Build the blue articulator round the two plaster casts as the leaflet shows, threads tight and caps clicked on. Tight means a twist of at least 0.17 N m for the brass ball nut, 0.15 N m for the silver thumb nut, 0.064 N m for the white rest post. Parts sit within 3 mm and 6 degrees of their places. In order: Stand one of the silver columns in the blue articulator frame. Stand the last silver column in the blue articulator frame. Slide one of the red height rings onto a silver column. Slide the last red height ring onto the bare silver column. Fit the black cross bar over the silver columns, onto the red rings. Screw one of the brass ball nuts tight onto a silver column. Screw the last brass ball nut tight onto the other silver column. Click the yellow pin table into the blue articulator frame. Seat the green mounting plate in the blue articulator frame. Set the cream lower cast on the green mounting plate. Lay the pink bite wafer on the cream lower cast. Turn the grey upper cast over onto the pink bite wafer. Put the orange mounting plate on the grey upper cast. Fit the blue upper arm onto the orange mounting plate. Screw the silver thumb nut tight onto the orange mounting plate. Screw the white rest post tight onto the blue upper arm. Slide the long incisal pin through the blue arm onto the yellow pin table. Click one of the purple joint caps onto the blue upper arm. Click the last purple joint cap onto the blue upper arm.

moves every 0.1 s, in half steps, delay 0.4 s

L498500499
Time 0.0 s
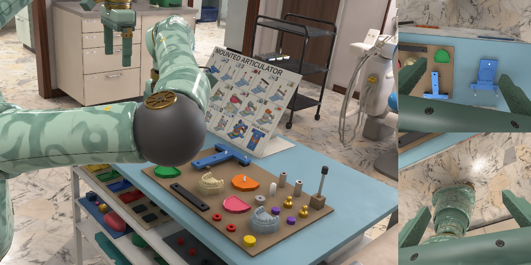C524 R490594437501600500553500415110e494552366 L452572512500600500447500585110e388530546

hold
Re498498499 L500500500e500498500
R498500499e498492499 L500500500e499494502
Re497488498 Le501492503
Re495486497 Le501490503
R498502499e495484497 L498502499e499488502
Re495482497 Le499486502
Re495482497 Le499484502
Re495480497 Le499484502
Re495480497 Le499486502
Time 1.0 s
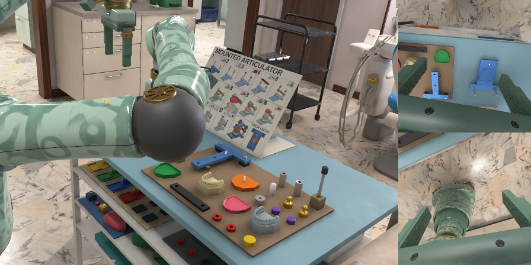C524 R490594437501600500553500415110e493550365 L452572512500600500447500585110e388528546

Re495482497 Le499486502
Re494480499 Le499484502
R498498499e494476499 Le499482502
Re494476499 L497498501e497480501
Re494480499 Le497484501
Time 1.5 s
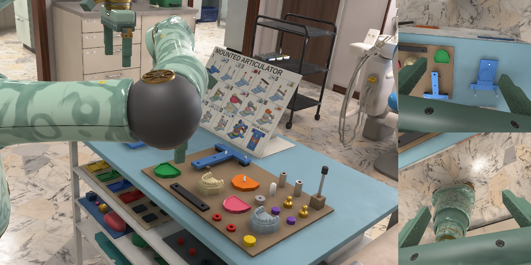C524 R490594437500600500553500415110e492545365 L452572512500600500447500585110e388524547

hold
R500496500e498492499 L500498500e500494500
R498498499
hold
hold
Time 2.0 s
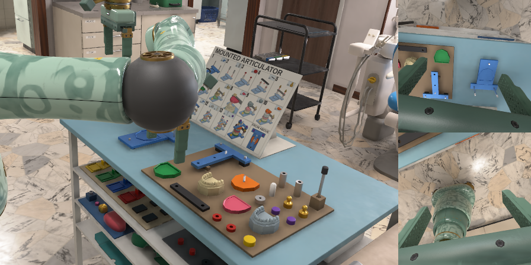C524 R490594437500600500553500415110e491539365 L452572513500600500447500585110e388520547

hold
hold
hold
L503498499501500498500
L510500503501500494500
L516502505502500489500
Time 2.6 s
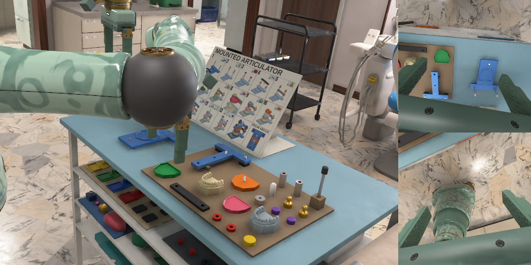C524 R490594437500600500553500415110e490538364 L452572513500600500447500585110e387519547

L521502508502500485500e494506506
L526502511501500482500e491504507
L534502513502500478500e491504507
L540500515504500474500e490508508
L545496518504502470500e489512510
L550492521506504466500e487512511
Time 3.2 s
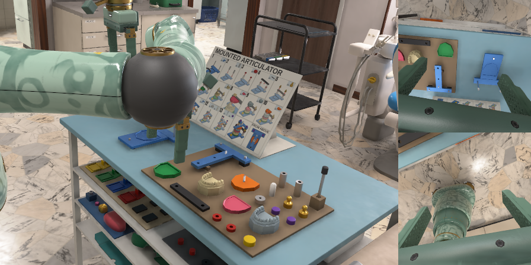C524 R490594437500600500553500415110e490538364 L456573514509600501447504585110e387520548

L557488522507506462500e484510511
L559482522509508458500e484510511
L561472523511512455500e483514513
L562464521513514452500e483516513
L561454518515518448500e480518514
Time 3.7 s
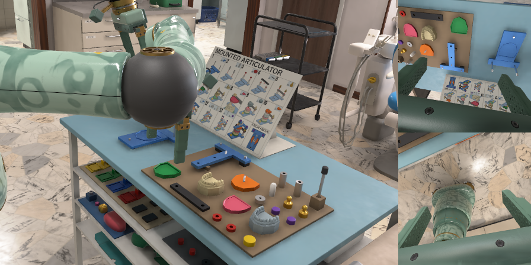C524 R490594437500600500553500415110e490538364 L468572519533594504451514586110e385522550

L559444514519522446500e480520514
L553438509522526443500e480520514
R500496500 L545426499525530443500e475518515
L534420490531534441500e475518515
Re500502500 L522418483533538441500e473522514
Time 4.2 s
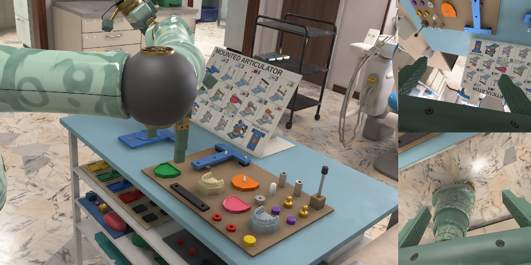C524 R489594437500600500553500415110e490538364 L484564524569572506470521593110e381526552

L511414474537540443500e471522513
L494416464541542443500e471522513
L477426453545544445500e472524511
L462440447549546450500e467522513
L450454440554548453500e468520511
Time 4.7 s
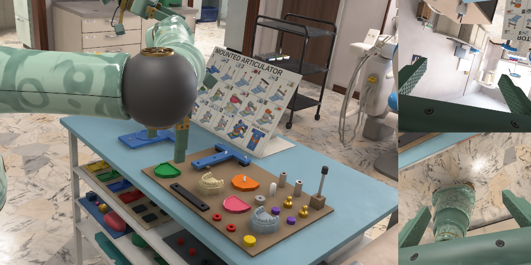C524 R490594437500600500553500415110e490538364 L494544522595529494506503600110e375530556

L438484437558550458500e469522509
L429502439560550462500e473520507
L423528442563550468500e470522508
L420552450564548475500e470524508
L418570462567546482500e471520506
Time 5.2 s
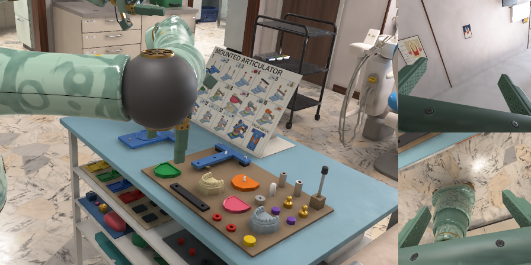C524 R490594437500600500553500415110e490539364 L485530510591496460534453581110e368535559

L417590478568544487500e469514505
L419600496568540492500e470512503
L421606511567538498500e473512502
L422610528567534505500e473510502
L427608545565530509500e471508501
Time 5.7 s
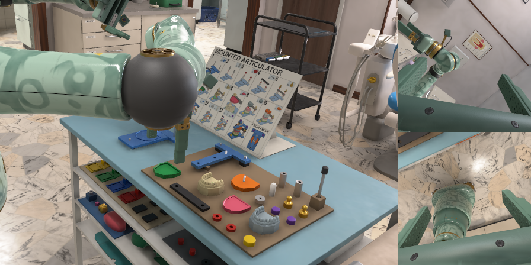C524 R490594437500600500553500415110e490539364 L465541498567511426541412523110e360540560

L430604558562526514500e474508501
L432594567560522517500e474506501
L433586577558518521500e481508500
L437572581553512520500e479506499
L440562581548508522500e482506499
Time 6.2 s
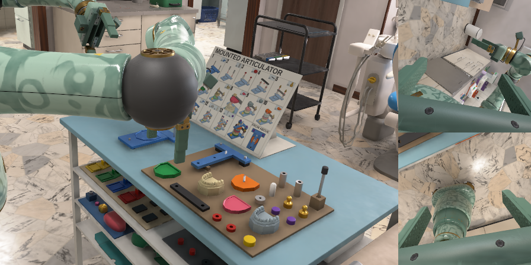C524 R490594437500600500553500415110e490539364 L446569504543555429539417459110e352543561

L441548579545504522500e482502499
L443540575540502522500e482502499
L448532571537500520500e485504498
L452524564533498520500e482504499
L456516558529496517500e487502499
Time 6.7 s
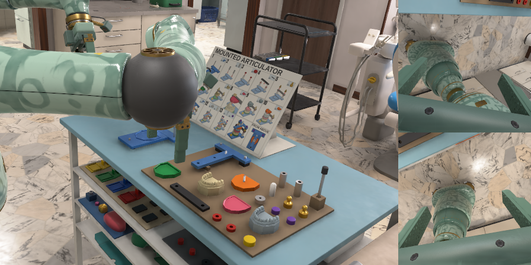C524 R490594437500600500553500415110e490538364 L430588524524588459543453423110e345545561

L461510549523496516500e491502499
L466508540520496514500e491502499
L472504535516496512500e494500499
L476502528514496508500e494500499
L481502519510496506500
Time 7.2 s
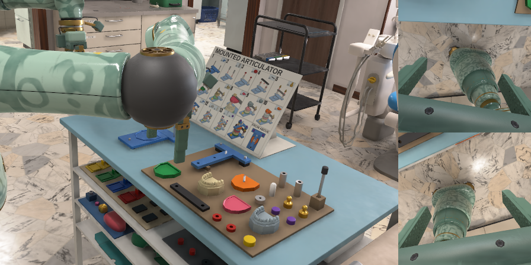C524 R490594437500600500553500415110e490538364 L417595542509599487549484414110e341546561

L488502512507498504500
hold
L497498501
hold
hold
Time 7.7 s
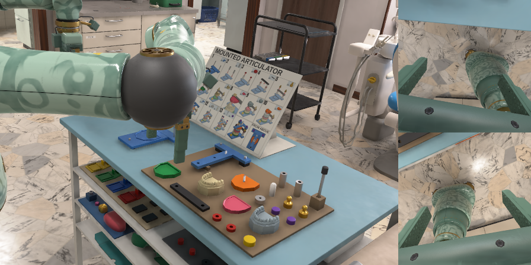C524 R490594437500600500553500415110e490538364 L411597549501600499553499415110e339546560

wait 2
B502501502
B505502505
B509504508
B512505510
B514507512
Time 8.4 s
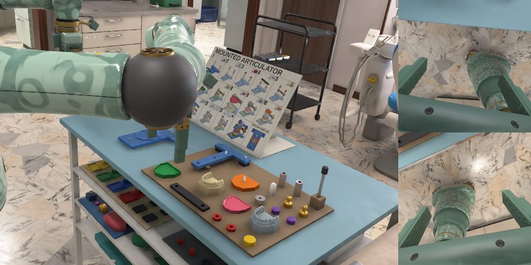C524 R490594437500600500553500415110e490538364 L411596550500600500553500415110e338546560

B516508515
B519509517
B522509519
B524511521
B525512523
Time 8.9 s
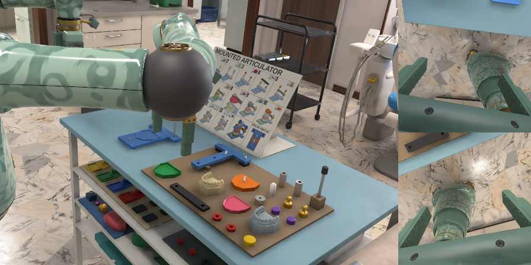C524 R492594446500600500556500417110e495538372 L410596556500600500556500417110e337546564

B526513523
B528513525
B529513526
B530514527
B530514526
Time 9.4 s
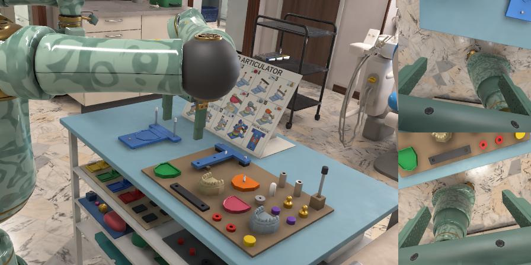C524 R498594467500600500562500422110e505538392 L407596570500600500562500422110e334546571

B530514527
B529514527
B529514526
B529513525
L500500500 B528513524
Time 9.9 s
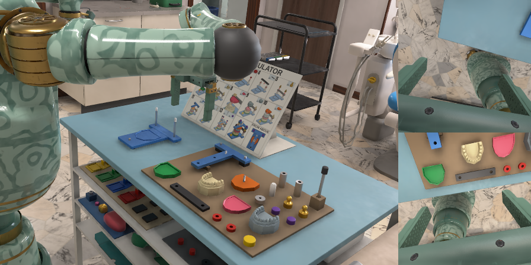C524 R502594493500600500569500428110e516538419 L402596587500600500569500428110e329546582

B526512523
B524511522
B522510520
B520510518
B517508515
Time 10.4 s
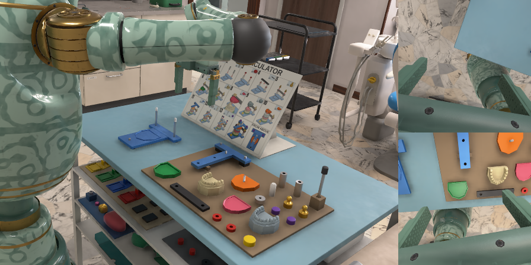C524 R504594518500600500575500434110e525538446 L396596603500600500575500434110e324546591

B515507513
B512505511
B509504509
B506503506
hold
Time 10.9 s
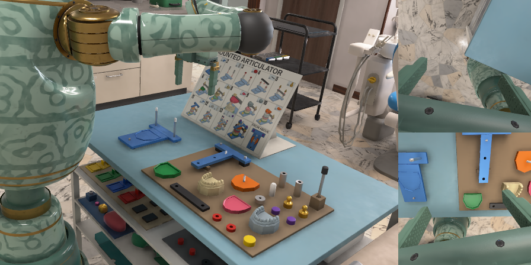C524 R503594537500600500580500439110e529538467 L390597614500600500580500439110e319546598

hold
hold
E497501
E479509
E448521
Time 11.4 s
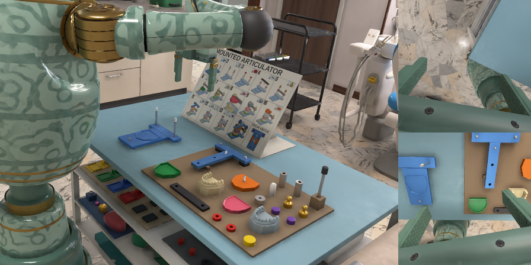C524 R503594543500600500581500441110e531538475 L388597618500600500581500441110e317546600

E416535
E396543
E397543
E419533
hold
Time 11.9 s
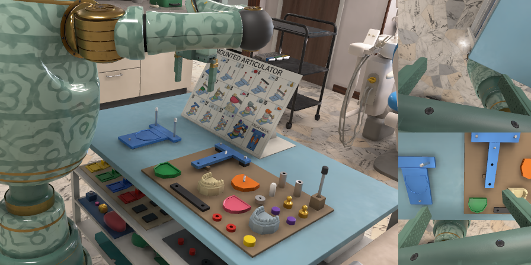C524 R503594543500600501581500441110e531538475 L388597617500600500581500441110e317546600

hold
hold
hold
hold
hold
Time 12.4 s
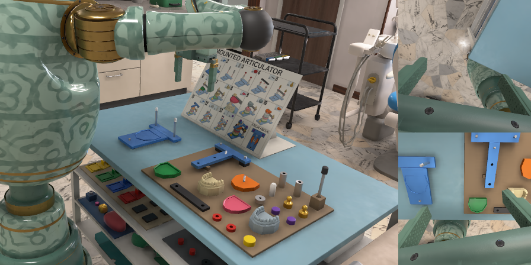C524 R503594543500600501581500441110e531538475 L388596617500600500581500441110e317546600

hold
R518510487500508500500
R539522476500518500500
R558534466500530500500
R566540461500542500487
R577546455500556500500
R586552449500568500477
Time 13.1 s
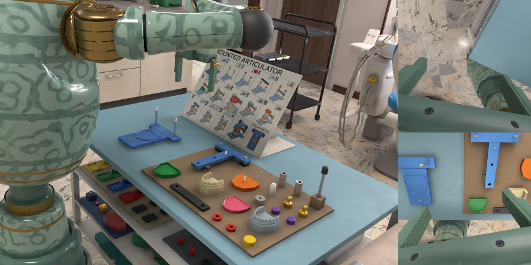C524 R504595542500600501580500440110e531539474 L388596617500600500581500441110e317546600

R591554447500576500500
R591554447500580500484
R588552448501584498500
R586550449499584497484
R588552448498582499500
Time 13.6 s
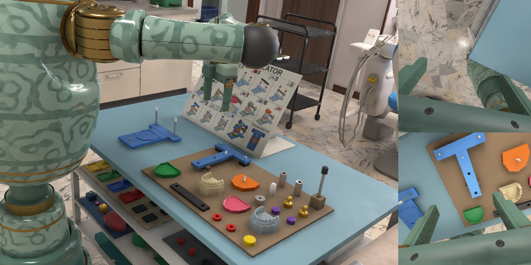C524 R522606532500600501548501412081e532545459 L388596617500600500581500441110e317546600

R590554449500580500489
R590552449501574498500
R585548451501566498500
R574542458501552498500
R560536465501540498500
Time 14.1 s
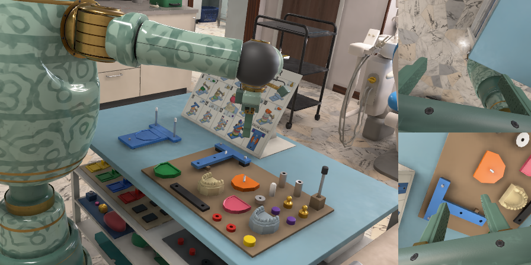C524 R546620518499600500476500403049e531551449 L388596617500600500581500441110e317546600

R549528474501526498500
R538522480500518500497
R521512489
hold
R500498500501500498500
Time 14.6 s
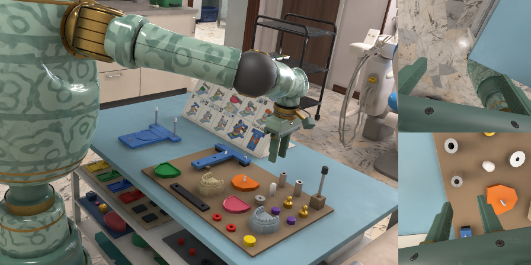C524 R566632506500600501429500430038e530555447 L388596617500600500581500441110e317546600

hold
hold
hold
hold
hold
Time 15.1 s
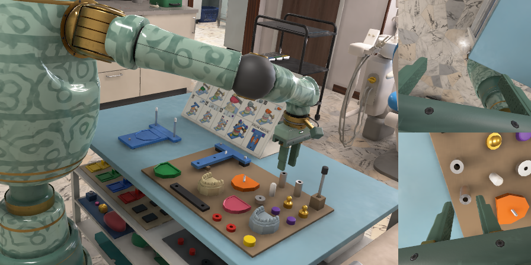C524 R572635504500600501423500436035e530557448 L388596617500600500581500441110e317546600

R499498502
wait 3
R496514499
R496532500498500499500
R496540500
R497538501
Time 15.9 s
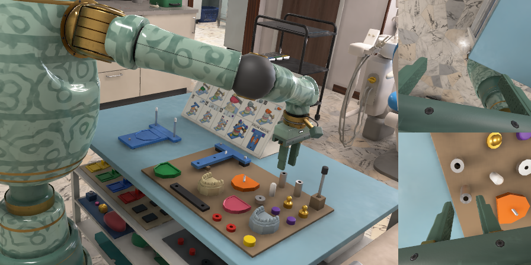C524 R572635504500600501423501436035e530557448 L388596617500600500581500441110e317546600

R498530499
R498524499
R500514500
hold
hold
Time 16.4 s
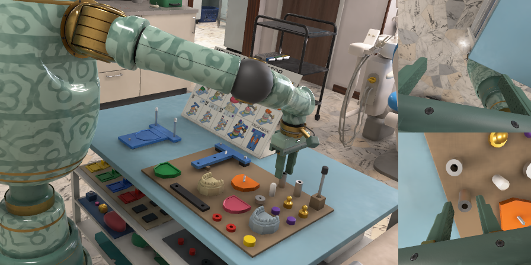C524 R571643504500600500423500436035e530560451 L388596617500600500581500441110e317546600

R501498498500500500481
hold
hold
hold
hold
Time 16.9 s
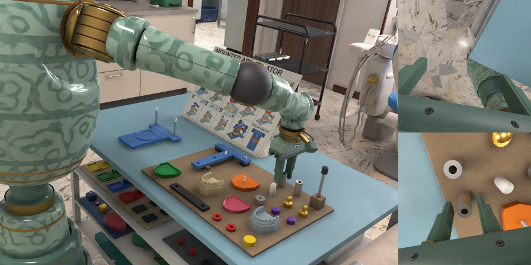C524 R571646504500600500423500436035e530562452 L388596617500600500581500441110e317546600

R498498499500500500496
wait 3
R499472502
R493448506
R472442523
R447452544
R429466563
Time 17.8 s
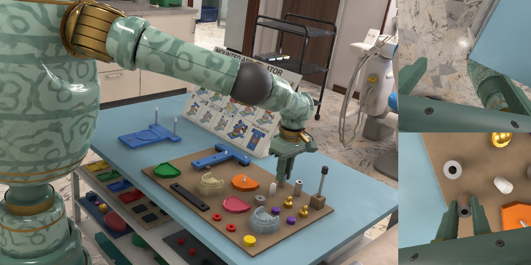C524 R571645504500600500423500436019e530562452 L388596617500600500581500441110e317546600

R419476572
R416482575
R416482575
R416482575
R416484573
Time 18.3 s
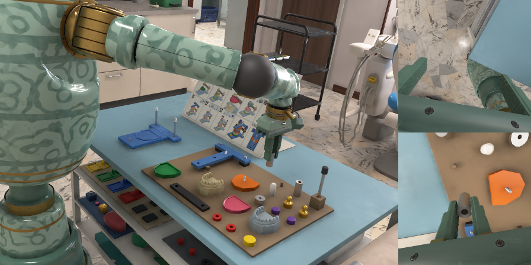C524 R559633514500600500423500436019e531557450 L388596617500600500581500441110e317546600

R416484573
R418482574
R416482575
R416482575
R416482575
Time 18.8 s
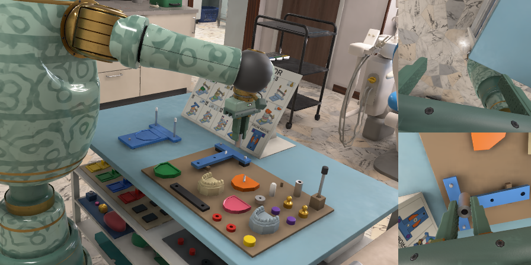C524 R538629534500600500423500436019e531558462 L388596617500600500581500441110e317546600

R416482573
R416484573
R418484574
R416486573
R416490575
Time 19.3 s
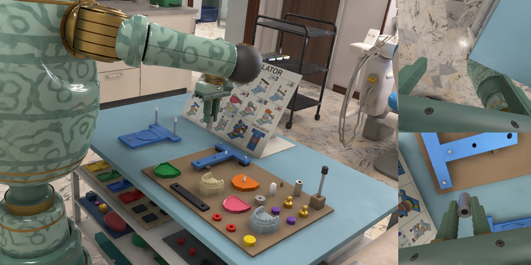C524 R516625553500600500423500436019e529559480 L388596617500600500581500441110e317546600

R416496573
R416498573
R423502567
R432504560
R447504548
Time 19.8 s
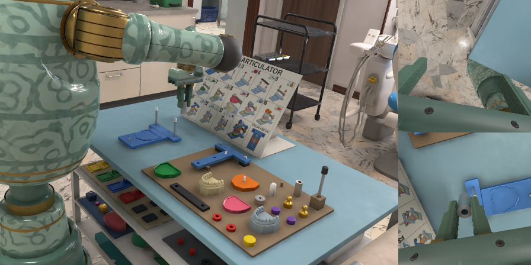C524 R494622572500600499423500436019e519559502 L388596617500600500581500441110e317546600

R460502536
R478500517
R492500505
hold
hold
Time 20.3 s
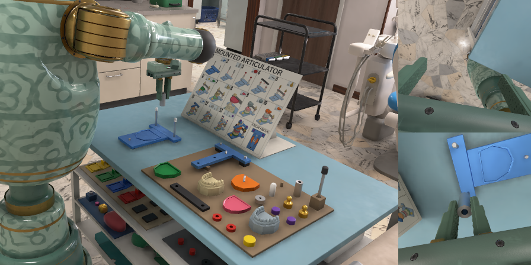C524 R477622588500600499423500436019e504560520 L388596617500600500581500441110e317546600

hold
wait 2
R501500496
hold
hold
R500498500
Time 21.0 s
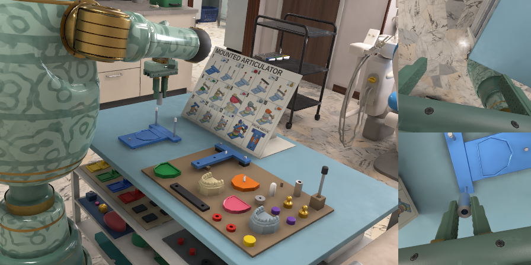C524 R475623590500600500423500436019e501560522 L388596617500600500581500441110e317546600

hold
R494502504
R488508510
R485512511503500499500
R488512508
R494512504
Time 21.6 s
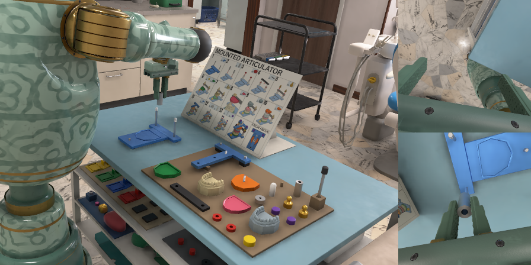C524 R475623589500600500423500436019e501560522 L388596617500600500581500441110e317546600

R497508501
R500506500
R500506500
R500510500
R500512500
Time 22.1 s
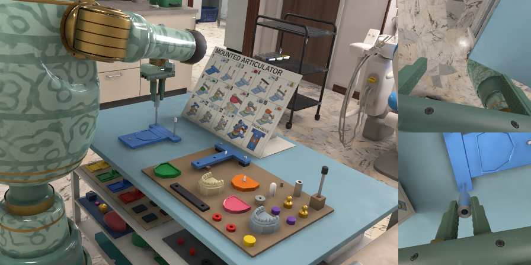C524 R472626592500600501423501436019e498562524 L388596617500600500581500441110e317546600

R500514500
R499516497
R499512497
hold
R500500500
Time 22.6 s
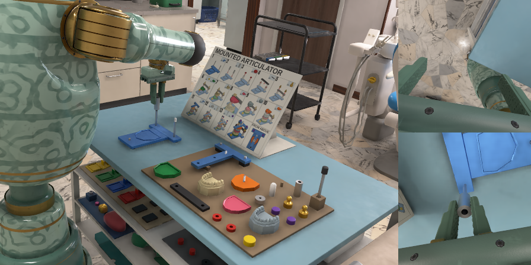C524 R472628592500600501423501436019e497563524 L388596617500600500581500441110e317546600

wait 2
R500512500
R500526500
R499538497
R499542497
R501542498
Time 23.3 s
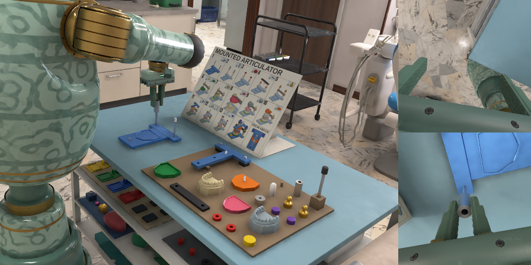C524 R472631592500600501423501436019e497565524 L388596617500600500581500441110e317546600

R501534498
R498526499
R498518499
R500510500
R501502498500500500513
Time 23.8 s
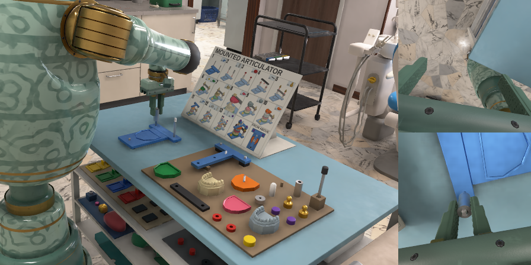C524 R472640592500600501423501436019e494570524 L388596617500600500581500441110e317546600

hold
hold
hold
hold
hold
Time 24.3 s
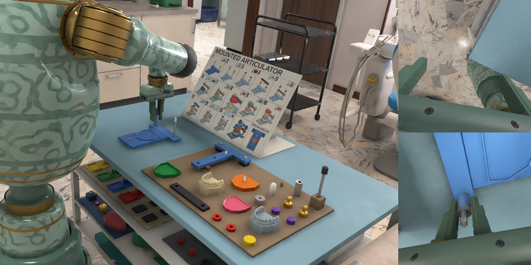C524 R472644592500600501423501436021e492572524 L388596617500600500581500441110e317546600

R500472500
R503446497
R517432483
R537436465e559468469
R559452446e572476451
R573468432e576484435
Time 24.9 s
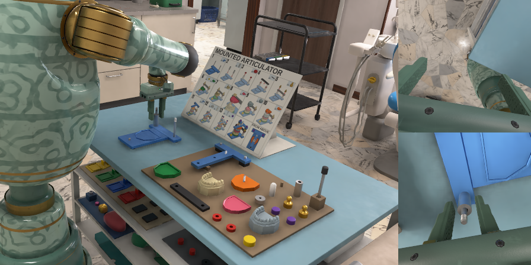C524 R472641592500600501423501436032e493571524 L388597617500600500581500441110e317546600

R581480424e574490425
R582488424
R581498424497500501500
R583502423
R581504424
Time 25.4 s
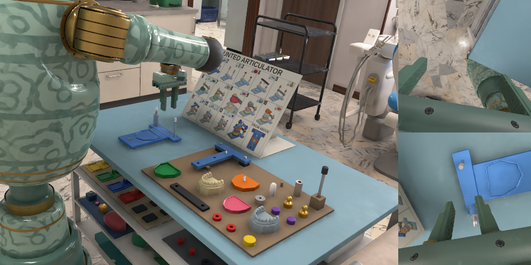C524 R485628580501600502423501436032e509564514 L388596617500600500581500441110e317546600

R581506424
R581508424
R581508424
R582506424
R580506426500500500503
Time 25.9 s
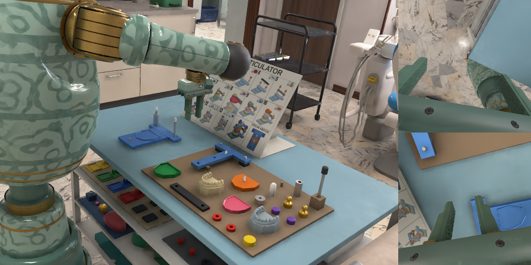C524 R507628560500600501423501436032e524561493 L388597617500600500581500441110e317546600

R582506426
R580506426
R580508426498500499500
R581508424
R581506424
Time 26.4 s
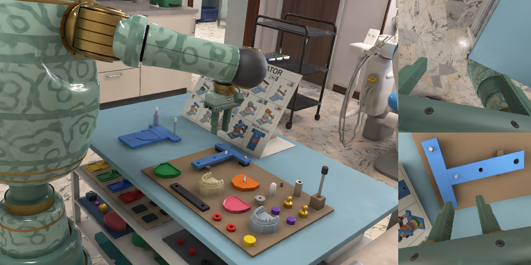C524 R528630541500600501423501436035e530559472 L388596617500600500581500441110e317546600

R582506426
R582506426
R580506426
R580506426
R579506427500498500500
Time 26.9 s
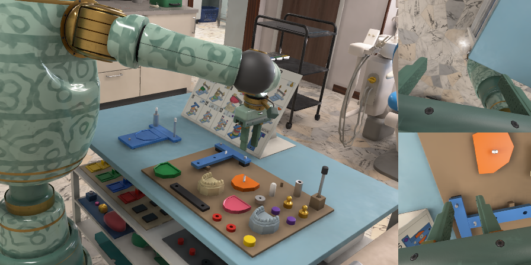C524 R549632522500600500424500436035e531557455 L388596617500600500581500441110e317546600

R573506432
R563506441
R550504453
R537502465
R520500480
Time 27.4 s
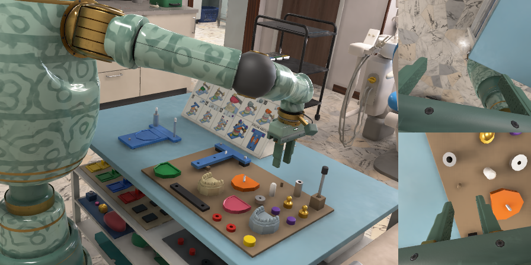C524 R570634503500600501424500435035e530556447 L388596617500600500581500441110e317546600

R507500492
hold
hold
hold
hold
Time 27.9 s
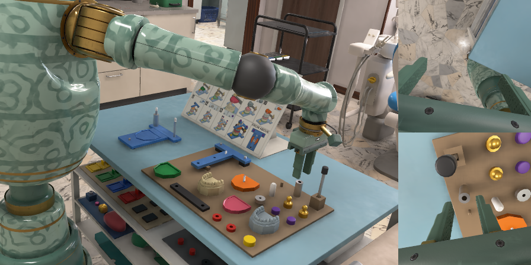C524 R580635493500600501424500435035e530556446 L388596617500600500581500441110e317546600

R499498502
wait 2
R500500500
hold
R500502500
R498516499
R497530501498500499500
R497538501
R497536501
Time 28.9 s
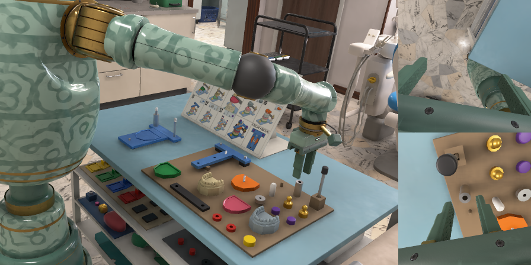C524 R580635494500600500424500435035e530556446 L388596617500600500581500441110e317546600

R498530499
R498524499
R501514498
hold
hold
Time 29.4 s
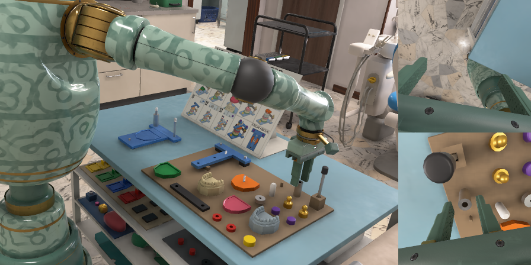C524 R580642494500600499424500435035e530560449 L388596617500600500581500441110e317546600

R498498499501500498481
hold
hold
hold
hold
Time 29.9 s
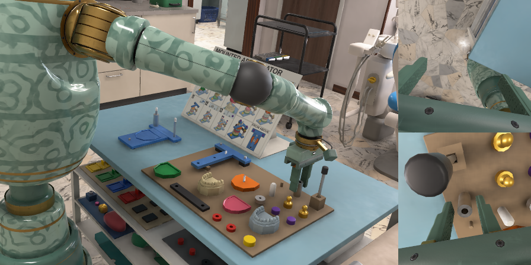C524 R580646494500600500424500435035e530561450 L388596617500600500581500441110e317546600

R500500500500500500496
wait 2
R499474502
R493448506
R472442522
R448454542
R430470561
R420482568
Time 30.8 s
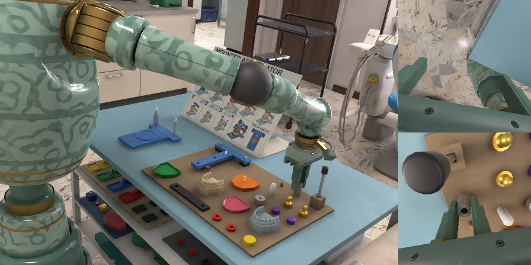C524 R580644494501600500424501435019e530560449 L388596617500600500581500441110e317546600

R415486570501500503500
R415488570
R415488572
R416488573
R416486573
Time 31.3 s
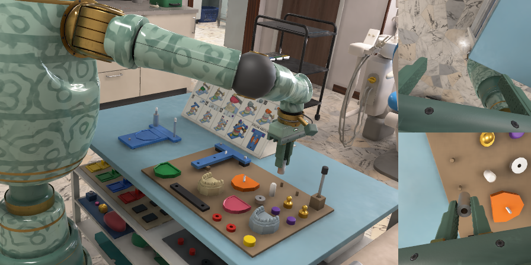C524 R566634506502600500424501435019e530556447 L388596617500600500581500441110e317546600

R415486572
R415486570
R415488570
R417488571
R417488571
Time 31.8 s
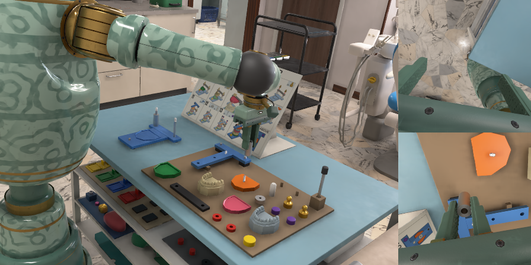C524 R544631524501600500424501435019e531557455 L388596617500600500581500441110e317546600

R415486570
R415486572
R417488571
R418488569
R427488562
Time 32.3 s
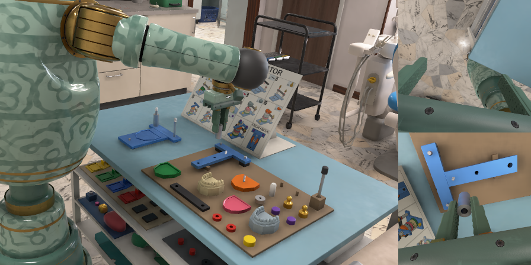C524 R523628543500600500424500435019e530559472 L388596617500600500581500441110e317546600

R434488556
R446492546
R459494534
R476496517
R492496505
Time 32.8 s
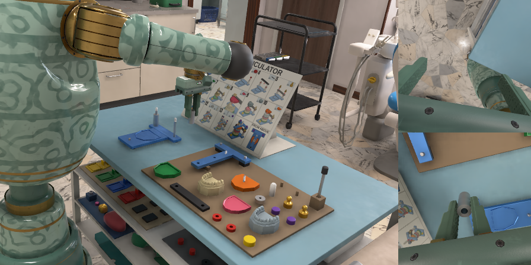C524 R501624561500600500424500435019e524560492 L388596617500600500581500441110e317546600

hold
hold
R493504506
R486510514502500501500
R486512514
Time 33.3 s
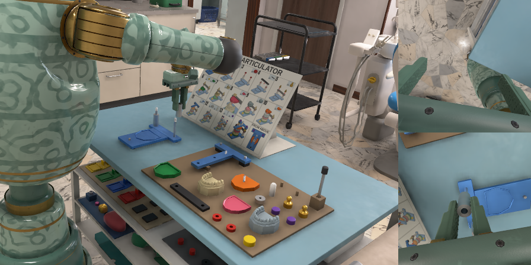C524 R492623568500600500424500435019e519560501 L388596617500600500581500441110e317546600

R492512510
R496510505
R497506501501500498500
R498506499
R499508497
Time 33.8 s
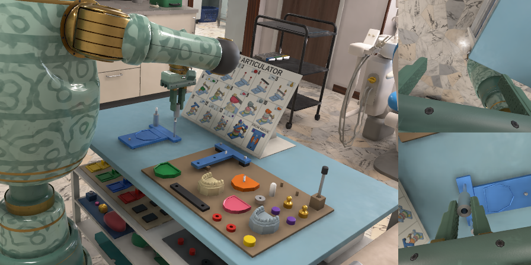C524 R491625570500600501424500435019e518562503 L388597617500600500581500441110e317546600

R501512498
R501514498
R500514500
R500514500
hold
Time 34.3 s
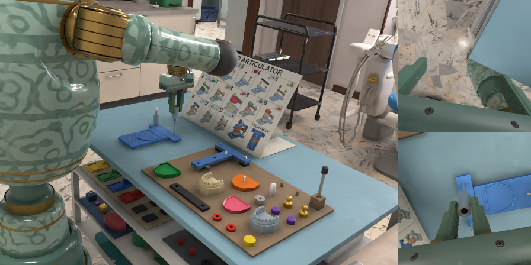C524 R490627571501600501424501435019e517563504 L388596617500600500581500441110e317546600

R499504497
hold
hold
R500512500
R500526500
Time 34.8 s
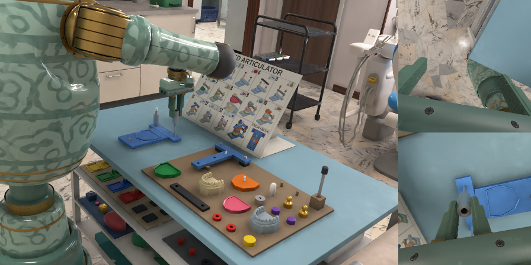C524 R490631571501600501424501435019e516565504 L388596617500600500581500441110e317546600

R500538500
R500542500
R499540497
R499534497
R500526500
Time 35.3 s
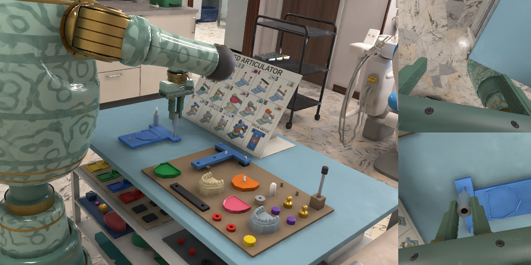C524 R490634571501600501424501435019e516566504 L388596617500600500581500441110e317546600

R500518500
R501508498
R499502497500500500513
hold
hold
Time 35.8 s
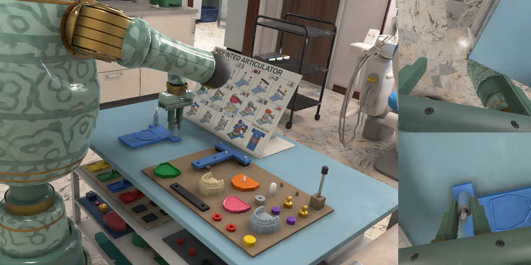C524 R490643571501600501424501435019e514571504 L388596617500600500581500441110e317546600

hold
hold
hold
R500474500
R501446498
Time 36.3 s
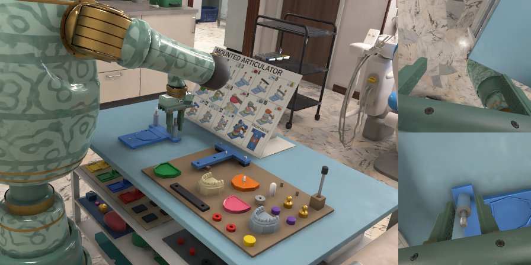C524 R490645571501600501424501435032e513572504 L388596617500600500581500441110e317546600

R504424491
R507420477
R516444446
R524476415
R529500396
R530508394
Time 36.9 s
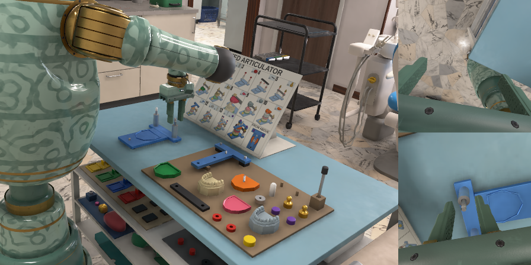C524 R490633570501600501424502435032e516567503 L388596617500600500581500441110e317546600

R530512394497500501500
R530514394497500501503
R530514394
R530512394
R527512395
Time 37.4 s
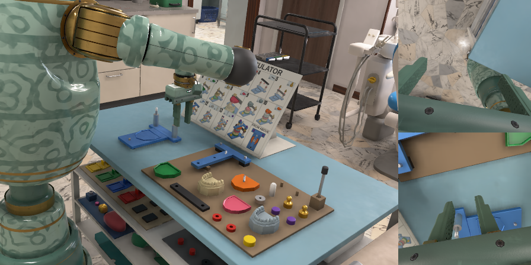C524 R497629547501600502424502435032e527562484 L388596617500600500581500441110e317546600

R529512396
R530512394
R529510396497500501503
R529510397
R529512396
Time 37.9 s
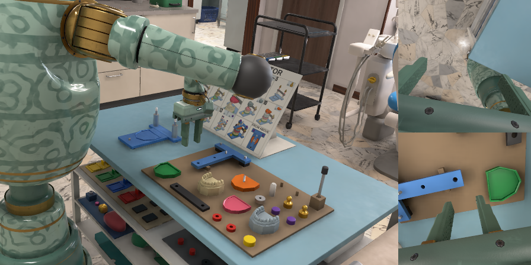C524 R505632520501600501424501435035e531560457 L388596617500600500581500441110e317546600

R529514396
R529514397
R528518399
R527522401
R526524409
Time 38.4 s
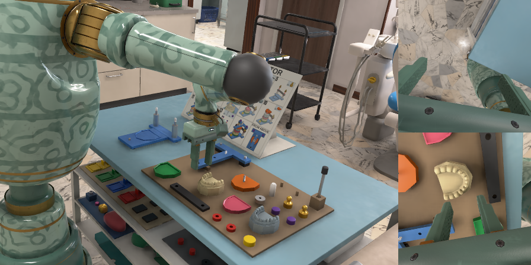C524 R513636493500600500424500435038e525553430 L388596617500600500581500441110e317546600

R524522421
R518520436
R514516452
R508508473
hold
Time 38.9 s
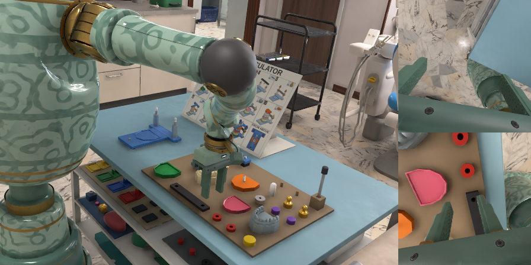C524 R520641468500600500424500435038e515543411 L388596617500600500581500441110e317546600

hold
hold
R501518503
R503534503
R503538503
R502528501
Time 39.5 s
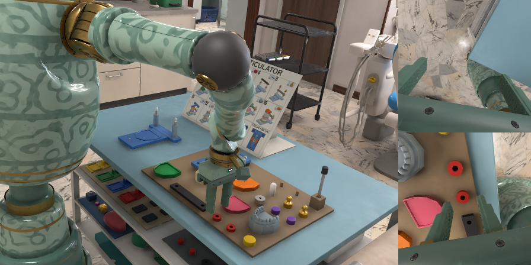C524 R522644460500600500424500435038e511540408 L388596617500600500581500441110e317546600

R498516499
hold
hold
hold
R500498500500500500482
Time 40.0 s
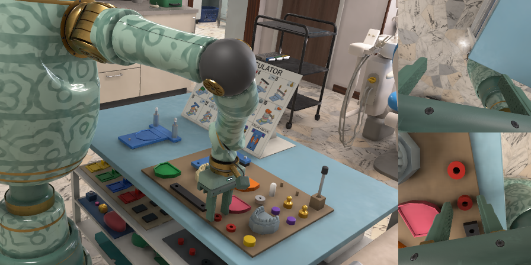C524 R523651461500600500424500435038e514543411 L388596617500600500581500441110e317546600

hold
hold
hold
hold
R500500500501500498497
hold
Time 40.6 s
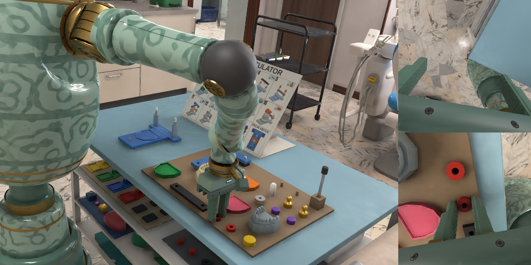C524 R523651461500600500424500435022e515544411 L388596617500600500581500441110e317546600

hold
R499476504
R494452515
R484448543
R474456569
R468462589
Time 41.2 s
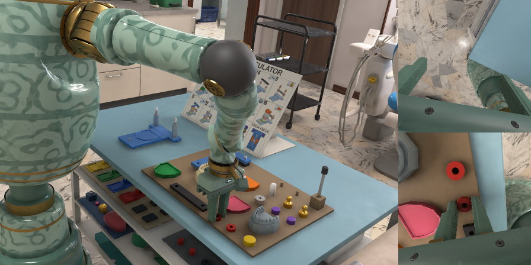C524 R523651461501600500424501435022e515544411 L388596617500600500581500441110e317546600

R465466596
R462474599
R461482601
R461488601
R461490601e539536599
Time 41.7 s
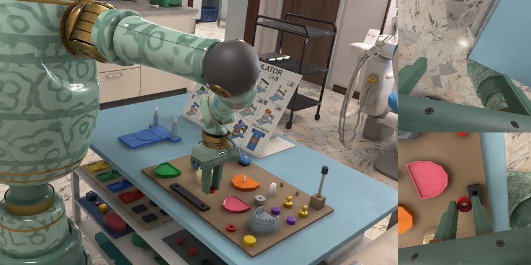C524 R517639476501600500424501435022e516544413 L388596617500600500581500441110e317546600

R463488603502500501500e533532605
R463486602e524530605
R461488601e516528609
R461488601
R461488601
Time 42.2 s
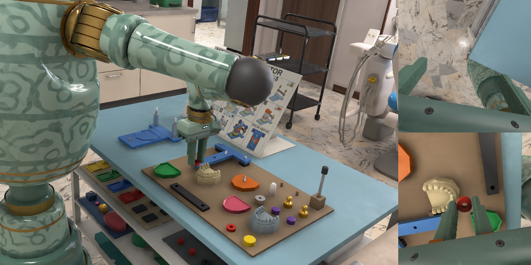C524 R507635502501600500424501435022e527555434 L388596617500600500581500441110e317546600

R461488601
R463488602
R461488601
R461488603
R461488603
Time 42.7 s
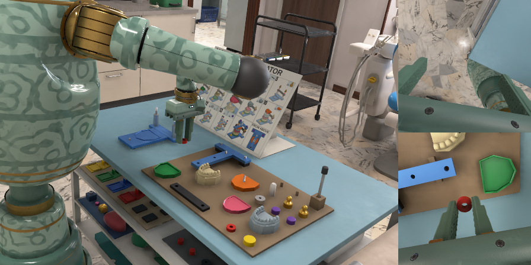C524 R497632529500600500424500435022e530562463 L388596617500600500581500441110e317546600

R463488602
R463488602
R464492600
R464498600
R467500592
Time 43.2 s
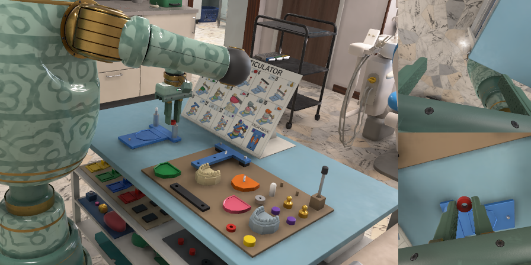C524 R487629556500600500424500435022e524564490 L388596617500600500581500441110e317546600

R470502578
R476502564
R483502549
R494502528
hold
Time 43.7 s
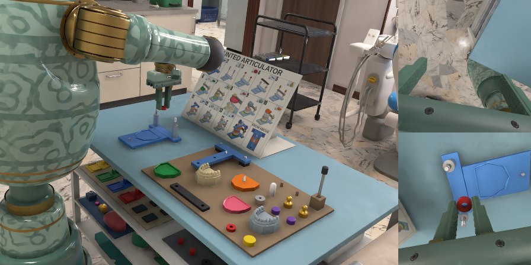C524 R478628581500600500424500435022e509563513 L388596618500600500581500441110e317546600

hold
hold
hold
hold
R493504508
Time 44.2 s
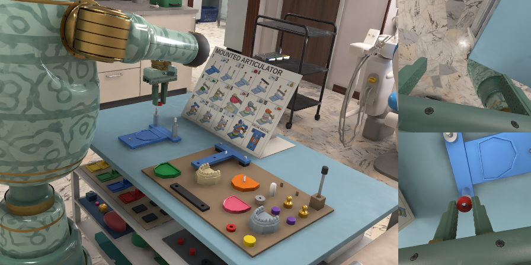C524 R475628589500600500424500435022e500563522 L388596617500600500581500441110e317546600

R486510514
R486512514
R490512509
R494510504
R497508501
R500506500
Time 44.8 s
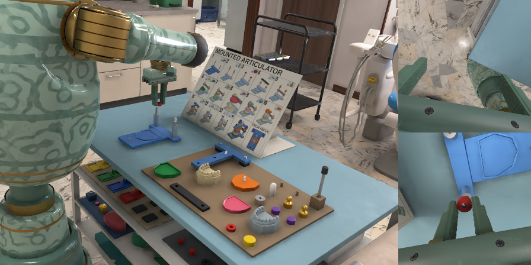C524 R473629591500600500424500435022e498564523 L388596617500600500581500441110e317546600

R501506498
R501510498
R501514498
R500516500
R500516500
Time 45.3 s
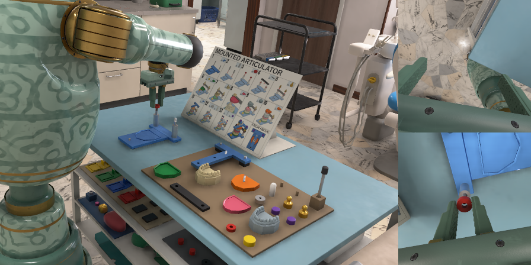C524 R472632592500600500424500435022e496565524 L388596617500600500581500441110e317546600

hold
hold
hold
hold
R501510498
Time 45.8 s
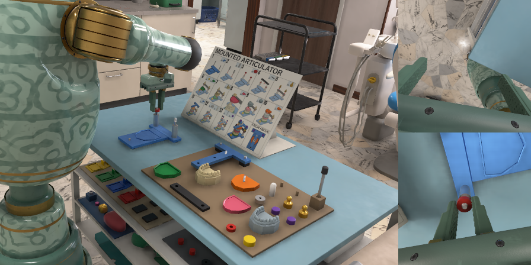C524 R472636592500600500424500435022e495567524 L388596617500600500581500441110e317546600

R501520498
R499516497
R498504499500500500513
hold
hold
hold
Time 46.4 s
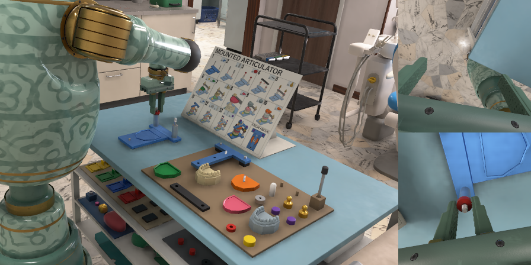C524 R472638592500600501424500435022e494568524 L388596617500600500581500441110e317546600

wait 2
R501472498
R503448493
R515442467e547476473
R527456435
R538474412
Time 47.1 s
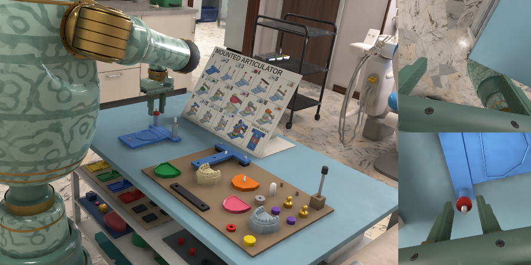C524 R472639592500600500424500435035e494569524 L388596617500600500581500441110e317546600

R543490399
R543500392
R542504390
R544506390
R544508391
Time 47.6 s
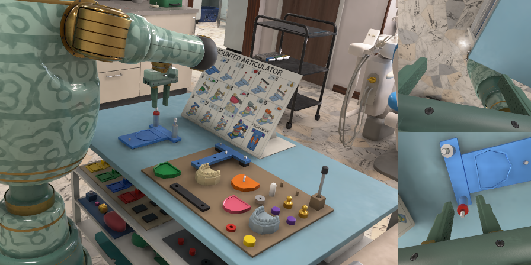C524 R477628581500600501424501435035e507564515 L388596617500600500581500441110e317546600

R543512392
R543514392
R544514391
R543512392498502499503
R543514392
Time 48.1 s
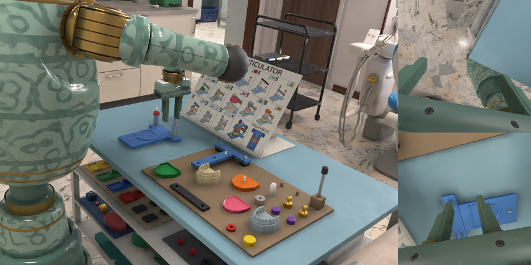C524 R488628554501600502424501435035e524563491 L388596617500600500581500441110e317546600

R543512394
R543512394
R543512394
R543514392
R543512394
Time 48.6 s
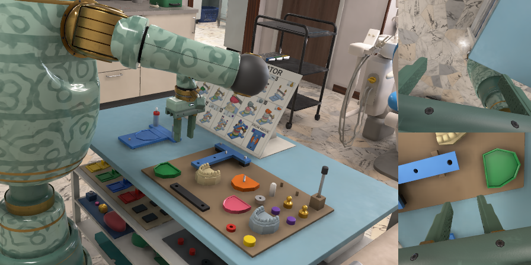C524 R500632526501600501424501436038e531561462 L388596617500600500581500441110e317546600

R542512396
R542512396
R544516395
R543518394499500502500
R543520394
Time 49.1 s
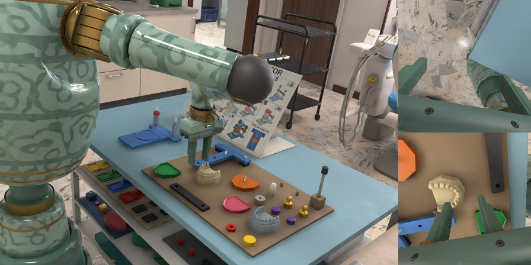C524 R511636499501600501424501435038e526554433 L388596617500600500581500441110e317546600

R543520399
R538520407
R534516417
R528514432e478486479
R522510448e484494485
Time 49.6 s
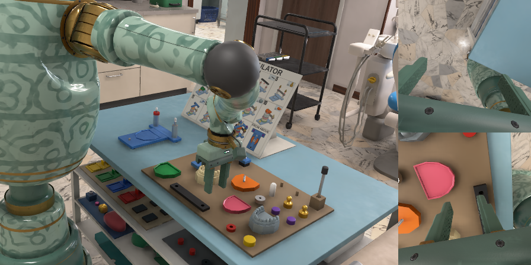C524 R522640472500600501424500435038e515544412 L388596617500600500581500441110e317546600

R510506474e492498493
R504500491
hold
hold
R500516500
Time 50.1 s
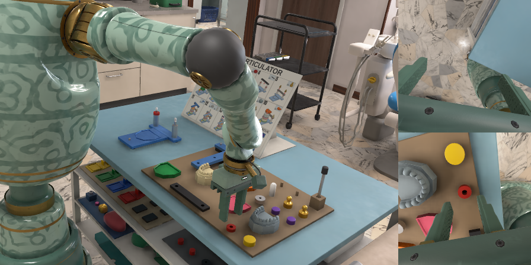C524 R531644452500600501424500435038e508538405 L388596617500600500581500441110e317546600

R500532500501500498500
R499536502
R497528501
R498514499
hold
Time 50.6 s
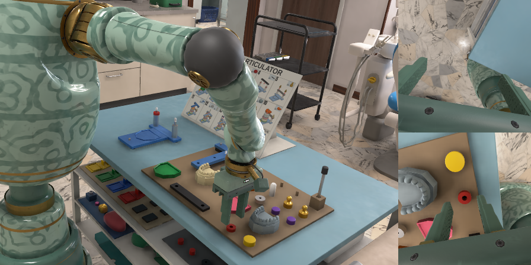C524 R531646451500600500424500435038e508538405 L388596617500600500581500441110e317546600

hold
R500500500500500500482
hold
hold
R500498500500500500497
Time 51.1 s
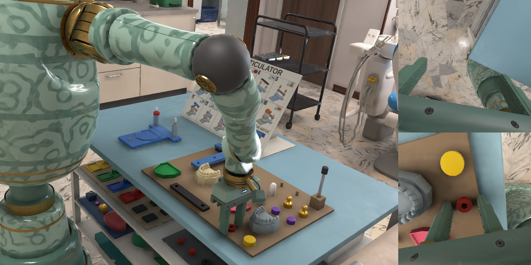C524 R531652451501600501424501435038e511541408 L388596617500600500581500441110e317546600

hold
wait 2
R498476506
R494456515
R486454542
R477464571
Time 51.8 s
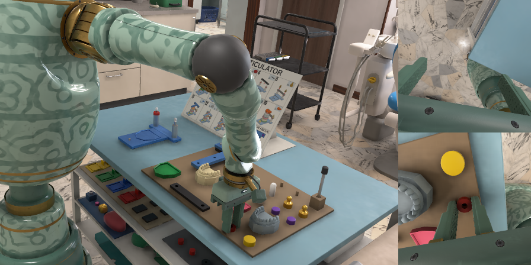C524 R531651451501600501424501435022e511541408 L388596617500600500581500441110e317546600

R472472590
R469474597
R468476599
R468478601
R467482599
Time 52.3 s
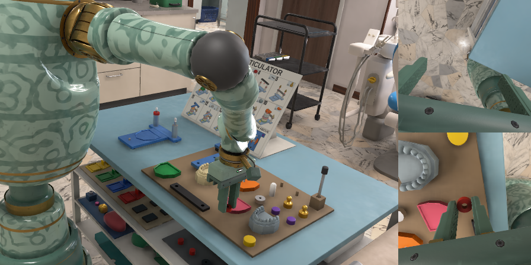C524 R528642461501600501424501435022e511540407 L388596617500600500581500441110e317546600

R468484601
R468486601
R466490600e537534589
R466490600e532526600
R468490601e525526602
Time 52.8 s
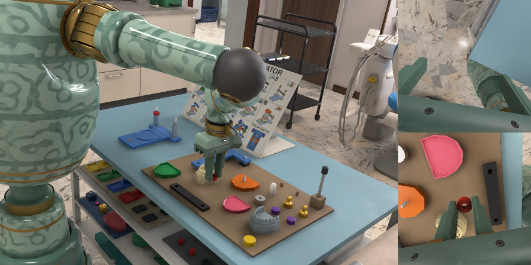C524 R519637487501600501424501435022e520548420 L388596617500600500581500441110e317546600

R466490600
R466490600
R468488601
R468488601
R468488601
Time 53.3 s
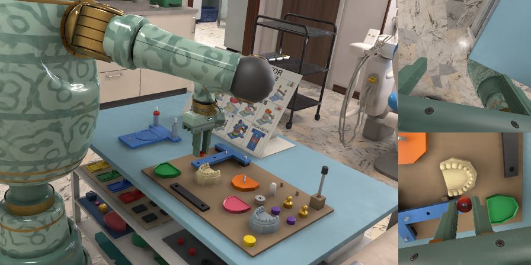C524 R510634514501600500424501436022e529557444 L388596617500600500581500441110e317546600

R466490600
R467490599
R467488599
R470490589
R474490578
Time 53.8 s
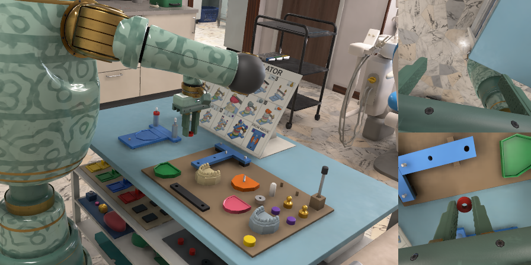C524 R502631540501600500424501436022e530562471 L388596617500600500581500441110e317546600

R480492563
R486494548
R493498525
R497498507
hold
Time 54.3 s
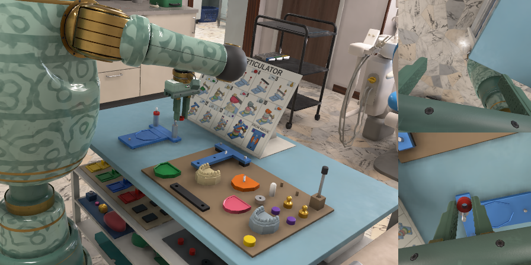C524 R494629563500600500424500435022e522563495 L388596617500600500581500441110e317546600

hold
hold
hold
R493506508
R486510514
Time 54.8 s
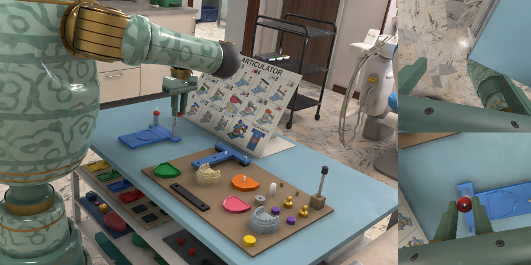C524 R493628568501600501424501435022e519563501 L388596617500600500581500441110e317546600

R486512514
R490512509
R496510505
R500508500
R500506500
R498508499
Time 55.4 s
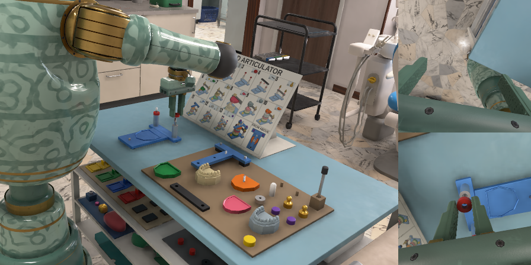C524 R490630571501600501424501435022e517564503 L388597617500600500581500441110e317546600

R498510499
R501514498
R501516498
R498516499
R498510499
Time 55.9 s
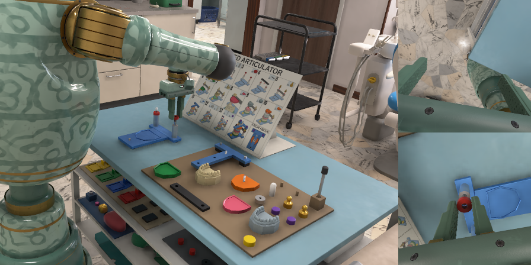C524 R490633571501600501424501435022e516565504 L388596617500600500581500441110e317546600

hold
hold
hold
hold
R500508500
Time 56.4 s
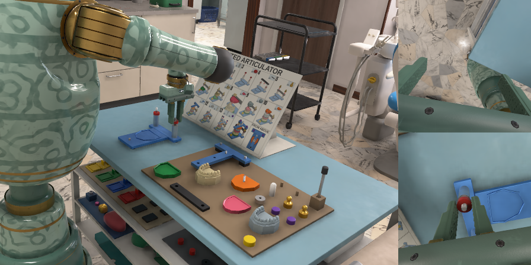C524 R490636571501600501424501435022e515568504 L388596617500600500581500441110e317546600

R500518500
R499516497
R501506498500500500513
hold
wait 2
R498498499
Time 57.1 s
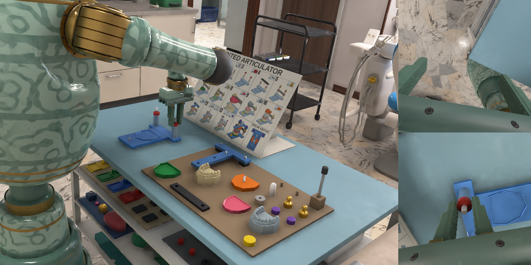C524 R490639571501600501424501435022e515569504 L388596617500600500581500441110e317546600

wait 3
R501472498
R501448492
R506442468
R511458438
R515482410
R517504395
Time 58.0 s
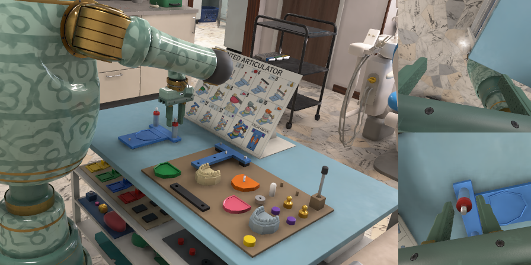C524 R490637571500600501424501435035e515568504 L388597617500600500581500441110e317546600

R517516389
R518518387499500502503
R518518387
R518518387
R517516389498500499500
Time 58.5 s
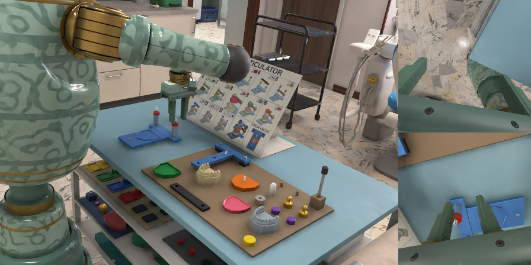C524 R493629554501600501424502435035e525563489 L388596617500600500581500441110e317546600

R518518387
R517516389
R517516389
R517516389
R518518391
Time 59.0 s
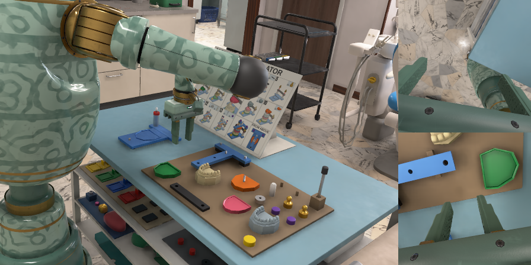C524 R498634525500600502424501435038e530562462 L388596617500600500581500441110e317546600

R516520401
R514520413
R510524433
R506526455
R505520476
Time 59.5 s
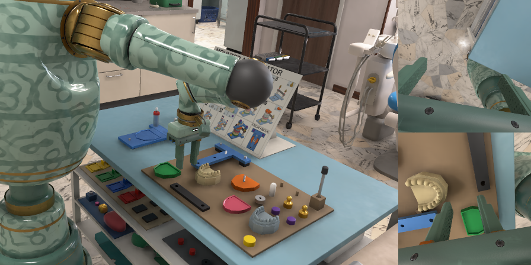C524 R502638497501600501424501435038e526556433 L388596617500600500581500441110e317546600

hold
hold
hold
R499514502
R499528502
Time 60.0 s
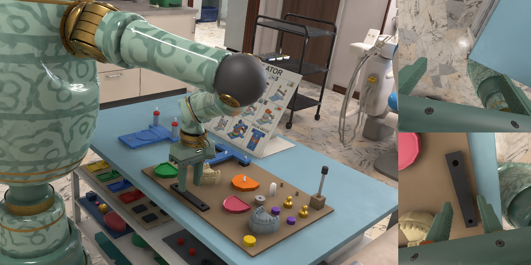C524 R505644481501600501424501435038e521551421 L388596617500600500581500441110e317546600

R499534502
R499526502
R498514499
R498504499
hold
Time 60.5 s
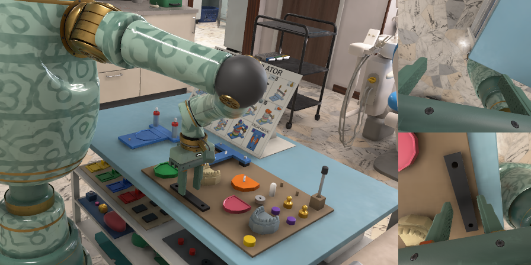C524 R505647482501600501424501435038e522553423 L388596617500600500581500441110e317546600

hold
R501500498500498500481
hold
R500498500500500500500
hold
hold
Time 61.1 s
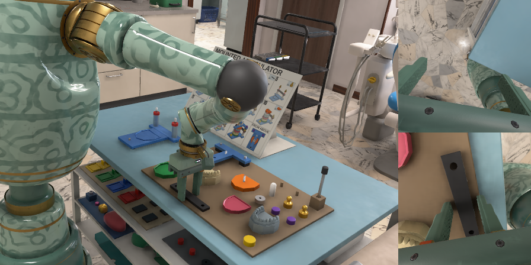C524 R505651482501600501424501435038e523555425 L388596617500600500581500441110e317546600

R498500499500500500495
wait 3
R500474504
R497450514
R487442540
R479448567
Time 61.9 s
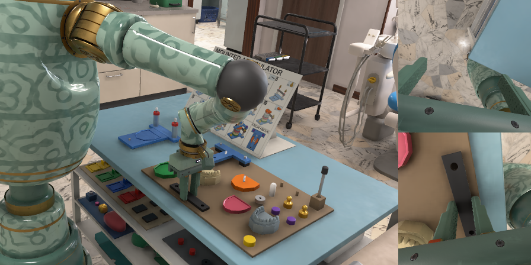C524 R505651482501600501424501435023e523554425 L388596617500600500581500441110e317546600

R475456589
R471466598
R467478603
R467484603e520530615
R466488605e513526618
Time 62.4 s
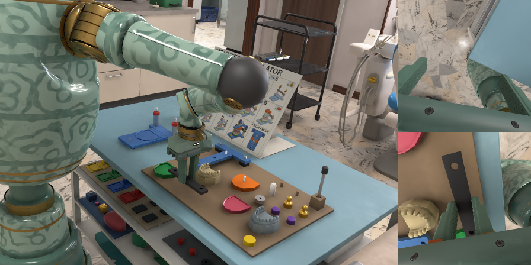C524 R503641489501600501424501435023e524554427 L388596617500600500581500441110e317546600

R469490604e503520615
R467490603
R467488603
R467488603
R468488606
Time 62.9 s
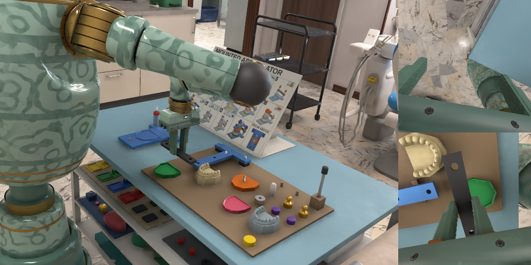C524 R494635516501600500424501435023e530563455 L388596617500600500581500441110e317546600

R468488606
R466488605
R467488603
R470488602
R473490593
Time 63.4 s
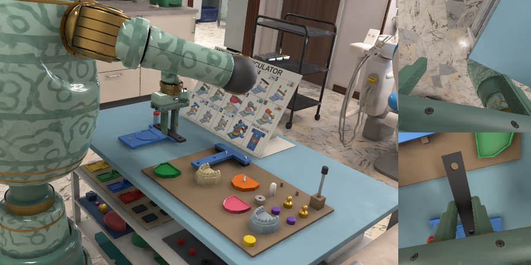C524 R486632543500600500424500435023e526566483 L388596617500600500581500441110e317546600

R475490582
R481492568
R485494550
R494498528
R499498508
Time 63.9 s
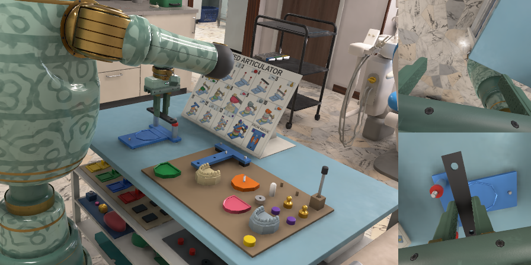C524 R478629569500600500424500435023e514565507 L388596617500600500581500441110e317546600

hold
hold
hold
hold
hold
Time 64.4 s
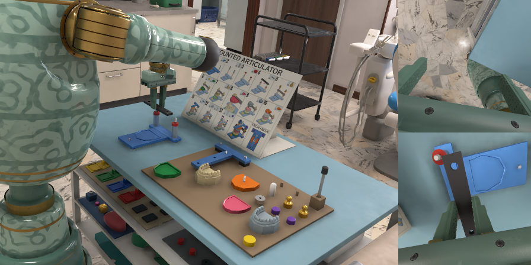C524 R474628580500600501424501435023e507564516 L388596617500600500581500441110e317546600

R501500498
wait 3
R513502501
R525506503502500501500
R530508505
R526508506
R518508503
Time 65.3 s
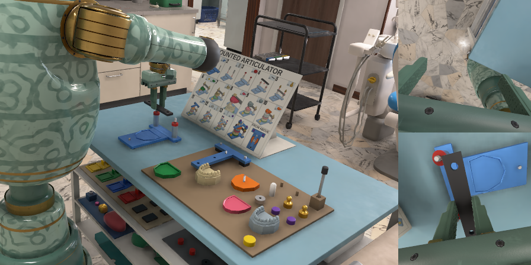C524 R474628580500600501424501435023e507564515 L388596617500600500581500441110e317546600

R510508502
R504508500
R500506500502500501500
R500506500
R498506499
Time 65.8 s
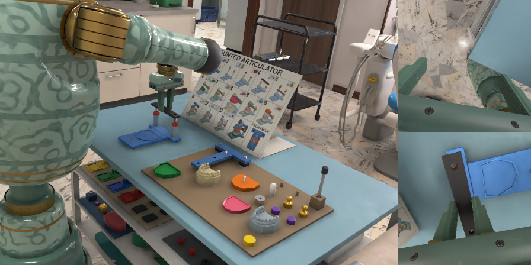C524 R481630581500600501424501435023e508565514 L388596617500600500581500441110e317546600

R499506497
R501506498
hold
R500500500
hold
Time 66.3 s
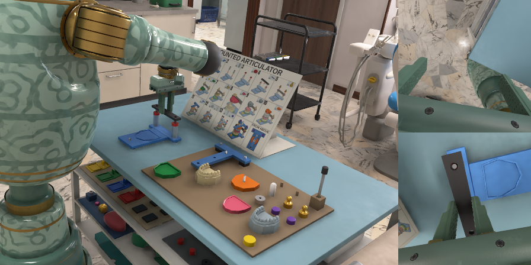C524 R481632582499600502424501435023e508566514 L388596617500600500581500441110e317546600

hold
R498508499
R498516499
R500518500
R500514500
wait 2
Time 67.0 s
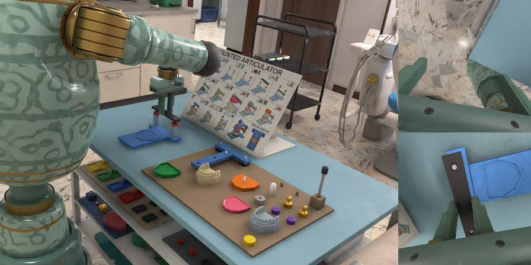C524 R481634582500600502424501435023e508567514 L388596617500600500581500441110e317546600

R501504498
hold
hold
R500500500500500500500
hold
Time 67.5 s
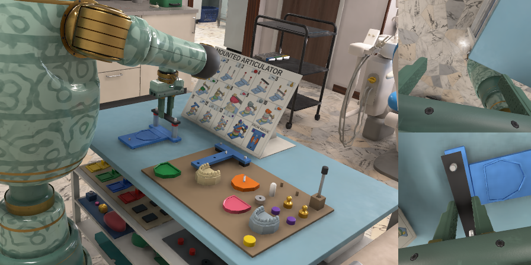C524 R481636582499600503424501435023e507568514 L388596617500600500581500441110e317546600

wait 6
R500500500500500500513
hold
hold
hold
hold
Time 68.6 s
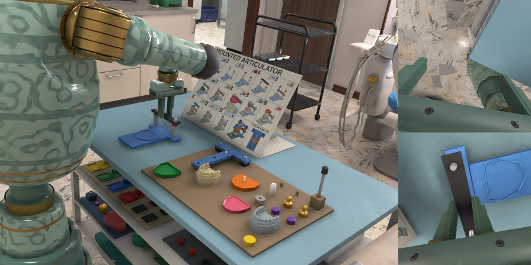C524 R481636582499600503424501435023e507568514 L388596617500600500581500441110e317546600

hold
R502476494498500499500
R509454488
R527454470501496498500
R547470445500492500500
R562486427500488500500
R569498419498486499500
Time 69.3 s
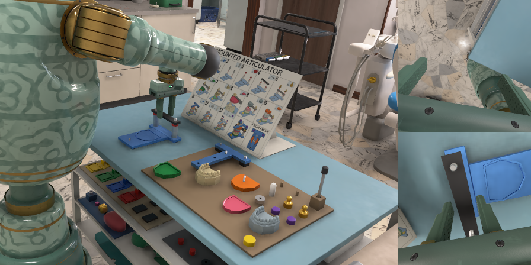C524 R481635582499600502424501435036e507567514 L388597617500600500581500441110e317546600

R570508418498484499500
R570510418497482501500
R570510418497482501500
R571508416498482499500
R571508416500480500500
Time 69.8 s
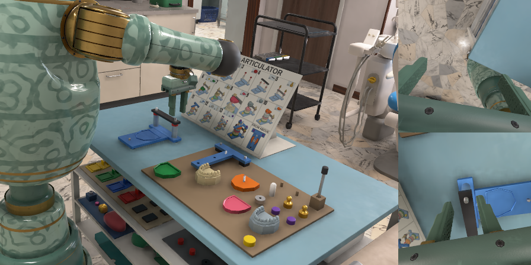C524 R493628568500600503429502429036e520562500 L388596617500600500581500441110e317546600

R570508418500480500500
R569508419498480499500
R570508418498478499500
R570508418498478499500
R570508418500480500503
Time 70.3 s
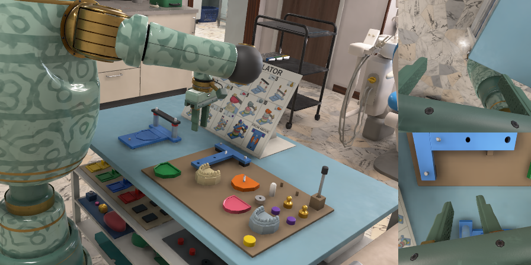C524 R512631546500600502442502419036e529559477 L388596617500600500581500441110e317546600

R572508418500480500500
R573510416498480499500
R570510418498480499500
R569508419500480500500
R572508418500480500500
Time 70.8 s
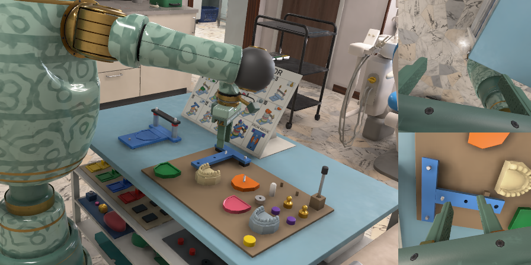C524 R530633526500600502458502409039e531555456 L388596617500600500581500441110e317546600

R572508418499482497500
R571508420499484497500
R569508421500486500500
R562506427500488500500
R555504435498490499500
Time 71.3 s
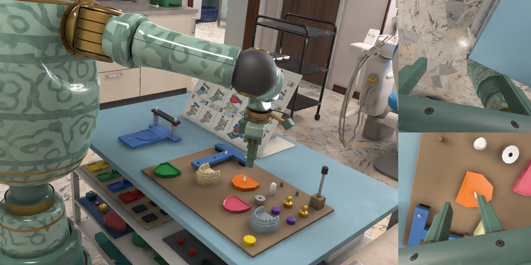C524 R549635504500600501476501403039e529553439 L388596617500600500581500441110e317546600

R543504448498492499500
R534504462
R519502479501498498500
hold
hold
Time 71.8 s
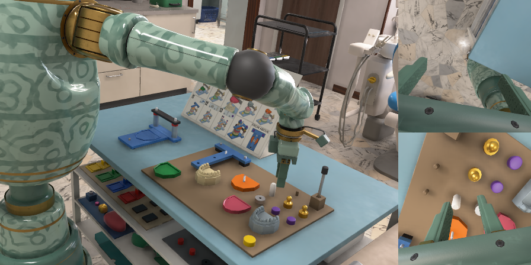C524 R566638485500600501488501401039e526552432 L388596617500600500581500441110e317546600

hold
hold
R501518498499498502500
R501538496499496502500
R501548496497496501500
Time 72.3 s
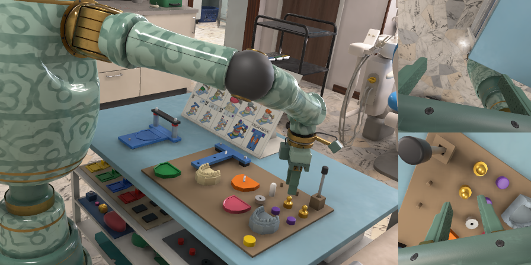C524 R570638480501600501490501401039e526552431 L388596617500600500581500441110e317546600

R501546498
R500538500
R498530499
R498516499
R498506499
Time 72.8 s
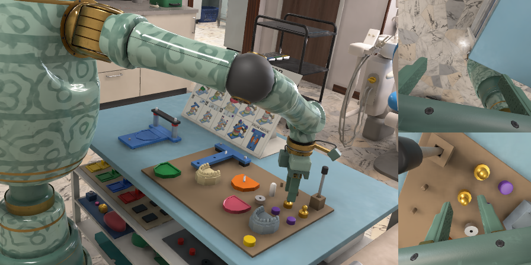C524 R571645479499600500492500400039e527554434 L388596617500600500581500441110e317546600

hold
R500498500500500500479
hold
hold
hold
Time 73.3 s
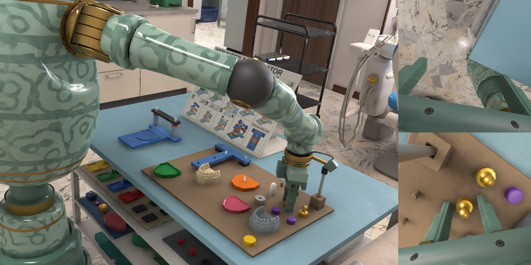C524 R571651479500600500492500400039e527557437 L388596617500600500581500441110e317546600

R500498500500500500494
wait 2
R497472501500498500500
R493446506500496500500
R481432523502490501500
R465434542502486501500
R448452564500484500500
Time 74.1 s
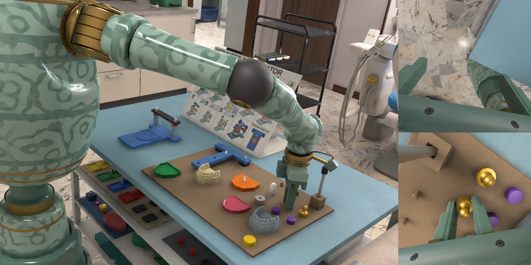C524 R571651479500600500492500400023e527557437 L388596617500600500581500441110e317546600

R435474580500480500500
R429486586500478500500
R426488587500476500500
R426490587500476500500e515502551
R426490587501474503500
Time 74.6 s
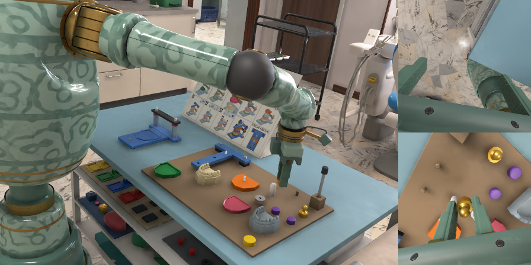C524 R564637487500600500501500400023e527552433 L388596617500600500581500441110e317546600

R429488586501472503500
R429490586500472500500
R429490586500472500500
R427490585500470500500
R427488585502470501500
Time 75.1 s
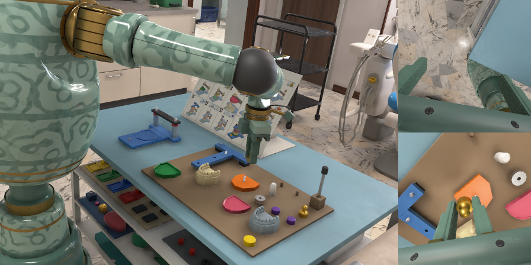C524 R545634510500600500523500403023e530553444 L388596617500600500581500441110e317546600

R429488586502470501500
R429488586502470501500
R429490586500470500500
R429490586500470500500
R429488586502472501500
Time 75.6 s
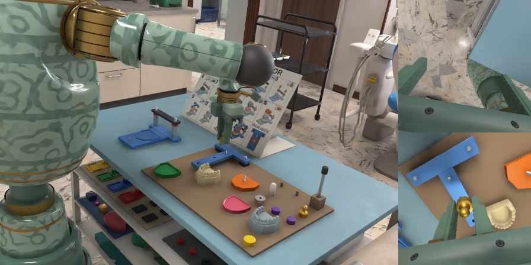C524 R526631533500600500547500412023e532555463 L388596617500600500581500441110e317546600

R426488587502472501500
R427490585503472499500
R427492585503474499500
R429494586502476501500
R429498586500478500500
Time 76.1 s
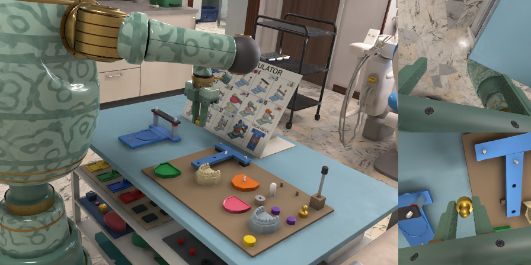C524 R508629555500600500569500428023e527555488 L388596617500600500581500441110e317546600

R429500584500480500500
R436502578503484499500
R443504570503486499500
R455504556502490501500
R465502540502494501500
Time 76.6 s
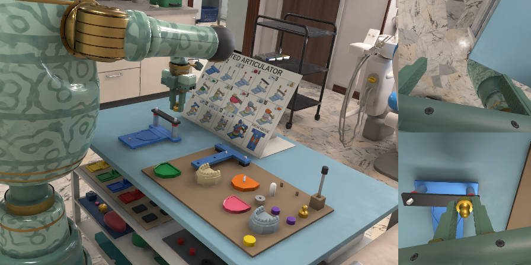C524 R489627578500600500584500445023e513555512 L388596617500600500581500441110e317546600

R481500523
hold
hold
hold
hold
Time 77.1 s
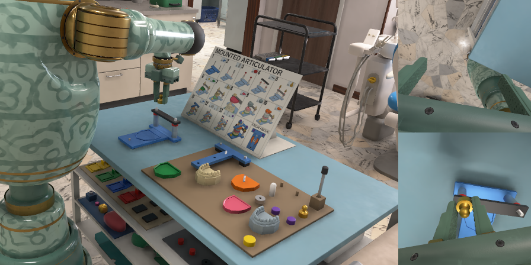C524 R475628594500600500589500455023e495557526 L388596617500600500581500441110e317546600

R496504488
R491510479498500499500
R491512477
R493512485
R497510492
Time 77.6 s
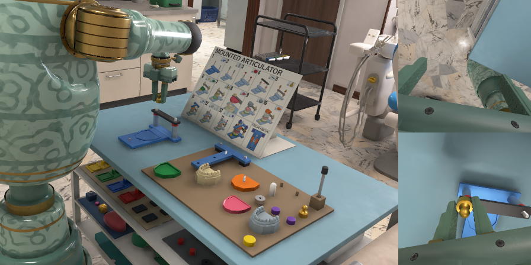C524 R474628595500600501589500455023e494557527 L388596617500600500581500441110e317546600

R499506497
R500504500
R500506500
R500508500
R500508500
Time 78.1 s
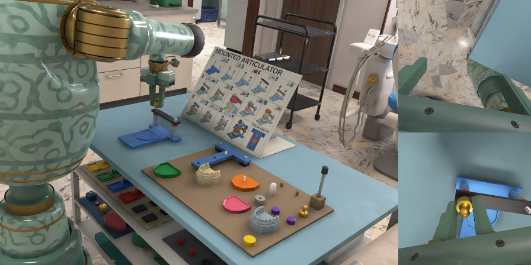C524 R472631592500600500589500455023e496558526 L388596617500600500581500441110e317546600

hold
hold
R501504498500534500500
R500504500502572501500e502518494
R500506500502602501500
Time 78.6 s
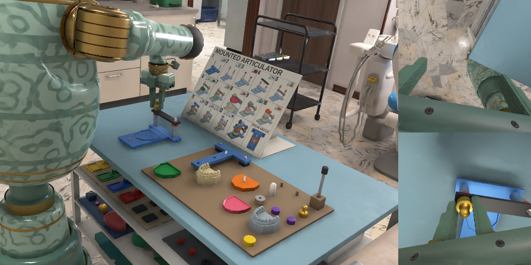C524 R472633592500600500589500455023e496559526 L388596617500600500581500441110e317546600

R500506500500616500500
R500506500500624500500
R501506498500624500500
R501506498500624500500e498526493
R501506498500624500500
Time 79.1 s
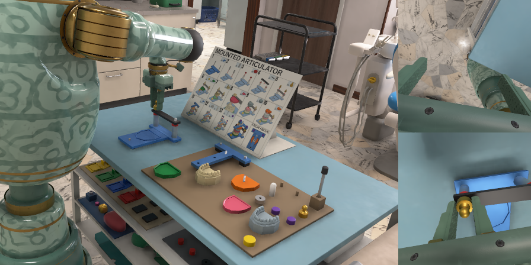C524 R472633592500600500563500422023e496562525 L388596617500600500581500441110e317546600

R501506498500626500500
R501506498500624500500
R501506498500624500500e494528493
R501506498500626500500
R499506497500628500500e497514497
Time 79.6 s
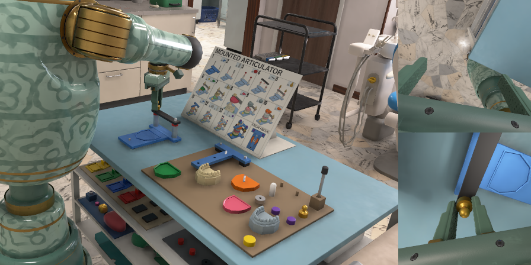C524 R472633592500600500459500409023e495566524 L388596617500600500581500441110e317546600

R499506497500626500500e500502500
R499506497500626500500
R499506497500626500500e500504500
R499506497500624500500e500500500
R499506497499624502500
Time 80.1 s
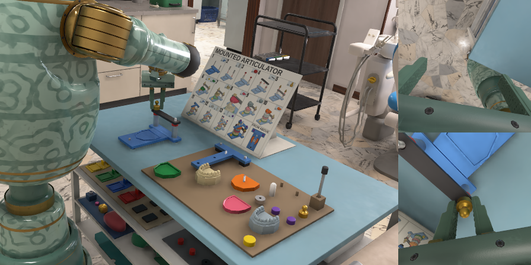C524 R472633592500600501400500495023e494571523 L388596617500600500581500441110e317546600

R499506497499626502500e498504499
R499506497499626502500e501498503
R499506497500626500500
R499506497500626500500e500504500
R499506497499626502500e499500502
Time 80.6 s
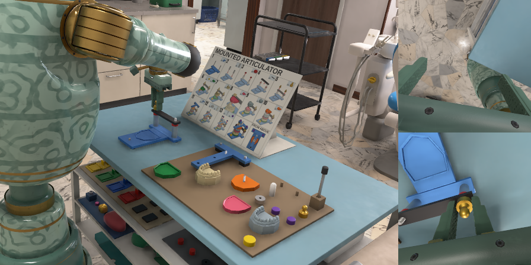C524 R473634592500600501451499587023e495571523 L388596617500600500581500441110e317546600

R499504497499622502500
R498502499500608500500
R498500499500592500510
R498500499499556502509
hold
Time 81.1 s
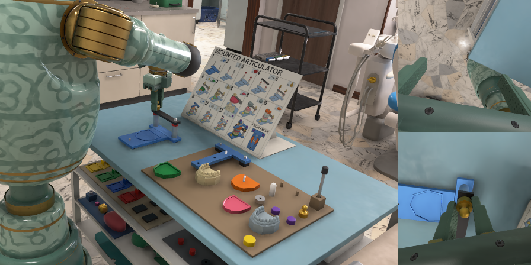C524 R472634592500600501557499582023e495570523 L388596617500600500581500441110e317546600

hold
R501498498500494500500
R501498498500468500500
R500498500500436500500
R500498500500408500500
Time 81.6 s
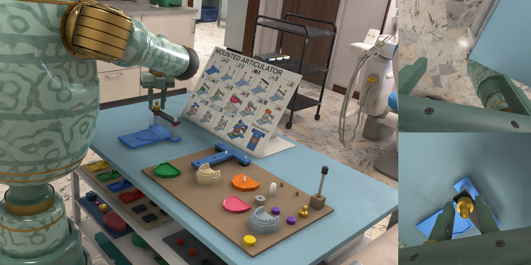C524 R472634592500600500595500531032e494573522 L388596617500600500581500441110e317546600

R500498500500394500500
R501498498502388501500
R501500498502386501500
R501500498500386500500
R498500499500386500500
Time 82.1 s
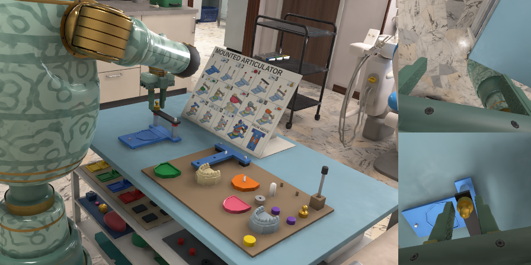C524 R472634592500600500575500566032e494571523 L388596617500600500581500441110e317546600

R498498499500384500500
R500498500500384500500
R500498500500386500500
R500500500500386500500
R500498500500386500500
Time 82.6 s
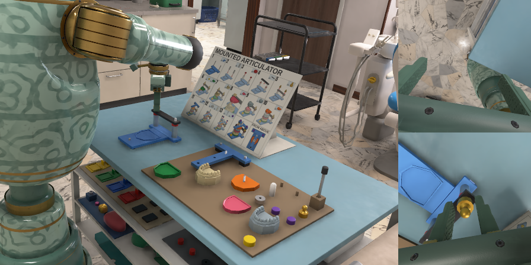C524 R472634592500600501483499599032e496565524 L388596617500600500581500441110e317546600

R499498497500384500500
R498498499500386500500
R500500500500386500500
R500500500499384502500
R501498498499384502500
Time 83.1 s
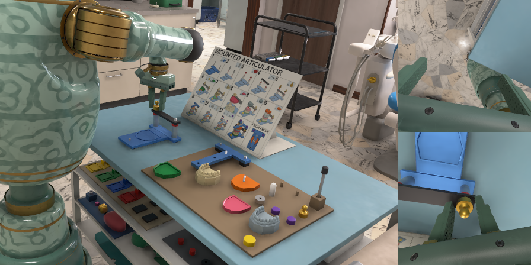C524 R472634592500600500407500536032e496561525 L388596617500600500581500441110e317546600

R501498498500386500500
R500498500502386501500
R498500499500386500500
R499500497500386500500
R500498500500384500500
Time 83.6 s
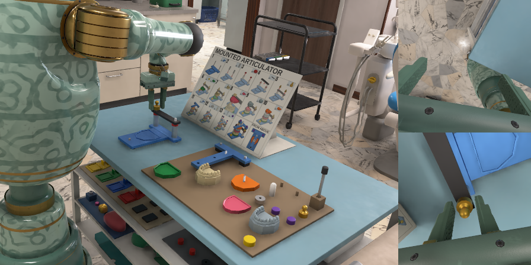C524 R472634592500600500421500439032e495557526 L388596617500600500581500441110e317546600

R501498498500388500500
R500498500500400500500
R501500498500418500500
R500500500500450500500
hold
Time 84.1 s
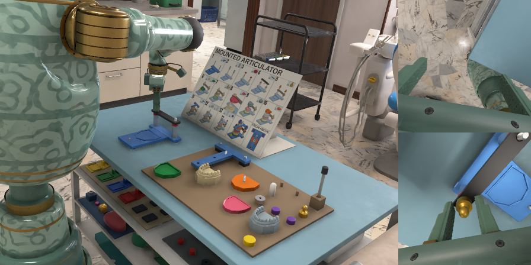C524 R472634592500600501512501401032e495554527 L388596617500600500581500441110e317546600

hold
R499498497500500500500
hold
hold
R500500500500500500486
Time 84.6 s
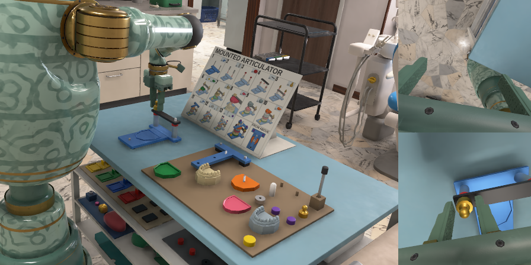C524 R472634592500600501565500424032e495553528 L388596617500600500581500441110e317546600

hold
hold
hold
R501500498500506500500
R500502500500532500495
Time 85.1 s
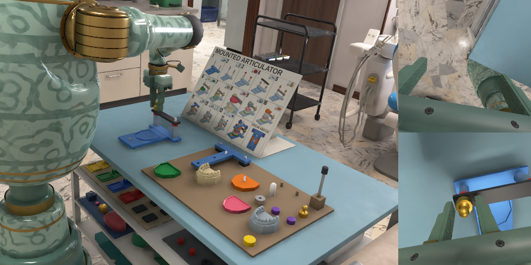C524 R472634592500600501566500424032e495553527 L388596617500600500581500441110e317546600

R500504500500564500500
R501504498500590500500e504518495
R501504498500606500500
R501504498500614500500
R501504498500616500500
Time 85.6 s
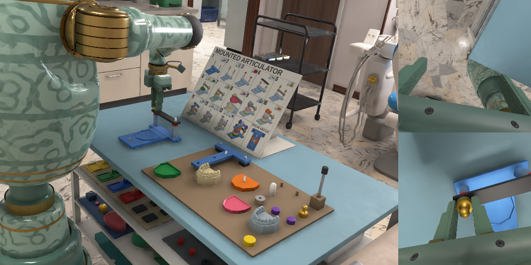C524 R472634592500600501554500416022e495553527 L388596617500600500581500441110e317546600

R501504498500616500500
R501504498500616500500
R501504498500614500500
R499504497500616500500
R499504497500616500500
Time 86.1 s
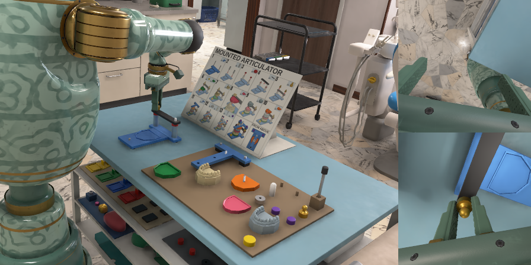C524 R472634592500600501462501408022e495556527 L388596617500600500581500441110e317546600

R499504497500616500500
R499504497500616500500
R499504497500616500500
R499504497500616500500
R499504497500616500500
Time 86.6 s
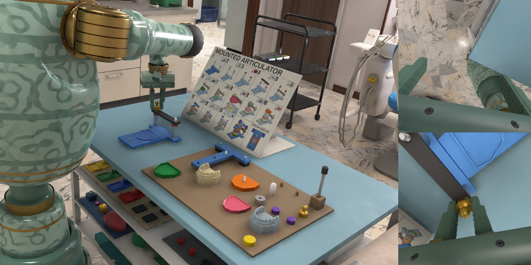C524 R472634592500600500401500484022e496558526 L388596617500600500581500441110e317546600

R499504497500618500500e498528493
R499504497500616500500
R499504497500616500500
R499504497500614500500
R498504499500616500500
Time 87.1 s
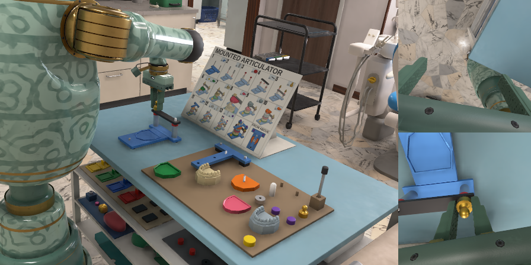C524 R472634592500600501435500576022e496562525 L388596617500600500581500441110e317546600

R498504499500616500500
R498504499500616500500
R498504499500614500500
R498502499500602500500
R498500499500586500510
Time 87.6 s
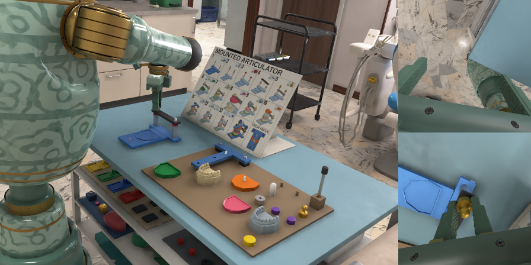C524 R472634592500600500531499595022e495567524 L388596617500600500581500441110e317546600

R498498499500552500500
hold
hold
R501500498502494501500
R501500498502466501500
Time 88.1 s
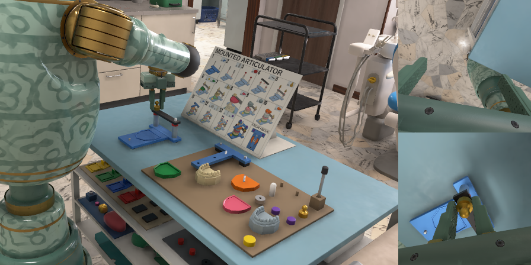C524 R472634592500600500593500537032e494571523 L388596617500600500581500441110e317546600

R501500498500432500500
R500498500500402500500
R500498500500384500500
R500498500500378500500
R500498500500376500500
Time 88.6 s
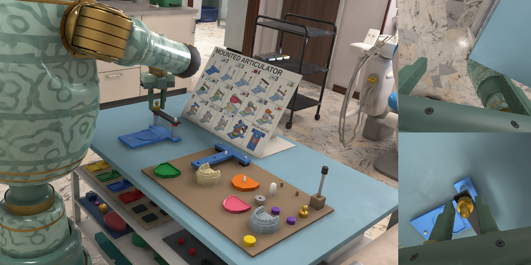C524 R472634592500600501588500548032e495571522 L388596617500600500581500441110e317546600

R498500499500376500500
R501500498500376500500
R501498498500376500500
R500498500500376500500
R498498499500378500500
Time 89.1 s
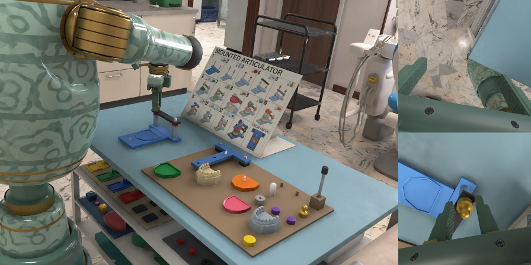C524 R472634592500600500503500600032e496566524 L388596617500600500581500441110e317546600

R500498500500376500500
R500498500502376501500
R501500498499378502500
R499500497500376500500e499494504
R498498499500376500500
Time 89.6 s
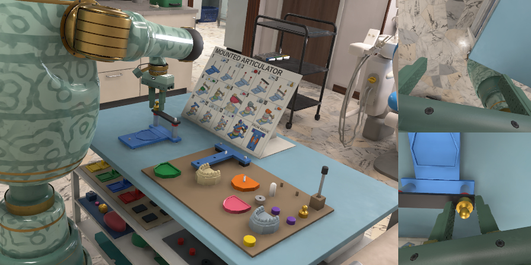C524 R472634592500600500412500547032e496561525 L388596617500600500581500441110e317546600

R500498500500376500500
R500498500500376500500
R500500500500376500500
R501500498500376500500
R501498498500378500500
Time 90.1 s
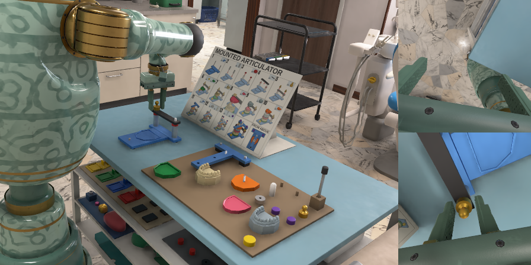C524 R472634592500600500419501442032e496558526 L388596617500600500581500441110e317546600

R501498498499378502500
R500498500500376500500
R500500500500378500500
R498500499500392500500
R498498499500410500500
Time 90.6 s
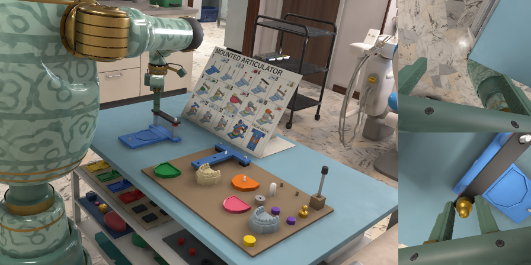C524 R472634592500600501515501401032e495554527 L388596617500600500581500441110e317546600

R501498498500446500500
hold
hold
hold
R498500499500500500487
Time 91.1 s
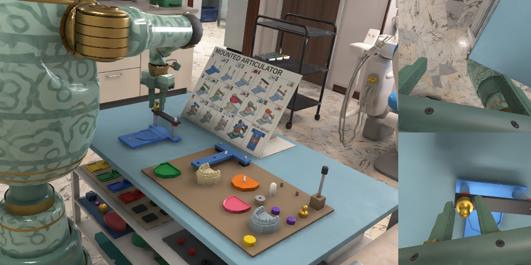C524 R472634592500600501589500454032e495552528 L388596617500600500581500441110e317546600

hold
R500498500
hold
R500500500500520500500
R500502500500552500495
R500504500500584500500
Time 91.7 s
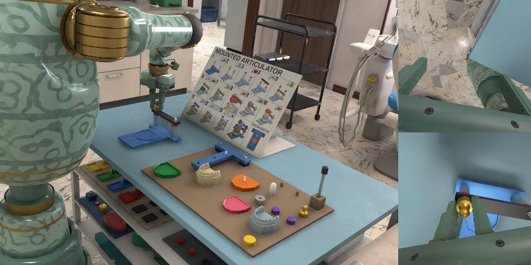C524 R472634592500600501591500458022e495552528 L388596617500600500581500441110e317546600

R500504500500608500500
R501504498500618500500e507518494
R501504498500624500500
R501504498500624500500
R501504498500626500500
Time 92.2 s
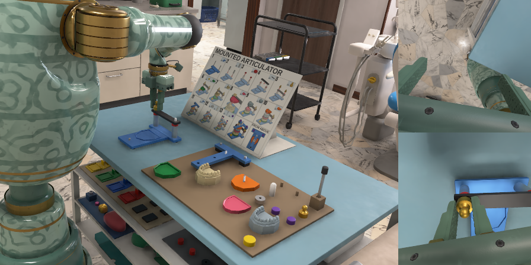C524 R472634592500600501572500430022e494553528 L388596617500600500581500441110e317546600

R501504498500626500500
R501504498500624500500
R501504498500624500500
R501504498500624500500
R501504498500624500500
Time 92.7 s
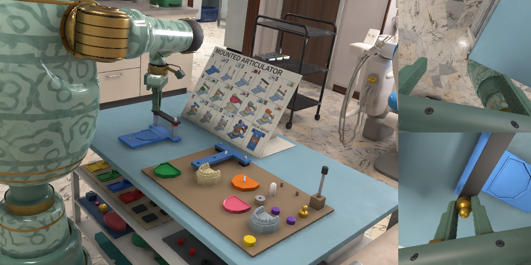C524 R472634592500600501472501404022e495556527 L388596617500600500581500441110e317546600

R501504498500624500500
R501504498500624500500
R499504497500624500500
R499504497500624500500
R499504497500624500500e498526493
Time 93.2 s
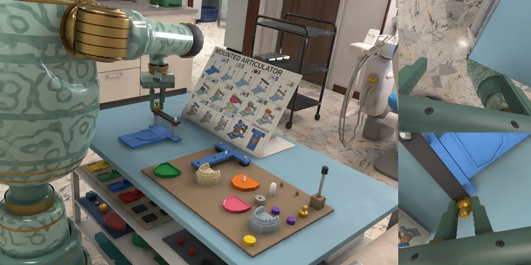C524 R472634592500600501402500482022e496559526 L388596617500600500581500441110e317546600

R499504497500626500500
R499504497500624500500
R499504497500626500500
R498504499502626501500
R498504499502626501500
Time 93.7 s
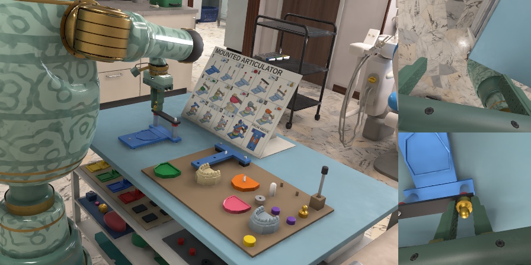C524 R472634592501600501440500580022e496563525 L388596617500600500581500441110e317546600

R498504499502622501500
R498502499499616502500
R498500499499602502500
R498498499500574500510
R498498499502536501500
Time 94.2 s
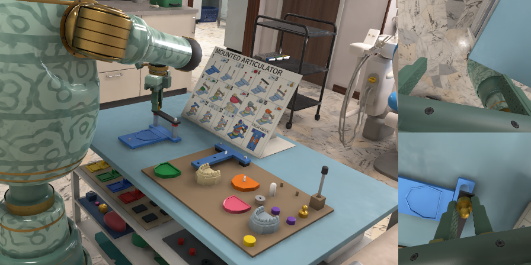C524 R472634592501600501545499589022e495567524 L388596617500600500581500441110e317546600

hold
hold
R501500498500482500500
R501500498500448500500
R500498500500416500500
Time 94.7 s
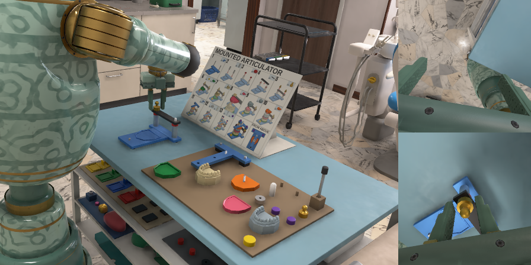C524 R472634592500600501594499534032e494571523 L388596617500600500581500441110e317546600

R500498500500392500500
R500500500500380500500
R500498500500376500500
R501498498500378500500
R501498498500376500500
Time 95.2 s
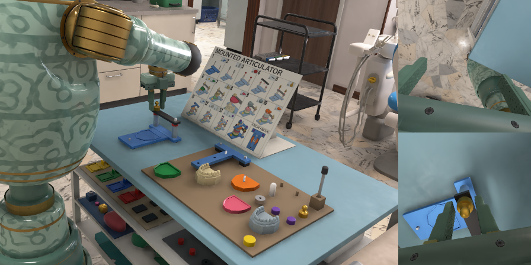C524 R472634592500600501578499562032e495569523 L388596617500600500581500441110e317546600

R501500498500376500500
R500498500500376500500
R500498500500378500500
R498498499500378500500e499492504
R498500499500376500500
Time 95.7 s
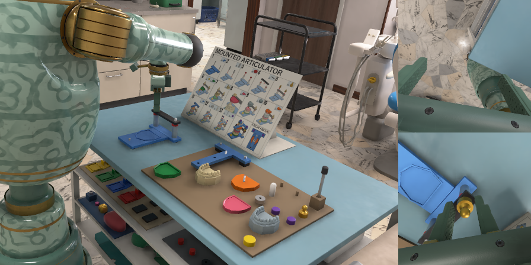C524 R472634592500600501481499598032e496564524 L388596617500600500581500441110e317546600

R500500500500376500500
R500498500500378500500
R498498499500376500500
R501498498502376501500
R501500498499376502500
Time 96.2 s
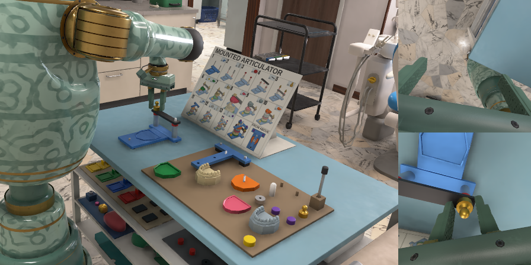C524 R472634592500600500403500526032e496560525 L388596617500600500581500441110e317546600

R501500498499376502500
R498498499500376500500
R500498500500378500500
R500500500500378500500
R500500500500376500500
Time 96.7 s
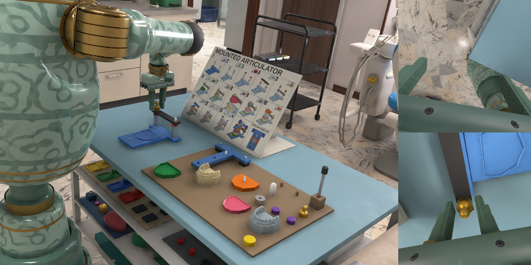C524 R472634592500600501433501426032e496557526 L388596617500600500581500441110e317546600

R500498500500376500500
R501498498500384500500
R499498497500398500500
R501500498500426500500
R500498500500466500500
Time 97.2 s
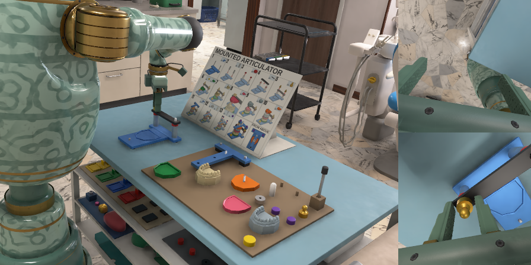C524 R472634592500600501536500407032e495554527 L388596617500600500581500441110e317546600

hold
R498498499500500500500
hold
hold
R500500500500500500487
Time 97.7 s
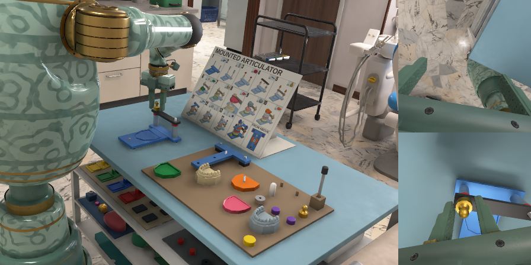C524 R472634592500600501590500457032e494552528 L388596617500600500581500441110e317546600

hold
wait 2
R501500498500506500495
R501502498500534500500
R501504498500568500500
R501506498500598500500
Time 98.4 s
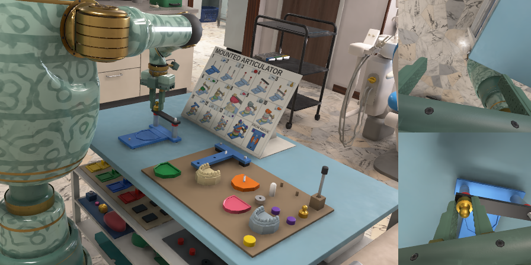C524 R472634592500600501591500458022e494552528 L388596617500600500581500441110e317546600

R501506498500616500500e504518495
R501506498500624500500
R501506498500624500500
R501506498500626500500
R501506498500624500500
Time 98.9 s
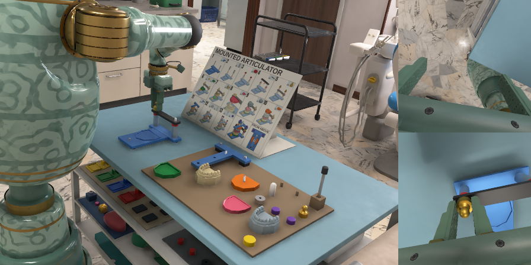C524 R472634592500600501557500418022e494553528 L388596617500600500581500441110e317546600

R501506498500626500500
R501506498500624500500
R501506498500624500500
R499506497500624500500
R499506497500624500500
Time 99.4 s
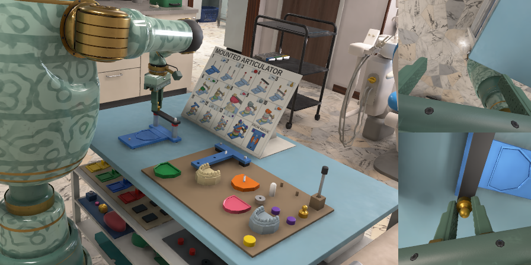C524 R472634592500600500452501412022e495556527 L388596617500600500581500441110e317546600

R499506497500626500500
R499506497500626500500e503524493
R499506497500624500500
R499506497500626500500
R499506497500624500500
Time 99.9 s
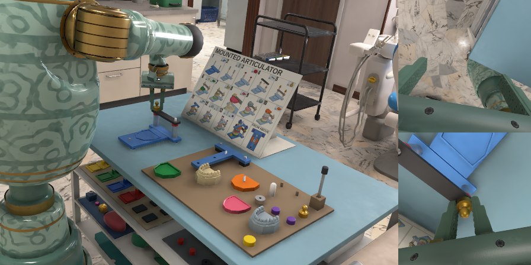C524 R472634592500600500400500504022e496559526 L388596617500600500581500441110e317546600

R499506497500624500500
R499506497500624500500
R499506497500624500500
R499506497500624500500
R498506499500624500500
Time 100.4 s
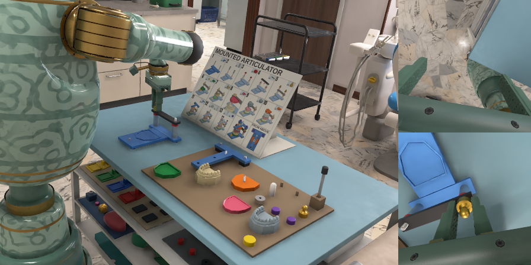C524 R472634592500600501459500591022e496563525 L388596617500600500581500441110e317546600

R498504499500622500500
R498502499502610501500
R498500499502592501510e497524492
R498500499500556500500
hold
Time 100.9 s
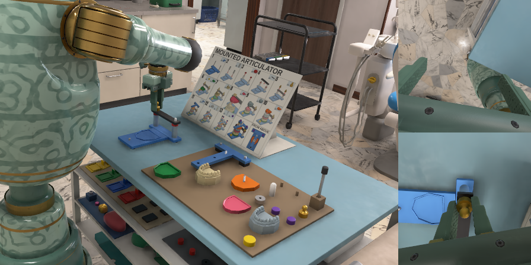C524 R472634592501600500563499578022e495567524 L388596617500600500581500441110e317546600

hold
R501498498502494501500
R501498498502468501500
R501500498500436500500
R500500500500410500500
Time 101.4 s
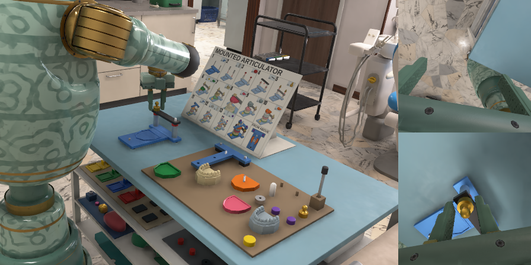C524 R472634592501600500594499534032e494571523 L388596617500600500581500441110e317546600

R500498500500394500500
R501498498500386500500
R501498498500384500500
R500500500500384500500
R500500500500384500500
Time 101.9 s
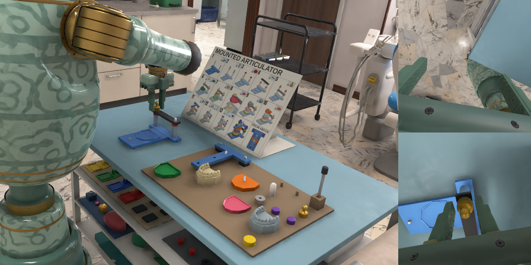C524 R472634592500600501567499575032e495569523 L388596617500600500581500441110e317546600

R498498499500384500500
R500498500500384500500
R500498500500386500500
R501500498500386500500
R499500497500386500500
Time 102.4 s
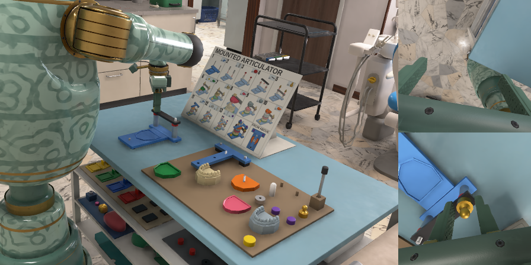C524 R472634592500600501469499595032e496564524 L388596617500600500581500441110e317546600

R500498500500384500500
R500498500500384500500
R500498500500386500500
R499498497500386500500
R499500497500384500500
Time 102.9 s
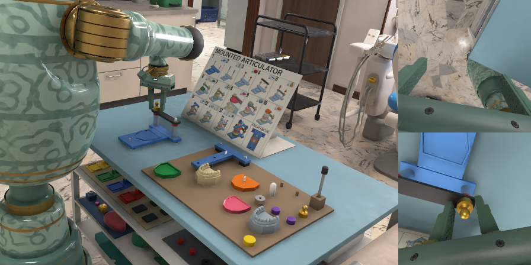C524 R472634592500600501403500523032e496560526 L388596617500600500581500441110e317546600

R500500500500384500500
R500498500500384500500
R500498500499386502500
R501500498499388502500
R500500500500400500500
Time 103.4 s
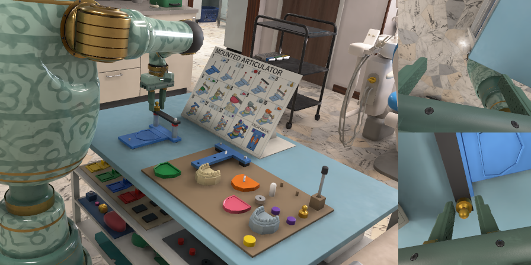C524 R472634592500600501431501428032e495556527 L388596617500600500581500441110e317546600

R500498500500416500500
R501498498500450500500
R499498497500480500500
hold
R500500500
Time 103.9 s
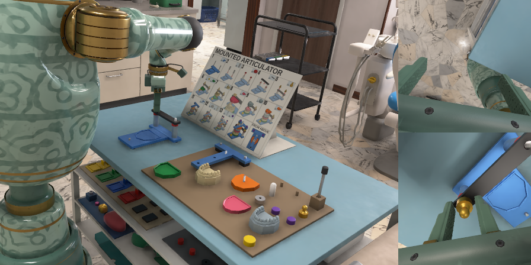C524 R472634592500600500520500402032e495554527 L388596617500600500581500441110e317546600

hold
hold
R498498499500500500487
hold
hold
hold
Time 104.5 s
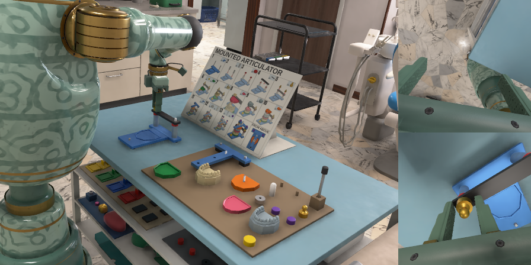C524 R472634592500600500534500406032e495553528 L388596617500600500581500441110e317546600

R500500500500506500495e501508496
R500502500500534500500
R500504500500568500500
R500504500500598500500
R500504500500614500500
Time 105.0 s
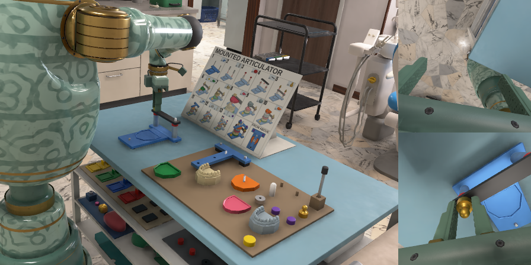C524 R472634592500600500534500406022e494553528 L388596617500600500581500441110e317546600

R501504498500620500500
R501504498500624500500
R501504498500624500500
R499504497500624500500
R499504497500624500500
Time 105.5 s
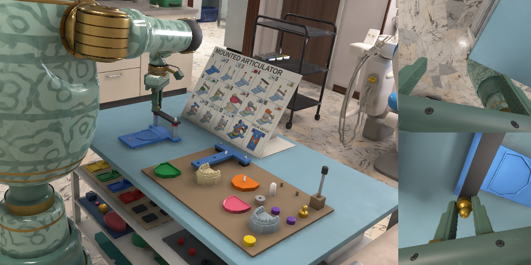C524 R472634592500600500462500407022e495556527 L388596617500600500581500441110e317546600

R498504499500622500500
R498504499500624500500e500524494
R499504497500622500500
R499504497500624500500
R498504499500624500500
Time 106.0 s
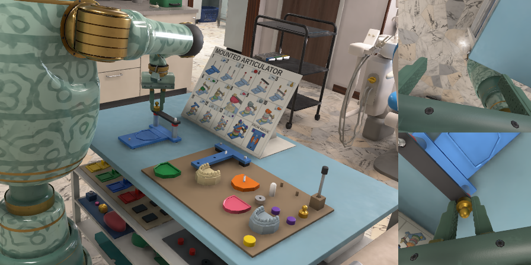C524 R472634592500600501400500492022e496558526 L388596617500600500581500441110e317546600

R498504499500624500500
R498504499500620500500
R498504499500608500500
R498504499500590500500
R498504499500554500500
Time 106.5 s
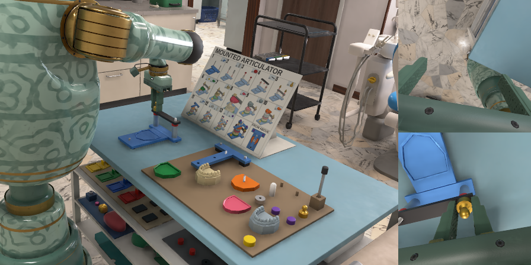C524 R472635592500600501448500585022e496563525 L388596617500600500581500441110e317546600

hold
R498504499499506502500
hold
hold
R500500500
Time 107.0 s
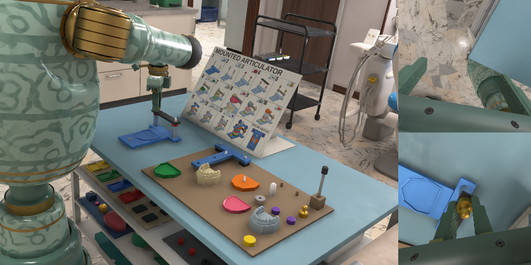C524 R472635592501600501518499598022e495566524 L388596617500600500581500441110e317546600

R500498500500502500514
hold
hold
R499498497
hold
hold
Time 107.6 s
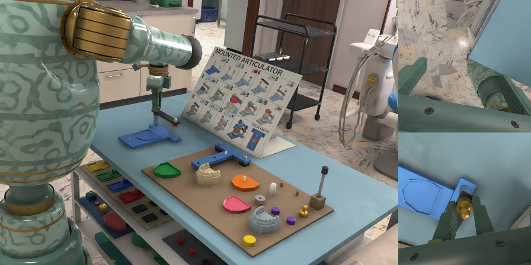C524 R472635592500600500519499598035e495566524 L388596617500600500581500441110e317546600

hold
R500474500
R503448497
R516436480500498500500
R535446458500494500500
R557470436500492500500
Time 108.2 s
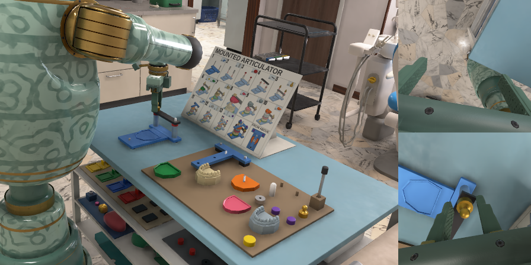C524 R472634592500600500519500598036e495566524 L388596617500600500581500441110e317546600

R569496421499490502500
R572510412499490502500
R575512411497490501500
R575514411498488499500
R575514411498488499500
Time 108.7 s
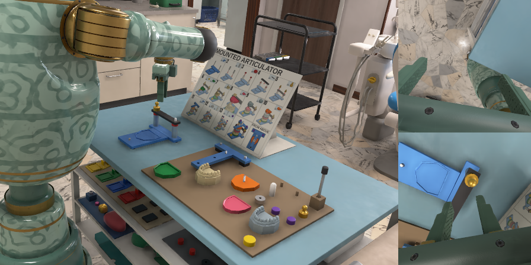C524 R479622585501600501516499599036e507558517 L388596617500600500581500441110e317546600

R574512413500486500500
R574512413499486502500
R573512415497486501500
R573512415498486499500
R574510413500486500500
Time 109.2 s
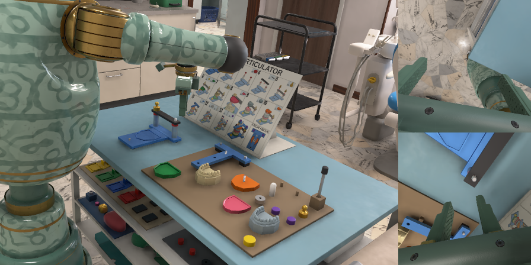C524 R498625562500600501506499600036e523558495 L388596617500600500581500441110e317546600

R572512412500486500503
R571512414498486499500
R573512416498484499500
R575510415500484500500
R573510415500486500500
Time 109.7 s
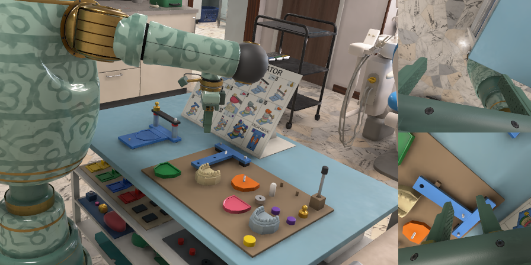C524 R518628540500600501493499600036e531556470 L388597617500600500581500441110e317546600

R574510413500486500500
R574512413498486499500
R573512415498486499500
R573510415500486500500
R573510415500488500500
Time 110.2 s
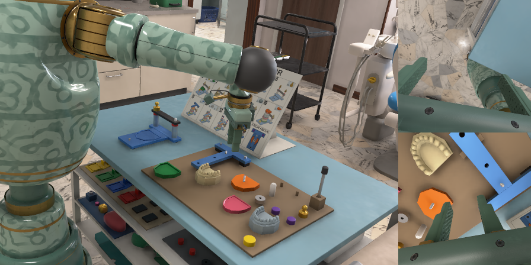C524 R537631518500600501480499598039e531554449 L388596617500600500581500441110e317546600

R573510415500488500500
R573510416500490500500
R573510416501490498500
R568510423499492497500
R561510431498494499500
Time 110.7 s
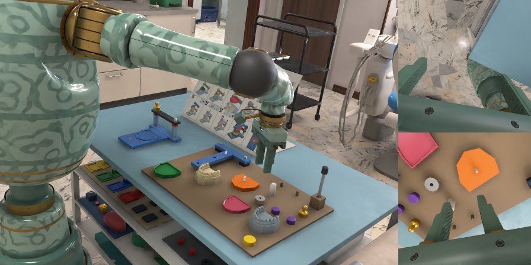C524 R556635496499600500468499595039e527552435 L388596617500600500581500441110e317546600

R547508445500494500500
R535504460
R519502477
hold
hold
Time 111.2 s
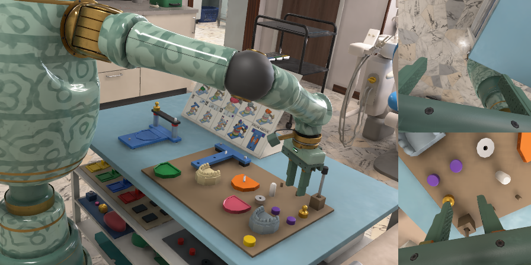C524 R574638475499600500460500592039e526552431 L388596617500600500581500441110e317546600

R498498499
R499502497
R501518498501498498500
R500536500501496498500
R500546500501496498500
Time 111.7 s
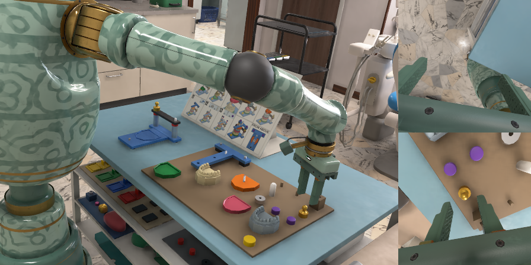C524 R579638470499600500459499591039e526552431 L388596617500600500581500441110e317546600

R500546500
R498538499
R498530499
R500516500
hold
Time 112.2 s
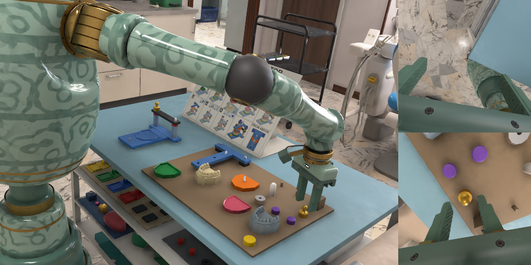C524 R579645470500600501457499590039e526555433 L388596617500600500581500441110e317546600

hold
R500498500500500500480
hold
hold
hold
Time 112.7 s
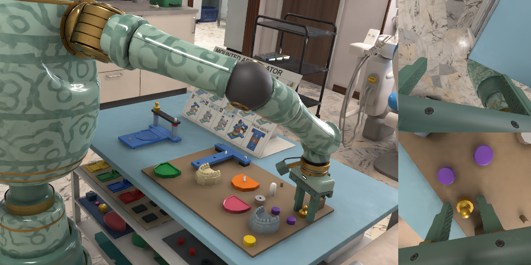C524 R579651470500600501457499590039e527558436 L388596617500600500581500441110e317546600

hold
R498500499500500500495
hold
hold
R500472500
R497446501500498500500
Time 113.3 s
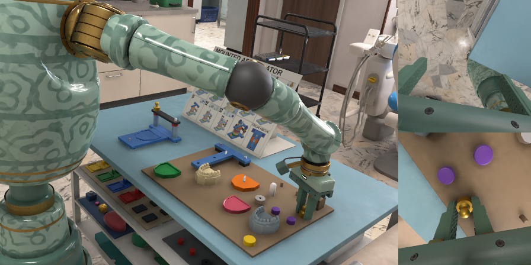C524 R579651470500600501457499590022e527558436 L388596617500600500581500441110e317546600

R488426515500488500500
R473424532500474500500
R449446562500452500500
R429474584499434502500
R421490594499420502500e509496521
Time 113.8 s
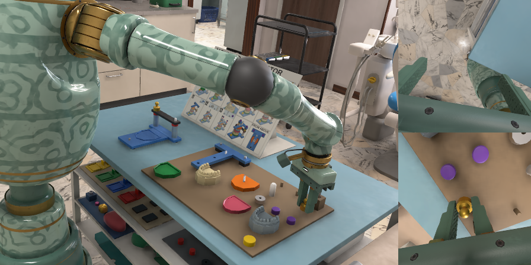C524 R579644470501600501456500590022e526555433 L388596617500600500581500441110e317546600

R424492593499414502500e511496528
R428492586500412500500e514498535
R431494581500410500500
R437494576501410503500
R440494573499410502500
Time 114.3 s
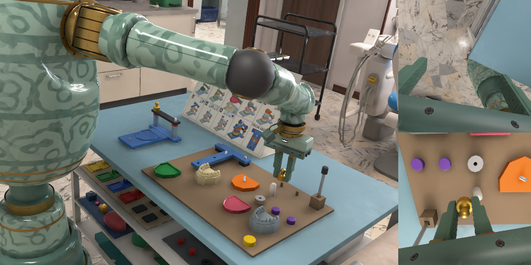C524 R563634489501600500416501555022e526551431 L388596617500600500581500441110e317546600

R441496571500412500500
R441494570500412500500
R442494568501412503500
R442494568501410503500
R442494568500412500500
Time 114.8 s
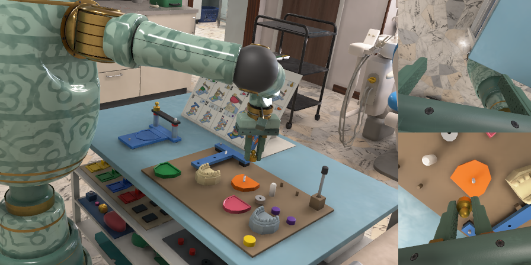C524 R546633509501600500403501476022e530551442 L388596617500600500581500441110e317546600

R444494568500412500500
R444494568500412500500
R441494570502410501500
R441492571502412501500
R437494575500410500500
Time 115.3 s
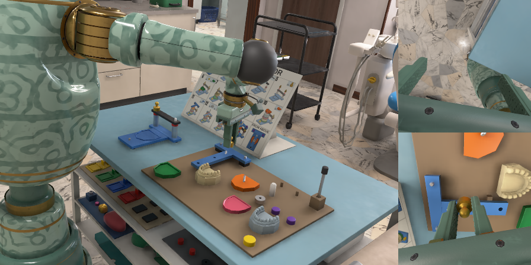C524 R531632527501600500449501414022e532552457 L388596617500600500581500441110e317546600

R436494578500412500500
R433492581500412500500
R429492584502414501500
R429492584502418501500
R433492579500430500500
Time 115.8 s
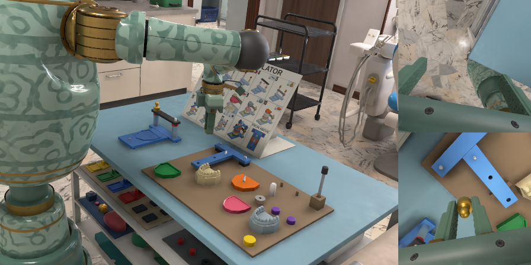C524 R516630546501600500527500404022e531551477 L388596617500600500581500441110e317546600

R441494570500446500500
R453494555502462501500
R465496540502474501500
R481496521502486501500
R493498506
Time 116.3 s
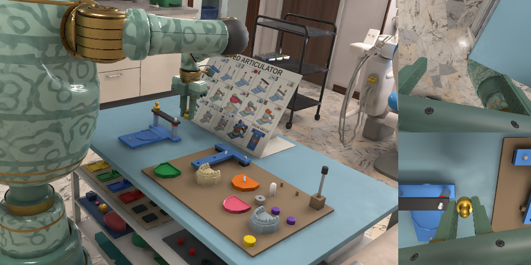C524 R498629567500600500583500444022e522549501 L388596617500600500581500441110e317546600

R500498500500500500500
hold
hold
R495504490
R491510479
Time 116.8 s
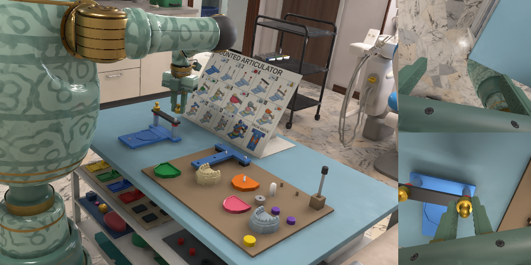C524 R492628574500600501591501459022e516549510 L388596617500600500581500441110e317546600

R491512477
R493512485
R496510494
R499506497
R500506500
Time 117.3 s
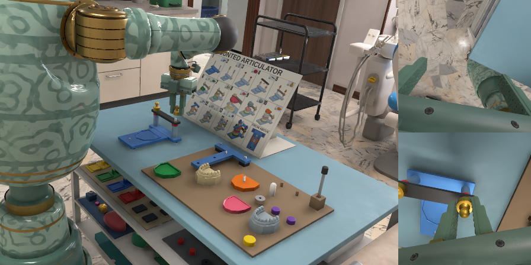C524 R491630572500600501591500458022e516549509 L388596617500600500581500441110e317546600

R501508498
R498508499
R498506499
R501504498
hold
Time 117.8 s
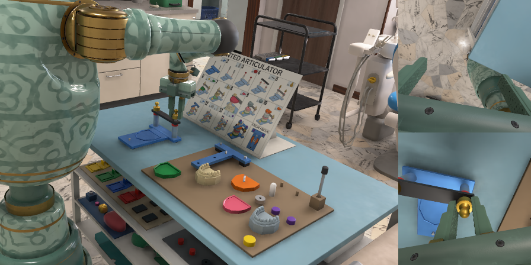C524 R490632571500600501591500458022e517551508 L388596617500600500581500441110e317546600

hold
R500502500500534500500
R500504500500570500500
R500504500500600500500
R500504500500614500500
R500504500500622500500
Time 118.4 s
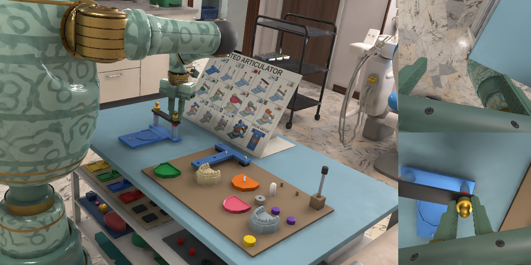C524 R490633571500600501591500458022e516552508 L388596617500600500581500441110e317546600

R500504500500624500500
R500504500500624500500
R500504500500626500500
R498504499500624500500
R498504499500624500500
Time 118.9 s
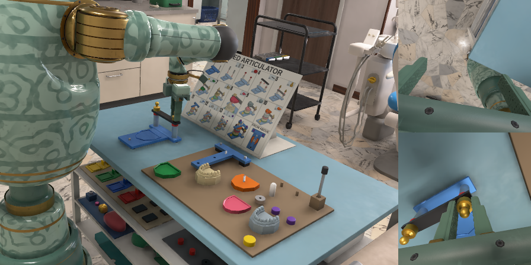C524 R490633571500600501529501404022e517555507 L388596617500600500581500441110e317546600

R498506499500624500500
R498506499500624500500e495534492
R498506499500626500500
R498506499500624500500
R498506499500624500500
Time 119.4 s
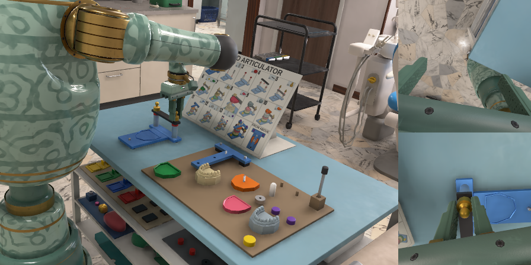C524 R490633571500600501428501431022e517560505 L388596617500600500581500441110e317546600

R498504499500624500500
R498504499500624500500
R498504499500624500500
R498504499500624500500
R498504499500624500500e495516496
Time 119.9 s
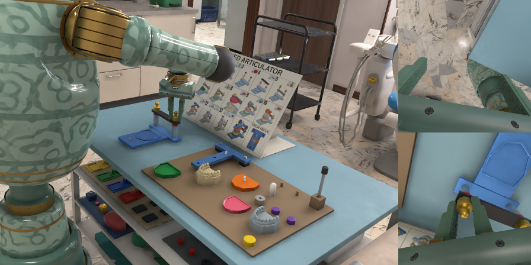C524 R490633571501600501406500533022e516567503 L388596617500600500581500441110e317546600

R498504499502624501500e498506499
R498504499500624500500e498502499
R498504499500626500500e498502499
R498504499500622500500
R497502501500608500500
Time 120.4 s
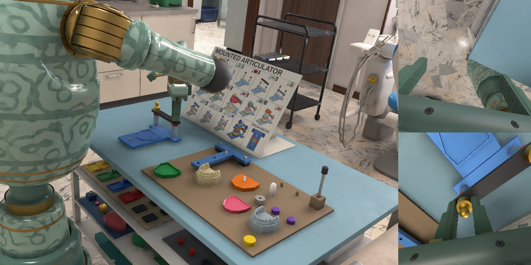C524 R490633571501600500486500599022e514573502 L388596617500600500581500441110e317546600

R497500501500590500510
R497500501502556501500
R498500499
hold
R501498498500494500500
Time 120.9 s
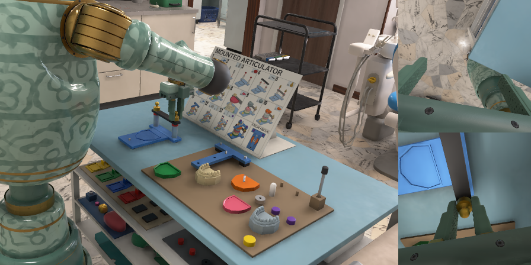C524 R490634571501600500580499561022e513575502 L388596617500600500581500441110e317546600

R500498500500466500500
R500498500500432500500
R500498500500402500500
R501498498500386500500
R501498498500378500500
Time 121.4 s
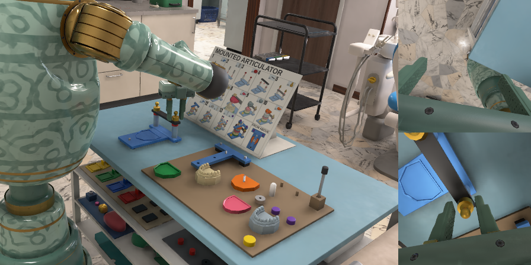C524 R490634571500600501591499541032e513577501 L388596617500600500581500441110e317546600

R498500499500376500500
R498500499500376500500
R500498500500378500500
R501498498500378500500
R501498498500378500500
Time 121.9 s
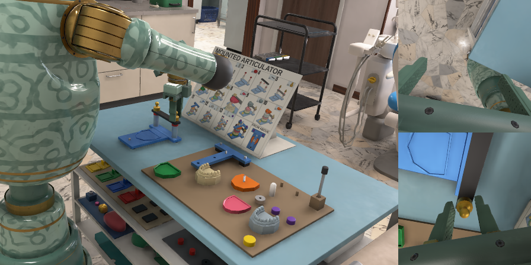C524 R490633571500600501530499596032e515571502 L388596617500600500581500441110e317546600

R501498498500378500500
R500498500500376500500
R500500500500376500500
R500500500500376500500
R500498500500376500500
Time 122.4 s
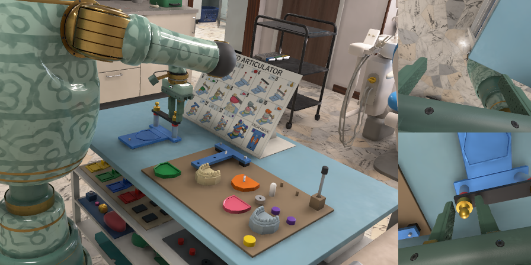C524 R490634571500600501428500569032e516563504 L388596617500600500581500441110e317546600

R500498500500376500500
R498498499500376500500
R500498500499376502500
R501500498499376502500
R501500498500376500500
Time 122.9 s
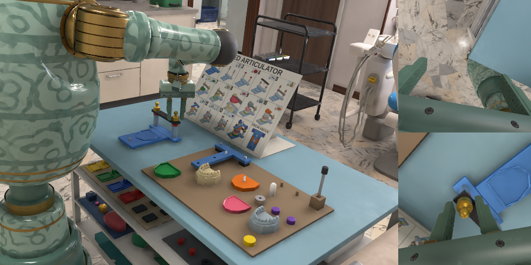C524 R490633571501600501406501467032e517556507 L388596617500600500581500441110e317546600

R498498499500376500500
R499498502500376500500
R500500500500376500500
R501500498500378500500
R498498499500390500500
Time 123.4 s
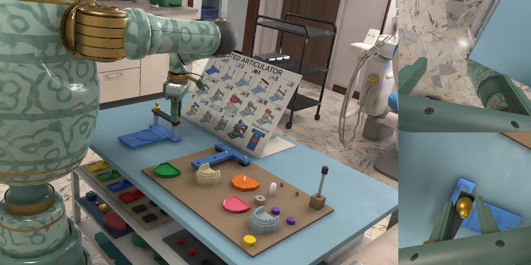C524 R490634571500600501488501401032e516551508 L388596617500600500581500441110e317546600

R500498500500412500500
R498500499500448500500
R501500498500480500500
R501498498500496500500
hold
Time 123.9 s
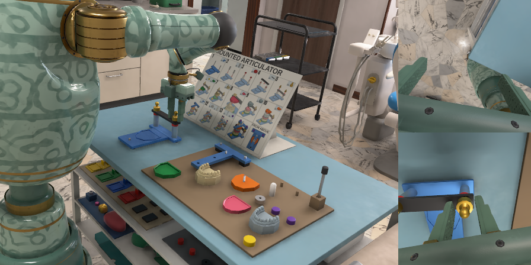C524 R490633571500600501582500442032e515547510 L388596617500600500581500441110e317546600

hold
hold
R499500497500500500487
hold
hold
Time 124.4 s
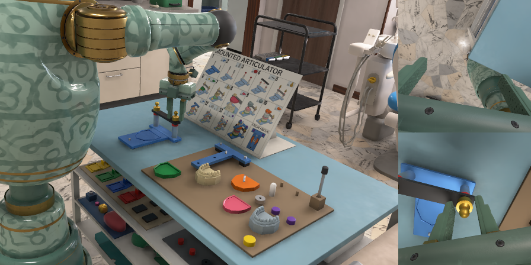C524 R490633571500600501593500463032e515546510 L388596617500600500581500441110e317546600

hold
R500500500500506500500
R500502500500534500494
R501504498500568500500
R501504498500598500500
R501504498500614500500
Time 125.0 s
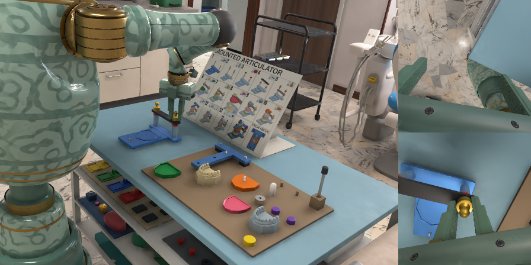C524 R490633571500600501593500463022e515546510 L388596617500600500581500441110e317546600

R501504498500624500500
R501504498500624500500
R501504498500624500500
R501504498500624500500e503528493
R501504498500624500500
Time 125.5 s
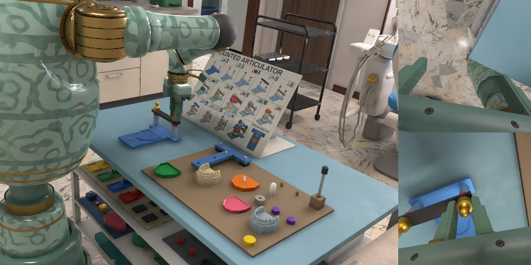C524 R490634571500600501544501410022e515548510 L388596617500600500581500441110e317546600

R501504498500624500500
R501504498500626500500
R501504498500626500500
R501504498500624500500
R499504497500624500500
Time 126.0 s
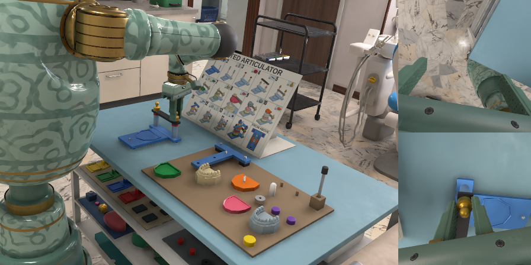C524 R490634571500600501440501420022e516553508 L388596617500600500581500441110e317546600

R499504497500624500500
R499504497500624500500
R499504497500624500500
R499504497500624500500
R499504497500624500500
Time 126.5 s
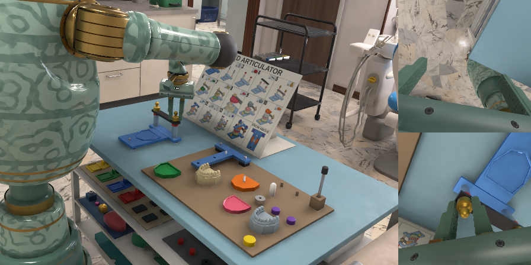C524 R490634571500600501402500519022e517559506 L388596617500600500581500441110e317546600

R499504497500624500500
R499504497500624500500
R499504497500624500500
R499504497500624500500
R499504497500622500500
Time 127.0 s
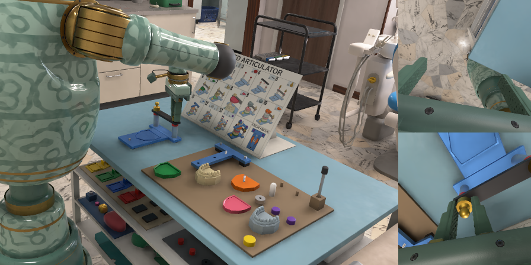C524 R490634571500600500472500596022e516565504 L388596617500600500581500441110e317546600

R498502499500608500500
R498500499500590500510
R499498497500556500500
hold
hold
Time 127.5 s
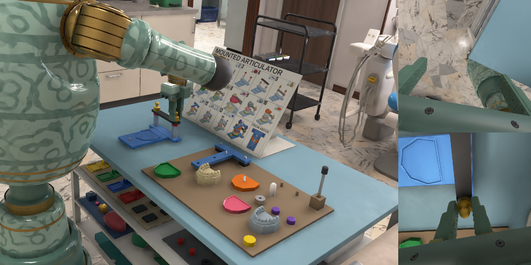C524 R490634571500600500572499570022e515572502 L388596617500600500581500441110e317546600

R500500500500494500500
R500500500500466500500
R500500500500432500500e504492501
R500498500500402500500
R500498500500384500500
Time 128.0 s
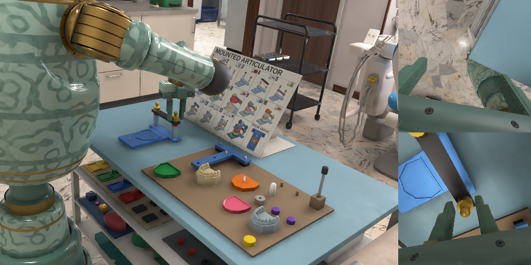C524 R490634570500600500590500543032e514575502 L388596617500600500581500441110e317546600

R500498500502378501500
R499500497500376500500
R501500498500378500500
R500498500500378500500
R500498500500376500500
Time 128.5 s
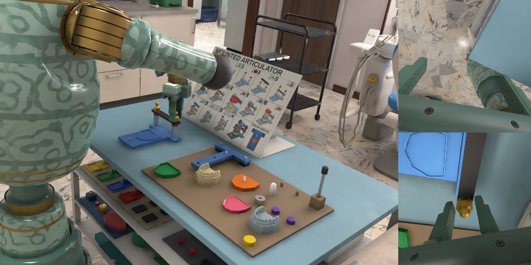C524 R490634571500600500536499593032e515571503 L388596617500600500581500441110e317546600

R500498500500376500500
R501500498500376500500
R501500498499378502500
R498498499499376502500
R498498499500378500500
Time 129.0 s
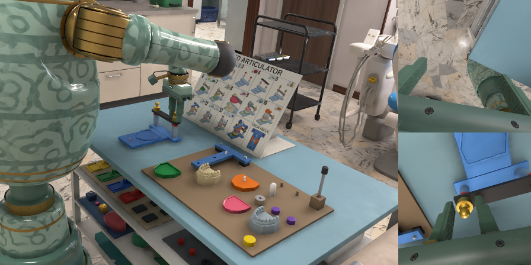C524 R490634571501600501433500574032e516564504 L388596617500600500581500441110e317546600

R498498499500376500500
R500498500500376500500
R502498501500376500500
R501500498500376500500
R501500498500378500500
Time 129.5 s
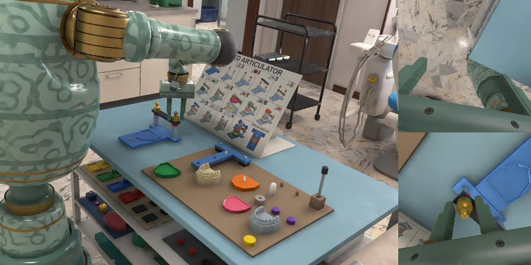C524 R490634571500600500403501474032e517557506 L388596617500600500581500441110e317546600

R498500499499376502500
R498498499499376502500
R501498498500376500500
R500498500500376500500
R500498500500378500500
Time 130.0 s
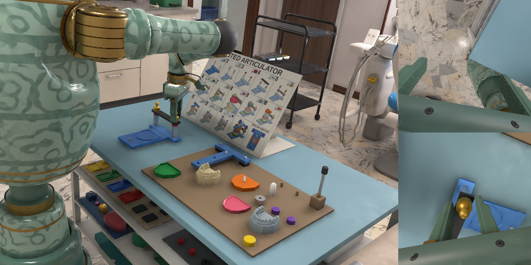C524 R490634571501600501480501402032e516552508 L388596617500600500581500441110e317546600

R500498500500392500500
R500500500500412500500
R499500497500448500500
R501498498500480500500
R501498498500496500500
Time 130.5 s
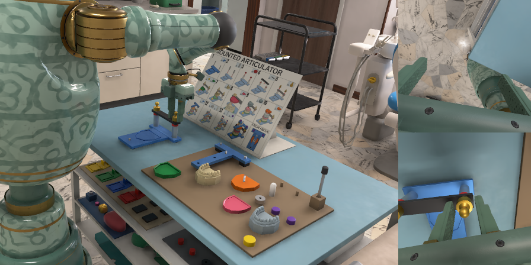C524 R490634571500600501578500438032e515547510 L388596617500600500581500441110e317546600

R500500500
hold
R498500499500500500487
hold
hold
hold
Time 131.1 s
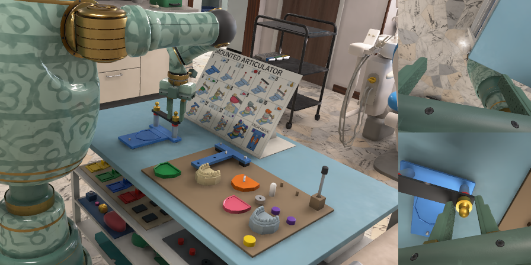C524 R490634571500600501594500466032e515546511 L388596617500600500581500441110e317546600

R501498498500506500494
R501502498500536500500
R501504498500570500500
R501504498500598500500
R501504498500614500500
R499504497500622500500e505524491
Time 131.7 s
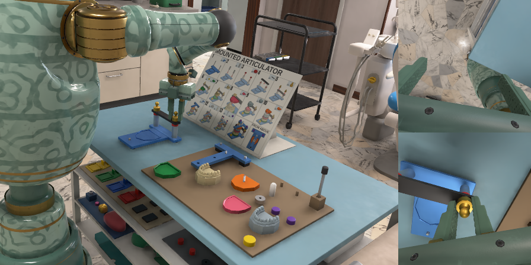C524 R490634571500600501594500465022e515546511 L388596617500600500581500441110e317546600

R501504498500626500500
R501504498500626500500
R501504498500624500500
R499504497500624500500
R499504497500626500500
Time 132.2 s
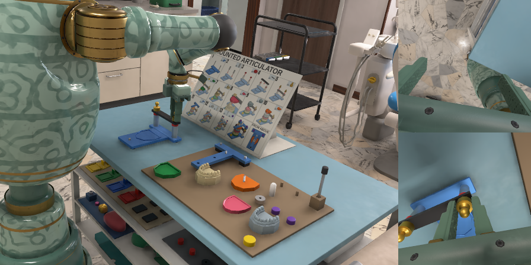C524 R490634571500600501536500407022e516549509 L388597617500600500581500441110e317546600

R499504497500624500500
R499504497500624500500
R499504497500624500500
R499504497500626500500
R499504497500624500500
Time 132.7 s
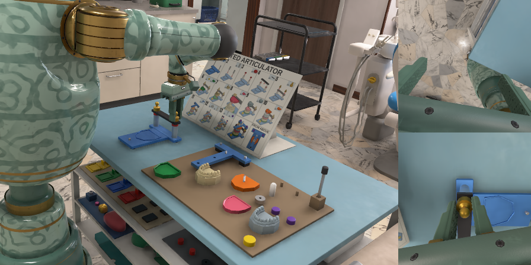C524 R490634571500600501432501427022e516554508 L388596617500600500581500441110e317546600

R499504497500624500500
R499504497500624500500
R499504497500624500500
R499504497500626500500
R499504497499626502500
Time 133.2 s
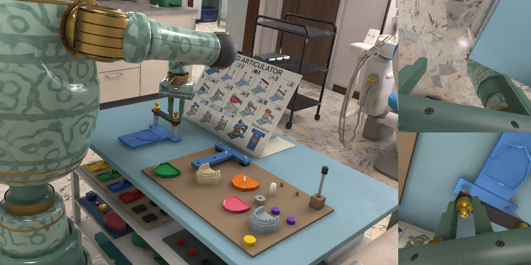C524 R490634571501600501404500527022e517559506 L388596617500600500581500441110e317546600

R499504497499624502500e494538489
R499504497500624500500
R499504497500626500500
R498504499500624500500
R498502499500610500500
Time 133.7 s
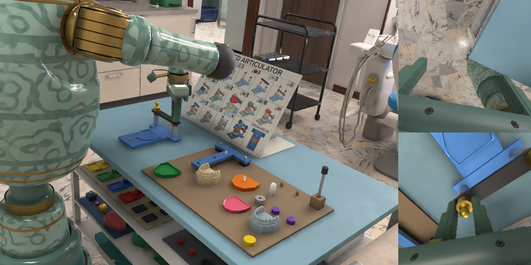C524 R490634571500600500482500598022e516566504 L388596617500600500581500441110e317546600

R498500499500590500510
R498498499500554500500
hold
R501498498500504500500
R501500498500494500500
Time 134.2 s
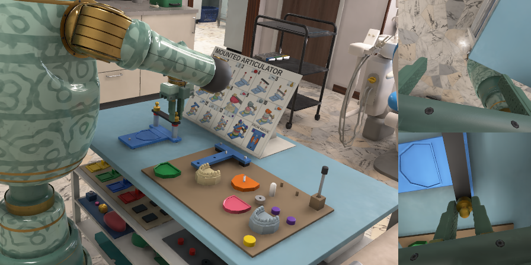C524 R490634571500600500577499563022e514574502 L388596617500600500581500441110e317546600

R500500500500466500500
R500498500502432501500
R500498500500402500500
R499500497500386500500
R498498499500378500500
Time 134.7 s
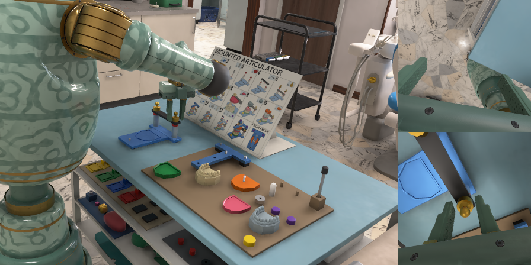C524 R490634570500600500590500544032e514575502 L388596617500600500581500441110e317546600

R500498500500378500500
R501498498500378500500
R501500498500378500500
R501500498500376500500
R500498500500376500500
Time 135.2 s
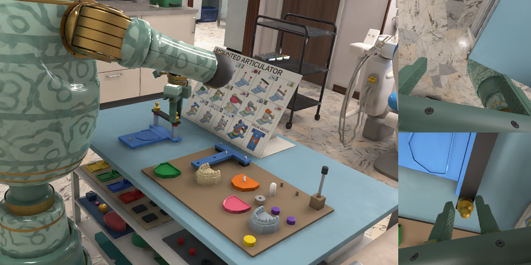C524 R490634570500600501526499597032e515569503 L388596617500600500581500441110e317546600

R498498499500376500500
R498498499500376500500
R500498500500378500500
R500498500500376500500
R500500500500376500500
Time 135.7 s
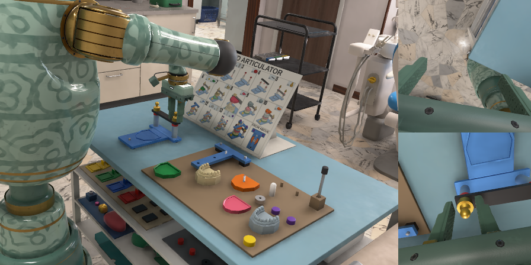C524 R490634570501600501425500566032e517562505 L388596617500600500581500441110e317546600

R498500499500378500500
R500498500500378500500
R501498498500376500500
R501498498500376500500
R499500497498376499500
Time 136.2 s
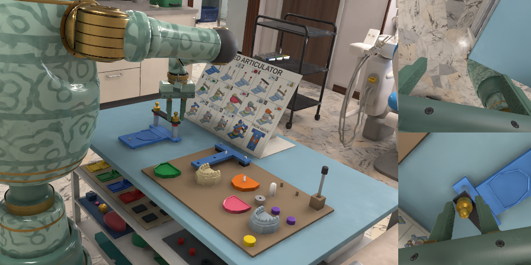C524 R490634571501600501407501462032e517556507 L388596617500600500581500441110e317546600

R498498499498376499500
R500498500500378500500
R500498500499376502500
R500500500500378500500
R500500500500390500500
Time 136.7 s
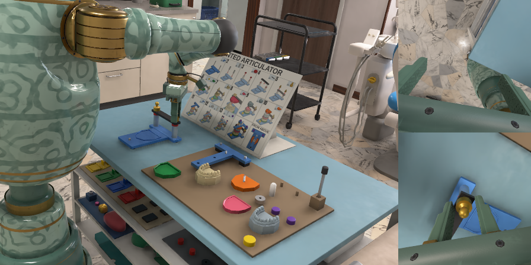C524 R490634570501600501493501400032e516550509 L388596617500600500581500441110e317546600

R499500497500410500500
R500498500500446500500
hold
hold
hold
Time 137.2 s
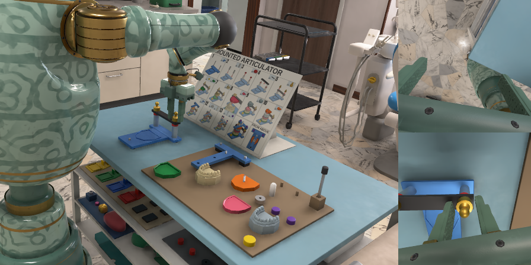C524 R490634570500600501584500445032e515546510 L388596617500600500581500441110e317546600

R501500498500500500486
hold
hold
hold
R499500497500520500494
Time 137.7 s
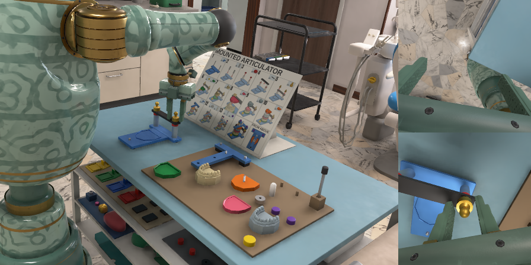C524 R490634571500600501594500467032e515546511 L388596617500600500581500441110e317546600

R499504497500552500500
R499504497500584500500
R501504498500608500500e505522493
R501504498500620500500
R501504498500624500500
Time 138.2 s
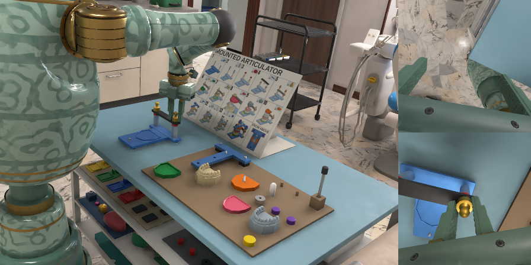C524 R490634571500600501591500458023e515546511 L388596617500600500581500441110e317546600

R499506497500624500500
R499506497500624500500
R499506497500624500500
R499506497500626500500
R499506497500626500500
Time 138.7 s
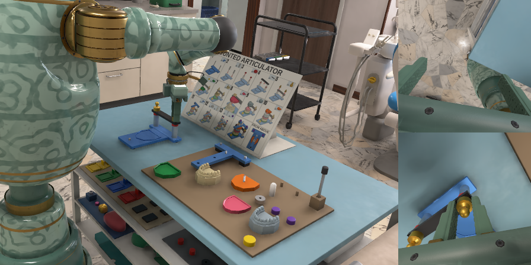C524 R490634571501600501515501401023e516550509 L388596617500600500581500441110e317546600

R499506497502626501500
R499506497502624501500
R499506497500624500500
R499506497499624502500
R499506497499626502500
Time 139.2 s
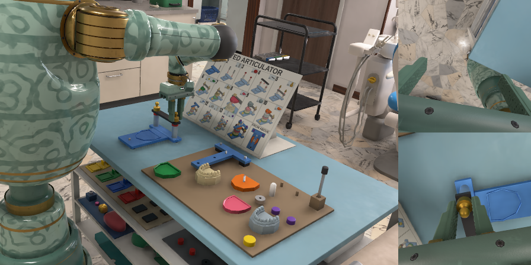C524 R490634571501600500418501443023e516554508 L388596617500600500581500441110e317546600

R499506497500626500500
R499504497500624500500
R499504497500624500500
R499504497499626502500
R499504497499626502500e493538491
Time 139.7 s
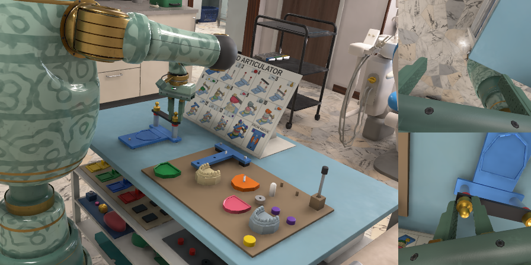C524 R490634571500600501412500547023e517560505 L388596617500600500581500441110e317546600

R499504497500624500500
R499504497500626500500
R498504499500626500500
R498504499500618500500
R498500499500604500500
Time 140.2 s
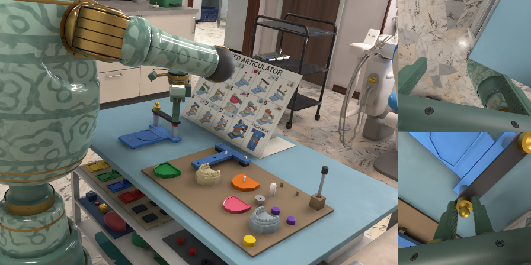C524 R490634571500600501503499600023e516567503 L388596617500600500581500441110e317546600

R498500499502574501510
R498500499502536501509
hold
hold
R500498500500482500500
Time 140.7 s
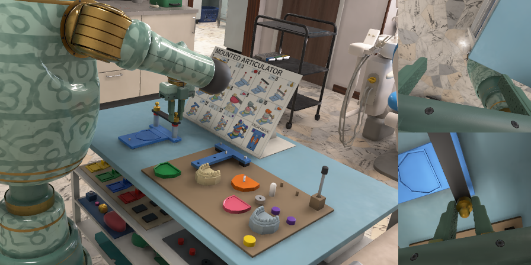C524 R490634571501600500586499551023e514574502 L388597617500600500581500441110e317546600

R500498500500452500500
R501498498500422500500
R501500498500400500500
R500500500500388500500
R500498500500386500500
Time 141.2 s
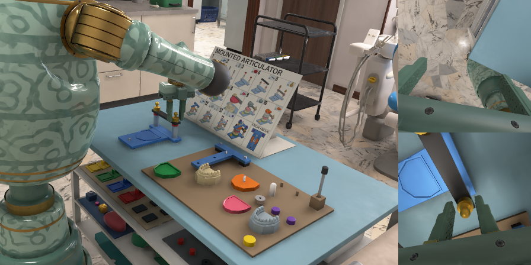C524 R490634571500600501586499551032e514575501 L388596617500600500581500441110e317546600

R500498500500384500500
R501498498500384500500
R499498497500384500500
R498498499500386500500
R500500500500386500500
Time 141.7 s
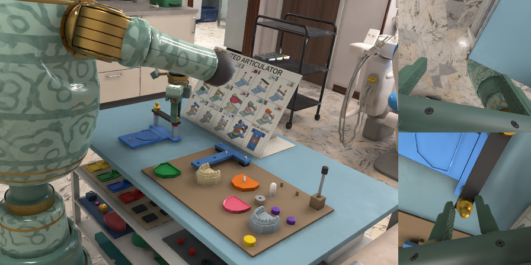C524 R490634571500600501511499599032e516569503 L388596617500600500581500441110e317546600

R500500500500384500500
R500498500500384500500
R500498500500386500500
R500498500500386500500
R499500497500384500500
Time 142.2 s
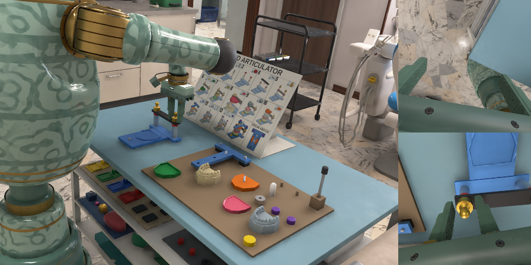C524 R490634570500600501420500560032e517562505 L388596617500600500581500441110e317546600

R499498497500386500500
R500498500500386500500
R500498500500384500500
R500500500500386500500
R498500499499384502500
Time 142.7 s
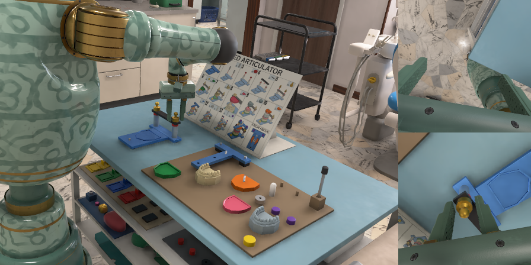C524 R490634570501600501408501462032e517556507 L388596617500600500581500441110e317546600

R500498500499384502500
R501498498500392500500
R501498498500406500500
R501500498500432500500
R500500500500468500500
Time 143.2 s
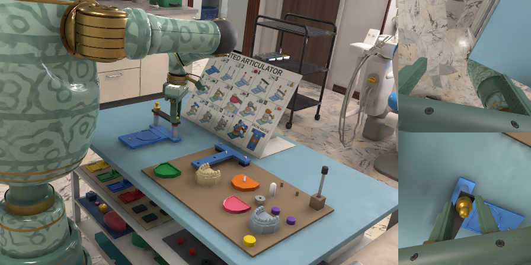C524 R490634571500600501485501401032e516551509 L388596617500600500581500441110e317546600

R500500500500492500500
hold
hold
R499498497500500500487
hold
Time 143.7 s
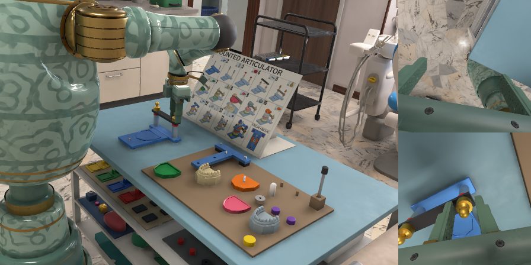C524 R490634571500600501544501410032e515548510 L388596617500600500581500441110e317546600

R500500500
hold
R500500500500516500500
R500504500500546500494
R500504500500576500500
R500506500500598500500
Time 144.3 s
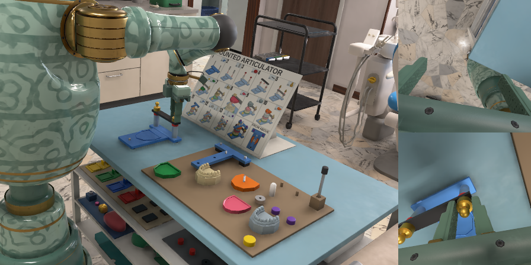C524 R490634570500600501544501410023e515548510 L388596617500600500581500441110e317546600

R500506500500608500500
R500506500500612500500e503526493
R500506500500614500500
R500506500500614500500
R501506498500612500500
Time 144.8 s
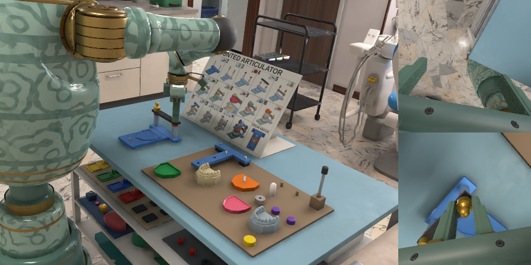C524 R490634571500600501498501400023e516550509 L388596617500600500581500441110e317546600

R501506498500612500500
R501506498500612500500
R500506500500612500500
R498506499500614500500
R498506499500612500500
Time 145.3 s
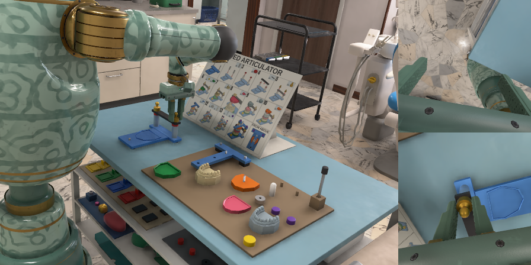C524 R490634571500600501415501448023e516555507 L388596617500600500581500441110e317546600

R498506499500612500500
R498506499500612500500
R498506499500604500500
R498506499500592500500
R498506499500566500500
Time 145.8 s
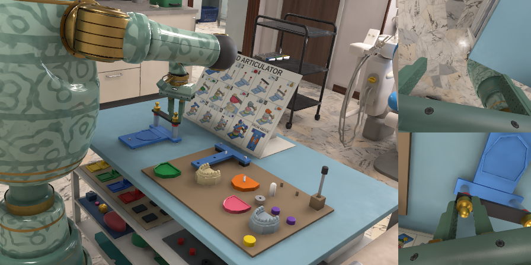C524 R490634571500600501410500543023e517560505 L388596617500600500581500441110e317546600

R498506499500534500500
hold
hold
R498506499500520500500
R498506499500536500500
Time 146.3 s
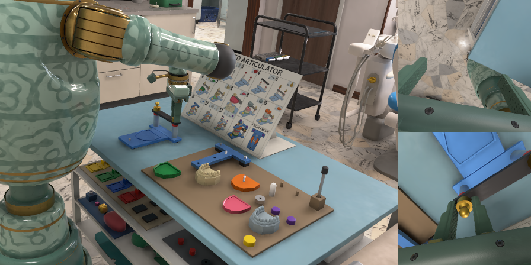C524 R490634571501600500472500596023e516565504 L388596617500600500581500441110e317546600

R498506499499530502500
hold
hold
R498502499
R498500499500500500512
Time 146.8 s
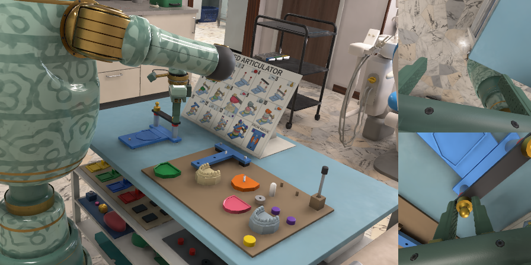C524 R490634571501600500489500599023e516566504 L388596617500600500581500441110e317546600

hold
hold
hold
hold
hold
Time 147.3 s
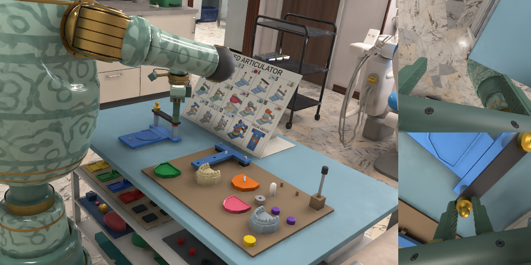C524 R490634571500600500494500600023e516566504 L388596617500600500581500441110e317546600

hold
hold
R500472500
R501446496
R509436476500492500500
R520448448500482500500
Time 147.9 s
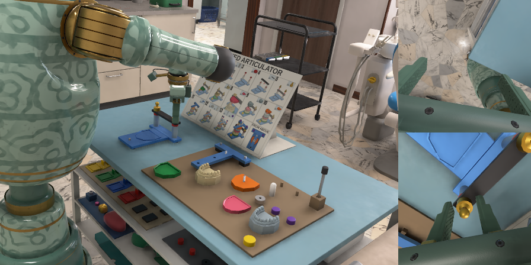C524 R490635571500600500494500600035e516567504 L388596617500600500581500441110e317546600

R532470416500470500500
R542494390500462500500
R545510376500456500500
R546516374499452502503
R545518376497448501500
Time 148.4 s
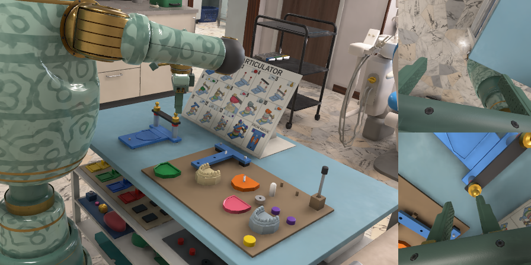C524 R493623564500600501485499599035e521560499 L388597617500600500581500441110e317546600

R545520376498444499500
R545518376498442499500
R545518376498440499500
R545518376500438500500
R545518376500438500504
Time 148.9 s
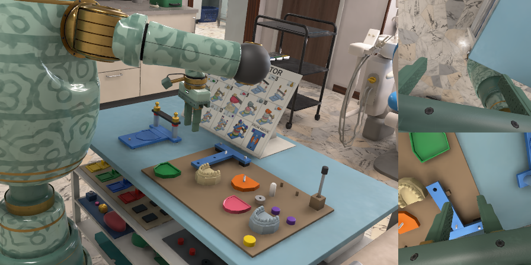C524 R505626533500600501446499584038e531556469 L388596617500600500581500441110e317546600

R545516376498438499500
R545516378498438499500
R546516379498438499500
R547518377500440500500
R545518378500444500500
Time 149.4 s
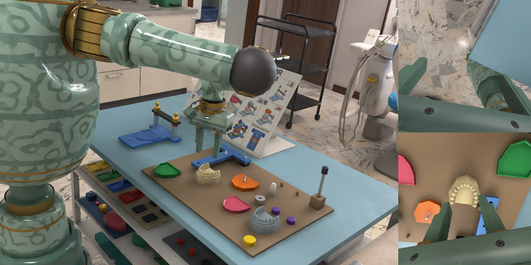C524 R517630501501600501410500544042e528551436 L388596617500600500581500441110e317546600

R545518378498448499503
R545518382498452499500e446478445
R543518388500458500500e454486459
R538520401500466500500
R532522416498472499500
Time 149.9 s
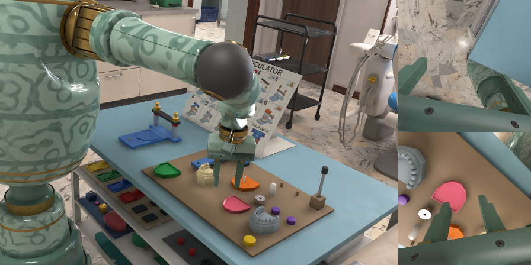C524 R529635469501600501400501493042e513544410 L388596617500600500581500441110e317546600

R524524436498480499500
R517522455500488500500
R510514474500494500500
hold
hold
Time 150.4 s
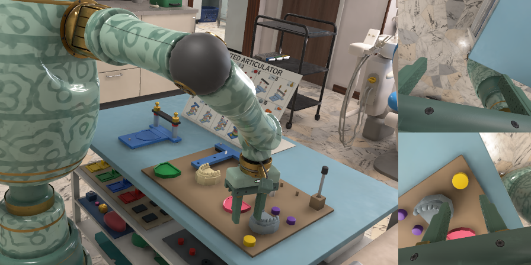C524 R539641443500600501408501462045e503540400 L388596617500600500581500441110e317546600

hold
hold
R499518502
R501536503
R501540503
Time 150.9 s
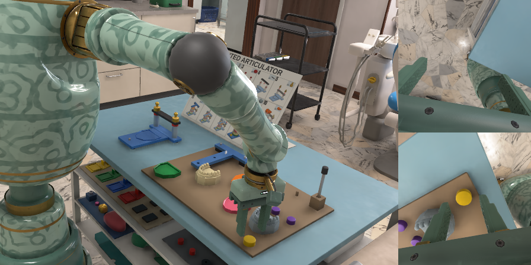C524 R541643439500600501409501458045e503539400 L388596617500600500581500441110e317546600

R502532501
hold
R501504498
hold
R498500499500500500476
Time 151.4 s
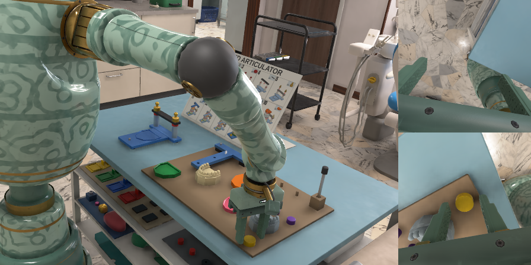C524 R541650439500600501409500458045e506541403 L388596617500600500581500441110e317546600

hold
hold
hold
hold
R500500500500500500492
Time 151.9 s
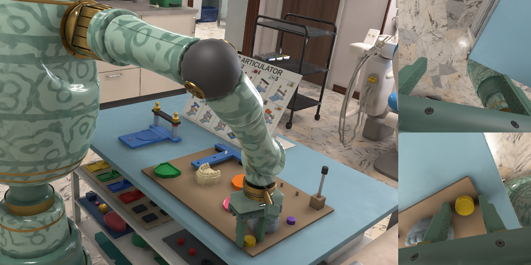C524 R541651439500600501409501458028e507542404 L388596617500600500581500441110e317546600

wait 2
R495474507
R489454517500498500500e474488477
R469456542
R451470567500496500500
R441480582500496500500
R436484589500496500500
R433486590500494500500
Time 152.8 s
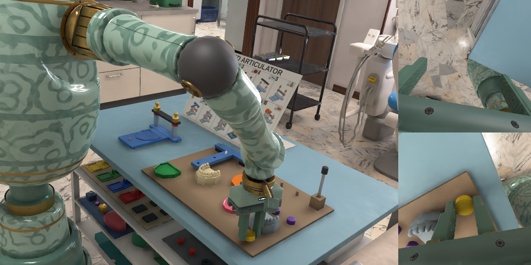C524 R540647441500600501409501458026e505541402 L388596617500600500581500441110e317546600

R433484590500494500500
R433484590501494503500
R433486592501494503500
R433490590500492500500
R435494591500492500500
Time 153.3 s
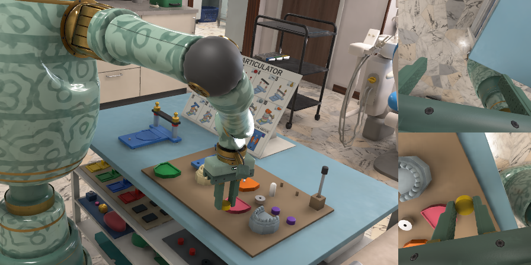C524 R525641461501600500411501454026e509542405 L388596617500600500581500441110e317546600

R435500591500492500500
R433504590500494500500e550536611
R434506588502494501500
R435506591502492501500
R433508590499492502500
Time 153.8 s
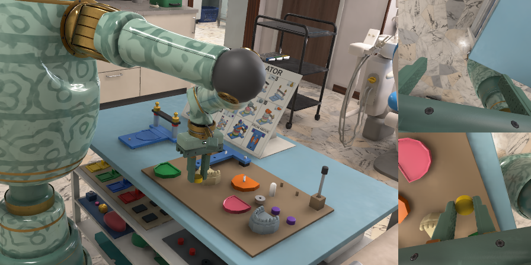C524 R508638485501600500414501449026e521550422 L388596617500600500581500441110e317546600

R433506590500492500500
R433506590502494501500
R433506590502494501500
R433508590502494501500
R433508592502494501500
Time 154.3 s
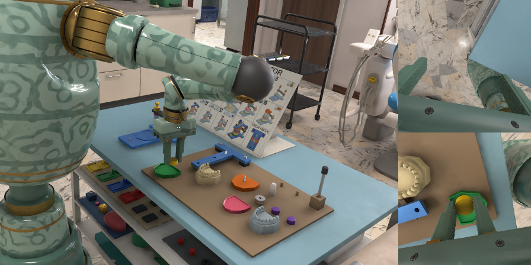C524 R491640508501600500417500444026e530560453 L388596617500600500581500441110e317546600

R433508590500494500500
R436506589500494500500
R441504580502494501500
R447504572
R459504557
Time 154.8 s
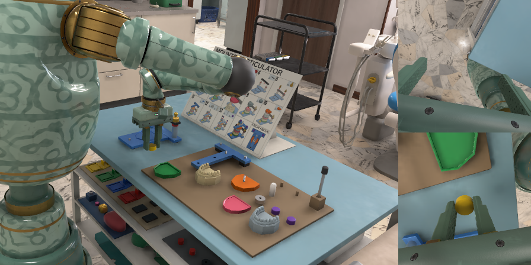C524 R473642532500600500421500439026e525568485 L388596617500600500581500441110e317546600

R470504544502498501500
R483502523
hold
hold
hold
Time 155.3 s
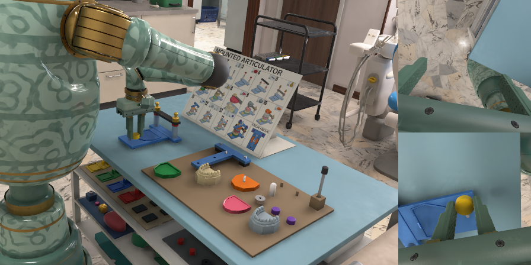C524 R459643552500600500423500436026e512572506 L388596617500600500581500441110e317546600

hold
R495504509
R487510518
R487514518
R491514512
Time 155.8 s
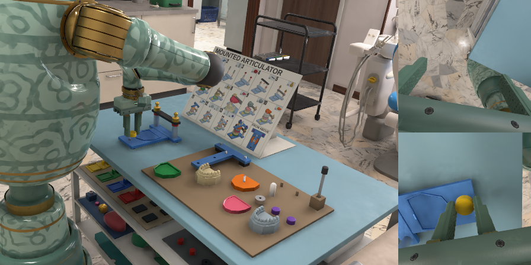C524 R456643555500600501423500436026e510572508 L388596617500600500581500441110e317546600

R497510503502500501500
R498506499
R500506500
R500506500
R500508500
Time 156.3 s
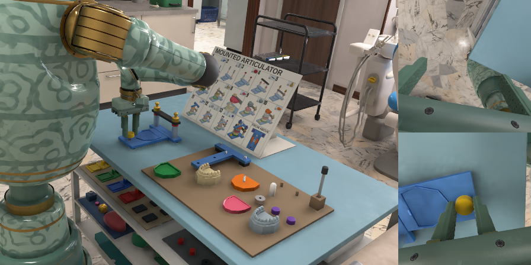C524 R454646558500600500423500436026e507574511 L388597618500600500581500441110e317546600

R501506498
R501504498
hold
hold
hold
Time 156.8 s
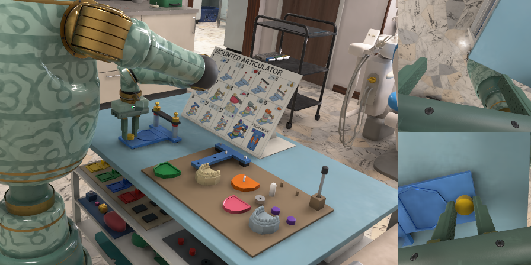C524 R454648559500600501423500436026e506575511 L388596617500600500581500441110e317546600

R500502500
R500506500
R498508499
R500508500
R501512498
R501516498
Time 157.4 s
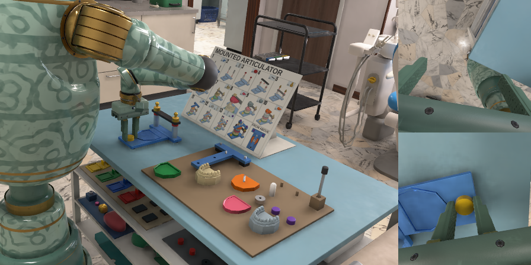C524 R454649558500600501423500436026e506576511 L388596617500600500581500441110e317546600

R501518498
R500520500
R500524500
R500526500
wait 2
R501512498
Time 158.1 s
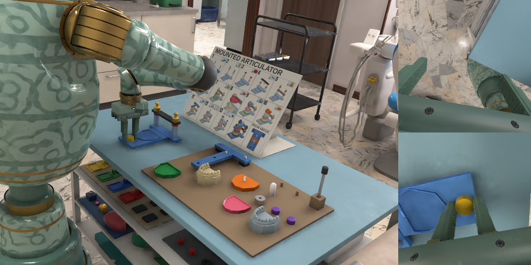C524 R454649558500600501423500436027e506576511 L388596617500600500581500441110e317546600

R501504498
R501502498
R501502498500500500514
hold
R504502501
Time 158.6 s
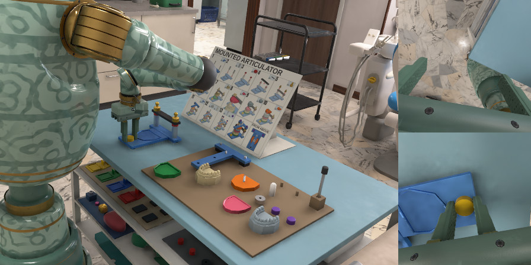C524 R454650559500600501423501436026e506576511 L388597617500600500581500441110e317546600

hold
hold
hold
R504476500
R509454493500500500504
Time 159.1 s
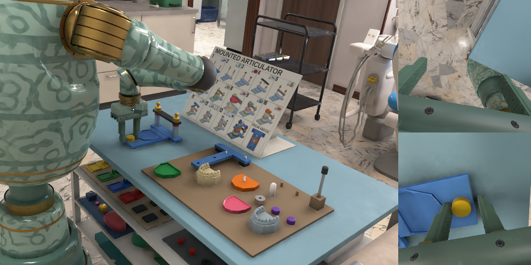C524 R454650558500600501423500436040e506576511 L388596617500600500581500441110e317546600

R524450471
R539466442500500500511
R553484422
R560498411498500499513
R560506410
R560506410498500499511
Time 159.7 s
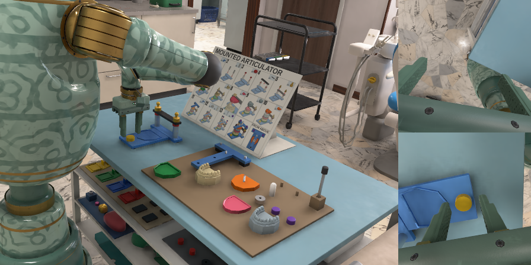C524 R456643556499600501423500436044e510572509 L388597618500600500581500441110e317546600

R560506410
R560506410499498497504
R554504420
R546504430498500499500
R537504441
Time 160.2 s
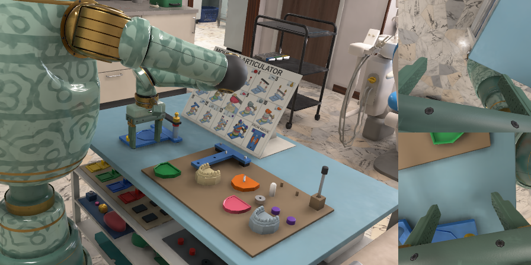C524 R471642534500600501423501436079e524568488 L388596617500600500581500441110e317546600

R528502455
R516500476
R505500491
hold
hold
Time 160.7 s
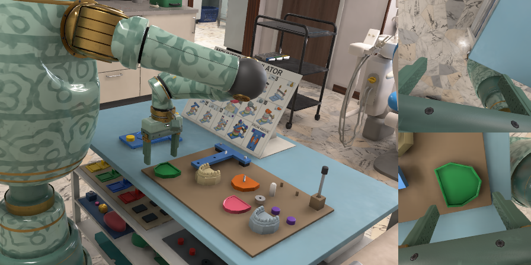C524 R484643515501600501424501435083e530564464 L388596617500600500581500441110e317546600

R502516501
R504532500
R504536500
R503530499
R500516500
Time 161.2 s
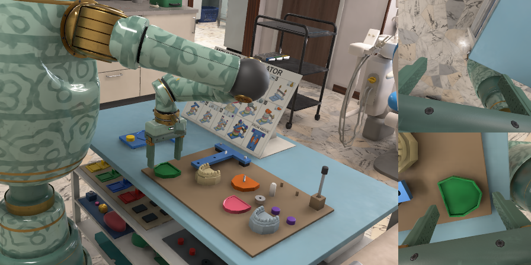C524 R486644512501600500424501435083e530563460 L388596617500600500581500441110e317546600

hold
hold
R498500499502500501481
hold
hold
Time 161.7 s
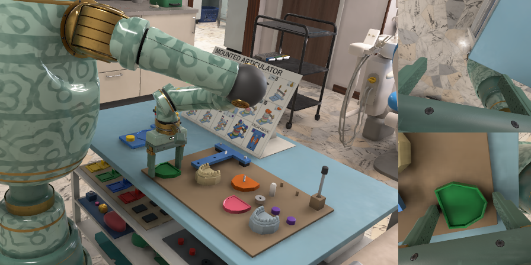C524 R487651512501600500424500435083e529566461 L388596617500600500581500441110e317546600

hold
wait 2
R498476506
R495458518
R487462544
R475480572
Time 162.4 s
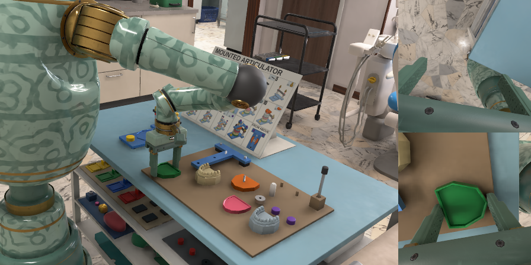C524 R487651512501600501424501435066e529566461 L388596617500600500581500441110e317546600

R469488593
R468492599500502500500
R468494599
R466494600
R466496600
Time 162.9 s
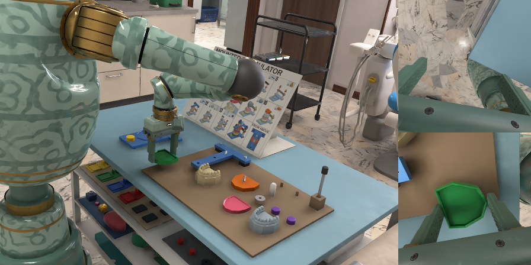C524 R483644523500600501424501435066e529565469 L388596617500600500581500441110e317546600

R468496599502502501500
R472496590
R474496578
R480498563
R484498547
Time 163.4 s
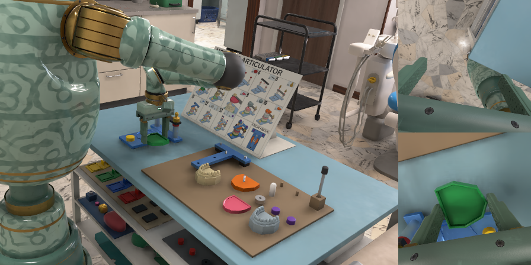C524 R475643549500600500423500436066e521568494 L388596617500600500581500441110e317546600

R492498527
hold
hold
hold
hold
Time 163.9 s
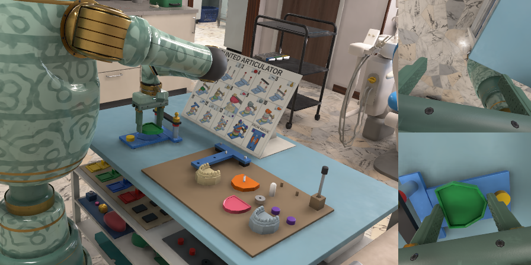C524 R469642566500600500423500437066e511569509 L388596617500600500581500441110e317546600

R493510508
R486522514501500498500
R487526512
R493520506
R497514501
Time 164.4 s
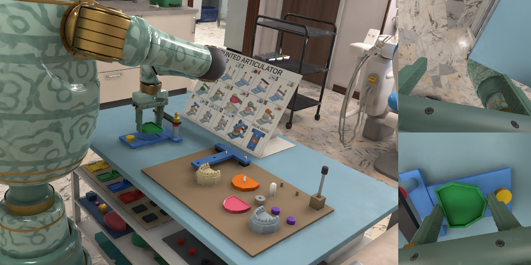C524 R469642566500600501423500437066e511569509 L388596617500600500581500441110e317546600

R500508500
R500506500500500500500
R500506500
R498506499
R500504500
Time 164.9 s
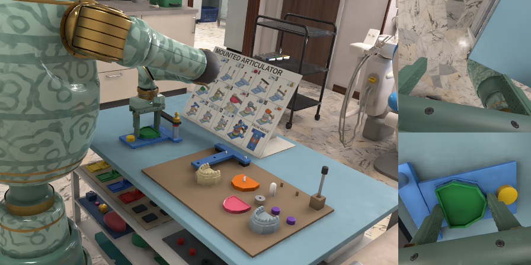C524 R467648569500600501423501437066e507572512 L388596617500600500581500441110e317546600

hold
hold
R500500500
hold
hold
hold
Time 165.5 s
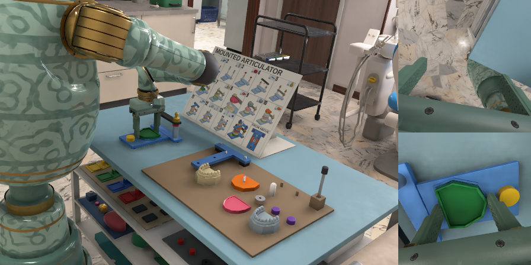C524 R467649569500600501423501437066e507573512 L388596617500600500581500441110e317546600

R500500500500500500507
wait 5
R502474494
R507454488
R524452464
R541468438
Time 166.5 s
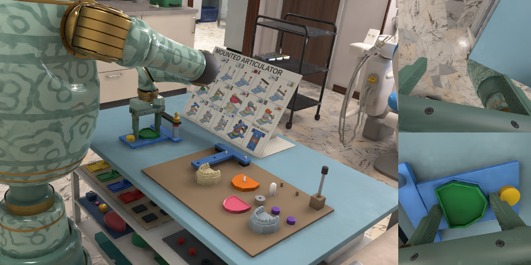C524 R467649569500600501423501437073e507573512 L388596617500600500581500441110e317546600

R555482418
R560490410
R561496408
R559496407
R559496407498498499500
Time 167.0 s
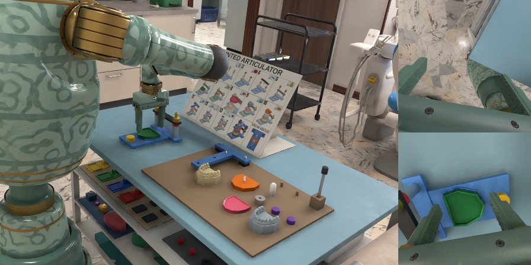C524 R471641562501600501423501437073e514567506 L388597618500600500581500441110e317546600

R562496406
R562496406
R561496408500500500503
R561496408
R560496410
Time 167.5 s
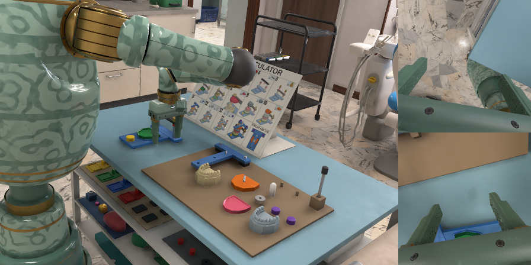C524 R487639539501600501423501436073e527563482 L388596617500600500581500441110e317546600

R560496410497498501500
R558496411
R553496417
R548496426
R539496442
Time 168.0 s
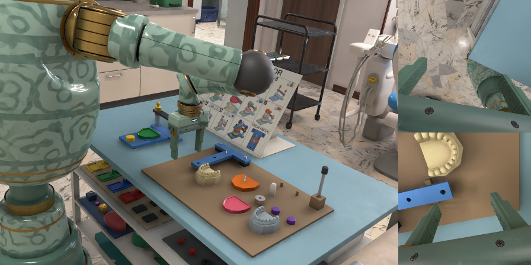C524 R503638515501600502423502436076e531557453 L388596617500600500581500441110e317546600

R530498456
R516498476
R505498491
hold
R500500500
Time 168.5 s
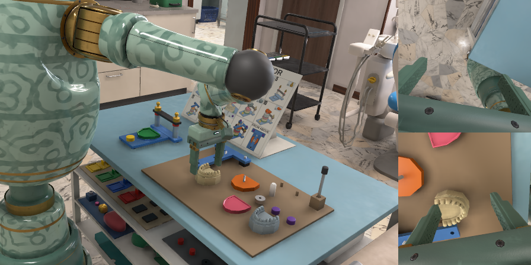C524 R516637495500600501424501435076e525551430 L388596617500600500581500441110e317546600

R499500502
R498498516
R495496535501502498500
R493498547
R492500548500504500500
R492500544
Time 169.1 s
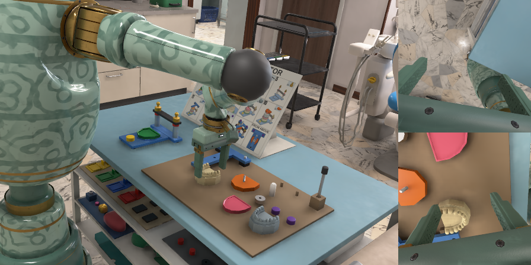C524 R518637492500600501424501435076e524550427 L388596617500600500581500441110e317546600

R493500534
R497500520
hold
hold
hold
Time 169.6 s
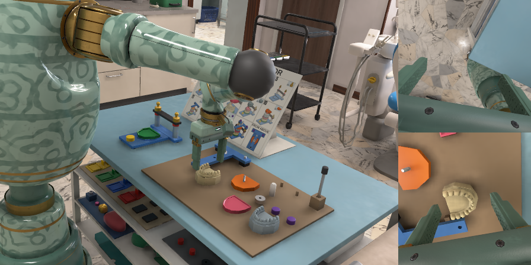C524 R517637503501600500422501437076e528553437 L388596617500600500581500441110e317546600

hold
R499518497
R501538498
R500546500499500502500
R500544500
R499538497
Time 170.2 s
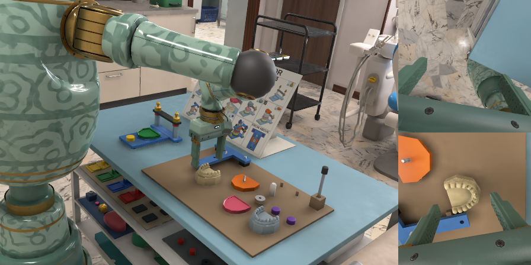C524 R516637505501600501422501437076e529553439 L388596617500600500581500441110e317546600

R499530497
R500516500
hold
hold
R501498498502500501480
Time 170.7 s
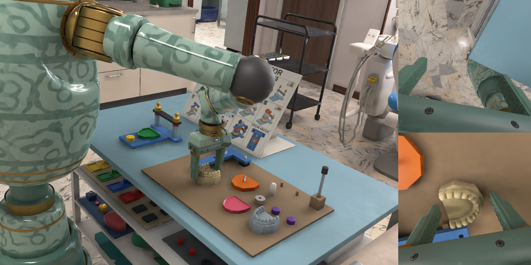C524 R516648505500600500422500437076e529557443 L388596617500600500581500441110e317546600

hold
hold
R498500499500500500496
hold
hold
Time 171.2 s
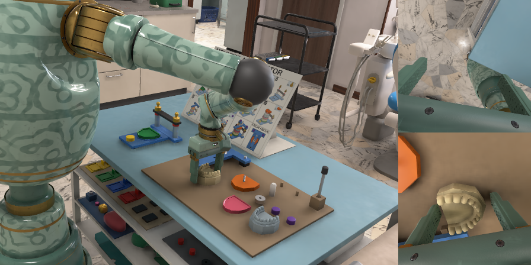C524 R516650505500600501422500437074e529558443 L388596617500600500581500441110e317546600

R497474501
R495452507e502478494
R480446529e507480515
R462456550
R445472571
R438488579
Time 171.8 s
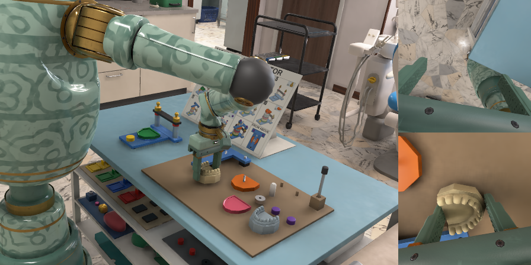C524 R516646505499600501422500437059e529558442 L388596617500600500581500441110e317546600

R436498585501500498500
R436498585
R434498584
R433498586
R434498584
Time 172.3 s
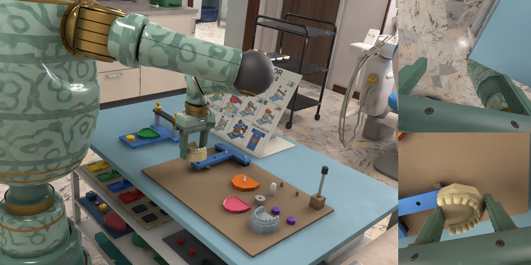C524 R504639521500600501422500437059e531557455 L388596617500600500581500441110e317546600

R434498582500498500500
R434498582
R437498581
R442498574
R450498564
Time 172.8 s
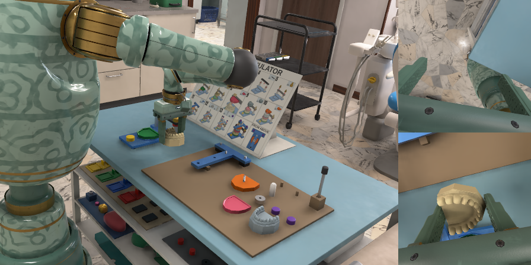C524 R487639543500600500422501437059e527563483 L388596617500600500581500441110e317546600

R458498553
R470498540
R483498521
hold
hold
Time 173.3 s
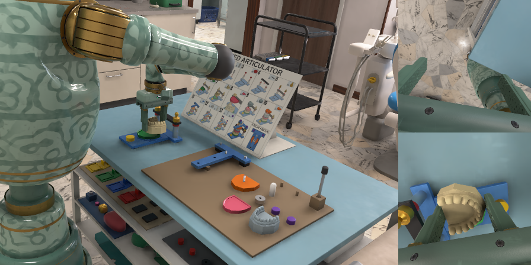C524 R472639562500600500423500437059e516566505 L388596617500600500581500441110e317546600

hold
hold
R493510508499500497500
R487520517497502497500
R486524514497502497500
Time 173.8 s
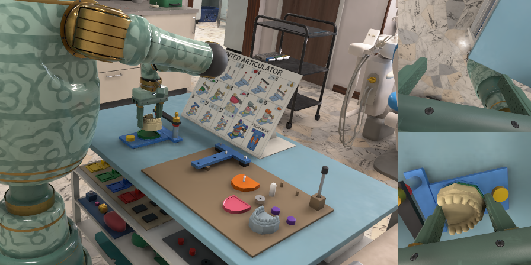C524 R469639566500600501423501436059e511566510 L388596617500600500581500441110e317546600

R493520508497500497500
R497514501
R500508500
R501504498
R501504498
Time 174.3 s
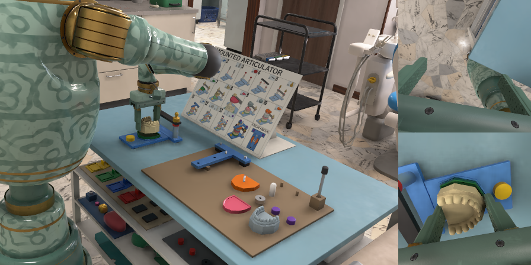C524 R467643569502600498422501437059e508568513 L388597618500600500581500441110e317546600

R501504498
R500506500
R500506500
R500504500
hold
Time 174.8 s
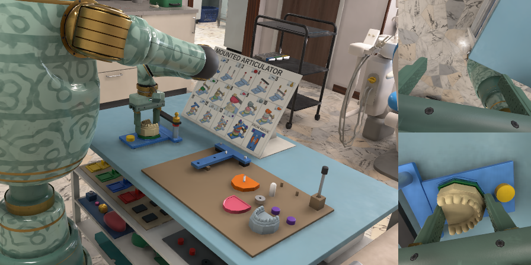C524 R467645569503600498422501437059e506569514 L388596617500600500581500441110e317546600

hold
R500498500500500500500
hold
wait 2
R500500500500500500511
hold
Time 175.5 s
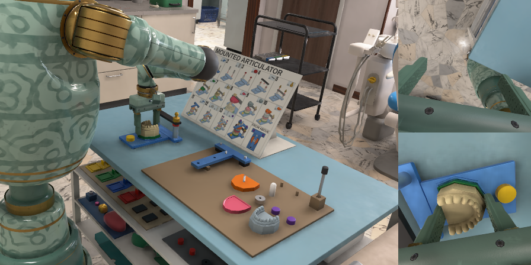C524 R467646569502600499422501437059e506570513 L388597617500600500581500441110e317546600

hold
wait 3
R499474497
R502450494
R515440478
R530446456
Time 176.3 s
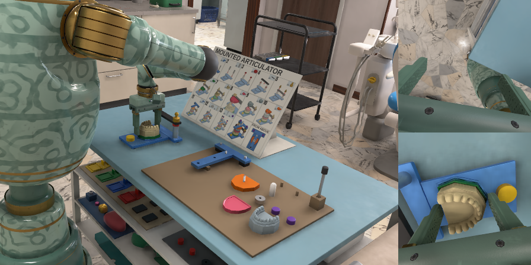C524 R467646569502600498422501437070e506570514 L388596617500600500581500441110e317546600

R548468431
R561490412
R566506405
R567510404499500502503
R567510404
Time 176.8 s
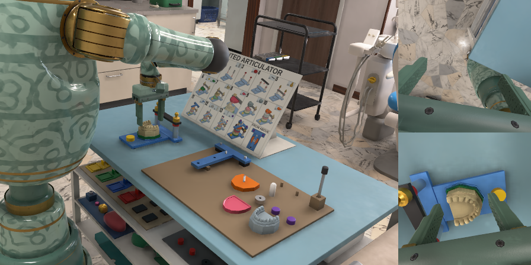C524 R471635563503600499423501437070e512563510 L388597617500600500581500441110e317546600

R565510403
R564510407500498500500
R565510407
R566510405499500502500
R564510407499500502503
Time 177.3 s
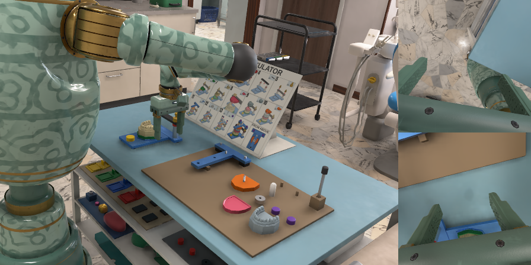C524 R488636539502600499423501437073e527560485 L388596617500600500581500441110e317546600

R564510407
R565510407500500500500
R566510405
R566510405502500501500
R565510407
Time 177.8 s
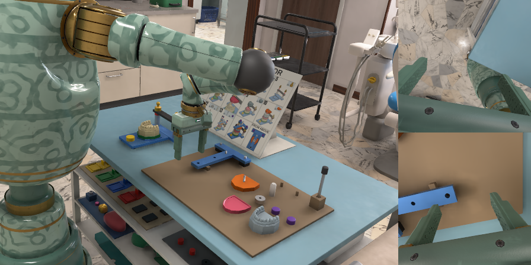C524 R505639515501600500423501436076e531557456 L388596617500600500581500441110e317546600

R565510407500498500503
R558508415
R552508426
R543506439
R532504455
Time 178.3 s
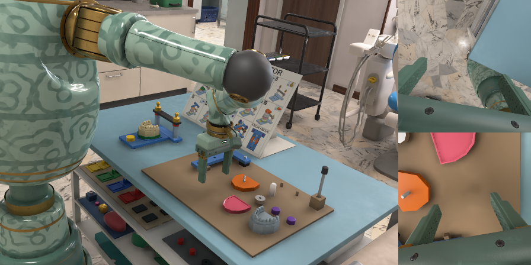C524 R523642490500600501423501436076e525551429 L388596617500600500581500441110e317546600

R518502475500500500500
hold
hold
hold
hold
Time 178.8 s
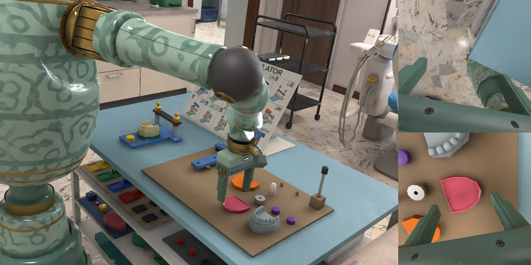C524 R534643474500600501424501435079e518547417 L388596617500600500581500441110e317546600

R500516500
R500534500
R500538500
R500530500
R500518500
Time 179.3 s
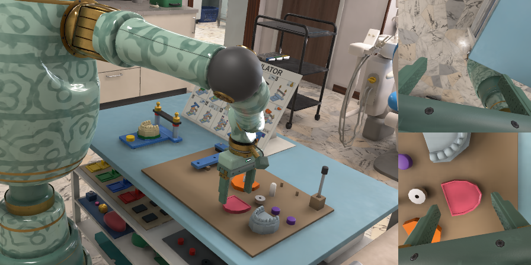C524 R534644474500600501424501435079e518547416 L388596617500600500581500441110e317546600

hold
hold
R500498500500500500481
hold
hold
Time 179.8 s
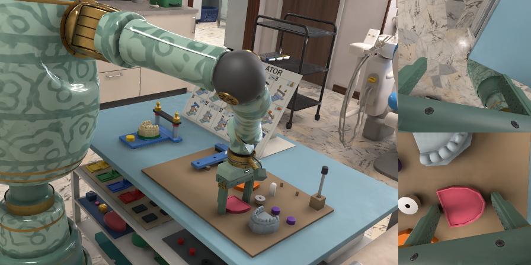C524 R535651474500600501424500435079e520549420 L388596617500600500581500441110e317546600

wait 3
R496476505
R489456513
R472458539
R457474563
R446484580
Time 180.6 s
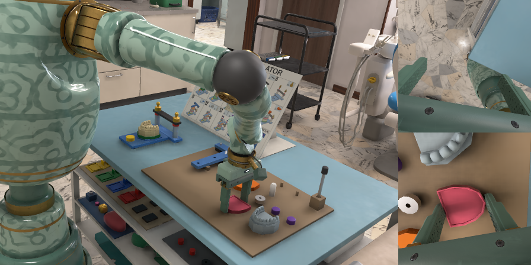C524 R535651474500600501424500435061e520549420 L388596617500600500581500441110e317546600

R440486584
R437486587e533518577
R439486588e532514583
R439486588
R437488587500502500500
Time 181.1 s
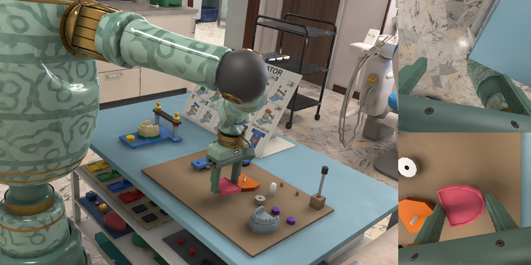C524 R527643486500600501424500435061e522550424 L388596617500600500581500441110e317546600

R439488586
R439488586
R439486588
R439486588
R439486586
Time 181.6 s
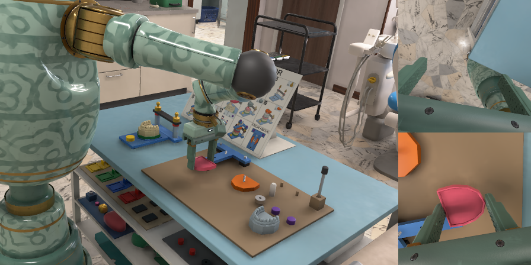C524 R510640508500600500423500436061e530555445 L388596617500600500581500441110e317546600

R439486586502502501500
R439486588
R439488586
R439488586
R440490584
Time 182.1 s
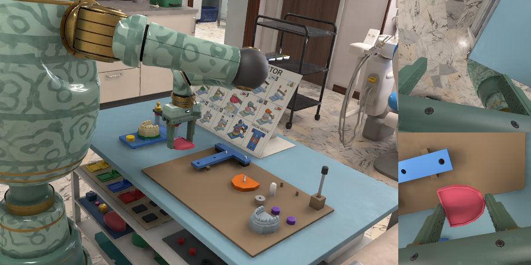C524 R494637531500600500423500436061e530559472 L388596617500600500581500441110e317546600

R445492577
R453492568
R462494554
R472496541
R483498521
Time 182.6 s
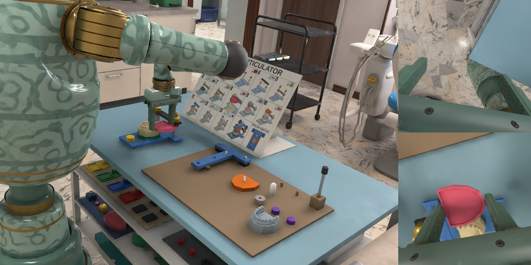C524 R478634554500600500423500437061e521562497 L388596617500600500581500441110e317546600

hold
hold
hold
hold
R493510508
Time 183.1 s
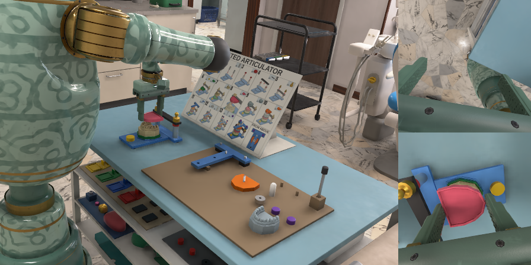C524 R469633567500600501423500437061e513562510 L388596617500600500581500441110e317546600

R488522515
R489524513
R493520506
R497514501
R500508500
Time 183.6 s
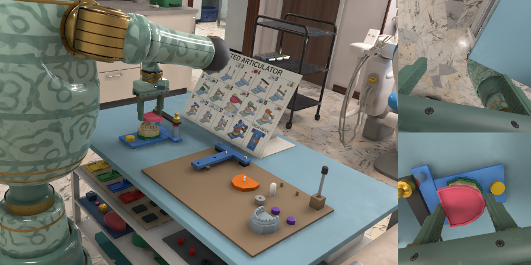C524 R469633567500600501423500437061e512563510 L388596617500600500581500441110e317546600

R500506500
R500506500
R500506500
R500504500
hold
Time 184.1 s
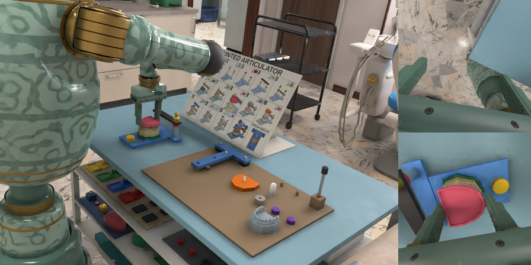C524 R467638569500600501423500437061e510566512 L388596617500600500581500441110e317546600

hold
R498502499500500500511
hold
hold
R501498498
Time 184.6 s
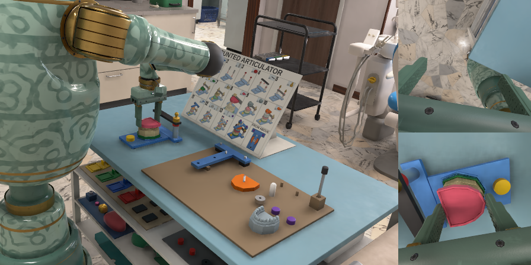C524 R467639569500600501423500437061e509566512 L388596617500600500581500441110e317546600

hold
hold
hold
R503474497
R509452488
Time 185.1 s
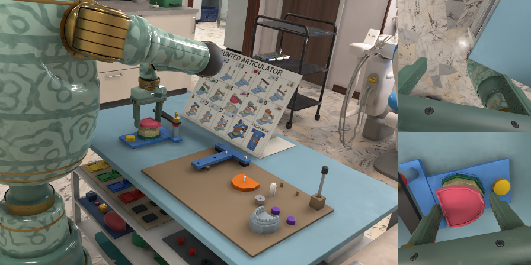C524 R467640569500600501423500437072e509567512 L388596617500600500581500441110e317546600

R525454462
R544474435
R559490418
R565500409
R565504407
R565506407
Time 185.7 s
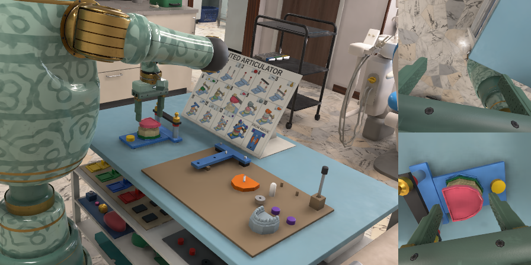C524 R470633566500600501423501437072e513562509 L388597618500600500581500441110e317546600

R565506407
R566504405
R565504407
R565504409
R565504409
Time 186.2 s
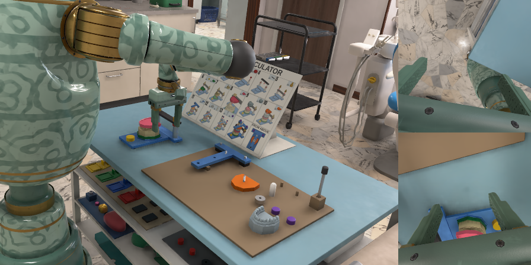C524 R486632544500600502423501437072e527559486 L388596617500600500581500441110e317546600

R563504408498498499503
R563504408
R565504409
R565506407
R565506409499500502500
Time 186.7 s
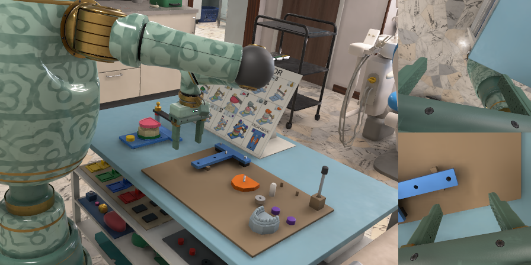C524 R503633520500600502423501437072e532555457 L388596617500600500581500441110e317546600

R565504409
R564504411
R565504409
R565504409
R565504407
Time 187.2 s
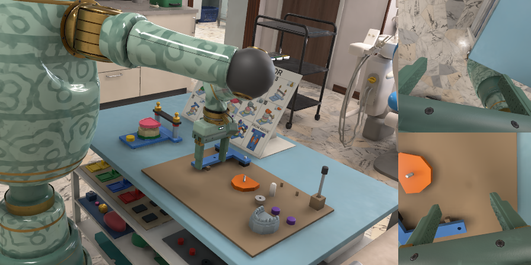C524 R520635496499600501423500436075e525550430 L388596617500600500581500441110e317546600

R564504411
R559504420e474494467
R551502428e480500475
R541502443
R532502456
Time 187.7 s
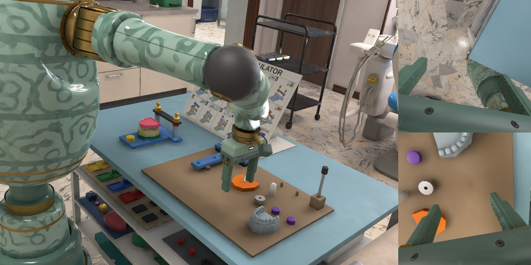C524 R537636473499600501423500436075e516546413 L388596617500600500581500441110e317546600

R516502474498498499500
hold
R500498500
hold
R500502500
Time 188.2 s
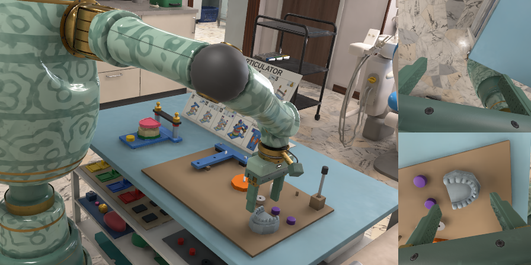C524 R549637456499600501423500436075e511545407 L388596617500600500581500441110e317546600

R498520499
R496538500
R497546501
R497546501
R501538498501500498500
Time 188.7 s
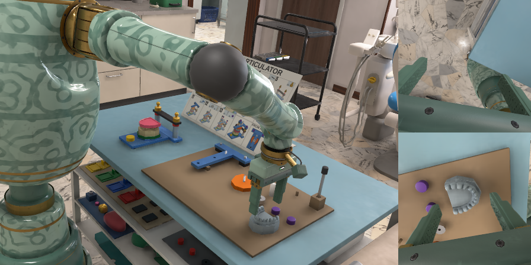C524 R550637455499600500424500435075e511544407 L388596617500600500581500441110e317546600

R498530499
R498516499
hold
hold
R501498498500500500481
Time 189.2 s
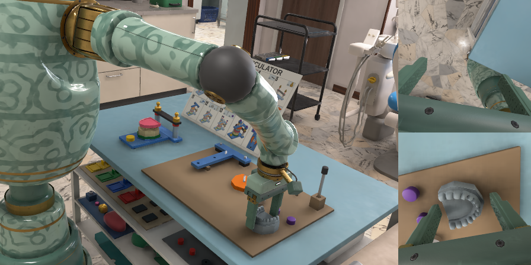C524 R550648455499600500424500435075e515546412 L388596617500600500581500441110e317546600

hold
hold
hold
hold
R500500500500500500496
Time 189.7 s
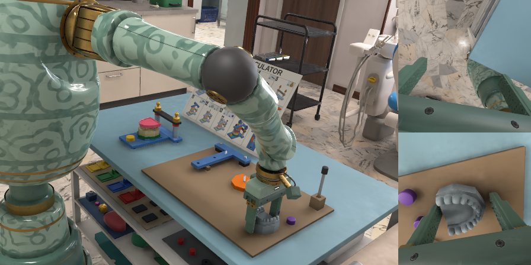C524 R550650455500600501424500435060e515547413 L388596617500600500581500441110e317546600

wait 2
R500474500 L522504487493500491500
R499446502 L547508473484500479496
R499420504 L561512463478500468500
R495408507e467490464 L564510460474500462497
R484402520502498505500 L564508460471500459500
R470410540506498511500 L561506463469500458500
R454430564513498518500 L558504466470498456500
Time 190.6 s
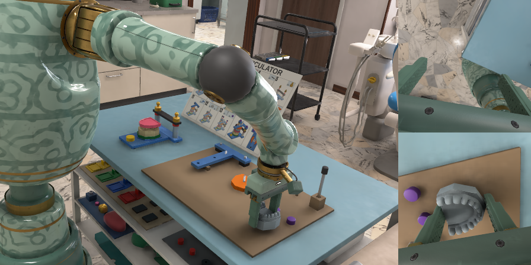C524 R550645455500600501424500435059e513545410 L393597615507600495581492441106e318547601

R441454582516496521500 L555504469470498456495
R433472592519496524500 L552502471470500456500
R432480594522496528500 L552502471471500459500
R432482594523496528500 L552500471471500459500
R429482595525494531500 L551498468470500456496
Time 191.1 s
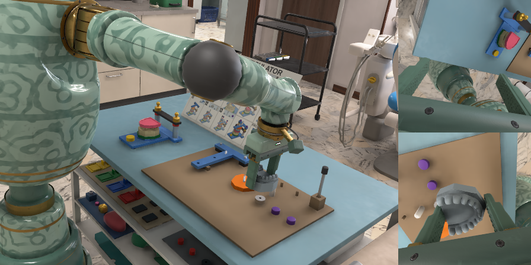C524 R544623462494600505425498434059e508543404 L408600605540587471570451449103e317554600

R428482594526494532500 L550498470471498457500
R427480596528496532500 L550498470471498459497
R427478596530496535500 L553496467471500459500
R429478595531496536500 L554494465471500459500
R431478596531496536500 L558492460472500461500
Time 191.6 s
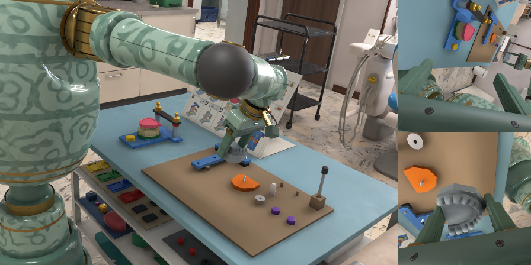C524 R527617486470593522429494430059e514545411 L422600597566556451545417467094e317562598

R431478596532496534500 L559492458475500465496
R430476593532498534500e530512561 L550494464481500476500
R432476594532498534500 L539498470490500488500
R435474593531498531500 L522498483
R433478592529500530500
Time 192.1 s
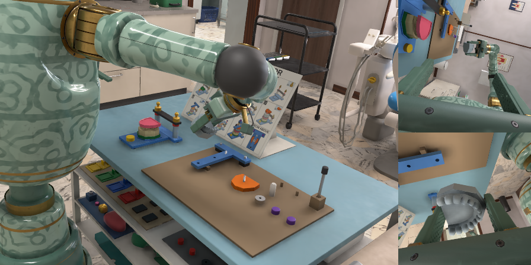C524 R508612511444572541435492425059e522548422 L436599588580515441512401491091e325578596

R433478592528500528500
R433476592528500528500
R435476591526500527500e505550581
R436478589525502525500
R430482587522502521500
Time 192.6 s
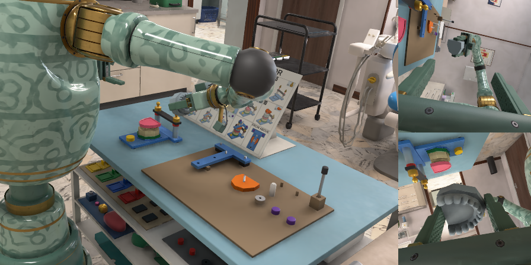C524 R491606534426540554439494421059e529553439 L445598582580500441500400500087e331586593

R428484582518502520500
R432490572513502516500
R437494559509502510500
R446498546
R457500533e489510541
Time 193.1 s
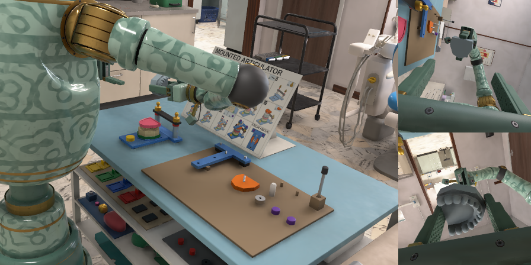C524 R473600557420510559441499419059e529566459 L445598582581500441501400500087e331586594

R476500519e494500526
Re498500510
R500500500
hold
L503498499
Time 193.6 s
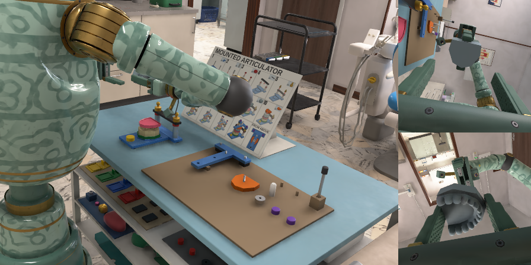C524 R459598572420499559441500420059e524576473 L444598582581500441501400500087e331586594

L516500491498500499500
L533502481
L547502473497500501500
L553502469497500501500
L551500468
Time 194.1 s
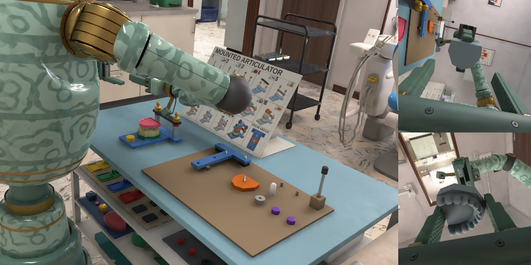C524 R458598573420500560440500420059e524576474 L445598582581500441500400500087e331587594

L544500468
L533498474
L524498481
L512500490
hold
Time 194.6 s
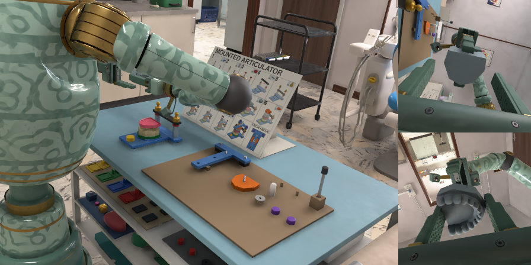C524 R458598573420500560440500420059e524576474 L456599576580499440501400502087e341591594

hold
hold
hold
L501498498
L499498497500500500477
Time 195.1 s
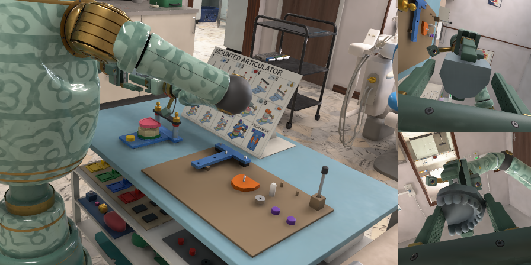C524 R458598573420500560440500420059e524576474 L462599572580499441501400502087e346592594

hold
hold
hold
hold
L500498500500500500495
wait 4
L499498497
hold
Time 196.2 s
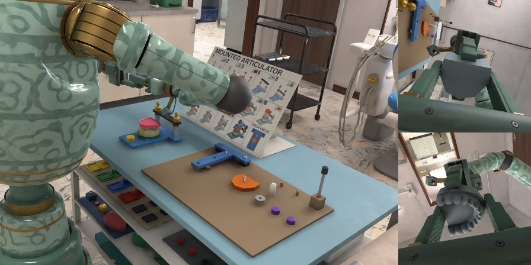C524 R458598573420499559441500420059e524576474 L462598571581499441501400502068e346592594

hold
hold
R500500500500500500519
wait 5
R519498484 L479500516502500501500
R543500467 L462504526505500504500
R562502451499500497500 L471516519517500517500
R572504442496500494500 L493528502529500530500
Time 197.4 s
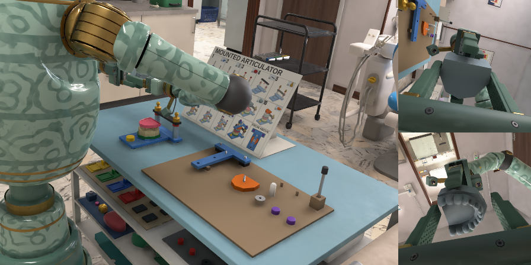C524 R458598573420499559441500420078e524576474 L462598571581499441501400502068e345592594

R581510435484500485500 L510530491538502536500
R587518430475500475500 L516526487539502538500
R582522431467500468500e519416445 L516522487539504538500
R580526432464500465503 L515520489537504538500e559408542
R576526435463500462500 L512520490537504538500
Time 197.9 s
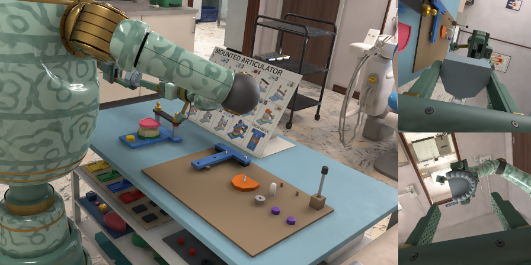C524 R471599562420503560440499420078e527572464 L457603574579520442516402488068e341585598

R573526438462502460500 L511518494537504538500
R570524439462504460500 L511516494537506538500
R568522440462504460500 L511516494536506540500
R568522440462504460500 L509518493536506540500
R572520442462504460500e496464481 L509520493536508540500
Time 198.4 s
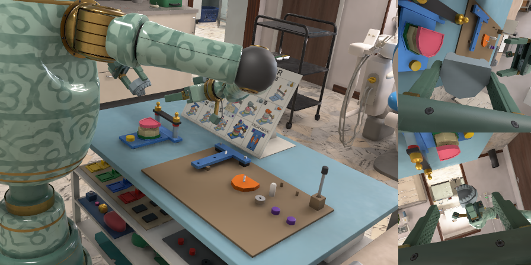C524 R492605545427543554438494422081e531554450 L461609571563563454544422455068e354563609

R574520441463506458500e497468490 L507522494534508541500
R575518439464506459500 L506522496534508541500
R577520433464506459500 L506528496534508541500
R582518431464506459500 L506532496530508539500
R587520428465506457500 L503538497522506528500
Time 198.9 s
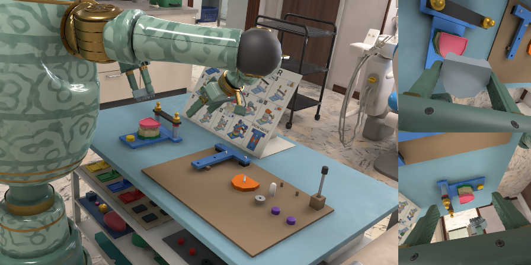C524 R510611529451580536432492427081e530543442 L464615569533591476562460432068e378546608

R588522427468506460500 L501540496511504515500
R579540434476504467500e497520486 L499526497504502506500e515514489
R565560443483504476503e498528493 L498510499e507500494
R540576462490502488500e502526505 Le501494498
R520578482496500494500e507522522
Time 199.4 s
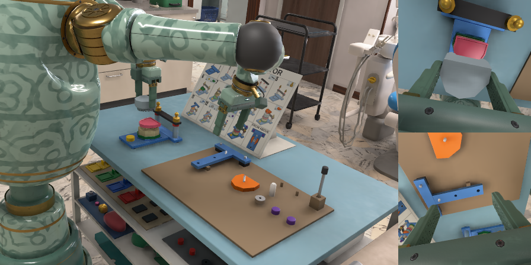C524 R531616512486598511426496433081e529540438 L466624568502600499564498423068e402538596

R506568496e508514524
R500552500e505512519
R498528499
hold
hold
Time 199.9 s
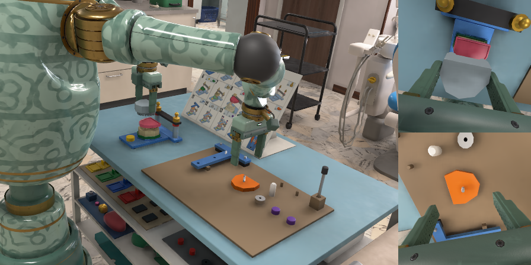C524 R543633502499600500424499435084e529545438 L466626568500600500563500423068e405540594

R500498500
L503500499
L511512500501500498500
L519524501
L517528500501502496500
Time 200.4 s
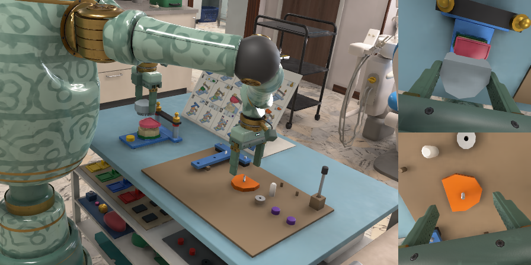C524 R543639502499600500424500435084e530547441 L465626568500600500563500423068e405540594

L511524500
L502514501
L500508500
L500504500
L501506498
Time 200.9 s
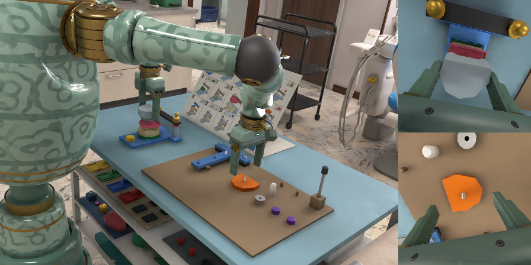C524 R543639502499600500424500435084e530547441 L469631568502600500563499422068e407543593

L498506499
L498506499
hold
hold
L500500500500500500514
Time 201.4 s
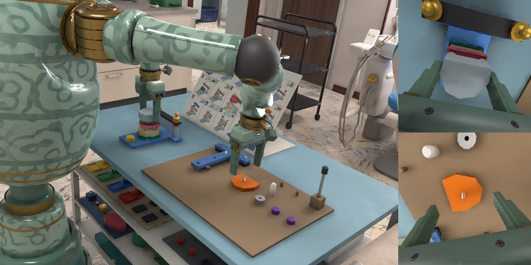C524 R543639502499600500424500435084e530547441 L469634568502600500563499422068e407545592

hold
hold
hold
hold
hold
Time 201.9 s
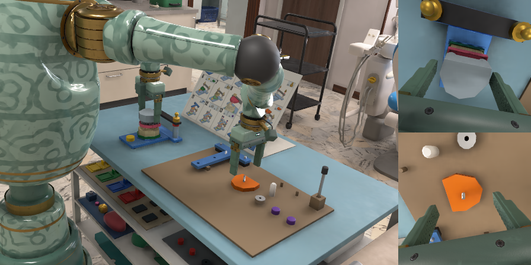C524 R543639502499600500424500435084e530547441 L469634568502600500563499422082e407546592

R499518497 L498474499
R500538496 L498446499
R500550496 L496424505497506497500
R501546498 L489422511492512493500
R500538500 L482436519483524483500
R497530501 L477456526475534475500
R497516501 L475476527473540470500
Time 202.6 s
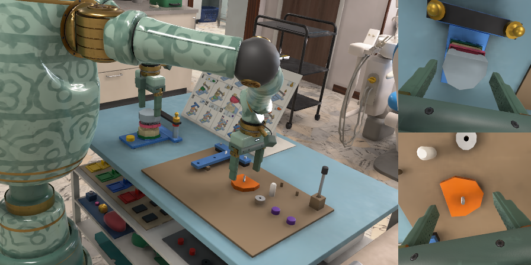C524 R543644501499600500424500435084e530548442 L469627568502600500562499422082e407542593

R498506499500500500481 L475486525474540467500
L478492524478540464500
L481492523478538462500
R499502497499500502497 L481492523479538460500
L481492521482536459500
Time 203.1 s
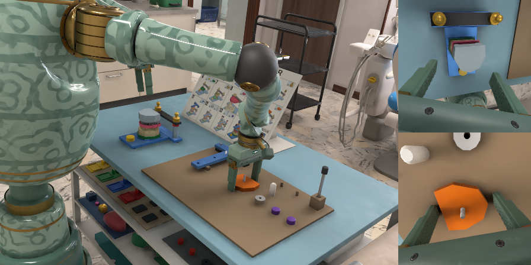C524 R543652502500600500424500435084e530551446 L464614574519596480537474411082e389538604

L481492521485534456500
L481492521486532454500
L481494521487530450500
L481496523488528448500
L481500523490526449500
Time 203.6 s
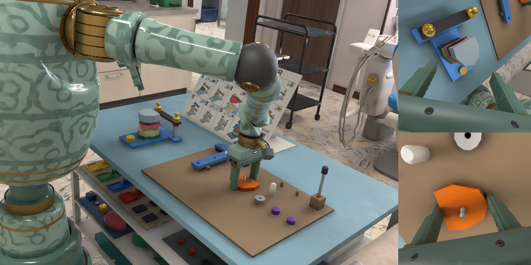C524 R543652502500600501424500435066e531551446 L459612580540580454493453412082e368551610

L481502521492524448500
L482506519493522446500
L480512520492518443500
L480516520492516443500
L480522520494512442500
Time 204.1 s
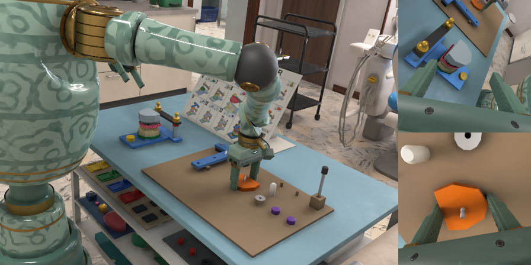C524 R543652502500600501424500435066e530551446 L454611586555552435452456424082e354566608

L480528520496510443500
L480534520495506445500
L480536520496504460500
L480536518498502478500
L488522510501500492500
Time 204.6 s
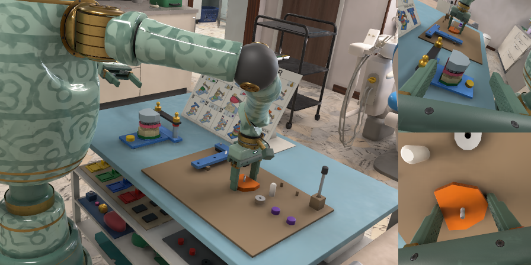C524 R543652502500600501424500435066e530551446 L448616592563517424426483435082e353580602

hold
hold
hold
L500500500500500500500
hold
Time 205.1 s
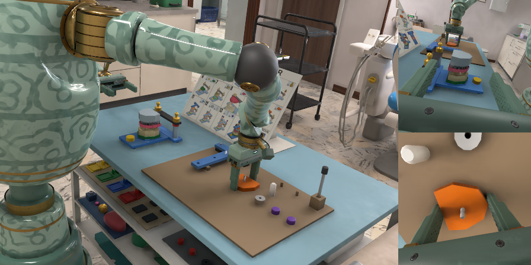C524 R543652502500600501424500435066e530551446 L444623596564499423423501436082e361588597

R496488499
R495466502
R480450518500500500500e498490484
R455452539e501492503
R437462553
R428468565
R422470569
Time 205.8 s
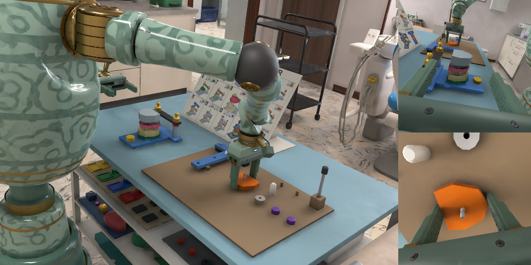C524 R543649502499600500424500435066e530550445 L444623596564499423423501436082e361589597

R422470569
R422470569500502500500
R422472569
R421472566
R421472566e494488583
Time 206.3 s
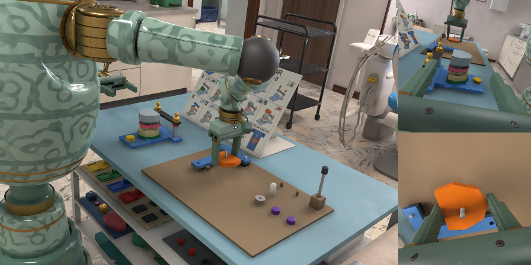C524 R527639515500600500424500435066e532549452 L444623596564499423423501436082e361589597

R422470569e488490587
R422470569
R422472569
R423472567501502498500
R423474567
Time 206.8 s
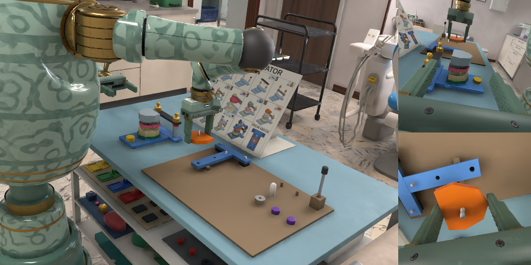C524 R507632533500600500423500436066e532548471 L444623596563499423423501437082e361589597

R422476569
R426484564
R433488558
R443492549502500501500
R455494540
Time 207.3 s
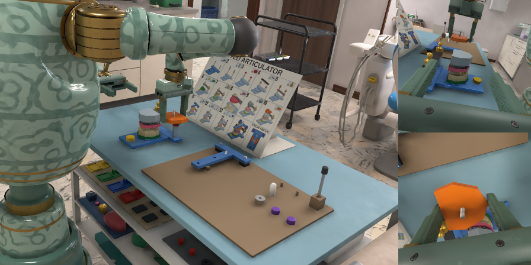C524 R487624551501600500423501437066e525546494 L444623596563499423423501437082e361588597

R469496525
R486498510
hold
hold
hold
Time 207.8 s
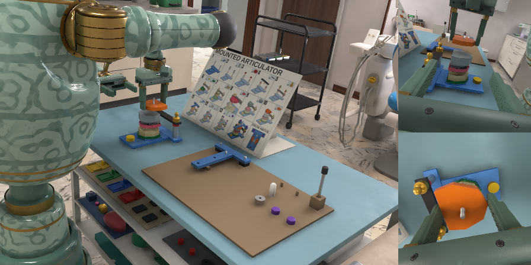C524 R471622565501600500422501437066e515547511 L444623596563499423423501437082e361588597

R493512508
R486526514499500502500
R487530512
R493524506
R497514501502500501500
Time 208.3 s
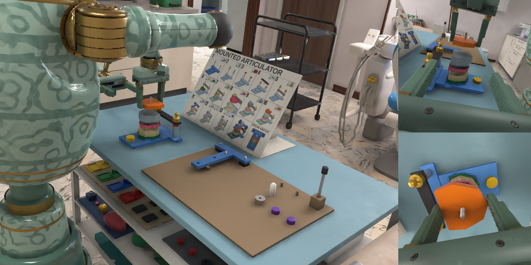C524 R469622566500600501423501437066e513547512 L444623596564499423423501436082e361588597

R501508498
R501504498
R500506500
R498506499
R498506499
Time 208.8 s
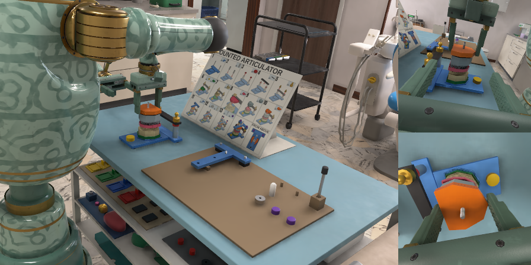C524 R467628569499600500423500437066e511551515 L444623596564499423423501436082e361588597

R501506498
R500504500
R500502500
hold
hold
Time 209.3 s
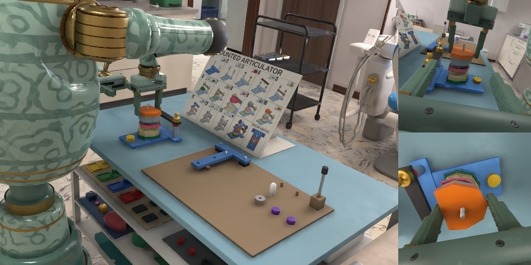C524 R467629569499600501423500437066e511552515 L444623596564499423423501436082e361588597

R499502497500500500511
hold
R500500500
hold
hold
hold
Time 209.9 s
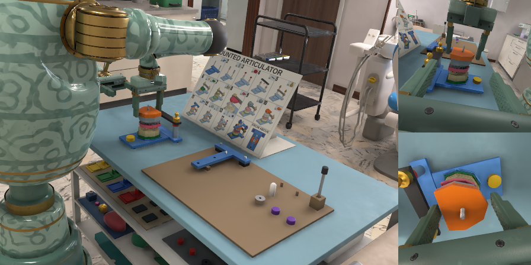C524 R467630569499600501422500437077e510553515 L444623596564499423423501436082e361588597

R498472499
R503448497500498500500
R527444485500484500500
R558460473500466500493
R589484459500446500500
R607504449500430500487
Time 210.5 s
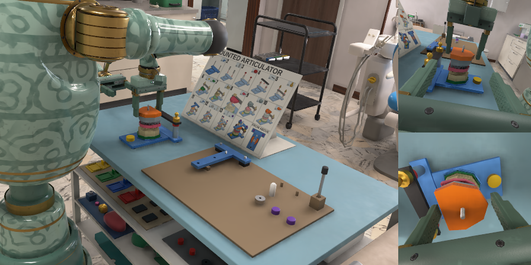C524 R467628569499600501422500437077e511552515 L444623596564499423423501436082e361588597

R613518445500418500500
R613524445500412500493
R608532447500410500500
R605538448500410500494
R605544450500414500500
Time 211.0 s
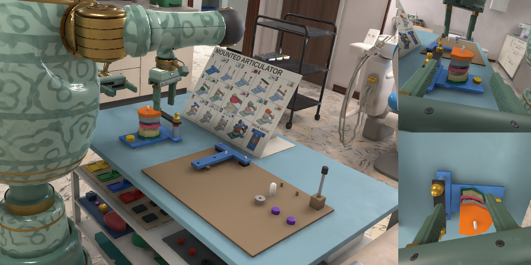C524 R483621561499600501450501414062e521543502 L444623596564499423423501436082e361588597

R602544451500418500500
R592540456501434498500
R579534462501450498500
R561526470501464498500
R545518477500476500500
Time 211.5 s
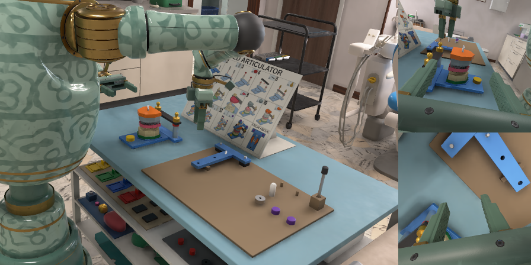C524 R512630548498600501526501403049e529543484 L444623596564499423423501436082e361588597

R526510488498488499500
hold
R500500500501500498500
hold
hold
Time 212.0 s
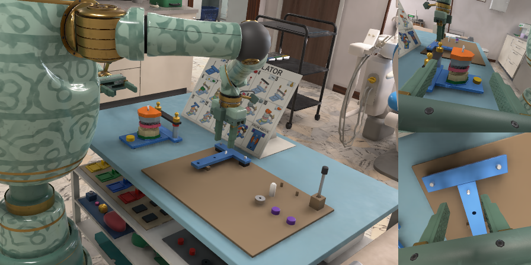C524 R531638539499600501564501423049e531546476 L444623596564499423423501436082e361588597

R498514499
R498532499
R498540499
R498538499
R500532500
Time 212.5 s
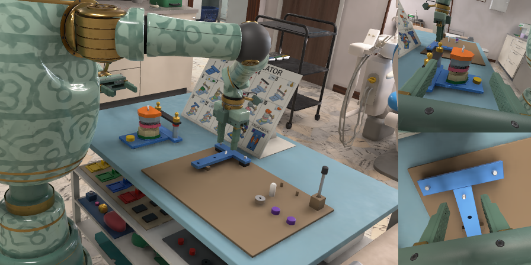C524 R532639538499600500565501424049e531546476 L444623596564499423423501436082e361588597

R500524500
R501514498
R498504499
hold
hold
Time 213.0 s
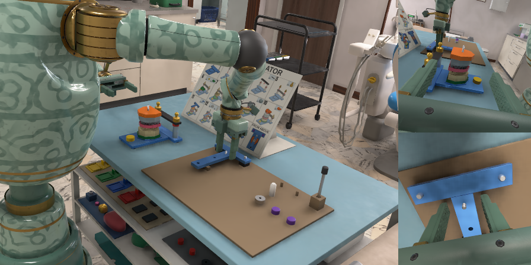C524 R532648538499600500565501424049e530552478 L444623596564499423423501436082e361588597

hold
R501500498500500500477
hold
hold
hold
hold
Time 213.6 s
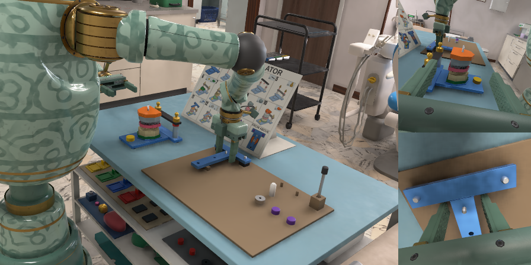C524 R532650538499600500565501424049e530553479 L444623596564499423423501436082e361588597

R500498500500500500492
hold
hold
hold
R498498499
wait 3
R497474501
R493448506
R478432517
R460430525
R443434538
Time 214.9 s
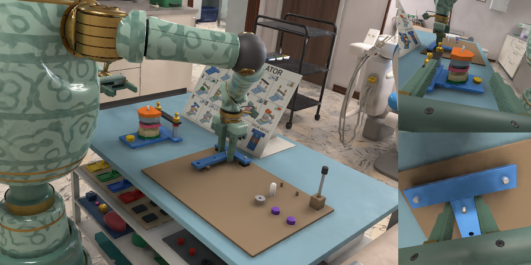C524 R532650538499600500565501424031e530553479 L444623596564499423423501436082e361588597

R432438549
R426442553500502500500
R426442553
R427446551
R424448552
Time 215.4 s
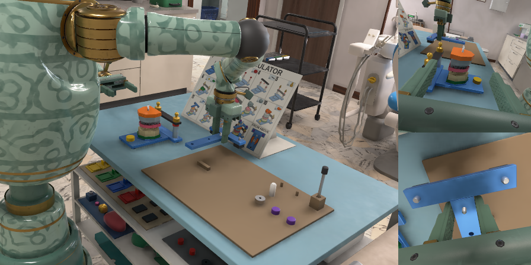C524 R525635544500600501565501424031e530545480 L444623596564499423423501436082e361588597

R421452555
R421460555500502500500
R420474557
R418488557
R424504552
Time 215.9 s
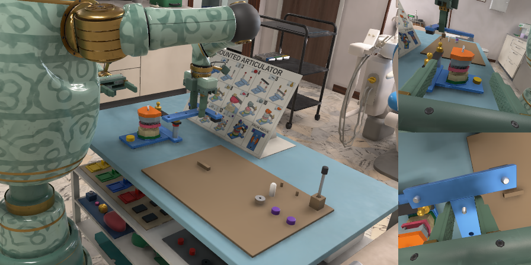C524 R506621557500600500564500423031e525538493 L444623596563499423423501437082e361588597

R435512546
R450516535
R463514524503500499500
R480508512
R492502503
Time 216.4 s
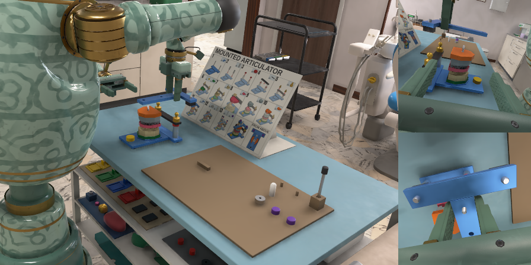C524 R485616572500600500563500423031e515537510 L444623596563499423423501437082e361588597

hold
hold
hold
R495504496499500502500
R494510493
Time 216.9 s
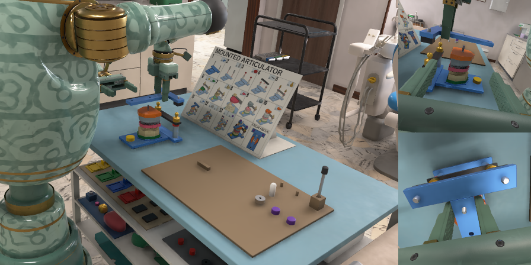C524 R477619578500600501563500422031e509539517 L444623596563499423423501436082e361588597

R494512493497500501500
R496510494497500501500
R497508497
R499506497
R500504500
R500504500
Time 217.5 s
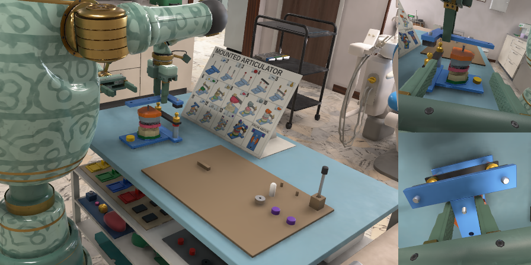C524 R476621577499600500563501422031e509541517 L444623596564499423423501436082e361588597

R500504500
R499504497
hold
hold
hold
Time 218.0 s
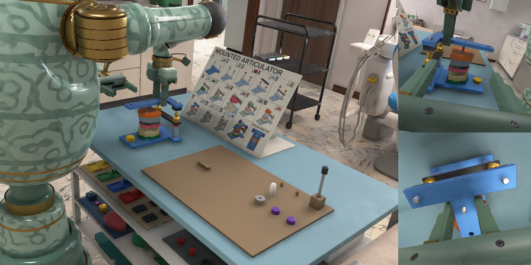C524 R476623577499600499563500422031e509542517 L444623596564499423423501436082e361588597

R500508500
R500516500
R498520499
R498514499
hold
hold
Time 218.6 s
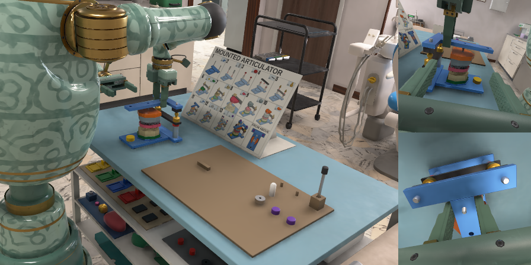C524 R476625577499600500563500422031e509543517 L444623596564499423423501436082e361588597

R500498500
hold
R500500500500500500514
hold
hold
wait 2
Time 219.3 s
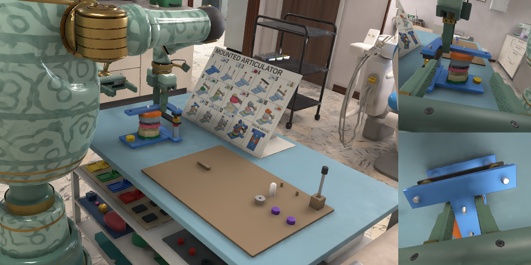C524 R476628577499600500563500422031e508545518 L444623596564499423423501436082e361588597

hold
hold
hold
R499500497
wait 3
R500472500
R502448494
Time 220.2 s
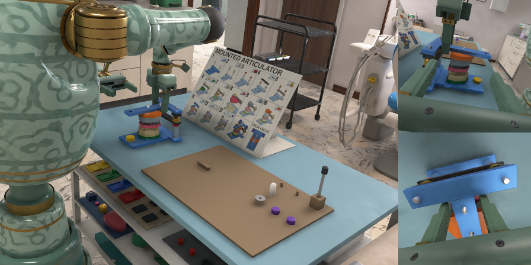C524 R476628576499600499563500422045e508545518 L444623596564499423423501436082e361588597

R517440477500502500500
R534454455
R553476435499504502500
R563500419499504502500
R567514414500506500500
R567520414500506500500
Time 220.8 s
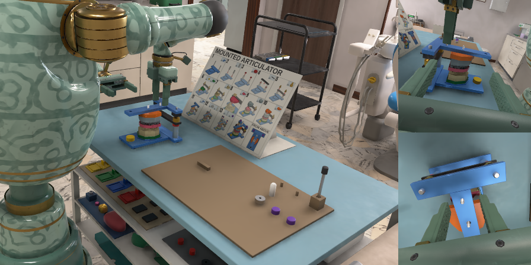C524 R477620575499600500563500422045e510540515 L444623596564499423423501436082e361588597

R567524414498506499500
R566524416498506499500
R566524416498508499500
R567526414500508500500
R566526416500508500500
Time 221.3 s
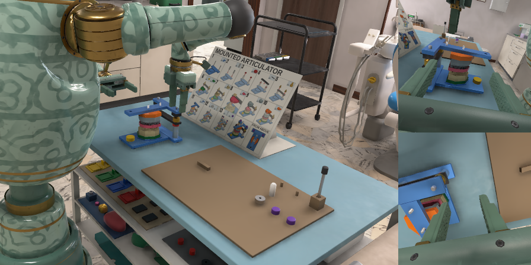C524 R493620555499600500559501420045e524537495 L444623596564499423423501436082e361588597

R564526415498508499500
R564524415498508499500
R567524414498508499497e500524404
R566526416501506498500e494532404
R566526416501506498500e489526412
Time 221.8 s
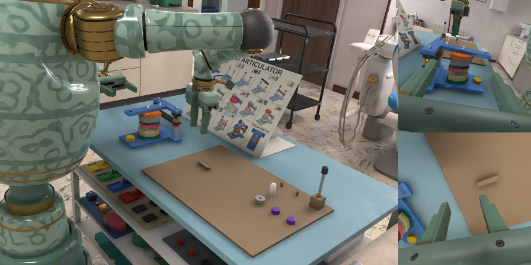C524 R511627533498600501554501416045e532540471 L444623596564499423423501436082e361588597

R566526416500508500500
R566524416498508499500
R566526416498506499500
R565524420501504498500
R561522425501504498500
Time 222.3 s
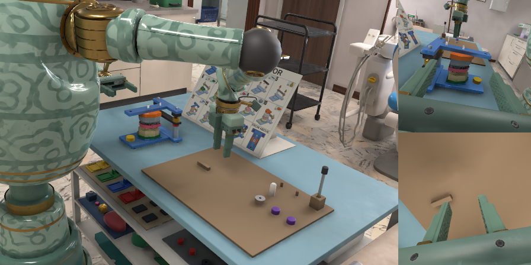C524 R528634512499600501549501413042e531545447 L444623596563499423423501436082e361588597

R554520433498504499500
R542516445498504499500
R532512461
R517506477
hold
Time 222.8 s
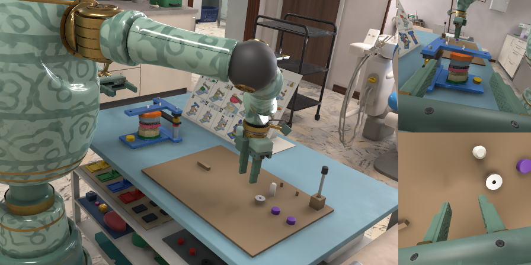C524 R545640491499600501544501410042e526548431 L444623596564499423423501436082e361588597

hold
hold
hold
hold
hold
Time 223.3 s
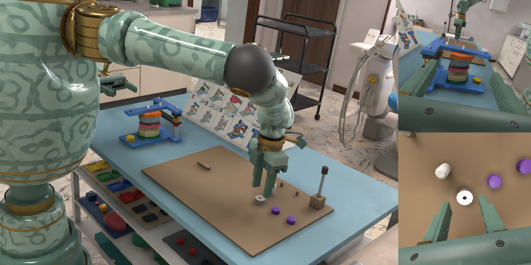C524 R552643482499600500543500410042e525548428 L444623596564499423423501436082e361588597

R499498502
hold
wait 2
R499518497 L516508480
R500536496 L533520459498502499500
R500542496 L549530439
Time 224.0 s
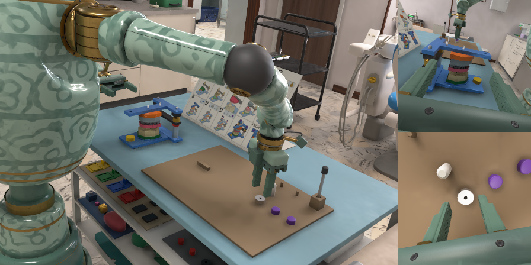C524 R552643482499600500543500410042e525548428 L444623596564499423423501436082e361588597

R501534498 L557532430497502501500
R498518499 L562528421
R499504497501500498480 L562522421
L556512427
L550502438
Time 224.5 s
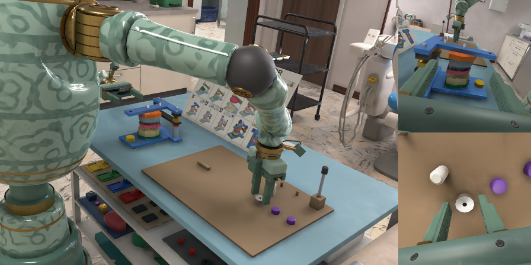C524 R552650482499600500543500410042e526549431 L452628587563498422422500437082e365592594

L537500454
L525500467
R498500499500500500495 L513500483
L505498493
hold
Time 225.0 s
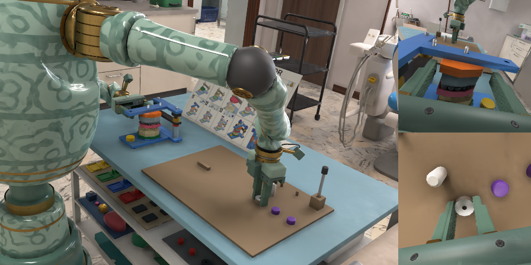C524 R552651482500600500543500410026e526550432 L466631569562498422422499438082e372598587

hold
R496476505500498500500 L497500501
R486454514500494500500 L496500500502500501482
R467452537500490500500
R448464557500486500500 L498500499
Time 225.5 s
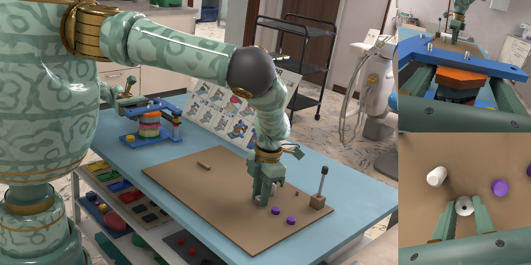C524 R552651482500600500543500410025e526550432 L469631565562498422422499438082e374599586

R434472571500482500500
R428474577499478502500
R427476579501476503500 L500500500501500498496
R428476577502474501500
R428476577500474500500
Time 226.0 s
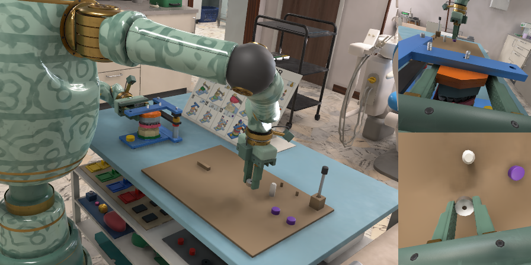C524 R544642490500600500550500413025e526548431 L468631566562499422422499438066e373599586

R427474579500472500500e517488579
R427474579502470501500 Le498496506
R428474577502468501500
R428476577500468500500
R430476578500468500500
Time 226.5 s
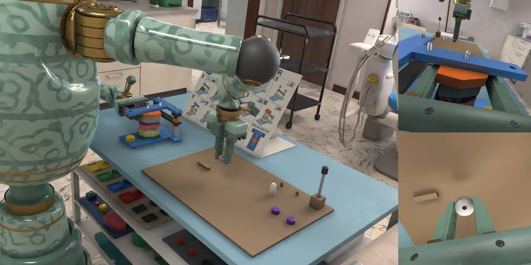C524 R525636511500600500568500427025e530548444 L468631566562499422422500438066e374599586

R428476577500470500500
R427474579501470503500
R428474577502470501500
R428474577502470501500
R428476577500472500500
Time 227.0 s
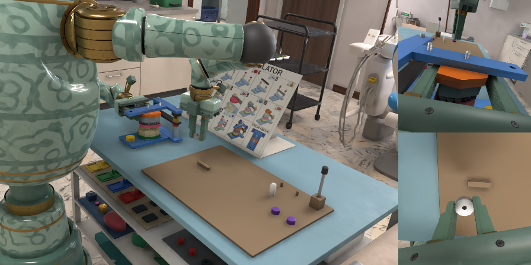C524 R507630531501600500586499449025e532545467 L468631566562498422422500438066e373598587

R430476578500474500500
R429476580502476501500
R428478577502478501500
R435482569502482501500
R442484561502486501500
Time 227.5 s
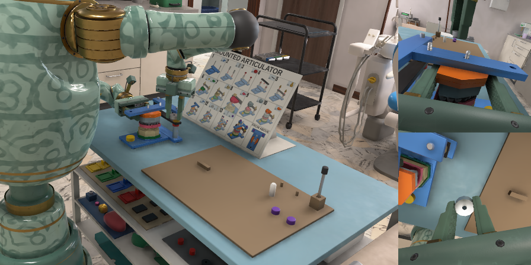C524 R488623551500600500596500473025e526542492 L468631566562498422422500438066e374598587

R454488549502490501500
R465492536500492500500
R481496521
hold
R500498500
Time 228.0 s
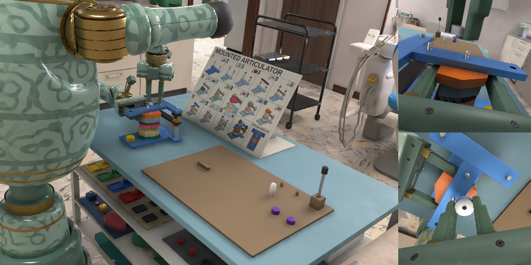C524 R471618569500600500599500490025e513541513 L468631566562498422422500438066e374598587

hold
hold
hold
R500504489
R499510480
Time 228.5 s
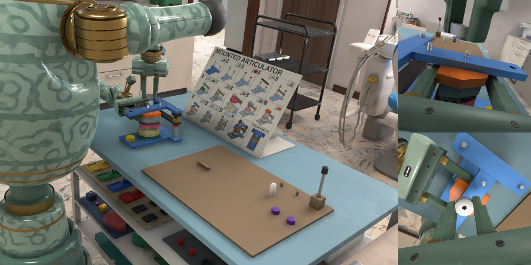C524 R467618573500600500600500492025e508541517 L468631566562498422422500438066e373598587

R497514480
R499512487
R498510493
R499508497501500498500
R500506500
R500506500
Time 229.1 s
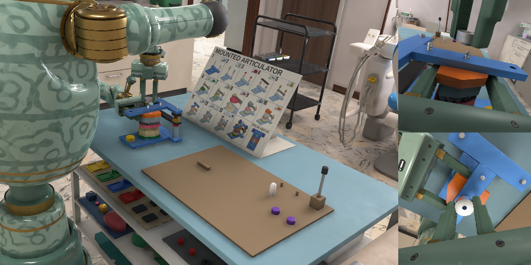C524 R467620570500600500600500492025e510541516 L468631566562498422422500438066e373598587

R500506500
R500508500
R500510500
R500512500
L500500500500500500500
R501512498
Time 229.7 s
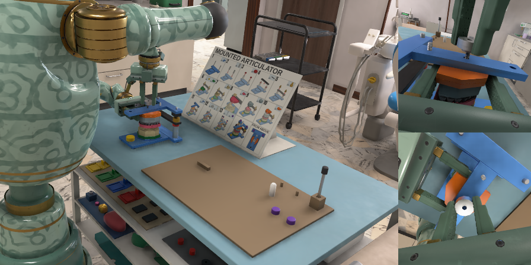C524 R467621570501600501600499492025e510542516 L468632566562498422422500438066e373598587

hold
R501512498
R501510498
R500496500
R500482504
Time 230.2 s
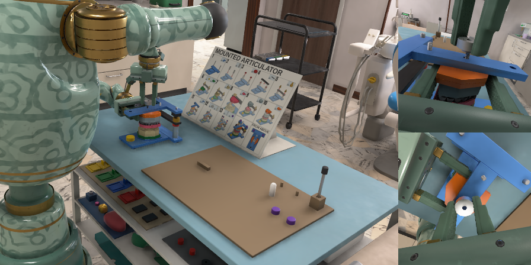C524 R467622570501600501600499492025e510543516 L468632566563498422422500437066e374598587

R501474515
R502478522
R502490516
hold
hold
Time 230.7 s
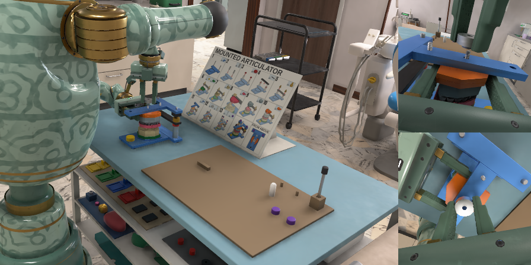C524 R467620570501600501600499492025e510542516 L468631566562498422422500438066e373598587

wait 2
R497504490502500501500
R497510480
R497512480503500499500
R497512486503500499500
R498510493
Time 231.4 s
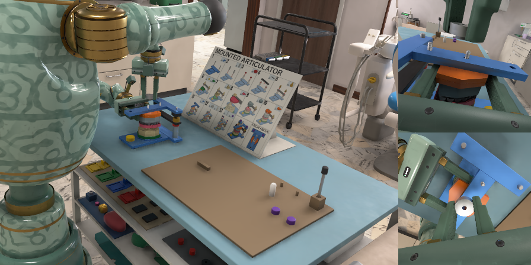C524 R468618573501600501600499492025e508540518 L468631566562498422422500438066e373598587

R500508496
R500506500
R500506500
R498506499
R498506499
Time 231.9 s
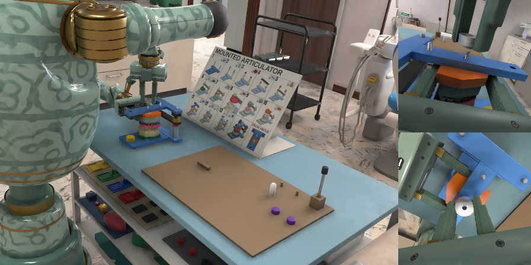C524 R467621570501600503600499492025e510542516 L468631566562498422422500438066e373598587

R498510499
R500512500
hold
hold
R500496500
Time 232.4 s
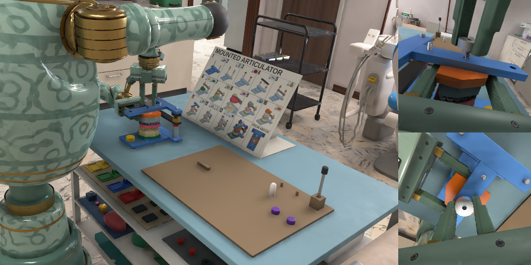C524 R467622570501600503600499492025e510542516 L468632566562498422422500437066e373598587

R500480504497500501500
R501474515496500500500
R502480522
R502490518
hold
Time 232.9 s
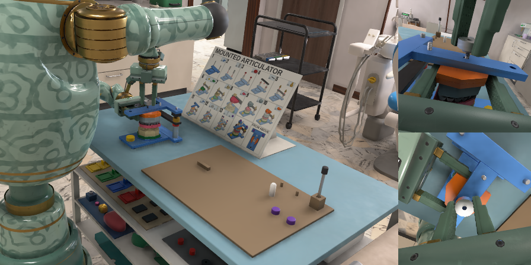C524 R467622570501600502600499492025e510542516 L468632566563498422422500437066e373598587

hold
hold
hold
hold
R501500498
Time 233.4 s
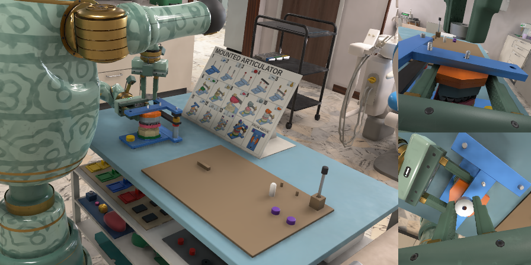C524 R467618573501600500600499492025e508540518 L468631566562498422422500438066e373598587

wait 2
R500500500
hold
R499500497
R498504489502500501500
R497508480506500500500
R497512480
R499512487504500500500
R498510495
R499508497
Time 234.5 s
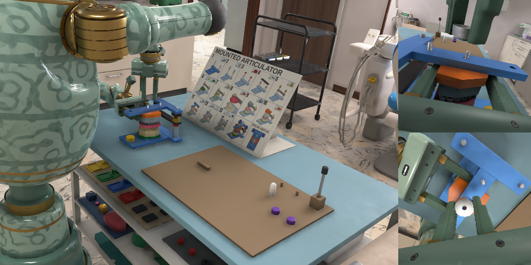C524 R467619572501600501600499492025e509540517 L468631566562498422422500438066e373598587

R500506500
R500506500
R500506500
R500506500
R500508500
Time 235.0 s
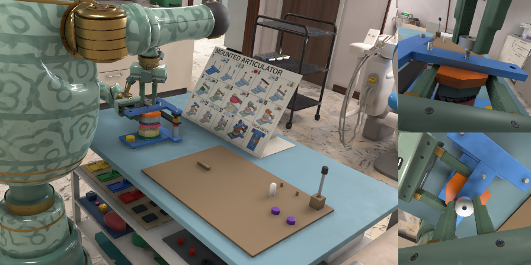C524 R467621569501600504600499492025e511542515 L468631566562498422422500438066e373598587

R500510500
R500508500
hold
hold
hold
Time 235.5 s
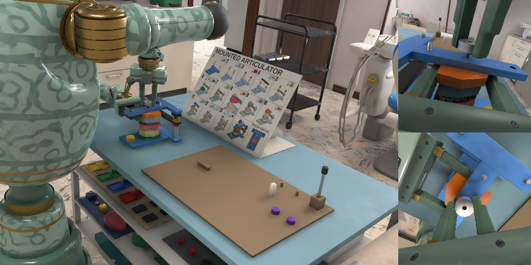C524 R467623569501600504600499492025e511543515 L468632566563498422422500437066e374598587

R500500500500500500512
hold
hold
R500498500
hold
R501498498496500500500
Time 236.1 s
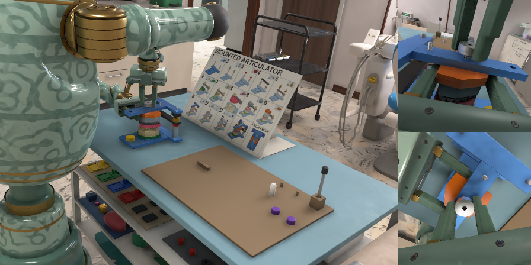C524 R467623569501600504600499492037e510543515 L468632566563498422422500437066e373598587

R500496496491500501500
hold
hold
hold
R500502500
R500502500500500500485
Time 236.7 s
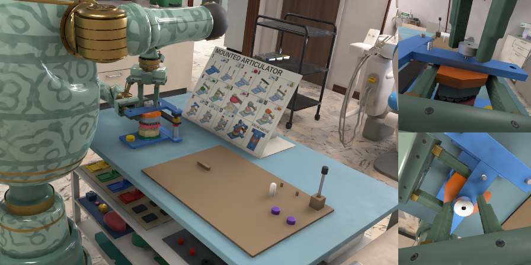C524 R467623569501600500600500492037e510543516 L468632566562498422422500438066e373598587

R500502500
hold
hold
R500500500500506500500
R500502500500534500496
R500502500501568498500e503520497
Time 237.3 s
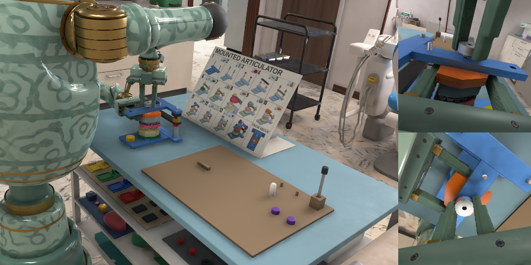C524 R467623569500600500600500492025e510543516 L468632566563498422422500437066e373598587

R500504500501598498500
R500504500501614498500
R501504498500622500500
R501504498501624498500
R501504498501626498500
R501504498501626498500e504536491
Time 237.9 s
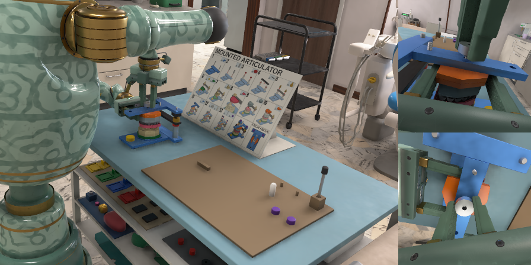C524 R467623569501600500588499452025e510546516 L468632566563498422422500437066e373598587

R501504498500626500500
R501504498500624500500
R501504498501626498500
R501504498501626498500
R501504498501626498500
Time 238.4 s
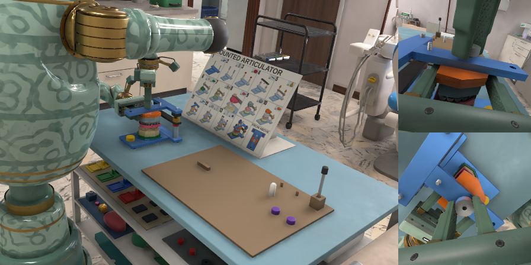C524 R467623569501600500497500400025e511552514 L468632566562498422422500438066e373598587

R501504498501626498500e495540492
R501504498501626498500
R501504498501624498500
R501504498501626498500
R501504498501626498500e495522496
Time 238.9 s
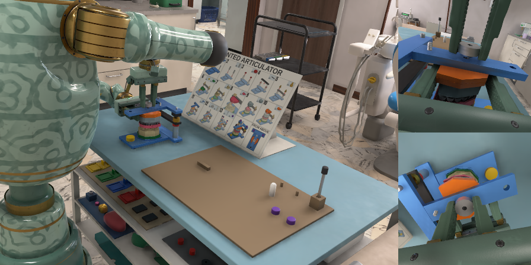C524 R467623569501600500409501458025e511560512 L468632566562498422422500438066e374598587

R501504498501624498500e498510499
R499504497500624500500e500500500
R499504497500624500500e500502500
R499504497501624498500e498502499
R498504499501626498500e497502501
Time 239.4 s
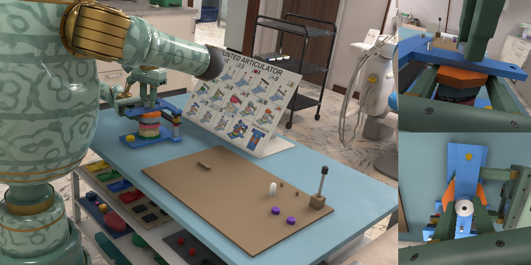C524 R467623569501600500422500563025e510568511 L468632566562498422422500438066e374598587

R500504500500622500500e499500502
R500502500500612500500
R500500500500592500512
R500500500501554498500
R498500499500520500500
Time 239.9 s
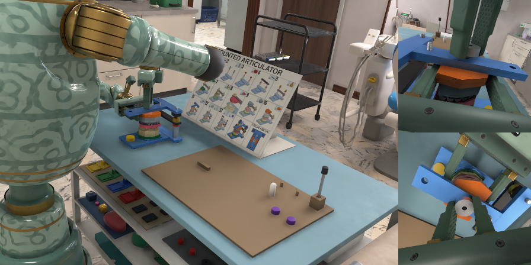C524 R467623569501600500521499598025e510568511 L468632566562498422422500438066e374598587

R499500497500504500500
R499500497500494500500
R500500500500466500500
R500498500500432500500
R500498500500402500500
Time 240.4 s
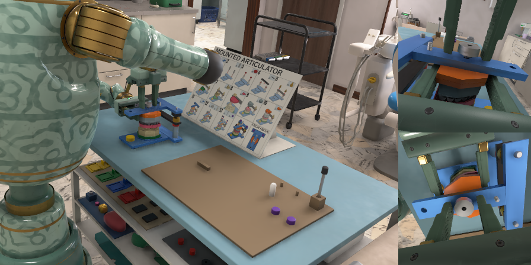C524 R467624569501600500576499565037e509571510 L468632566562498422422500438066e373598587

R498498499499384502500
R500498500499378502500
R501498498500378500500
R501500498500378500500
R500500500498376499500
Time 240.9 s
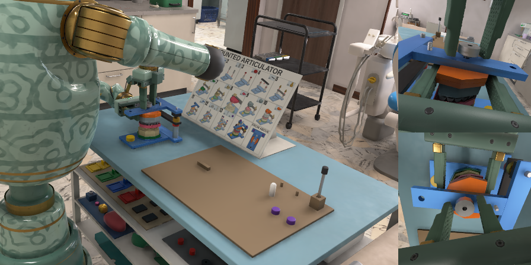C524 R467624569501600500542499591037e510567511 L468632566562498422422500438066e373598587

R500500500497376501500
R500498500499376502500
R500498500499376502500
R500498500500378500500
R500500500500378500500
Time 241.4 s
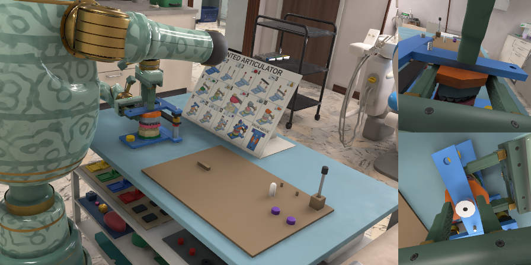C524 R467624569501600500438501579037e511558513 L468632566562498422422500438066e373598587

R500500500499376502500
R500498500499376502500
R500498500499376502500
R499498497500376500500
R500500500500376500500
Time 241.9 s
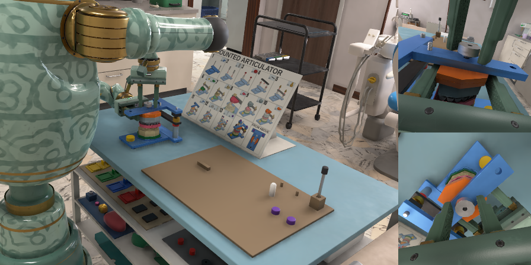C524 R467624569501600500402501480037e511550515 L468632566562498422422500438066e373598587

R500500500500376500500
R500500500497376501500
R500498500497378501500
R500498500500376500500
R498498499500376500500
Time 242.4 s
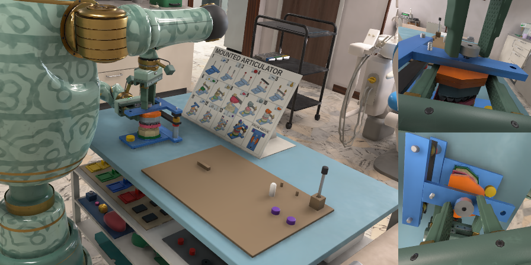C524 R467624569501600501474501403037e510543516 L468632566562498422422500438066e373598587

R499500497497380501500
R500498500497392501500
R501500498500410500500
R500500500500446500500
R500500500500480500500
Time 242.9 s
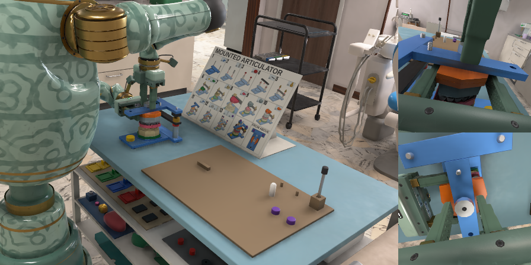C524 R467624569501600500575500434037e508538518 L468632566562498422422500438066e373598587

R500498500
hold
R500498500500500500485
hold
R498500499500506500500
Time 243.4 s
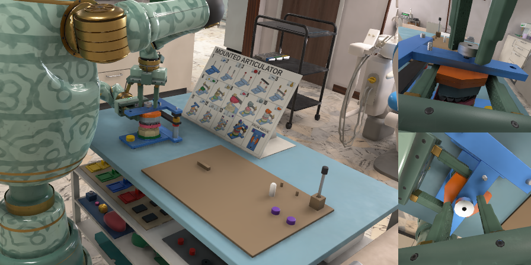C524 R467624569501600500600499492037e507536519 L468632566562498422422500438066e373598587

R499500497500536500500
R501502498500570500500e505518498
R501502498500598500495
R501502498501614498500
R501502498501620498500
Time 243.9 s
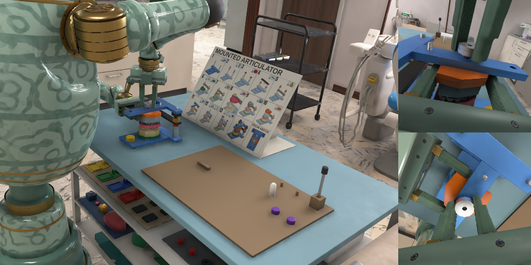C524 R467624569501600500600499491026e507536519 L468632566562498422422500437066e374598587

R501502498501624498500
R499502497500624500500
R499502497500624500500
R501502498500624500500
R501502498501624498500
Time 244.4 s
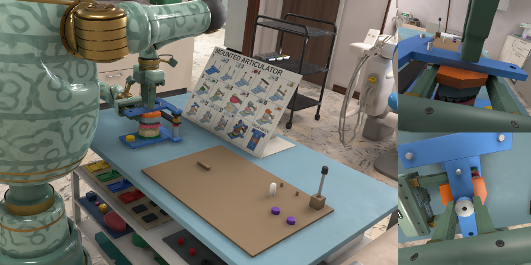C524 R467624569501600500559499419026e508540518 L468632566562498422422500438066e374598587

R501502498501622498500
R498502499501624498500e508532490
R498502499502624501500
R498502499502624501500
R500502500501624498500
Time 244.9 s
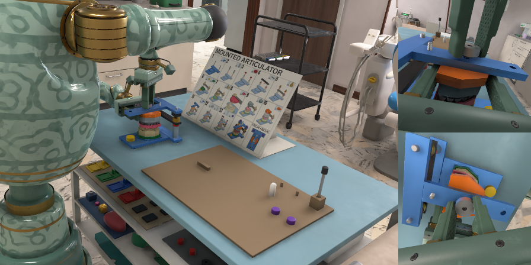C524 R467624569501600500454500411026e510545516 L468632566562498422422500438066e374598587

R500502500501624498500
R500502500501624498500
R500502500501622498500
R500502500501624498500
R501502498501622498500
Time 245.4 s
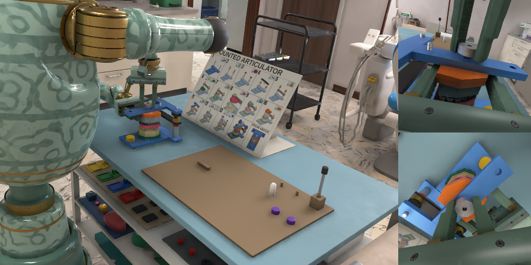C524 R467624569501600500400501501025e511552514 L468632566562498422422500438066e374598587

R501502498501624498500
R501502498501624498500
R500502500501624498500
R500502500500622500500
R501500498500608500500
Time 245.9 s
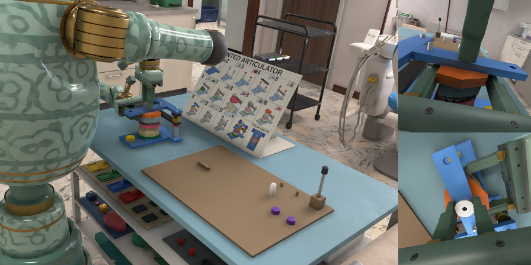C524 R467624569501600500456500590025e511560513 L468632566562498422422500438066e374598587

R501500498501590498512
R501500498501554498500
R498500499500520500500
R498498499
R500498500500494500500
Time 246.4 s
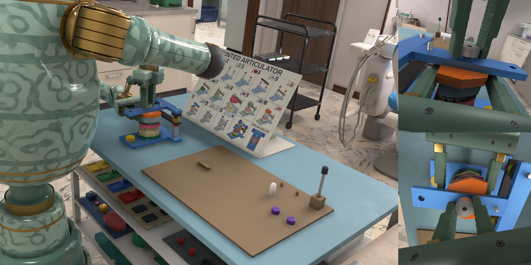C524 R467624569501600500558500582025e510568511 L468632566562498422422500438066e374598587

R500498500500466500500
R500500500500432500500
R500500500500402500500
R500498500499386502500
R500498500499378502500e504472506
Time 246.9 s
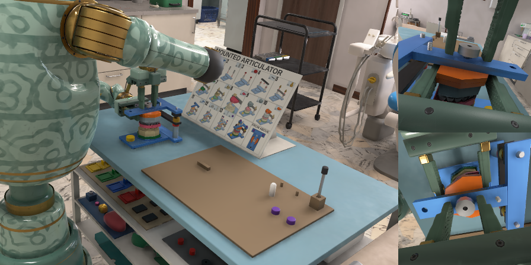C524 R467624569501600500575499567037e509570510 L468632566562498422422500438066e374598587

R500498500499376502500
R500500500500374500500
R500500500500376500500
R499500497500378500500
R499498497499376502500
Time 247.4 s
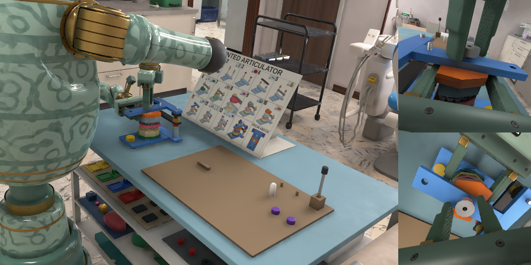C524 R467624569501600500500500600037e511563512 L468632566562498422422500438066e374598587

R500498500497376501500
R500498500500376500500
R500498500500378500500
R501500498499378502500
R500500500497376501500
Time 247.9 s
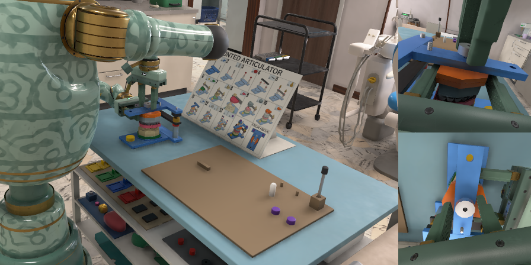C524 R467624569501600500410500544037e511555514 L468632566562498422422500438066e374598587

R500498500500376500500
R500498500500376500500
R498498499499376502500
R500500500499378502500
R500500500499376502500
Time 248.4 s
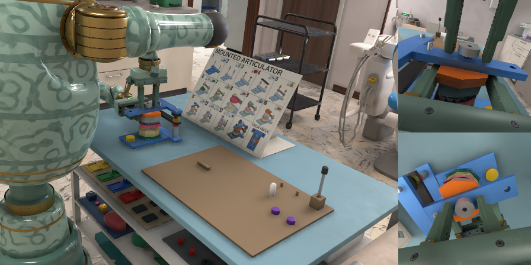C524 R467624569501600500421500439037e510547516 L468632566562498422422500438066e374598587

R500498500500376500500
R500498500498376499500
R498498499498376499500
R499500497499380502500
R501500498499392502500
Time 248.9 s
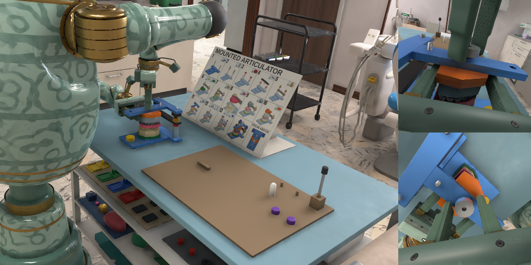C524 R467624569500600500520500402037e509541517 L468632566562498422422500438066e374598587

R500500500500412500500
R500498500500448500500
R500498500500480500500
hold
hold
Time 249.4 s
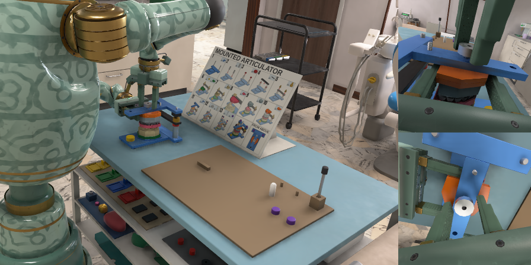C524 R467624569500600500595500470037e507537518 L468632566562498422422500437066e374598587

R498500499500500500485
hold
hold
hold
R500500500500506500500
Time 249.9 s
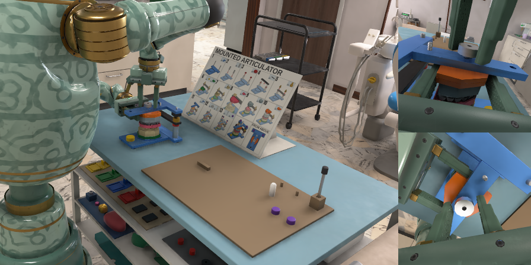C524 R467624569501600500600499493037e507536518 L468632566562498422422500438066e374598587

R500500500500534500495
R500502500500568500500e505518498
R501502498500598500500
R501502498501614498500
R501502498501624498500
R501502498500624500500
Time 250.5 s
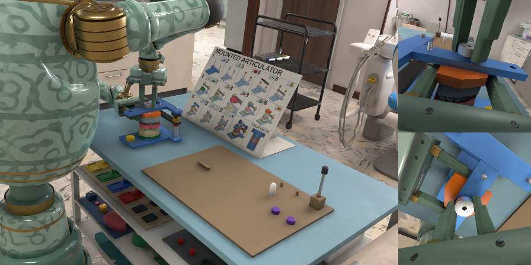C524 R467624569501600500599499484026e507536519 L468632566562498422422500438066e374598587

R501502498500622500500
R501502498500624500500
R501502498501624498500
R501502498501624498500
R501502498501624498500
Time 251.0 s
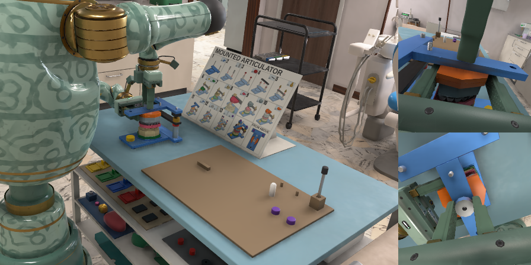C524 R467624569501600500541500409025e508541517 L468632566562498422422500438066e374598587

R501502498501624498500
R501502498501624498500
R501502498501624498500
R501502498501624498500e505534491
R501502498501624498500
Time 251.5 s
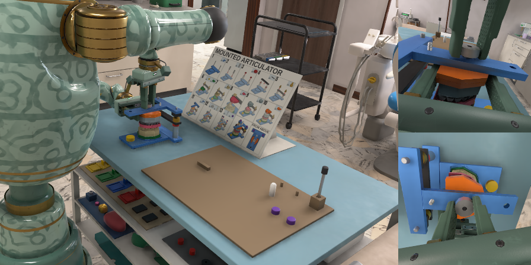C524 R467624569501600500437500423025e510546516 L468632566562498422422500438066e374598587

R500502500501624498500
R500502500501622498500
R501502498501622498500
R501502498501624498500
R501502498501624498500
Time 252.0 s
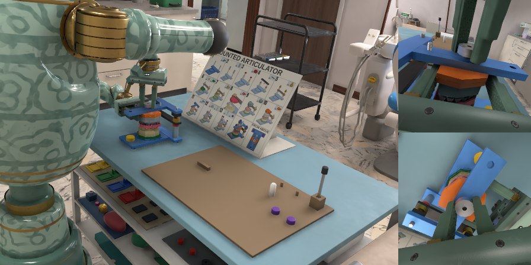C524 R467624569500600500403500522025e511553514 L468632566562498422422500438066e373598587

R500502500500624500500
R498502499500624500500
R498502499501620498500
R498500499501610498500
R500500500500590500512
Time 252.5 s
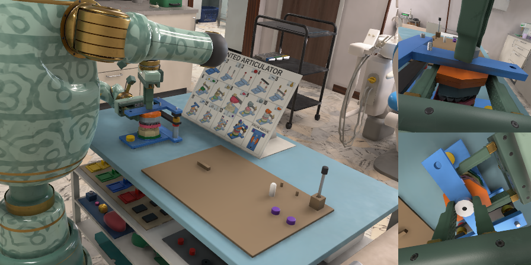C524 R467624569501600500476500597025e511561512 L468632566562498422422500438066e373598587

R500500500500554500500
R498500499500520500500
hold
R500498500500494500500
R501498498500466500500
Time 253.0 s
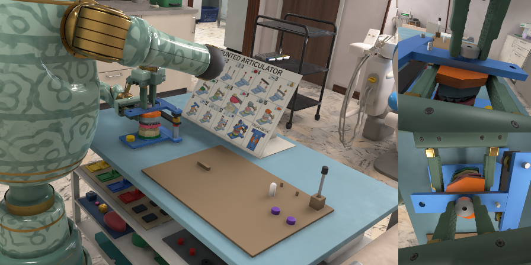C524 R467624569501600500568500573034e510569511 L468632566562498422422500438066e373598587

R501498498500432500500
R500500500500402500500
R500500500500384500500
R500498500499378502500
R501498498499376502500
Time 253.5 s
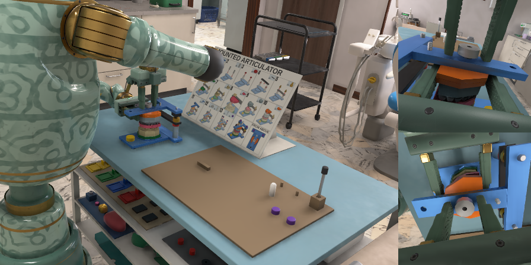C524 R467624569501600500568500573037e510568511 L468632566562498422422500438066e373598587

R500498500499378502500e502474505
R500500500500376500500
R500500500500376500500
R500498500500376500500
R498498499499376502500
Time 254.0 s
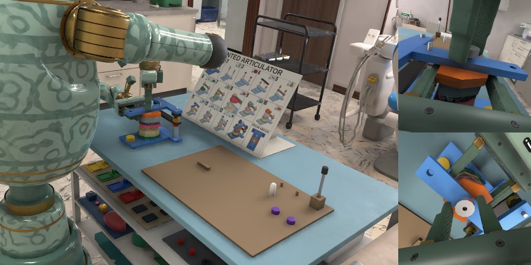C524 R467624569501600500476500597037e511560512 L468632566562498422422500438066e373598587

R498498499497376501500
R500500500500376500500
R500498500500378500500
R501498498499376502500
R501498498497378501500
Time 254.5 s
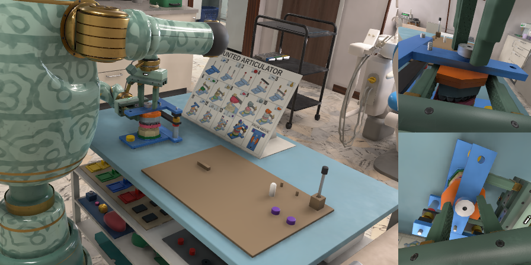C524 R467624569501600500402501522037e511553514 L468632566562498422422500438066e373598587

R500500500500376500500
R500500500500376500500
R500498500499376502500
R500498500497378501500
R500498500499376502500
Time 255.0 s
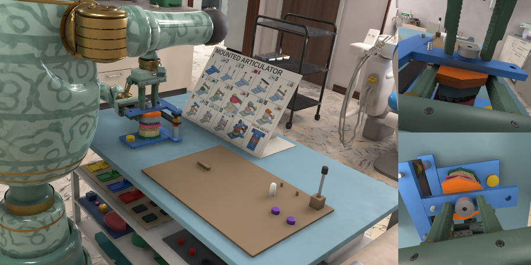C524 R467624569501600500437500423037e510546516 L468632566562498422422500438066e373598587

R499500497500376500500
R499500497500376500500
R498500499498378499500
R502498501498390499500
R500498500499410502500
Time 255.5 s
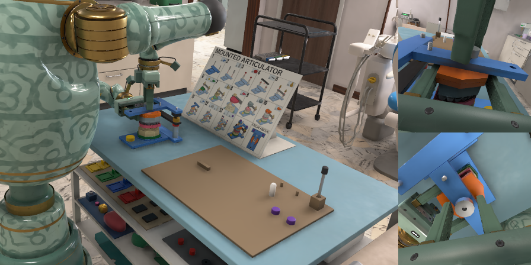C524 R467624569501600500541500409037e508540517 L468632566562498422422500438066e373598587

R500500500499446502500
hold
hold
hold
R498498499500500500485
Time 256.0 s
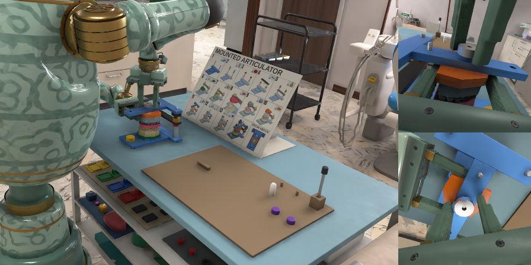C524 R467624569501600500599499485037e507536519 L468632566562498422422500438066e373598587

hold
hold
R501498498
R501500498501518498500
R501500498501552498495
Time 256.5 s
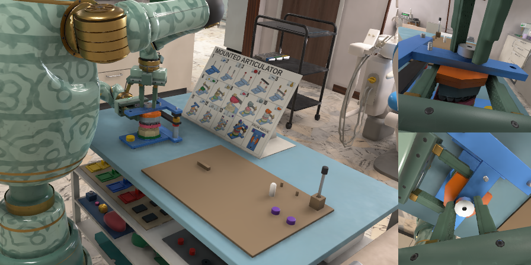C524 R467624569500600500600500494026e507536519 L468632566562498422422500438066e373598587

R500502500500586500500
R500502500500608500500e508522495
R501502498500620500500
R501502498501624498500
R501502498501624498500
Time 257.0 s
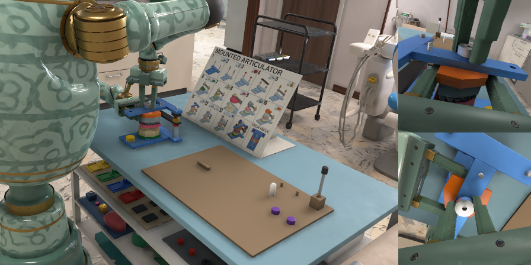C524 R467624569501600500596499471026e507536519 L468632566562498422422500438066e373598587

R501502498501624498500
R501502498500624500500
R501502498502622501500
R500502500503622499500
R500502500501624498500
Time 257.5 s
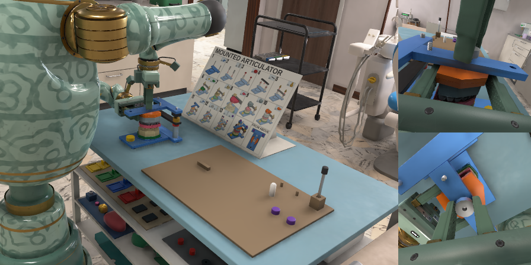C524 R467624569501600500520500402025e508541517 L468632566562498422422500438066e373598587

R500502500501624498500
R501502498501624498500
R501502498501624498500
R501502498501624498500e504534491
R500502500501624498500
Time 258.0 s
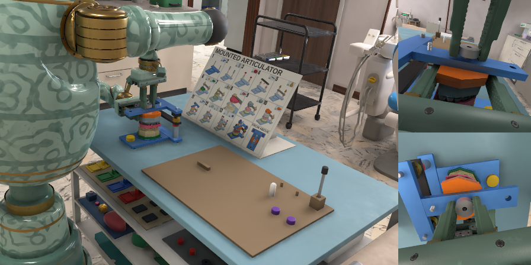C524 R467624569501600500422500438025e510546516 L468632566562498422422500438066e373598587

R500502500501624498500
R500502500501624498500
R501502498501624498500
R501502498501624498500
R501502498501626498500
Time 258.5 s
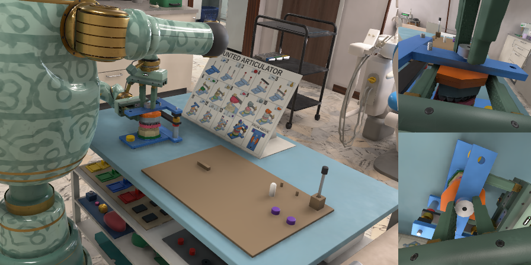C524 R467624569501600500409501543025e511554514 L468632566562498422422500438066e374598587

R500502500500624500500
R500502500500624500500
R500500500501614498500
R501500498501600498500
R501498498500572500512
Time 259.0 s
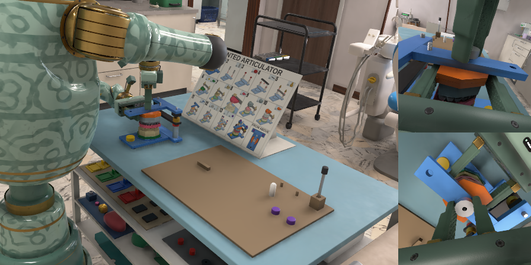C524 R467624569501600500498500600025e511562512 L468632566562498422422500438066e374598587

R500498500500536500500
R498500499
R498500499
R498500499500482500500
R500498500500452500500
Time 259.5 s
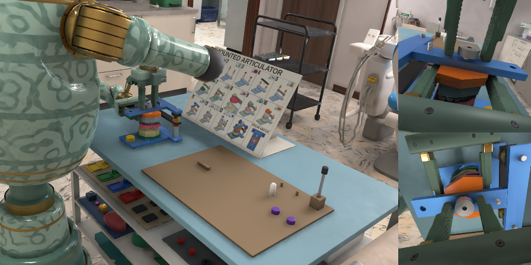C524 R467624569500600500574500567037e510569510 L468632566562498422422500438066e374598587

R500498500500420500500
R500498500500400500500
R501500498499390502500
R501500498499386502500
R500498500499384502500
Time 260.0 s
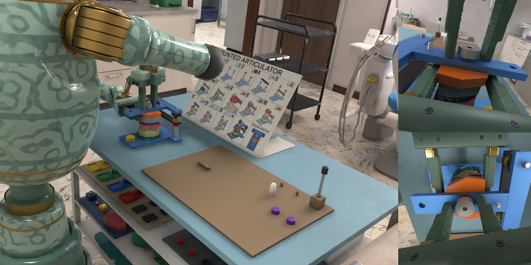C524 R467624569501600500558500581037e510568511 L468632566562498422422500438066e374598587

R498498499500386500500
R500498500500384500500
R500500500499384502500
R500500500499386502500
R498500499500386500500
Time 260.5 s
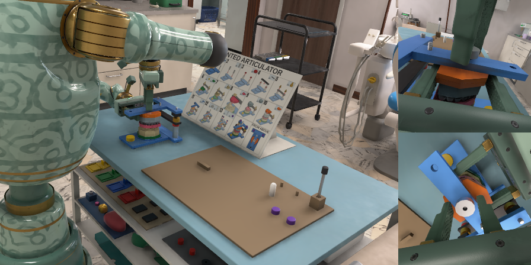C524 R467624569501600500463500593037e511560512 L468632566562498422422500438066e374598587

R498498499500386500500
R500498500500384500500e498480506
R500498500499384502500
R501500498497386501500
R500498500500384500500
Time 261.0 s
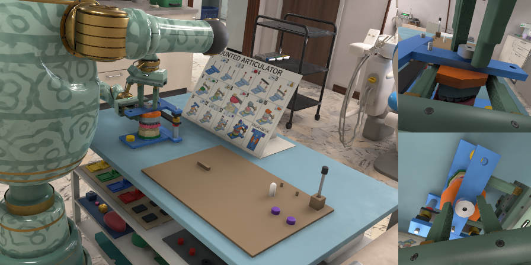C524 R467624569501600500401501516037e511552514 L468632566562498422422500438066e374598587

R500498500500384500500
R498498499499384502500
R501500498497386501500
R500500500500386500500
R500500500500386500500
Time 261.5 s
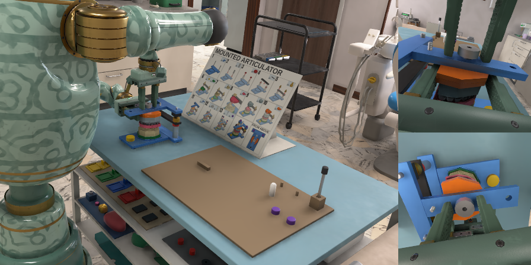C524 R467624569501600500436501423037e510546516 L468632566562498422422500438066e374598587

R500498500499392502500
R500498500499404502500
R500498500500432500500
R499500497500468500500
hold
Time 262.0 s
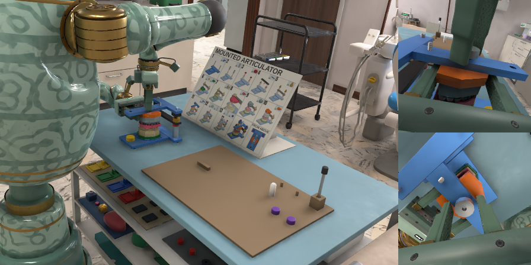C524 R467624569501600500532500405037e509541517 L468632566562498422422500438066e374598587

hold
hold
R500498500500500500485
hold
hold
hold
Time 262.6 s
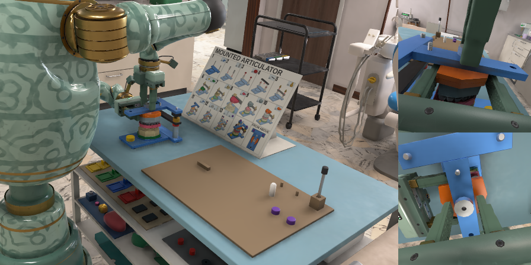C524 R467624569500600500567500425037e508539518 L468632566562498422422500438066e374598587

R500500500500518500500
R500502500501546498495
R500502500501574498500
R499502497500596500500
R501502498500606500500
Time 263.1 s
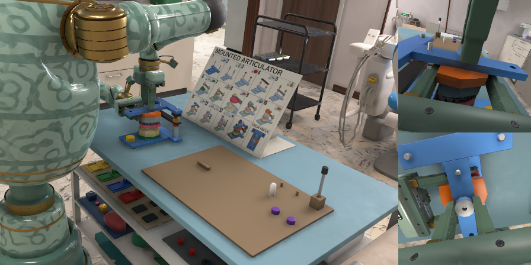C524 R467624569500600500566500425026e508539518 L468632566562498422422500438066e374598587

R501502498500610500500
R500502500501610498500
R500502500501610498500e507526494
R500502500501610498500
R501502498501610498500
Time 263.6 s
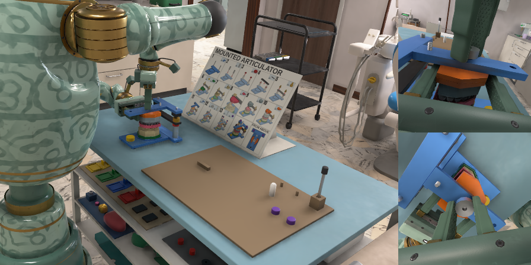C524 R467624569500600500497500400025e509542517 L468632566562498422422500438066e374598587

R500502500501612498500
R500502500501610498500
R500502500501610498500
R501502498501612498500
R501502498501610498500
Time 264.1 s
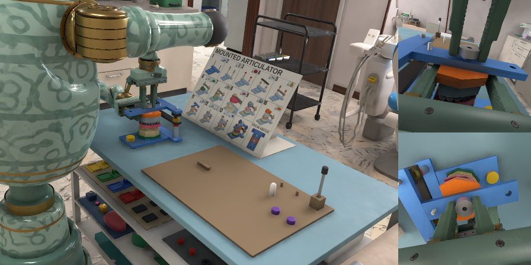C524 R467624569501600500415500447025e510547516 L468632566562498422422500438066e373599587

R501502498501608498500
R500502500501602498500
R500502500501590498500
R501502498501566498500
R501502498500534500500
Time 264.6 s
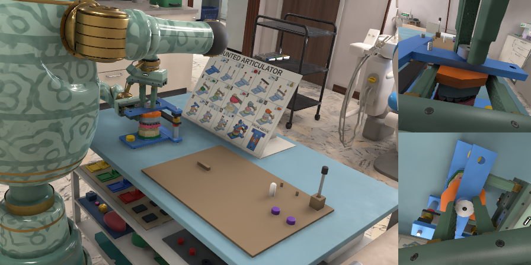C524 R467624569500600500409500541025e511553514 L468632566562498422422500438066e373598587

hold
hold
hold
R501500498498502499514 L500500500500498500516
hold
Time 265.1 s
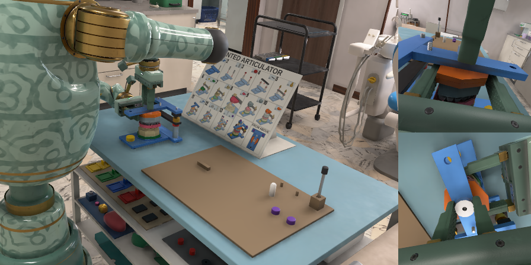C524 R467624569500600500445500584025e511558513 L468632566562498422422500438066e374598587

hold
R500500500500500500500
hold
hold
hold
hold
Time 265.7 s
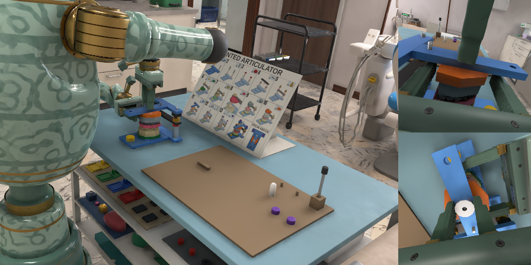C524 R467624569501600500446500584039e511558513 L468632566563498422422500437082e373599587

hold
R501474498 L485498518
R507452494500496500500 L469498537
R526454476500488500500 L453498555
R551472455500478500500 L446496563
R576496437500466500500 L441488570
R590512427500456500500 L442480572
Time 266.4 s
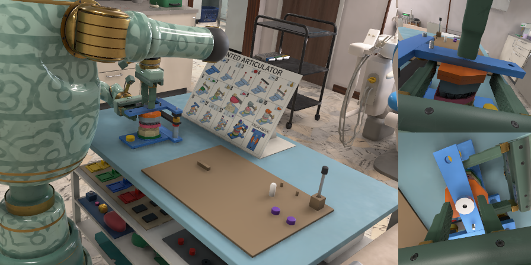C524 R467621569501600500445500584039e511557513 L467632568563498422422500437082e373598587

R594520422497448501500 L446474567
R592520422497442501497 L453472557
R595522421500438500500 L461476545
R595522421500434500500 L470482534
R595522421500432500500 L483490517
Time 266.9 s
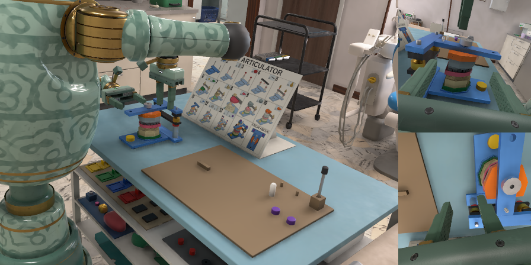C524 R484618555501600501424500565039e523551499 L453629586563498422422500437082e366594593

R594522422500430500500 L493496506
R594522422498428499500
R594520422498428499497
R592522422500430500500
R595522421500432500500
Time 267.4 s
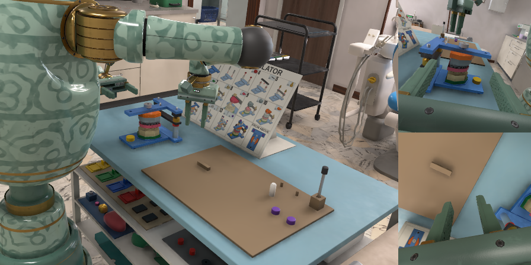C524 R509624535500600501401500513036e532548472 L445625595563498422422500437082e362590596

R595522421500434500500
R594522422500438500500
R591522425500444500500 L500498500
R587518430500450500500
R575516439500462500500
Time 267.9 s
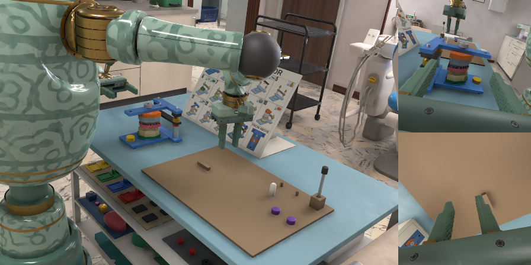C524 R534630515500600500412500453033e531547450 L445625595563498422422500437082e362590596

R564514445498470499500
R551512457499478497500
R537508469501486498500
R522504483500492500500
hold
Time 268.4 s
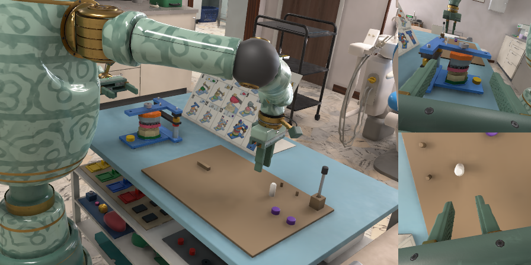C524 R556635497499600501440500420033e529548438 L445624595563498422422500437082e362589597

hold
hold
hold
R499516497500502500500
R499534497501504498500
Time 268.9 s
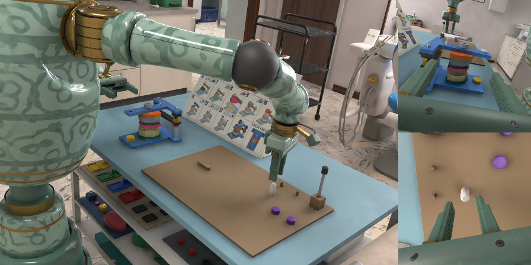C524 R562637492499600500448500415033e528548437 L445624595563498422422500437082e362589597

R498542499
R498540499500502500500e505506521
R498534499
R500526500
R498514499
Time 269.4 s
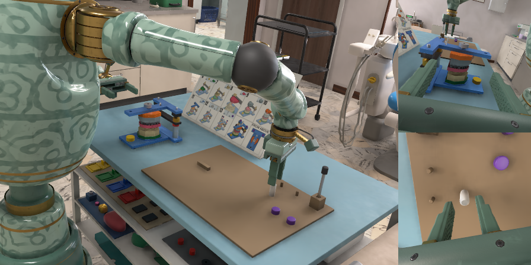C524 R562641491500600500446500416033e529549438 L445624595563498422422500437082e362589597

R500504500
hold
hold
R500498500500500500479
hold
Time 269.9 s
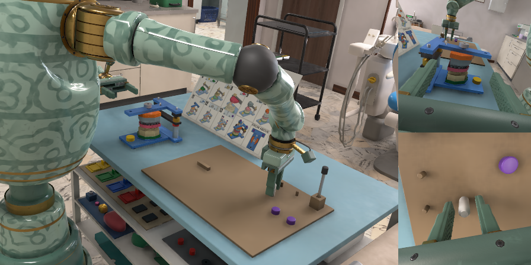C524 R562648491499600500446500416033e530551442 L445625595563498422422500437082e363589596

hold
hold
R498498499500500500496
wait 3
R496476505500496500500
R489454513500492500500
R468452533500484500500
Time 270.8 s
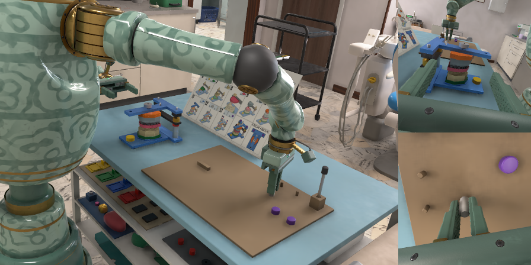C524 R562648491499600500446500416015e530551442 L445624595563498422422500437082e363589596

R448464553500476500500
R432468572500464500500
R424468582500456500500
R418468584502450501500
R415466587502446501500e511484560
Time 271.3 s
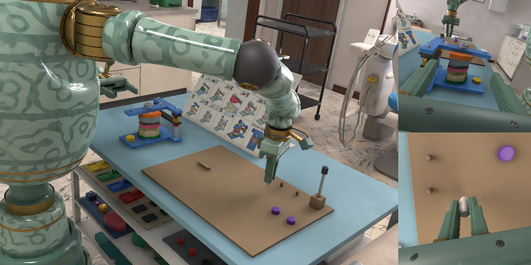C524 R558641496500600500453500412015e529549440 L445624595563498422422500437082e363589596

R416468586499444502500e510480570
R418468586499440502500e506482579
R417466588499436502500
R417466588502434501500
R417468588502436501500
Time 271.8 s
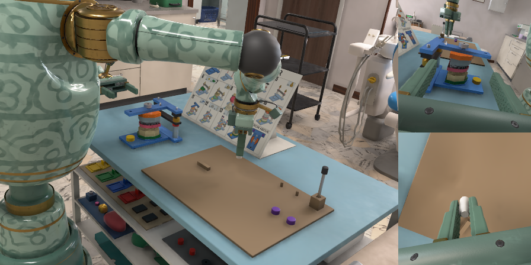C524 R538632517501600501494501400015e532546450 L445625595563498422422500437082e362589596

R418468586500436500500
R418468586500436500500
R418466586502438501500
R417466588502442501500
R418470586500446500500
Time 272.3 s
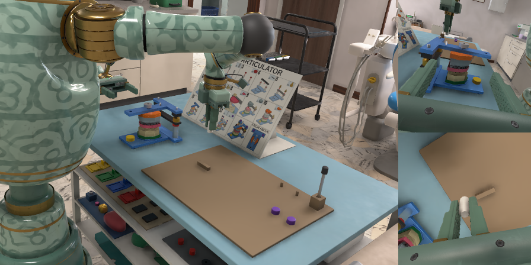C524 R516624540500600500549500413015e531541473 L445624595563498422422500437082e362589596

R418476584500450500500
R424486580502458501500
R432494570502466501500
R443498560500474500500
R454500547500482500500
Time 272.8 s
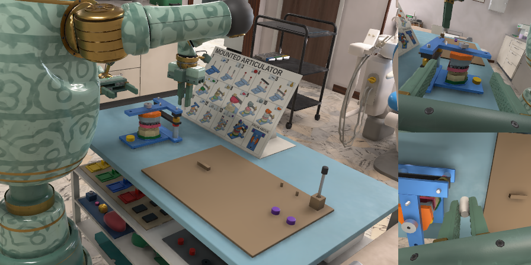C524 R495616563501600500587499450015e523536498 L445624595563498422422500437082e362589596

R465500536502488501500
R480500518
R493500506
hold
hold
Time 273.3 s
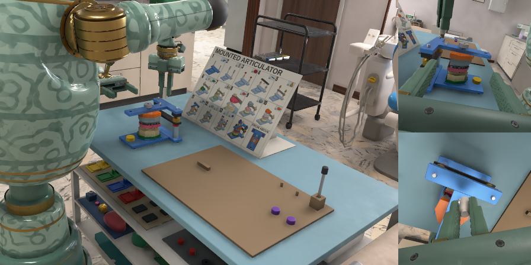C524 R479615579500600499597499474015e509537516 L445624595563498422422500437082e362589596

R498502489
R496508477
R496512477
R496512483500500500500
R498510493
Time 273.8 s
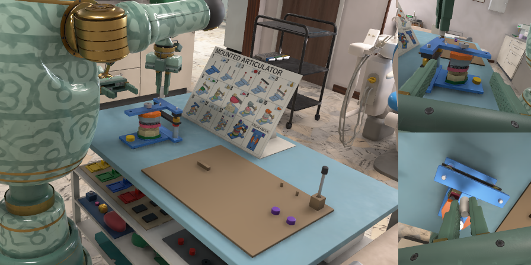C524 R477615581500600500597500475015e507538518 L445624595563498422422500437082e362589596

R499506497
R501506498
R499506497
R500508500
R500508500
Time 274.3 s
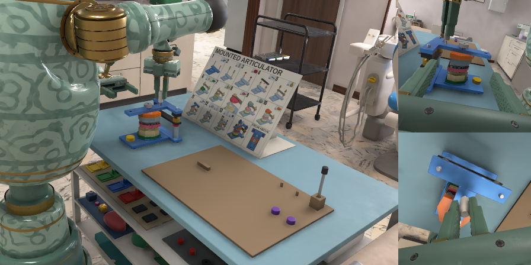C524 R477618577500600501597500475015e509538517 L445624595563498422422500437082e362589596

R499508497
R499506497
hold
hold
R500502500500534500500
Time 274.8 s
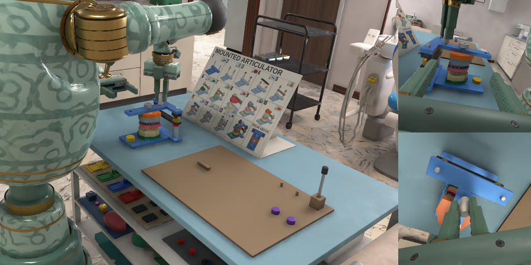C524 R477620577500600500597500475015e509540517 L445624595563498422422500437082e362589596

R501502498500570500500
R501502498500600500500
R501502498500616500500
R501502498500624500500
R501502498500624500500
R501502498500626500500
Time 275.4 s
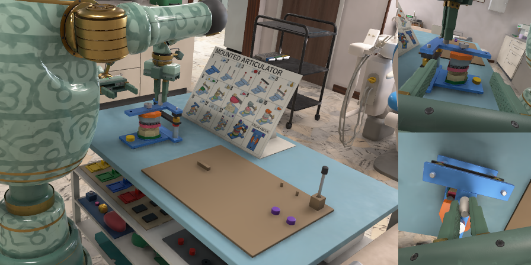C524 R477621577501600501589500454015e509541517 L445624595563498422422500437082e362589596

R500502500500626500500
R498502499500626500500
R498502499500624500500
R498502499500624500500
R499502497500624500500
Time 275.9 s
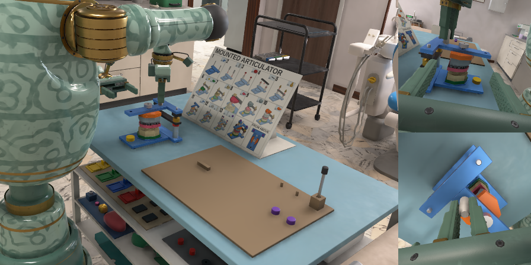C524 R477621576500600500502500400015e510544516 L445624595563498422422500437082e362589596

R501502498500624500500
R500502500500626500500e502532494
R498502499500626500500
R498502499500624500500
R498502499500626500500
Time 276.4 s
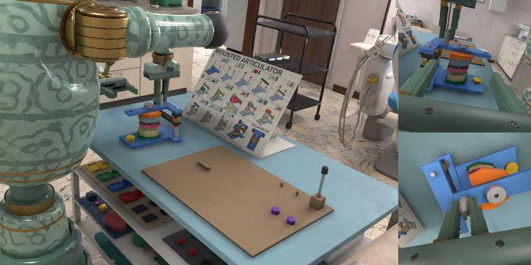C524 R477621576500600501411500453015e511549515 L445624595563498422422500437082e362589596

R498502499500624500500
R500502500500624500500
R500502500498626499500
R500502500500626500500
R500502500500626500500
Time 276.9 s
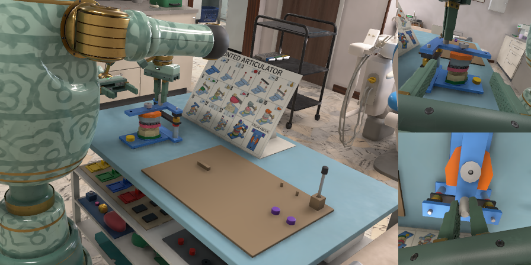C524 R477621576500600501419500559015e512556513 L445624595563498422422500437082e362589596

R500502500500624500500
R500502500500624500500
R500500500500610500500
R499500497500592500511e496514499
R499500497500556500500
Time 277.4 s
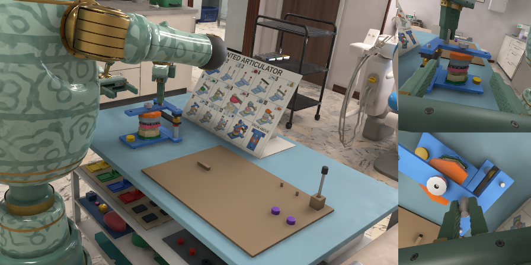C524 R476621577500600501516499599015e511562512 L445624595563498422422500437082e362589596

hold
R500498500
R500498500500494500500
R500498500500466500500
R498498499500432500500
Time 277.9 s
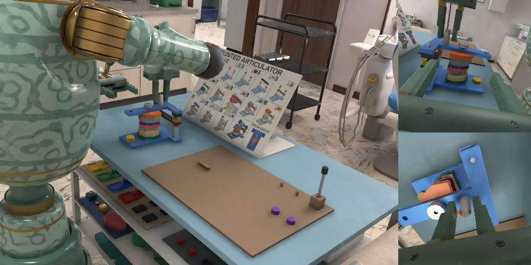C524 R476621576500600501585499552026e510567511 L445624595563498422422500437082e362589596

R498498499500402500500
R499498497500386500500
R501498498500378500500
R501498498500376500500
R501498498499378502500
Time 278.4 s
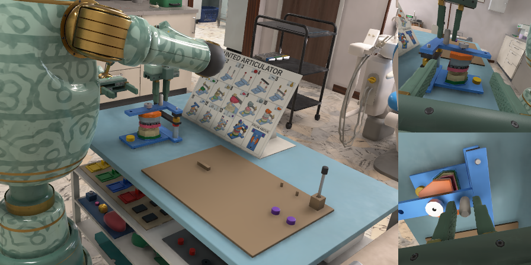C524 R476621577500600501571499570026e510565512 L445624595563498422422500437082e362589597

R501498498499376502500
R500500500500376500500
R500500500500376500500
R500498500500376500500
R501498498500378500500
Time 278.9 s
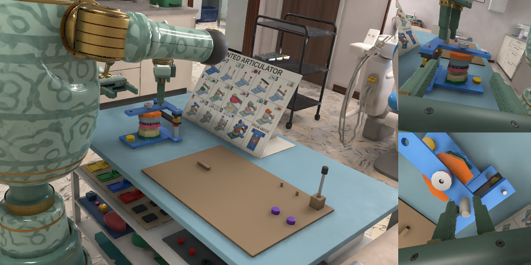C524 R476621576500600500473500596026e511558513 L445624595563498422422500437082e362589597

R499498497500376500500
R501498498500376500500
R500500500499378502500
R500500500499376502500
R500498500500376500500
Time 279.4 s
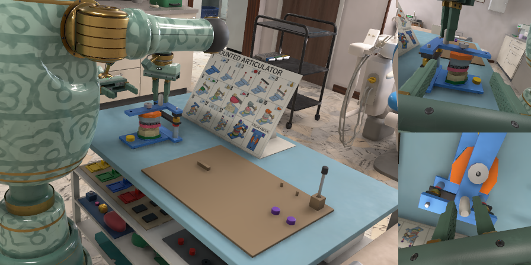C524 R477621576501600500402501519026e511551514 L445624595563498422422500437082e362589596

R500498500500376500500
R500498500499378502500
R500498500499376502500
R500500500500376500500
R498498499502376501500
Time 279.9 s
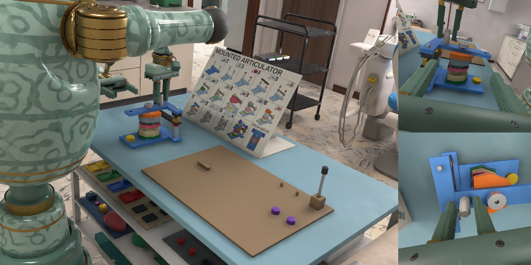C524 R477621576501600500440501420026e510545516 L445624595563498422422500437082e362589596

R498500499500378500500
R500498500500380500500
R500500500500392500500
R498498499500408500500
R499498497500446500500
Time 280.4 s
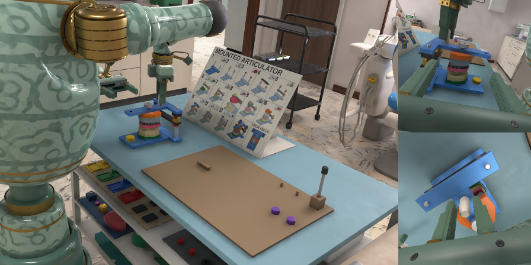C524 R477621577500600501544500410026e509541517 L445624595563498422422500437082e362589596

R498498499500480500500
R500500500
hold
R501500498500500500500
hold
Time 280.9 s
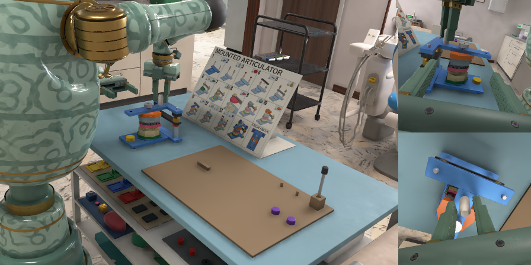C524 R477621577500600501597500474026e508538517 L445624595563498422422500437082e362589596

R500498500500500500486
R500498500
hold
hold
R500498500500506500496
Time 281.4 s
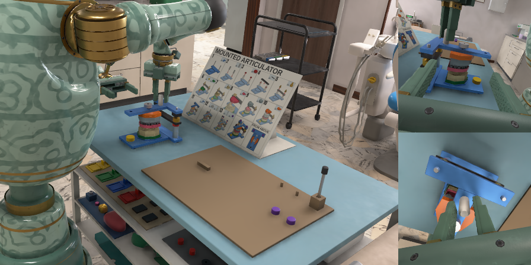C524 R477621577500600501597500475025e508538517 L445624595563498422422500437082e362589597

R500500500500534500500e503512499
R500502500500568500500
R501502498500598500500
R501502498500614500500
R500502500500622500500
R500502500500622500500
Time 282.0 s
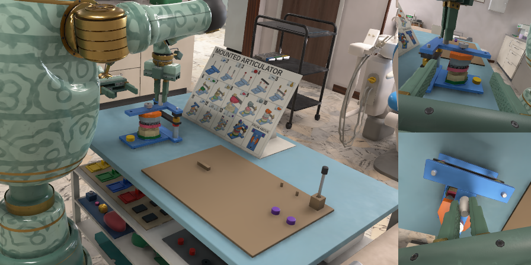C524 R477621577500600500592500460015e508539517 L445624595563498422422500437082e362589596

R500502500500624500500
R500502500500624500500
R500502500500624500500
R500502500500622500500
R500502500500624500500
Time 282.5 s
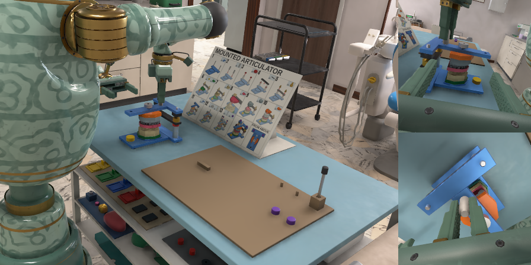C524 R477621577500600500512500401015e509542516 L445624595563498422422500437082e362589596

R500502500500624500500
R500502500500622500500e505528493
R500502500500624500500
R500502500500624500500
R500502500500624500500
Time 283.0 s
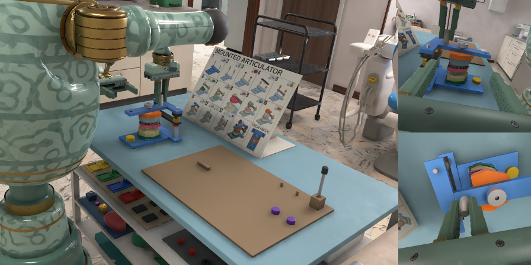C524 R477621577500600501416500445015e511546515 L445624595563498422422500437082e362589596

R500502500498624499500
R500502500500624500500
R500502500500624500500
R500502500500624500500
R500502500500622500500
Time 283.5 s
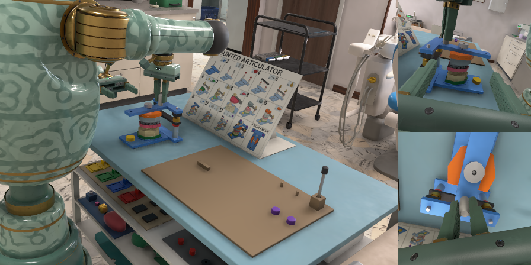C524 R477621577500600501413500550015e511552514 L445624595563498422422500437082e362589597

R500502500500624500500
R500502500500624500500
R501502498500620500500
R501500498500608500500
R500500500500590500511e493528495
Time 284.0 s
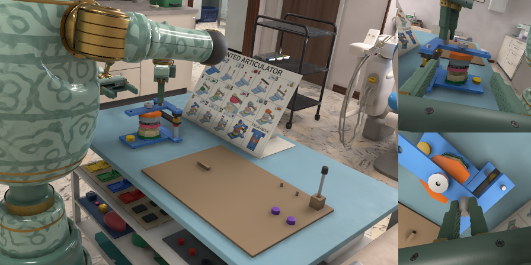C524 R477621577500600501506499600015e511559513 L445624595563498422422500437082e362589597

R500498500500554500500
hold
R498500499500502500500
R498500499500494500500
R498500499500466500500
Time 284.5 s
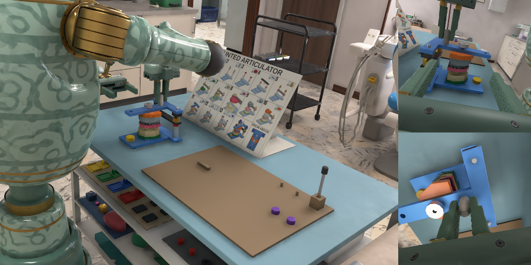C524 R477621577500600501584499554026e510566512 L445624595563498422422500437082e362589597

R499498497500432500500
R501498498500402500500
R500498500500384500500
R500500500500378500500
R498498499499376502500
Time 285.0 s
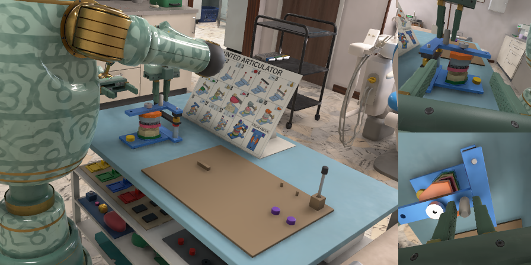C524 R477621577500600501577499564026e510566512 L445624595563498422422500437082e362589596

R501498498500376500500
R501498498500376500500
R501498498500376500500
R498498499500378500500
R498498499500378500500
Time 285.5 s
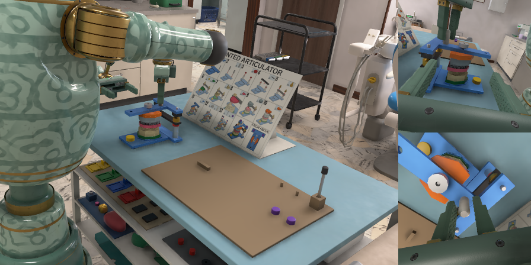C524 R477621577500600500484500599026e511559513 L445624595563498422422500437082e362589596

R500498500499376502500
R500500500499376502500
R500500500500376500500
R499498497500378500500
R499498497500376500500
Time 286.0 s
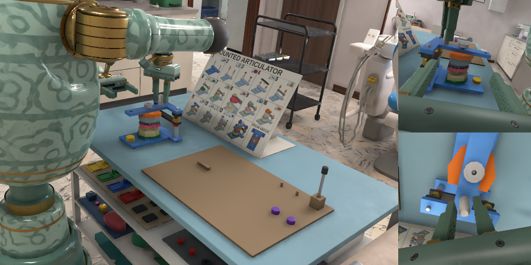C524 R477621577501600500405500530026e511551514 L445624595563498422422500437082e362589596

R500498500499376502500
R500500500499376502500
R500498500500376500500
R498498499502376501500e500490500
R499498497500376500500
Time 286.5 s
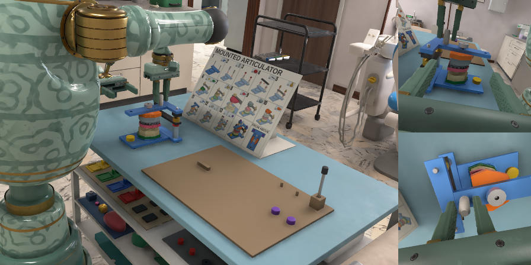C524 R477621577501600500431501428026e510546516 L445624595563498422422500437082e362589596

R501500498500376500500
R500500500500378500500
R500500500499380502500
R500498500500390500500
R500498500500410500500
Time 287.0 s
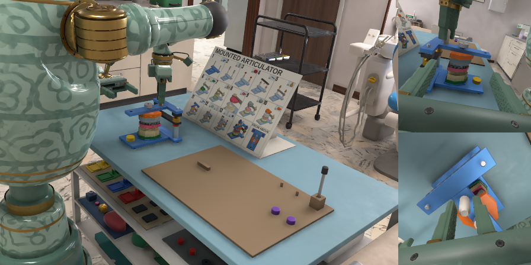C524 R477621577501600501534500406026e510542516 L445624595563498422422500437082e362590597

R499498497500446500500
hold
hold
hold
R500500500500500500486
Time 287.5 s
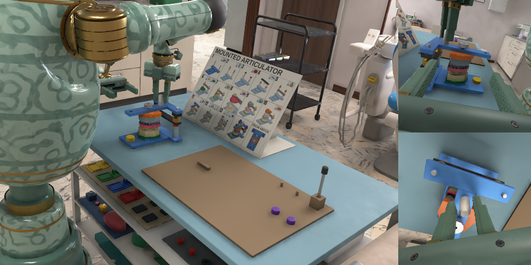C524 R477621577500600501596500472026e509539517 L445624595563498422422500437082e362589597

hold
hold
hold
R500500500500520500496
R500502500500552500500
R500502500500584500500
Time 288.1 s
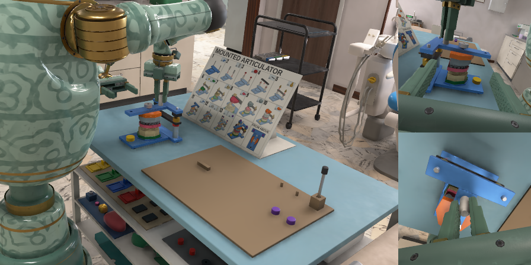C524 R477621577500600501597500476015e509539517 L445624595563498422422500437082e362589597

R500502500500606500500
R500504500500620500500
R500504500500624500500
R500504500500624500500
R500504500500624500500e503522497
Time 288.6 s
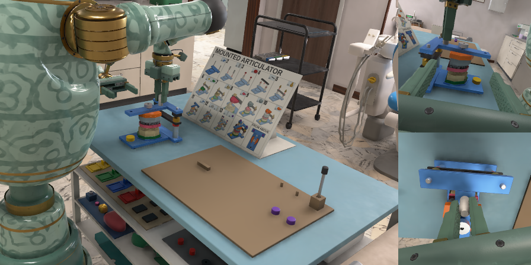C524 R477621577500600501578500437015e509539517 L445624595563498422422500437082e362589597

R500504500500624500500
R500504500500624500500
R500504500500626500500
R500504500500624500500
R500504500500624500500
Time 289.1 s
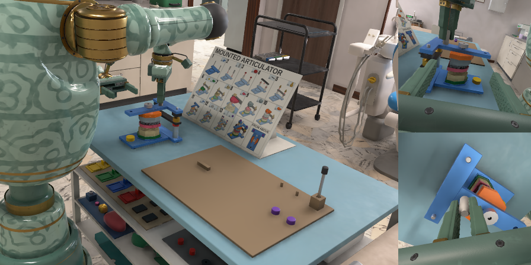C524 R477621577500600501480501402015e510543516 L445624595563498422422500437082e362589596

R500504500500624500500
R500504500500624500500
R500504500500624500500e502532494
R500504500500624500500
R500504500500624500500
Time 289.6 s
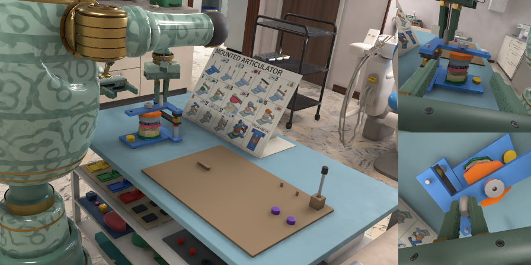C524 R477621577500600501403501475015e511547515 L445624595563498422422500437082e363589596

R500504500500624500500
R500504500500626500500
R500504500500624500500
R500504500500626500500
R500504500500624500500
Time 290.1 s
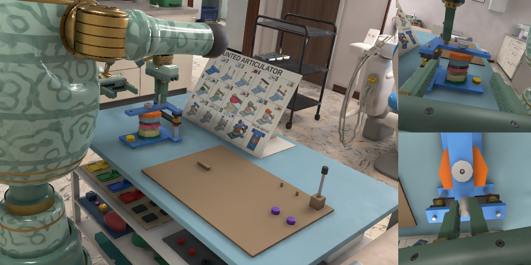C524 R477621577500600501434500575015e511554514 L445624595563498422422500437082e362589596

R500504500500624500500
R500502500500616500500
R500500500500604500500
R500500500500574500511
R500500500500536500500
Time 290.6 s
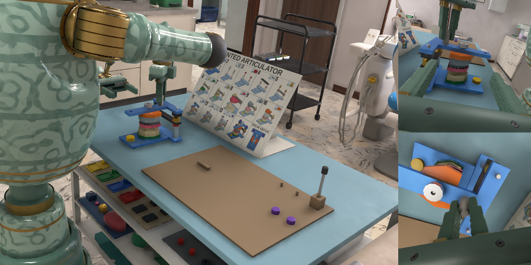C524 R477621577501600501538499593015e511561513 L445624595563498422422500437082e362589596

hold
hold
R499498497500482500500
R499498497500450500500
R500498500500420500500
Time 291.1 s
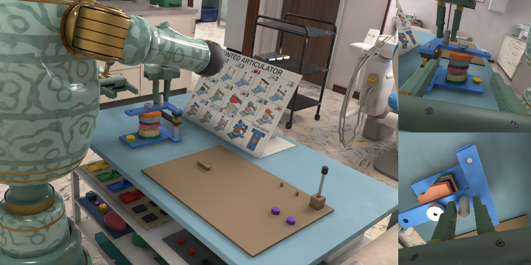C524 R477621577500600500586499551026e510566512 L445624595563498422422500437082e362589596

R500500500500398500500
R500500500500388500500
R501498498499384502500
R501498498499384502500
R500500500500384500500
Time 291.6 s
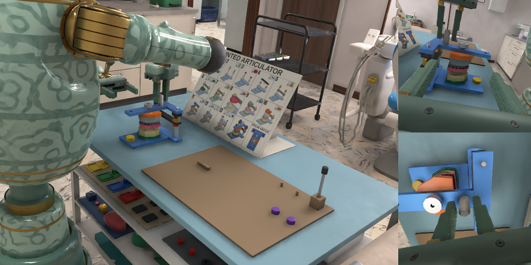C524 R477621577500600500559499581026e510563512 L445624595563498422422500437082e362589596

R498500499500384500500
R498498499500384500500
R500498500500384500500e501484503
R501498498500384500500
R501498498499384502500
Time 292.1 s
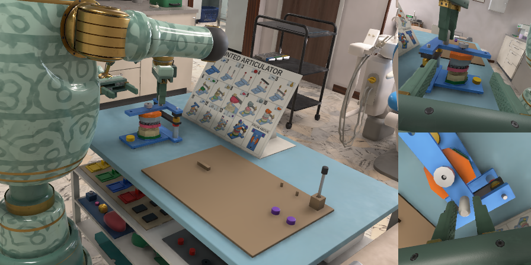C524 R477621577500600500460500592026e511556513 L445624595563498422422500437082e362589596

R500498500499384502500
R500498500502384501500
R498500499502384501500
R501500498500386500500
R501500498500384500500
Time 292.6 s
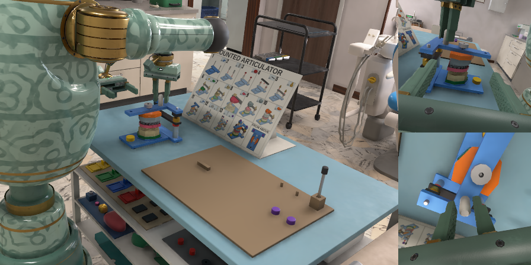C524 R477621577500600500401500512026e511551515 L445624595563498422422500437082e362590597

R500498500500390500500
R498498499500404500500
R498498499500432500500
R498498499499466502500
hold
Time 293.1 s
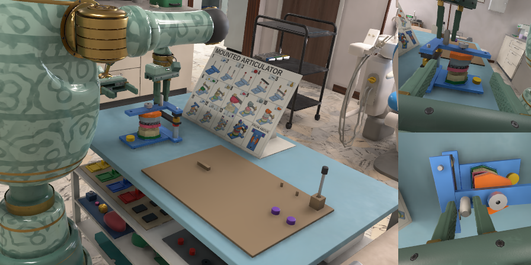C524 R477621577500600501439501420026e510546515 L445624595563498422422500437082e362589597

R501500498500500500500
hold
hold
hold
R501498498500500500486
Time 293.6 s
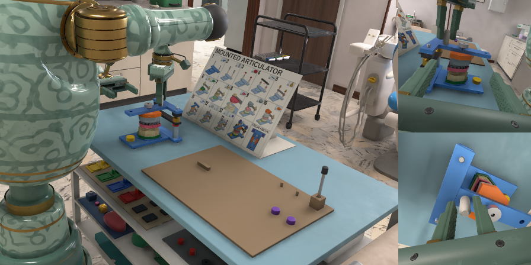C524 R477621577500600500475500403026e510544516 L445624595563498422422500437082e362590597

hold
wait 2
R498500499500504500496
R498500499500530500500
R498502499500558500500
R500502500500584500500
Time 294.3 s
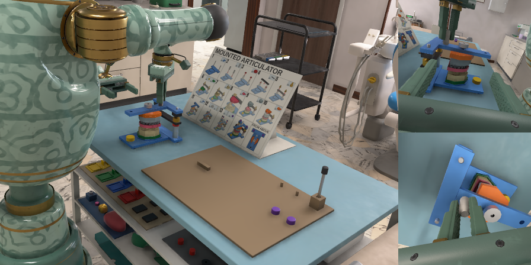C524 R477621577500600501475501403015e510544516 L445624595563498422422500437082e362590597

R500502500500598500500
R500502500500606500500
R500502500500606500500
R500502500500606500500
R500502500500608500500
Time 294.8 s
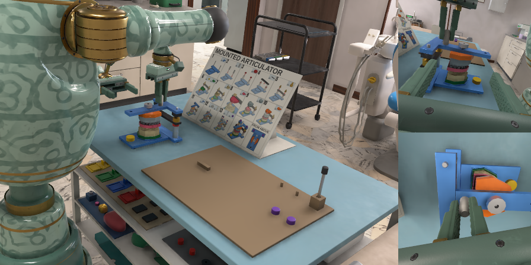C524 R477621577500600501435500424015e510545516 L445624595563498422422500437082e362589597

R500502500498606499500e499526497
R500502500498608499500
R500502500500606500500
R501502498500604500500
R501502498500594500500
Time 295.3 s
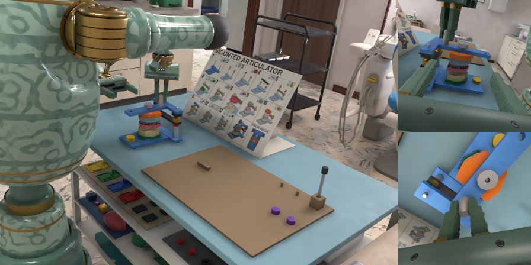C524 R477621576500600501400500509015e511549515 L445624595563498422422500437082e362590597

R503502499500578500500
R503502499500546500500
hold
hold
hold
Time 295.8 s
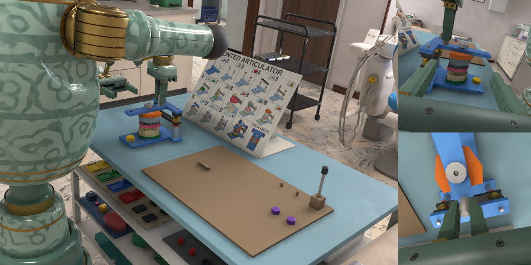C524 R477621577500600501444499583015e511555513 L445624595563498422422500437082e362589596

hold
R503500499500502500513
hold
hold
R498498499
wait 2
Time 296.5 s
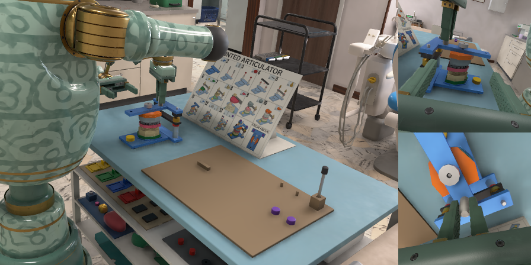C524 R477621577500600501456499590017e511556513 L445624595563498422422500437082e362589596

hold
R500474500
R503450497500498500500
R519440484500492500500
R541448464500486500500
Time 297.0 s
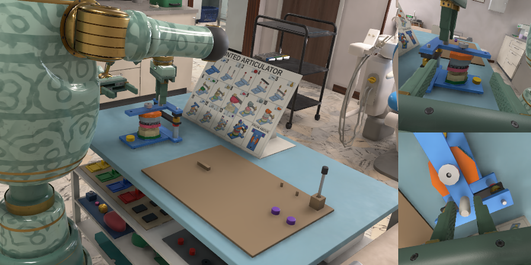C524 R477621577500600501456499590028e511556513 L445624595563498422422500437082e362589596

R566470444500478500500
R585492428498472499500
R593504420498464499500
R596504417500460500500
R596506417499456502500
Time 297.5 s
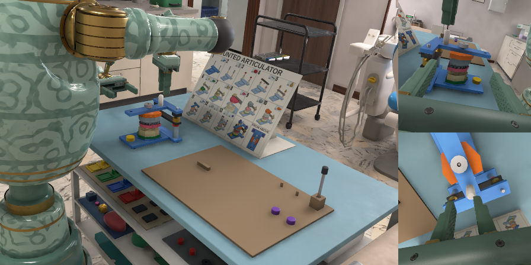C524 R481611573500600501452499588028e516549509 L445624595563498422422500437082e362589596

R593506418497454501500
R595506419498452499500
R595504419500450500500
R595504419500448500500
R595504419500446500503
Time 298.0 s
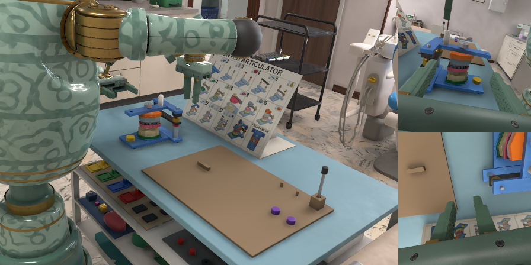C524 R504611554500600501427499568028e528546485 L445624595563498422422500437082e362589596

R595506419500446500500
R595506421500446500500
R595506419498446499500
R595504419499448497500
R595504421501450498500
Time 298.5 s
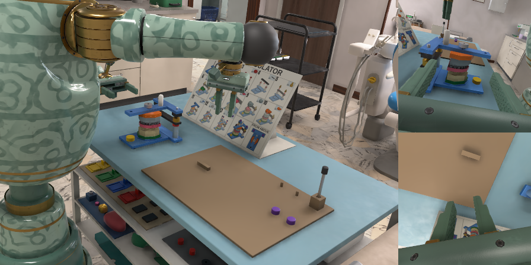C524 R529612532500600501404499528031e532543461 L445624595563498422422500437082e362589596

R595504419500450500500
R595506419500452500500
R593506420500456500500
R592504422500460500500
R586504426499464497500
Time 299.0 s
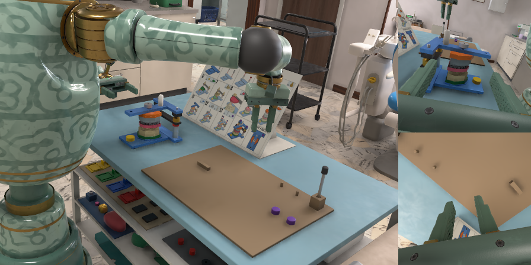C524 R555614512500600501402500482031e531543445 L445624595563498422422500437082e362589596

R576504437499472497500
R566502446499478497500
R552500458500484500500
R537500469500490500500
R519500484
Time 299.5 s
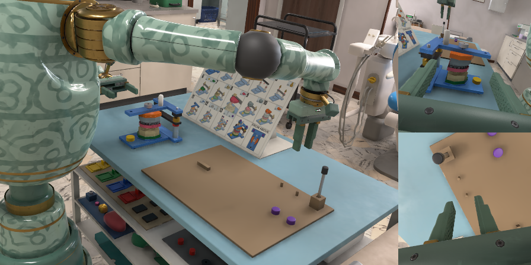C524 R579615491499600501415500447031e529544440 L445624595563498422422500437082e362589596

R506500496499498497500
hold
hold
R498514499
R496528499
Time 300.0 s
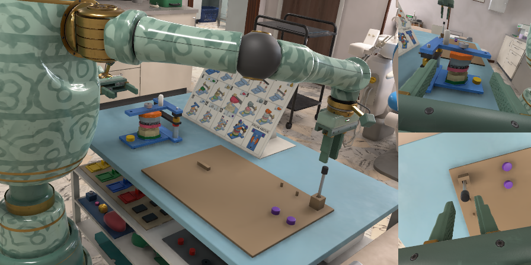C524 R591616481499600501422500437031e530545444 L445624595563498422422500437082e362589596

R496536499
R498532499
R498528499
R498522499
R498512499
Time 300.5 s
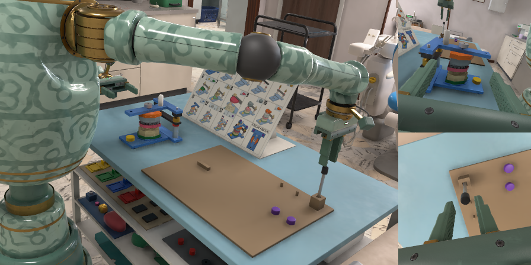C524 R591619481500600500423500437031e530546444 L445624595563498422422500437082e362589596

hold
hold
R500498500500500500481
hold
hold
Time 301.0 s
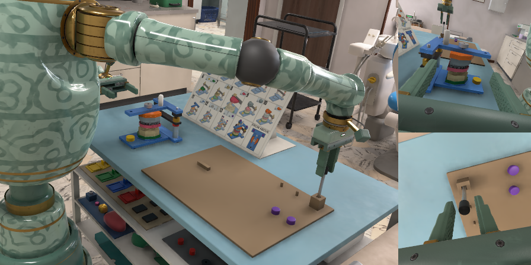C524 R590626481500600500423500437031e531549446 L445624595563498422422500437082e362589596

R498500499
hold
R498500499500500500496
hold
hold
R500474500
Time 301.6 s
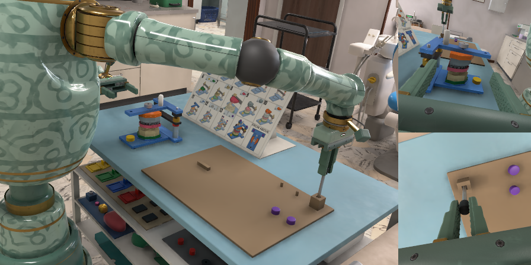C524 R590625481500600500423500437015e531549446 L445624595563498422422500437082e362589596

R497448501
R486428508
R468428516e494464470
R443446532e490474464
R419472544
R405486552
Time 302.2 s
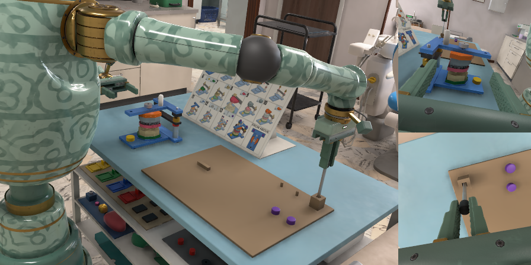C524 R590619481500600500423500437015e530547444 L445624595563498422422500437082e362589596

R403488553
R405488553
R405488553
R405488553
R405488553
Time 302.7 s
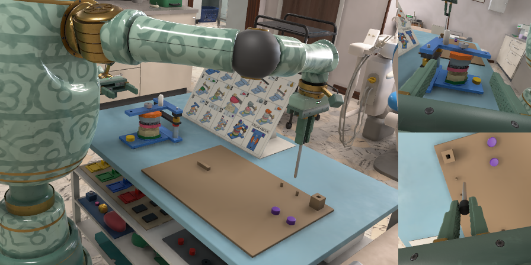C524 R572609491501600500423501437015e528542435 L445624595563498422422500437082e362589596

R402490555
R403490553
R405488553e512486537
R405488553
R404488555
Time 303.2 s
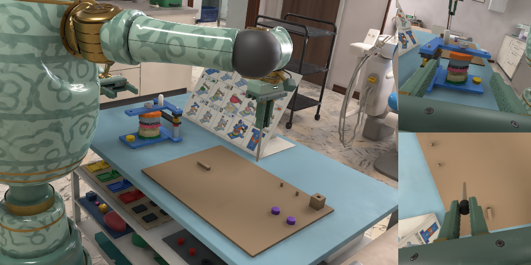C524 R548606505501600500423501437015e528542435 L445624595563498422422500437082e362589596

R405490553
R405488553
R405488553
R403488553
R405488553
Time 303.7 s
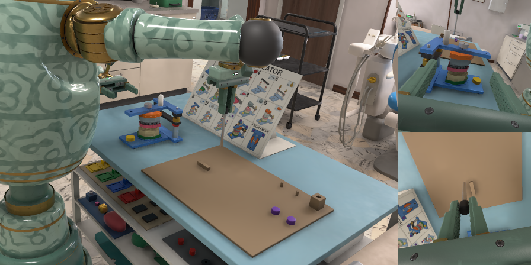C524 R523603519501600500423501437015e531539445 L445624595563498422422500437082e362589596

R405488552e494490590
R405490552e484488599
R405488553
R405488553
R405490552
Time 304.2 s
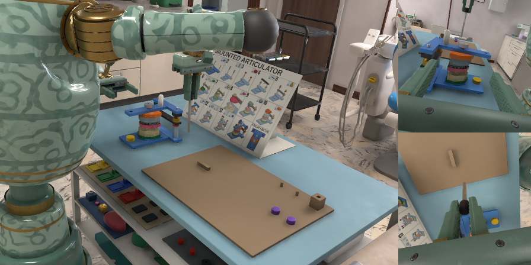C524 R499600532501600500423500437015e532537466 L445624595563498422422500437082e362589596

R410488551
R418488548
R427490540
R440492533
R455494523
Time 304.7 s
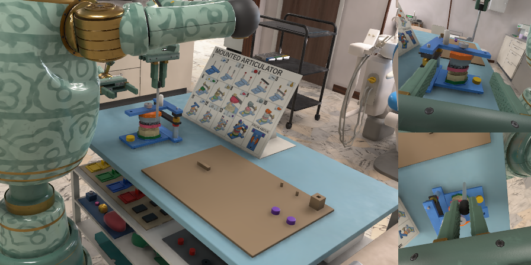C524 R474598546501600500423500437015e525535492 L445625595563498422422500437082e363589596

R475496514
hold
R500498500
hold
R498500499
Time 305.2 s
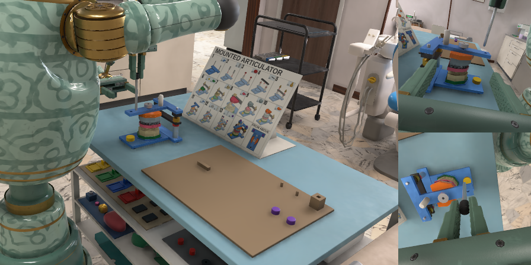C524 R458596555500600500423500437015e515535509 L445624595563498422422500437082e363589596

R490502509
R485504518502500501500
R483506517
R487508512
R493508506
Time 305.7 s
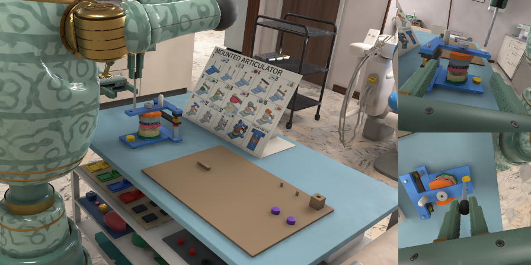C524 R458596555500600500423500437015e515535510 L445624595563498422422500437082e363589596

R497506501
R500506500
R501508498
R501508498
R499508497
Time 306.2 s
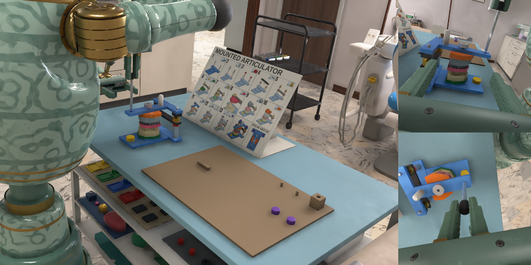C524 R455598559500600501423500437015e512536513 L445624595563498422422500437082e363589596

hold
hold
R500498500
hold
R500502500
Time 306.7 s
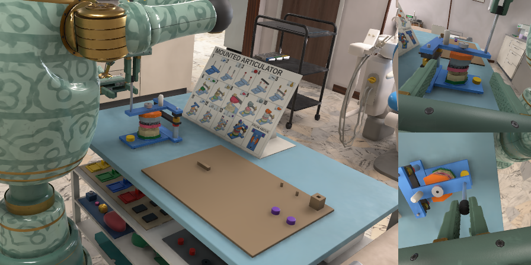C524 R455600559500600501423500437015e512538514 L445624595563498422422500437082e363589596

R500514500
R500528500
R498542499
R499550497
R501554498
R501552498
R499546497
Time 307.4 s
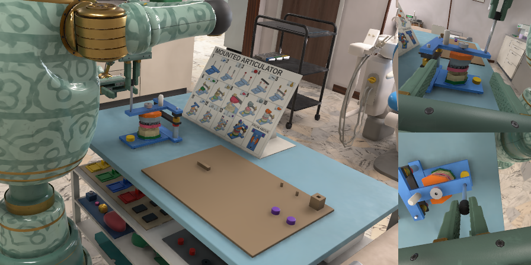C524 R455604559500600501423500437015e512540514 L445624595563498422422500437082e363589596

R498538499
R498530499
R500520500
R501510498
R501502498500500500513
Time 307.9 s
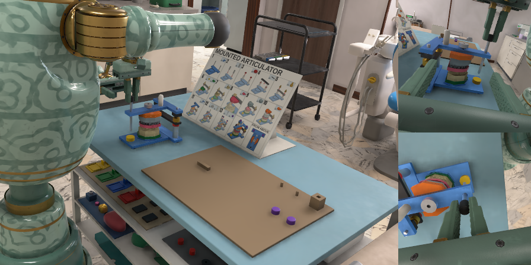C524 R455617559500600501423500437015e511547514 L445624595563498422422500437082e363589596

hold
hold
hold
hold
hold
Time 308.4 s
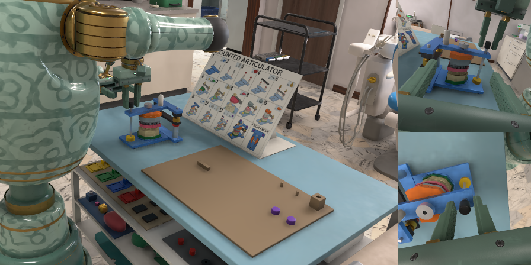C524 R455621559499600501423500437028e511551514 L445624595563498422422500437082e363589596

R500472500
R504448495
R526450476
R551472455
R572498440
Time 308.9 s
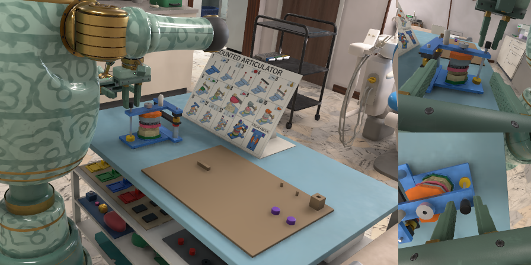C524 R455621559499600501423500437028e511550514 L445624595563498422422500437082e363589596

R582516431
R583524429
R584526427500500500503
R584528427
R585528428498500499504
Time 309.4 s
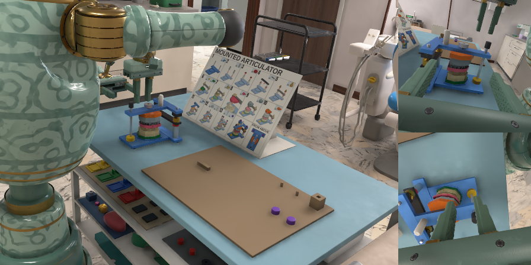C524 R466613549499600501423500437028e519544505 L445624595563498422422500437082e363589596

R585526430
R585526430
R583526429
R583526429
R584526427
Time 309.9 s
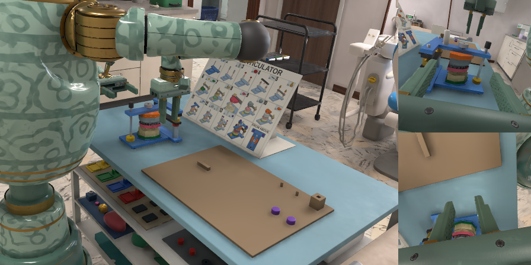C524 R489620531499600501423500437032e531546477 L445624595563498422422500437082e363589596

R585526430498500499504
R585526430
R585526430
R585526430
R583526429
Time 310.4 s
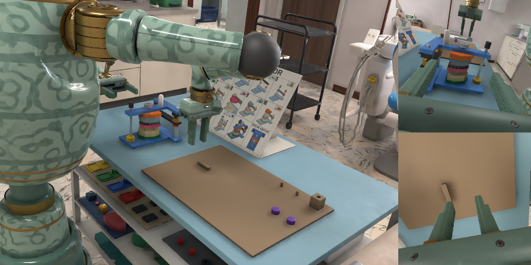C524 R511627513499600501423500437032e531547450 L445624595563498422422500437082e363589596

R583526429
R585526430
R585526430
R582526431
R576524437
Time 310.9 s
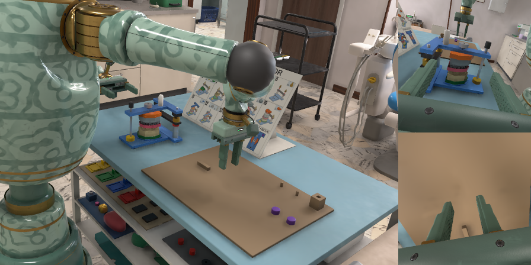C524 R533634494499600500423499436036e526548431 L445624595563498422422500437082e363589596

R568520445
R554516454
R541512466
R522506481499500497500
hold
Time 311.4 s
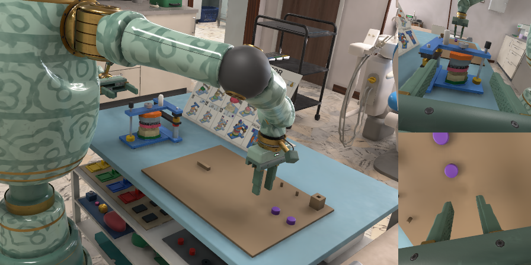C524 R554641477499600500423499437036e523548424 L445624595563498422422500437082e363589596

hold
hold
hold
hold
R502516501
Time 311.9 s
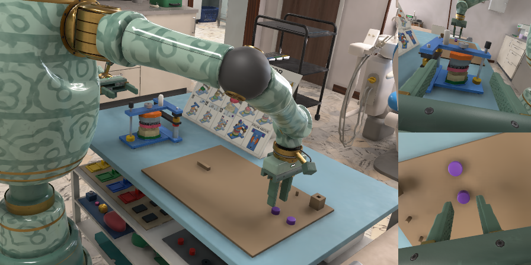C524 R561644471500600500423500437036e523549424 L445624595563498422422500437082e363589596

R502532501
R502538501502500501500
R501530498
R499516497
hold
hold
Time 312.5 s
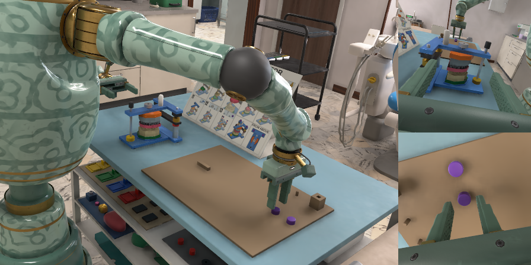C524 R561647471500600500423500437036e524549426 L445624595563498422422500437082e363589596

hold
R500500500500500500479
hold
hold
hold
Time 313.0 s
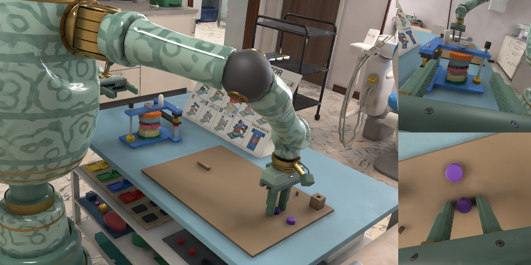C524 R561651471500600501423500437036e524551428 L445624595563498422422500437082e363589596

R500498500500500500492
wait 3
R496476505
R488454515
R472450539
R456462560
R445468577
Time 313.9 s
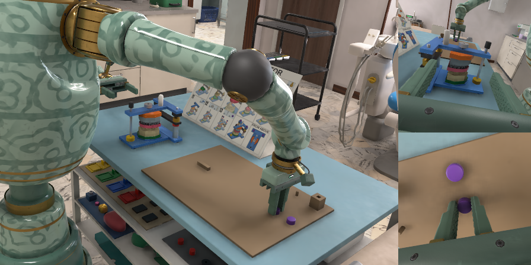C524 R561651471500600500423500436021e525551428 L445624595563498422422500437082e363589596

R440472584
R437472587e520494542
R437472585e521488546
R439470586
R437472585
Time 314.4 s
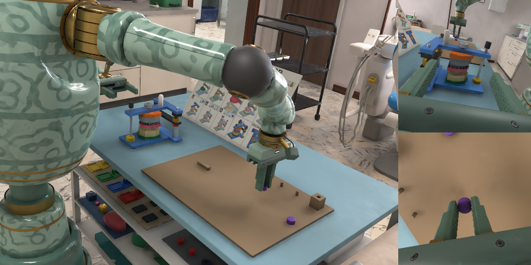C524 R552640485500600500423500437021e524549427 L445624595563498422422500437082e363589596

R437472585
R437470585
R437470585
R437472585500500500500
R439472586
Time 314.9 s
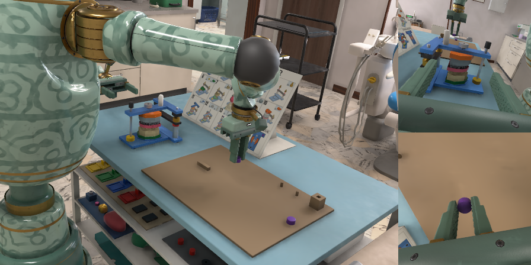C524 R535633507500600500423500437021e529547440 L445624595563498422422500437082e362589597

R439472586
R437470585
R438472583
R439472586
R437472585
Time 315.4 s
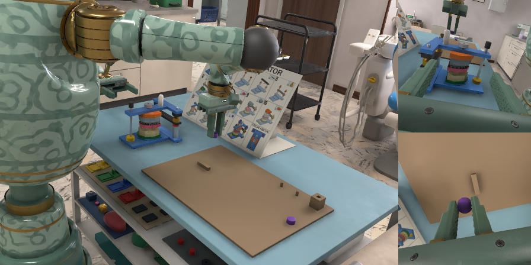C524 R519625530500600500423500437021e532546460 L445624595563498422422500437082e362589596

R437470585
R437470585
R437472585
R437474585
R439480586
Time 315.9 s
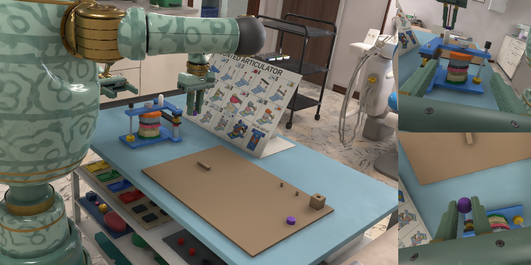C524 R503618552500600500423500437021e529544484 L445624595563498422422500437082e362589596

R439488586
R443502577
R452516565
R468528545
R481532527
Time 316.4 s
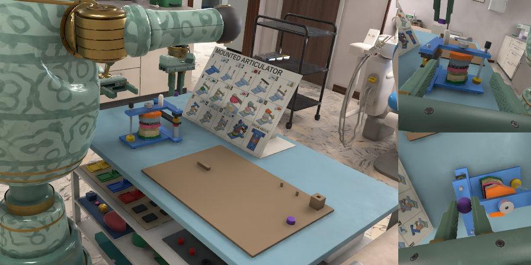C524 R487612574500600499423499437021e517542507 L445624595563498422422500437082e362589596

R491522512
hold
hold
R501500498
R500502500
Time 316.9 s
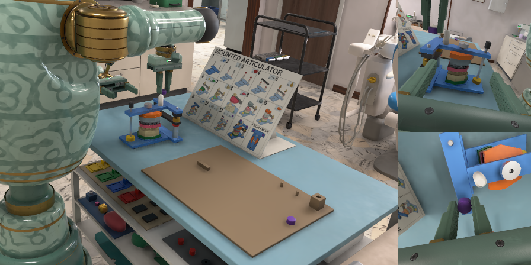C524 R477617587500600500423499437021e504547521 L445624595563498422422500437082e362589597

R489506511
R481512521
R481514521
R486516514502500501500
R493512506
R499508502
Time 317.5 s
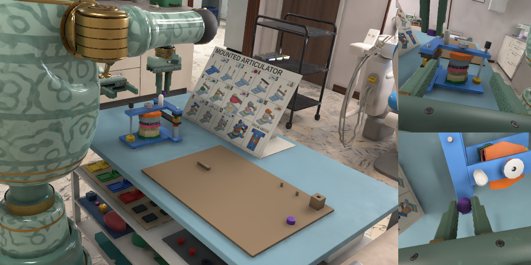C524 R477618588500600500423500437021e503548522 L445624595563498422422500437082e362589596

R500504500
R498506499
R499506497
R501506498
hold
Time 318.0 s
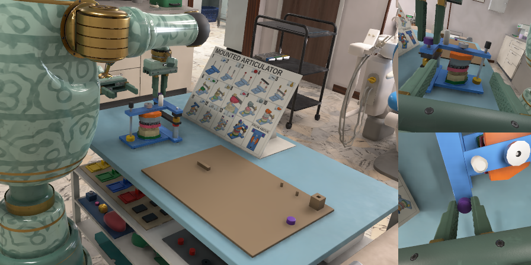C524 R474622592499600501423500437021e499550525 L445624595563498422422500437082e362589596

hold
hold
hold
hold
hold
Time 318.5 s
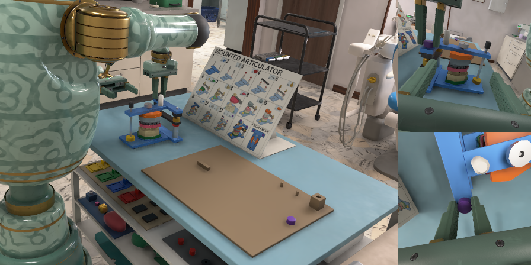C524 R474623592499600501423500437021e499551525 L445624595563498422422500437082e362589596

hold
R498500499
R499504497
R499508497
R501508498
R501512498
R501516498
R501518498
R501522498
R499524497
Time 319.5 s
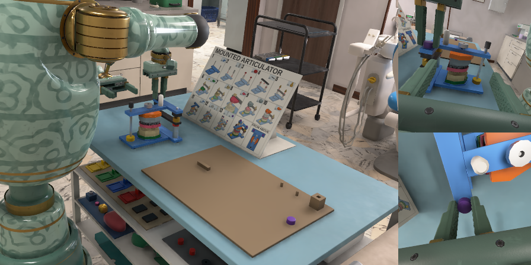C524 R474623592499600501423500437021e499552525 L445624595563498422422500437082e362589596

R499526497
R499526497497500501500
hold
hold
hold
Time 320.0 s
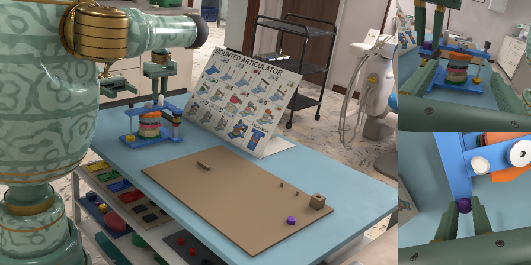C524 R474624592499600502422501437021e499552525 L445624595563498422422500437082e362589596

R501512498
R499502497
R499500497
R499500497500500500513
hold
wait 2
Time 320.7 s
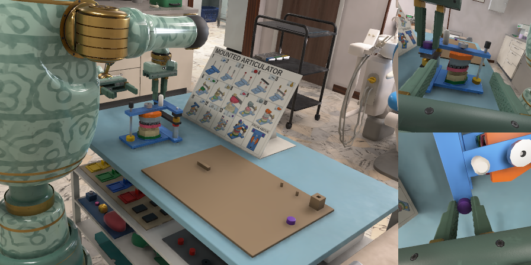C524 R474624592499600501422500437021e499552525 L445625595563498422422500437082e362590596

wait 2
R501472496
R505446491
R521432472
R537440448
R554464426
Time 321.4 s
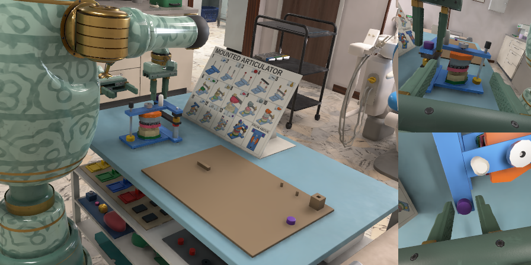C524 R474624592499600501422500437034e499552525 L445624595563498422422500437082e362589597

R563490413
R568510406
R568518406
R565524407
R565526407
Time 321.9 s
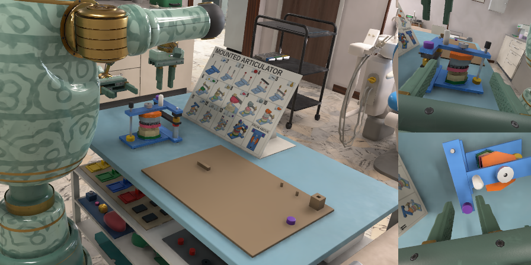C524 R481611582499600501422500437034e510543516 L445624595563498422422500437082e362589596

R565526407
R565526409
R565526409
R565526409498500499500
R565524409
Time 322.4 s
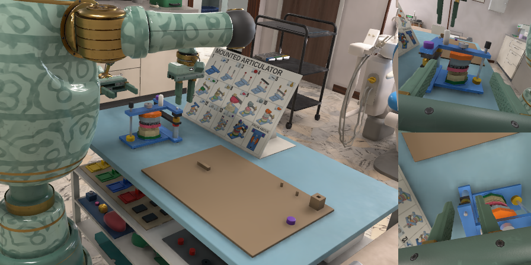C524 R498616559499600501422500437034e526543493 L445624595563498422422500437082e362589596

R563524408498500499503
R565526409
R565526409
R565524409
R565524409
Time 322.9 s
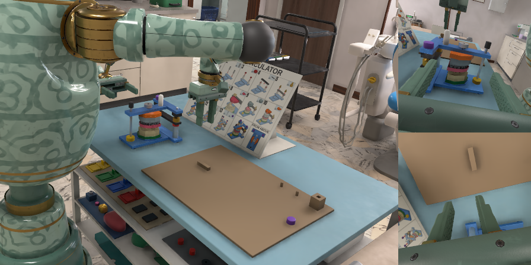C524 R515622536499600501423500437034e532545468 L445624595563498422422500437082e362589596

R564524411
R564524411
R564524411
R565526409
R564524411
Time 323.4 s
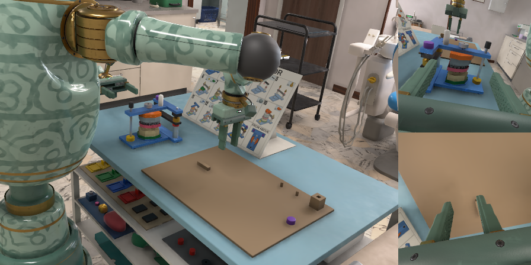C524 R532629512499600501423500437037e531547444 L445624595563498422422500437082e362589596

R564524411
R566524412
R563524413
R559520418
R551518428
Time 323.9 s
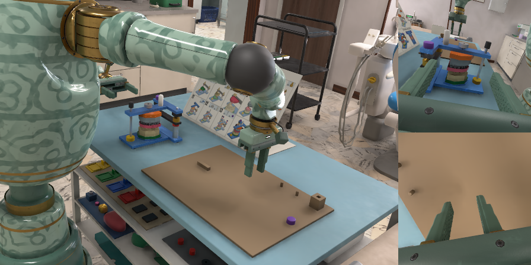C524 R549636489499600500423500437037e525548428 L445624595563498422422500437082e362589596

R541514443
R532512456
R517506477
hold
R500498500
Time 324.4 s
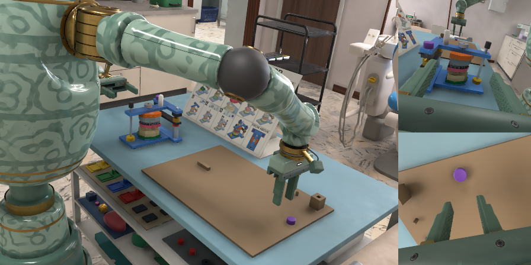C524 R565642467499600500422500437037e522549423 L445624595563498422422500437082e362589596

hold
R500502500
R498516499501500498500
R498532499
R498536499
R498530499
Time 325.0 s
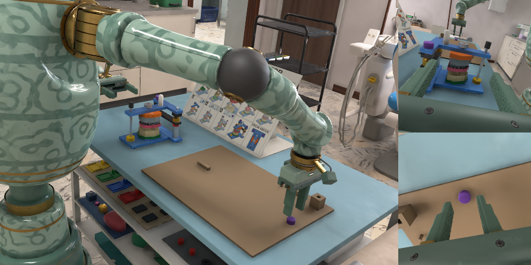C524 R569643462500600500423500437037e522549423 L445624595563498422422500437082e362589597

R498516499e506498511
hold
hold
hold
R500500500500500500478
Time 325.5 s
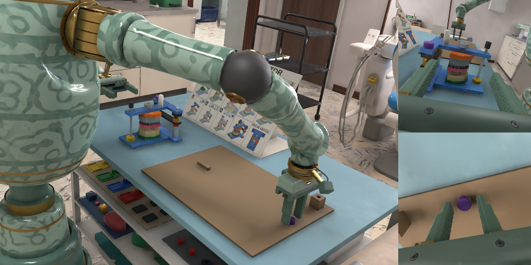C524 R569650462500600500422500437037e524551426 L445624595563498422422500437082e362589596

hold
R500498500
hold
R498498499500500500491
hold
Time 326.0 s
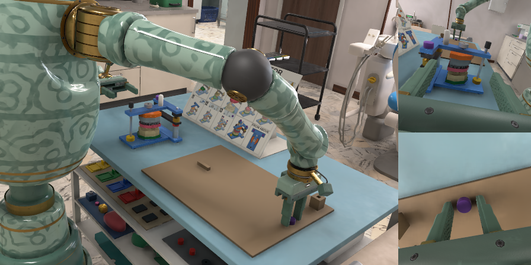C524 R569651462500600501423501437022e524550427 L445624595563498422422500437082e362589596

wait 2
R496476505
R490454515
R472452541
R452466563
R441474582
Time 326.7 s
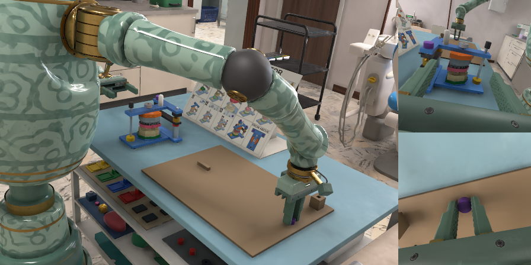C524 R569650462500600500423500437021e524550427 L445624595563498422422500437082e362589596

R437476587
R436476589
R436476589
R436478589
R436478589e522492554
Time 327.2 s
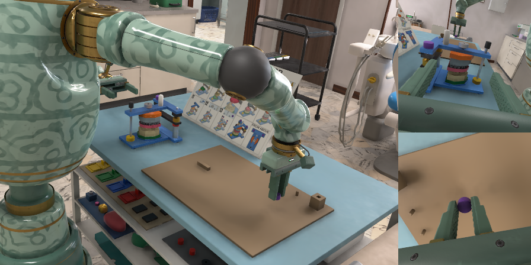C524 R559641476501600500423501437021e523548424 L445624595563498422422500437082e362589596

R436476589
R436476589
R437478587499500502500
R437478587
R436476589
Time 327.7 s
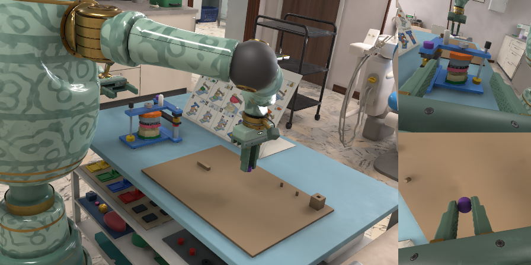C524 R542635499501600500423501437021e527548434 L445624595563498422422500437082e362589596

R436476589
R436476589
R437478587
R439478588
R439478588e485490595
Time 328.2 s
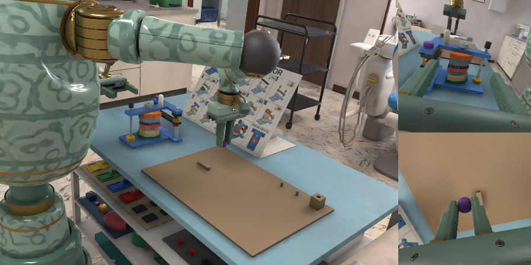C524 R526629522500600500422500437021e532546453 L445624595563498422422500437082e362589596

R436476589
R437476587
R441478580
R449482571
R460484555
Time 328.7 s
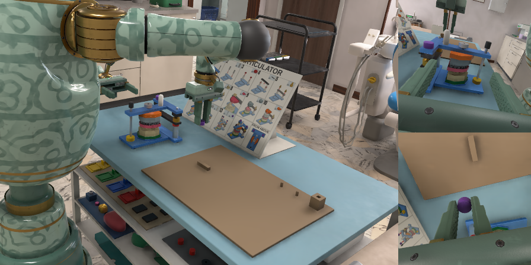C524 R509623545500600499422500437021e531545478 L445624595563498422422500437082e362589596

R469488542
R483492523
hold
hold
hold
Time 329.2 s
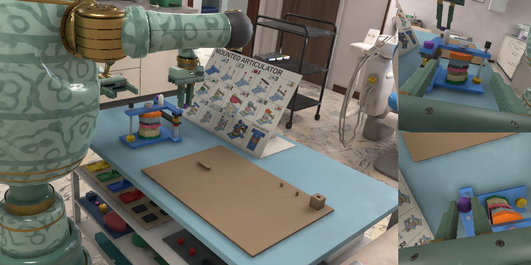C524 R496618564500600500422500437021e523544498 L445625595563498422422500437082e362589596

hold
R491504514
R480510524
R480514524
R487514517
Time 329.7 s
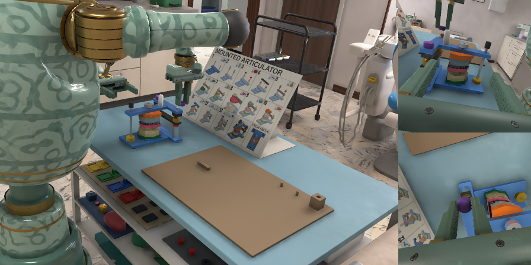C524 R495618566500600500422500437021e522544501 L445624595563498422422500437082e362589596

R493510506
R497506501
R500506500
R500506500
R500506500
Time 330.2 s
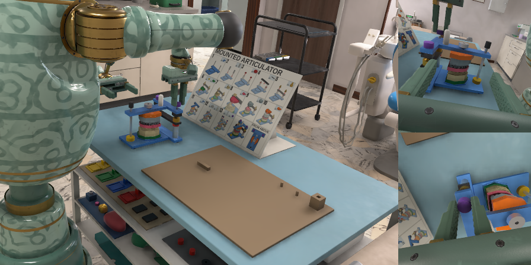C524 R491621570500600500422500437021e518546506 L445624595563498422422500437082e362589596

R499506497
hold
R500502500
hold
hold
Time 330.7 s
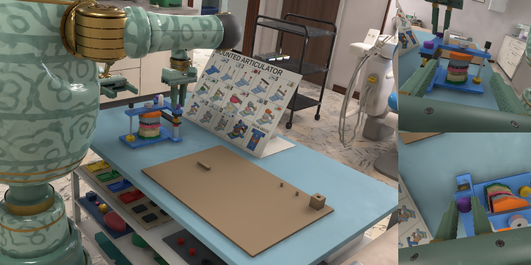C524 R491622571500600500422500437021e518547506 L445624595563498422422500437082e362589596

R498502499
R498504499
R501506498
R501508498
R501512498
R501514498
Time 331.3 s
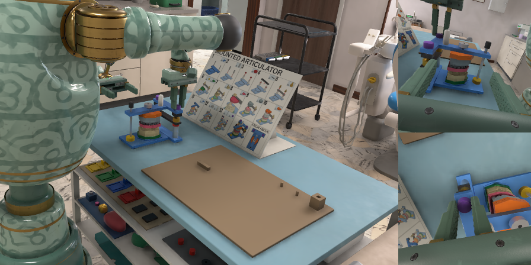C524 R491623571500600500422500437021e518548506 L445624595563498422422500437082e362589596

R501518498
R501520498
R500522500
R500526500
hold
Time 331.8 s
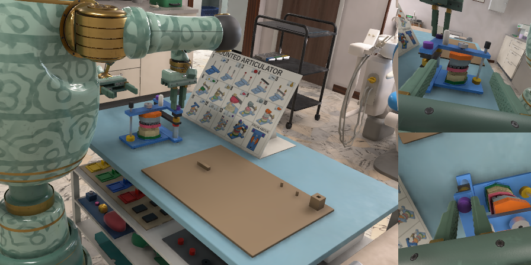C524 R491623571500600500422500437021e518548506 L445624595563498422422500437082e362589596

hold
R501524498
hold
R501522498
R501512498
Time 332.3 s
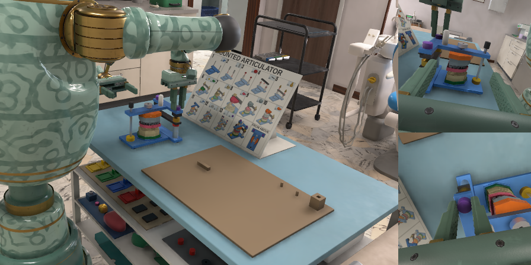C524 R491624570500600500422500437021e518548506 L445624594563498422422500437082e362589596

R501504498
R500502500
R500502500500500500513
hold
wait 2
R499498497
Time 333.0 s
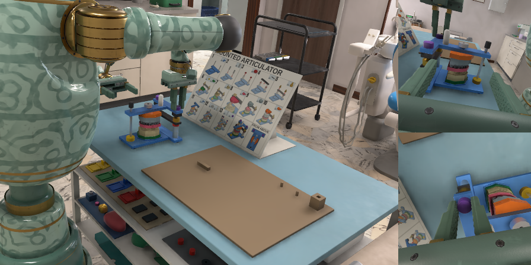C524 R491624571500600500422500437021e518548506 L445624595563498422422500437082e362589596

hold
hold
hold
R500476500
R501450498
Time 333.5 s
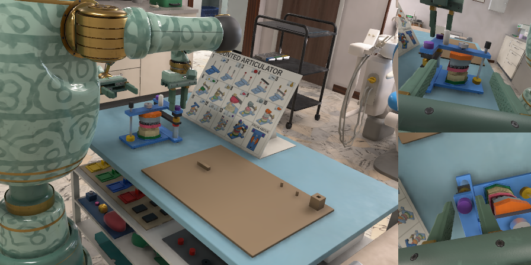C524 R491624570500600500422500437034e518548506 L445624595563498422422500437082e362589596

R505428493
R511422483500500500506
R528430461
R544448440499500502521
R555466425
R557476423498500499532
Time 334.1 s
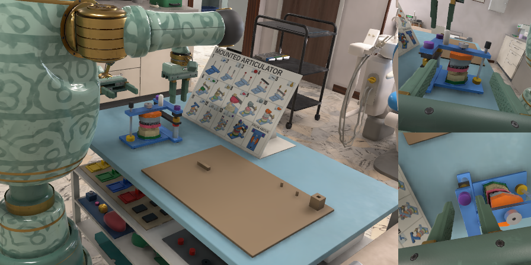C524 R492616570500600500422500437034e519543505 L445624595563498422422500437082e362589596

R551484428498500499500
R546488436498500499509
R537488448
R528490459
R516494476
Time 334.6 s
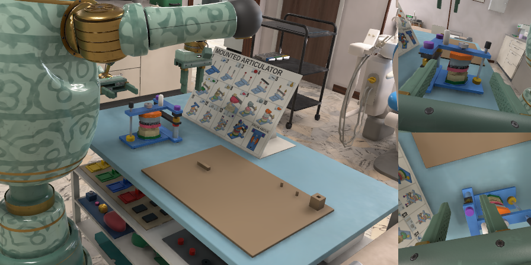C524 R503603555500600501423500437061e527535488 L445624595563498422422500437082e362589596

hold
R500500500
hold
hold
hold
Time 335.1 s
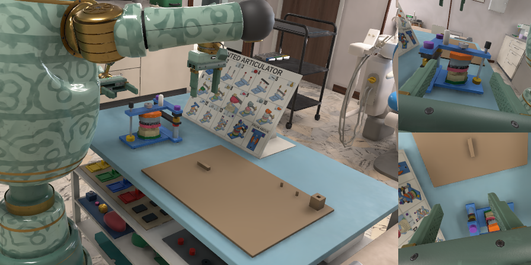C524 R511600543500600500423500437070e530533474 L445624595563498422422500437082e362589596

hold
hold
hold
hold
hold
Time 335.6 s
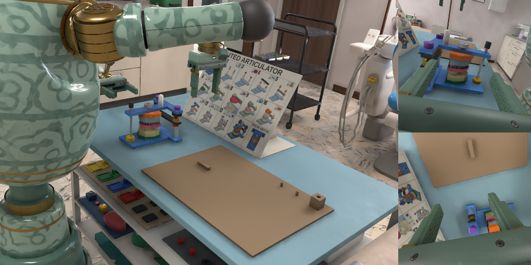C524 R511600543500600500423500437070e530533474 L445624595563498422422500437082e362589596

hold
hold
hold
hold
hold
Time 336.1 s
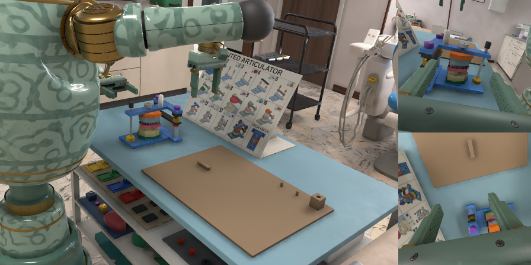C524 R511600543500600500423500437070e530533474 L445624595563498422422500437082e362589596

done
